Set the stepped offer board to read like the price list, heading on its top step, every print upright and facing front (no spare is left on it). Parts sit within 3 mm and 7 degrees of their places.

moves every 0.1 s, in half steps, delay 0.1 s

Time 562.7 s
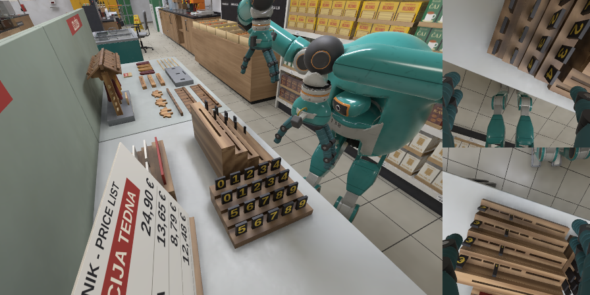C537 R531565449500600500570500428126t500425646i512574647m488574647e527528520 L548588361499600500430499572126t500575645i512426647m488426647e617540331

hold
R501494501 L500492500
R501478501499500501500e511470506 L500474500499500501500e503484506
R503458503e525436512 L501454501497500503500e505466511
R503444503497500503500e536414515 L501438501e509450519
R503442503e542410515 L503440503499500501500e509448521
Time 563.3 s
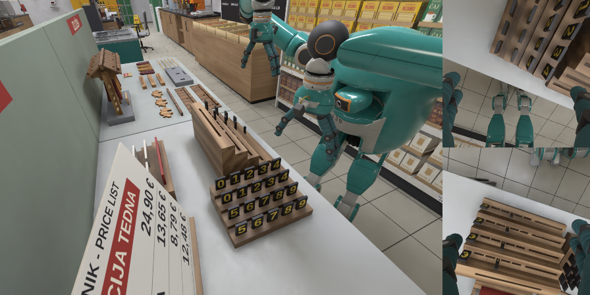C537 R532558449499600499570500428126t500425646i512574647m488574647e529522521 L548580361497600499430499572126t500575645i512426647m488426647e617535332

R503446503e545410512 L501444501e511448523
R500460503500500500500e542416510 L500460500e511456526
R499464501e547412505 L500466500e512458530
R497468500e552406500 L499470501e512458536
R497480497501500499500e550410489 L499486499503500497500e510470540
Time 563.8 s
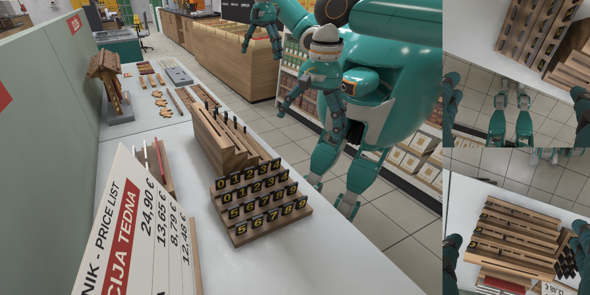C537 R532545449499600498570500428126t500425646i512574647m488574647e541498524 L548566361497600498430499572126t500575645i512426647m488426647e620522339

R496500496503500497500e526448484 L499510496504500496500e502494528
R493508496503500497500e503486489 L497516497
L497514497
hold
hold
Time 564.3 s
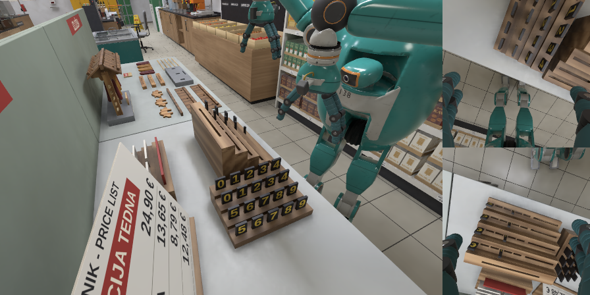C537 R531545448501600501569500428126t500425646i512574647m488574647e548485521 L547568360499600500430499572126t500575645i512426647m488426647e621520344

L514494498t500497500i500503500m500503500
L530500491t500488500i500512500m500512500
L550500480t500488500i500512500m500512500
L569498473t500489500i500511500m500511500
R503498500 L581498472t500493500i500511500m500511500
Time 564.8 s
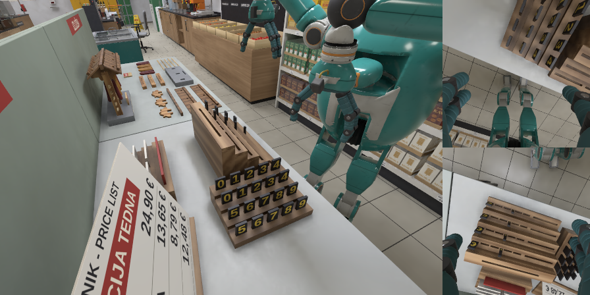C537 R531544448500600500570500428126t500425646i512574647m488574647e548486521 L555567357499600500430499572109t500564646i512437647m488437647e626519339

L584498472t500494500i500511500m500511500
L574498474t500495500i500511500m500511500
L559500477t500494500i500511500m500511500
L541500485t500493500i500511500m500511500
L526498492t500492500i500511500m500511500
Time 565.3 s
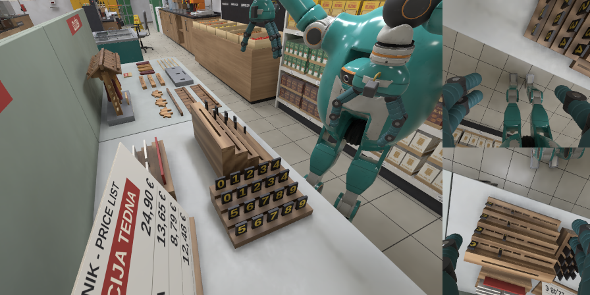C537 R531544448500600500570500428126t500425646i512574647m488574647e548486521 L574567350498600500430499572085t500555646i512453647m488453647e645519328

L513498496t500491500i500511500m500511500
Lt500491500i500512500m500512500
Lt500491500i500512500m500512500
Lt500492500i500512500m500512500
Lt500489500i500513500m500513500
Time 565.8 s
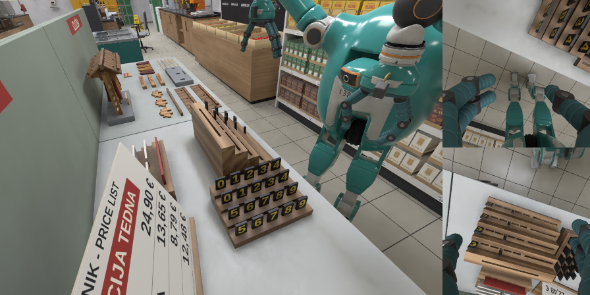C537 R531544448500600500570500428126t500425646i512574647m488574647e548486521 L577567350499600500430499572055t500542646i512469647m488469647e648519326

Lt500488500i500513500m500513500 B501501499
Lt500488500i500506500m500506500 B502503497
Lt500487499i500506499m500506499 B504507495
Lt500487499 B506511493
Lt500495498i500506498m500506498 B508514490
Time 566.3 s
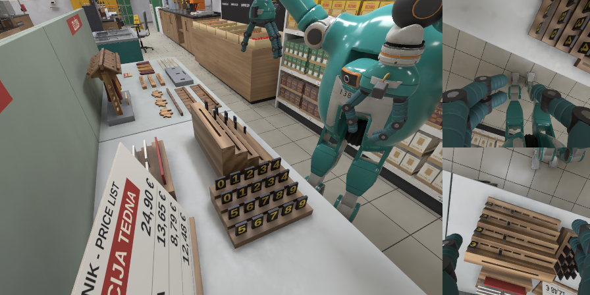C537 R532544448500600500569500427126t500425646i512574647m488574647e549486521 L576567348499600500431499573026t500525646i512482647m488482647e648519325

Lt500486495i500513496m500513496 B510517487
Lt500498500i500501500m500501500 B512520485
Lt500488497i500506498m500506498 B514523483
Lt500502502i500494502m500494502 B516526481
Lt500502502 B517529479
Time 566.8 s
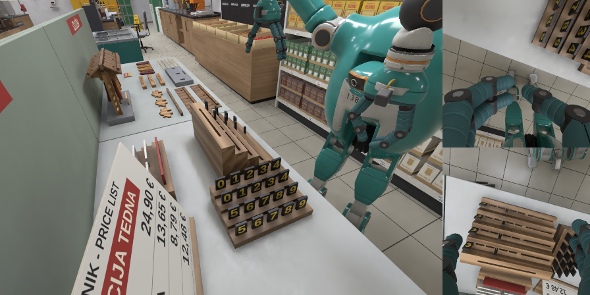C537 R535544442500600500565500424126t500425646i512574647m488574647e555486514 L574567340499600500435499576006t500513643i512490645m488490645e644519313

B518531477
Li500497501m500497501 B520532476
B521534474
B522536473
B522537472
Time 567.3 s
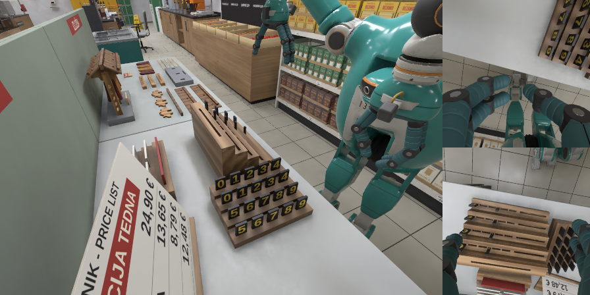C537 R539544431500600500557500418126t500425646i512574647m488574647e565486502 L568567326499600500442499582014t500517645i512485646m488485646e636519294

B523538472
B523538472
B524538472
B524538471
B523538471
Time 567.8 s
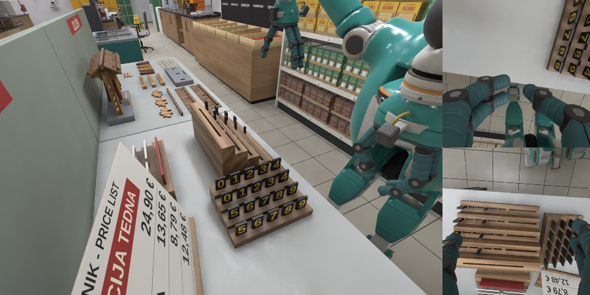C537 R542544418500600500548500413126t500425646i512574647m488574647e576486486 L561567311499600500451499587015t500517645i512485646m488485646e625519272

B522537472
B522536473
B522535474
B521534475
B519532477
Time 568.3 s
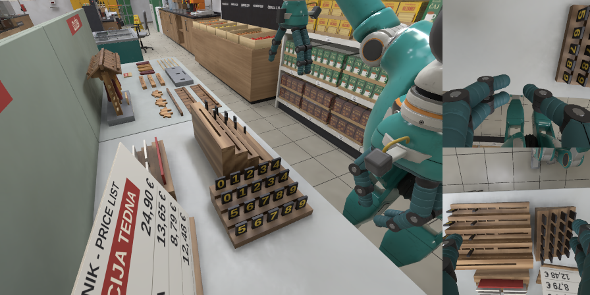C537 R545544406500600500539500408126t500425646i512574647m488574647e585486470 L552567297499600500461499592015t500517645i512485646m488485646e611519252

B517530478
B516527480
B515524482
B513521484
B511519486
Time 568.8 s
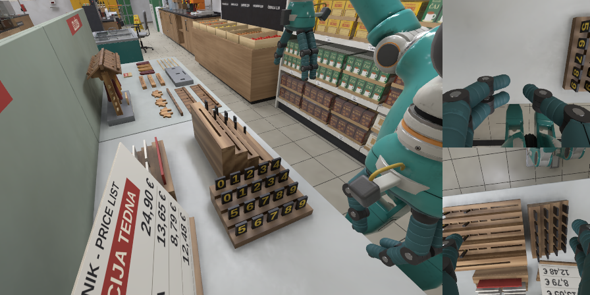C537 R545544396500600500532500405126t500425646i512574647m488574647e591486456 L544567287499600500468499595015t500517645i512485646m488485646e600519237

B509516488
B507512491
B505508494
B503505496
hold
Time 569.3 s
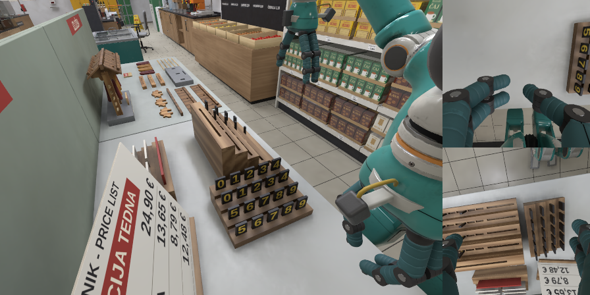C537 R545544392500600500529500404126t500425646i512574647m488574647e594486449 L540567283499600500471499596015t500517645i512485646m488485646e593519230

hold
hold
hold
R496502498499502501500
R492502497496504504500
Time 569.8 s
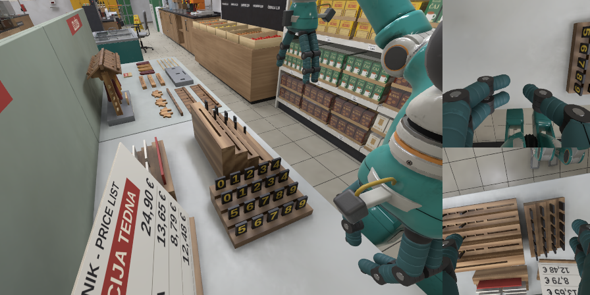C537 R545544392500600500528500404126t500425646i512574647m488574647e594486449 L540567283499600500472499596015t500517645i512485646m488485646e593519229

R486502497493506507500
R480502497491508508500
R475504497487510510500e504508510
R468504495484514512500e507510513
R463504493481516515500e504514516
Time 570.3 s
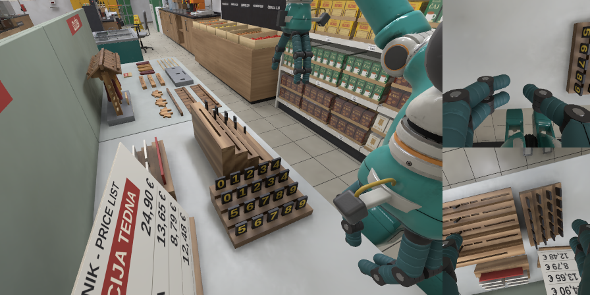C537 R540545391493599491521493402126t500425646i512574647m488574647e594487451 L540567283499600500472499596015t500517645i512485646m488485646e593519229

R458504490480516516500e502518520
R452500490476518518500e502520520
R448500489473520518500e501524521
R445496489468522519500e502530526
R442494486466522522500e499534525
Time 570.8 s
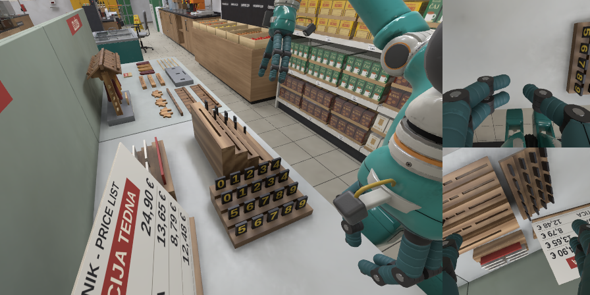C537 R527545388474593473506474404126t500425646i512574647m488574647e595492456 L540567283499600500472499596015t500517645i512485646m488485646e593519229

R441492484463522522500e499536525
R438488484461520520500e495538524
R438482481457520522500e491542522
R440478480454520521500e494542522
R441476479451518519500e488544520
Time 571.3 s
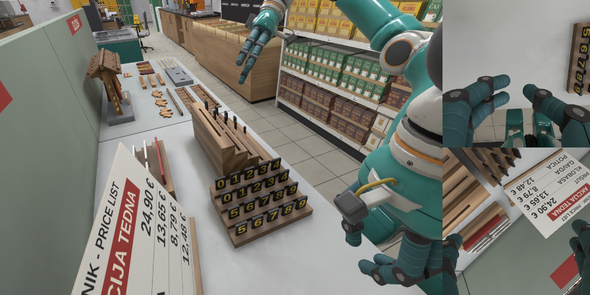C537 R510541383450571450497441420126t500425646i512574647m488574647e594502462 L540567283498600500472499596015t500517645i512485646m488485646e593519229

R443474477449514519500e483546517
R447468476447512520500e483544514
R453466476447510520500e480544511
R458468476446508518500e476542506
R465466475446504518500e473538504
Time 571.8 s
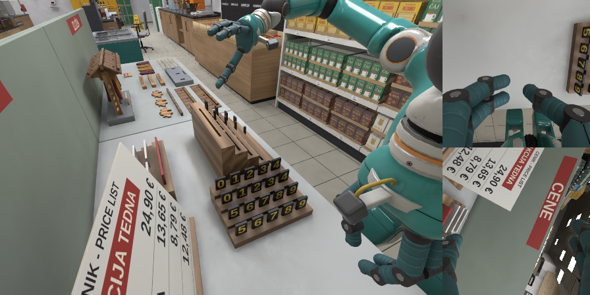C537 R495532377434531432502410457126t500425646i512574647m488574647e590514467 L540567283499600500472499596015t500517645i512485646m488485646e593519229

R475466474450496520500e472538499
R487472474454488519500e470536495 Le501502501
R496470473458482520500e469528494
R512464466467474520500e471526489 Le504496502
R519492459476468515500e464530485
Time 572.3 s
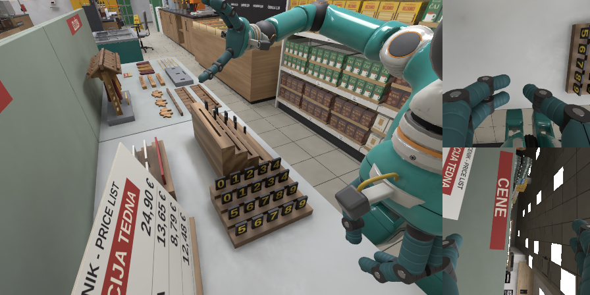C537 R491522370439488422521402499126t500425646i512574647m488574647e583524466 L540566283498600500472499596015t500517645i512485646m488485646e593519229

R531478454481464518500
R540492446487458515500
R545502440494454511500
R554502438501452513500
R561512436508450512500
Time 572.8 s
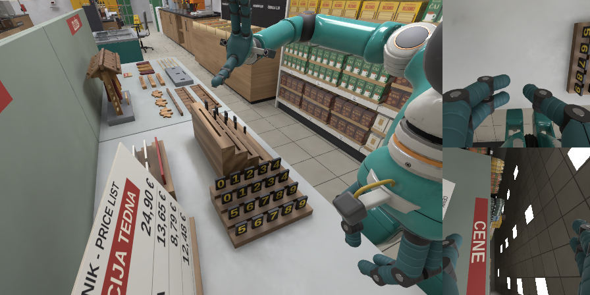C537 R501519355475471408530407521126t500425646i512574647m488574647e572531461 L540567283499600500472499596015t500517645i512485646m488485646e593520230

R564524437515450510500
R564534439522450509500e453508459
R561548445530452508500e453506456
R554560452539454507500e456498454
R551562460545458507500e460486449
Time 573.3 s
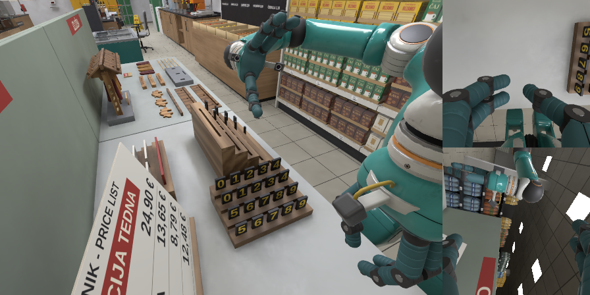C537 R519529339521489403528405516126t500425646i512574647m488574647e560533451 L540568283499600500472499596015t500517645i512485646m488485646e592520229

R542572469551462507500e463484450
R532578478554468507500e465482448
R520580489558474509500e469480450
R510572499559480510500e474474450
R500568506561486511500e477474450
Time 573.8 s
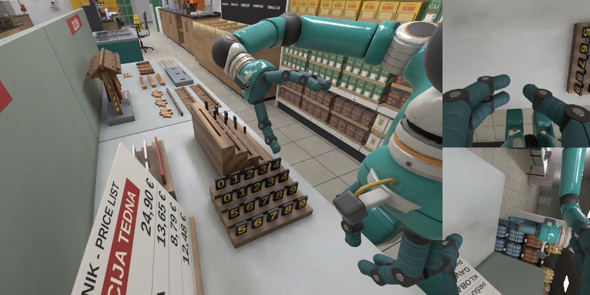C537 R528549333548536420533408479126t500425646i512574647m488574647e550529437 L540567283499600500472499596015t500517645i512485646m488485646e592520229

R490562512560490514500e479474451
R481554518559496516500e483472453
R474546522556500516500e486472456
R470532526553504518500e490470457
R467530529552506520500e490474460
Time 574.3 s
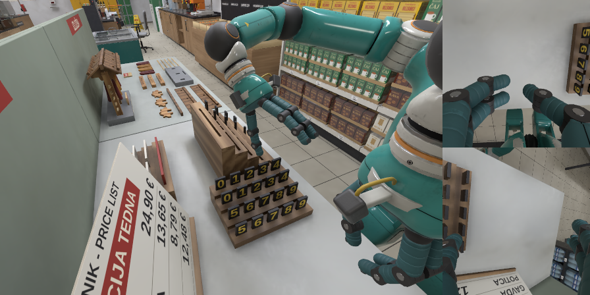C537 R524565338545576453544436437126t500425646i512574647m488574647e545522425 L540567283499600500472499596015t500517645i512485646m488485646e593520229

R463514527548508521500e493472460
R463512527543510519500e494476464
R464500526538512519500e499476470
R467498526534512518500e499480473
R470494520528510518500e499480476
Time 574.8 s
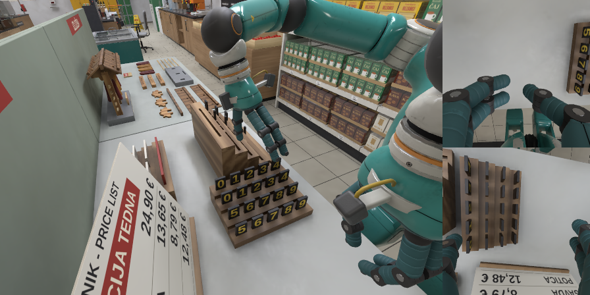C537 R514569346527595486545474414126t500425646i512574647m488574647e543515415 L540567283499600500472499596015t500517645i512485646m488485646e592520229

R473496518524510516500e499484479
R477492516521508513500e500486483
R481488512517506512500e500488486
R487494510511506509500
R491494505507504507500
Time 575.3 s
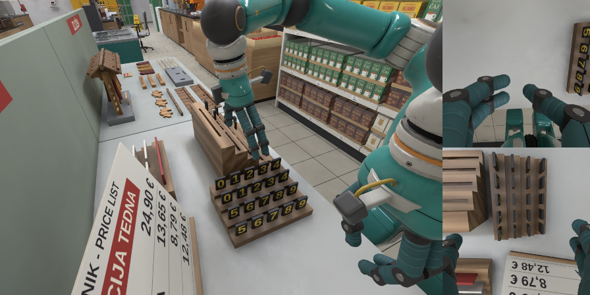C537 R508568351515599503539497408126t500425646i512574647m488574647e543511410 L540567283499600500472499596015t500517645i512485646m488485646e592520229

hold
hold
hold
R501514499t500504500i500496500m500496500
R503530497t500512500i500488500m500488500
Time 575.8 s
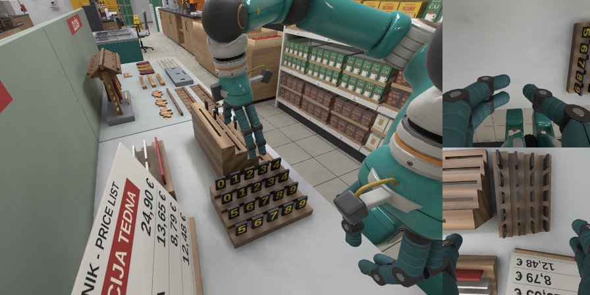C537 R507567351513599505538500408126t500425646i512574647m488574647e543510409 L540567283499600500472499596015t500517645i512485646m488485646e592520229

R503552497
R504570496t500510499i500489499m500489499
R506584497t500507500i500489500m500489500
R506586497t500506500i500489500m500489500
R503576500t500506500i500488500m500488500
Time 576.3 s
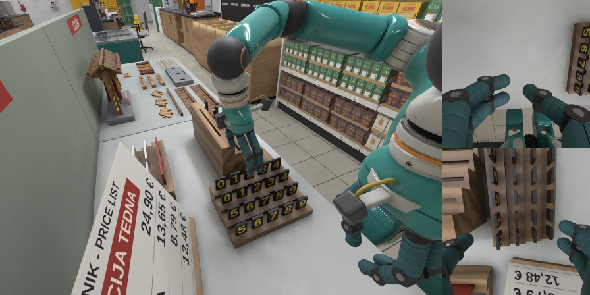C537 R508585351513599505538500408099t500440646i512556647m488556647e541517409 L540567283499600500472499596015t500517645i512485646m488485646e592520229

R501560501500500500500t500506500i500489500m500489500
R501542501t500507500i500488500m500488500
R500528500t500508500i500488500m500488500
R499514501t500509500i500488500m500488500
Rt500509500i500488500m500488500
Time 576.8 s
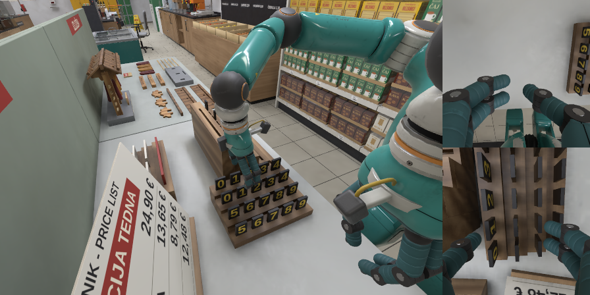C537 R508598351513599505538500408072t500450646i512539647m488539647e540524409 L540567283499600500472499596015t500517645i512485646m488485646e592520229

Rt500509500i500488500m500488500
Rt500509500i500488500m500488500
Rt500511500i500488500m500488500
Rt500512500i500488500m500488500
Rt500512500i500494500m500494500
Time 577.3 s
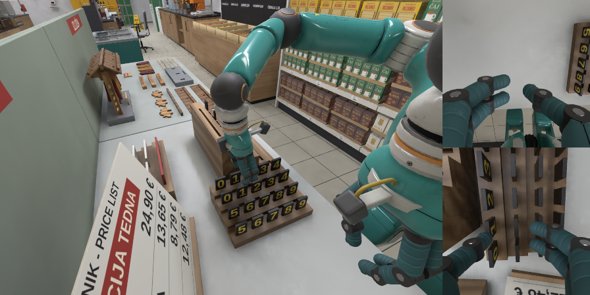C537 R508598351513599505538500408041t500464646i512522647m488522647e539524409 L540567283499600500472499596015t500517645i512485646m488485646e592520229

Rt500513500i500495500m500495500
Rt500513500
Rt500505499i500495499m500495499
Rt500514494i500488495m500488495
Rt500505499i500497499m500497499
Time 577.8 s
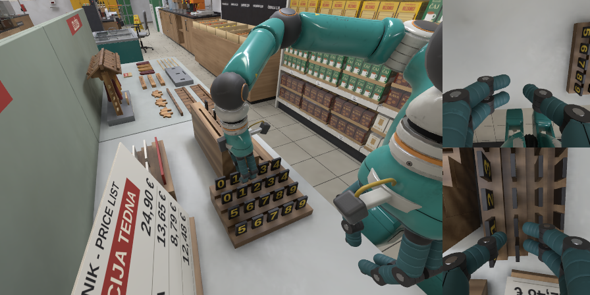C537 R508598351513599505538500408017t500480645i512515646m488515646e539524409 L540567283499600500472499596015t500517645i512485646m488485646e592520229

Rt500502501i500503501m500503501
hold
hold
hold
hold
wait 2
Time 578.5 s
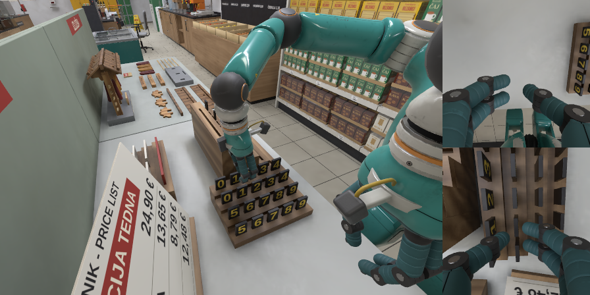C537 R508598351513599505538500408015t500483645i512515647m488515647e539524409 L540567283499600500472499596015t500517645i512485646m488485646e592520229

hold
R500518500
R499536501497500500500
R499544501
R497542500497502500500
R500540500
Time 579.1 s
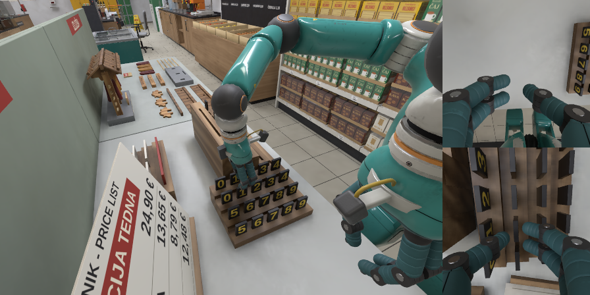C537 R508605351513599504538499408015t500483645i512515647m488515647e539527409 L540567283499600500472499596015t500517645i512485646m488485646e592520229

R500536500t500504500i500496500m500496500
R500524500t500505500i500495500m500495500
R500516500t500505500i500495500m500495500
Rt500505500i500495500m500495500
Rt500505500i500495500m500495500
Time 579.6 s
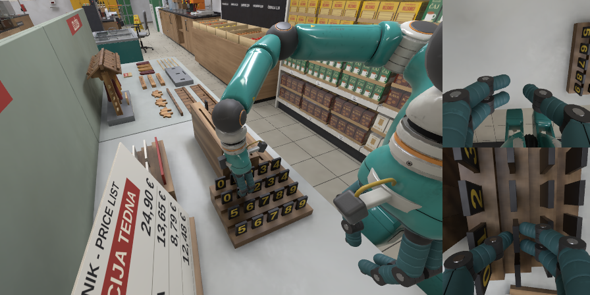C537 R508612351513599504537498407006t500488646i512511647m488511647e539532409 L540567283499600500472499596015t500517645i512485646m488485646e592520229

Rt500501500i500499500m500499500
Rt500505497i500496498m500496498
Rt500510495i500493496m500493496
Rt500513493i500490495m500490495
hold
hold
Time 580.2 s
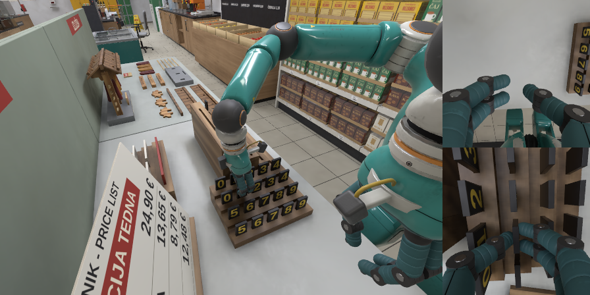C537 R508612351513599503537498407002t500490645i512509646m488509646e539532409 L540567283499600500472499596015t500517645i512485646m488485646e592520229

R500488500
R500474500t500512495
R500454500
R501442501
R501434507500498500500
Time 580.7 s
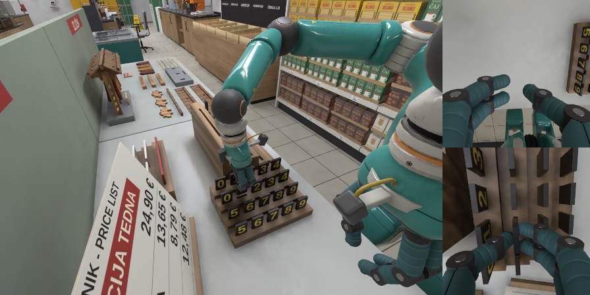C537 R508605351513599503537498407002t500490645i512509646m488509646e539529410 L540567283499600500472499596015t500517645i512485646m488485646e592520229

R504432516500496500500
R512432541500486500500
R519438570501474499500
R523448585501462499500
R523460585501454499500
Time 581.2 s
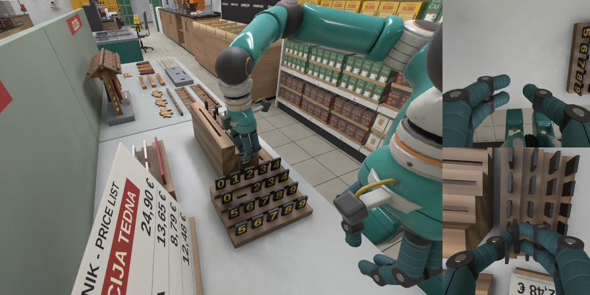C537 R511587362512599505550499414002t500490645i512509646m488509646e543520419 L540567283499600500472499596015t500517645i512485646m488485646e592520229

R521470580501448499500e535478563
R521480574501446499500e535482557
R518490571501448499500
R517500570500448497500
R515506568501448499500
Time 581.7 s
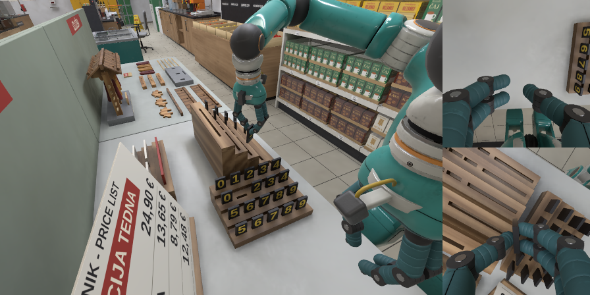C537 R517582383507599511585499447002t500490645i512509646m488509646e553515437 L540567283499600500472499596015t500517645i512485646m488485646e592520229

R517510567501448499500
R517514567501448499500
R515518568501446499500
R515522571501446499500
R514526575501448499500
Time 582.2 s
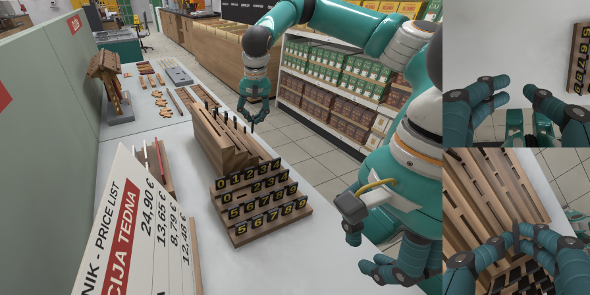C537 R521585402501599514600500494002t500490645i512509646m488509646e564515451 L540567283499600500472499596015t500517645i512485646m488485646e593520229

R515536582501450499500
R518544585499452499500
R516548578499464499500
R513546563500476500500
R509538541500488500500
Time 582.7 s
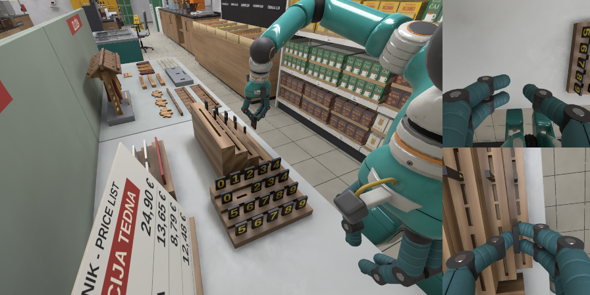C537 R525596423496599514594499534002t500490645i512509646m488509646e579516462 L540567283499600500472499596015t500517645i512485646m488485646e593520229

R505528523500496500500
R501514510
hold
hold
hold
R496516501
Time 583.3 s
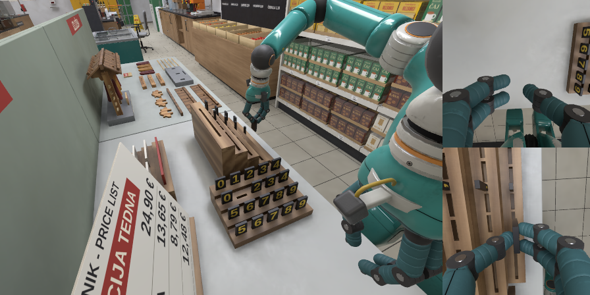C537 R526601428495599514593499537002t500490645i512509646m488509646e582517464 L540567283499600500472499596015t500517645i512485646m488485646e592520229

R491534503497500500500
R494548503
R499550501
R500544500
R500534500
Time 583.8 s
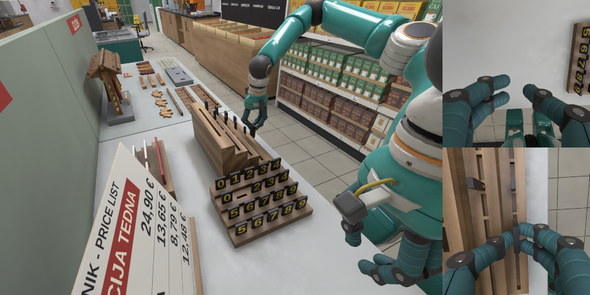C537 R525610428495599512593500537002t500490645i512509646m488509646e579519463 L540567283499600500472499596015t500517645i512485646m488485646e592520229

R501522499
R500512500e492500494
R500510500e492496494
R499510499e494500497 Le501496501
R501516499
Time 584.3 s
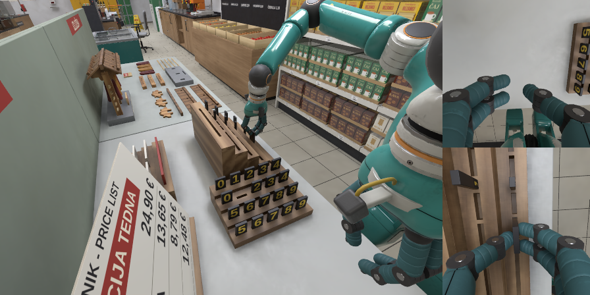C537 R524616428495599513593500537002t500490645i512509646m488509646e577520462 L540567283498600500472499596015t500517645i512485646m488485646e592520229

R500512500
R503516500
R500508500
hold
R500502500
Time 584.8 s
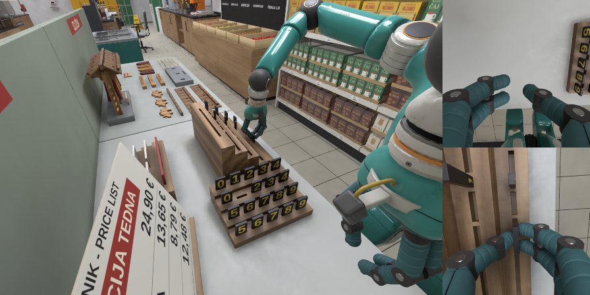C537 R525619428495599513593500537002t500490645i512509646m488509646e575522462 L540567283499600500472499596015t500517645i512485646m488485646e593519229

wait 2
Rt500509496i500493497m500493497
Rt500503499i500498499m500498499
Rt500499500i500501500m500501500
Rt500498500i500502500m500502500
Rt500497500i500503500m500503500
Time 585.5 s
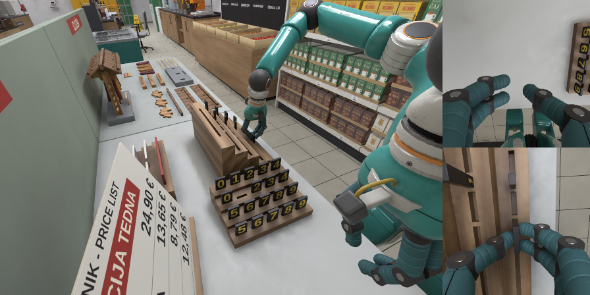C537 R524619428495599513593500537004t500489645i512510646m488510646e575522462 L540567283499600500472499596015t500517645i512485646m488485646e593519229

Rt500497500
hold
Rt500497501
R499498499t500496501
R499484499
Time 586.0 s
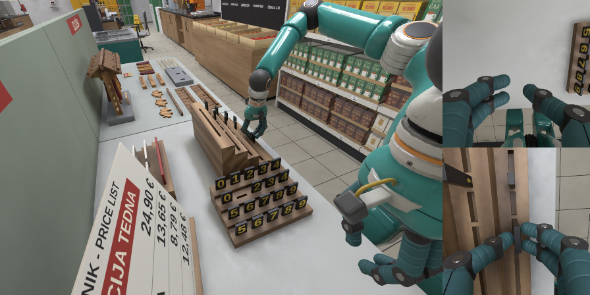C537 R525620428495599513593500537008t500488644i512513646m488513646e575522462 L540567283499600500472499596015t500517645i512485646m488485646e593519229

R499468499t500496501
R499454490500502500500
R501448475500506500500t500498500i500502500m500502500
R501448446500520500500
R502450424500534500500i500502500m500502500
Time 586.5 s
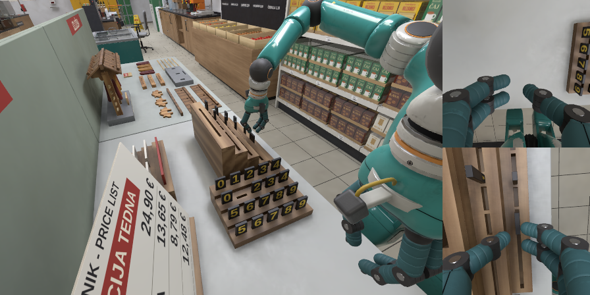C537 R525609424495599512594500533013t500484645i512514646m488514646e577519462 L540567283499600500472499596015t500517645i512485646m488485646e593519229

R502460418500542500500
R502470424500548500500i500501500m500501500
R500476431500550500500
R500482436500550500500e457496461
R500484439500550500500
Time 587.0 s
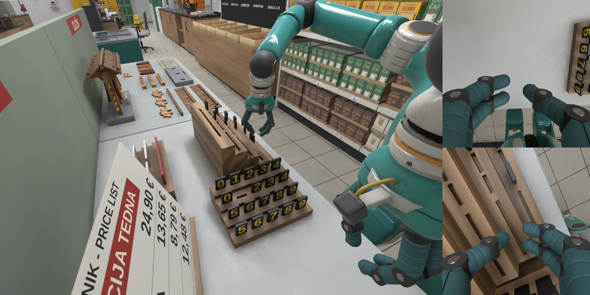C537 R525600404501599513600500492015t500483645i512516646m488515646e567519455 L540567283499600500472499596015t500517645i512485646m488485646e593519229

R500486439500552500500
R499488441500552500500
R499490443499550499500
R497490442499550501500
R496492438499550501500
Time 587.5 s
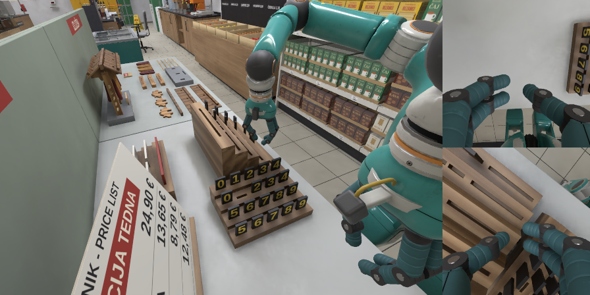C537 R525596387508599510585499447015t500483645i512516646m488516646e557519445 L540567283499600500472499596015t500517645i512485646m488485646e593519229

R493494435500550500500
R490498432500550500500e467500448
R485506423499550501500e466502441
R482514418499548501500
R481524425500536500500
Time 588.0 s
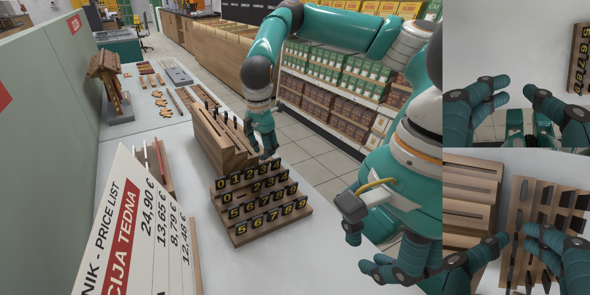C537 R522596368511599505552499414015t500483645i512516646m488516646e548520432 L540567283499600500472499596015t500517645i512485646m488485646e593519229

R482530437500524500500
R487530460499512501500
R493524479499504501500
R499512493
R499504499
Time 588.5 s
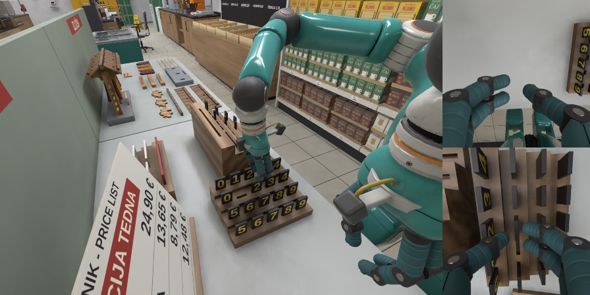C537 R519603356513599504537499407015t500483645i512516646m488516646e542525419 L540567283499600500472499596015t500517645i512485646m488485646e593519229

hold
hold
R500514500
R500530500499500499500
R500536500
R500534500t500504500i500496500m500496500
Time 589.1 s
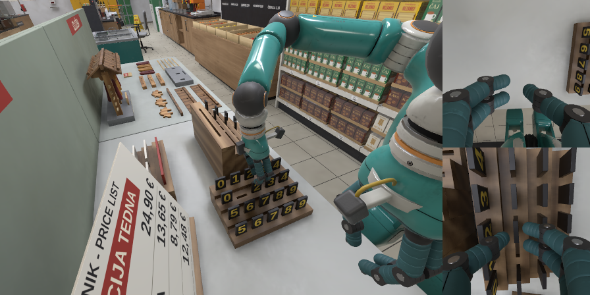C537 R519606356513599503538498407015t500483645i512516646m488516646e542527418 L540567283499600500472499596015t500517645i512485646m488485646e593519229

R500524500t500505500i500495500m500495500
R500516500
Rt500505500i500495500m500495500
Rt500505500i500495500m500495500
R500500500t500500501i500495500m500495500
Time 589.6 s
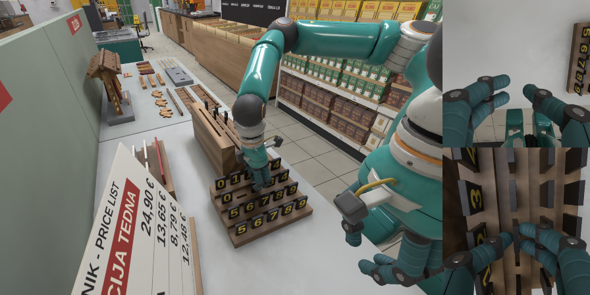C537 R519612356513599503537498407006t500488645i512511647m488511647e541530418 L540567283499600500472499596015t500517645i512485646m488485646e593519229

Rt500503499i500498499m500498499
Rt500508496i500495497m500495497
Rt500514493i500492496m500492496
Ri500491496m500491496
Rt500513494i500490496m500490496
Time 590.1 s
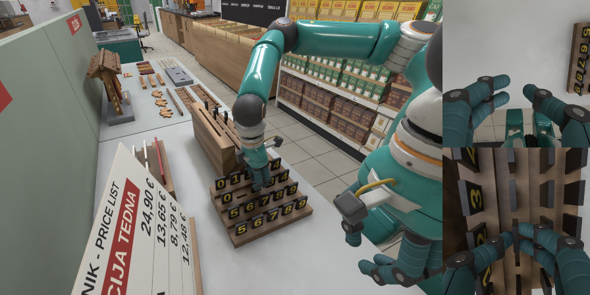C537 R519612356513599503537498407003t500490645i512509646m488509646e541530418 L540567283499600500472499596015t500517645i512485646m488485646e593519229

R500498500
R500488500
R500474500
R500454500
R500440500
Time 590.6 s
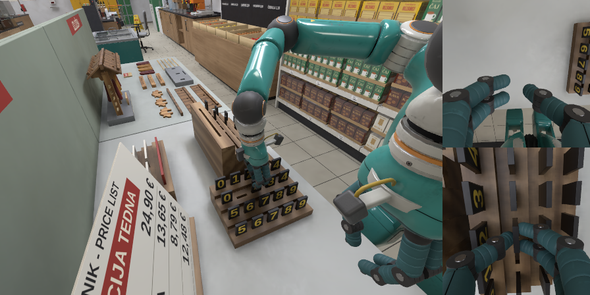C537 R519609356513599503537498407002t500490645i512509646m488509646e541529418 L540567283499600500472499596015t500517645i512485646m488485646e593519229

R500434506
R502438517500498500500
R507446548500488500500
R514456578500476500500
R515470594501462499500
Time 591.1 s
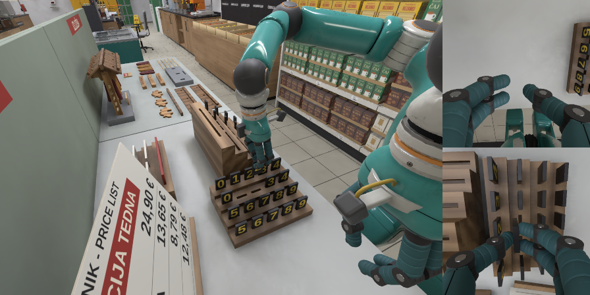C537 R519593361512599503541498409002t500490645i512509646m488509646e545521424 L540567283499600500472499596015t500517645i512485646m488485646e593519229

R515484597501452499500e542482568
R512494588501448499500
R508498581500446500500
R505504575501446499500
R501504571501446499500
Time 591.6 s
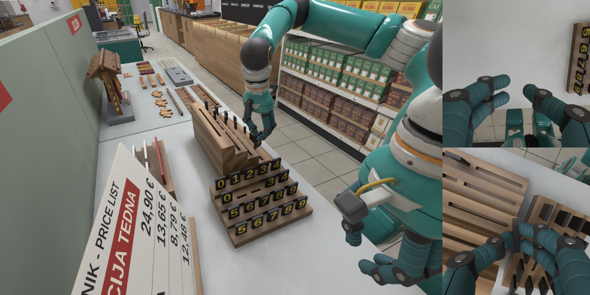C537 R523589385509599508576498434002t500490645i512509646m488509646e556517442 L540567283499600500472499596015t500517645i512485646m488485646e593519229

R500508569500446500500
R500510569500448500500
R500512569501448499500
R497512572500446500500
R497516575500446500500
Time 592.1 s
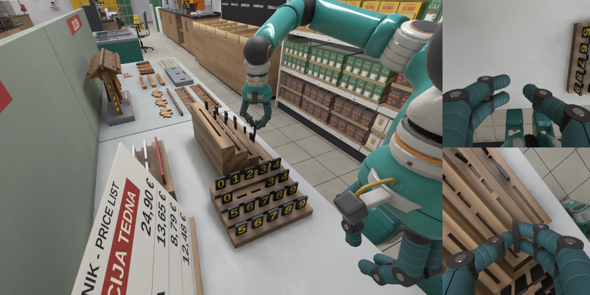C537 R523591404504599512598499478002t500490645i512509646m488509646e567517454 L540567283499600500472499596015t500517645i512485646m488485646e593519229

R497520581500446500500
R495528588500448500500
R493534595500452500500
R494542586500464500500
R494548569500478500500
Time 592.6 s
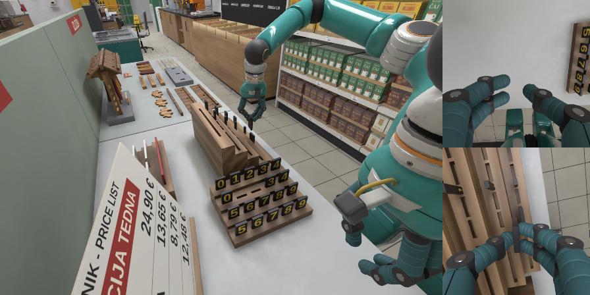C537 R522598427497599512596500526002t500490645i512509646m488509646e580517463 L540567283499600500472499596015t500517645i512485646m488485646e593519229

R498556538500490500500
R500560514
R500550503
R501536501501500501500
R500518500
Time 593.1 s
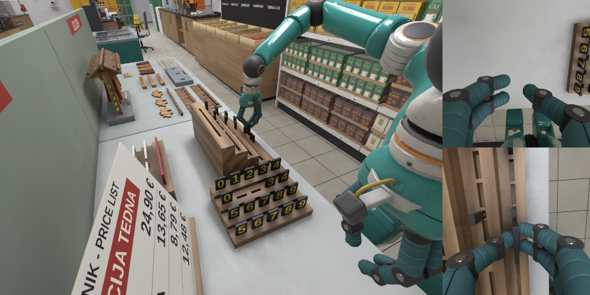C537 R521612437496599512593500536002t500490645i512509646m488509646e580520464 L540567283499600500472499596015t500517645i512485646m488485646e593519229

hold
hold
hold
R500502500500500497500
R500506500500500494500e487498493
R499512499
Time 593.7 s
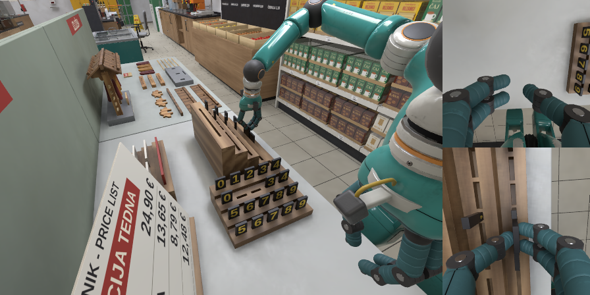C537 R521614437496599512593499536002t500490645i512509646m488509646e579521464 L540567283499600500472499596015t500517645i512485646m488485646e593519229

R499512499
R500512500
R501514501
R500514500
R500510500
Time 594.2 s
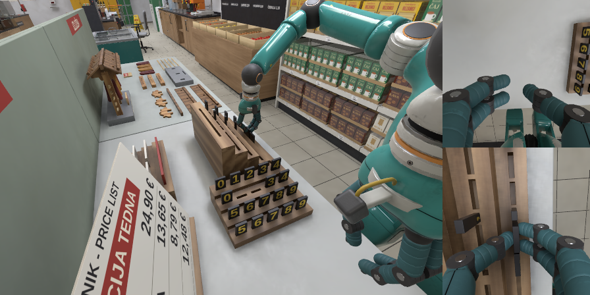C537 R521618437498599512593498536002t500490645i512509646m488509646e577521463 L540567283499600500472499596015t500517645i512485646m488485646e593519229

hold
R501500499
hold
hold
Rt500509496i500493497m500492497
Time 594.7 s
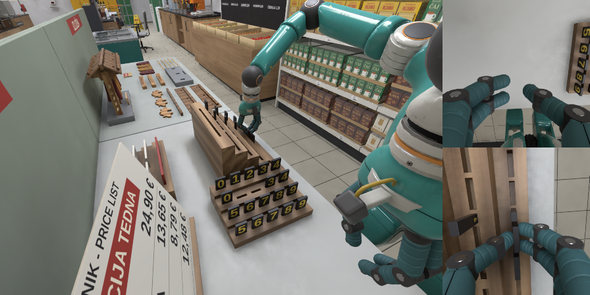C537 R521619437498599512593498536002t500490645i512509646m488509646e577522462 L540567283499600500472499596015t500517645i512485646m488485646e593519229

Rt500503499i500497499m500497499
R500500500t500499500i500501500m500501500
Rt500498500i500502500m500502500
Rt500497500i500504500m500504500
hold
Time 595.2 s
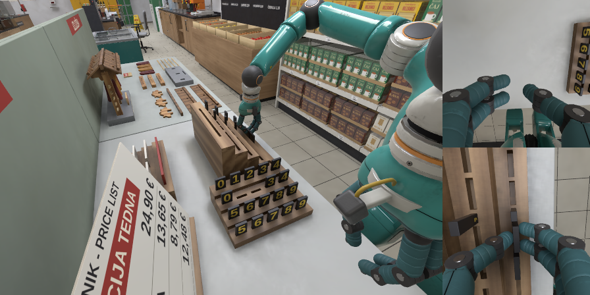C537 R521619437498599512593498536006t500488645i512511647m488511647e577522462 L540567283499600500472499596015t500517645i512485646m488485646e593519229

Rt500497500
hold
R499498499t500497500
R497484500
R499468499t500497501
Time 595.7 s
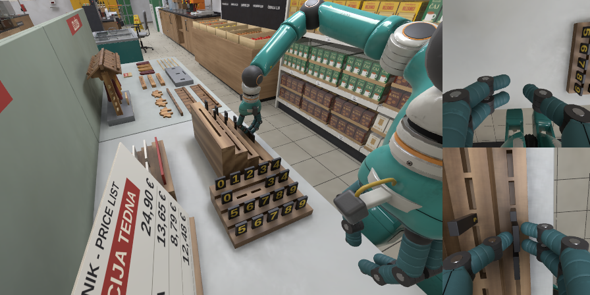C537 R521619437498599512593498536010t500487645i512514647m488514647e577522462 L540567283499600500472499596015t500517645i512485646m488485646e593519229

R503456489
R508450476500506500500t500498501i500502500m500502500
R514450448500518500500t500499500
R520454426501532501500t500499500
R522464418501542501500
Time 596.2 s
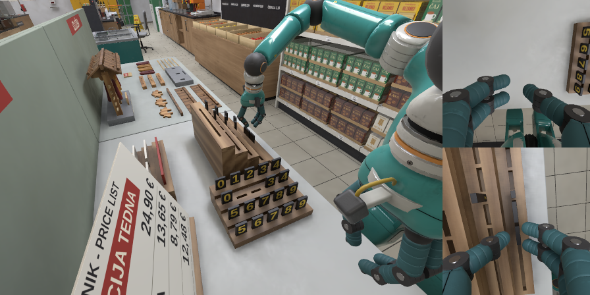C537 R523606429498599512596498527014t500484646i512515647m488515647e579519463 L540567283499600500472499596015t500517645i512485646m488485646e593519229

R520474423500548500500
R519480430500550500500
R519484435500552500500
R517486440500552500500e469498477
R516490441500552500500e468494472
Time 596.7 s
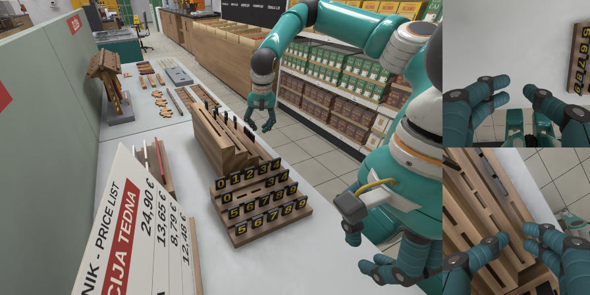C537 R529600409503599512598499482015t500483645i512515647m488516647e571519458 L540567283499600500472499596015t500517645i512485646m488485646e593519229

R514490442500550500500
R516490444500550500500
R517492442500552500500
R517492440500552500500
R517494437500550500500
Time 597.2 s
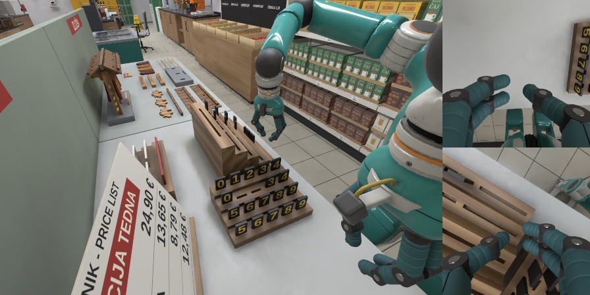C537 R533597393509599509579498439015t500483645i512515647m488516647e563518451 L540567283499600500472499596015t500517645i512485646m488485646e593519229

R519498433500550500500
R522500424500550503500
R523506417500548503500e462500451
R522516424499538501500
R519526438500524500500
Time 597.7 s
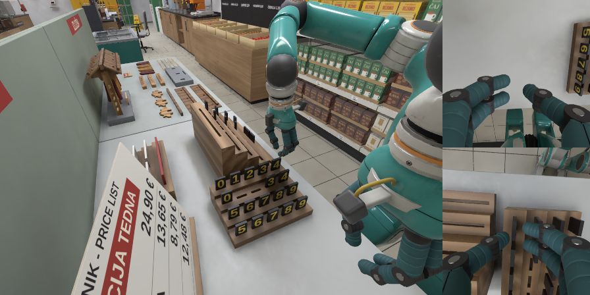C537 R539598373512599505545499411015t500483645i512515647m488516647e554519440 L540567283499600500472499596015t500517645i512485646m488485646e593519229

R512528458500512500500
R508524476
R503514492
hold
hold
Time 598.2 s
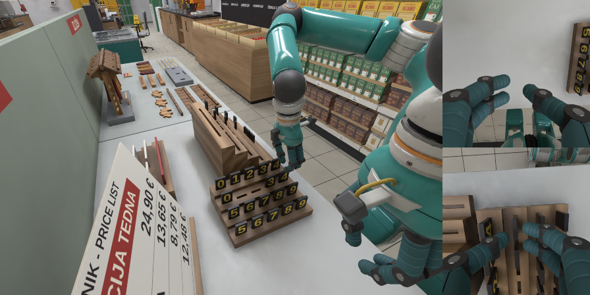C537 R541603365512599504537499407015t500483645i512515647m488516647e548523432 L540567283499600500472499596015t500517645i512485646m488485646e593519229

R500500500
R500502500
R499516501499502499500
R499530501
R499536501
R500532500t500504500i500496500m500495500
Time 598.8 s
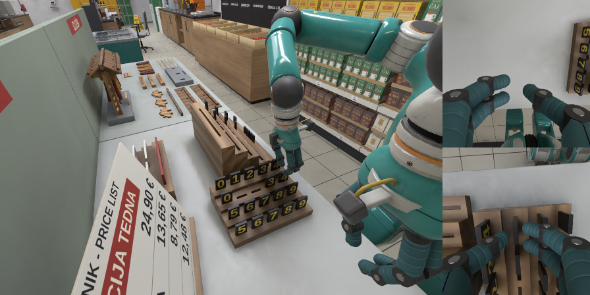C537 R541607365513599503537498407015t500483645i512515647m488516647e548524432 L540567283499600500472499596015t500517645i512485646m488485646e593519229

R501524501t500505500i500495500m500494500
R500514500t500505500i500495500
R500508500t500505500i500495500m500494500
Rt500505500i500495500m500494500
Rt500500499i500497500m500499500
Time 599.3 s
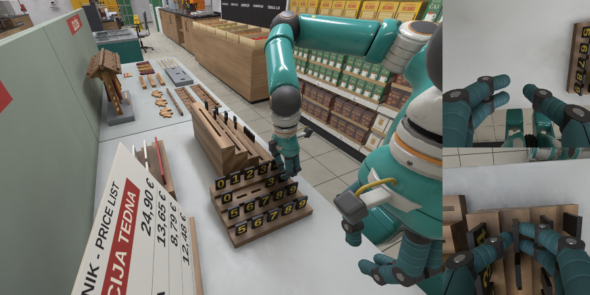C537 R541612365513599503537498407004t500489646i512510647m488510647e547527431 L540567283499600500472499596015t500517645i512485646m488485646e593519229

R500500500t500505497i500496498m500496497
Rt500510495i500493496m500492496
Rt500514494i500491496m500490495
hold
hold
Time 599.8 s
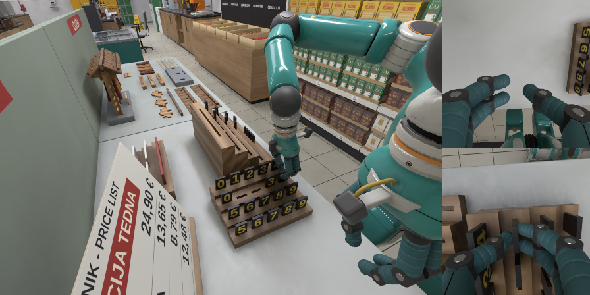C537 R541612365513599503537498407002t500490645i512509646m488509647e547528431 L540567283499600500472499596015t500517645i512485646m488485646e593519229

R500488500i500491496m500490496
R500472500
R500452500
R499436501
R496422510500498500500e517456515
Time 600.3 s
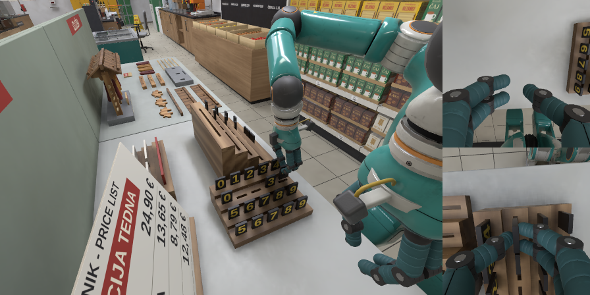C537 R541605365513599503537498407002t500490645i512509646m488509647e548525432 L540567283499600500472499596015t500517645i512485646m488485646e593519229

R492418524501494499500
R485430551501482499500
R477448577500470500500
R472470593500460500500
R472490595501452499500
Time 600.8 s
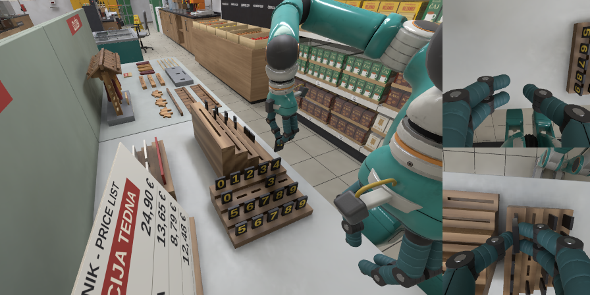C537 R537587378511599505552498414002t500490645i512509646m488509647e556516442 L540567283499600500472499596015t500517645i512485646m488485646e592520229

R472500590501448499500
R474506583501446499500
R477508577500446500500
R480510574501446501500
R478512573501446501500
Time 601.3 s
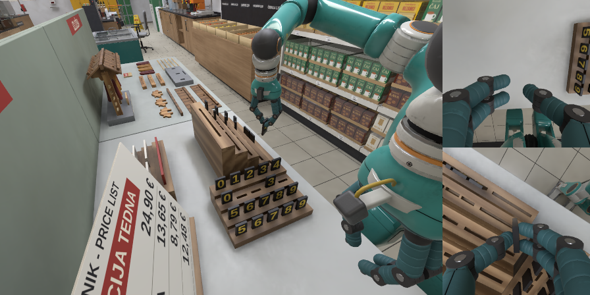C537 R530587402508599510586498448002t500490645i512509646m488509647e568516454 L540567283499600500472499596015t500517645i512485646m488485646e593520229

R477514572500444500500
R478516573500444500500
R478516576500446500500
R477518580500446500500
R475524584500446500500
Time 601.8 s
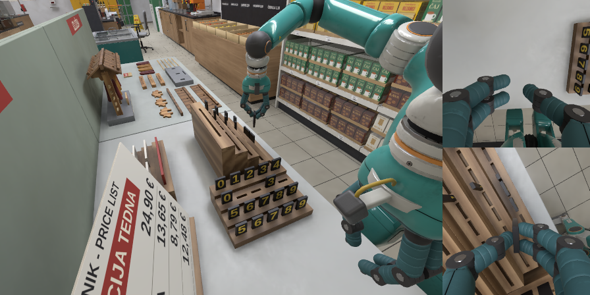C537 R524591422501599512600499497002t500490645i512509646m488509647e578516462 L540567283499600500472499596015t500517645i512485646m488485646e592520229

R472530593501450501500
R471536594501456501500
R475544584500468500500
R480550569500480500500
R488556539
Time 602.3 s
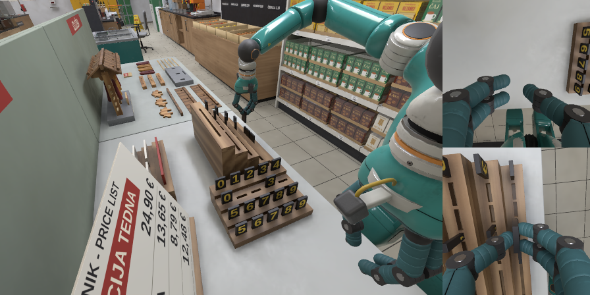C537 R517601446496599512594500534002t500490645i512509646m488509647e584517465 L540567283499600500472499596015t500517645i512485646m488485646e593520229

R497560514
R500550503e483506494
R500534500
R499516499
hold
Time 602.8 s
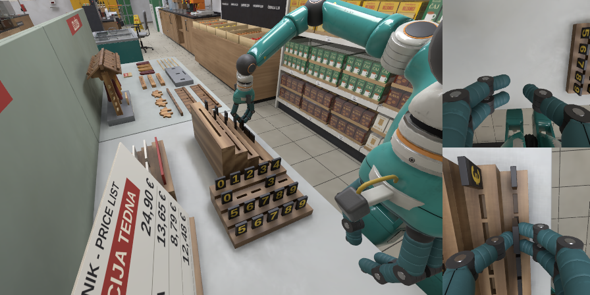C537 R516613449495599512593500536002t500490645i512509646m488509647e581520464 L540567283498600500472499596015t500517645i512485646m488485646e593519230

hold
hold
hold
hold
R501504499
R500508497501500499500
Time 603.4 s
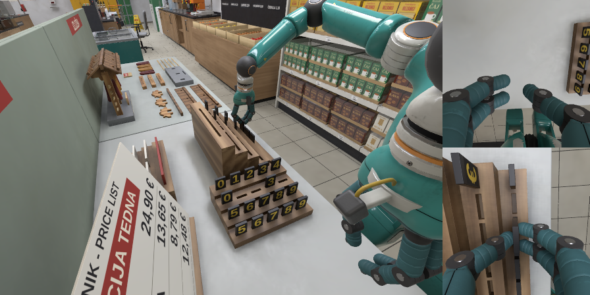C537 R516614449495599512593500536002t500490645i512509646m488509647e580520464 L540567283499600500472499596015t500517645i512485646m488485646e593519230

R500512497
R500514500
R500514500
R500514500
R500512500
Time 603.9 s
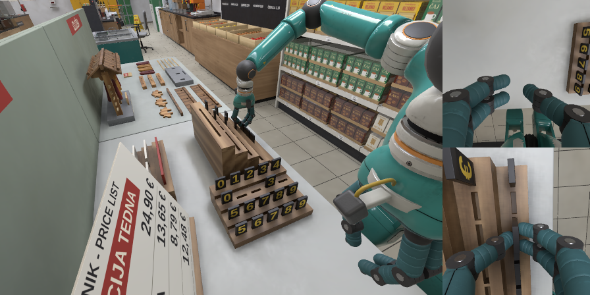C537 R516618449496599513593499536002t500490645i512509646m488509647e579521463 L540567283499600500472499596015t500517645i512485646m488485646e593519230

R500508500
R500504500
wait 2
Rt500509496i500493497m500492497
Rt500503499i500498499m500497499
Rt500499500i500501500m500501500
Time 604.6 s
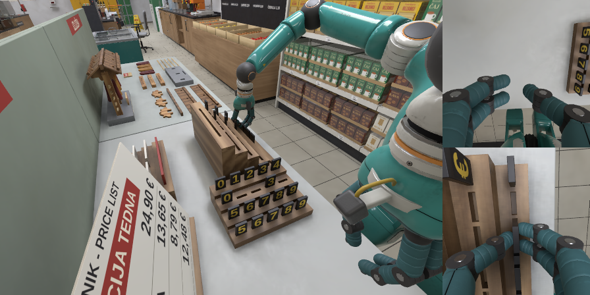C537 R516619449496599513593499536002t500490645i512509646m488509647e578522463 L540567283499600500472499596015t500517645i512485646m488485646e593519230

Rt500498500i500502500m500502500
Rt500497500i500503500m500503500
Rt500497500m500503500
Rt500497500
Rt500497500
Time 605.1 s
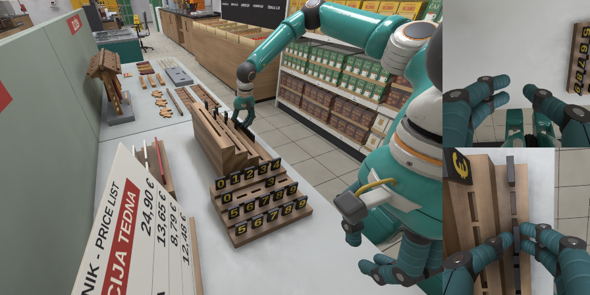C537 R516619449496599513593499536007t500488645i512512647m488512647e578522463 L540567283499600500472499596015t500517645i512485646m488485646e593519230

R499498499t500496501
R499484499t500496501
R499466499
R507450490
R519444474501504499500i500503500m500502500
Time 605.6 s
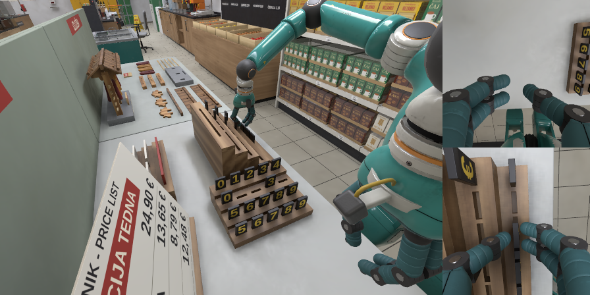C537 R516615449495599513593500536012t500484645i512513647m488513647e579521464 L540567283499600500472499596015t500517645i512485646m488485646e593519230

R528444446501512499500
R533450422501520499500
R532462406501528499500
R525472399503536497500
R522480396504544499500
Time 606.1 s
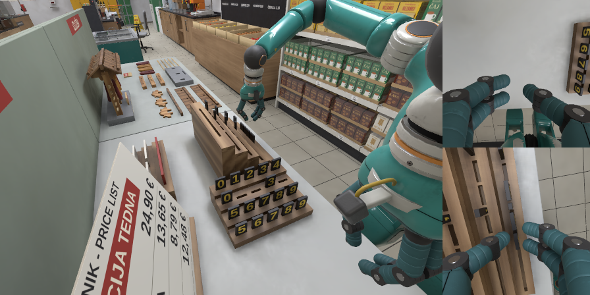C537 R523602433498599514597499523014t500484645i512516647m488515647e581517464 L540567283499600500472499596015t500517645i512485646m488485646e593519230

R520484396504550499500e439502459
R517486399504552499500
R515488403504552499500
R515492406504554499500
R514496407503554497500
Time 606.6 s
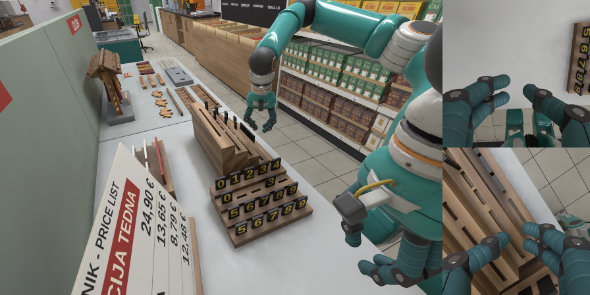C537 R528597405507598517598497479015t500484645i512516647m488515647e566518453 L540567283499600500472499596015t500517645i512485646m488485646e593519229

R512496408504552499500
R512498408504552499500
R514500404503554500500e454502434
R512502400503554500500
R514508396504550499500
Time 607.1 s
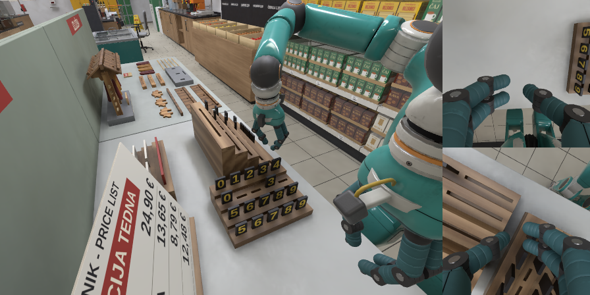C537 R532597379517598514575497434015t500484645i512516647m488515647e551521437 L540567283499600500472499596015t500517645i512485646m488485646e593519229

R515514394503546497500
R517524396501540499500
R515532400501534501500
R513538415501524501500
R509542434500514500500
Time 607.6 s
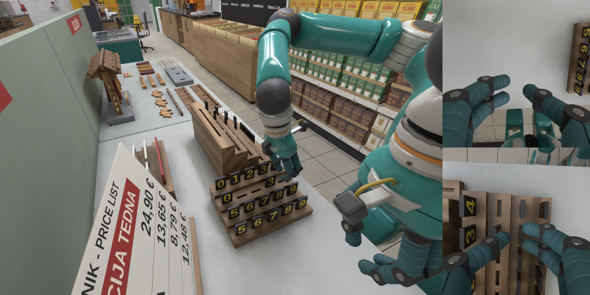C537 R536601351523597509544498410015t500484645i512516647m488515647e541525415 L540567283499600500472499596015t500517645i512485646m488485646e593519229

R505538459
R503528477
R502514490
hold
hold
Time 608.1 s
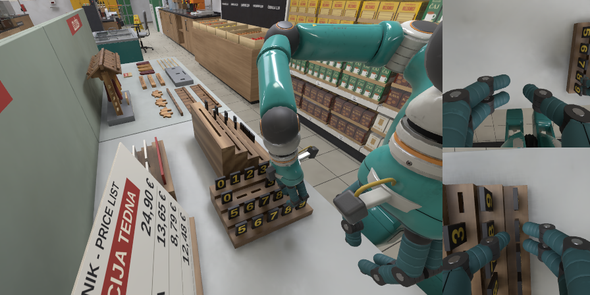C537 R538610340524597508538499407015t500484645i512516647m488515647e538531405 L540567283499600500472499596015t500517645i512485646m488485646e593519229

R501516501500502500500
R504534502e499510496
R503538500
R501532499499500501500t500504500i500496500m500495499
R500524500i500495500m500494499
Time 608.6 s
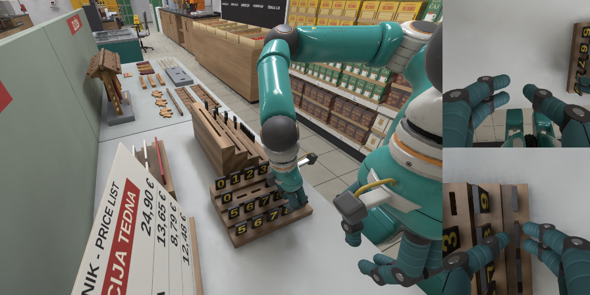C537 R538615340524597508537499407015t500484645i512516647m488515647e538533404 L540567283499600500472499596015t500517645i512485646m488485646e593520229

R501516501t500505500i500495500
Rt500505500i500495500m500495500
R500502500t500505500i500495500m500496500
Rt500499500i500494500m500501500
Rt500504498i500496498m500497498
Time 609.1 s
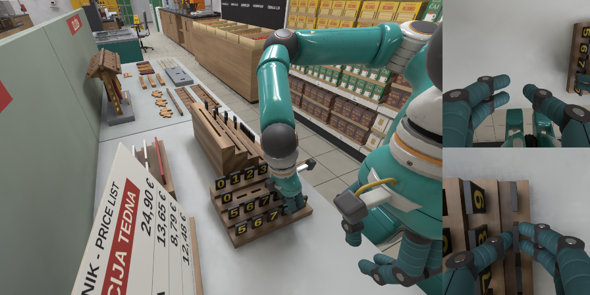C537 R538619340524597508537498407004t500489646i512510647m488510647e538535404 L540567283499600500472499596015t500517645i512485646m488485646e593519229

Rt500509495i500494496m500493496
Rt500515493i500492495m500490496
Rt500513494
hold
R500498500
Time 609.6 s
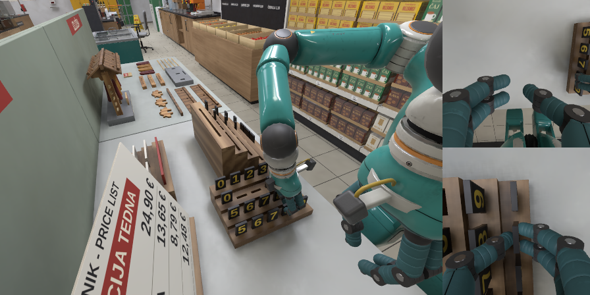C537 R538619340524597508537498407002t500490645i512509646m488509646e538535404 L540567283499600500472499596015t500517645i512485646m488485646e593519229

R500488500
R500474500
R500456500
R499442501
R497434506
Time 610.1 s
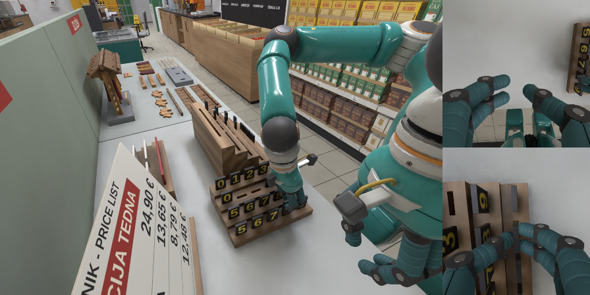C537 R538614340524597508537498407002t500490645i512509646m488509646e538532405 L540567283499600500472499596015t500517645i512485646m488485646e593519229

R497434517501498499500
R490434542501494499500
R484438570500488500500
R479446589500480500500
R478456596501472499500
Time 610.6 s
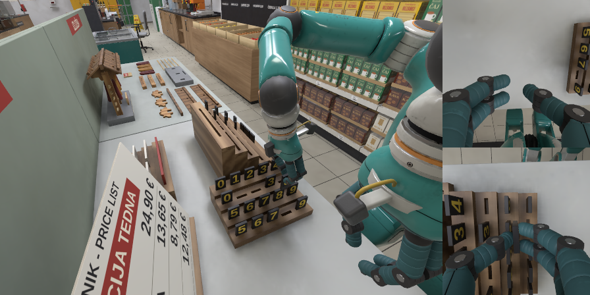C537 R536596349523597509541498409002t500490645i512509646m488509646e541522414 L540567283499600500472499596015t500517645i512485646m488485646e593519229

R478466598501464499500
R478474601501458499500
R479482603501452499500
R478492604501450499500
R479500603501448499500
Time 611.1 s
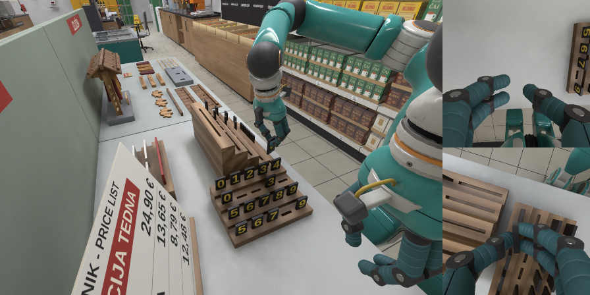C537 R530587376519597516570498429002t500490645i512509646m488509646e550518434 L540567283499600500472499596015t500517645i512485646m488485646e593519229

R479504600500448500500e545492559
R481506596500448500500
R481508596500448500500
R481512599501446499500
R479512600501446499500
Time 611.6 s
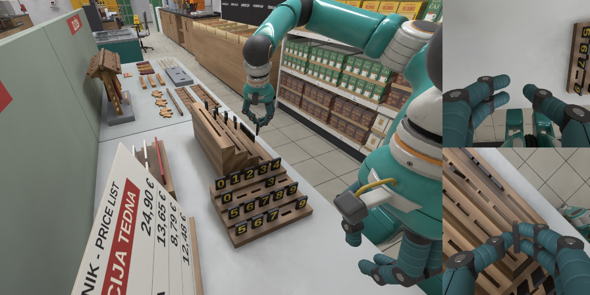C537 R525588404508597522595499469002t500490645i512509646m488509646e563517450 L540567283499600500472499596015t500517645i512485646m488485646e593519229

R478514601500448500500
R478516604500452500500
R478518604500456500500
R478522604500460500500
R476528603500466500500
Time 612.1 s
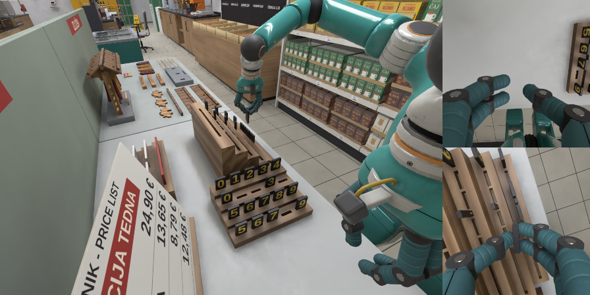C537 R519592432497597524599499515002t500490645i512509646m488509646e577517462 L540567283499600500472499596015t500517645i512485646m488485646e593519229

R476534597500472500500
R478542582500482500500
R483550563500490500500
R489558535
R498560513500498500500
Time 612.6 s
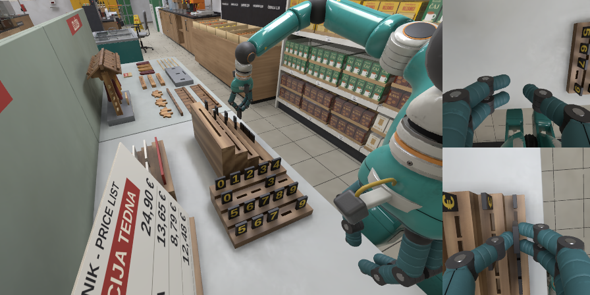C537 R513603456492597523593499536002t500490645i512509646m488509646e583518465 L540567283499600500472499596015t500517645i512485646m488485646e593519229

R501548501
R500534500e486506494
R500518500e493498496
hold
hold
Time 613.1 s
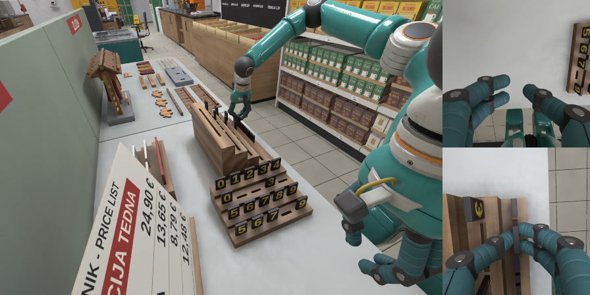C537 R512614458492597523593499537002t500490645i512509646m488509646e579521464 L540567283498600500472499596015t500517645i512485646m488485646e593519229

hold
R499504501497502500500
R498508504497504500500
R498512504497502500500
R500514500
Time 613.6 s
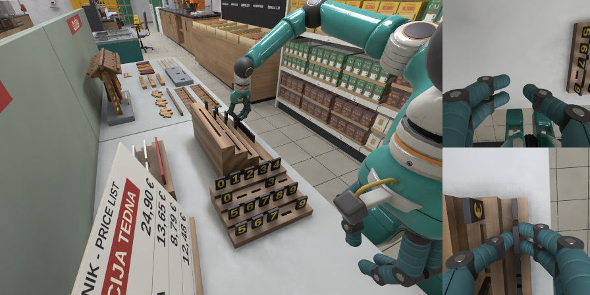C537 R512615458492597522594500535002t500490645i512509646m488509646e579521463 L540567283499600500472499596015t500517645i512485646m488485646e593519229

R501514499
R500514500
R500512500
R500508500
hold
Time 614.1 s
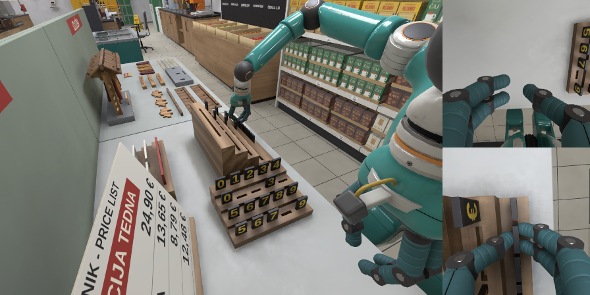C537 R512618458492597521594500535002t500490645i512509646m488509646e577522463 L540567283499600500472499596015t500517645i512485646m488485646e593519229

hold
hold
Rt500506498i500496499m500495498
Rt500501500i500499500m500499500
Rt500498500i500502500m500502500
Rt500497500i500503500m500503500
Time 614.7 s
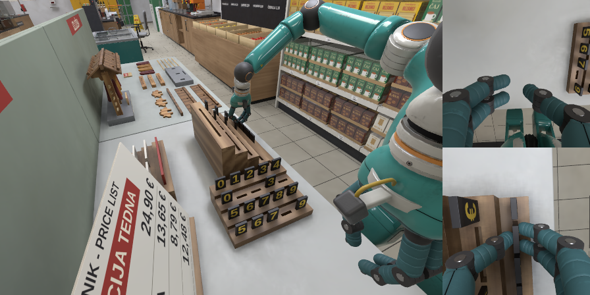C537 R512619458492597521594500535004t500489645i512510647m488510646e577522463 L540567283499600500472499596015t500517645i512485646m488485646e593519229

hold
Rt500498500
Rt500498500m500501500
hold
R497492500t500497500
R497476500
R504458496500502500500
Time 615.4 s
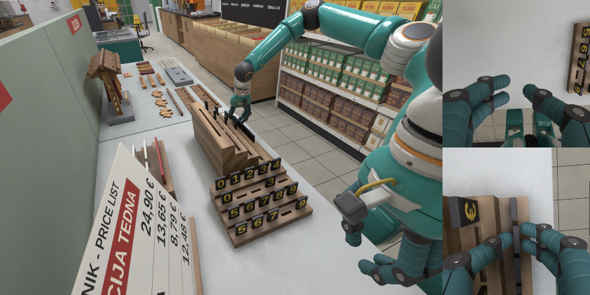C537 R512618458492597521594500535008t500487645i512513647m488513646e578522463 L540567283499600500472499596015t500517645i512485646m488485646e593519229

R516446485i500501500m500501500
R526442464500506500500t500498501i500503500m500503500
R535444439500516500500
R536454416500526500500
R532468403497532500500
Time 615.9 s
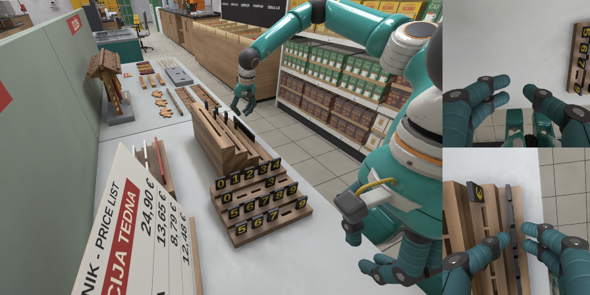C537 R517605450493598521595500530014t500484645i512514647m488515646e584517465 L540567283499600500472499596015t500517645i512485646m488485646e593519229

R525478399497540500500
R520484396497548500500
R517488396497552500500e447500468
R515492403496552501500e449498463
R514492407497552503500e451502463
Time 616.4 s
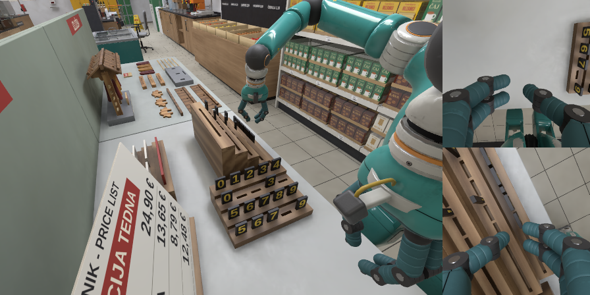C537 R524598423501598520600501491015t500483646i512515647m488516646e575518460 L540567283499600500472499596015t500517645i512485646m488485646e593519229

R514494410496552501500e453510465
R512498408496552501500e450510459
R512498408497552500500e453506456
R512492406497554503500
R514498404497554503500
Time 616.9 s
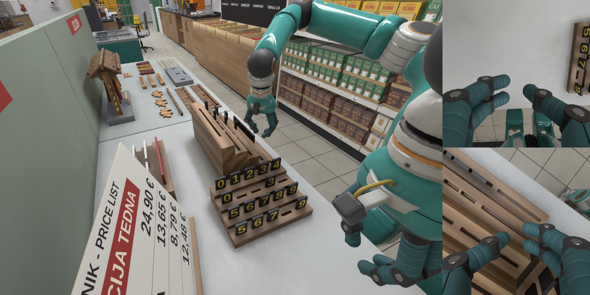C537 R528597397508599515584501446015t500483646i512515647m488516646e561519449 L540567283499600500472499596015t500517645i512485646m488485646e593519229

R515504400496552501500
R514504396496548501500
R515508394496542501500
R517516396497536503500e458508427
R515524406497528503500
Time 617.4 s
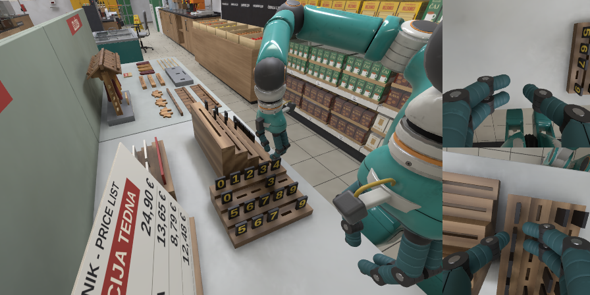C537 R532598370513599507551500414015t500483646i512515647m488516646e549522433 L540567283499600500472499596015t500517645i512485646m488485646e593519229

R512534422497518500500
R508534445497510500500
R505530468
R503520486500502500500
R502510496
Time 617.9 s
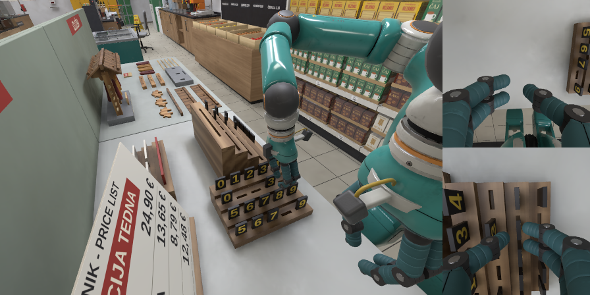C537 R534605351513599504537499407015t500483646i512515647m488516646e542527419 L540567283499600500472499596015t500517645i512485646m488485646e593519229

hold
hold
R499516501499500501500
R496530501
R497536500
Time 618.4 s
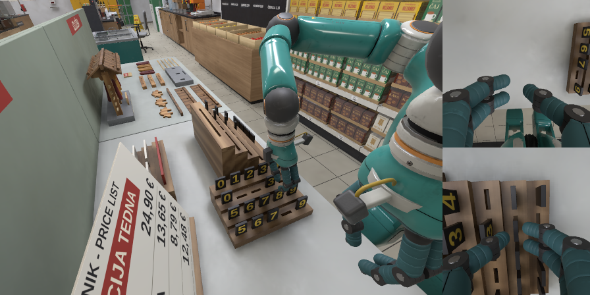C537 R534608350513599503537498407015t500483646i512515647m488516646e541528418 L540567283499600500472499596015t500517645i512485646m488485646e593519229

R499532499t500504500i500496500m500496500
R500524500t500505500i500495500m500495500
R500514500t500505500i500495500
R500508500t500505500i500495500m500495500
Rt500505500i500495500m500495500
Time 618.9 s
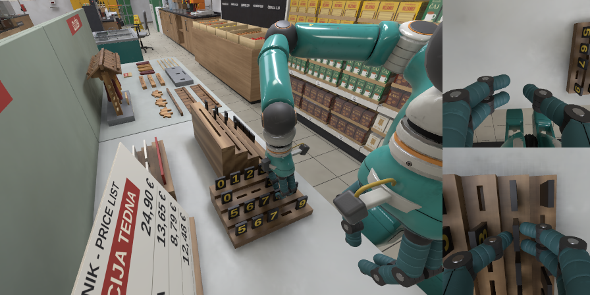C537 R534615350513599503537498407007t500488646i512512647m488512647e541532417 L540567283499600500472499596015t500517645i512485646m488485646e593519229

Rt500501500i500499500m500495500
Rt500505497i500496498m500497498
Rt500510495i500493496m500494497
Rt500514493i500490495m500492495
Rm500491496
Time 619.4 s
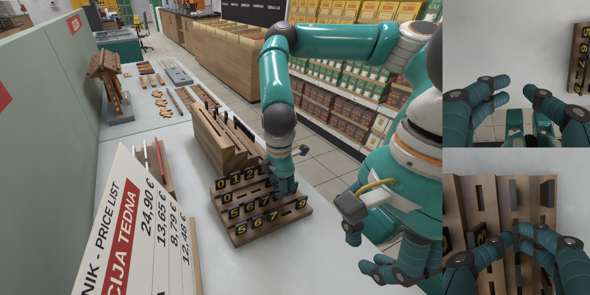C537 R534616350513599503537498407003t500489645i512509647m488510647e541532417 L540567283499600500472499596015t500517645i512485646m488485646e593519229

hold
R500498500
R500488500
R500476500
R500460500
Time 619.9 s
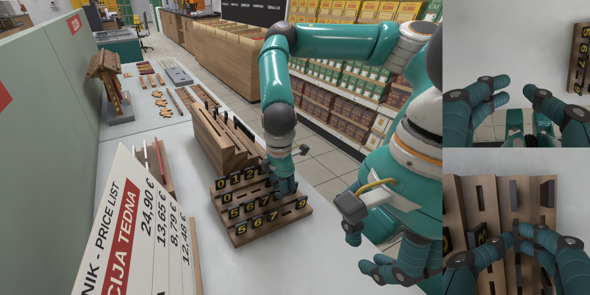C537 R534615350513599503537498407002t500490645i512509646m488509646e541532417 L540567283499600500472499596015t500517645i512485646m488485646e593519229

R500446500
R497436503
R497434511500498500500
R489436535500490500500
R480440560500482500500e527462549
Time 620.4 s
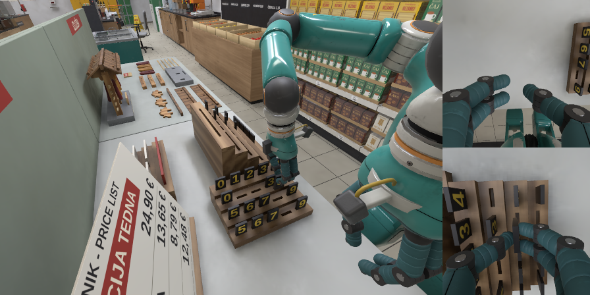C537 R534600351512599503538498407002t500490645i512509646m488509646e542524420 L540567283499600500472499596015t500517645i512485646m488485646e593519229

R477448577501470499500
R475458584501458499500
R475474584501452499500
R477482580501450499500
R477488574500450500500
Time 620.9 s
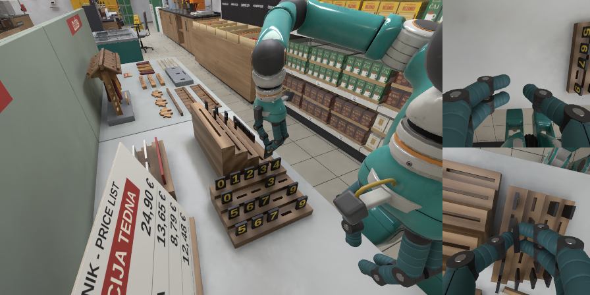C537 R528587372511599507564498423002t500490645i512509646m488509646e551518435 L540567283499600500472499596015t500517645i512485646m488485646e593519229

R478494570501450501500
R481498567501450501500
R481498565501450499500
R480498566501448499500
R480502569501448501500
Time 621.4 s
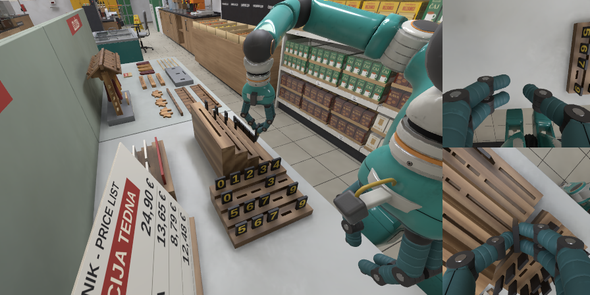C537 R522586391506599511592499460002t500490645i512509646m488509646e559517446 L540567283499600500472499596015t500517645i512485646m488485646e593519229

R480504569501450501500
R480504572500450500500
R477506577500450500500
R475510584500450500500
R475518590500454500500
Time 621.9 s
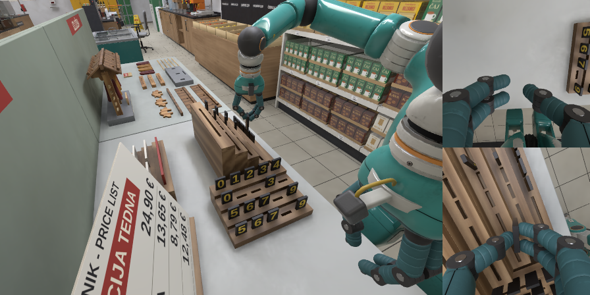C537 R516587411499599512600500507002t500490645i512509646m488509646e569517456 L540567283499600500472499596015t500517645i512485646m488485646e593519229

R475524590501462499500
R478532576501476499500
R484540556500486500500
R491550531e503502503
R497554511
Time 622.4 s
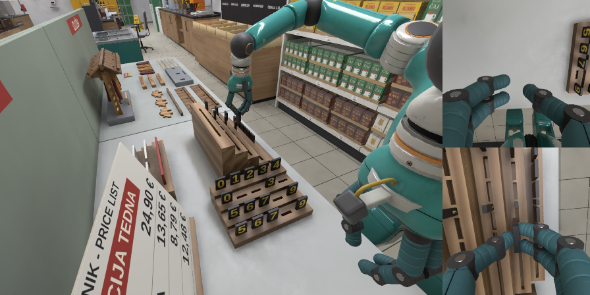C537 R510594432496599512594500535002t500490645i512509646m488509646e576519461 L540567283499600500472499596015t500517645i512485646m488485646e593519229

R500546500
R501532499
R501516499
hold
hold
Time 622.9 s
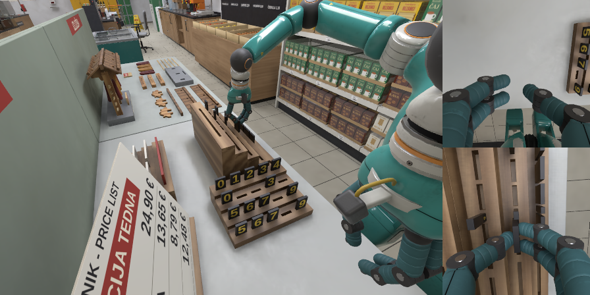C537 R510604433495599512593500536002t500490645i512509646m488509646e574520460 L540567283499600500472499596015t500517645i512485646m488485646e593519229

R503504497
R506508497
R504510499
R503508500
R500510500
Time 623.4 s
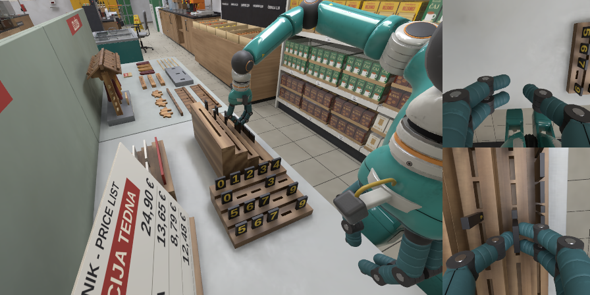C537 R511606433495599512593500536002t500490645i512509646m488509646e574521460 L540567283499600500472499596015t500517645i512485646m488485646e593519229

R500512500
R500514500
R500514500
R500512500
R500508500
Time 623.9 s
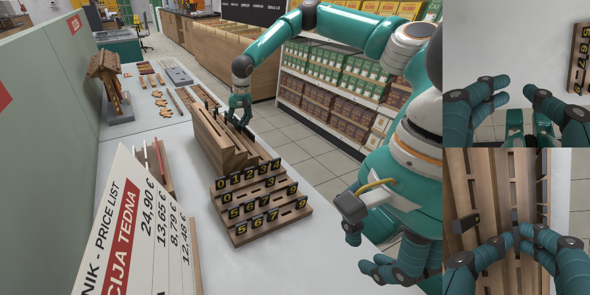C537 R511609433495599512593500536002t500490645i512509646m488509646e573522460 L540567283499600500472499596015t500517645i512485646m488485646e593519229

hold
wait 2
Rt500506497i500495498m500495498
Rt500501500i500499500m500499500
Rt500498500i500502500m500502500
Rt500497500i500503500m500503500
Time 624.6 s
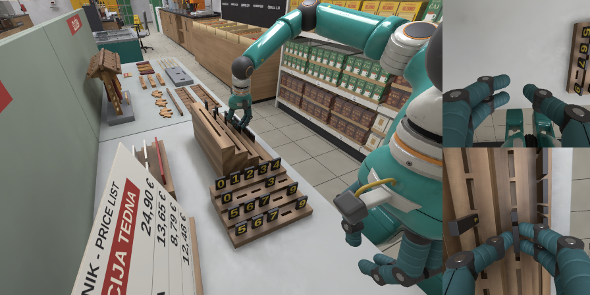C537 R511610433495599512593500536004t500489645i512510647m488510646e573522460 L540567283499600500472499596015t500517645i512485646m488485646e593519229

R500502500m500503500
Ri500502500
Rt500498500m500501500
Rt500497501
R499492499
R499476499
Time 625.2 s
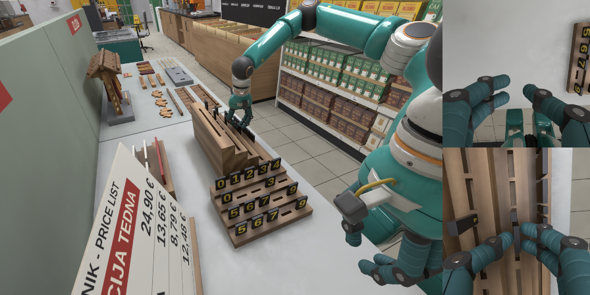C537 R511610433495599512593500536008t500488645i512513647m488513646e573522460 L540567283499600500472499596015t500517645i512485646m488485646e593519229

R500462494t500497501
R505454485t500499500
R511452462500506500500t500498500i500502500m500502500
R520456434500516500500
R525464413500526500500i500502500m500502500
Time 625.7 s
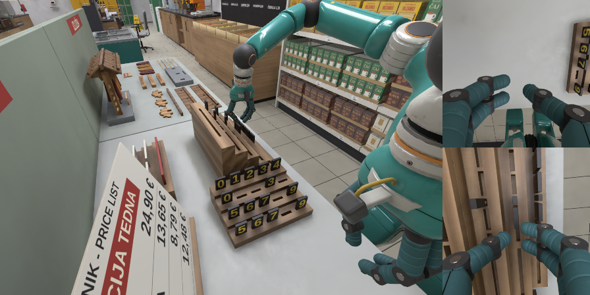C537 R512599427495599512595501533012t500484645i512514647m488514646e574519460 L540567283499600500472499596015t500517645i512485646m488485646e593519229

R526476403500534500500t500499500
R526484403500542500500i500501500
R525490407500548500500e456500462
R522494413499550499500e454496455
R520496417499550499500
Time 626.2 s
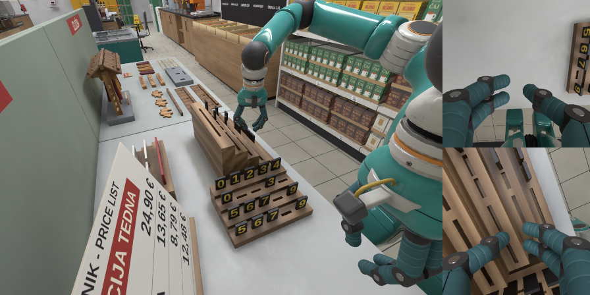C537 R520594401500599512600500497015t500483646i512515647m488515646e565519453 L540567283499600500472499596015t500517645i512485646m488485646e593519229

R519498421500552500500
R518502423500552500500
R515504423500550500500
R512506422500550500500
R509508420499550499500
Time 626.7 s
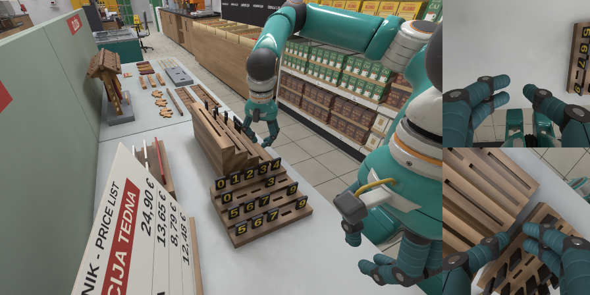C537 R524594380506599511587500452015t500483646i512516647m488515646e553521440 L540567283499600500472499596015t500517645i512485646m488485646e593519229

R508510418497550500500
R506514414499550501500e468508437
R507520408500550500500e466508427
R505526404500546500500
R505532404499540501500
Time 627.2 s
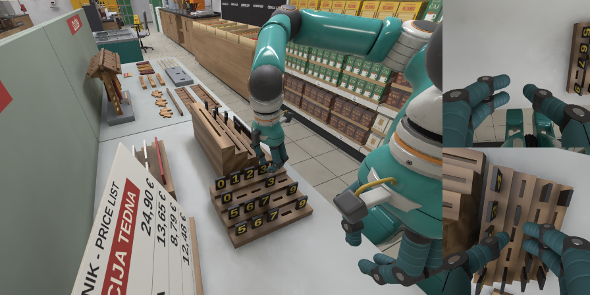C537 R526598356512599506556499417015t500483646i512516647m488515646e544523423 L540567283499600500472499596015t500517645i512485646m488485646e593519229

R504534414499530501500
R503540431500520500500
R503538451499510501500
R502532470499504501500
R502520487
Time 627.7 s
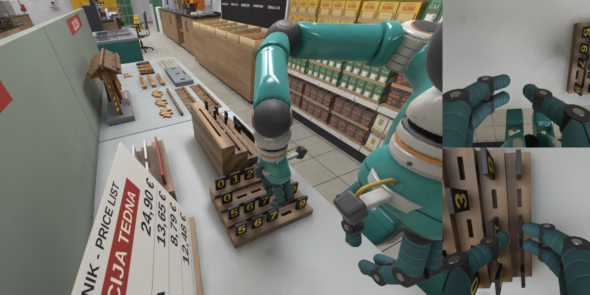C537 R527608337513599504538499407015t500483646i512516647m488515646e538530405 L540567283499600500472499596015t500517645i512485646m488485646e593519229

hold
hold
R500500500
hold
R500510500
R500524497499502499500
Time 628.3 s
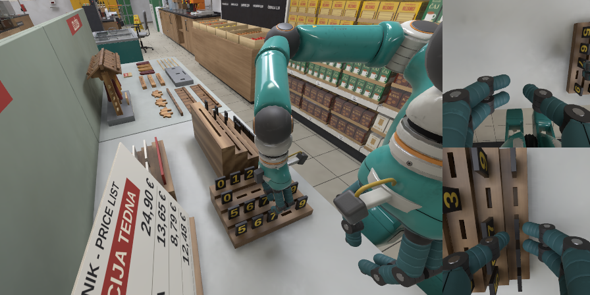C537 R527610336512599503538498407015t500483646i512516647m488515646e538532403 L540567283499600500472499596015t500517645i512485646m488485646e593519229

R500536497
R501536499500500500500
R500530500t500505500i500495500m500496500
R500520500
R501512501t500505500i500495500m500496500
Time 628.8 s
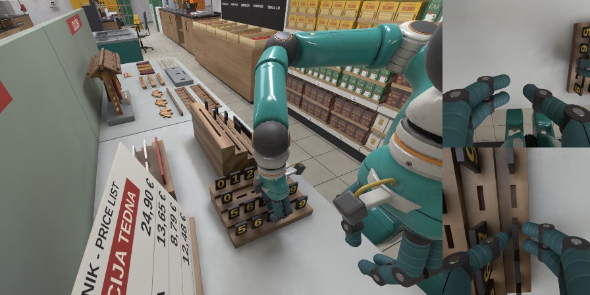C537 R527618335513599503537498407012t500485646i512514647m488514646e538536402 L540567283499600500472499596015t500517645i512485646m488485646e593519229

Rt500505500i500495500m500495500
R500500500t500505500i500495500m500495500
Rt500500499i500499500m500498500
Rt500505497i500496498m500497498
Rt500510495i500493496m500494497
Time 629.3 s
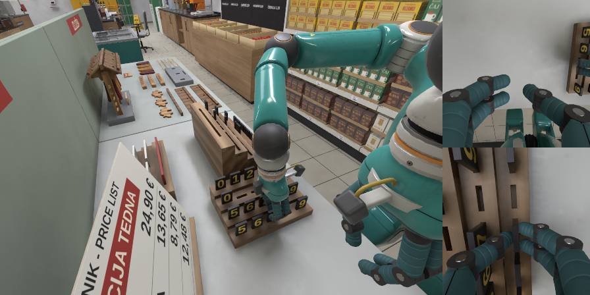C537 R527619335513599503537498407005t500488646i512510647m488510647e538537402 L540567283499600500472499596015t500517645i512485646m488485646e593519229

Rt500514494i500490495m500492496
Ri500491496
Rm500491496
R500494500
R500484500
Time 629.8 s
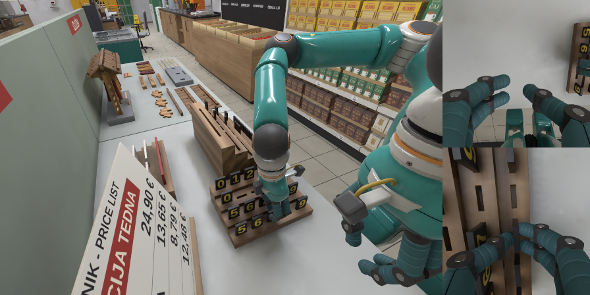C537 R527619335513599503537498407002t500490645i512509646m488510646e538537402 L540567283499600500472499596015t500517645i512485646m488485646e593519229

R500468500
R499452501
R497440503
R498434504
R498434524501496499500
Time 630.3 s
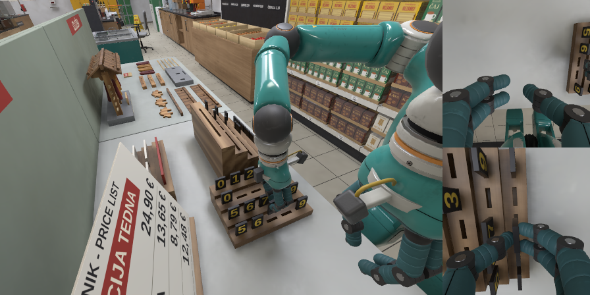C537 R527607336513599503537498407002t500490645i512509646m488510646e538532403 L540567283499600500472499596015t500517645i512485646m488485646e593519229

R496438554501492499500
R494444578500484500500
R492452590500476500500
R492460596501466499500
R492468599501458499500
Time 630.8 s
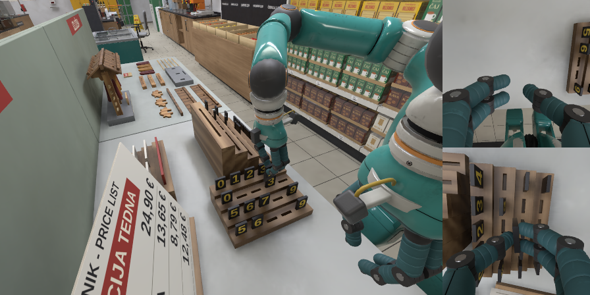C537 R526592354512599505550498414002t500490645i512509646m488510646e542523418 L540567283499600500472499596015t500517645i512485646m488485646e593519229

R490476600500454500500e538478575
R489480599500452500500
R488484594501450499500
R485490592501448499500
R482496589501448499500
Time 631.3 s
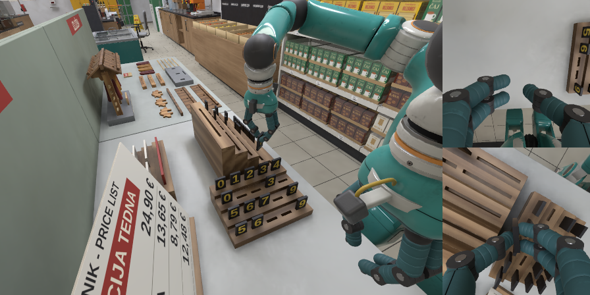C537 R523586380508599509583498444002t500490645i512509646m488510646e553518438 L540567283499600500472499596015t500517645i512485646m488485646e593519229

R481498587500450500500
R479498589500450500500
R478500590500448500500
R476502591500448500500
R474506594500448500500
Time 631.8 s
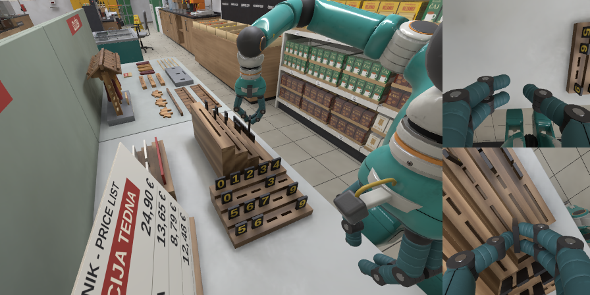C537 R517586405502599511599499488002t500490645i512509646m488510646e564518452 L540567283499600500472499596015t500517645i512485646m488485646e593519229

R472508598500452500500
R471510600500456500500
R471514600500462500500
R471522600500468500500
R474530588501478501500
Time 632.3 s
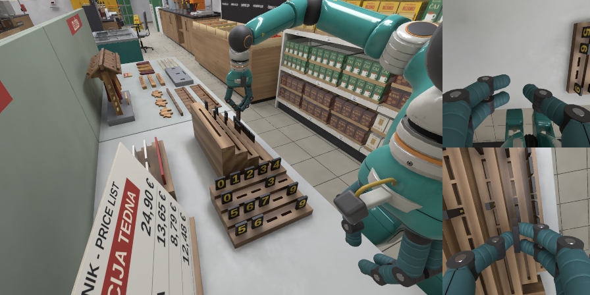C537 R510589432497599511596500528002t500490645i512509646m488510646e575518460 L540567283499600500472499596015t500517645i512485646m488485646e593519229

R480536569501488501500
R486544544500494500500e496504498
R494554520
R498552504
R503544500
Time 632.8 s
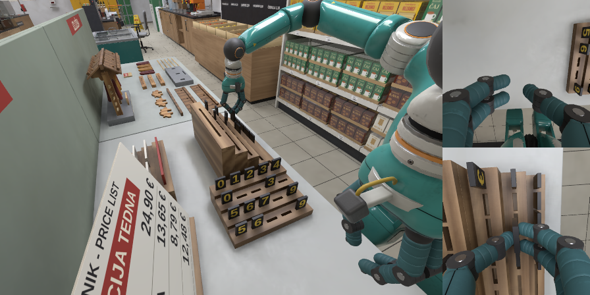C537 R506601445496599511593500536002t500490645i512509646m488510646e576520461 L540567283498600500472499596015t500517645i512485646m488485646e593519229

R501522499
R501508499
hold
hold
R497506500500502500500
R497510500503504500500
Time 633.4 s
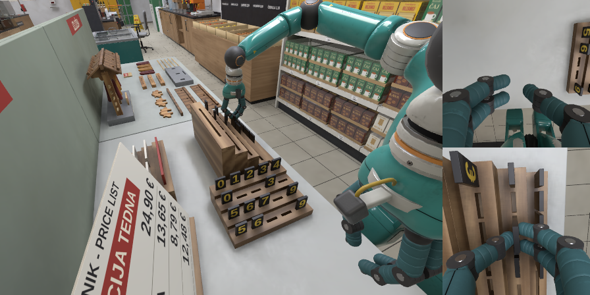C537 R506605445496599511593500536002t500490645i512509646m488510646e575521461 L540567283499600500472499596015t500517645i512485646m488485646e593519229

R500512500
R500512500500502500500
R500514500
R500516500
R500512500
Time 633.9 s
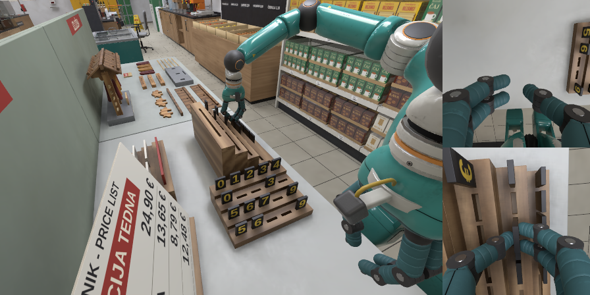C537 R506608445496599512594500534002t500490645i512509646m488510646e573523460 L540567283499600500472499596015t500517645i512485646m488485646e593519229

R500508500
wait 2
Rt500509496i500493497m500493497
Rt500503499i500498499m500498499
Rt500499500i500501500m500501500
Rt500498500i500502500m500502500
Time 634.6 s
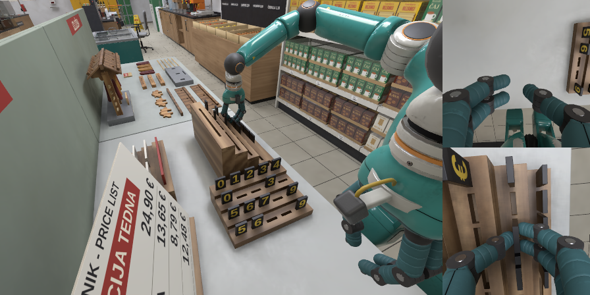C537 R506610445496599512594500534003t500490645i512510646m488510646e573523460 L540567283499600500472499596015t500517645i512485646m488485646e593519229

Rt500497500i500503500m500503500
hold
Rt500497500
hold
R499498499t500496501
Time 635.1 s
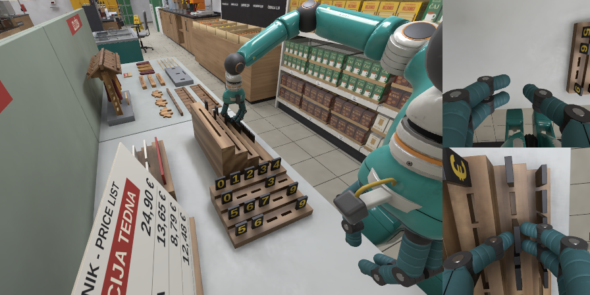C537 R506610445496599512594500534008t500488644i512513647m488513646e573523460 L540567283499600500472499596015t500517645i512485646m488485646e593519229

R497484500
R499468499t500496501m500499500
R509456492
R520452478500502500500t500498500i500502500m500502500
R537456451501510499500
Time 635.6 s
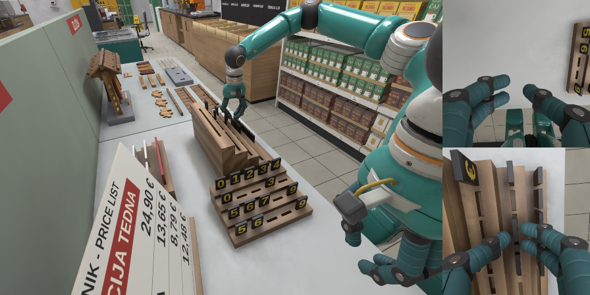C537 R507603444496599512594500534012t500484645i512513647m488513646e575521461 L540567283499600500472499596015t500517645i512485646m488485646e593519229

R547464428501518499500i500502500
R548474411503528500500
R545484405504536499500i500501500
R544494401503544497500
R539496402503550497500e454502466
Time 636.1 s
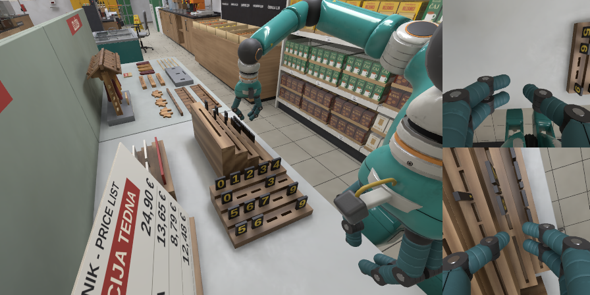C537 R519595422500599515599499511015t500483645i512515647m488515646e575519461 L540567283499600500472499596015t500517645i512485646m488485646e593519229

R538500406503552497500e451504463
R536500410506552497500e450506459
R535502415506552497500e450508456
R530500416504552499500e455502452
R533508416503552497500e455510452
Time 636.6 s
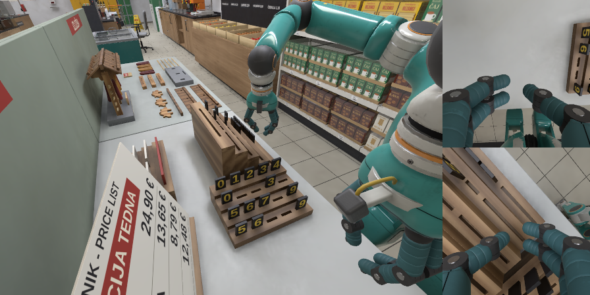C537 R529595397510598516593497464015t500483645i512516647m488515646e562520450 L540567283498600500472499596015t500517645i512485646m488485646e593519229

R532504415503554500500e459510451
R535508412503554497500e457512447
R535506409503552497500e460508441
R538514406504550499500
R538516403503548500500
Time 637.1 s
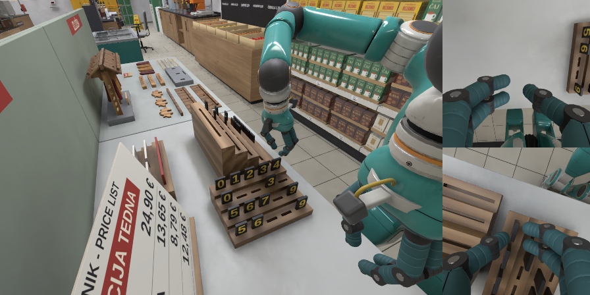C537 R538597373519597513565497424015t500483645i512516647m488515646e550522436 L540567283499600500472499596015t500517645i512485646m488485646e593519229

R538526403501542499500
R536532408501534499500
R532538420501522499500
R524540438500514500500
R517536462
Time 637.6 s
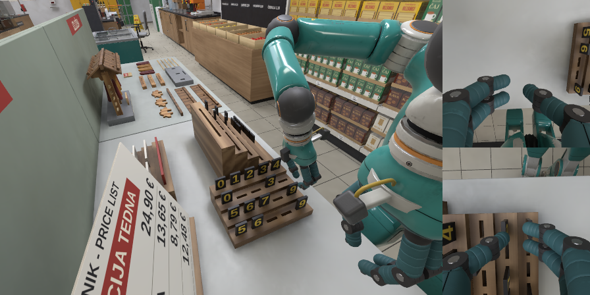C537 R548605348524597509539499408015t500483645i512516647m488515646e541529416 L540567283499600500472499596015t500517645i512485646m488485646e593519229

R509528480
R503514492
R501504499
hold
hold
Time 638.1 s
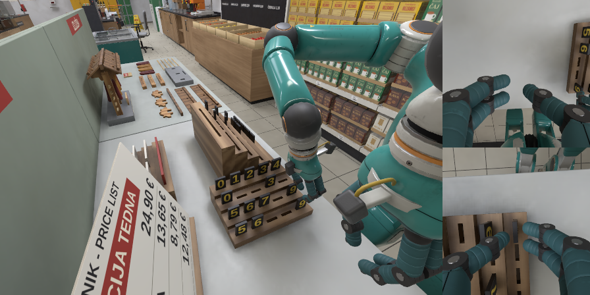C537 R549610344524597508537498407015t500483645i512516647m488515646e539533411 L540567283499600500472499596015t500517645i512485646m488485646e593519229

R499516501
R500530503
R500536503
R500532500500502500500t500504500i500496500m500496500e497512494
R500524500i500495500
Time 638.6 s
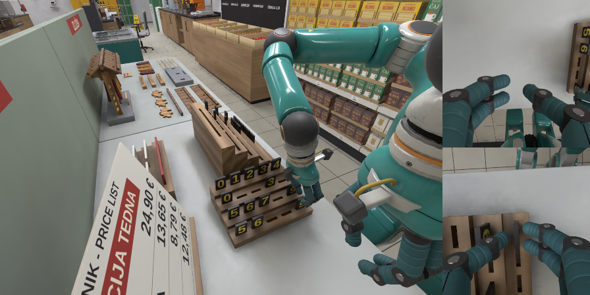C537 R549616345524597508537498407015t500483645i512516647m488515646e539536411 L540567283499600500472499596015t500517645i512485646m488485646e593519229

R500516500500500500500t500504500i500495500m500495500
Rt500504500i500495500m500495500
Rt500504500i500495500m500495500
Rt500502500i500495500m500495500
Rt500502499i500498499m500498499
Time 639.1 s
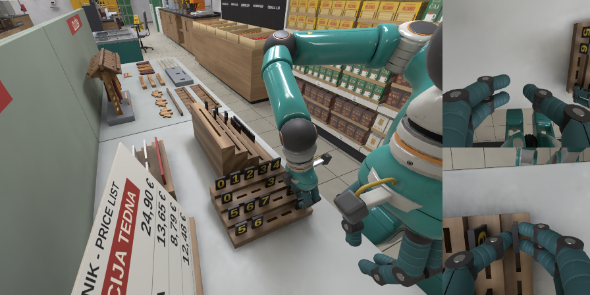C537 R549619345524597508537498407004t500488646i512510647m488510647e539537410 L540567283499600500472499596015t500517645i512485646m488485646e593519229

Rt500507496i500495497m500495497
Rt500513494i500492496m500492496
Rt500513494i500491496m500491496
hold
R500498500
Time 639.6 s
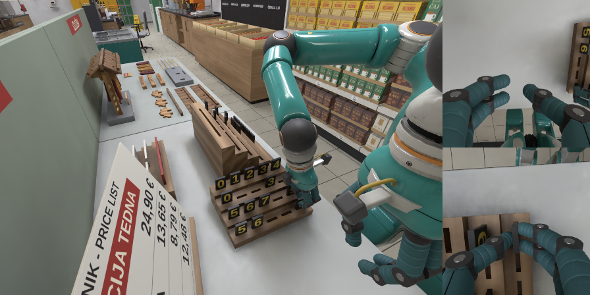C537 R549619345524597508537498407002t500490645i512509646m488509646e539537410 L540567283499600500472499596015t500517645i512485646m488485646e593519229

R500488500
R500476500
R497458500
R499440501
R497424506
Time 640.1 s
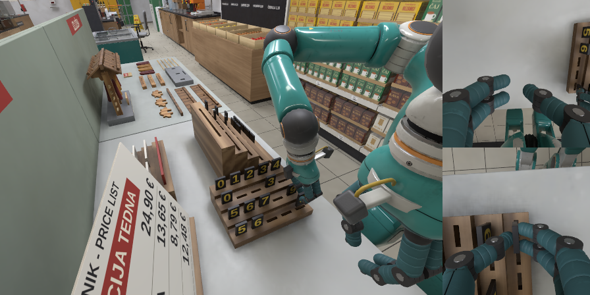C537 R549612345524597508537498407002t500490645i512509646m488509646e539534411 L540567283499600500472499596015t500517645i512485646m488485646e593519229

R491418517500498500500
R481426541501492499500
R472438563501484499500
R464452581501476499500
R460464591501470499500
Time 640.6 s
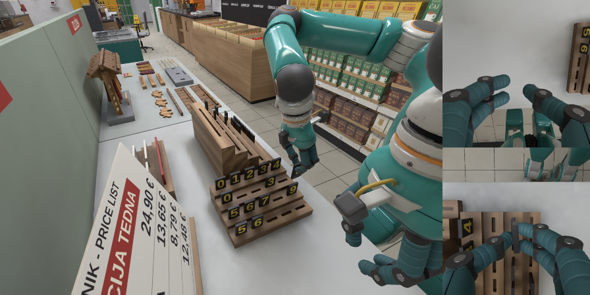C537 R544593355523597510545498411002t500490645i512509646m488509646e543523420 L540567283499600500472499596015t500517645i512485646m488485646e593519229

R458474595501462499500
R458480595500456500500
R458484595500452500500
R459488594501450501500e536486549
R460494591503448500500
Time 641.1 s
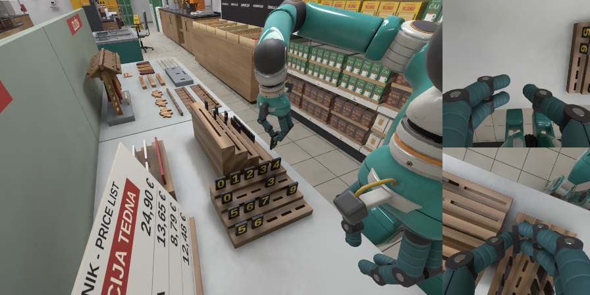C537 R533587382518597517575498434002t500490645i512509646m488509646e552520437 L540567283499600500472499596015t500517645i512485646m488485646e593519229

R460496588501448499500
R462500588500448500500
R462500588500448500500
R461500590500448500500
R460502591500448500500
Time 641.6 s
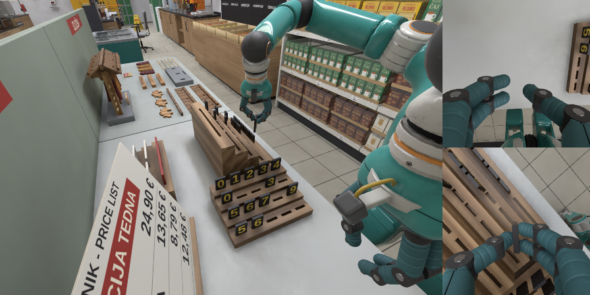C537 R522586406507597524597499477002t500490645i512509646m488509646e562518450 L540567283499600500472499596015t500517645i512485646m488485646e593519229

R459504594501448501500
R459506597501452501500
R458506598500456500500
R458510598500460500500
R459516597500468500500
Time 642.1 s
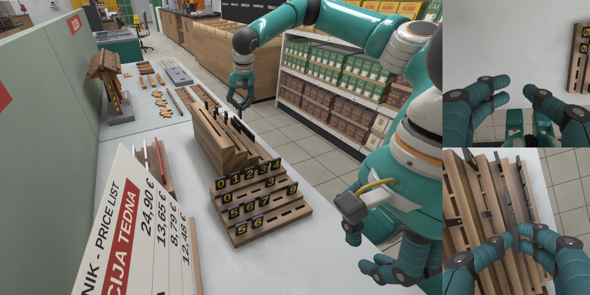C537 R511587433495597524598500520002t500490645i512509646m488509646e573518459 L540567283499600500472499596015t500517645i512485646m488485646e593519229

R461522592500476500500
R466532577500484500500
R475540557501490501500e497506500
R487550529e490506496
R496554510
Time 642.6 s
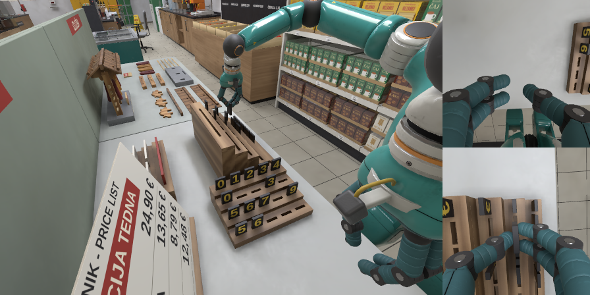C537 R502596453491597523593500536002t500490645i512509646m488509646e576519461 L540567283499600500472499596015t500517645i512485646m488485646e593519229

R500546500500500500500
R501532499
R501518499
hold
R500500500
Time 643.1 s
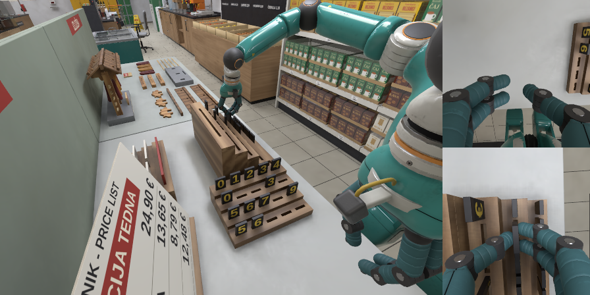C537 R502605454491597523593500536002t500490645i512509646m488509646e574522461 L540567283499600500472499596015t500517645i512485646m488485646e593519229

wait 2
R500500500500502500500
R500502503501504499500
R500506503
R500508500
R500510500
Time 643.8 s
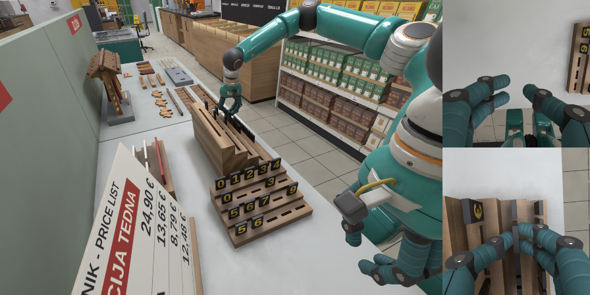C537 R502606454492597524594499535002t500490645i512509646m488509646e573522460 L540567283499600500472499596015t500517645i512485646m488485646e593519229

R500512500
R500514500
R500514500
R500512500
R500508500
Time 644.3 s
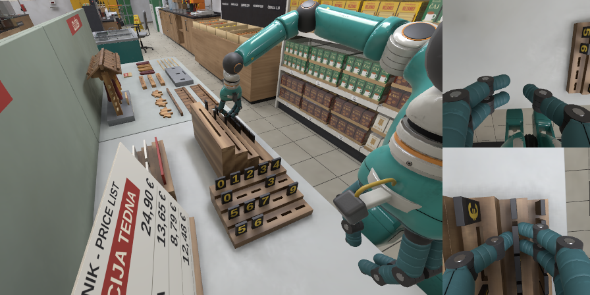C537 R502609454492597524594499535002t500490645i512509646m488509646e572523460 L540567283499600500472499596015t500517645i512485646m488485646e593519229

R500504500
hold
hold
Rt500508497i500493497m500493497
Rt500503499i500497499m500498499
Rt500499500i500501500m500501500
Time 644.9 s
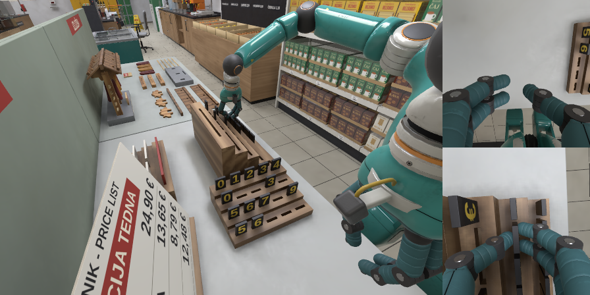C537 R502610454492597524594499535002t500490645i512509646m488509646e572524460 L540567283499600500472499596015t500517645i512485646m488485646e593519229

Rt500498500i500502500m500502500
Rt500497500i500503500m500503500
hold
hold
Rt500497500
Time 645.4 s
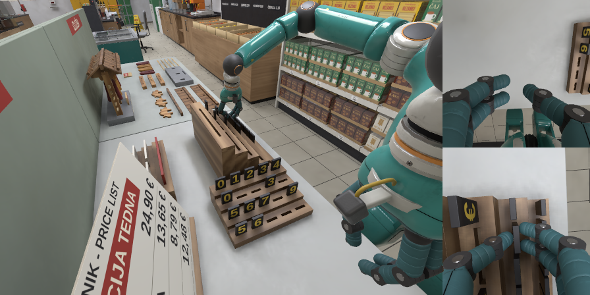C537 R502610454492597524594499535007t500488645i512512647m488512646e572524460 L540567283499600500472499596015t500517645i512485646m488485646e593519229

R499498499
R499484499
R500468497t500496501
R507454490499502499500t500499501i500502500m500501500
R516444479499504501500t500498501i500503500m500503500
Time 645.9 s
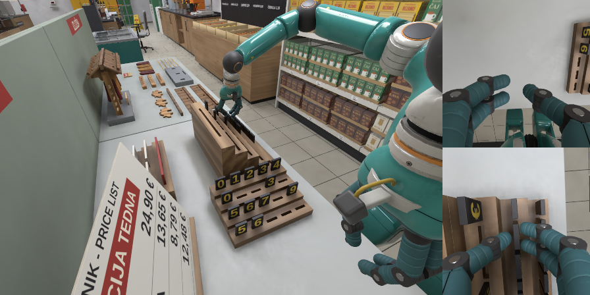C537 R502606454492597524594499535010t500485645i512512647m488513647e573523460 L540567283499600500472499596015t500517645i512485646m488485646e593519229

R527442453500512503500i500503500
R534446429500520503500
R532456412500530503500
R526466406500538506500
R519478401498546507500
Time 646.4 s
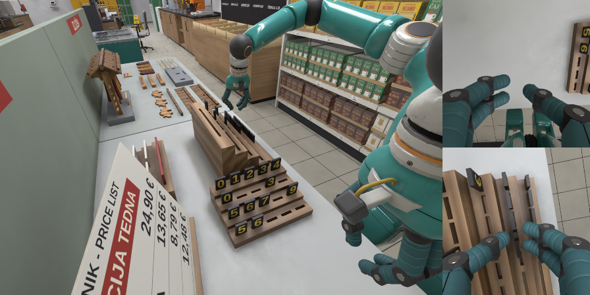C537 R509592439493597524598502521015t500483645i512515647m488515647e576518461 L540567283499600500472499596015t500517645i512485646m488485646e593519229

R514482404498550507500e458496468
R512486408498550507500
R511488413498550507500
R509494417498552507500
R508494418500552508500
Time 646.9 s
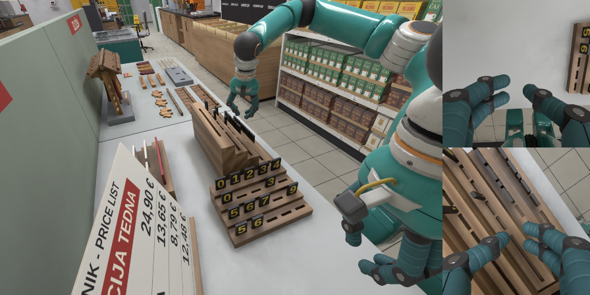C537 R513587413498597525597508476015t500483645i512515647m488516647e565518452 L540567283499600500472499596015t500517645i512485646m488485646e593519229

R506494417498550510500
R505494415497550508500
R505498412497552508500
R501500408498552507500e458500435
R495504402498550507500
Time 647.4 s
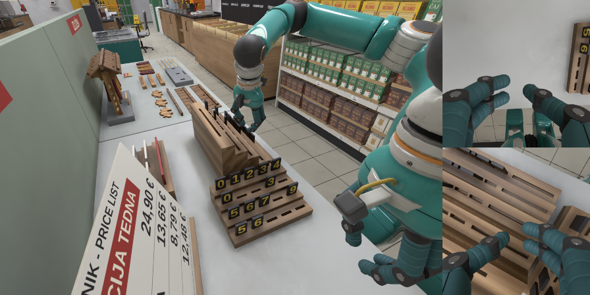C537 R515586390503597523574513434015t500483645i512515647m488516647e553520439 L540567283499600500472499596015t500517645i512485646m488485646e593519229

R490510399500546508500
R481522408498538507500
R469532421498530507500
R460544447498522504500
R460550469500514503500
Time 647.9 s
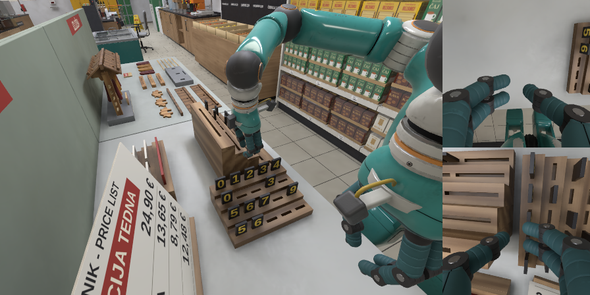C537 R511590365506598521543516411015t500483645i512515647m488516647e542523418 L540567283499600500472499596015t500517645i512485646m488485646e593519229

R471542489499506501500
R482528498
R491514503499500501500
hold
hold
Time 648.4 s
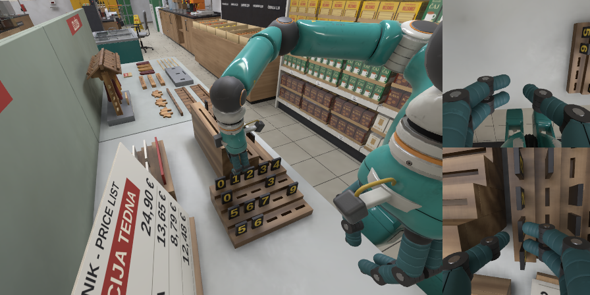C537 R504600362507598520537516408015t500483645i512515647m488516647e540529411 L540567283499600500472499596015t500517645i512485646m488485646e593519229

R500500500
R500504500
R497516497493500498500
R496530496486498497500
R497536497489498497500
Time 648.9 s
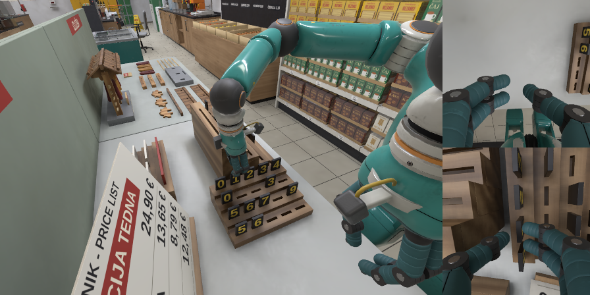C537 R504602361507598516537513408015t500483645i512515647m488516647e540530412 L540567283499600500472499596015t500517645i512485646m488485646e593519229

R500534500494500500500t500504500i500495500m500496500
R501524499t500505500m500495500
R500514500t500505500i500495500m500495500
R500508500t500505500i500494500m500495500
Rt500505500i500494500m500495500
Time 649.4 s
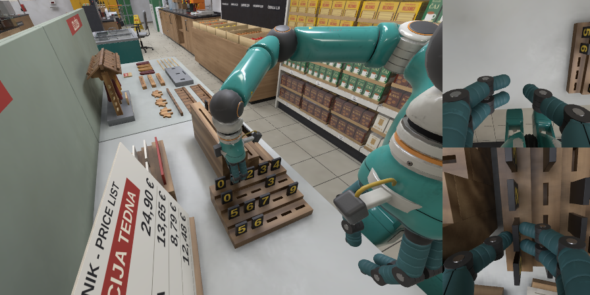C537 R503608361508599513537509408006t500488646i512511647m488511647e540534414 L540567283499600500472499596015t500517645i512485646m488485646e593519229

Rt500501500i500499500m500499500
Rt500505497i500496498m500497498
Rt500510495i500493496m500493497
Rt500514493i500490495m500490495
Rt500513494m500491496
Rm500491496
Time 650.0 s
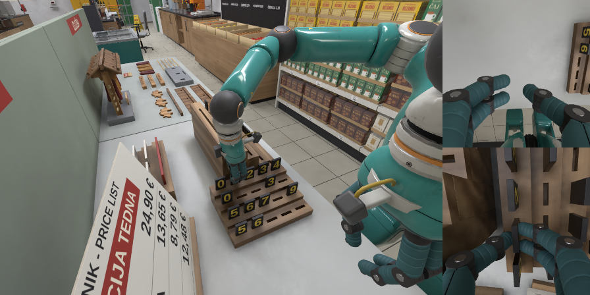C537 R503609361508599513537509408002t500490645i512509647m488509646e540535413 L540567283499600500472499596015t500517645i512485646m488485646e593519229

R500496500i500490496
R500488500
R500476500
R500460500
R499446501
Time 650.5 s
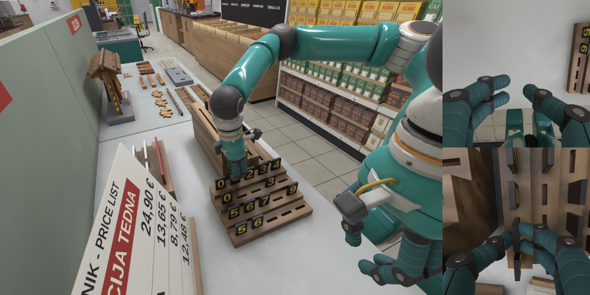C537 R504605361508599513537509408002t500490645i512509647m488509646e540533414 L540567283499600500472499596015t500517645i512485646m488485646e593519229

R500436503
R508432509501496499500
R523432525501484499500
R534436545499472499500
R535450555499460499500
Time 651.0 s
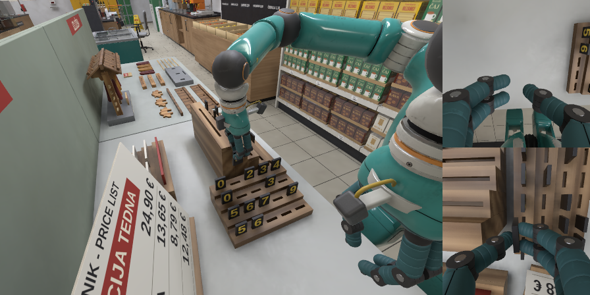C537 R507588365507599513545509411002t500490645i512509647m488509646e542525418 L540567283499600500472499596015t500517645i512485646m488485646e593519229

R530462557500452497500
R520474556500450497500
R510480554500450497500e529482547
R503486555500450497500
R499488554500452497500
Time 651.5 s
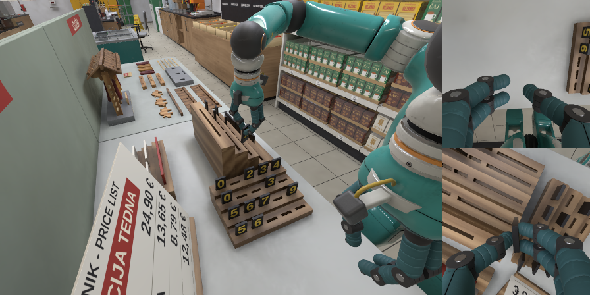C537 R513579380501599514579508439002t500490645i512509647m488509646e550519434 L540567283499600500472499596015t500517645i512485646m488485646e593519229

R496492551501452499500
R493494551501450499500
R492494552500450497500
R490496554500450497500
R489498555499448499500
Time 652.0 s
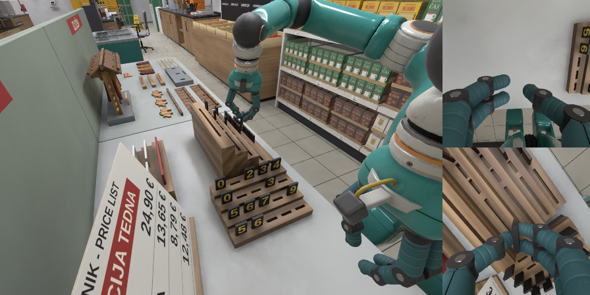C537 R511577394495599514598507481002t500490645i512509647m488509646e558517445 L540567283499600500472499596015t500517645i512485646m488485646e593519229

R486498558499448499500
R483502566501450499500
R478508570500452500500
R478516570499460499500
R480520563499472499500
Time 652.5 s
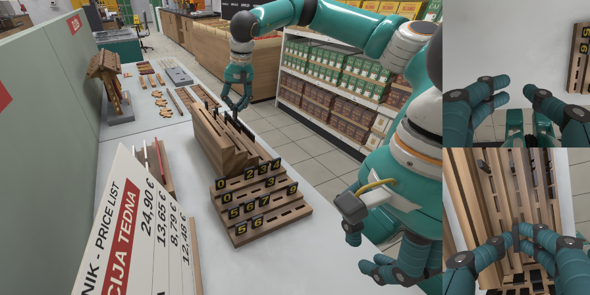C537 R506578411490599510596507526002t500490645i512509647m488509646e567517454 L540567283499600500472499596015t500517645i512485646m488485646e593519229

R486522544500484500500
R491518525
R497510511
hold
hold
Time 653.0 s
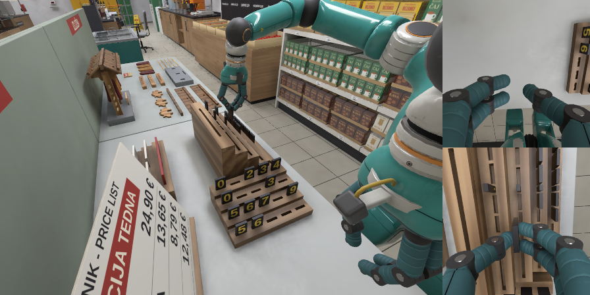C537 R504582420489599509593507536002t500490645i512509647m488509646e571519457 L540567283499600500472499596015t500517645i512485646m488485646e593519229

hold
R504518499500500497500
R507538499
R506550500500502497500
R501552499e494506497
R500544497500500500500
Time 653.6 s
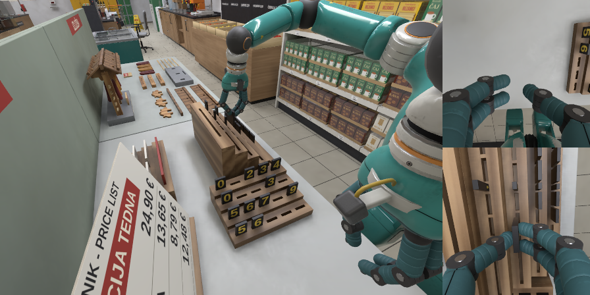C537 R505589420491599509593505535002t500490645i512509647m488509646e570520457 L540567283499600500472499596015t500517645i512485646m488485646e593519229

R500532497
R503524500
R500514500
R500510500
R500512500
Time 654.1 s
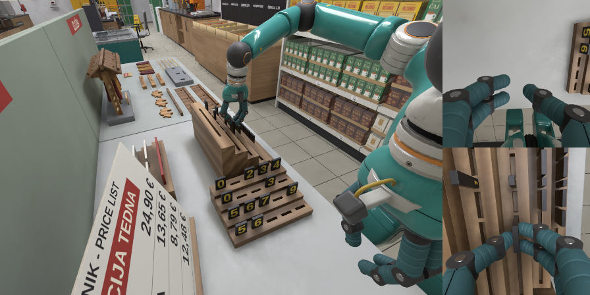C537 R505597420491599509593505535002t500490645i512509647m488509646e569522457 L540567283499600500472499596015t500517645i512485646m488485646e593519229

R500514500
R500514500
R500512500
R501508499
hold
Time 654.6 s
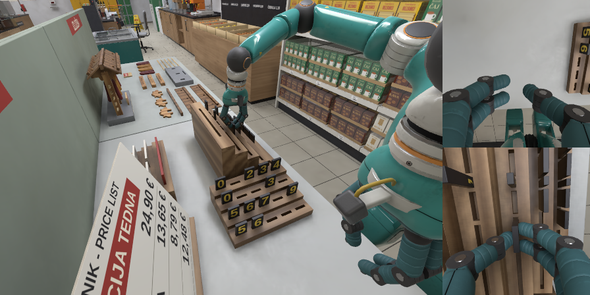C537 R505601420491599509593505535002t500490645i512509647m488509646e568523457 L540567283499600500472499596015t500517645i512485646m488485646e593519229

hold
R500502500
hold
Rt500509496i500492496m500493497
Rt500503499i500497499m500498499
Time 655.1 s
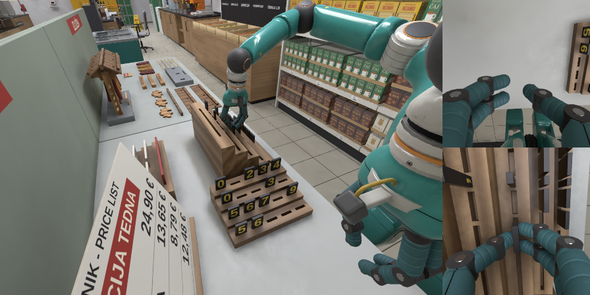C537 R505601420491599509593505535002t500490645i512509646m488509646e568523457 L540567283499600500472499596015t500517645i512485646m488485646e593519229

Rt500499500i500501500m500501500
Rt500498500i500502500m500502500
Rt500497500i500503500m500503500
hold
Ri500502500
Rt500497500
R500496500
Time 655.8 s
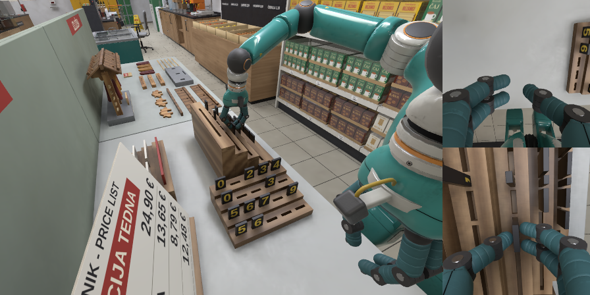C537 R505601420491599509593505535008t500487645i512512647m488513646e568523457 L540567283499600500472499596015t500517645i512485646m488485646e593519229

R499484501
R499470499
R503460492i500501500
R509458478500504500500t500498500i500503500m500502500
R520464454500518500500
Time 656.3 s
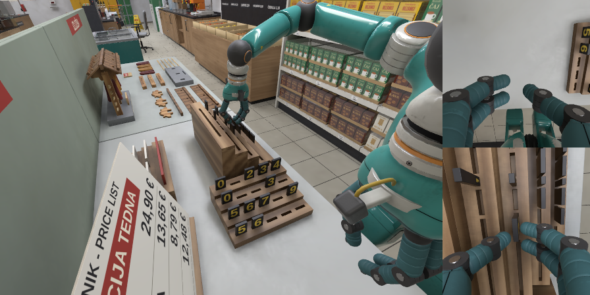C537 R505595418491599509594506535011t500485645i512513647m488513646e569521457 L540567283499600500472499596015t500517645i512485646m488485646e593519229

R527472433500532497500t500499501m500502500
R530484427500542497500
R527492433500548497500m500501500
R525500443500550497500
R524502447499550499500
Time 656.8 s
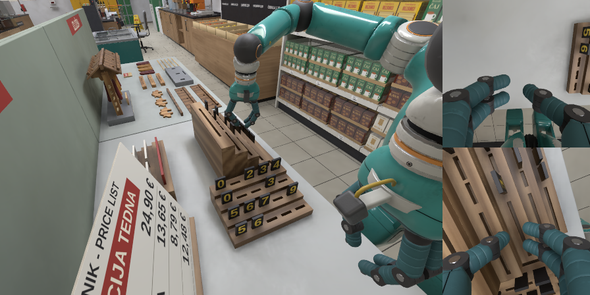C537 R512589401496599511600503501015t500483646i512516647m488515646e563521452 L540567283499600500472499596015t500517645i512485646m488485646e593519229

R521502450499550499500e475498474
R520504451499550499500e477498473
R521506452500550497500e477502473
R520504454499548499500
R520510454499548499500
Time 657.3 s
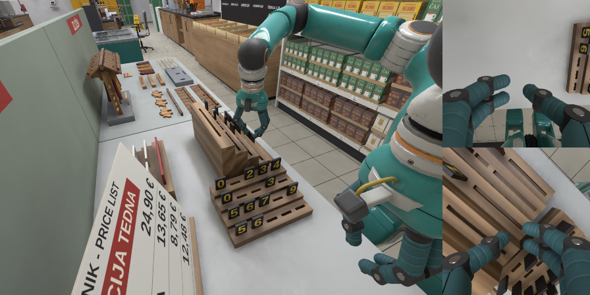C537 R518590388504599510590501456015t500484646i512516647m488516646e557521445 L540567283498600500472499596015t500517645i512485646m488485646e593519229

R518508452499550499500
R521510450500550497500
R523514448500550497500
R525520443499550499500
R527526438499548499500
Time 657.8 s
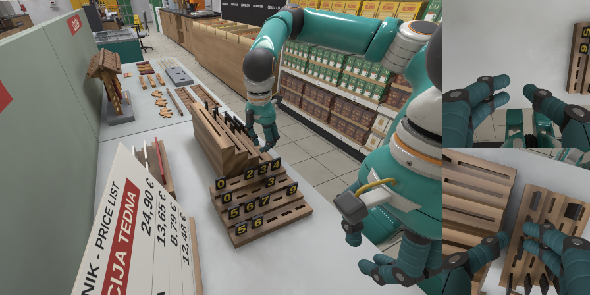C537 R524593374510599507561499420015t500484646i512516647m488516646e551524437 L540567283499600500472499596015t500517645i512485646m488485646e593519229

R526532440499538499500
R521536450499526499500
R515534466499516499500
R508526482e492506486
R503514492
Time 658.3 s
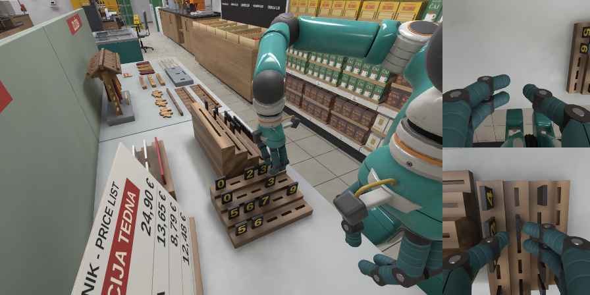C537 R530602361513599503537498407015t500484646i512516647m488516646e545529429 L540567283499600500472499596015t500517645i512485646m488485646e593519229

hold
hold
hold
R499514501
R497528503501500501500
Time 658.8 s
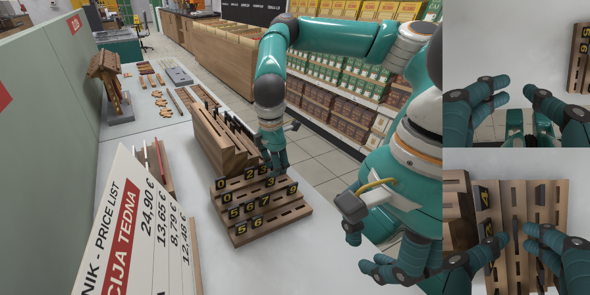C537 R530603360513599503537498407015t500484646i512516647m488516646e545529428 L540567283499600500472499596015t500517645i512485646m488485646e593519229

R500536503
R501534501t500505500i500496500m500496500
R500524500t500506500i500495500m500495500
R500514500t500506500i500495500
R500508500t500506500i500495500m500495500
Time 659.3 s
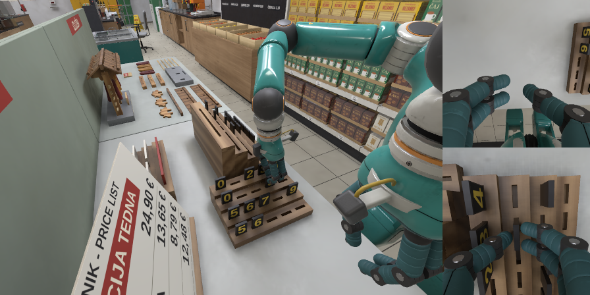C537 R529611361512599504537499407007t500488646i512513647m488512647e544532427 L540567283499600500472499596015t500517645i512485646m488485646e593519229

Rt500506500i500495500m500495500
Rt500503498i500498499m500499499
Rt500507496i500494497m500495497
Rt500512494i500491496m500492496
Rt500513494i500490496m500490496
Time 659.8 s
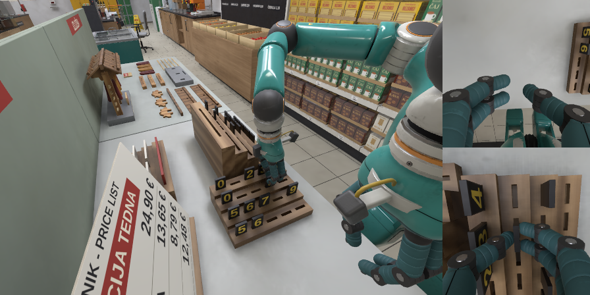C537 R530612361512599503537499407003t500490646i512510647m488511646e544533427 L540567283499600500472499596015t500517645i512485646m488485646e593519229

Rt500513494i500490496
hold
R500498500
R500488500
R500474500
R500456500
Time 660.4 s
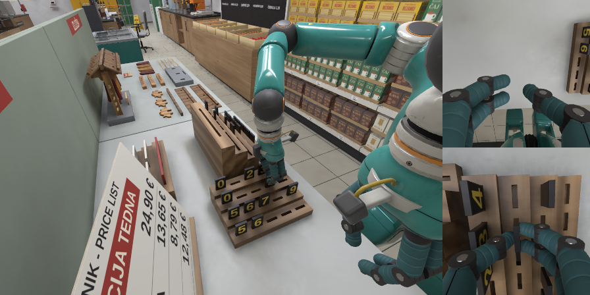C537 R530611361512599503537499407002t500491645i512510647m488510646e544533427 L540567283499600500472499596015t500517645i512485646m488485646e593519229

R499440501
R496424507500498500500
R491418517500494500500
R483428541501480499500
R474442563501468499500
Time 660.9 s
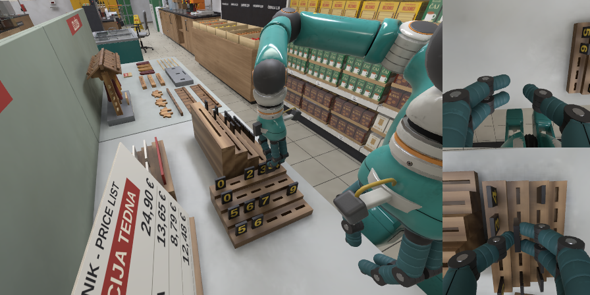C537 R529594362512599503539498408002t500491645i512510647m488510646e546524430 L540567283499600500472499596015t500517645i512485646m488485646e593519229

R468458574501458499500
R470470573500450500500
R473482567500448500500
R474486563501448499500
R474490560501448499500
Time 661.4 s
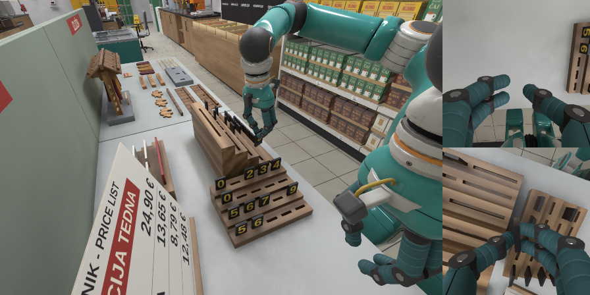C537 R521583381509599507572499431002t500491645i512510647m488510646e554520441 L540567283499600500472499596015t500517645i512485646m488485646e593519229

R475492557500446500500
R475494557500446500500
R475494557500448500500e525492526
R476496559500448500500e525490523
R474498560500448500500
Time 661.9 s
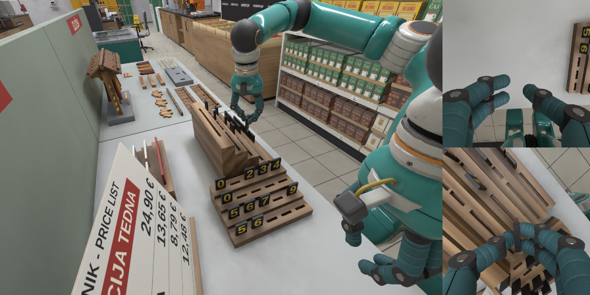C537 R515581397504599511596499473002t500491645i512510647m488510646e560519448 L540567283499600500472499596015t500517645i512485646m488485646e593519229

R471500566500448500500
R470504570501448499500
R464508578500450500500
R463514583500454500500
R467522576500466500500
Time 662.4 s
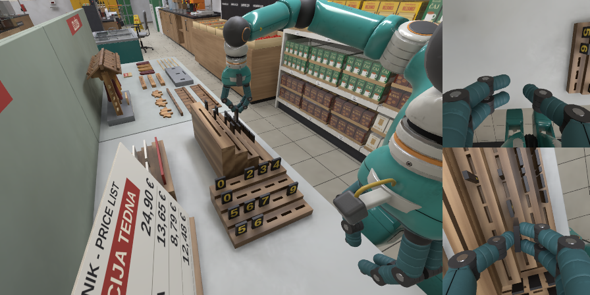C537 R506581416498599511598499520002t500491645i512510647m488510646e566519454 L540567283499600500472499596015t500517645i512485646m488485646e593519229

R475532557501482501500
R486546532501492501500
R494554511
R499548501
R501534499
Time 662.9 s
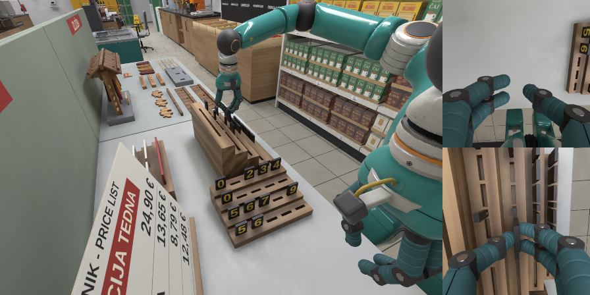C537 R501591429496599511593500537002t500491645i512510647m488510646e568522456 L540567283499600500472499596015t500517645i512485646m488485646e593519229

R501516499
hold
R500500500
hold
hold
R500504500499502499500
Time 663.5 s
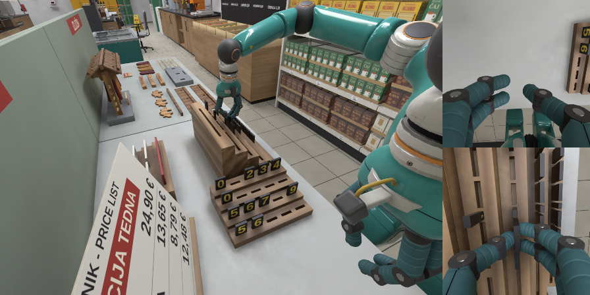C537 R501596429496599512593500537002t500491645i512510647m488510646e568524456 L540567283499600500472499596015t500517645i512485646m488485646e593519229

R499508501496502498500
R497512500
R500512500
R500514500
R500516500
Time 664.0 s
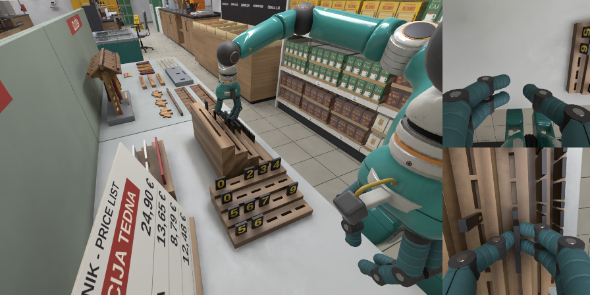C537 R500598429496599510593500536002t500491645i512510647m488510646e567524456 L540567283499600500472499596015t500517645i512485646m488485646e593519229

R500514500
R500508500
hold
hold
Rt500506497i500495498m500495498
Rt500500501i500499500m500499500
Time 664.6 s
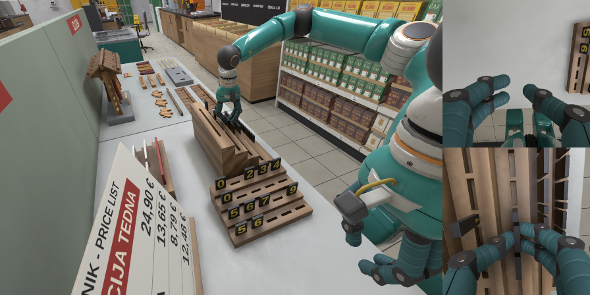C537 R500601429496599510593500536002t500491645i512510647m488510646e567525456 L540567283499600500472499596015t500517645i512485646m488485646e593519229

Rt500498500i500502500m500502500
Rt500497500i500503500m500503500
R500502500t500497499i500504500m500504500
hold
Rt500497500i500501500m500501500
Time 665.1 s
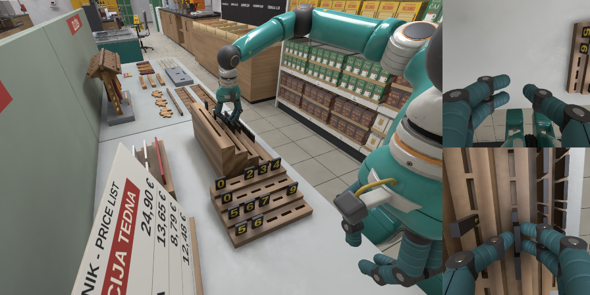C537 R501601429496599510593500536007t500489645i512513647m488513646e567525456 L540567283499600500472499596015t500517645i512485646m488485646e593519229

Rt500497501m500499500
R499492499t500496501
R499476499
R500462494
R505454485500502500500t500498500
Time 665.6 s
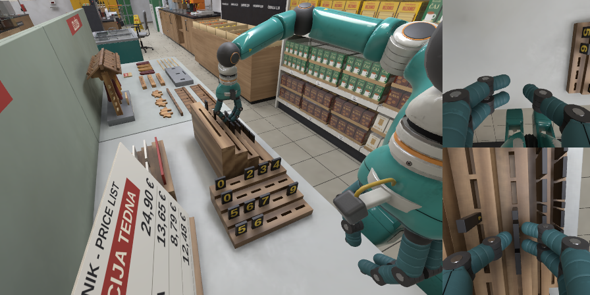C537 R500598428496599510593500536011t500486645i512514647m488514646e567525456 L540567283499600500472499596015t500517645i512485646m488485646e593519229

R514456462501508499500t500498500i500501500m500502500e496482493
R524462433501514499500e489480486
R532474412500524500500
R534482405500534500500i500501500
R535494403501542499500
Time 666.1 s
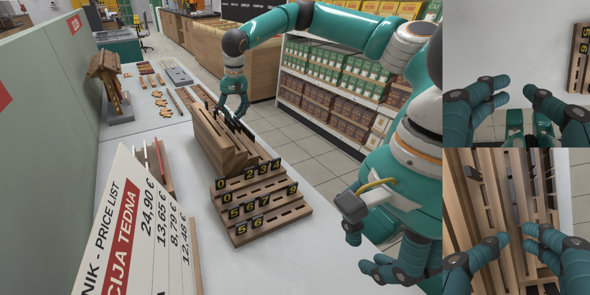C537 R506588412498599510597500522015t500484645i512515647m488515646e565520454 L540567283498600500472499596015t500517645i512485646m488485646e593519229

R531498405500548500500
R528502410500550500500
R525504416500550500500
R522506418500550500500
R519508421500552500500
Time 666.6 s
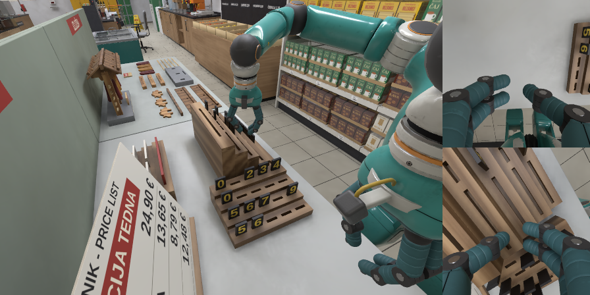C537 R514588388503599511598499478015t500483645i512516647m488515646e555522443 L540567283499600500472499596015t500517645i512485646m488485646e593519229

R513510421500552500500e466504447
R509512420500552500500
R508518418500550500500
R505522418500550500500
R501524414500550500500
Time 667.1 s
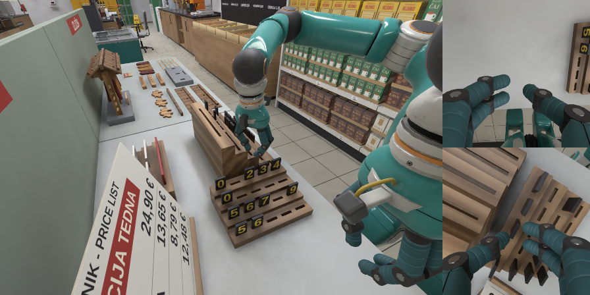C537 R517592366509599508577498436015t500483645i512516647m488515646e546525429 L540567283499600500472499596015t500517645i512485646m488485646e593519229

R498528408500550500500
R498536405500546500500
R497542407500540500500
R495544416500530500500
R495546431500520503500
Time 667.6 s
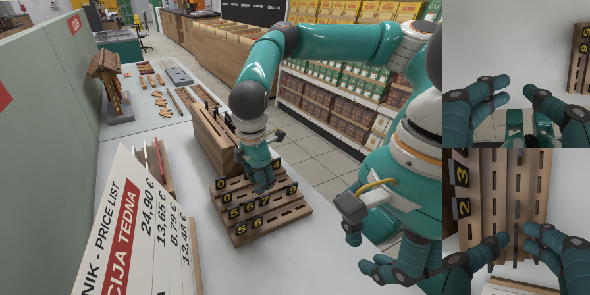C537 R516601341513599504544498410015t500483645i512516647m488515646e539531408 L540567283499600500472499596015t500517645i512485646m488485646e593519229

R497542450500510503500
R498532472499504501500
R499518487
R500508497
hold
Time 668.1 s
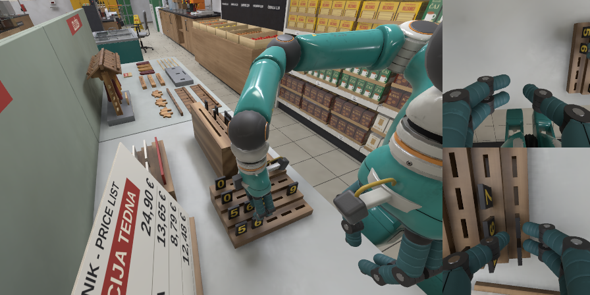C537 R516609331513599503537498407015t500483645i512516647m488515646e538537396 L540567283499600500472499596015t500517645i512485646m488485646e593519229

R500500500
hold
R501510499
R503526497
R506538497
R503536497
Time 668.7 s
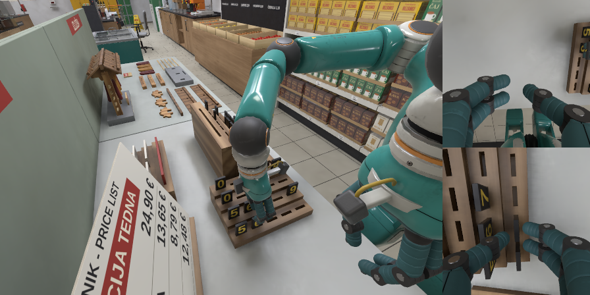C537 R516613331513599503537498407015t500483645i512516647m488515646e538539396 L540567283499600500472499596015t500517645i512485646m488485646e593519229

R500530500499500499500t500505500i500494500m500495500
R499520501
R500510500500500500500t500505500
Rt500505500i500494500m500495500
Rt500505500i500494500m500495500
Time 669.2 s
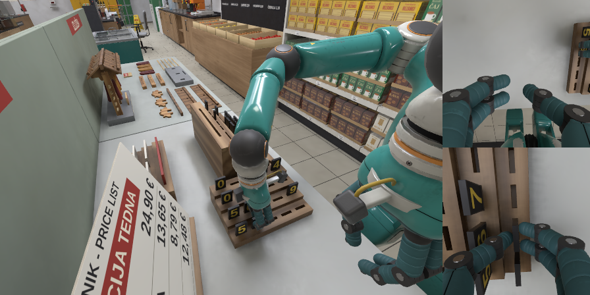C537 R516619331513599503537498407006t500488646i512511647m488511647e538543395 L540567283499600500472499596015t500517645i512485646m488485646e593519229

Rt500501500i500499500m500499500
R500502500t500505497i500496497m500497498
Rt500510495i500492496m500493497
Rt500514494i500489495m500491496
Rt500513494m500491496
Rm500491496
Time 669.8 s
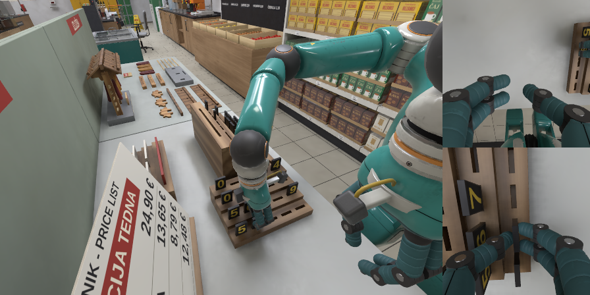C537 R516619331513599503537498407002t500490645i512509647m488509646e538543395 L540567283499600500472499596015t500517645i512485646m488485646e593519229

R500494500
R500484500
R500466500
R500448500
R498434504
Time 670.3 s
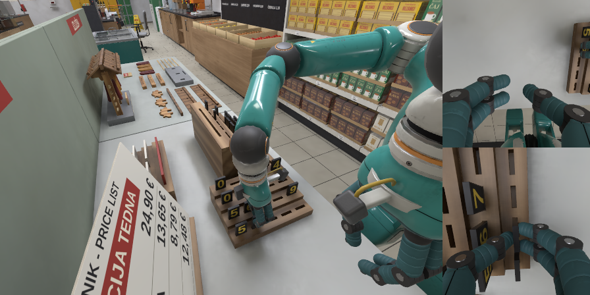C537 R516615331513599503537498407002t500490645i512509647m488509646e538541396 L540567283499600500472499596015t500517645i512485646m488485646e593519229

R498426510
R501426527500496500500
R500430555500488500500e506452552
R498438579501480499500
R496446592501474499500
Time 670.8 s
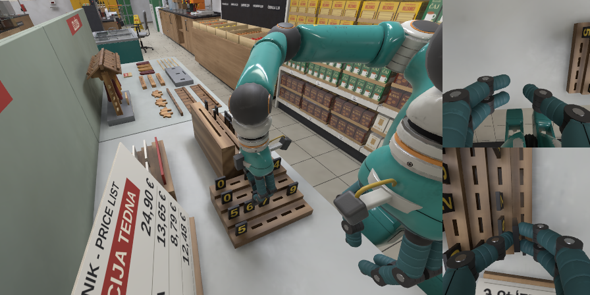C537 R516596337512599503541498409002t500490645i512509647m488509646e538530403 L540567283499600500472499596015t500517645i512485646m488485646e593519229

R496456595501466499500
R493462597501458499500
R493468597501454499500
R492472596500452500500
R491476595500450500500
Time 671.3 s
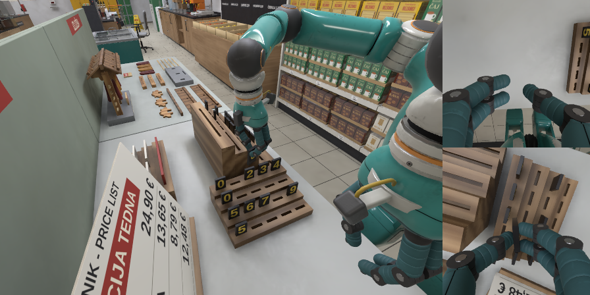C537 R515584363510599508569498428002t500490645i512509647m488509646e544523424 L540567283499600500472499596015t500517645i512485646m488485646e593519229

R488480592501450499500
R485484589501450499500
R482490589501448499500
R478492590501448499500
R476494591500450500500
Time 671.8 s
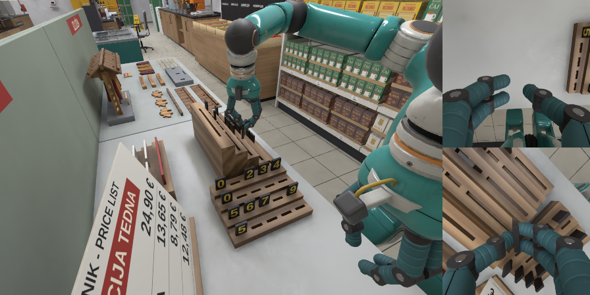C537 R512579388505599511594499467002t500490645i512509647m488509646e554520441 L540567283499600500472499596015t500517645i512485646m488485646e593519229

R474496594500450500500
R471500597500450500500
R469502598500452500500
R469506601500458500500
R468510600500464500500
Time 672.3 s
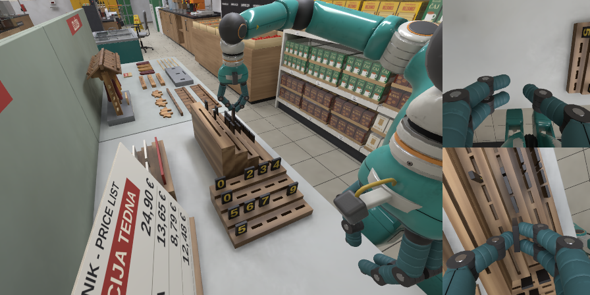C537 R504579414499599512599500513002t500490645i512509647m488509646e564520452 L540567283499600500472499596015t500517645i512485646m488485646e593519229

R468516597500470500500e518498516
R471526586500480500500
R478534567500488500500
R488544545
R494554520501498501500
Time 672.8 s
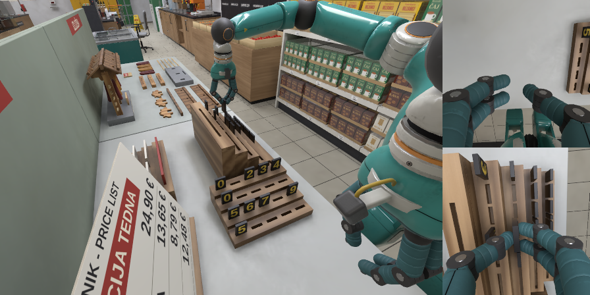C537 R497585438496599511594500535002t500490645i512509647m488509646e569521457 L540567283499600500472499596015t500517645i512485646m488485646e593519229

R498552504
R501540499
R501524499
hold
hold
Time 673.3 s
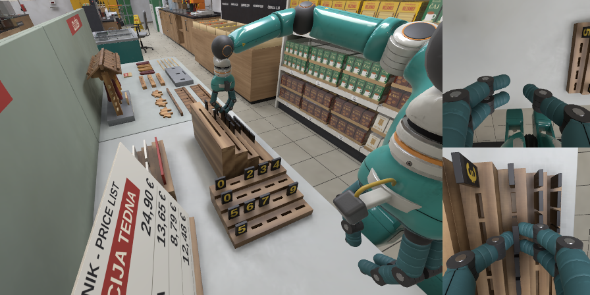C537 R496596441496599512593500536002t500490645i512509647m488509646e568524457 L540567283499600500472499596015t500517645i512485646m488485646e593519229

hold
R499504499500500497500
R497508497502502496500
R499510499
R499510501
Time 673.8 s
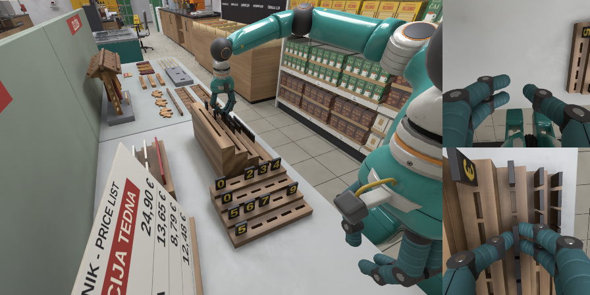C537 R496597440498599512594498535002t500490645i512509647m488509646e567525456 L540567283499600500472499596015t500517645i512485646m488485646e593519229

R500514500
R500516500
R499512499
R499508499
hold
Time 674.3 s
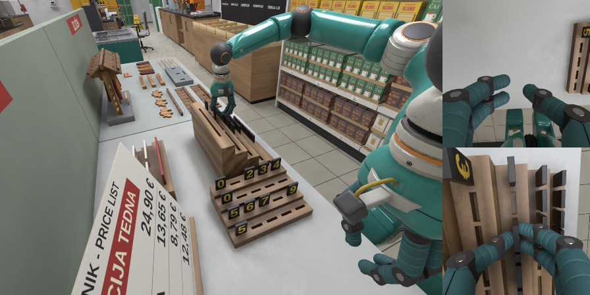C537 R495600440498599512594498535002t500490645i512509647m488509646e566526456 L540567283499600500472499596015t500517645i512485646m488485646e593519229

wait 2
Rt500506497i500495498m500495498
Rt500501500i500499500m500499500
Rt500498500i500502500m500502500
Rt500497500i500503500m500503500
Rt500496500i500503500m500503500
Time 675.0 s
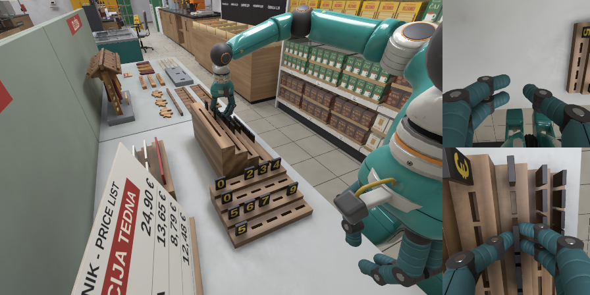C537 R496601440498599512594498535005t500489645i512511647m488511647e566526456 L540567283499600500472499596015t500517645i512485646m488485646e593519229

hold
hold
Rt500496501
R499492499t500495501
R497476500
R503460494t500495501
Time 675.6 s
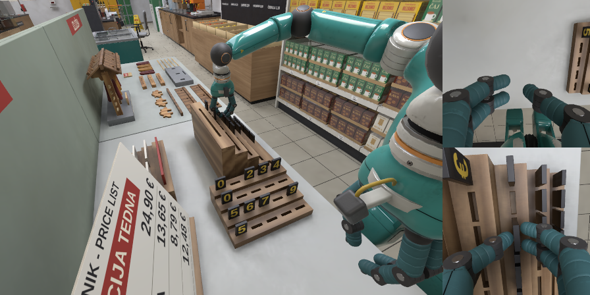C537 R496600440498599512594498535009t500487645i512513647m488513647e566526456 L540567283499600500472499596015t500517645i512485646m488485646e593519229

R513450488t500499500i500501499
R523446467500506500500t500499500i500503500m500502500
R533448441500512500500i500503500
R532456417499518501500i500502500
R526466406497526500500e483486483
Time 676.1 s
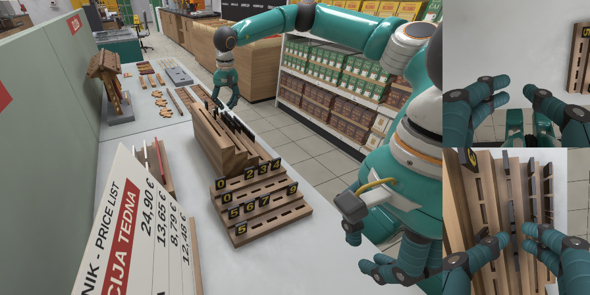C537 R500587433498599512595498531014t500483645i512515647m488515647e569521457 L540567283499600500472499596015t500517645i512485646m488485646e593519229

R518476400497532500500
R512484397496538501500
R510486394497544503500
R508490396497548503500
R507496397494550503500
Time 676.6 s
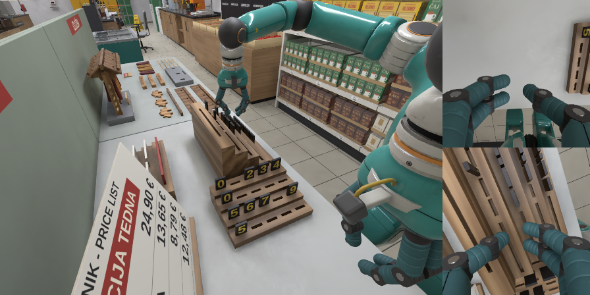C537 R505581406500600510600500500015t500483645i512516647m488515647e561520449 L540567283499600500472499596015t500517645i512485646m488485646e592519229

R507498400494550503500
R505502401496552501500e462500445
R504506402496552501500e463500441
R502512404496552504500e466506441
R502522404496550504500e468512440
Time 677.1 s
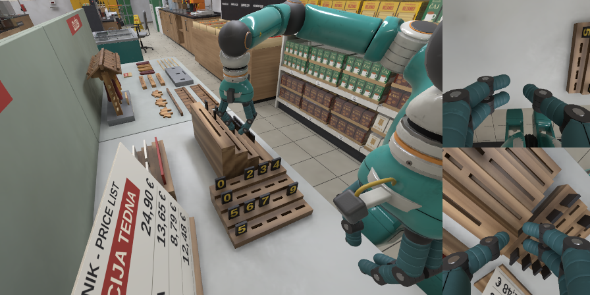C537 R507581378502600505589500455015t500483645i512516647m488515647e550521435 L540567283499600500472499596015t500517645i512485646m488485646e593519229

R500530404494550503500e469516436
R498536402494548503500
R498542402496546504500
R500550407497542503500
R499554409497536503500
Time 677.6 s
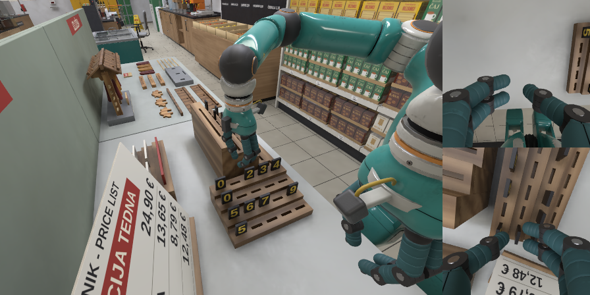C537 R506589352502600501560500420015t500483645i512516647m488515647e541526416 L540567283499600500472499596015t500517645i512485646m488485646e593519229

R497556412497530503500
R498558422497522503500
R497558439497514503500
R498550460
R501536477499502501500
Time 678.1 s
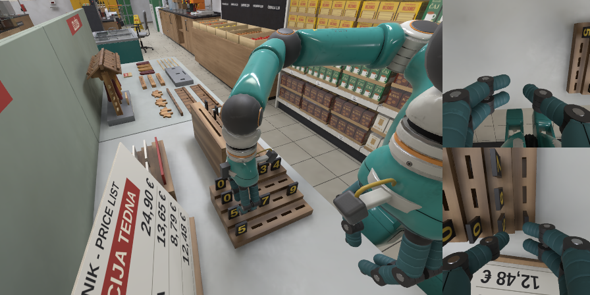C537 R505604330501600499538499408015t500483645i512516647m488515647e538535397 L540567283499600500472499596015t500517645i512485646m488485646e593519229

R500520489
hold
R500502500
hold
hold
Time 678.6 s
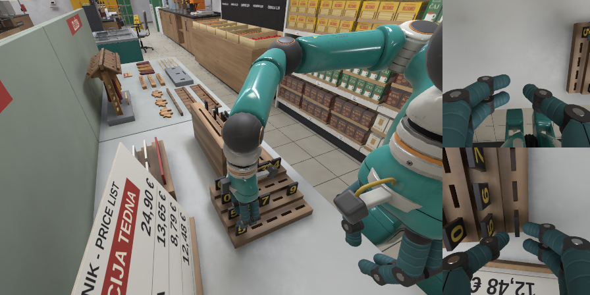C537 R505610327500600498537498407015t500483645i512516647m488515647e538538394 L540567283499600500472499596015t500517645i512485646m488485646e593519229

R500516500499500499500
R500532497
R500540497
R500534497t500504500i500496500m500495500
R501524501t500505500i500495500m500494500
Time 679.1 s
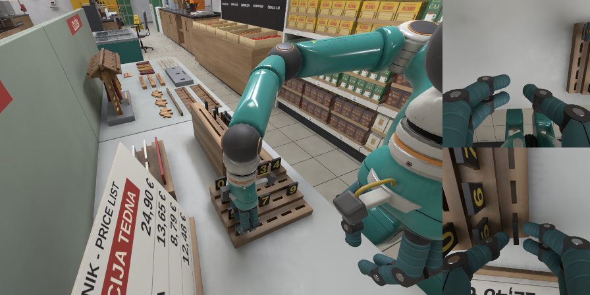C537 R505616326501600498537498407015t500483645i512516647m488515647e538541393 L540567283499600500472499596015t500517645i512485646m488485646e593519229

R500514500t500505500i500495500
R500506500t500505500i500495500m500494500
Rt500505500i500495500m500494500
Rt500499500i500495500m500499500
Rt500503498i500497498m500496498
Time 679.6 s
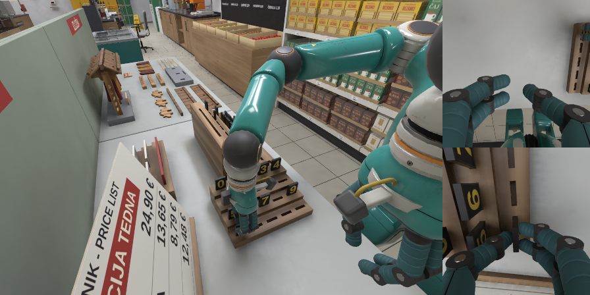C537 R505619326501600498537498407004t500488646i512510647m488509648e538543392 L540567283499600500472499596015t500517645i512485646m488485646e593519229

Rt500509496i500494497m500493496
Rt500515493i500493496m500490495
Ri500492497
Ri500491496m500490496
R500498500
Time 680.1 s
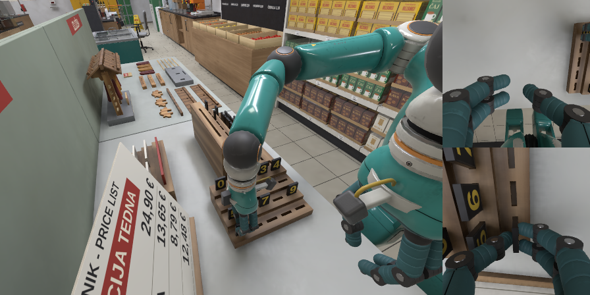C537 R505619326501600498537498407002t500489645i512509646m488508647e538543392 L540567283499600500472499596015t500517645i512485646m488485646e593519229

R500488500
R499476499
R499456499
R499440501
R500428508
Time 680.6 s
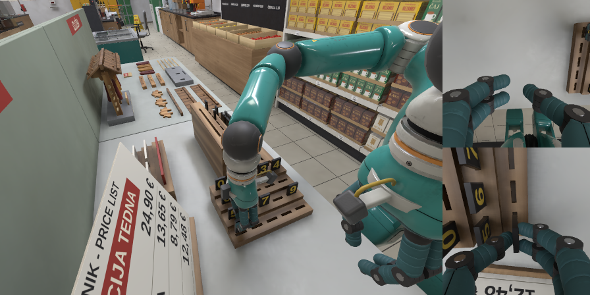C537 R505612326500600498537498407002t500489645i512509646m488508647e538541393 L540567283499600500472499596015t500517645i512485646m488485646e593519229

R500422517500498500500
R498422538500494500500
R497424561501488499500
R497428578501480499500
R495436585500474500500
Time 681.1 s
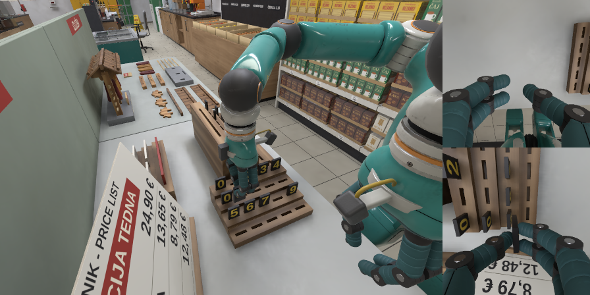C537 R505591336500600498543498410002t500490645i512509646m488508647e538529402 L540567283499600500472499596015t500517645i512485646m488485646e593519229

R495442588500470500500
R495446590501466499500
R493450595501460499500
R492456596501456499500
R493462597501454499500
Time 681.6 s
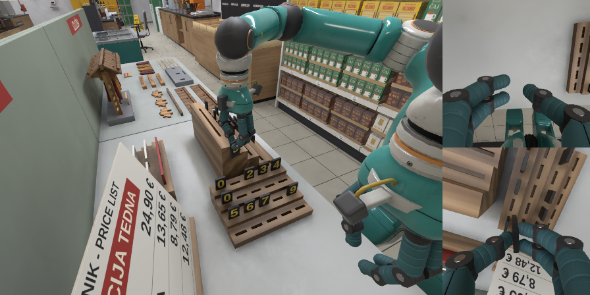C537 R504576361500600498570498429002t500490645i512509646m488508647e544522423 L540567283499600500472499596015t500517645i512485646m488485646e593519229

R495468599501452499500
R492478602500450500500e538486563
R490490606500450500500
R490498606501450499500
R489502604501450499500
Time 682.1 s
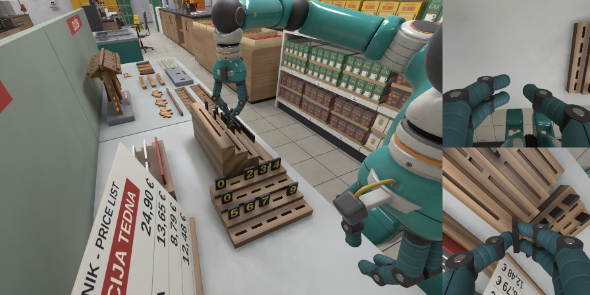C537 R502570389500600498594499467002t500490645i512509646m488508647e554518440 L540567283499600500472499596015t500517645i512485646m488485646e593520229

R489506604500450500500
R489510604500452500500
R486512604500456500500
R485516603500458500500
R485520603501462501500
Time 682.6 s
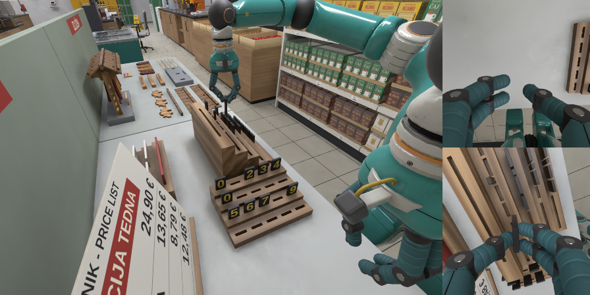C537 R499572418500600498600500510002t500490645i512509646m488508647e564519452 L540567283499600500472499596015t500517645i512485646m488485646e593519229

R483524601501468501500
R479532597500474500500
R479540591500478500500
R481546576500486500500
R486550558503492500500
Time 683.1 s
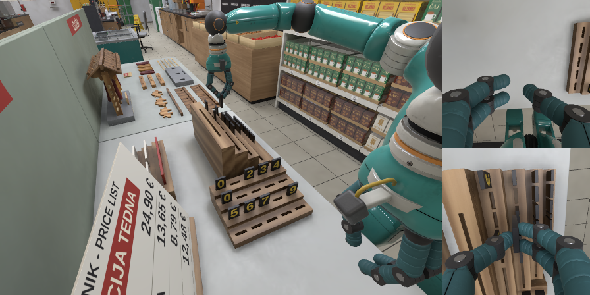C537 R494581444500600498594501535002t500490645i512509646m488508647e568522456 L540567283499600500472499596015t500517645i512485646m488485646e593519229

R491556531e494512497
R497558511
R500548500
R501534499
R500516500499500501500
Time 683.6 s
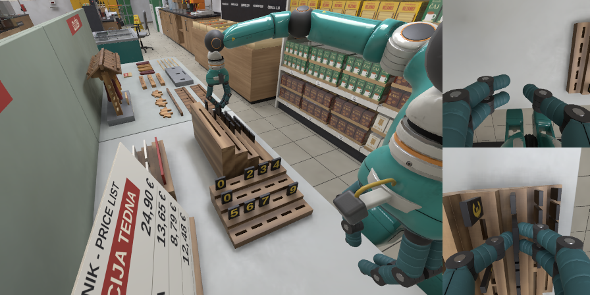C537 R492595450500600499593500537002t500490645i512509646m488508647e566527456 L540567283499600500472499596015t500517645i512485646m488485646e593519229

hold
hold
hold
R500504500500498497500
R500508500502498496500
R500510500
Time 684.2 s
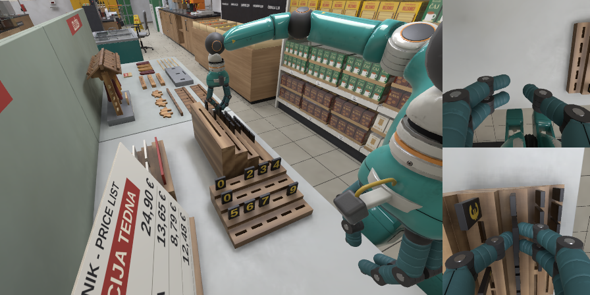C537 R492596450500600499593500537002t500490645i512509646m488508647e566528456 L540567283499600500472499596015t500517645i512485646m488485646e593519229

R499512501
R500514500
R499516499
R499512499
R500508500
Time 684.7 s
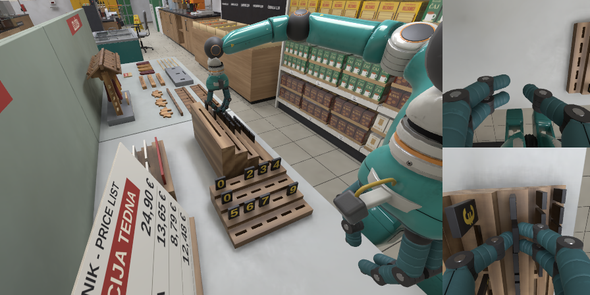C537 R492600450501600499593499537002t500490645i512509646m488508647e565529455 L540567283499600500472499596015t500517645i512485646m488485646e593519229

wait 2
Rt500512495m500489495
hold
Rt500509496i500493497m500492496
Rt500503499i500498499m500497499
Rt500499500i500501500m500501500
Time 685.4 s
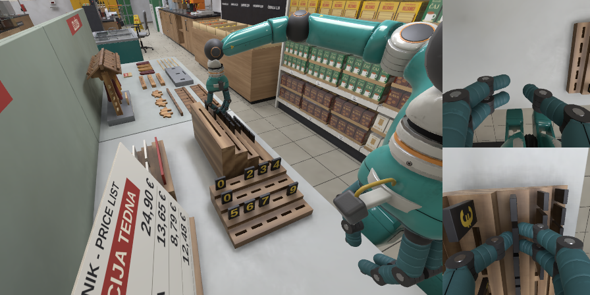C537 R492601450501600500593499537002t500489645i512509646m488508647e564530455 L540567283499600500472499596015t500517645i512485646m488485646e593519229

Rt500498500i500502500m500502500
Rt500497500i500503500m500503500
Rm500503500
Rt500497500
Rt500497500i500501500
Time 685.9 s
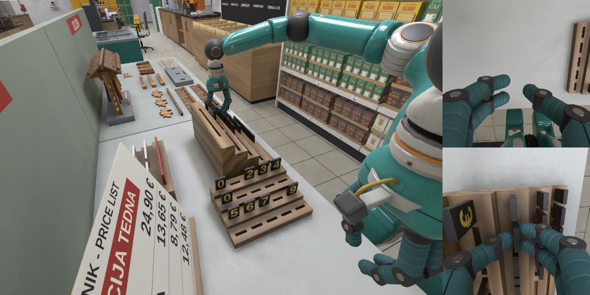C537 R492601450501600500593499537007t500487645i512512647m488512647e565530455 L540567283499600500472499596015t500517645i512485646m488485646e593519229

R500498500t500497500
R499484499t500496501
R500466497
R509454489t500500501i500501500m500502500
R520448475501504499500t500499500i500503500m500503500
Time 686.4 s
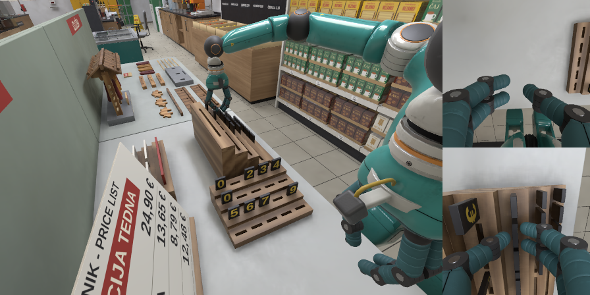C537 R492597450501600499593499537012t500484645i512513647m488513647e565528455 L540567283499600500472499596015t500517645i512485646m488485646e593519229

R535452447503516500500
R544462422503528500500
R545474411504540502500
R538484406506550500500
R531492410506554500500
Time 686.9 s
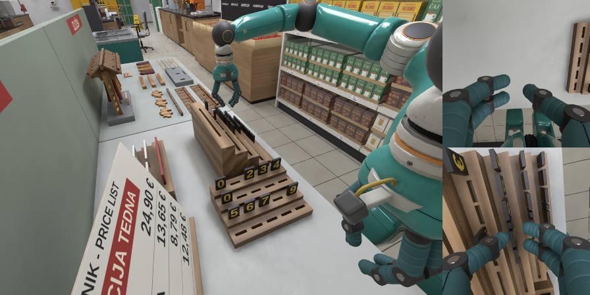C537 R501586434501600502598499519015t500483645i512516647m488516647e570522458 L540567283499600500472499596015t500517645i512485646m488485646e593519229

R525496416506554500500
R522500421506554500500
R519502424506554503500e474496475
R517502425506554503500
R517502425506554500500
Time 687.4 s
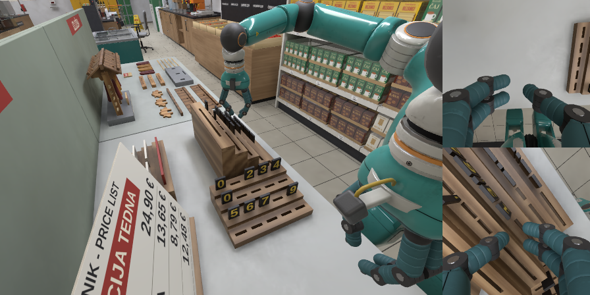C537 R508585411503600506595500469016t500483645i512516647m488516647e565521453 L540567283499600500472499596015t500517645i512485646m488485646e593519229

R517506425506554500500
R516506424506554503500
R518508420506554503500
R519514413506552500500
R518522406506550500500
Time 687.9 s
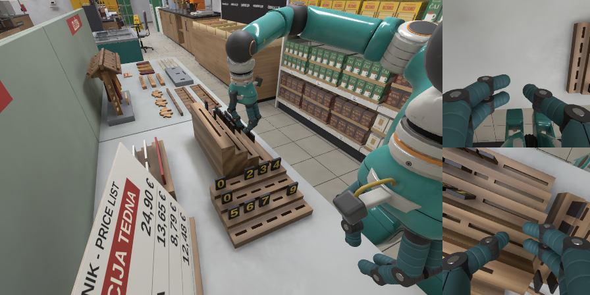C537 R513587391506599510569503427016t500483645i512516647m488516647e555523443 L540567283499600500472499596015t500517645i512485646m488485646e593519229

R515530403504546502500
R509542417503534503500e463518438
R502550438501522501500
R498544463500512500500
R496530484
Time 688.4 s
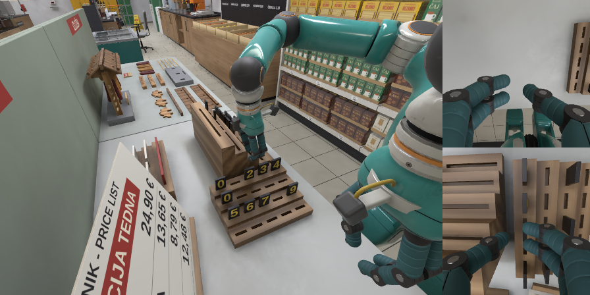C537 R516596368510599511539507408016t500483645i512516647m488516647e544528427 L540567283499600500472499596015t500517645i512485646m488485646e592520229

R497516497
hold
hold
hold
R497514500
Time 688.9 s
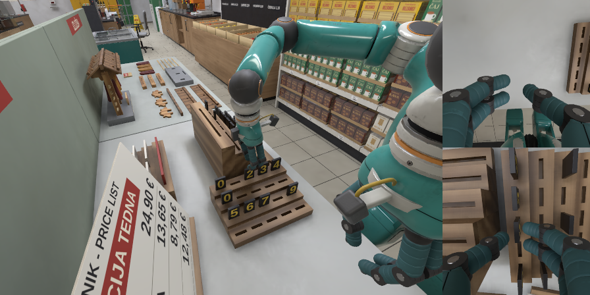C537 R515600366510599511537506407016t500483645i512516647m488516647e543531425 L540567283499600500472499596015t500517645i512485646m488485646e593519229

R494526500497500500500
R496534501
R499532501t500504500i500496500m500494499
R501526501i500495500
R500514500t500504500i500495500m500494499
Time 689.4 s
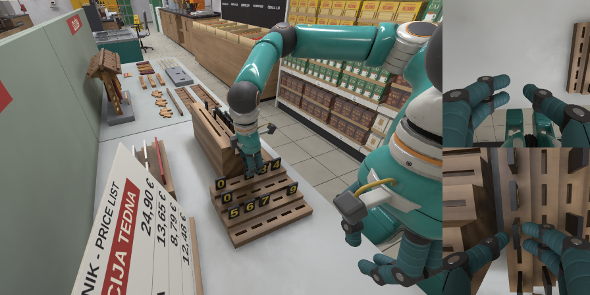C537 R515607366510599510537505407012t500484645i512514647m488514647e543534425 L540567283499600500472499596015t500517645i512485646m488485646e593519229

R500506500t500504500i500495500m500495500
Rt500504500i500495500m500496500
Rt500499500i500495500m500501500
Rt500502499i500498499m500498499
R500502500t500507497i500495498m500495498
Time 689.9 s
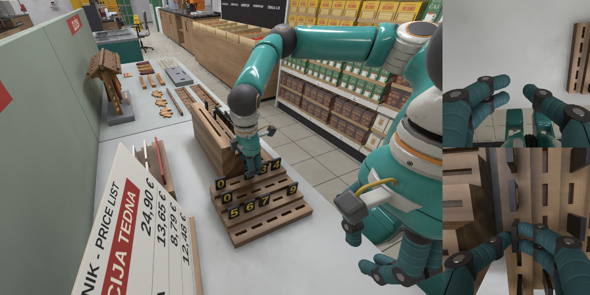C537 R514609366510599510537505407005t500487646i512509647m488510647e543535424 L540567283499600500472499596015t500517645i512485646m488485646e593519229

Rt500513494i500493496m500491496
Rt500514494i500491496m500490496
hold
R500498500t500512495
R500488500i500491496
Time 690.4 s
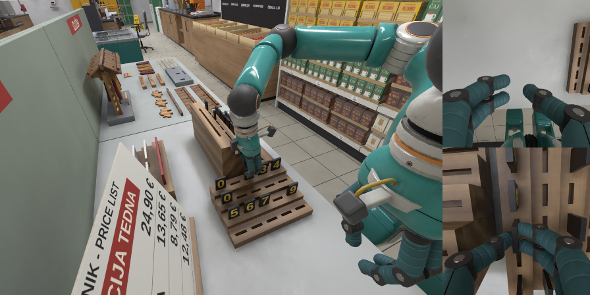C537 R515609366510599510537505407002t500489645i512508647m488509646e543535424 L540567283499600500472499596015t500517645i512485646m488485646e593519229

R500476500
R500460500
R499446501
R500436503
R500434508500496500500
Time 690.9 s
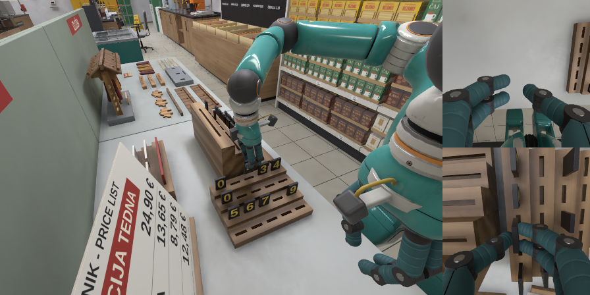C537 R514599366510599509537505407002t500489645i512508646m488509646e544531425 L540567283499600500472499596015t500517645i512485646m488485646e593519229

R498436530500484500500
R497440549501470499500
R497450558501460499500
R493460556500454497500
R489470549500450497500
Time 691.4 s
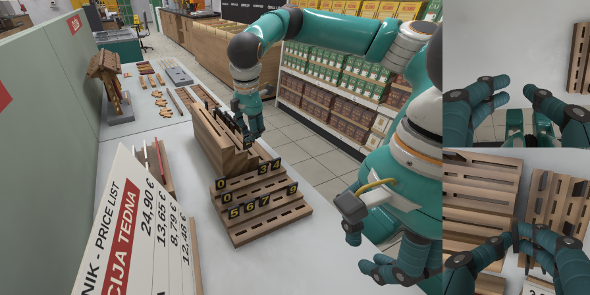C537 R514583377507599511558505419002t500489645i512508646m488509646e548523432 L540567283499600500472499596015t500517645i512485646m488485646e593519229

R488476545501450499500
R485478542500450500500
R483480541500450500500
R482482539501450499500e518484519
R482484539501450499500e518486519
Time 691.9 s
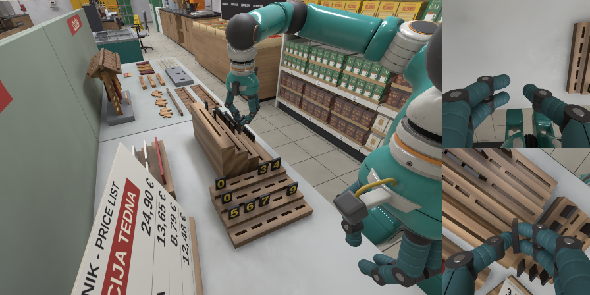C537 R510577389501599513589505455002t500489645i512508646m488509646e553521440 L540567283499600500472499596015t500517645i512485646m488485646e593519229

R481482538500450500500
R479488539500452500500
R476486542500452500500
R473486545500450500500
R469486549501450499500
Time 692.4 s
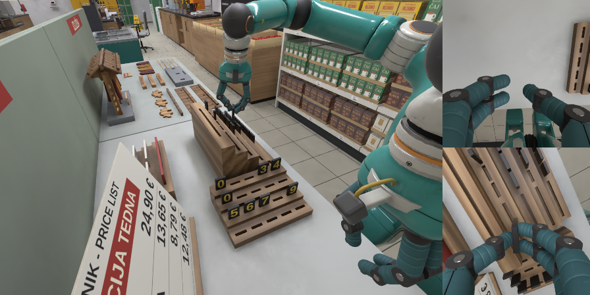C537 R504573400495599513600506499002t500489645i512508646m488509646e558518446 L540567283499600500472499596015t500517645i512485646m488485646e593519229

R468490553501452499500
R465498556500458500500
R463506554500468500500
R472510540500482500500
R484514524
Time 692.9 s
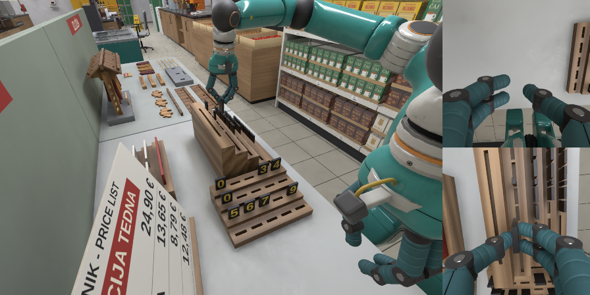C537 R495572414491599510593505535002t500489645i512508646m488509646e562519450 L540567283499600500472499596015t500517645i512485646m488485646e593519229

R493510510
hold
hold
hold
R500500500500498500500
R501510499
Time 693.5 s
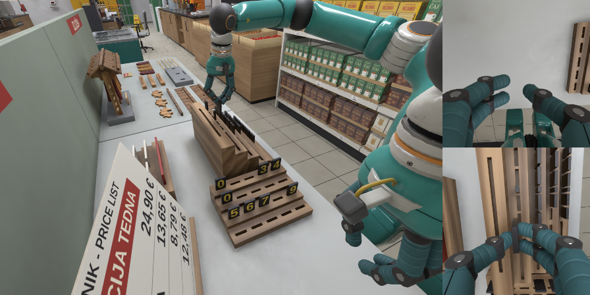C537 R494573416490599510593506536002t500489645i512508646m488509646e562520450 L540567283499600500472499596015t500517645i512485646m488485646e593519229

R507526499499502496500
R507542499
R504552499499500499500
R501548499
R500538500
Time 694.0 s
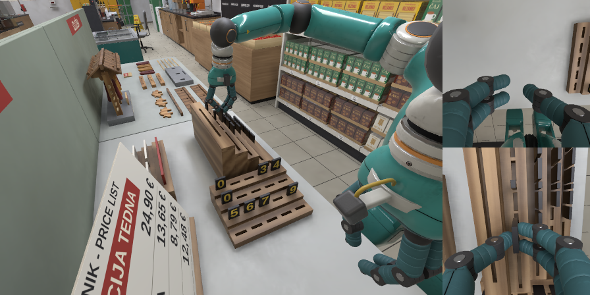C537 R495583416492599509593504536002t500489645i512508646m488509646e562522451 L540567283499600500472499596015t500517645i512485646m488485646e593519229

R500528500
R500518500
R500512500
R500510500
R500512500
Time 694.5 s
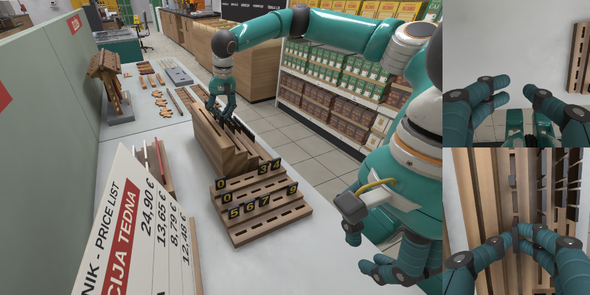C537 R495589416492599509593504536002t500489645i512508646m488509646e561525451 L540567283499600500472499596015t500517645i512485646m488485646e593519229

R500514500
R500514500
R501510499
R501506499
hold
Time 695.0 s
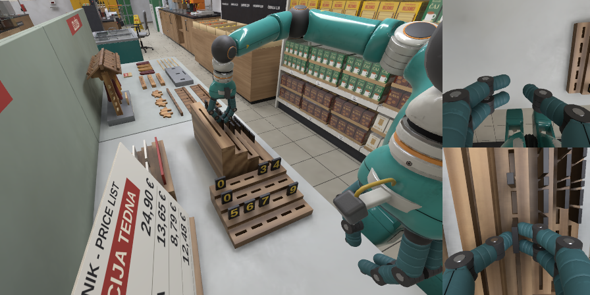C537 R495592416492599509593504536002t500489645i512508646m488509646e561526451 L540567283499600500472499596015t500517645i512485646m488485646e593519229

R500502500499500499500
hold
hold
Rt500505498i500495498m500495498
Rt500500501i500499500m500499500
Rt500498500i500502500m500502500
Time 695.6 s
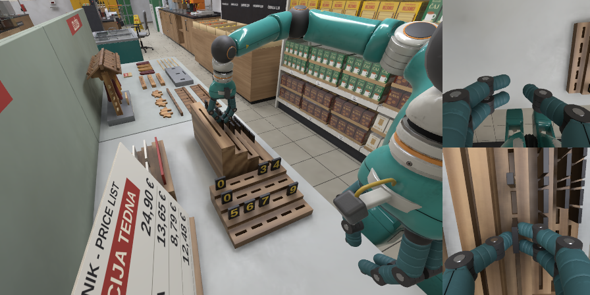C537 R495592416492599509593504536003t500489645i512508647m488509646e561526451 L540567283499600500472499596015t500517645i512485646m488485646e593519229

Rt500497500i500503500m500503500
Ri500503500m500503500
hold
Rt500498500
hold
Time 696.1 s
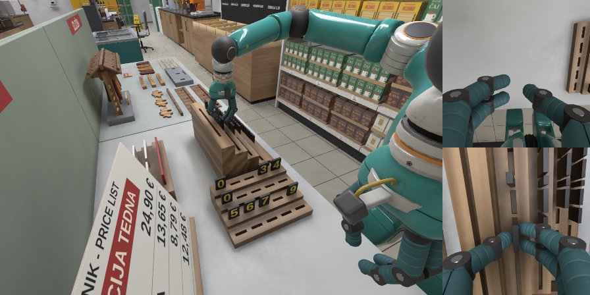C537 R495592416492599509593504536008t500487645i512512647m488512647e561526451 L540567283499600500472499596015t500517645i512485646m488485646e593519229

R499490499t500497500
R497474500
R504460496500502500500i500501500m500501500
R516456485500504500500t500501501i500502500
R532464470500516500500t500499501i500504500m500503500e504478499
R549478453501534499500
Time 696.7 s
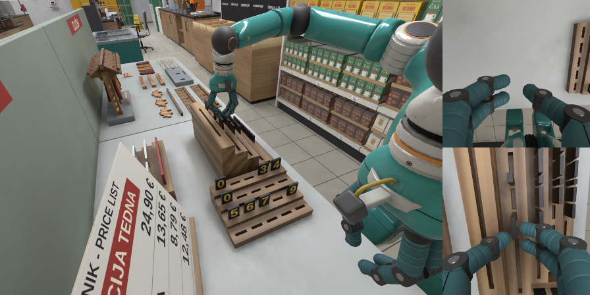C537 R496585414492599509594504535011t500484645i512513647m488513647e562523451 L540567283499600500472499596015t500517645i512485646m488485646e593519229

R557492446501546499500
R551502449500550497500
R544506456499552499500
R541510461499554499500
R538512464499554499500
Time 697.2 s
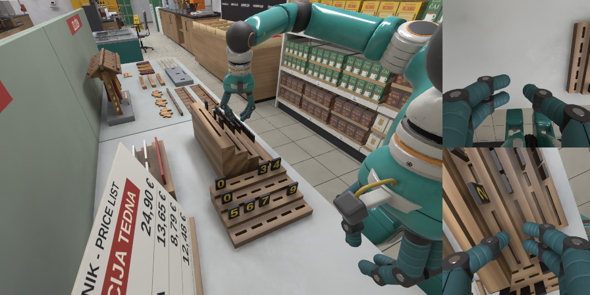C537 R509583401498599511600503496015t500484646i512516647m488515647e561521449 L540567283499600500472499596015t500517645i512485646m488485646e593519229

R536512466500554497500
R536512466500554497500
R535514467499554499500
R535516467499554499500e493498493
R538518467499554499500
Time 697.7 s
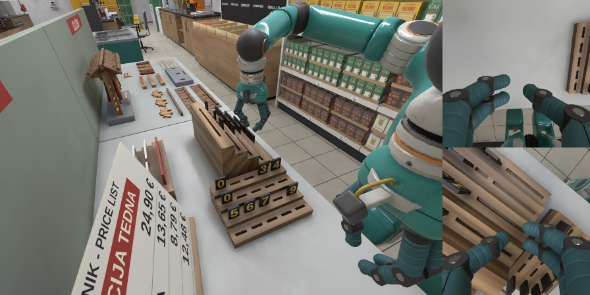C537 R519586392505599509585501448015t500484646i512516647m488515647e559523447 L540567283499600500472499596015t500517645i512485646m488485646e593519229

R539520463499554499500
R542524460499554499500
R546532459500550497500
R548540457500542497500
R538540464499530499500
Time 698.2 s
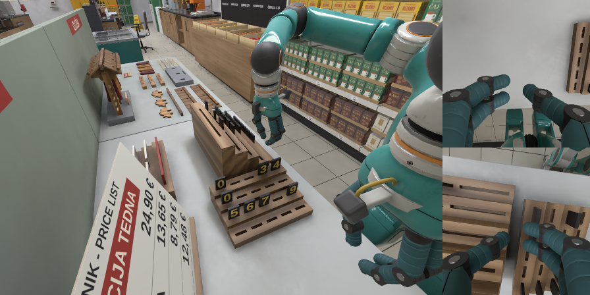C537 R531593381511599505550499414015t500484646i512516647m488515647e556524445 L540567283499600500472499596015t500517645i512485646m488485646e593519229

R525534477
R513522490499504499500
hold
hold
R499500499
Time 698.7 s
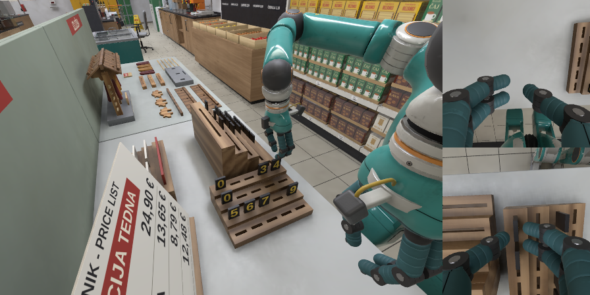C537 R537600375513599503538498407015t500484646i512516647m488515647e554528443 L540567283499600500472499596015t500517645i512485646m488485646e593519229

hold
R500508500
R499520499501502501500
R499530499
R499534501
R500530503t500505500i500494500m500495500
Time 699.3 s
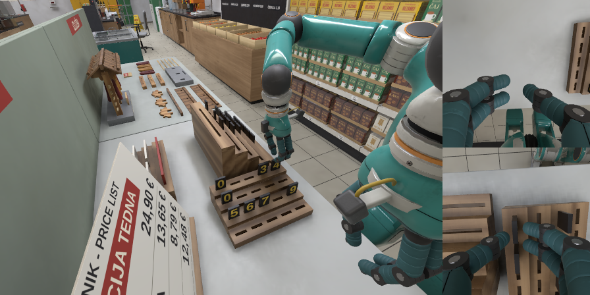C537 R536604375512599503537498407015t500484646i512516647m488515647e553529442 L540567283499600500472499596015t500517645i512485646m488485646e593519229

R500520500
R500510500t500506500m500495500
R500504500t500506500i500494500m500494500
Rt500503500i500494500m500494500
Rt500503499i500497499m500498499
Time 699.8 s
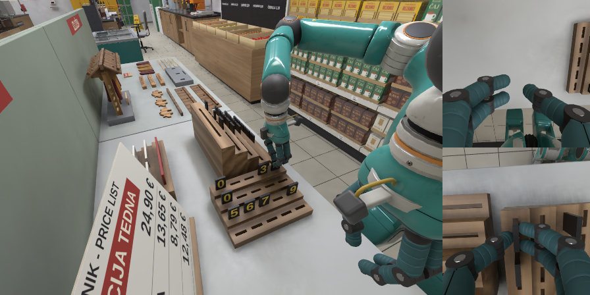C537 R536608375512599503537498407005t500489646i512511647m488511647e553532442 L540567283499600500472499596015t500517645i512485646m488485646e593519229

Rt500508496i500495497m500495497
Rt500513493i500492495m500492495
Rt500514493i500490495m500490495
hold
hold
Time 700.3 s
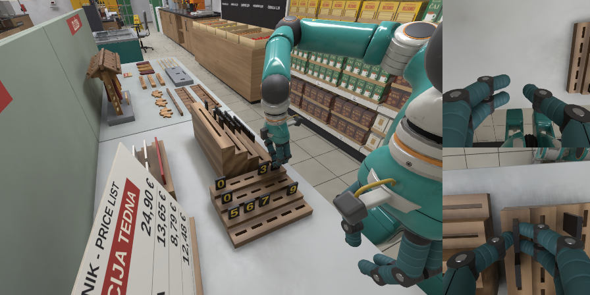C537 R536609375512599503537498407002t500490645i512509647m488510646e552532442 L540567283499600500472499596015t500517645i512485646m488485646e593519229

R500488500
R499474499
R499456499e504472502
R499442501
R496434504
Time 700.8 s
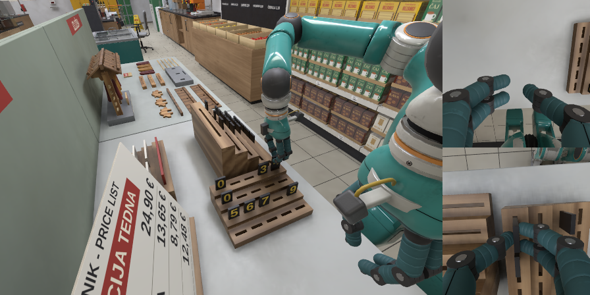C537 R536603375512599503537498407002t500490645i512509646m488509646e553529442 L540567283499600500472499596015t500517645i512485646m488485646e593519229

R490436510500496500500
R471440530501484499500
R453446550501470499500
R448456555500458500500
R451466553500450500500
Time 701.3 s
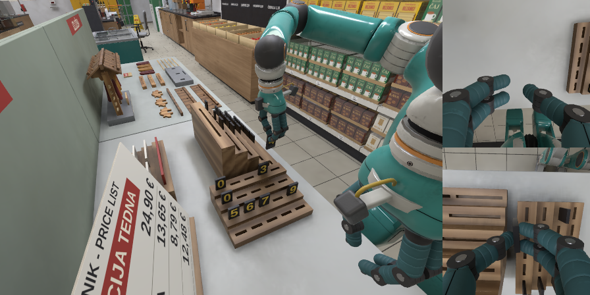C537 R530586382512599505548499412002t500490645i512509646m488509646e557522445 L540567283499600500472499596015t500517645i512485646m488485646e593519229

R454474547500448500500
R456480544500448500500
R461482543503448500500
R462484541501446501500
R462486539500446500500
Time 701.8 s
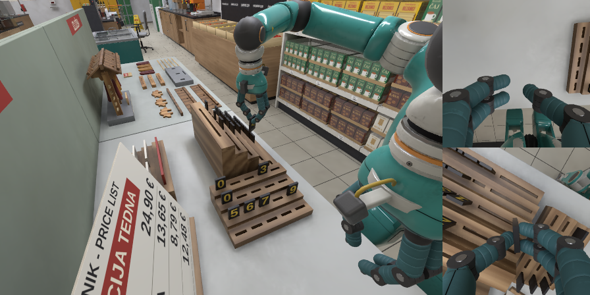C537 R518579395508599509583499444002t500490645i512509646m488509646e560520448 L540567283499600500472499596015t500517645i512485646m488485646e593519229

R462486539500448500500
R462486539500448500500
R461488543500446500500
R459490547500446500500e508492506
R455490548500448500500
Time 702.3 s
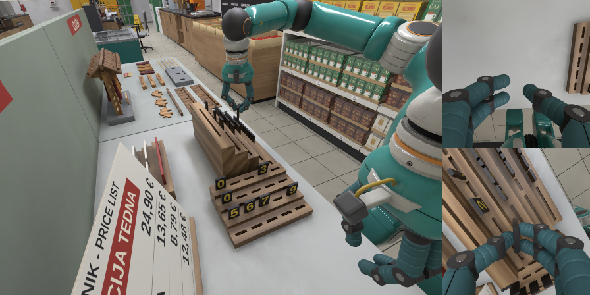C537 R508576406502599511600499490002t500490645i512509646m488509646e561520450 L540567283499600500472499596015t500517645i512485646m488485646e593519229

R448492555500450500500
R442502561500452500500
R446512557501464501500
R458524546501478501500
R475542526
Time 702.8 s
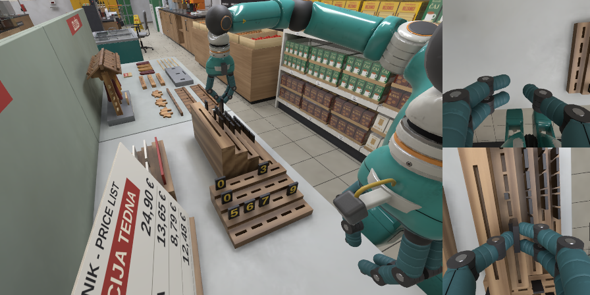C537 R494575421497599511595500533002t500490645i512509646m488509646e561521450 L540567283499600500472499596015t500517645i512485646m488485646e593519229

R490552510
R499548501
R501534499
R501518499
hold
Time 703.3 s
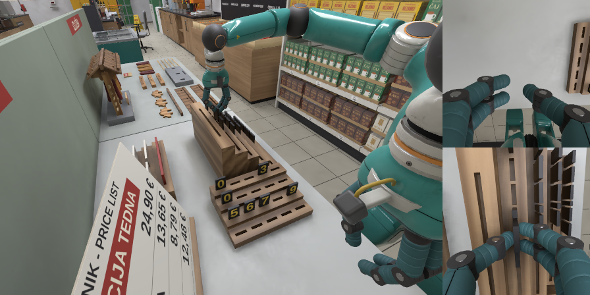C537 R491586425496599511593500536002t500490645i512509646m488509646e560525450 L540567283499600500472499596015t500517645i512485646m488485646e593519229

hold
hold
R500504500499498499500
R499508501499498496500
R500512500
R500512500
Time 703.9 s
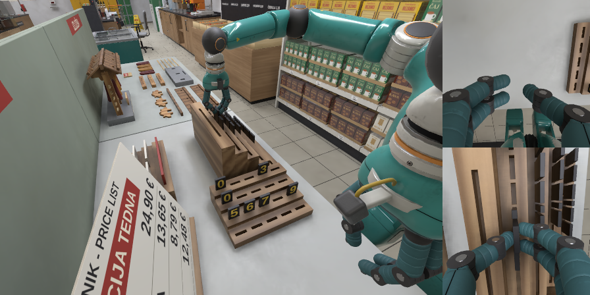C537 R491588425497599511593499537002t500490645i512509646m488509646e560526449 L540567283499600500472499596015t500517645i512485646m488485646e593519229

R500514500
R500514500
R500512500
R500508500
hold
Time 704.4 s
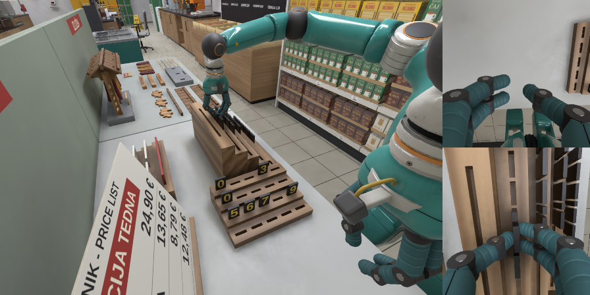C537 R491591425497599511593498537002t500490645i512509646m488509646e559527449 L540567283499600500472499596015t500517645i512485646m488485646e593519229

hold
hold
Rt500506497i500494498m500495498
Rt500501500i500499500m500499500
Rt500499500i500502500m500502500
Rt500498500i500503500m500503500
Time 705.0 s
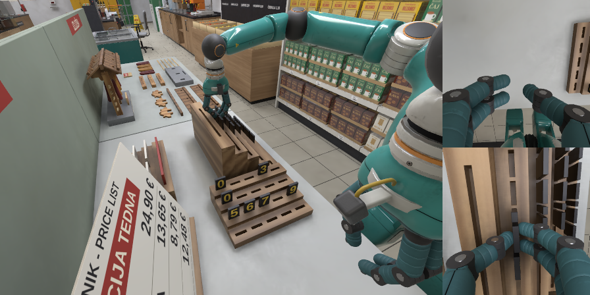C537 R491592425497599511593498537004t500489646i512510647m488510647e559527449 L540567283499600500472499596015t500517645i512485646m488485646e593519229

Rt500497500i500503500m500503500
Rt500497500
Rt500497500m500501500
Rt500497500
Rt500496500
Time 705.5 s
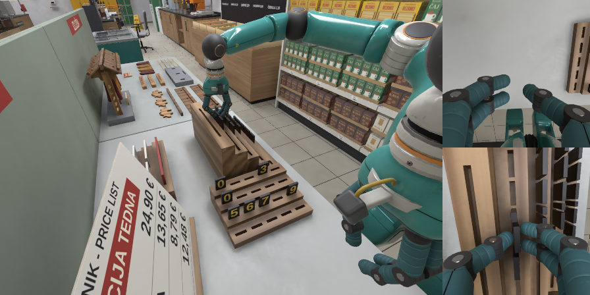C537 R491592425497599511593498537008t500488645i512513647m488513647e559527449 L540567283499600500472499596015t500517645i512485646m488485646e593519229

hold
R499492499t500496501
R499476499
R503460494t500497502
R512454483500502500500t500499501
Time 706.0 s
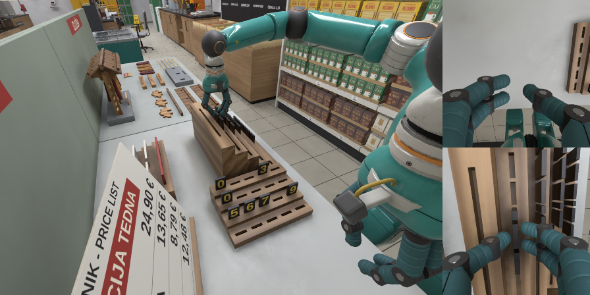C537 R491589424497599511593498537012t500484645i512513647m488513647e560526449 L540567283499600500472499596015t500517645i512485646m488485646e593519229

R529458464500510500500t500499500i500502500m500502500
R548470438501522501500
R560486421501532501500m500502500
R563502418500544500500e495490491
R560512424500550500500
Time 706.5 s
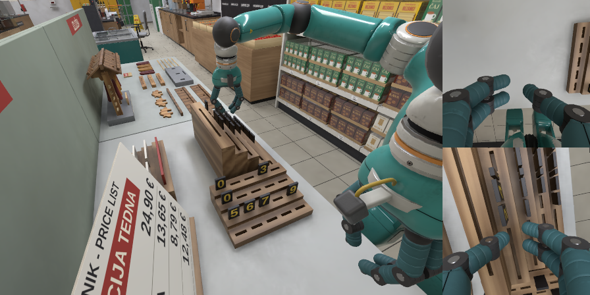C537 R502581410499599512598499519015t500483645i512515647m488515647e561522450 L540567283499600500472499596015t500517645i512485646m488485646e593519229

R556516431500554500500
R551518435500554500500
R547516439500554500500
R547518442499554499500
R544520445499554499500
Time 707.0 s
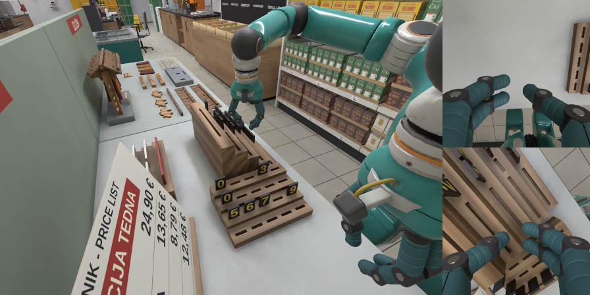C537 R516585391505599511595499470015t500483645i512515647m488515647e557523446 L540567283499600500472499596015t500517645i512485646m488485646e593519229

R544520445500554500500
R545522443500554500500e482504476
R548524440500554500500e481504474
R550526436500554500500
R554532432500552500500
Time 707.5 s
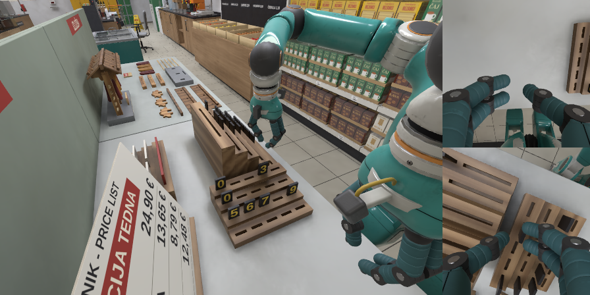C537 R529591375510599508569499428015t500483645i512515647m488515647e552524440 L540567283499600500472499596015t500517645i512485646m488485646e593519229

R557536426500548500500
R556544431500540500500
R547548442500528500500
R535544458499518501500
R520534475
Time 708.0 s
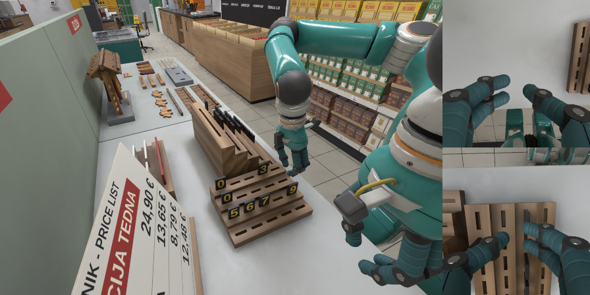C537 R542602358512599504539499408015t500483645i512515647m488515647e545531429 L540567283499600500472499596015t500517645i512485646m488485646e593519229

R510520488
R504508496499500499500
hold
hold
R501518499
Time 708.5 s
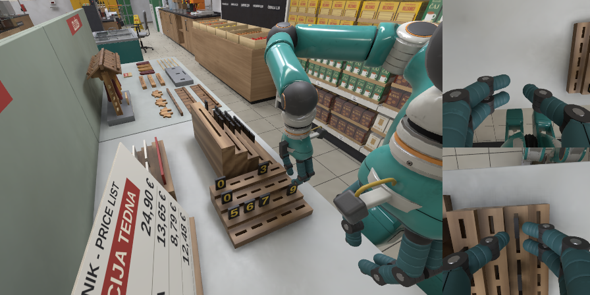C537 R545606355513599503537498407015t500483645i512515647m488515647e544534426 L540567283499600500472499596015t500517645i512485646m488485646e593519229

R503534500
R504538502501500499500
R500534500t500504500i500495500m500496500e497512494
R500526500t500505500i500494500m500495500
R500514500i500494500m500495500
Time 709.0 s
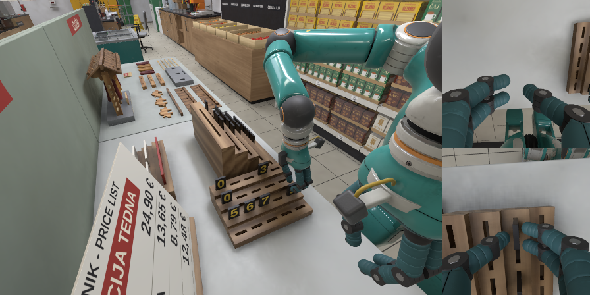C537 R545614355513599504537499407012t500485645i512513647m488514647e543538425 L540567283499600500472499596015t500517645i512485646m488485646e593519229

R500506500t500505500i500494499m500495500
R500502500t500505500i500494499m500495500
Rt500499500i500499500m500494500
Rt500504498i500496498m500496498
Rt500509495i500492496m500494496
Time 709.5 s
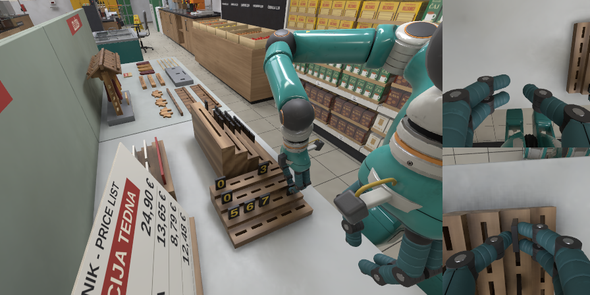C537 R545615355513599504537499407004t500487646i512509647m488509648e543539425 L540567283499600500472499596015t500517645i512485646m488485646e593519229

Rt500515493i500490495m500492495
hold
Rt500513494i500491496
R500498500
R500488500
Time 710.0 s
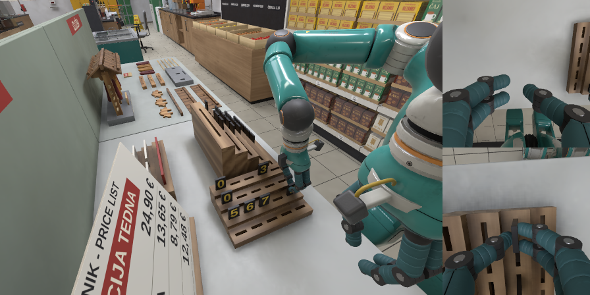C537 R545616355513599504537499407002t500489645i512508646m488509646e543539425 L540567283499600500472499596015t500517645i512485646m488485646e593519229

R500474500
R499456499
R499440501
R494432506
R490434515500498500500
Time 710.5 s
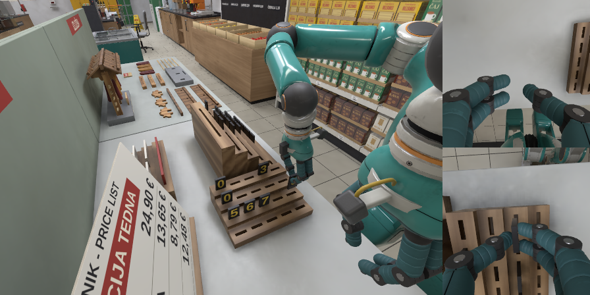C537 R545605355513599504537499407002t500489645i512508646m488509646e544534426 L540567283499600500472499596015t500517645i512485646m488485646e593519229

R472436537500490500500
R456440558500482500500
R446448574501472499500
R444456581501462499500
R443462582501454499500
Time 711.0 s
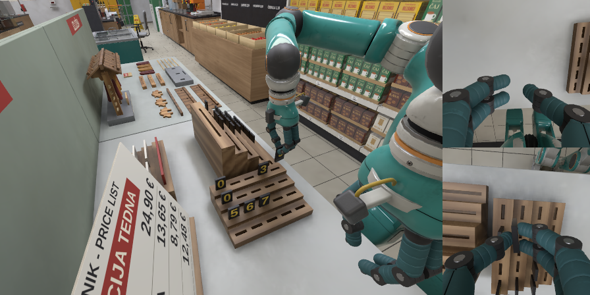C537 R535589369512599506552498415002t500489645i512508646m488509646e549525435 L540567283499600500472499596015t500517645i512485646m488485646e593519229

R444466578500448500500
R447472575501446501500
R452474571501446501500
R453476567501448499500e521486522
R453478567501448499500e521486519
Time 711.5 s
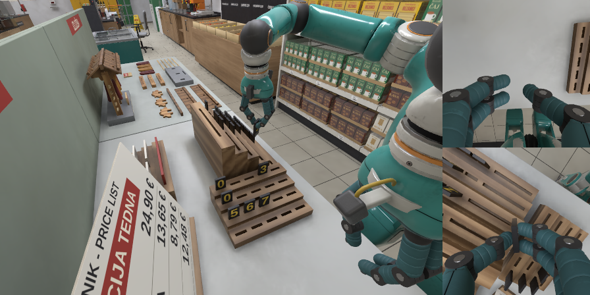C537 R521580390507599510586499448002t500489645i512508646m488509646e557522446 L540567283499600500472499596015t500517645i512485646m488485646e593519229

R450480567501446501500
R452478568500446503500
R452482571500446500500
R446480574500448500500
R441484578500448500500
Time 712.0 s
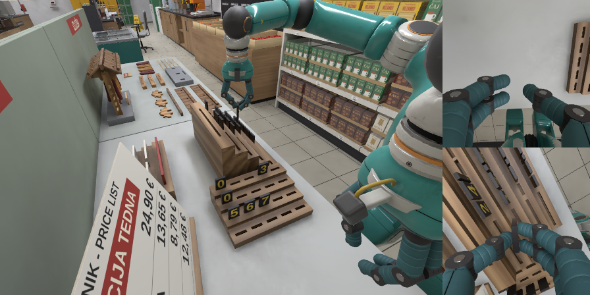C537 R507574409501599512600500495002t500489645i512508646m488509646e563519451 L540567283499600500472499596015t500517645i512485646m488485646e593519229

R438488583500450500500
R434496585501458501500
R433504580501466501500
R442520566501476501500
R456534550501488501500
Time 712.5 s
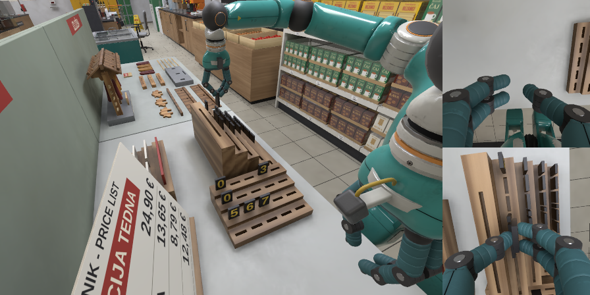C537 R490573431496599511594500533002t500489645i512508646m488509646e563521451 L540567283499600500472499596015t500517645i512485646m488485646e593519229

R475548526
R493554510500498500500
R500548500
R500534500
R500518500
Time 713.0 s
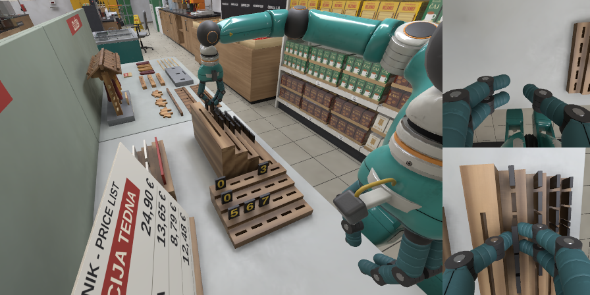C537 R486585437495599511593500537002t500489645i512508646m488509646e560526450 L540567283499600500472499596015t500517645i512485646m488485646e593519229

hold
hold
hold
R500504500501504501500
R500508500503506503500
R501512499
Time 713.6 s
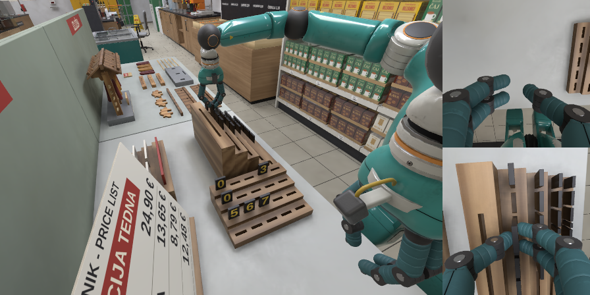C537 R486587437495599512594501535002t500489645i512508646m488509646e560527450 L540567283499600500472499596015t500517645i512485646m488485646e593519229

R501512499
R500514500e500498500
R500516500
R500512500
R500506500
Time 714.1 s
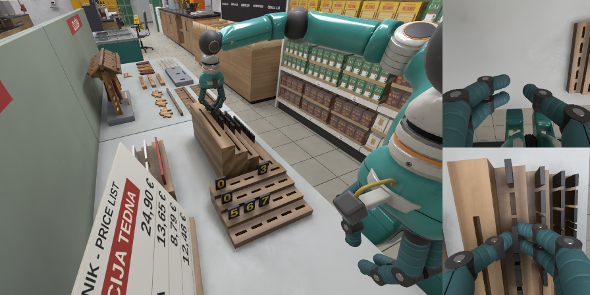C537 R486591436494599513594501534002t500489645i512508646m488509646e560527450 L540567283499600500472499596015t500517645i512485646m488485646e593520229

R500504500
hold
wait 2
Rt500506497i500495498m500496498
Rt500501500i500499500m500499500
Rt500498500i500501500m500501500
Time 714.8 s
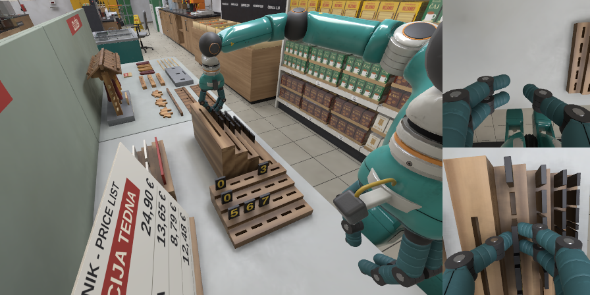C537 R486592437494599513594501534002t500489645i512508646m488509646e560527450 L540567283499600500472499596015t500517645i512485646m488485646e593519229

Rt500497500i500503500m500503500
hold
Rt500498500
Rt500498500i500501500
Rt500497500
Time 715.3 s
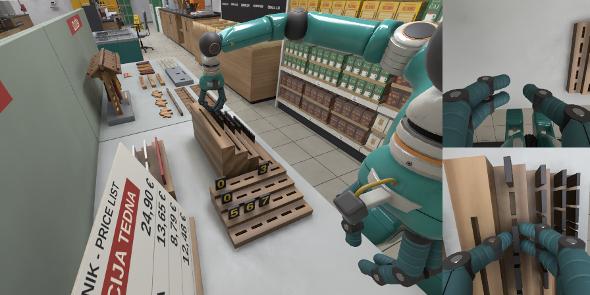C537 R486592437494599513594501534007t500487645i512511647m488512646e560527450 L540567283499600500472499596015t500517645i512485646m488485646e593519229

R500490500
R499474501t500497501
R499460493t500499501i500502500m500501500
R501454477500502500500t500501501
R503456451500510500500t500499500i500504500m500503500
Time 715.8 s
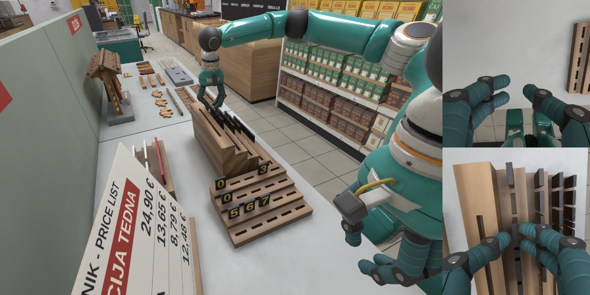C537 R486587436494599513594501534011t500484645i512512647m488512646e560526450 L540567283499600500472499596015t500517645i512485646m488485646e593519229

R505464418500520500500t500499500
R505476398500530500500
R506486390500540500500
R507492394500548500500
R505496401500552500500
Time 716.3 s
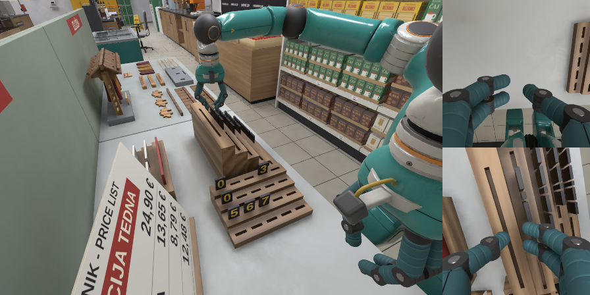C537 R487579414497599513599501512014t500484645i512515647m488515646e554524442 L540567283499600500472499596015t500517645i512485646m488485646e593519229

R505500410500554500500e467498443
R506502414500554500500
R505502418499554501500
R505508418497554500500
R505508418500554500500
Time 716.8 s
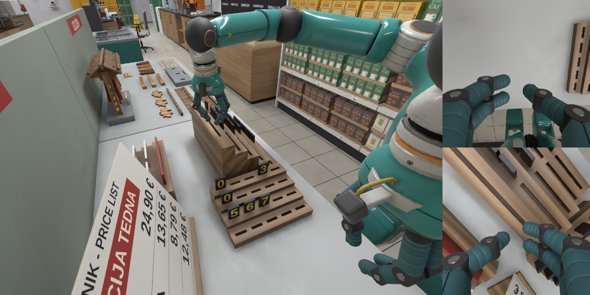C537 R489579390505599512593500464015t500484645i512516647m488515646e545525427 L540567283499600500472499596015t500517645i512485646m488485646e593519229

R509510417500554500500
R511518415499554501500
R512526411499554501500
R515542411499552501500
R521558414500546500500
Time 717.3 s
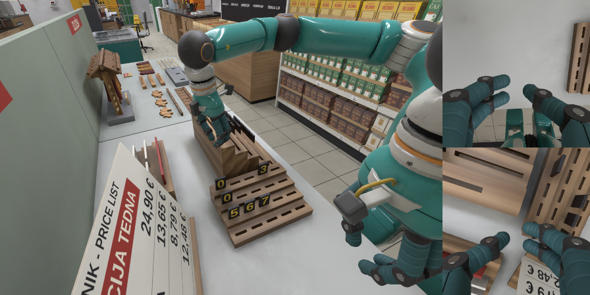C537 R491583366510599508564499423015t500484645i512516647m488515646e540528412 L540567283499600500472499596015t500517645i512485646m488485646e593519229

R522568427499538499500
R520570445497526500500
R514560465499514501500
R509544480
R503524492
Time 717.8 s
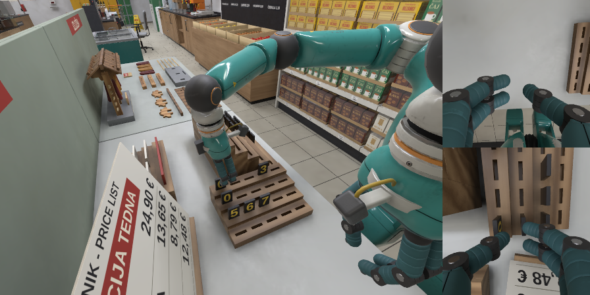C537 R496599349513599504538498407015t500484645i512516647m488515646e538537402 L540567283499600500472499596015t500517645i512485646m488485646e593519229

R501512499
hold
R500500500
hold
R500504497
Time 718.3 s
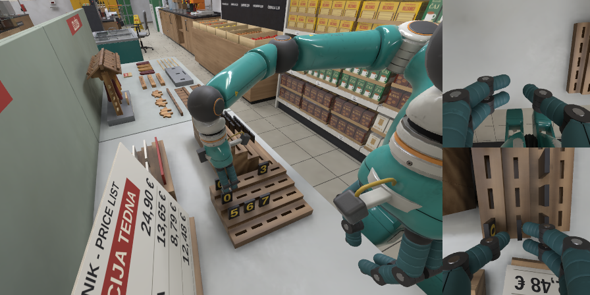C537 R496603348513599503538498407015t500484645i512516647m488515646e538538401 L540567283499600500472499596015t500517645i512485646m488485646e593519229

R502514493499502501500
R502528493
R502538496
R500538500t500504500i500495500m500496500
R500526500
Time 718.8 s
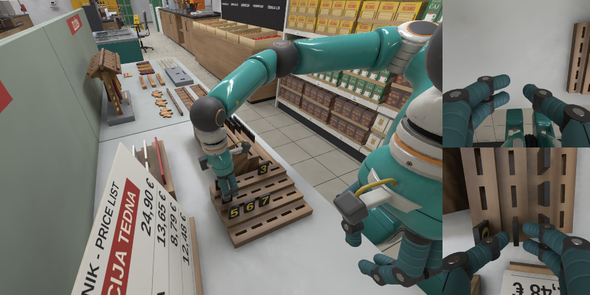C537 R497609346512599503537498407015t500484645i512516647m488515646e538541401 L540567283499600500472499596015t500517645i512485646m488485646e593519229

R500510500t500504500i500495500m500496500
Rt500504500i500494500m500495500
Rt500504500i500494500
R500502500t500499500i500494500m500495500
Rt500503499i500497499m500498499
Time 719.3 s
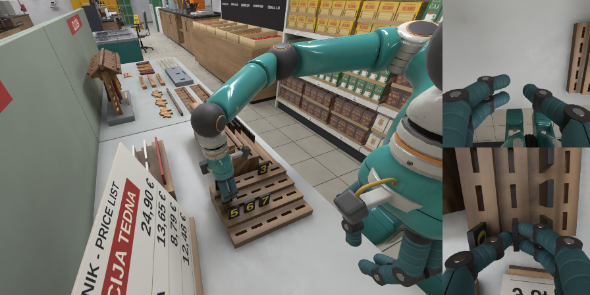C537 R497611346512599503537498407004t500488646i512509648m488510647e538543400 L540567283499600500472499596015t500517645i512485646m488485646e593519229

Rt500508496i500495496m500495497
Rt500514493i500493495m500493496
Rt500514494i500491496
Rt500512495i500491496m500492497
R500492500
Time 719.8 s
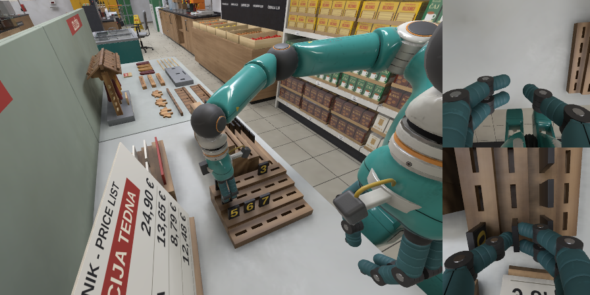C537 R497612346512599503537498407002t500490645i512509646m488509646e538543400 L540567283499600500472499596015t500517645i512485646m488485646e593519229

R500482500i500490496
R499464501
R500446500
R500430503
R498418513501498499500
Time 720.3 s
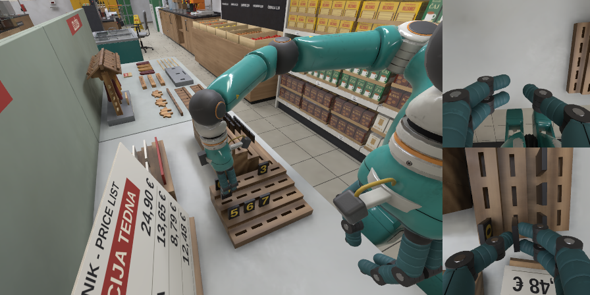C537 R497603347512599503537498407002t500490645i512509646m488509646e538539401 L540567283499600500472499596015t500517645i512485646m488485646e593519229

R495412530501492499500
R493410548499484499500
R493416565500474500500
R490422576501464499500
R488432580501456499500
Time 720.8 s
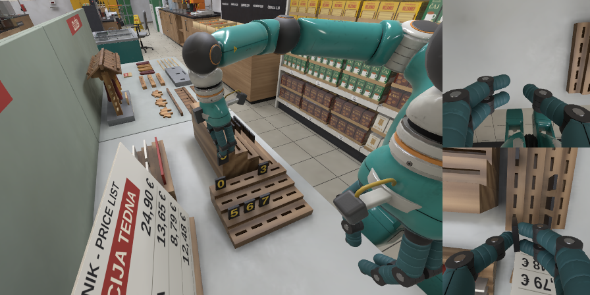C537 R495579359511599505551498414002t500490645i512508646m488509646e539528409 L540567283499600500472499596015t500517645i512485646m488485646e593519229

R486444587500452500500
R486458590500450500500
R485472592501448499500
R486484590501446499500
R485490589500448500500
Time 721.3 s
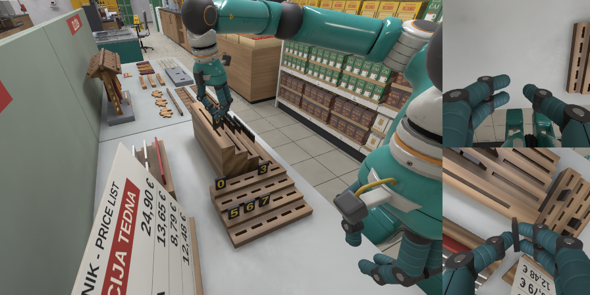C537 R492567383508599509584499446002t500490645i512508646m488509646e544521422 L540567283499600500472499596015t500517645i512485646m488485646e593519229

R485494589500448500500
R486498590501448499500
R488502592501446499500
R485504594500446500500
R483508599500448500500
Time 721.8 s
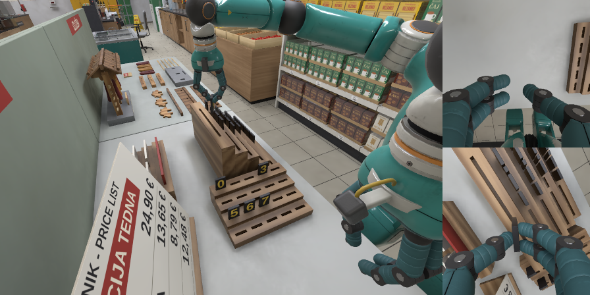C537 R488567408502599512600499492002t500490645i512508646m488509646e550520435 L540567283499600500472499596015t500517645i512485646m488485646e593519229

R483512604500452500500
R483516607500456500500
R485522606500464500500
R485530594500474500500
R487538579500484500500
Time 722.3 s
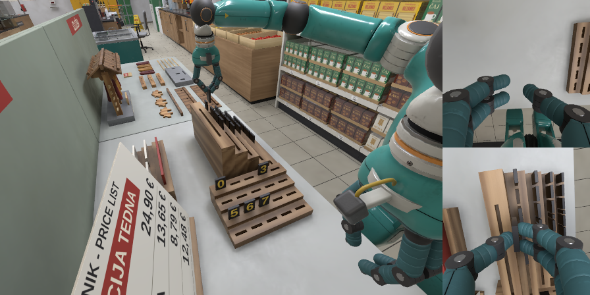C537 R484571436496599511595500531002t500490645i512508646m488509646e557522445 L540567283499600500472499596015t500517645i512485646m488485646e593519229

R492548552500490500500
R498556524
R500554506
R500542500
R500526500
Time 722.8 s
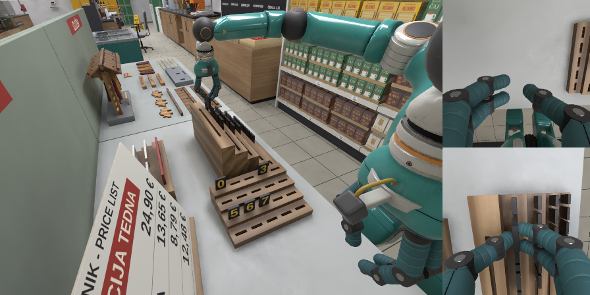C537 R482584445496599511593500537002t500490645i512508646m488509646e558527448 L540567283499600500472499596015t500517645i512485646m488485646e593519229

hold
hold
hold
R500502500500504497500
R500504500500506497500m500491496
R499506499
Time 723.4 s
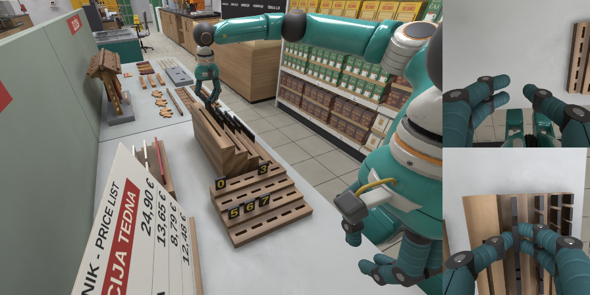C537 R482587445497599511593499536002t500490645i512508646m488509646e558528448 L540567283499600500472499596015t500517645i512485646m488485646e593519229

R499506499
R501510499e496494498
R501512499e497498500
R500512500e497502500
R500516500
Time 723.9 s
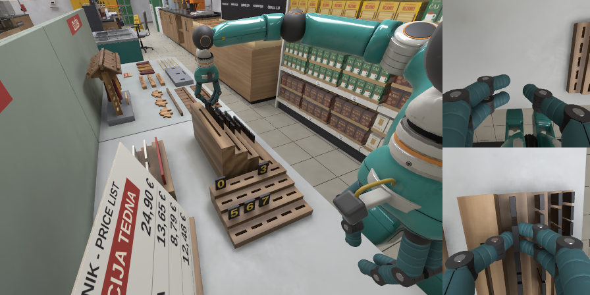C537 R482589445497599511594499534002t500490645i512508646m488509646e558528447 L540567283499600500472499596015t500517645i512485646m488485646e593519229

R500512500
R500508500
R500504500
hold
hold
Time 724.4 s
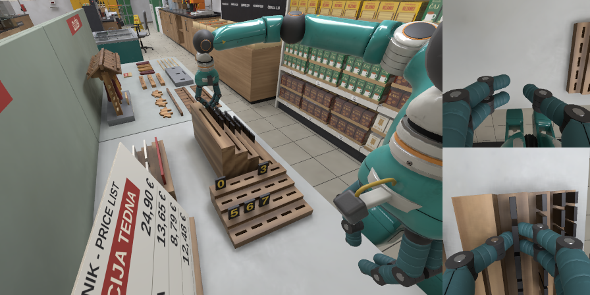C537 R482592445497599511594499534002t500490645i512508646m488509646e557529448 L540567283499600500472499596015t500517645i512485646m488485646e593519229

hold
Rt500506498i500495498m500495498
Rt500501500i500499500m500499500
Rt500499500i500502500m500502500
Rt500497500i500503500m500503500
hold
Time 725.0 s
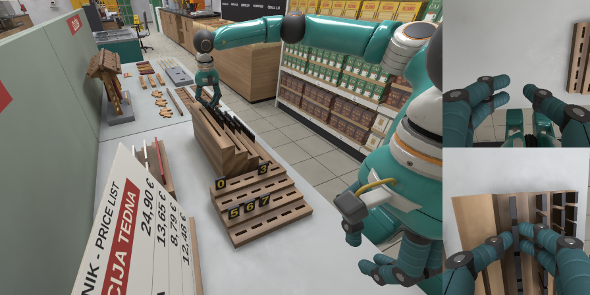C537 R482592445497599511594499534005t500488645i512510647m488511646e558529448 L540567283499600500472499596015t500517645i512485646m488485646e593519229

Rm500502500
Rt500498500m500501500
R499500499t500498500
R499494499t500497500
R499482499
R501464499
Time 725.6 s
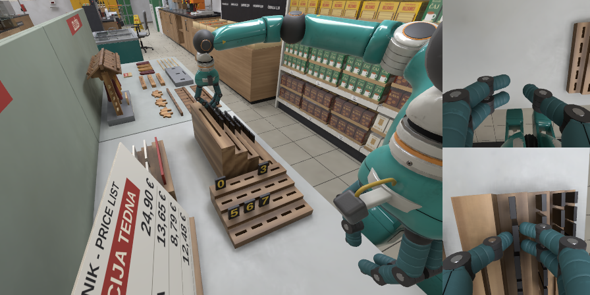C537 R482591445497599511594499534008t500487644i512512647m488513646e558529448 L540567283499600500472499596015t500517645i512485646m488485646e593519229

R507446499t500500501i500502500
R519440493t500499501i500504500m500502500
R536446488m500503500
R547462483
R550476483t500499500
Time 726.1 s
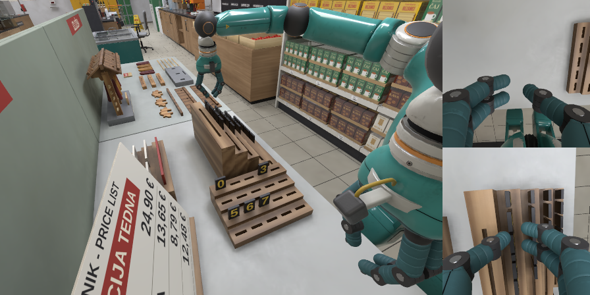C537 R486578443497599511594499534013t500484646i512514647m488514646e561523450 L540567283499600500472499596015t500517645i512485646m488485646e593519229

R543486484
R530492488
R516496493
R507498499
hold
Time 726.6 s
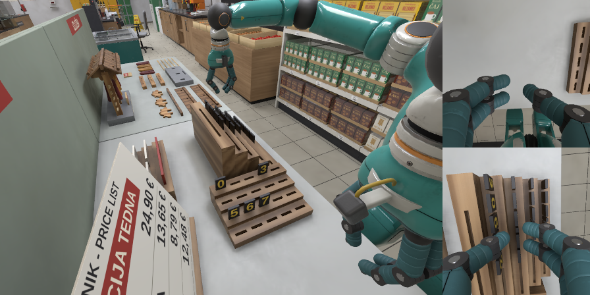C537 R496574440497599511594499534015t500484646i512516647m488516646e568520456 L540567283499600500472499596015t500517645i512485646m488485646e593519229

R500500500
hold
hold
B500498502
B499495505
B498492507
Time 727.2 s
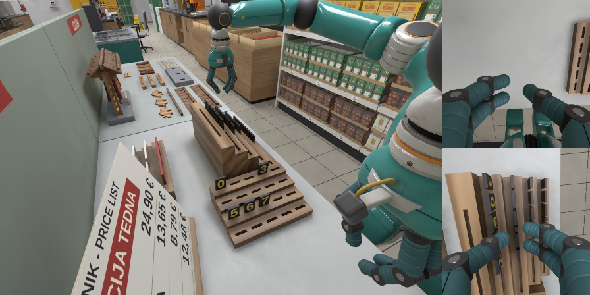C537 R496574440497599511594499534015t500483646i512516647m488516646e568520456 L540567283499600500471499596015t500517645i512485646m488485646e593519229

B497490509
B496488512
B496485515
B495482517
B495480519
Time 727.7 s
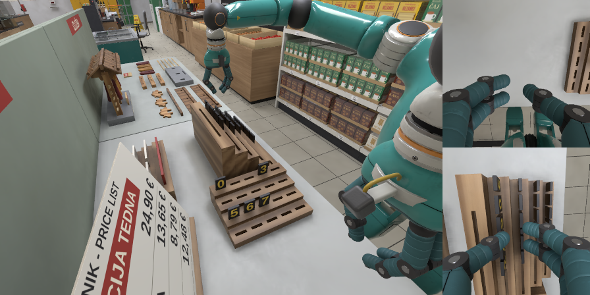C537 R492574440497599511592499538015t500483646i512516647m488516646e563520459 L542567285499600500468499595015t500517645i512485646m488485646e597519234

B494478521
B494476523
B493474525
B493472527
B492470529
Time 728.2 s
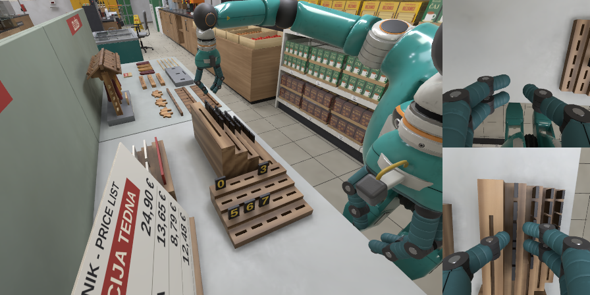C537 R483574440496599511589499546015t500483646i512516647m488516646e553520465 L546567290498600500460499592015t500517645i512485646m488485646e605519243

B492469531
B491467532
B491466533
B491464535
B491463536
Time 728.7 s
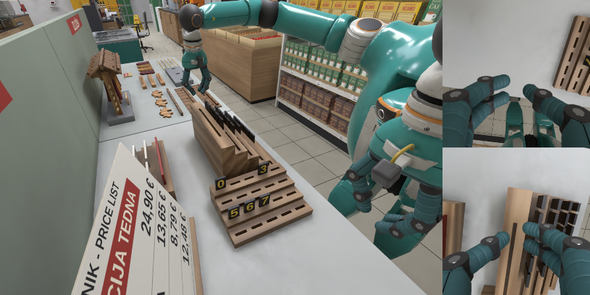C537 R472574439495599510583499556015t500483646i512516647m488516646e538520472 L552567297498600500449499586015t500517645i512485646m488485646e616519257

B490462537
B490461538
B490460538
B490460538
B490460539
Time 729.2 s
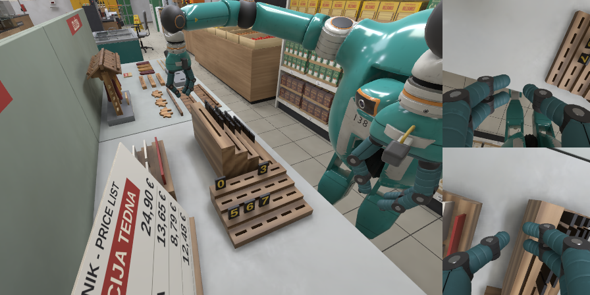C537 R458574435493599509574499567015t500483646i512516647m488516646e519520477 L557567306498600500438499578015t500517645i512485646m488485646e626519276

B490460540
B490459539
B490459539
B490460539
B490460538
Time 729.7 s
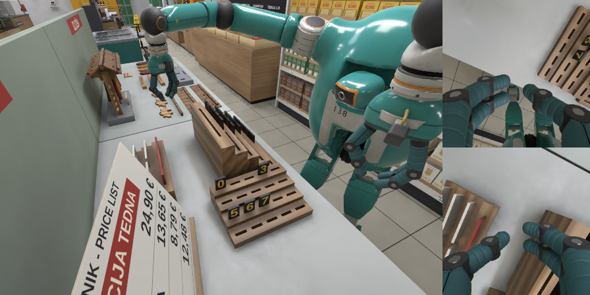C537 R444574429492599508564499577015t500483646i512516647m488516646e498520480 L561567317498600500427499568015t500517645i512485646m488485646e633519297

B490461538
B490462537
B491463536
B491464535
B491465534
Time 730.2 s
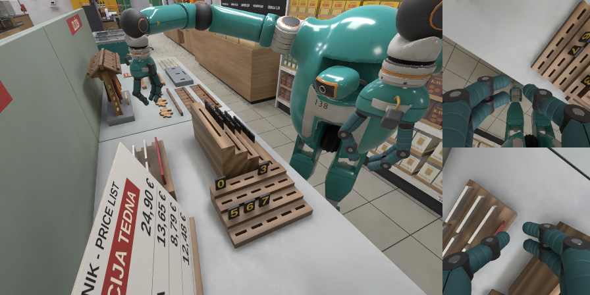C537 R431574422491599507552499585015t500483646i512516647m488516646e478520480 L563567327499600499418499557015t500517645i512485646m488485646e638519318

B491466532
B492468531
B492470530
B492471528
B493473526
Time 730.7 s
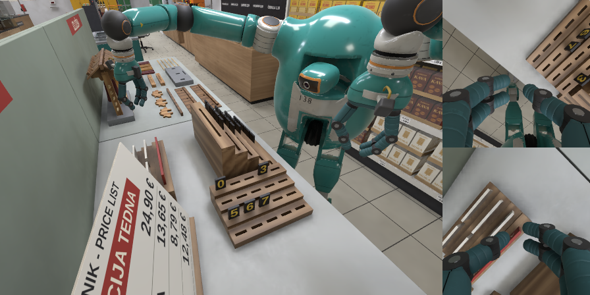C537 R421574414490599506541499591015t500483646i512516647m488516646e461520477 L564567336499600499412499547015t500517645i512485646m488485646e639519336

B494475524
B494478521
B494480519
B495482518
B496484516
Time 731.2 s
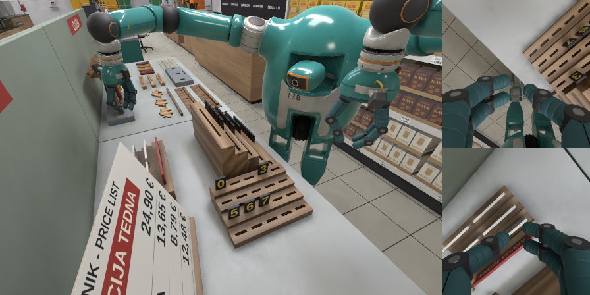C537 R415574408490599505533499594015t500483646i512516647m488516646e448520475 L564567343499600499408499539015t500517645i512485646m488485646e639519349

B497487513
B497490510
B497492508
B498494505
B499497503
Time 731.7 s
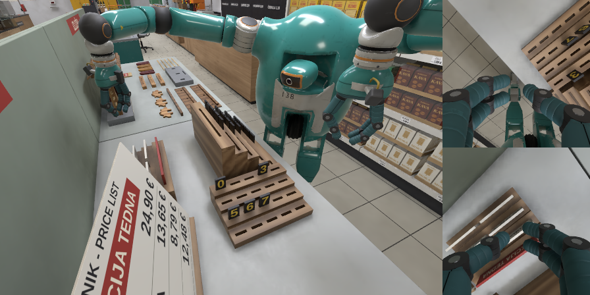C537 R412574405490599505529499596015t500483646i512516647m488516646e442520472 L564567346499600499406499535015t500517645i512485646m488485646e638519356

hold
hold
hold
hold
hold
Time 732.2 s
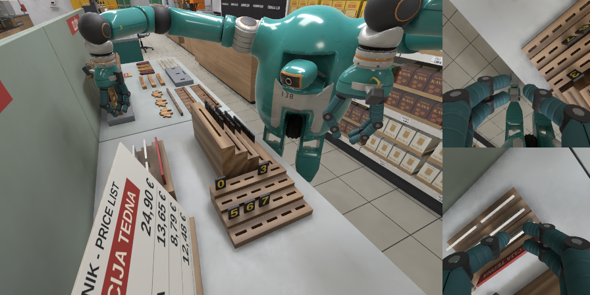C537 R412574404489599504528499596015t500483646i512516647m488516646e442520472 L564567347499600499406499534015t500517645i512485646m488485646e638519357

R502514496500488500500
R504526490500476500500
R506530489500462500500
R504526490499452499500
R504522493499448499500
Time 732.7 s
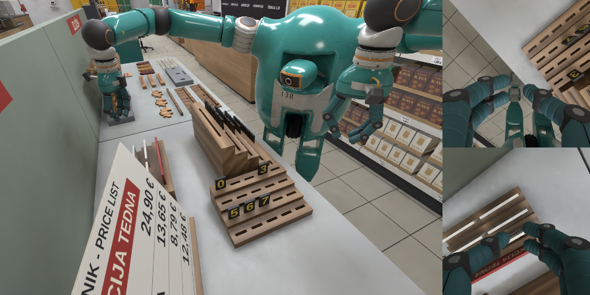C537 R412578403489599503512499599015t500483646i512516647m488516646e441521472 L564567347499600499406499534015t500517645i512485646m488485646e638519357

R503520494499448499500
R503518494500446500500
R503516494500446500500
R502516496499448499500
R502516496499448499500
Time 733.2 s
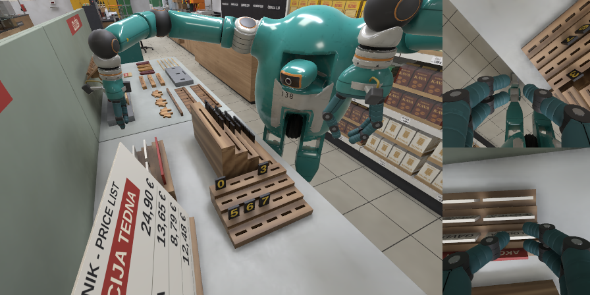C537 R413584401489599496463499593015t500483646i512516647m488516646e441523474 L564567347499600499406499534015t500517645i512485646m488485646e638519357

R502516496499446499500
R502516496499446499500
R502514496500448500500
R502514496500448500500
R502516496499446499500
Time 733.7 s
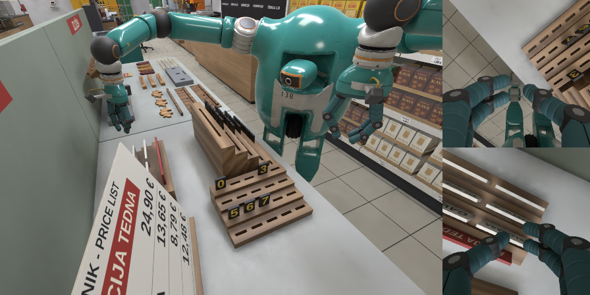C537 R414588400492599491423500564015t500483646i512516647m488516646e441524476 L564567347499600499406499534015t500517645i512485646m488485646e638519357

R500518497499446499500
R502516496499446499500
R502516496500446500500
R502518496500448500500e500502494
R502520496499448499500
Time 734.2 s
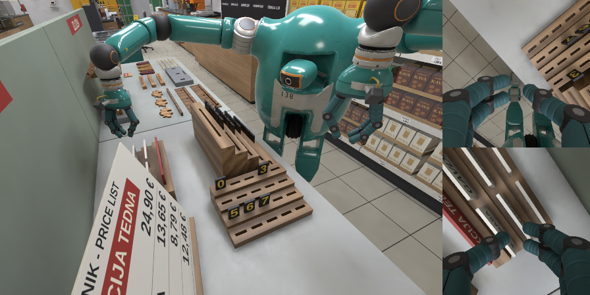C537 R414592398498599487402500519015t500483646i512516647m488516646e440526475 L564567347499600499406499534015t500517645i512485646m488485646e638519357

R502524496499446499500
R501528499500448500500
R500528497500460500500
R500526497499474499500
R501518499
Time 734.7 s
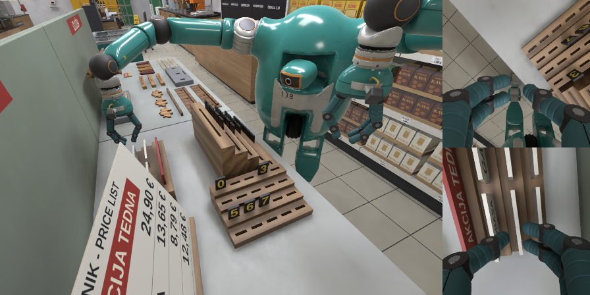C537 R414599397504599487404500474015t500483646i512516647m488516646e440529473 L564567347499600499406499534015t500517645i512485646m488485646e638519357

R501506499499496501500
hold
hold
R500518503500502500500
R498534504
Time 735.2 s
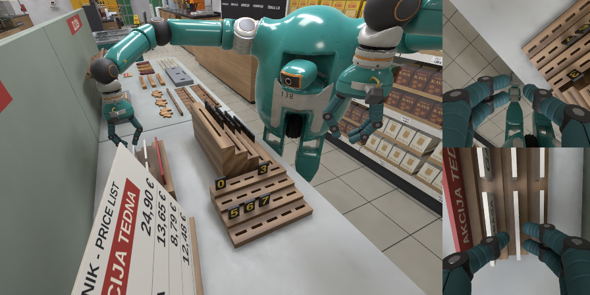C537 R414601397504599486405500468015t500483646i512516647m488516646e440530473 L564567347499600499406499534015t500517645i512485646m488485646e638519357

R498542504
R497540503497502500500
R499540501
R500534500t500505500i500495500m500496500
R500524500
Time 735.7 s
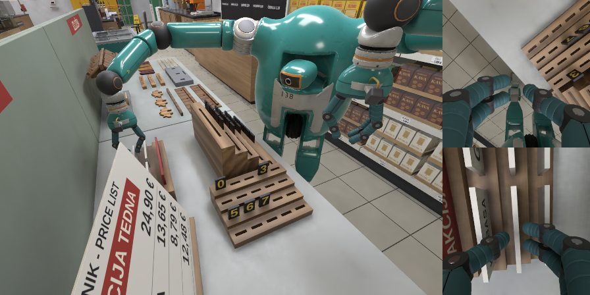C537 R414611398504599485405500470015t500483646i512516647m488516646e440534472 L564567347499600499406499534015t500517645i512485646m488485646e638519357

R500514500t500505500i500495500m500496500
Rt500505500i500494500m500495500
Rt500505500i500494500
R500502500t500501500i500499500m500495500
R500502500t500504498i500497498m500498499
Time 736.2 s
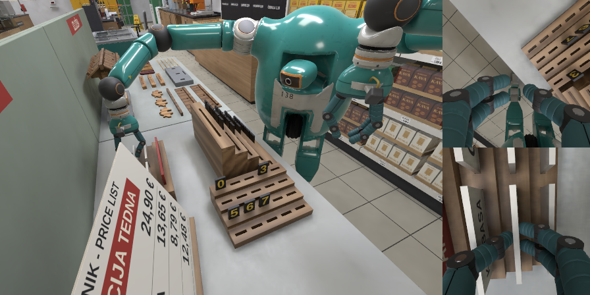C537 R414615398504599485405499470004t500489646i512510648m488511647e440535472 L564567347499600499406499534015t500517645i512485646m488485646e638519357

Rt500509495i500493496m500495497
Rt500514493i500490495m500492496
Ri500489496m500491496
hold
R500498500
R500488500
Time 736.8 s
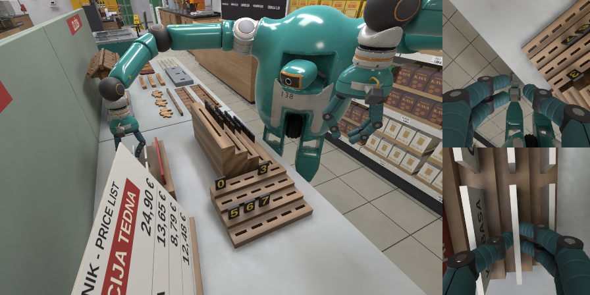C537 R414615398504599485405499470002t500490645i512509647m488510646e440535472 L564567347499600499406499534015t500517645i512485646m488485646e638519357

R500474500
R500456500
R501438499
R507420496
R518410496500506500500
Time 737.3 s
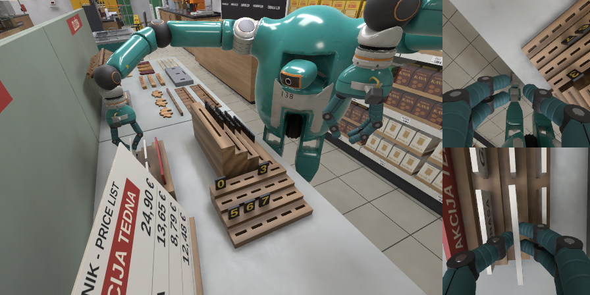C537 R414604397504599485405499470002t500490645i512509647m488510646e440532473 L564567347499600499406499534015t500517645i512485646m488485646e638519357

R543416495500516500500
R567426495500528500500
R582440494500538500500
R585450494500546500500
R581462495501552499500e504480504
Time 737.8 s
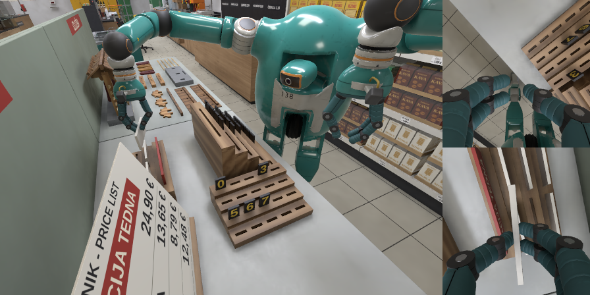C537 R430584396500599484400499492002t500490645i512509647m488510646e441523478 L564567347499600499406499534015t500517645i512485646m488485646e638519357

R576468496501554499500e504480496
R569474498500552500500
R567478497500552500500
R564482497500552500500
R560482496500552500500
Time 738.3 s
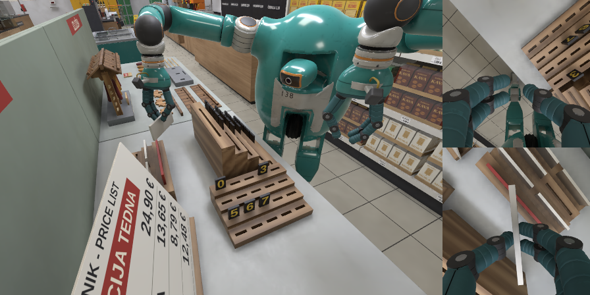C537 R450576395494599487408500540002t500490645i512509647m488510646e442519477 L564567347499600499406499534015t500517645i512485646m488485646e638519357

R558482497500554500500
R558484497500554500500
R557486499500552500500
R555488497500552500500
R555488497500552500500
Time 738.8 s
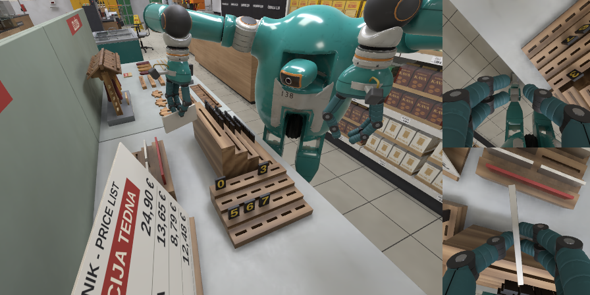C537 R465572395488599491438499578002t500490645i512509647m488510646e442519469 L564567347499600499406499534015t500517645i512485646m488485646e638519357

R555490497499554499500
R555492500499554499500
R555492500500552500500e513492452
R555494500500552500500e514490454
R555496500500552500500
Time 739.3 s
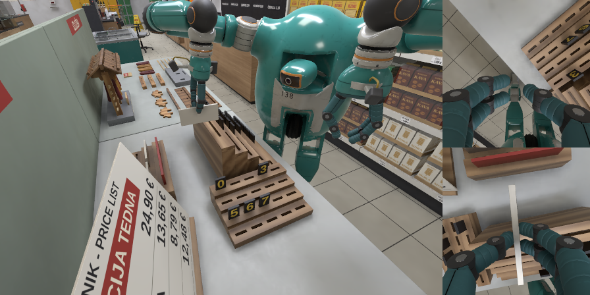C537 R480570394486599498482500598002t500490645i512509647m488510646e444518457 L564567347499600499406499534015t500517645i512485646m488485646e638519357

R557498501500552500500
R557504501500552500500
R557506501500552500500
R559508501499552499500
R559514504499552499500
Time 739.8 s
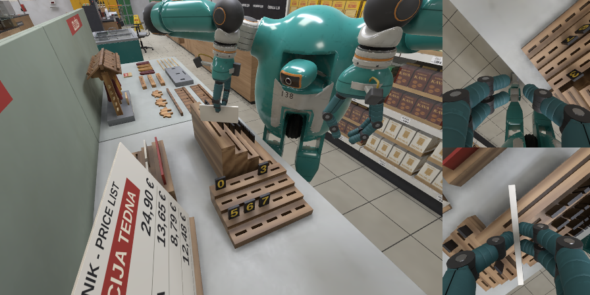C537 R496570395487599505530499595002t500490645i512509647m488510646e449517444 L564567347499600499406499534015t500517645i512485646m488485646e638519357

R559520507500554500500
R561526509500554500500e524500458
R563532511500552500500
R566542514499552499500
R566550517499552499500
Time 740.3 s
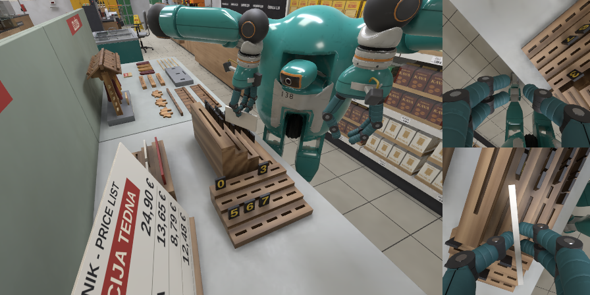C537 R513577397491599511572499570002t500490645i512509647m488510646e455518432 L564567347499600499406499534015t500517645i512485646m488485646e638519357

R566562520499548499500
R566572520500542500500
R556572518500530500500t500512495i500489495m500491496
R542564515499520499500
R527548511
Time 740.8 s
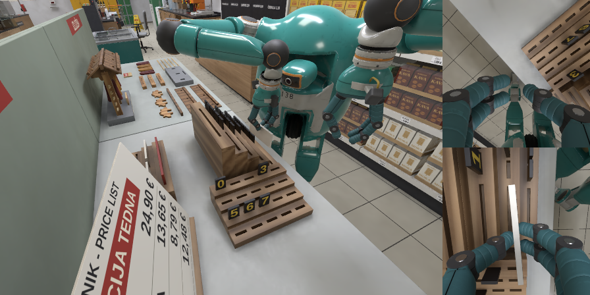C537 R530595402495599514592499539002t500490645i512509647m488510646e463527420 L564567347499600499406499534015t500517645i512485646m488485646e638519357

R514532506
R506514503
hold
R500500500
hold
R500502503500502500500
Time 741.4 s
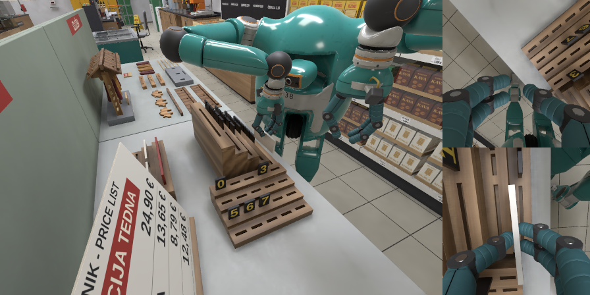C537 R533601403496599513593499536002t500490645i512509647m488510646e465532417 L564567347499600499406499534015t500517645i512485646m488485646e638519357

R507514516500506494500
R512528524500506492500e491516508
R509542519500504494500
R504548507500502497500
R501544501
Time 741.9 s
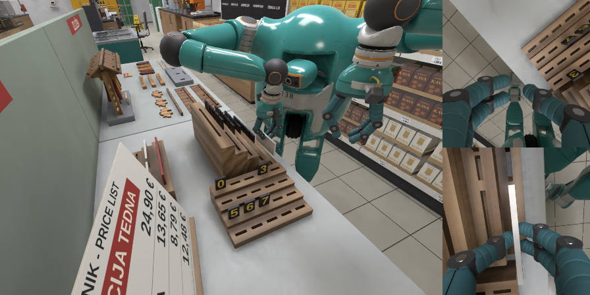C537 R534608407500599513594495533002t500490645i512509647m488510646e464535418 L564567347499600499406499534015t500517645i512485646m488485646e638519357

R500532500
R500516500
hold
R500500500
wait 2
R499502499501500501500
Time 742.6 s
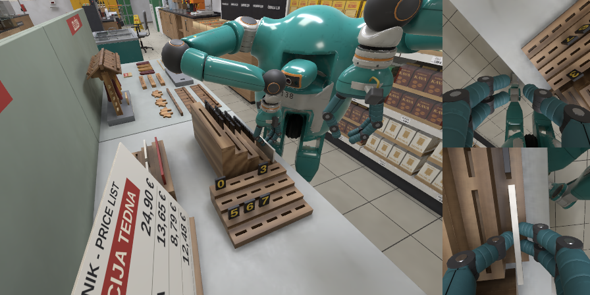C537 R534614407501599513594495533002t500490645i512509647m488510646e464540418 L564567347499600499406499534015t500517645i512485646m488485646e638519357

R499504499
R499506499501500501500
R500508500
R500510500
R500512500
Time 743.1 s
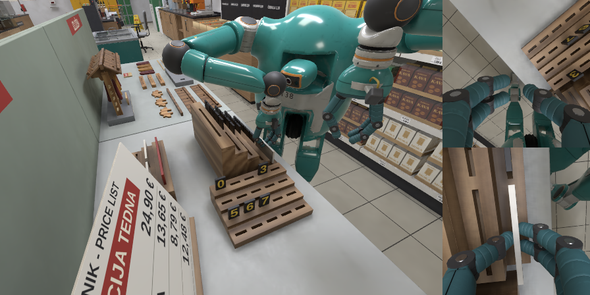C537 R534615407500599514594495533002t500490645i512509647m488510646e464541418 L564567347499600499406499534015t500517645i512485646m488485646e638519357

R500514500
R501514501
R501512499
R501510499
hold
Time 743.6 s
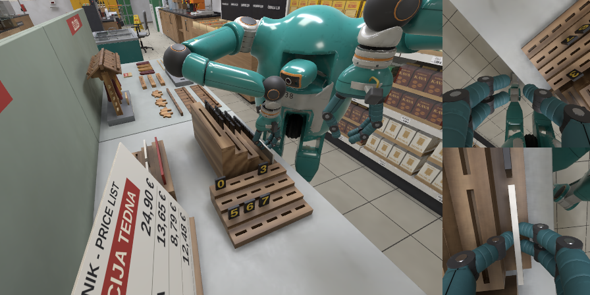C537 R534619407500599514594496533002t500490645i512509647m488510646e465543418 L564567347499600499406499534015t500517645i512485646m488485646e638519357

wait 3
Rt500506498i500494498m500495499
Rt500499500i500499500m500499500
Rt500498500i500502500m500501500
Rt500497500i500503500m500503500
Rt500497500i500504500m500504500
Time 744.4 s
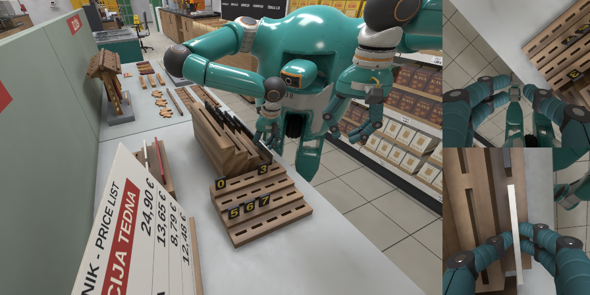C537 R534619407500599514594496533005t500488646i512510647m488511647e465544418 L564567347499600499406499534015t500517645i512485646m488485646e638519357

Ri500503500
Rt500497500m500501500
Rm500499499
R497492500t500497500
R497474500m500499500
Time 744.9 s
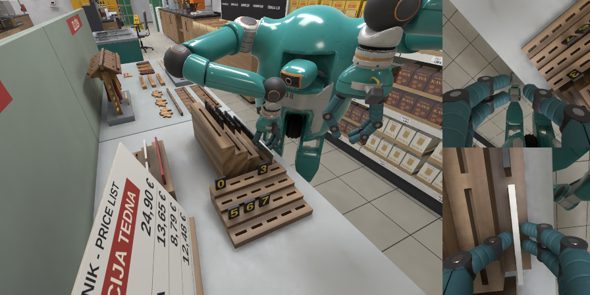C537 R534619407500599514594495533009t500487645i512513647m488514646e465544418 L564567347499600499406499534015t500517645i512485646m488485646e638519357

R492452497500496500500t500497501
R480430491500492500500t500499501i500501500
R462420483500482500500t500498500i500502499m500502500
R445420477501466501500t500499500i500502500
R437430474501454501500
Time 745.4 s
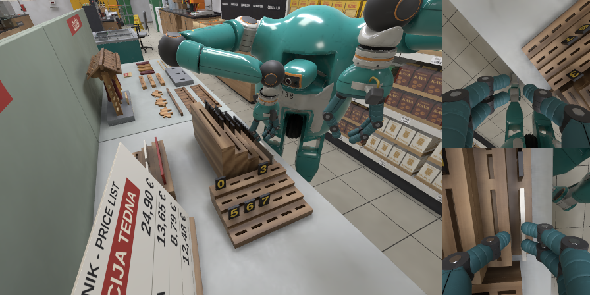C537 R530605405499599514592496539012t500484646i512514647m488513646e461534421 L564567347499600499406499534015t500517645i512485646m488485646e638519357

R440442474500448500500i500501500m500502500
R445454477500446500500
R450462479500446500500
R451468480501446501500
R452472482500446500500e487478527
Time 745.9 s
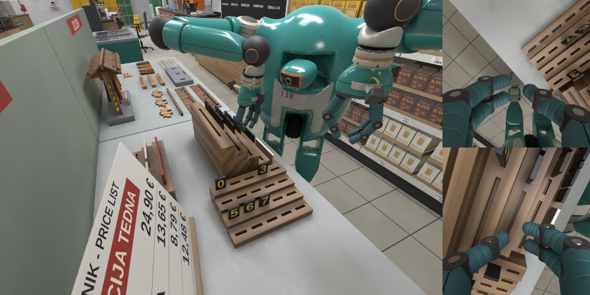C537 R514590399493599511564496577015t500483645i512516647m488516646e455525431 L564567347499600499406499534015t500517645i512485646m488485646e638519357

R452476482500446500500
R454482483499448501500
R455486482499446501500
R455490482500446500500
R454492480500446500500
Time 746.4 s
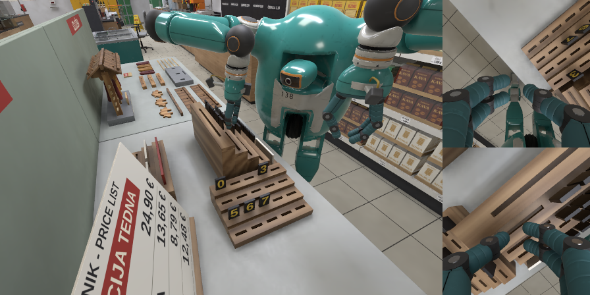C537 R501584394488599505519497598015t500483645i512516647m488516646e451521438 L564567347499600499406499534015t500517645i512485646m488485646e638519357

R455496482500446500500
R454498483500446500500
R454500483500446500500
R457502483499446499500
R455504482497446500500
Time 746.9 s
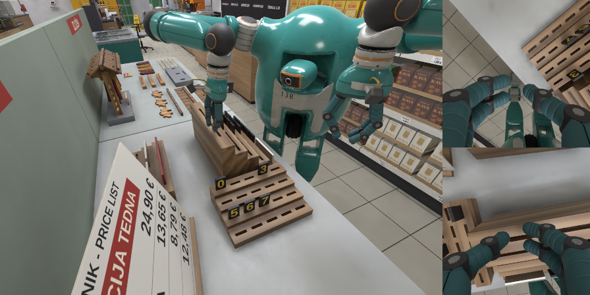C537 R488583389488599499469497595015t500483645i512516647m488516646e447522446 L564567347499600499406499534015t500517645i512485646m488485646e638519357

R455506482500446500500
R455506482500446500500
R454508483500446500500
R454508483500446500500
R452510482499446499500e494500522
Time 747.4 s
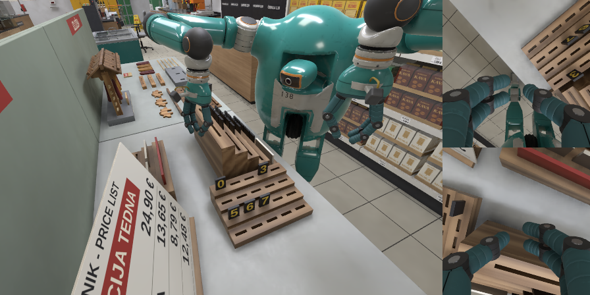C537 R476584384490599492427498569015t500483645i512516647m488516646e444524453 L564567347499600499406499534015t500517645i512485646m488485646e638519357

R451512480499446499500e494500520
R448512480497446500500
R445516480500446500500
R443516477500446500500
R440520474500446500500
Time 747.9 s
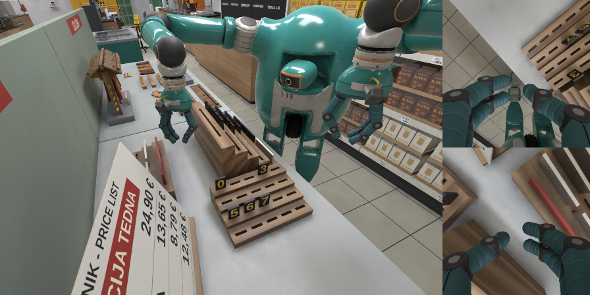C537 R462587379496599487403500525015t500483645i512516647m488516646e443525457 L564567347499600499406499534015t500517645i512485646m488485646e638520357

R433524473499446499500
R424530470497446500500
R423538468499454501500
R431544471500466500500
R448542480500480500500
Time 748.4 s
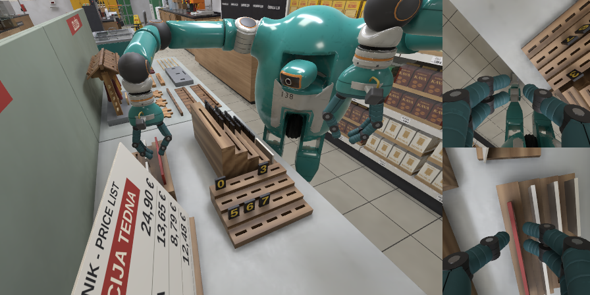C537 R443595371503599486402500478015t500483645i512516647m488516646e443531454 L564567347499600499406499534015t500517645i512485646m488485646e638519357

R469534488499490501500
R486522494
R494510497
hold
hold
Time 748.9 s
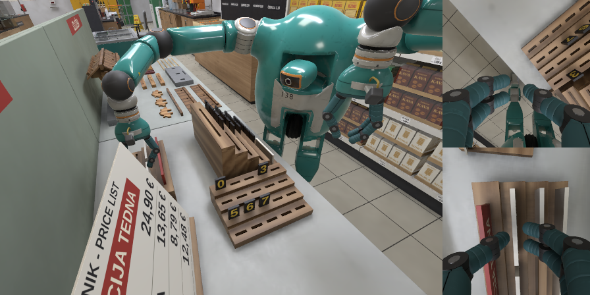C537 R435602368504599486405500468015t500483645i512516647m488516646e444536449 L564567347499600499406499534015t500517645i512485646m488485646e638519357

hold
R504516502
R508532503
R506540503501502499500
R501534501t500504500i500496500m500497500
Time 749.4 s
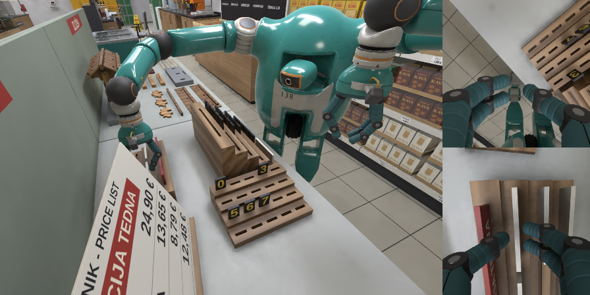C537 R436607368504599486405500469015t500483645i512516647m488516646e444537450 L564567347499600499406499534015t500517645i512485646m488485646e638520357

R500524500t500505500i500495500m500496500
R500516500t500505500m500496500
Rt500505500i500495500m500496500
Rt500505500i500495500m500496500
Rt500501500i500499500m500496500
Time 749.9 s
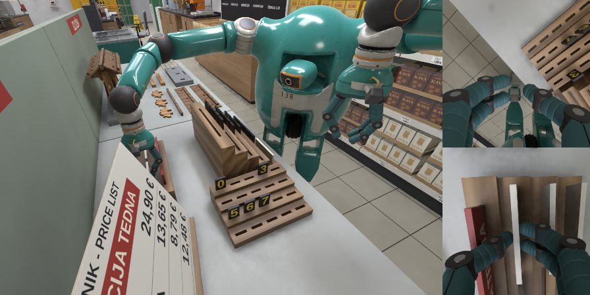C537 R436612368505599486405500469005t500489646i512511647m488512646e444540449 L564567347499600499406499534015t500517645i512485646m488485646e638519357

Rt500501499i500499499m500499500
Rt500506497i500495498m500497498
Rt500512495i500491497m500494497
Rt500514494i500489496m500491496
hold
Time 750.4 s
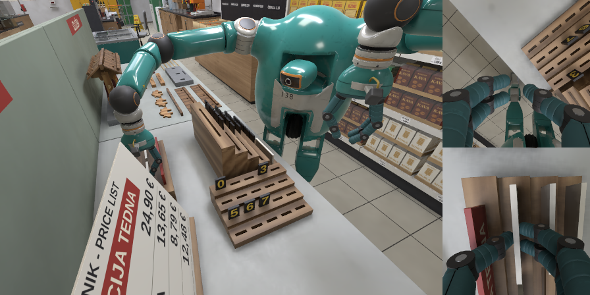C537 R436612368505599486405500469003t500490645i512510647m488510646e444540449 L564567347499600499406499534015t500517645i512485646m488485646e638520357

R500498500i500489495m500491496
R500488500
R500474500
R500454500
R503438500
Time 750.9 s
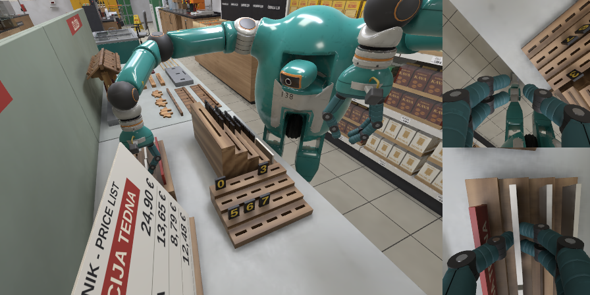C537 R436608368504599486405500469002t500491645i512510647m488510646e444539449 L564567347499600499406499534015t500517645i512485646m488485646e638519357

R508420503500504500500
R515410507500510500500e498452516
R538416517500522500500
R559430524500538500500
R567450527500548500500
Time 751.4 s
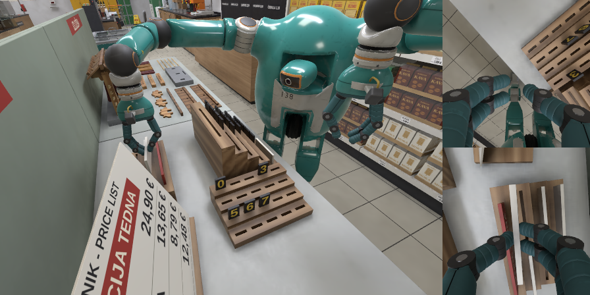C537 R442587371503599485402500481002t500491645i512510647m488510646e443528453 L564567347499600499406499534015t500517645i512485646m488485646e638519357

R564464524500550500500
R557474523501552499500
R552478520501554499500
R550480518500554500500
R549484517500552500500
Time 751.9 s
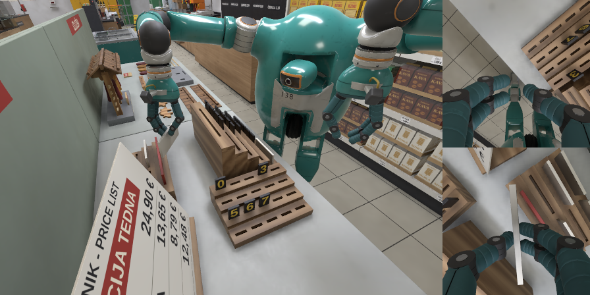C537 R458578377496599486404500529002t500491645i512510647m488510646e443522458 L564567347499600499406499534015t500517645i512485646m488485646e638520357

R546486517501552499500
R543488517501554499500
R543488517500554500500e507486487
R543490517500552500500e507484487
R542490515500552500500
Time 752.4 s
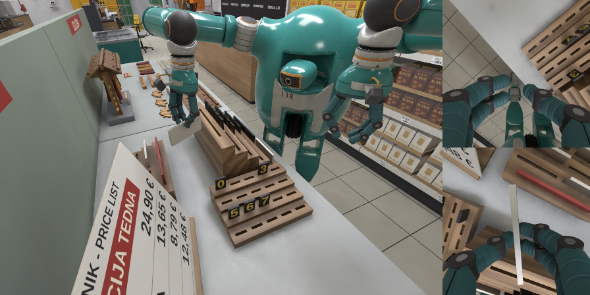C537 R471574382490599490429500571002t500491645i512510647m488510646e444519455 L564567347499600499406499534015t500517645i512485646m488485646e638519357

R542496515501552499500
R542492515501552499500
R542492515500554500500
R542494515500554500500
R542496515500552500500
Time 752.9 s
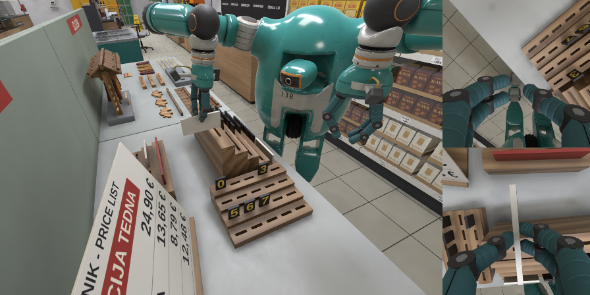C537 R482573386488599496471500596002t500491645i512510647m488510646e446517450 L564567347499600499406499534015t500517645i512485646m488485646e638519357

R541498517500552500500
R541500517501552499500
R542500515501552499500e513488476
R545500515500554500500
R546502517500554500500
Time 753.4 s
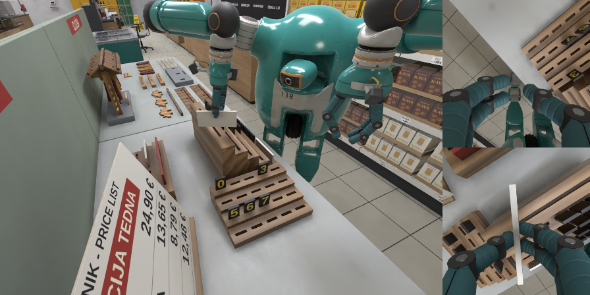C537 R494572390488599503519499598002t500491645i512510647m488510646e449515444 L564567347499600499406499534015t500517645i512485646m488485646e638519357

R545504518500552500500
R545508518500552500500
R548512518501552499500
R549520520501552499500
R550528521500552500500
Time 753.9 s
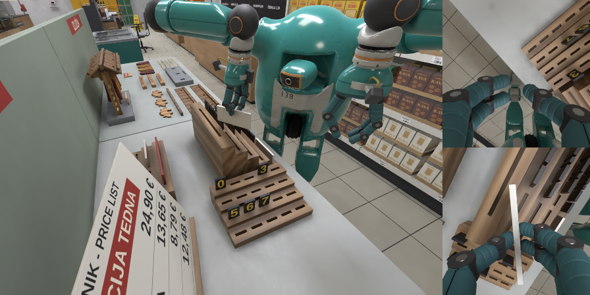C537 R507575395492599510563498577002t500491645i512510647m488510646e453514437 L564567347499600499406499534015t500517645i512485646m488485646e638519357

R552542523500552500500
R553554521499552499500
R552572523499544499500e516526468
R546584522501534499500e516534468
R529584516501520499500
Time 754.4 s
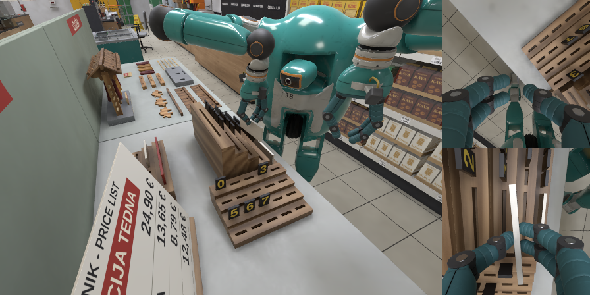C537 R521590401496599513591498542002t500491645i512510647m488510646e457519429 L564567347499600499406499534015t500517645i512485646m488485646e638519357

R513574507
R503556503499502499500
R500536500
R500516500
hold
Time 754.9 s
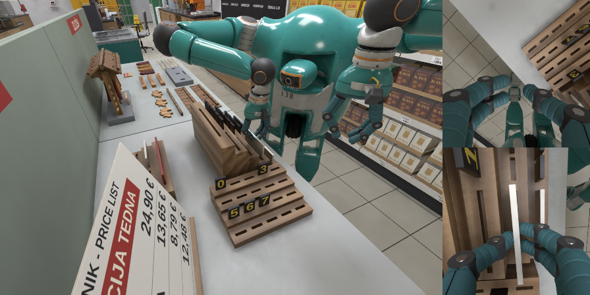C537 R524605403498599513593497536002t500491645i512510647m488510646e459529424 L564567347499600499406499534015t500517645i512485646m488485646e638519357

hold
R500502500500502503500
R501506499500504506500
R503510497500504506500
R501512499
R500514500
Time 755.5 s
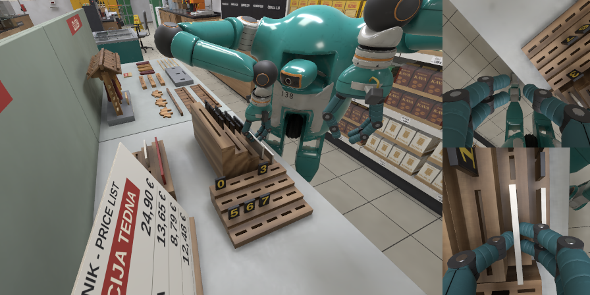C537 R524607403495599513594500534002t500491645i512510647m488510646e460530423 L564567347499600499406499534015t500517645i512485646m488485646e638519357

R500514500
R500512500
R500508500
hold
hold
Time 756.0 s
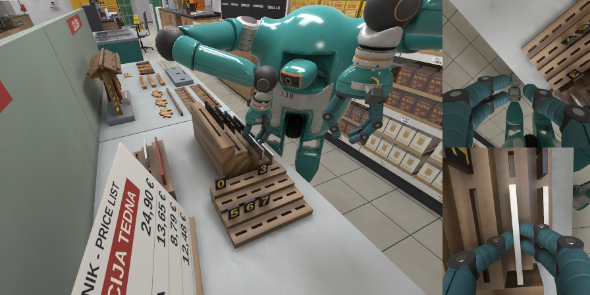C537 R524610403495599513594500534002t500491645i512510647m488510646e460532422 L564567347499600499406499534015t500517645i512485646m488485646e638519357

hold
Rt500506498i500494498m500495499
Rt500499500i500499500m500499500
Rt500499500i500502500m500502500
Rt500498500i500503500m500503500
Rt500498499i500504499m500504499
hold
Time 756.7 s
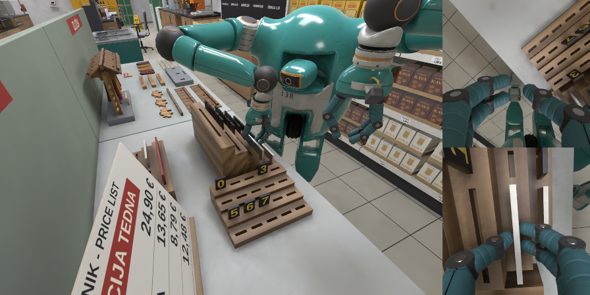C537 R524610403495599513594500534007t500489646i512512647m488513646e460532422 L564567347499600499406499534015t500517645i512485646m488485646e638519357

Rt500497500m500501500
Rm500499500
R500492500
R499476499
R490454498500498500500t500498500
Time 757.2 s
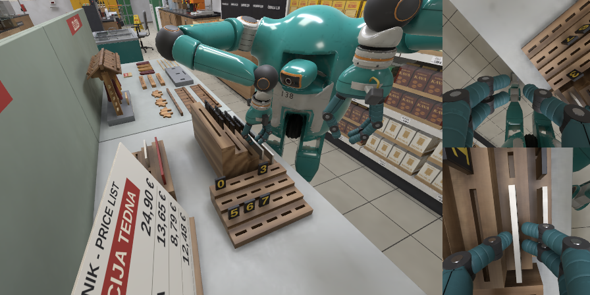C537 R524609403495599513594500534010t500486645i512514646m488513646e460531422 L564567347499600499406499534015t500517645i512485646m488485646e638519357

R477434499501494499500
R459426500501480499500t500498500i500501500m500502500
R441430501501464499500t500498500
R434440500503454497500
R436454500503450497500
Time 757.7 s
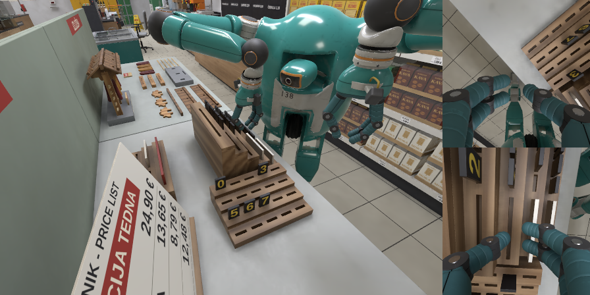C537 R514591403494599512586499552014t500484645i512515646m488515646e455522431 L564567347499600499406499534015t500517645i512485646m488485646e638519357

R441466499503448497500
R446474499503446497500
R449480499503446497500e483486541
R449486499501446499500
R449490499501448499500
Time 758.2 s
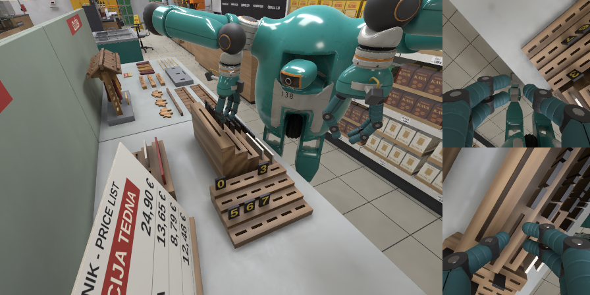C537 R498583402492599510551496586015t500483645i512515646m488515646e448517445 L564567347499600499406499534015t500517645i512485646m488485646e638519357

R450494500503448497500
R453498500503446497500
R455502499503446497500
R455502499502448496500
R455502499500448497500
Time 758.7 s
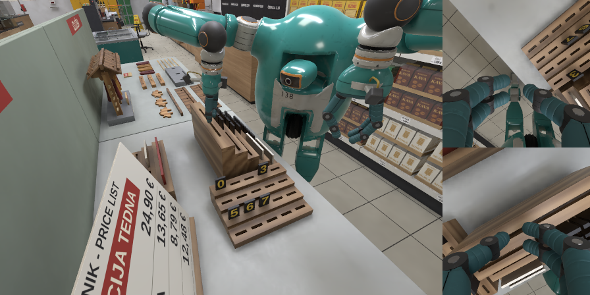C537 R485582402490599507504494600015t500483645i512515646m488515646e445517455 L564567347499600499406499534015t500517645i512485646m488485646e638519357

R456504500500446497500
R458506499503446497500
R458506499503446497500
R458506499502448496500
R456508500502448496500
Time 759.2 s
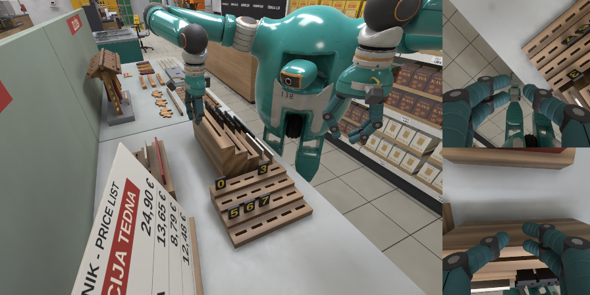C537 R473583402491600503455493589015t500483645i512515646m488515646e443518464 L564567347499600499406499534015t500517645i512485646m488485646e638519357

R455510499502446496500
R455510499500446497500e501492524
R455510499501446499500e499494523
R455508499503448497500
R453512500502448496500
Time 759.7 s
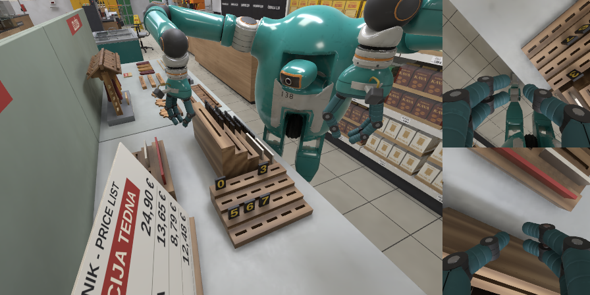C537 R461586402493600500418494557015t500483645i512515646m488515646e442518472 L564567347499600499406499534015t500517645i512485646m488485646e638519357

R450512500502446496500
R448514500502446496500
R446516499502446496500
R442518497500446497500
R435524498500446497500
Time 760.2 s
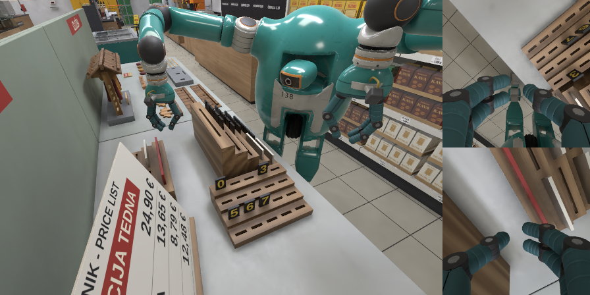C537 R447590402497600498401498511015t500483645i512515646m488515646e441520476 L564567347499600499406499534015t500517645i512485646m488485646e638519357

R428530500503448497500
R426538498503454497500
R432546498501464499500
R448544500500478500500
R469534499500490500500
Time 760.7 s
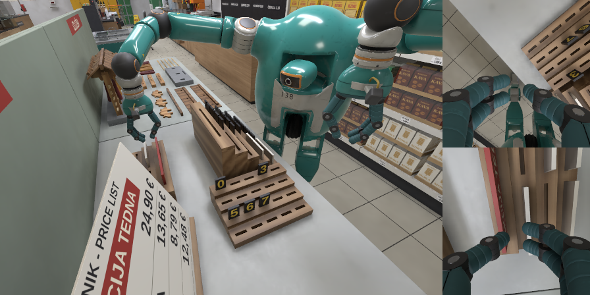C537 R428599401500600499404500471015t500483645i512515646m488515646e441524474 L564567347499600499406499534015t500517645i512485646m488485646e638520357

R484520498
hold
R499502501
hold
hold
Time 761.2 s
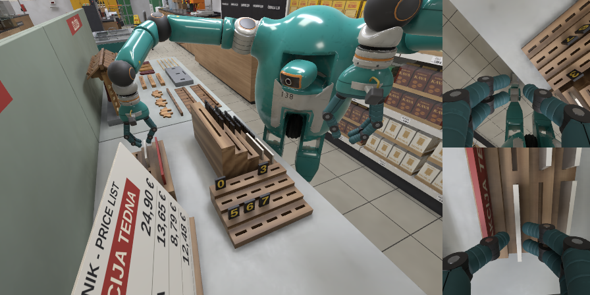C537 R425603401500600499405500469015t500483645i512515646m488515646e440526472 L564567347499600499406499534015t500517645i512485646m488485646e638519357

R499512499
R496526498
R496534498
R499534499499498501500t500504500i500497500m500497500
R501526501i500496500
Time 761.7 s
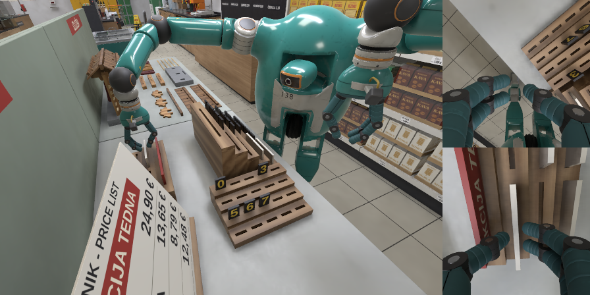C537 R424609401500600498405500469015t500483645i512515646m488515646e440528471 L564567347499600499406499534015t500517645i512485646m488485646e638520357

R501514501500500500500t500504500
R500506500t500504500i500496500m500496500
Rt500504500i500496500
Rt500504500i500496500m500497500
Rt500499500i500501500m500496500
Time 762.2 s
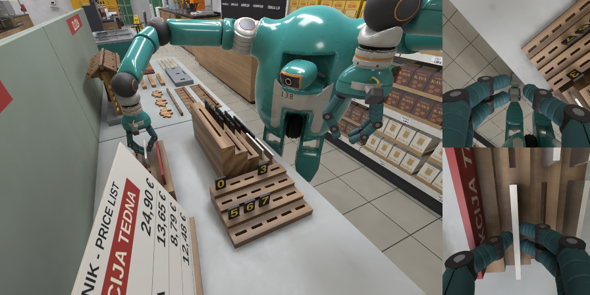C537 R424612401500600498405499468005t500489646i512511647m488511646e440530471 L564567347499600499406499534015t500517645i512485646m488485646e638519357

Rt500504498i500497499m500498499
Rt500509496i500493497m500495498
Rt500514494i500490496m500492496
hold
R500498500i500490496m500491496
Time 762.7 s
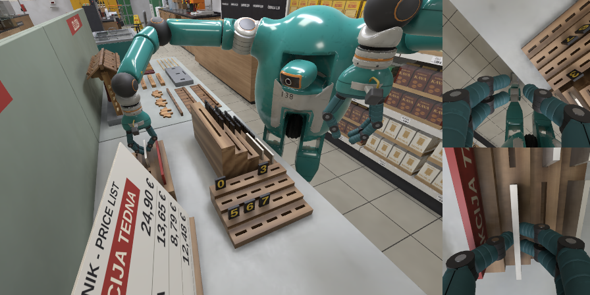C537 R424612401500600498405499468002t500490645i512510646m488510646e440530471 L564567347499600499406499534015t500517645i512485646m488485646e638520357

R500488500
R500474500e503482503
R500456500
R501438499
R509426497500504500500
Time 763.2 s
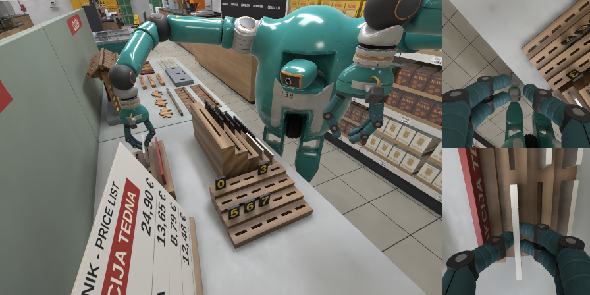C537 R424604401500600498405499468002t500491645i512510646m488510646e440527472 L564567347499600499406499534015t500517645i512485646m488485646e638519357

R519414493500510500500
R540418493500524500500
R560434493500538500500
R565452493501548501500
R562466493503552500500
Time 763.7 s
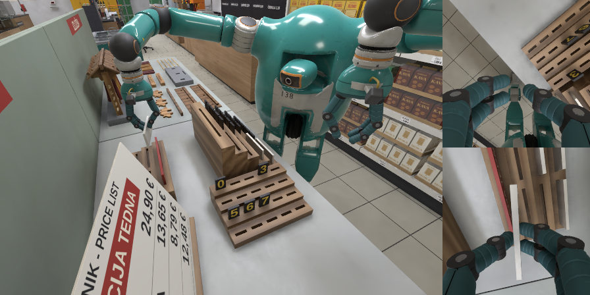C537 R435585400499600498401499490002t500491645i512510646m488510646e441520475 L564567347499600499406499534015t500517645i512485646m488485646e638519357

R555476494501552499500
R551480496500552500500
R550482497500554500500
R547484497500554500500
R544486497500552500500
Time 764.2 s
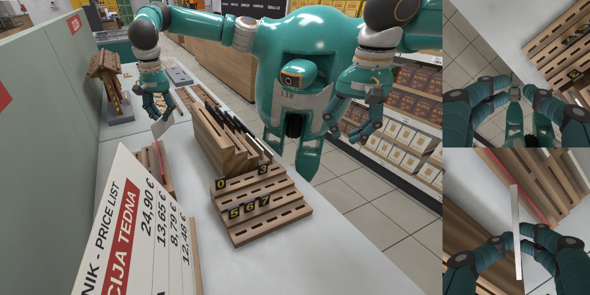C537 R449579398499600500408499538002t500491645i512510646m488510646e442518473 L564567347499600499406499534015t500517645i512485646m488485646e638519357

R544488497499552499500e503488492
R542488498500552497500
R541488497501554499500
R540488495500554500500
R540490498500552500500
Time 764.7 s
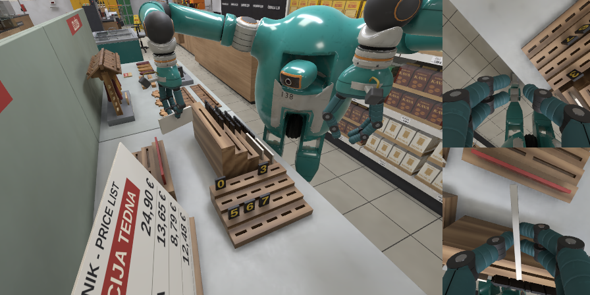C537 R461575397500600500437500577002t500491645i512510646m488510646e443516470 L564567347499600499406499534015t500517645i512485646m488485646e638520357

R540492498500552500500
R540492498500552500500
R541492497500552500500
R541492497500554500500
R540492498500554500500
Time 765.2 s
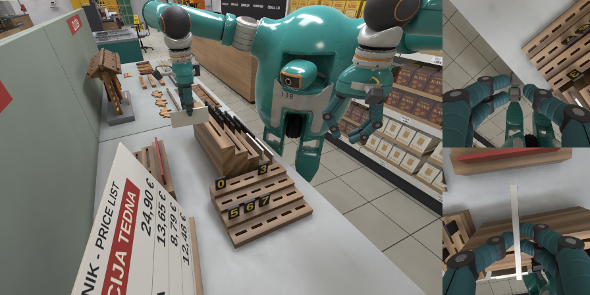C537 R472573397501600500480500598002t500491645i512510646m488510646e443515466 L564567347499600499406499534015t500517645i512485646m488485646e638519357

R540492498500552500500e506488483
R542494498501552499500
R544494497501552499500
R544496497500552500500
R545496498499554499500
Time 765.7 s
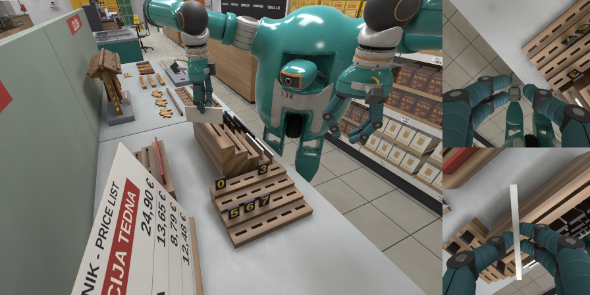C537 R483571396502600501529499596002t500491645i512510646m488510646e445513460 L564567347499600499406499534015t500517645i512485646m488485646e638519357

R548498498499554499500
R550500500500552500500
R552504500500552500500
R555510500500552500500e515490466
R559522504501552499500
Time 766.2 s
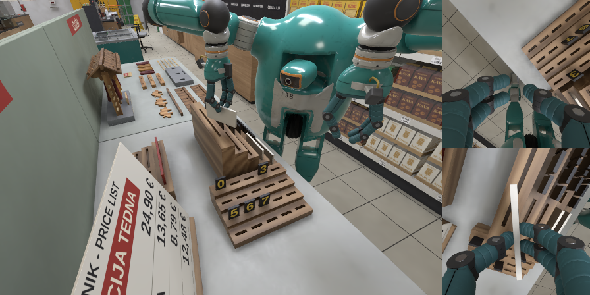C537 R497572396502600500571499570002t500491645i512510646m488510646e447512453 L564567347499600499406499534015t500517645i512485646m488485646e638519357

R563534509499552499500
R562556513499544499500
R555570514500534500500
R535576511501520499500
R515570507
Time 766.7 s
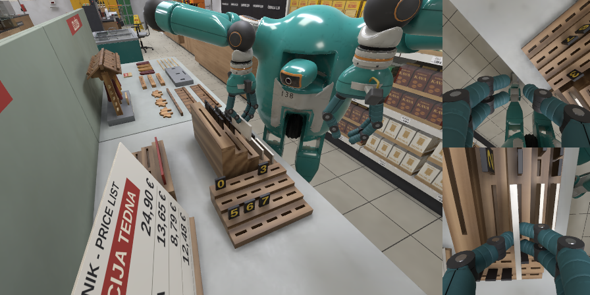C537 R513586398502600500592498538002t500491645i512510646m488510646e451514442 L564567347499600499406499534015t500517645i512485646m488485646e638519357

R503552503499502499500e500520489
R500534500
R500516500
hold
hold
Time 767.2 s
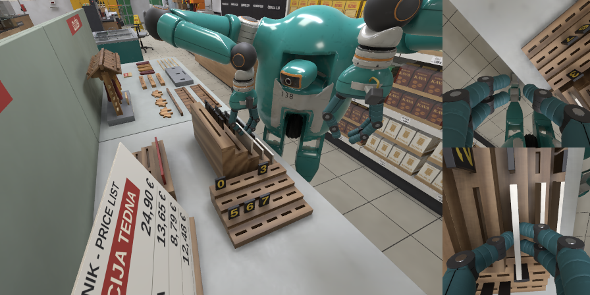C537 R514596399503600499593498536002t500491645i512510646m488510646e451520438 L564567347499600499406499534015t500517645i512485646m488485646e638519357

hold
R500502497501500504500
R500506497501500507500
R501506499
R500506500
R500508500
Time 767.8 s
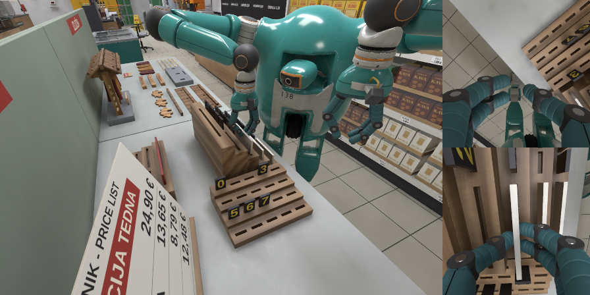C537 R514597398500600500593500536002t500491645i512510646m488510646e452520436 L564567347499600499406499534015t500517645i512485646m488485646e638519357

R500512500
R500514500
R500516500
R500518500
R499520499
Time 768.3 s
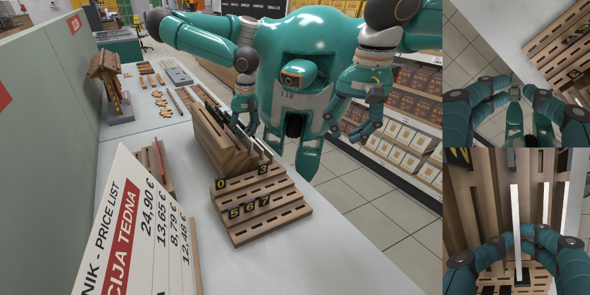C537 R514599398500600500593500536001t500491644i512510646m488510646e452521436 L564567347499600499406499534015t500517645i512485646m488485646e638519357

Rt500509496i500489496m500490496
hold
hold
R497504500
R497496500
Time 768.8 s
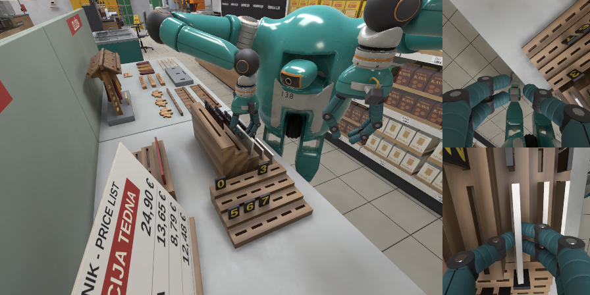C537 R514600398500600500593500536001t500492644i512510646m488510646e452522435 L564567347499600499406499534015t500517645i512485646m488485646e638519357

R497488500
R499482499
R500482500
R500490500
R500496500
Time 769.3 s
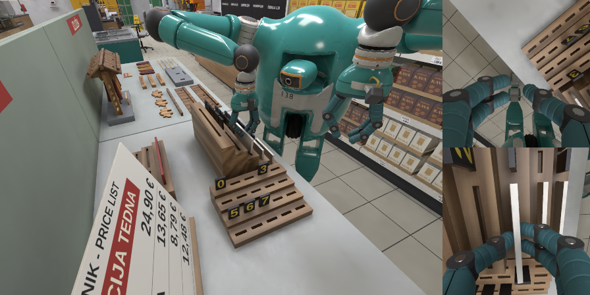C537 R514597398500600500593500536002t500491644i512510647m488510646e452520436 L564567347499600499406499534015t500517645i512485646m488485646e638519357

hold
hold
hold
R500498500503500497500
R499496499506502492500
R499494499507502490500
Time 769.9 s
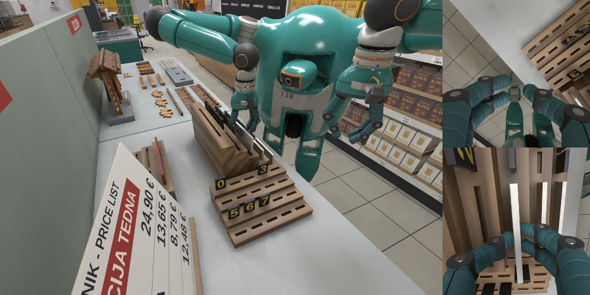C537 R514596398501600501593499536002t500491644i512510647m488510646e452520436 L564567347499600499406499534015t500517645i512485646m488485646e638519357

R499496499506500492500
R500500500503500494500
R500504500
hold
hold
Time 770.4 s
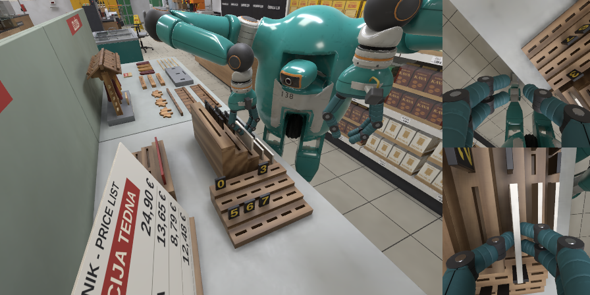C537 R514595398507600505593492535002t500491644i512510647m488510646e451521438 L564567347499600499406499534015t500517645i512485646m488485646e638519357

hold
R499506499501500499500
R499512499503500497500
R500514500
R500514500
R500514500
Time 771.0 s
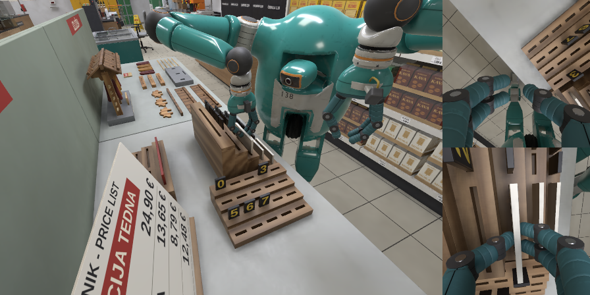C537 R513598398508599506593490535002t500491644i512510647m488510646e451522438 L564567347499600499406499534015t500517645i512485646m488485646e638519357

R500514500
R500512500
R500508500
R500504500
hold
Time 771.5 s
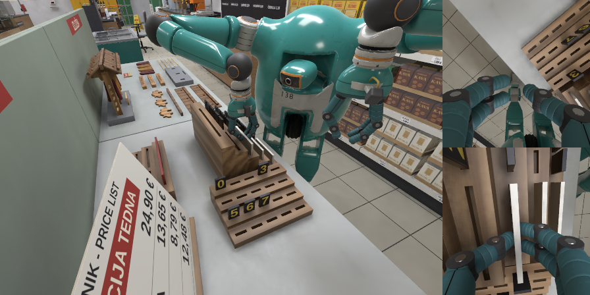C537 R513601398508600506593490535002t500491644i512510647m488510646e451524437 L564567347499600499406499534015t500517645i512485646m488485646e638519357

hold
Rt500507497i500491496m500492497
Rt500502499i500497499m500497499
Rt500499500i500501500m500501500
Rt500498500i500502500m500502500
Rt500497500i500503500m500503500
hold
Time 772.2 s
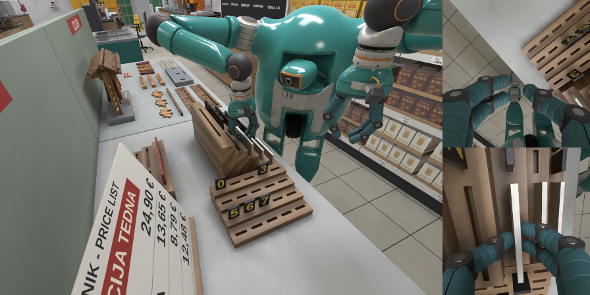C537 R514601398508600506593490535005t500490644i512512647m488512646e451524437 L564567347499600499406499534015t500517645i512485646m488485646e638519357

hold
hold
R500498500t500497501m500498500
R500484500t500496501
R496466498500498500500
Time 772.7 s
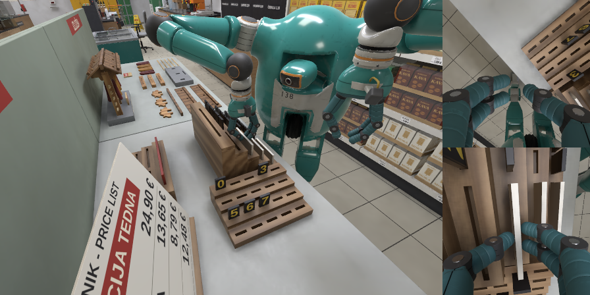C537 R514600398508600506593490535008t500488644i512513647m488513646e451524437 L564567347499600499406499534015t500517645i512485646m488485646e638519357

R486442497500494500500m500500499
R473426489500488500500t500497500i500502499m500503500e494460528
R451432480500476500500t500498501i500502500e492466532
R431448474499464501500m500503501e491480534
R424470473499454501500t500499501
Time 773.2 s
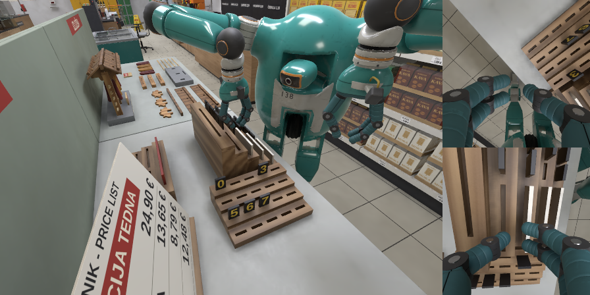C537 R505584395507600506587491548013t500484645i512515646m488514646e449516443 L564567347499600499406499534015t500517645i512485646m488485646e638519357

R427486473497450503500
R434500474497448503500
R441502476497448503500
R447504479497448503500
R450504479497448503500
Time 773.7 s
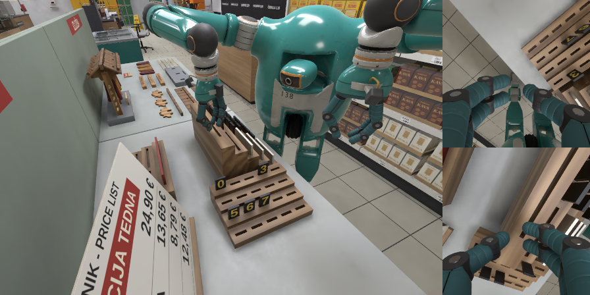C537 R487582388503600505556494582015t500484646i512515647m488515646e447517449 L564567347499600499406499534015t500517645i512485646m488485646e638519357

R452504482497448503500
R452506482496448504500
R454506483496448504500
R454508483497448503500
R457506483497448503500e497500508
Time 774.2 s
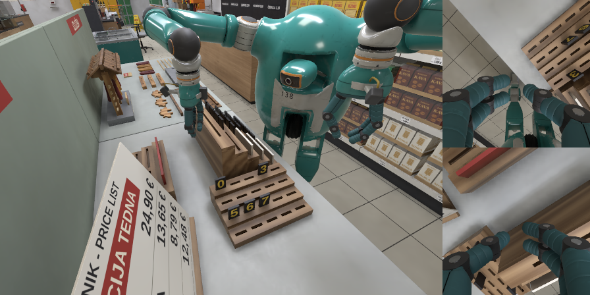C537 R474583384498600502511499599015t500484646i512515647m488515646e446519450 L564567347499600499406499534015t500517645i512485646m488485646e638519357

R457506483497448503500
R457508483497448503500
R458508485496448501500
R458508485496448501500
R457508483497448503500
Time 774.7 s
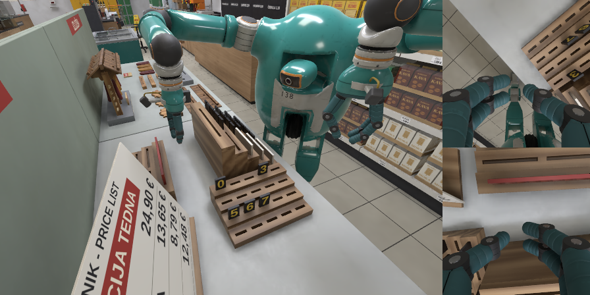C537 R462585379496600497464502593015t500484646i512515647m488515646e445521452 L564567347499600499406499534015t500517645i512485646m488485646e638519357

R457510483497448503500
R457508483497448503500
R454508483497448503500
R454510483496448501500
R452510482496448501500
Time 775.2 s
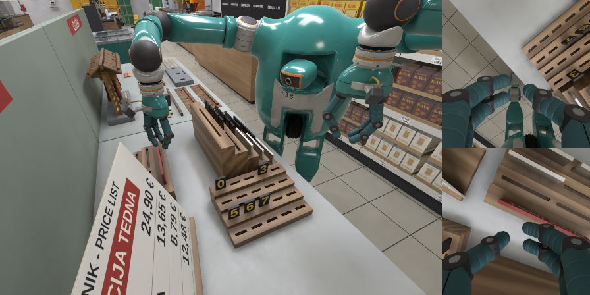C537 R450588374496600492424503565015t500484646i512515647m488515646e444524453 L564567347499600499406499534015t500517645i512485646m488485646e638519357

R452510482497448503500
R451512480497446503500
R447514479497446503500
R441516479497448503500
R437516477497448503500
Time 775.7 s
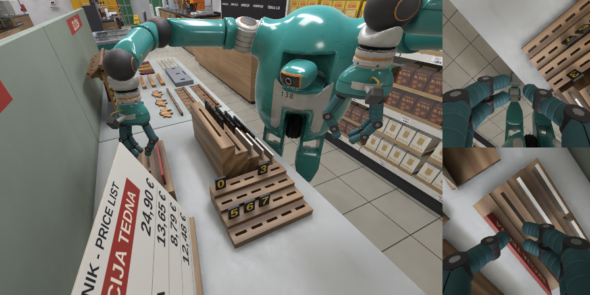C537 R436591369499599487402502522015t500484646i512515647m488515646e444528451 L564567347499600499406499534015t500517645i512485646m488485646e638519357

R429522471497448503500
R423530468496452501500
R429536471496462501500
R440538477499474501500
R459534483
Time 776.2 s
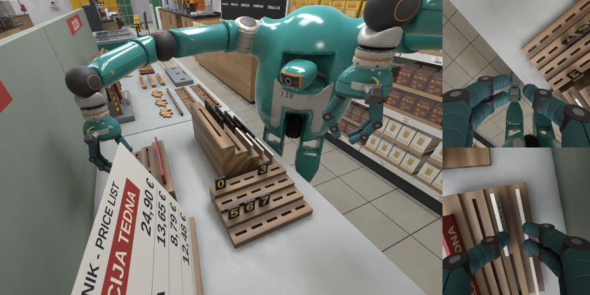C537 R417598362504599485402501481015t500484646i512515647m488515646e449536438 L564567347499600499406499534015t500517645i512485646m488485646e638519357

R478526491500496503500
R490514496
hold
hold
hold
hold
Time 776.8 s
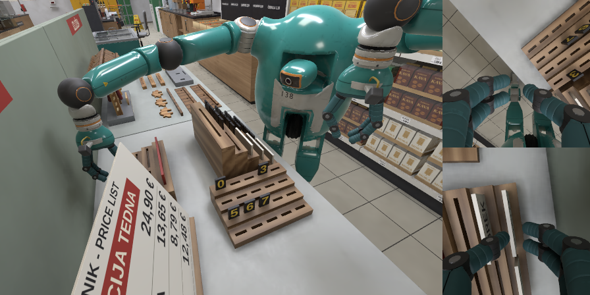C537 R412603360503599485403500478015t500484646i512515647m488515646e455540429 L564567347499600499406499534015t500517645i512485646m488485646e638519357

hold
R503512500500496500500
R507524502500492500500
R510530502500492500500
R508528500500492500500
R510528502500492500500
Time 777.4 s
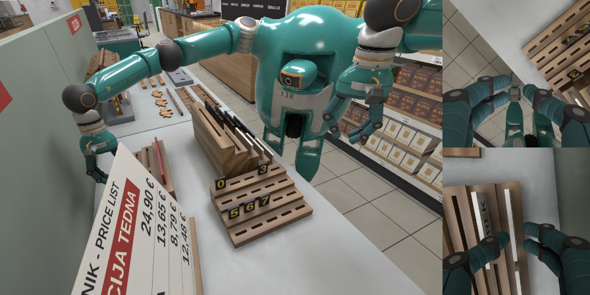C537 R413607361504599485404500473015t500484646i512515647m488515646e454542430 L564567347499600499406499534015t500517645i512485646m488485646e638519357

R510530502500492500500
R506536500
R503542500t500505500i500495500m500496500
R500532500t500506500m500495500
R500516500t500506500i500494500
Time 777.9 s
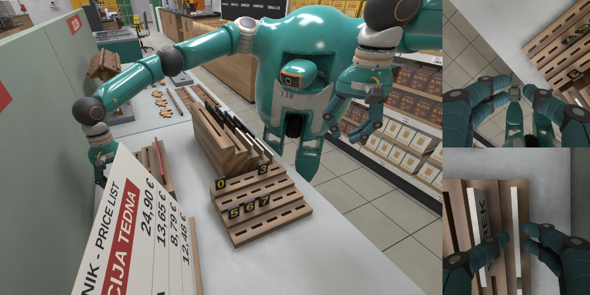C537 R415617361504599486405500469014t500484646i512515647m488515647e455547430 L564567347499600499406499534015t500517645i512485646m488485646e638519357

R500506500t500506500i500494500m500495500
Rt500501500i500494500m500495500
Rt500503499i500497499m500499500
Rt500508496i500494497m500496498
Rt500514493i500492495m500493496
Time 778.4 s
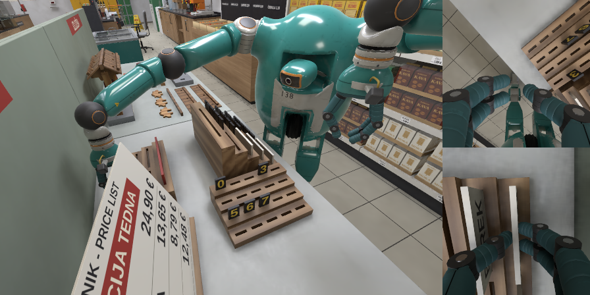C537 R415618361504599485405499469004t500488647i512509648m488510647e455548429 L564567347499600499406499534015t500517645i512485646m488485646e638519357

Rt500515493i500490495m500491496
hold
Ri500489496m500491496
R500498500
R500488500
R500474500
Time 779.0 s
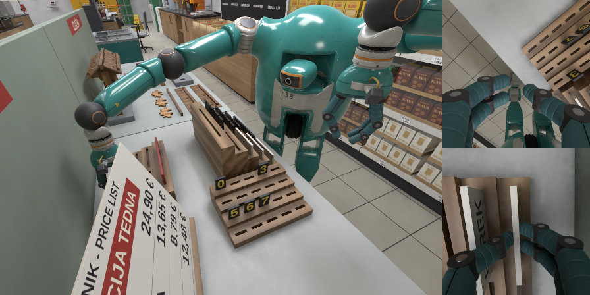C537 R415619361504599485405500469002t500491645i512510647m488510646e455548429 L564567347499600499406499534015t500517645i512485646m488485646e638519357

R500452500
R501434501
R508418503500504500500
R518412508500512500500
R538420517500526500500e469442554
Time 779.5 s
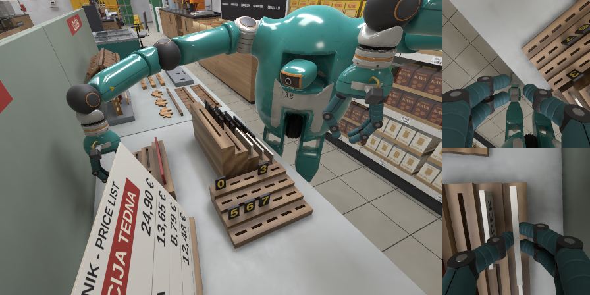C537 R416605361504599485405499470002t500491645i512509647m488510646e452540434 L564567347499600499406499534015t500517645i512485646m488485646e638519357

R557438525501538499500e470444564
R563456528501548499500
R560466523499552499500
R553472518499554499500
R550478518501554499500
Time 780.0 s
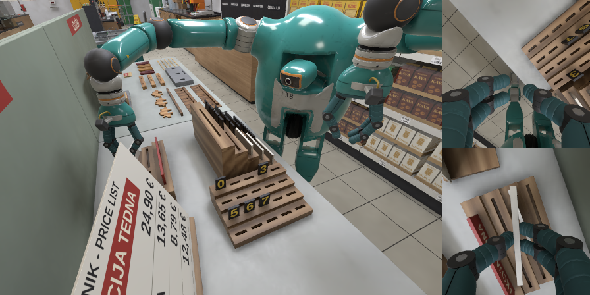C537 R430589367499599485400500505002t500491645i512509647m488510646e445527449 L564567347499600499406499534015t500517645i512485646m488485646e638519357

R548482518501552499500
R543482517501554499500
R542484515500554500500
R542484515500554500500
R541486517501554499500
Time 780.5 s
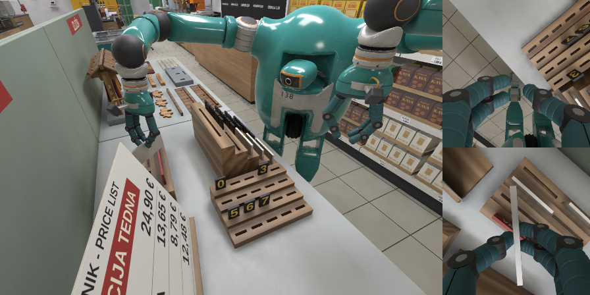C537 R442583371493599487415500552002t500491645i512509647m488510646e444523453 L564567347499600499406499534015t500517645i512485646m488485646e638519357

R538484514501552499500
R539486512500552500500
R539486512500554500500
R538486514500554500500e506484492
R538488514500554500500
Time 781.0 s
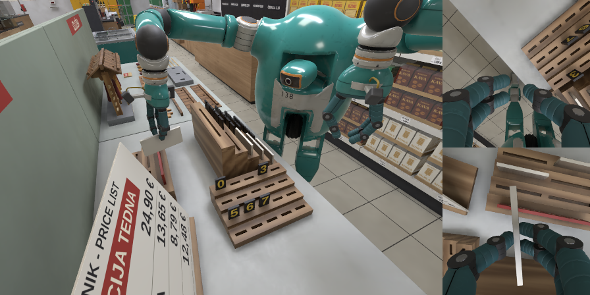C537 R453580375488599493450500587002t500491645i512509647m488510646e445520452 L564567347499600499406499534015t500517645i512485646m488485646e638519357

R539488515501554499500
R538488514501552499500
R538488514500552500500
R539488515500554500500
R539488515500554500500
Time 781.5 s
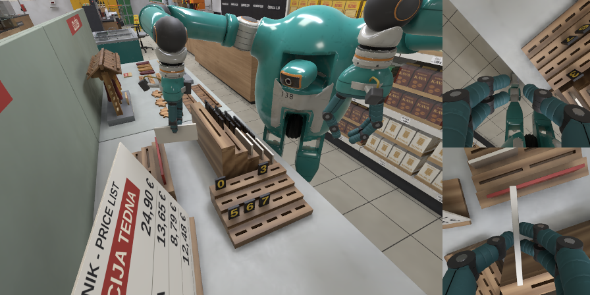C537 R463576379487599500498500600002t500491645i512509647m488510646e446517450 L564567347499600499406499534015t500517645i512485646m488485646e638519357

R539488515501554499500
R542490515501552499500
R543490517500552500500e509486489
R546490517500554500500e510484490
R548488518500554500500
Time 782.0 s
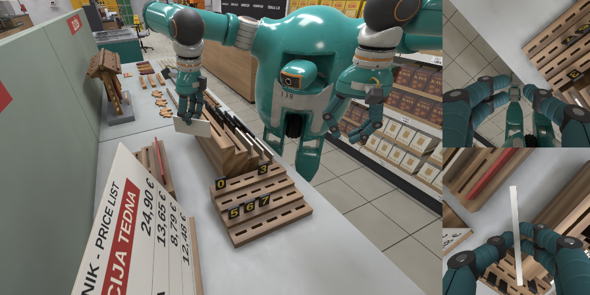C537 R475573384490599506545499589002t500491645i512509647m488510646e448515447 L564567347499600499406499534015t500517645i512485646m488485646e638519357

R552490520501552499500
R556494521501554499500t500512495i500488495m500490496
R564496524500554500500
R573500527500550500500
R571518529500540500500
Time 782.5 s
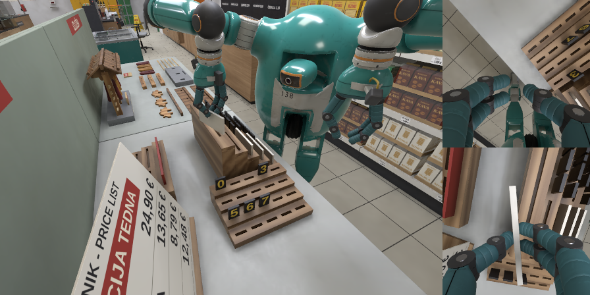C537 R490571389495599511583498556002t500490646i512509647m488510646e450512444 L564567347499600499406499534015t500517645i512485646m488485646e638519357

R563538526500528500500
R539554515500514497500
R515562507e499520487
R503552503
R500536500500500500500
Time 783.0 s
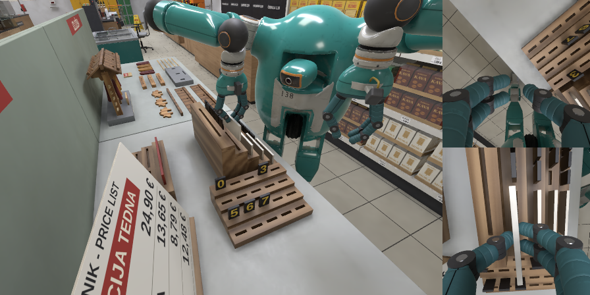C537 R503582395498599512593497537002t500490646i512509647m488510646e452515439 L564567347499600499406499534015t500517645i512485646m488485646e638519357

R500516500
hold
hold
hold
R501504499501502499500
R501510499501506499500
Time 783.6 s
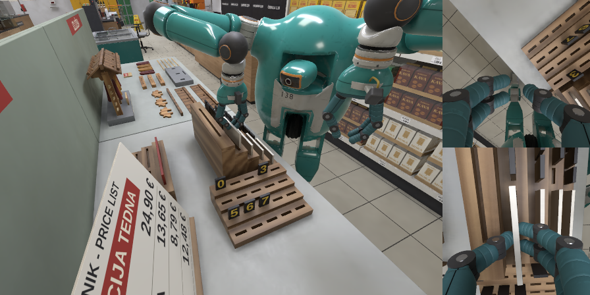C537 R503587395498599513593497537002t500490646i512509647m488510646e452517438 L564567347499600499406499534015t500517645i512485646m488485646e638519357

R501512499
R499512499
R500514500
R500514500
R500512500
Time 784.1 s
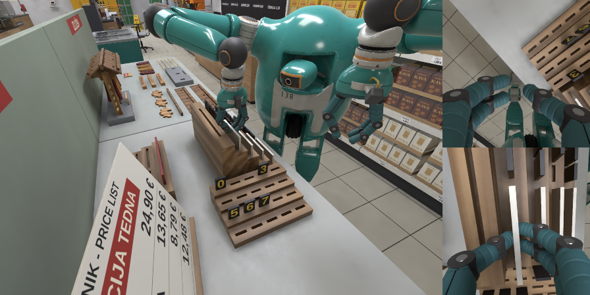C537 R504590394499599513594497534002t500490646i512509647m488510646e452518437 L564567347499600499406499534015t500517645i512485646m488485646e638519357

R500508500
hold
hold
Rt500510496i500492496m500493497
Rt500503499i500497499m500497499
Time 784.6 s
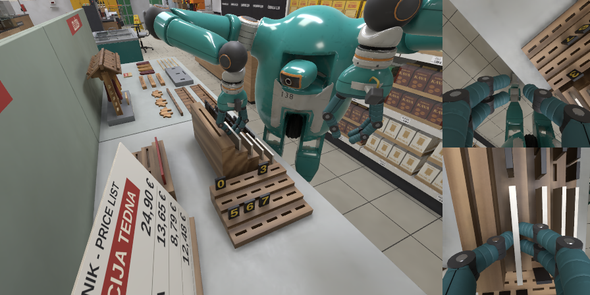C537 R504592394499599513594497534003t500490646i512510647m488510646e452519437 L564567347499600499406499534015t500517645i512485646m488485646e638519357

Rt500499500i500501500m500501500
Rt500498500i500502500m500502500
Rt500497500i500503500m500503500
Rt500496500i500504500m500504500
Ri500503500m500503500
Rt500496500m500501500
R499498499m500499500
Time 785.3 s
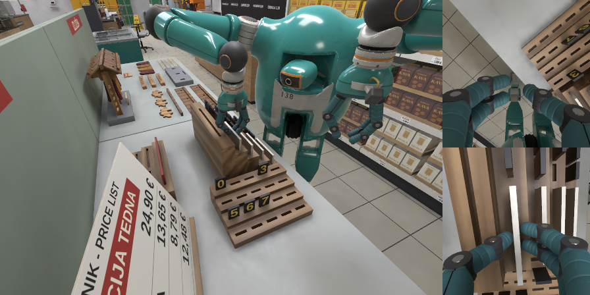C537 R504592394499599513594497534009t500488645i512514647m488514647e452519437 L564567347499600499406499534015t500517645i512485646m488485646e638520357

R499484499t500495501
R499470499
R487458498499496499500
R473456498500490500500t500499500i500502500m500502500
R458466496501474499500
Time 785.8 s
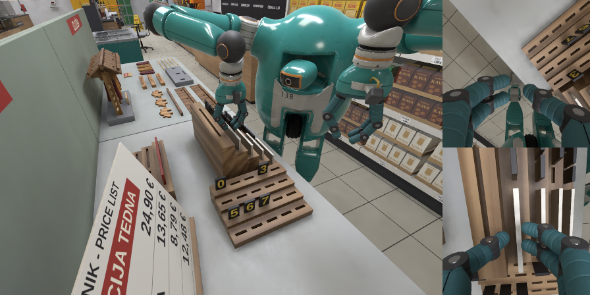C537 R502585394499599513593496536014t500483646i512514647m488513646e451517439 L564567347499600499406499534015t500517645i512485646m488485646e638519357

R448480494503458497500
R448494494502450496500
R455500493500450497500m500501500
R462502495500450497500
R466502496500448497500e495498515
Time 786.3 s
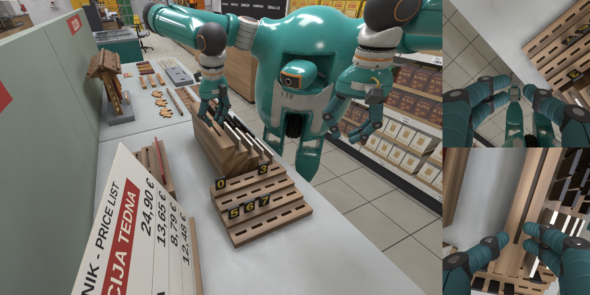C537 R489581393496599512571494570016t500483646i512516647m488515647e448516446 L564567347499600499406499534015t500517645i512485646m488485646e638520357

R468504498500448497500
R469504496500448497500
R472506496500448497500
R472504496500448497500
R473504498500448497500
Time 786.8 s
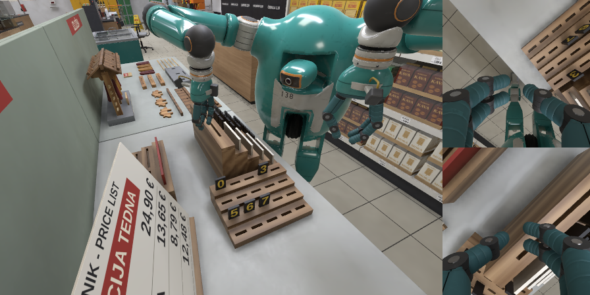C537 R481582392494599509530493595016t500483646i512516647m488516647e446517450 L564567347499600499406499534015t500517645i512485646m488485646e638519357

R473506498503450497500
R473506498503450497500
R475506497500448497500
R475506497499448496500
R475506499500448497500
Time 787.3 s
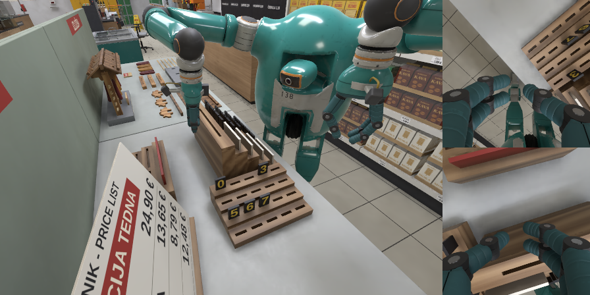C537 R473584391493600506482493598016t500483646i512516647m488516647e445519454 L564567347499600499406499534015t500517645i512485646m488485646e638519357

R475506499500448497500
R476506498500448497500
R475506497502450496500e497498514
R475508497502450496500e497498514
R475508497500448497500e497502514
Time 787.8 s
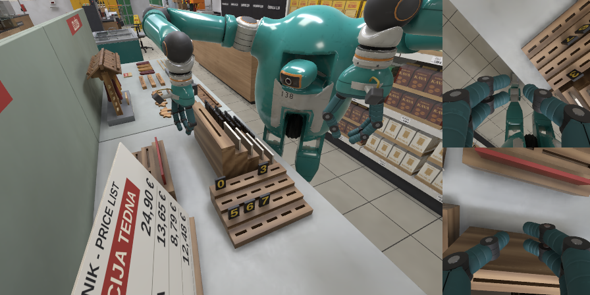C537 R466585390494600503439494579016t500483646i512516647m488516647e444520458 L564567347499600499406499534015t500517645i512485646m488485646e638519357

R473510498500448497500e497504511
R473508498500448497500
R473510498502448496500
R472508496502448496500
R470510498500450497500
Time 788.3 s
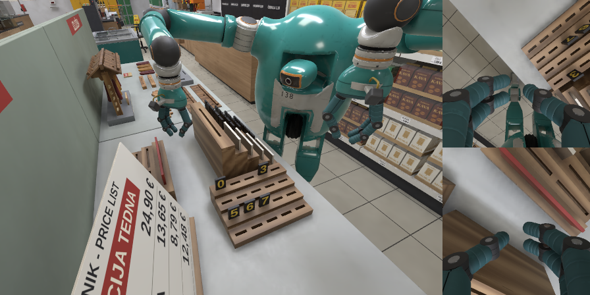C537 R459588390496600500409496541016t500483646i512516647m488516647e443521461 L564567347499600499406499534015t500517645i512485646m488485646e638519357

R469512496500450497500
R466514496500448497500
R466518496502448496500
R460520496502450496500
R456528495500452497500
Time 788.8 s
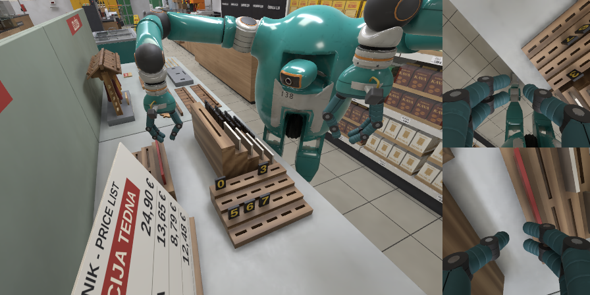C537 R450592389499600499400499494016t500483646i512516647m488516647e442523463 L564567347499600499406499534015t500517645i512485646m488485646e638519357

R455536496500458497500
R466534496499474499500
R479526498499488499500
R492512500500496500500
R497504500
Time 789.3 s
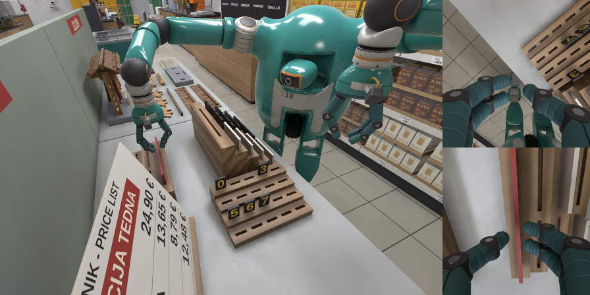C537 R441600388501600499405501469016t500483646i512516647m488516647e441527462 L564567347499600499406499534015t500517645i512485646m488485646e638519357

R500500500
hold
R500502500
R500514500
R499526501500500503500
R500532503
R501532501t500505500i500495500m500496500
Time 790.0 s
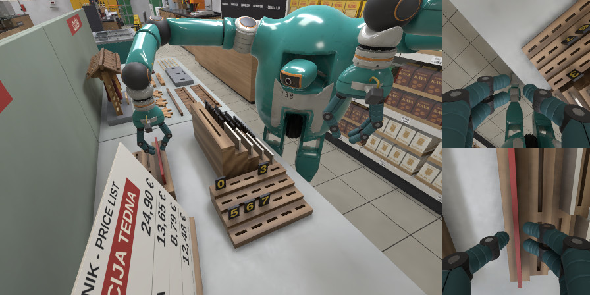C537 R441603388500600499405500469016t500483646i512516647m488516647e441528462 L564567347499600499406499534015t500517645i512485646m488485646e638519357

R500526500i500494500m500495500
R500516500t500505500i500494500e500500494
Rt500506500i500494499m500495500
Rt500505500i500494499m500495500
Rt500501500i500499500m500495500
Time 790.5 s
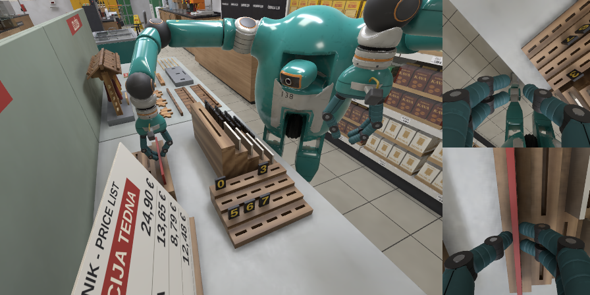C537 R441608388500600499405499469005t500488646i512510647m488511647e441530461 L564567347499600499406499534015t500517645i512485646m488485646e638520357

R500500500t500504498i500496499m500498499
Rt500509496i500493497m500495497
Rt500514493i500489495m500492495
Rt500514493m500490495
Ri500489495m500490496
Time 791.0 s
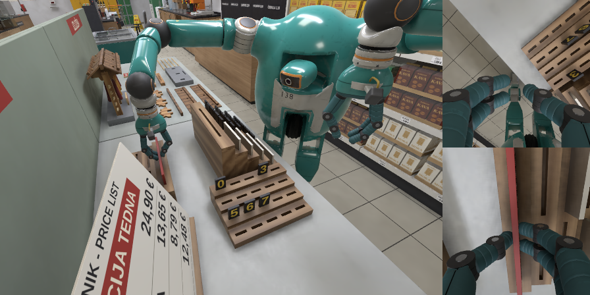C537 R441608388500600499405499469002t500490646i512509647m488510646e441530461 L564567347499600499406499534015t500517645i512485646m488485646e638519357

R500498500
R500488500
R500474500
R500456500
R501440499
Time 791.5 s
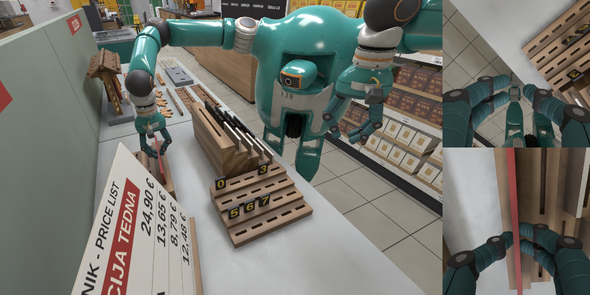C537 R441606388500600499405499469002t500490645i512509647m488509646e441529461 L564567347499600499406499534015t500517645i512485646m488485646e638519357

R504430502501504499500
R510430507501510499500
R520438512500526500500
R526450516500542500500
R526464516501550501500
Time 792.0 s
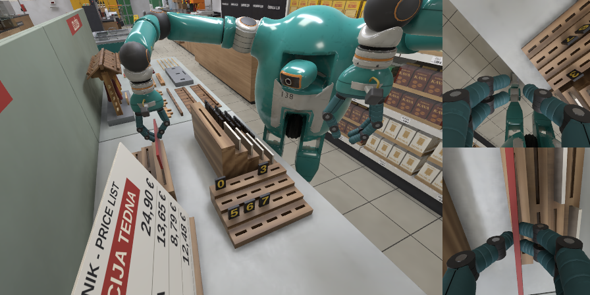C537 R443589390500600499402500478002t500490645i512509647m488510646e442523465 L564567347499600499406499534015t500517645i512485646m488485646e638519357

R524470513501552501500
R522476512501554499500
R521478510501554499500
R520482512500552500500e503484509
R518482513500552500500
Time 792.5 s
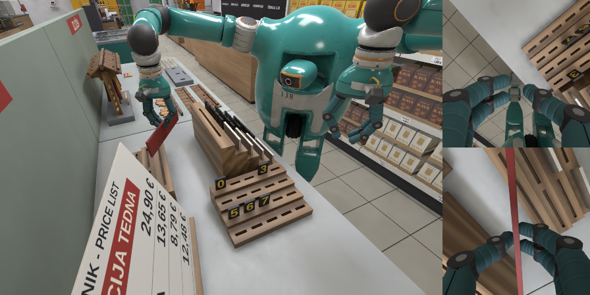C537 R450581393500600500404500526002t500490645i512509647m488510646e442519467 L564567347499600499406499534015t500517645i512485646m488485646e638519357

R520482512501552499500
R518484510501552499500
R517486509501552501500
R515486510501552501500
R517486512500552500500
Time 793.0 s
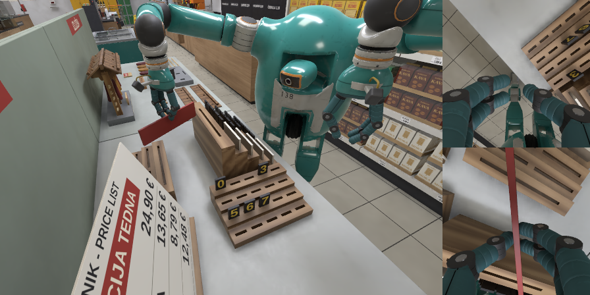C537 R455576396501600501427500569002t500490645i512509647m488510646e442517469 L564567347499600499406499534015t500517645i512485646m488485646e638519357

R518486510500552500500
R518488510500552500500
R517488509501552499500
R518488510501552499500
R518488510501552501500
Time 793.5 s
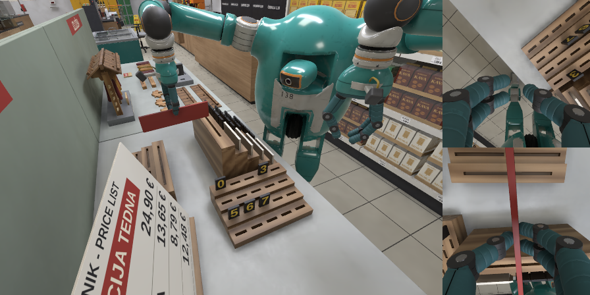C537 R460573399502600501468500595002t500490645i512509647m488510646e443515471 L564567347499600499406499534015t500517645i512485646m488485646e638519357

R517490512501552501500e503488509
R520490512500552500500
R520490512500552500500
R520490512501552499500
R520490512501552499500
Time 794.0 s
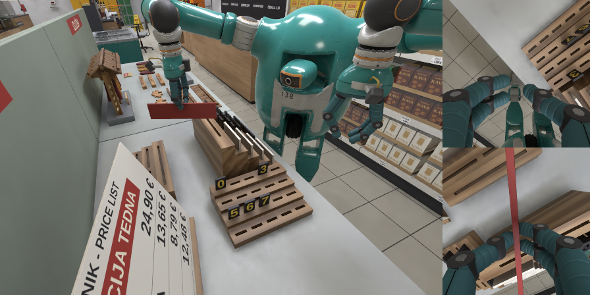C537 R465570402502600501516499599002t500490645i512509647m488510646e443513473 L564567347499600499406499534015t500517645i512485646m488485646e638519357

R521490513500552500500
R522490515500552500500
R525490515500552500500
R525492515503552500500
R526494516503552500500
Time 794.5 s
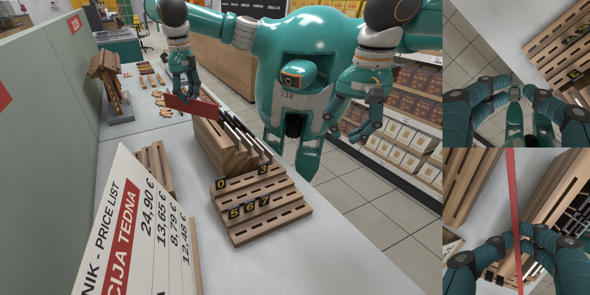C537 R471568406503600500561498579002t500490645i512509647m488510646e444512476 L564567347499600499406499534015t500517645i512485646m488485646e638519357

R532494519500552500500
R538496522500550500500
R542506527500544500500
R543520525500534500500
R529536516501518499500e499500501
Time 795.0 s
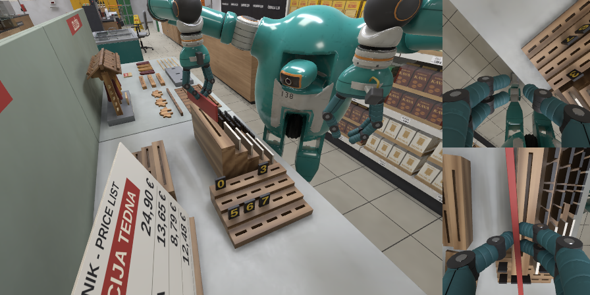C537 R480567412504600500590497544002t500490645i512509647m488510646e444511478 L564567347499600499406499534015t500517645i512485646m488485646e638519357

R511550506e497506497
R501546501e497506497
R499534501t500512495i500488495
R500514500
hold
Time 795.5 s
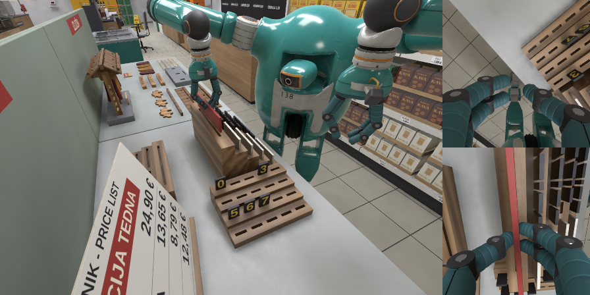C537 R484578414504600500593496537002t500490645i512509647m488510646e443512477 L564567347499600499406499534015t500517645i512485646m488485646e638520357

hold
R500500500
hold
R500500497500502500500
R499500496500504500500
R499504496500504500500
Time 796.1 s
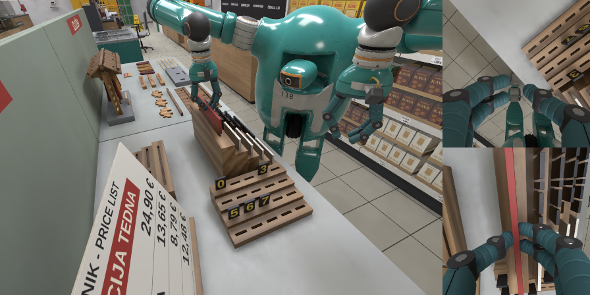C537 R484578413504600500593496536002t500490646i512509647m488509646e443512477 L564567347499600499406499534015t500517645i512485646m488485646e638519357

R499506499
R500508500
R500512500
R500514500
R500514500
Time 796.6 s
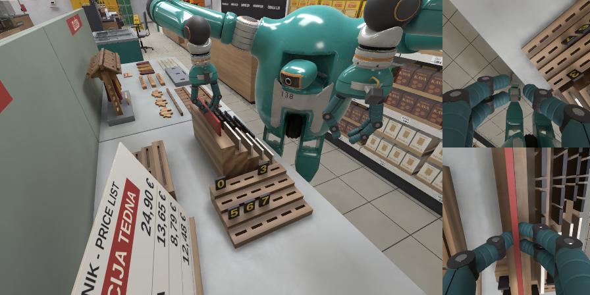C537 R484581413504600500594496535002t500490646i512509647m488509646e443513476 L564567347499600499406499534015t500517645i512485646m488485646e638519357

R501512499
R501508499
hold
R500502500
R500500500
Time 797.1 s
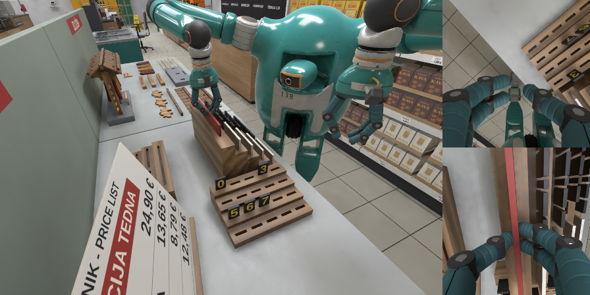C537 R484583413504600500594496535002t500490646i512509647m488509646e443514476 L564567347499600499406499534015t500517645i512485646m488485646e638519357

hold
Rt500510496i500491496m500492497
Rt500503499i500497499m500497499
Rt500499500i500501500m500501500
Rt500498500i500502500m500502500
Rt500497500i500503500m500503500
Rt500497500i500504500m500504500
Rt500497500m500503500
Rm500501500
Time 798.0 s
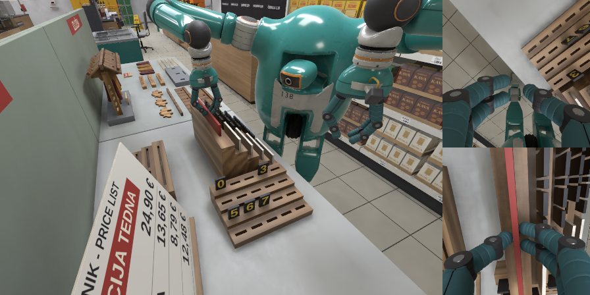C537 R484583413504600500594496535009t500487646i512512647m488513647e443514476 L564567347499600499406499534015t500517645i512485646m488485646e638519357

hold
hold
R500498500
R500486500
R499472499
R496452498
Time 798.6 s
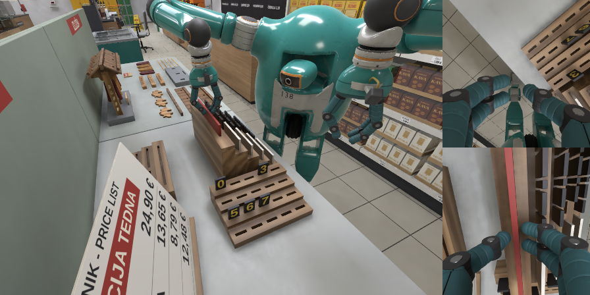C537 R484581413504600500594496535012t500485646i512514647m488514647e443513476 L564567347499600499406499534015t500517645i512485646m488485646e638519357

R493438498i500500499
R494458500
R499486499500500500500e497512500 Le500502500
Re493524496
Re492526497
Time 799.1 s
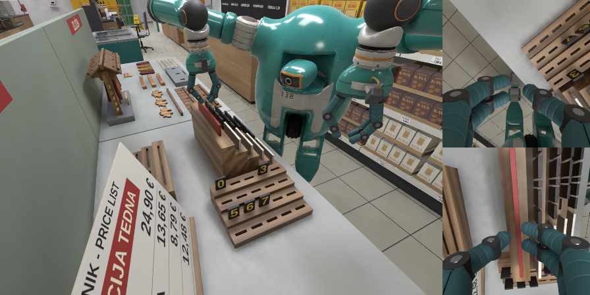C537 R483571413504600500594496535012t500485646i512514646m488514647e444512478 L564567347499600499406499534015t500517645i512485646m488485646e638520357

Re493524496
Re493524496
Re493526496
Re493528496
Re493534490
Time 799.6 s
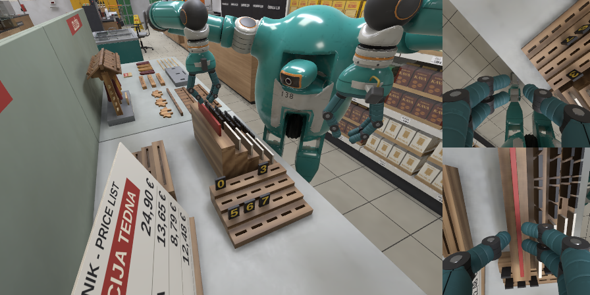C537 R483571413504600500594496535012t500485646i512514646m488514647e442519476 L564567347499600499406499534015t500517645i512485646m488485646e638519357

Re493538490
Re495538489
Re495540489
Re496546484
Re496554482
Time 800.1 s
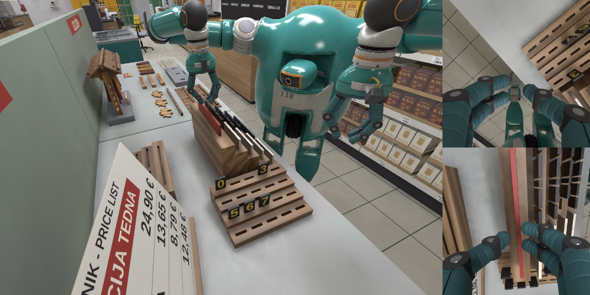C537 R483572413504600500594496535012t500485646i512514646m488514647e440529474 L564567347499600499406499534015t500517645i512485646m488485646e638520357

R500496503t500496499i500505500m500505500e498554480
R500476517t500487499i500513500m500513500e499528496
R501458535t500482500i500518500m500519500e500490520
R510458560e499460551
R518468577500500500500e502450575
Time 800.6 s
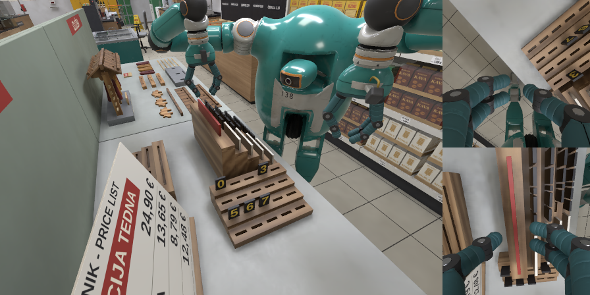C537 R483565418504600500594496535038t500471646i512527646m488527647e440537473 L564567347499600499406499534015t500517645i512485646m488485646e638519357

R521478580i500504500e509450582
R521482574e510470571
R520488567e505504545
R518490560e499526525
R513492548501502499500e502516526
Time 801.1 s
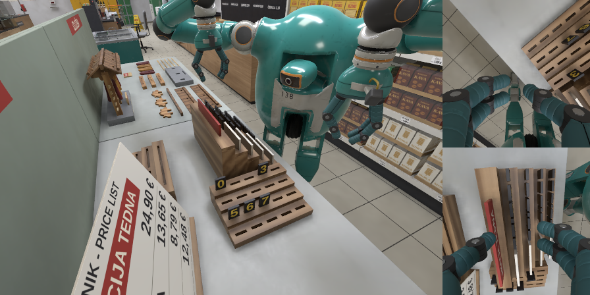C537 R489560438504600499594497535049t500466646i512533646m488533647e441528491 L564567347499600499406499534015t500517645i512485646m488485646e638520357

R509494536e505496531
R507496521e505488523
Re503492511
hold
hold
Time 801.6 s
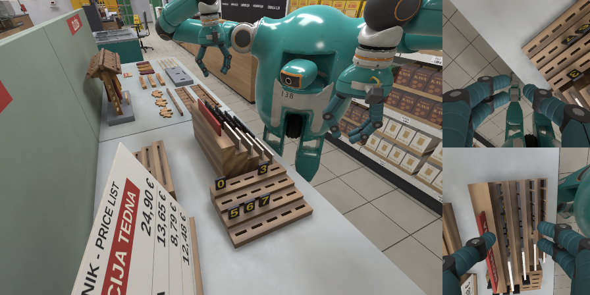C537 R491559445504600500594496534049t500466646i512533646m488533647e442530496 L564567347499600499406499534015t500517645i512485646m488485646e638520357

hold
R500500500
hold
hold
hold
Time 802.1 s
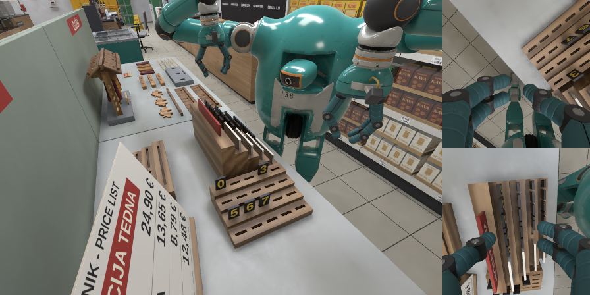C537 R491559445504600500594496534049t500466646i512533646m488533647e442529496 L564567347499600499406499534015t500517645i512485646m488485646e638520357

hold
hold
hold
hold
hold
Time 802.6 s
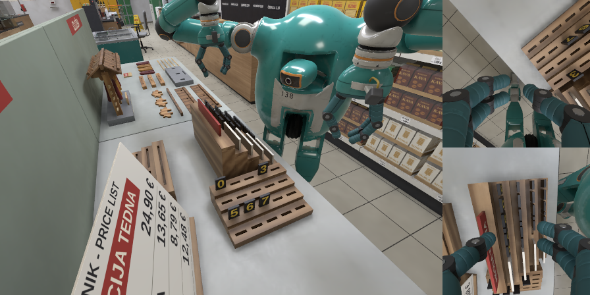C537 R491559445504600500594496534049t500466646i512533646m488533647e442529496 L564567347499600499406499534015t500517645i512485646m488485646e638520357

done
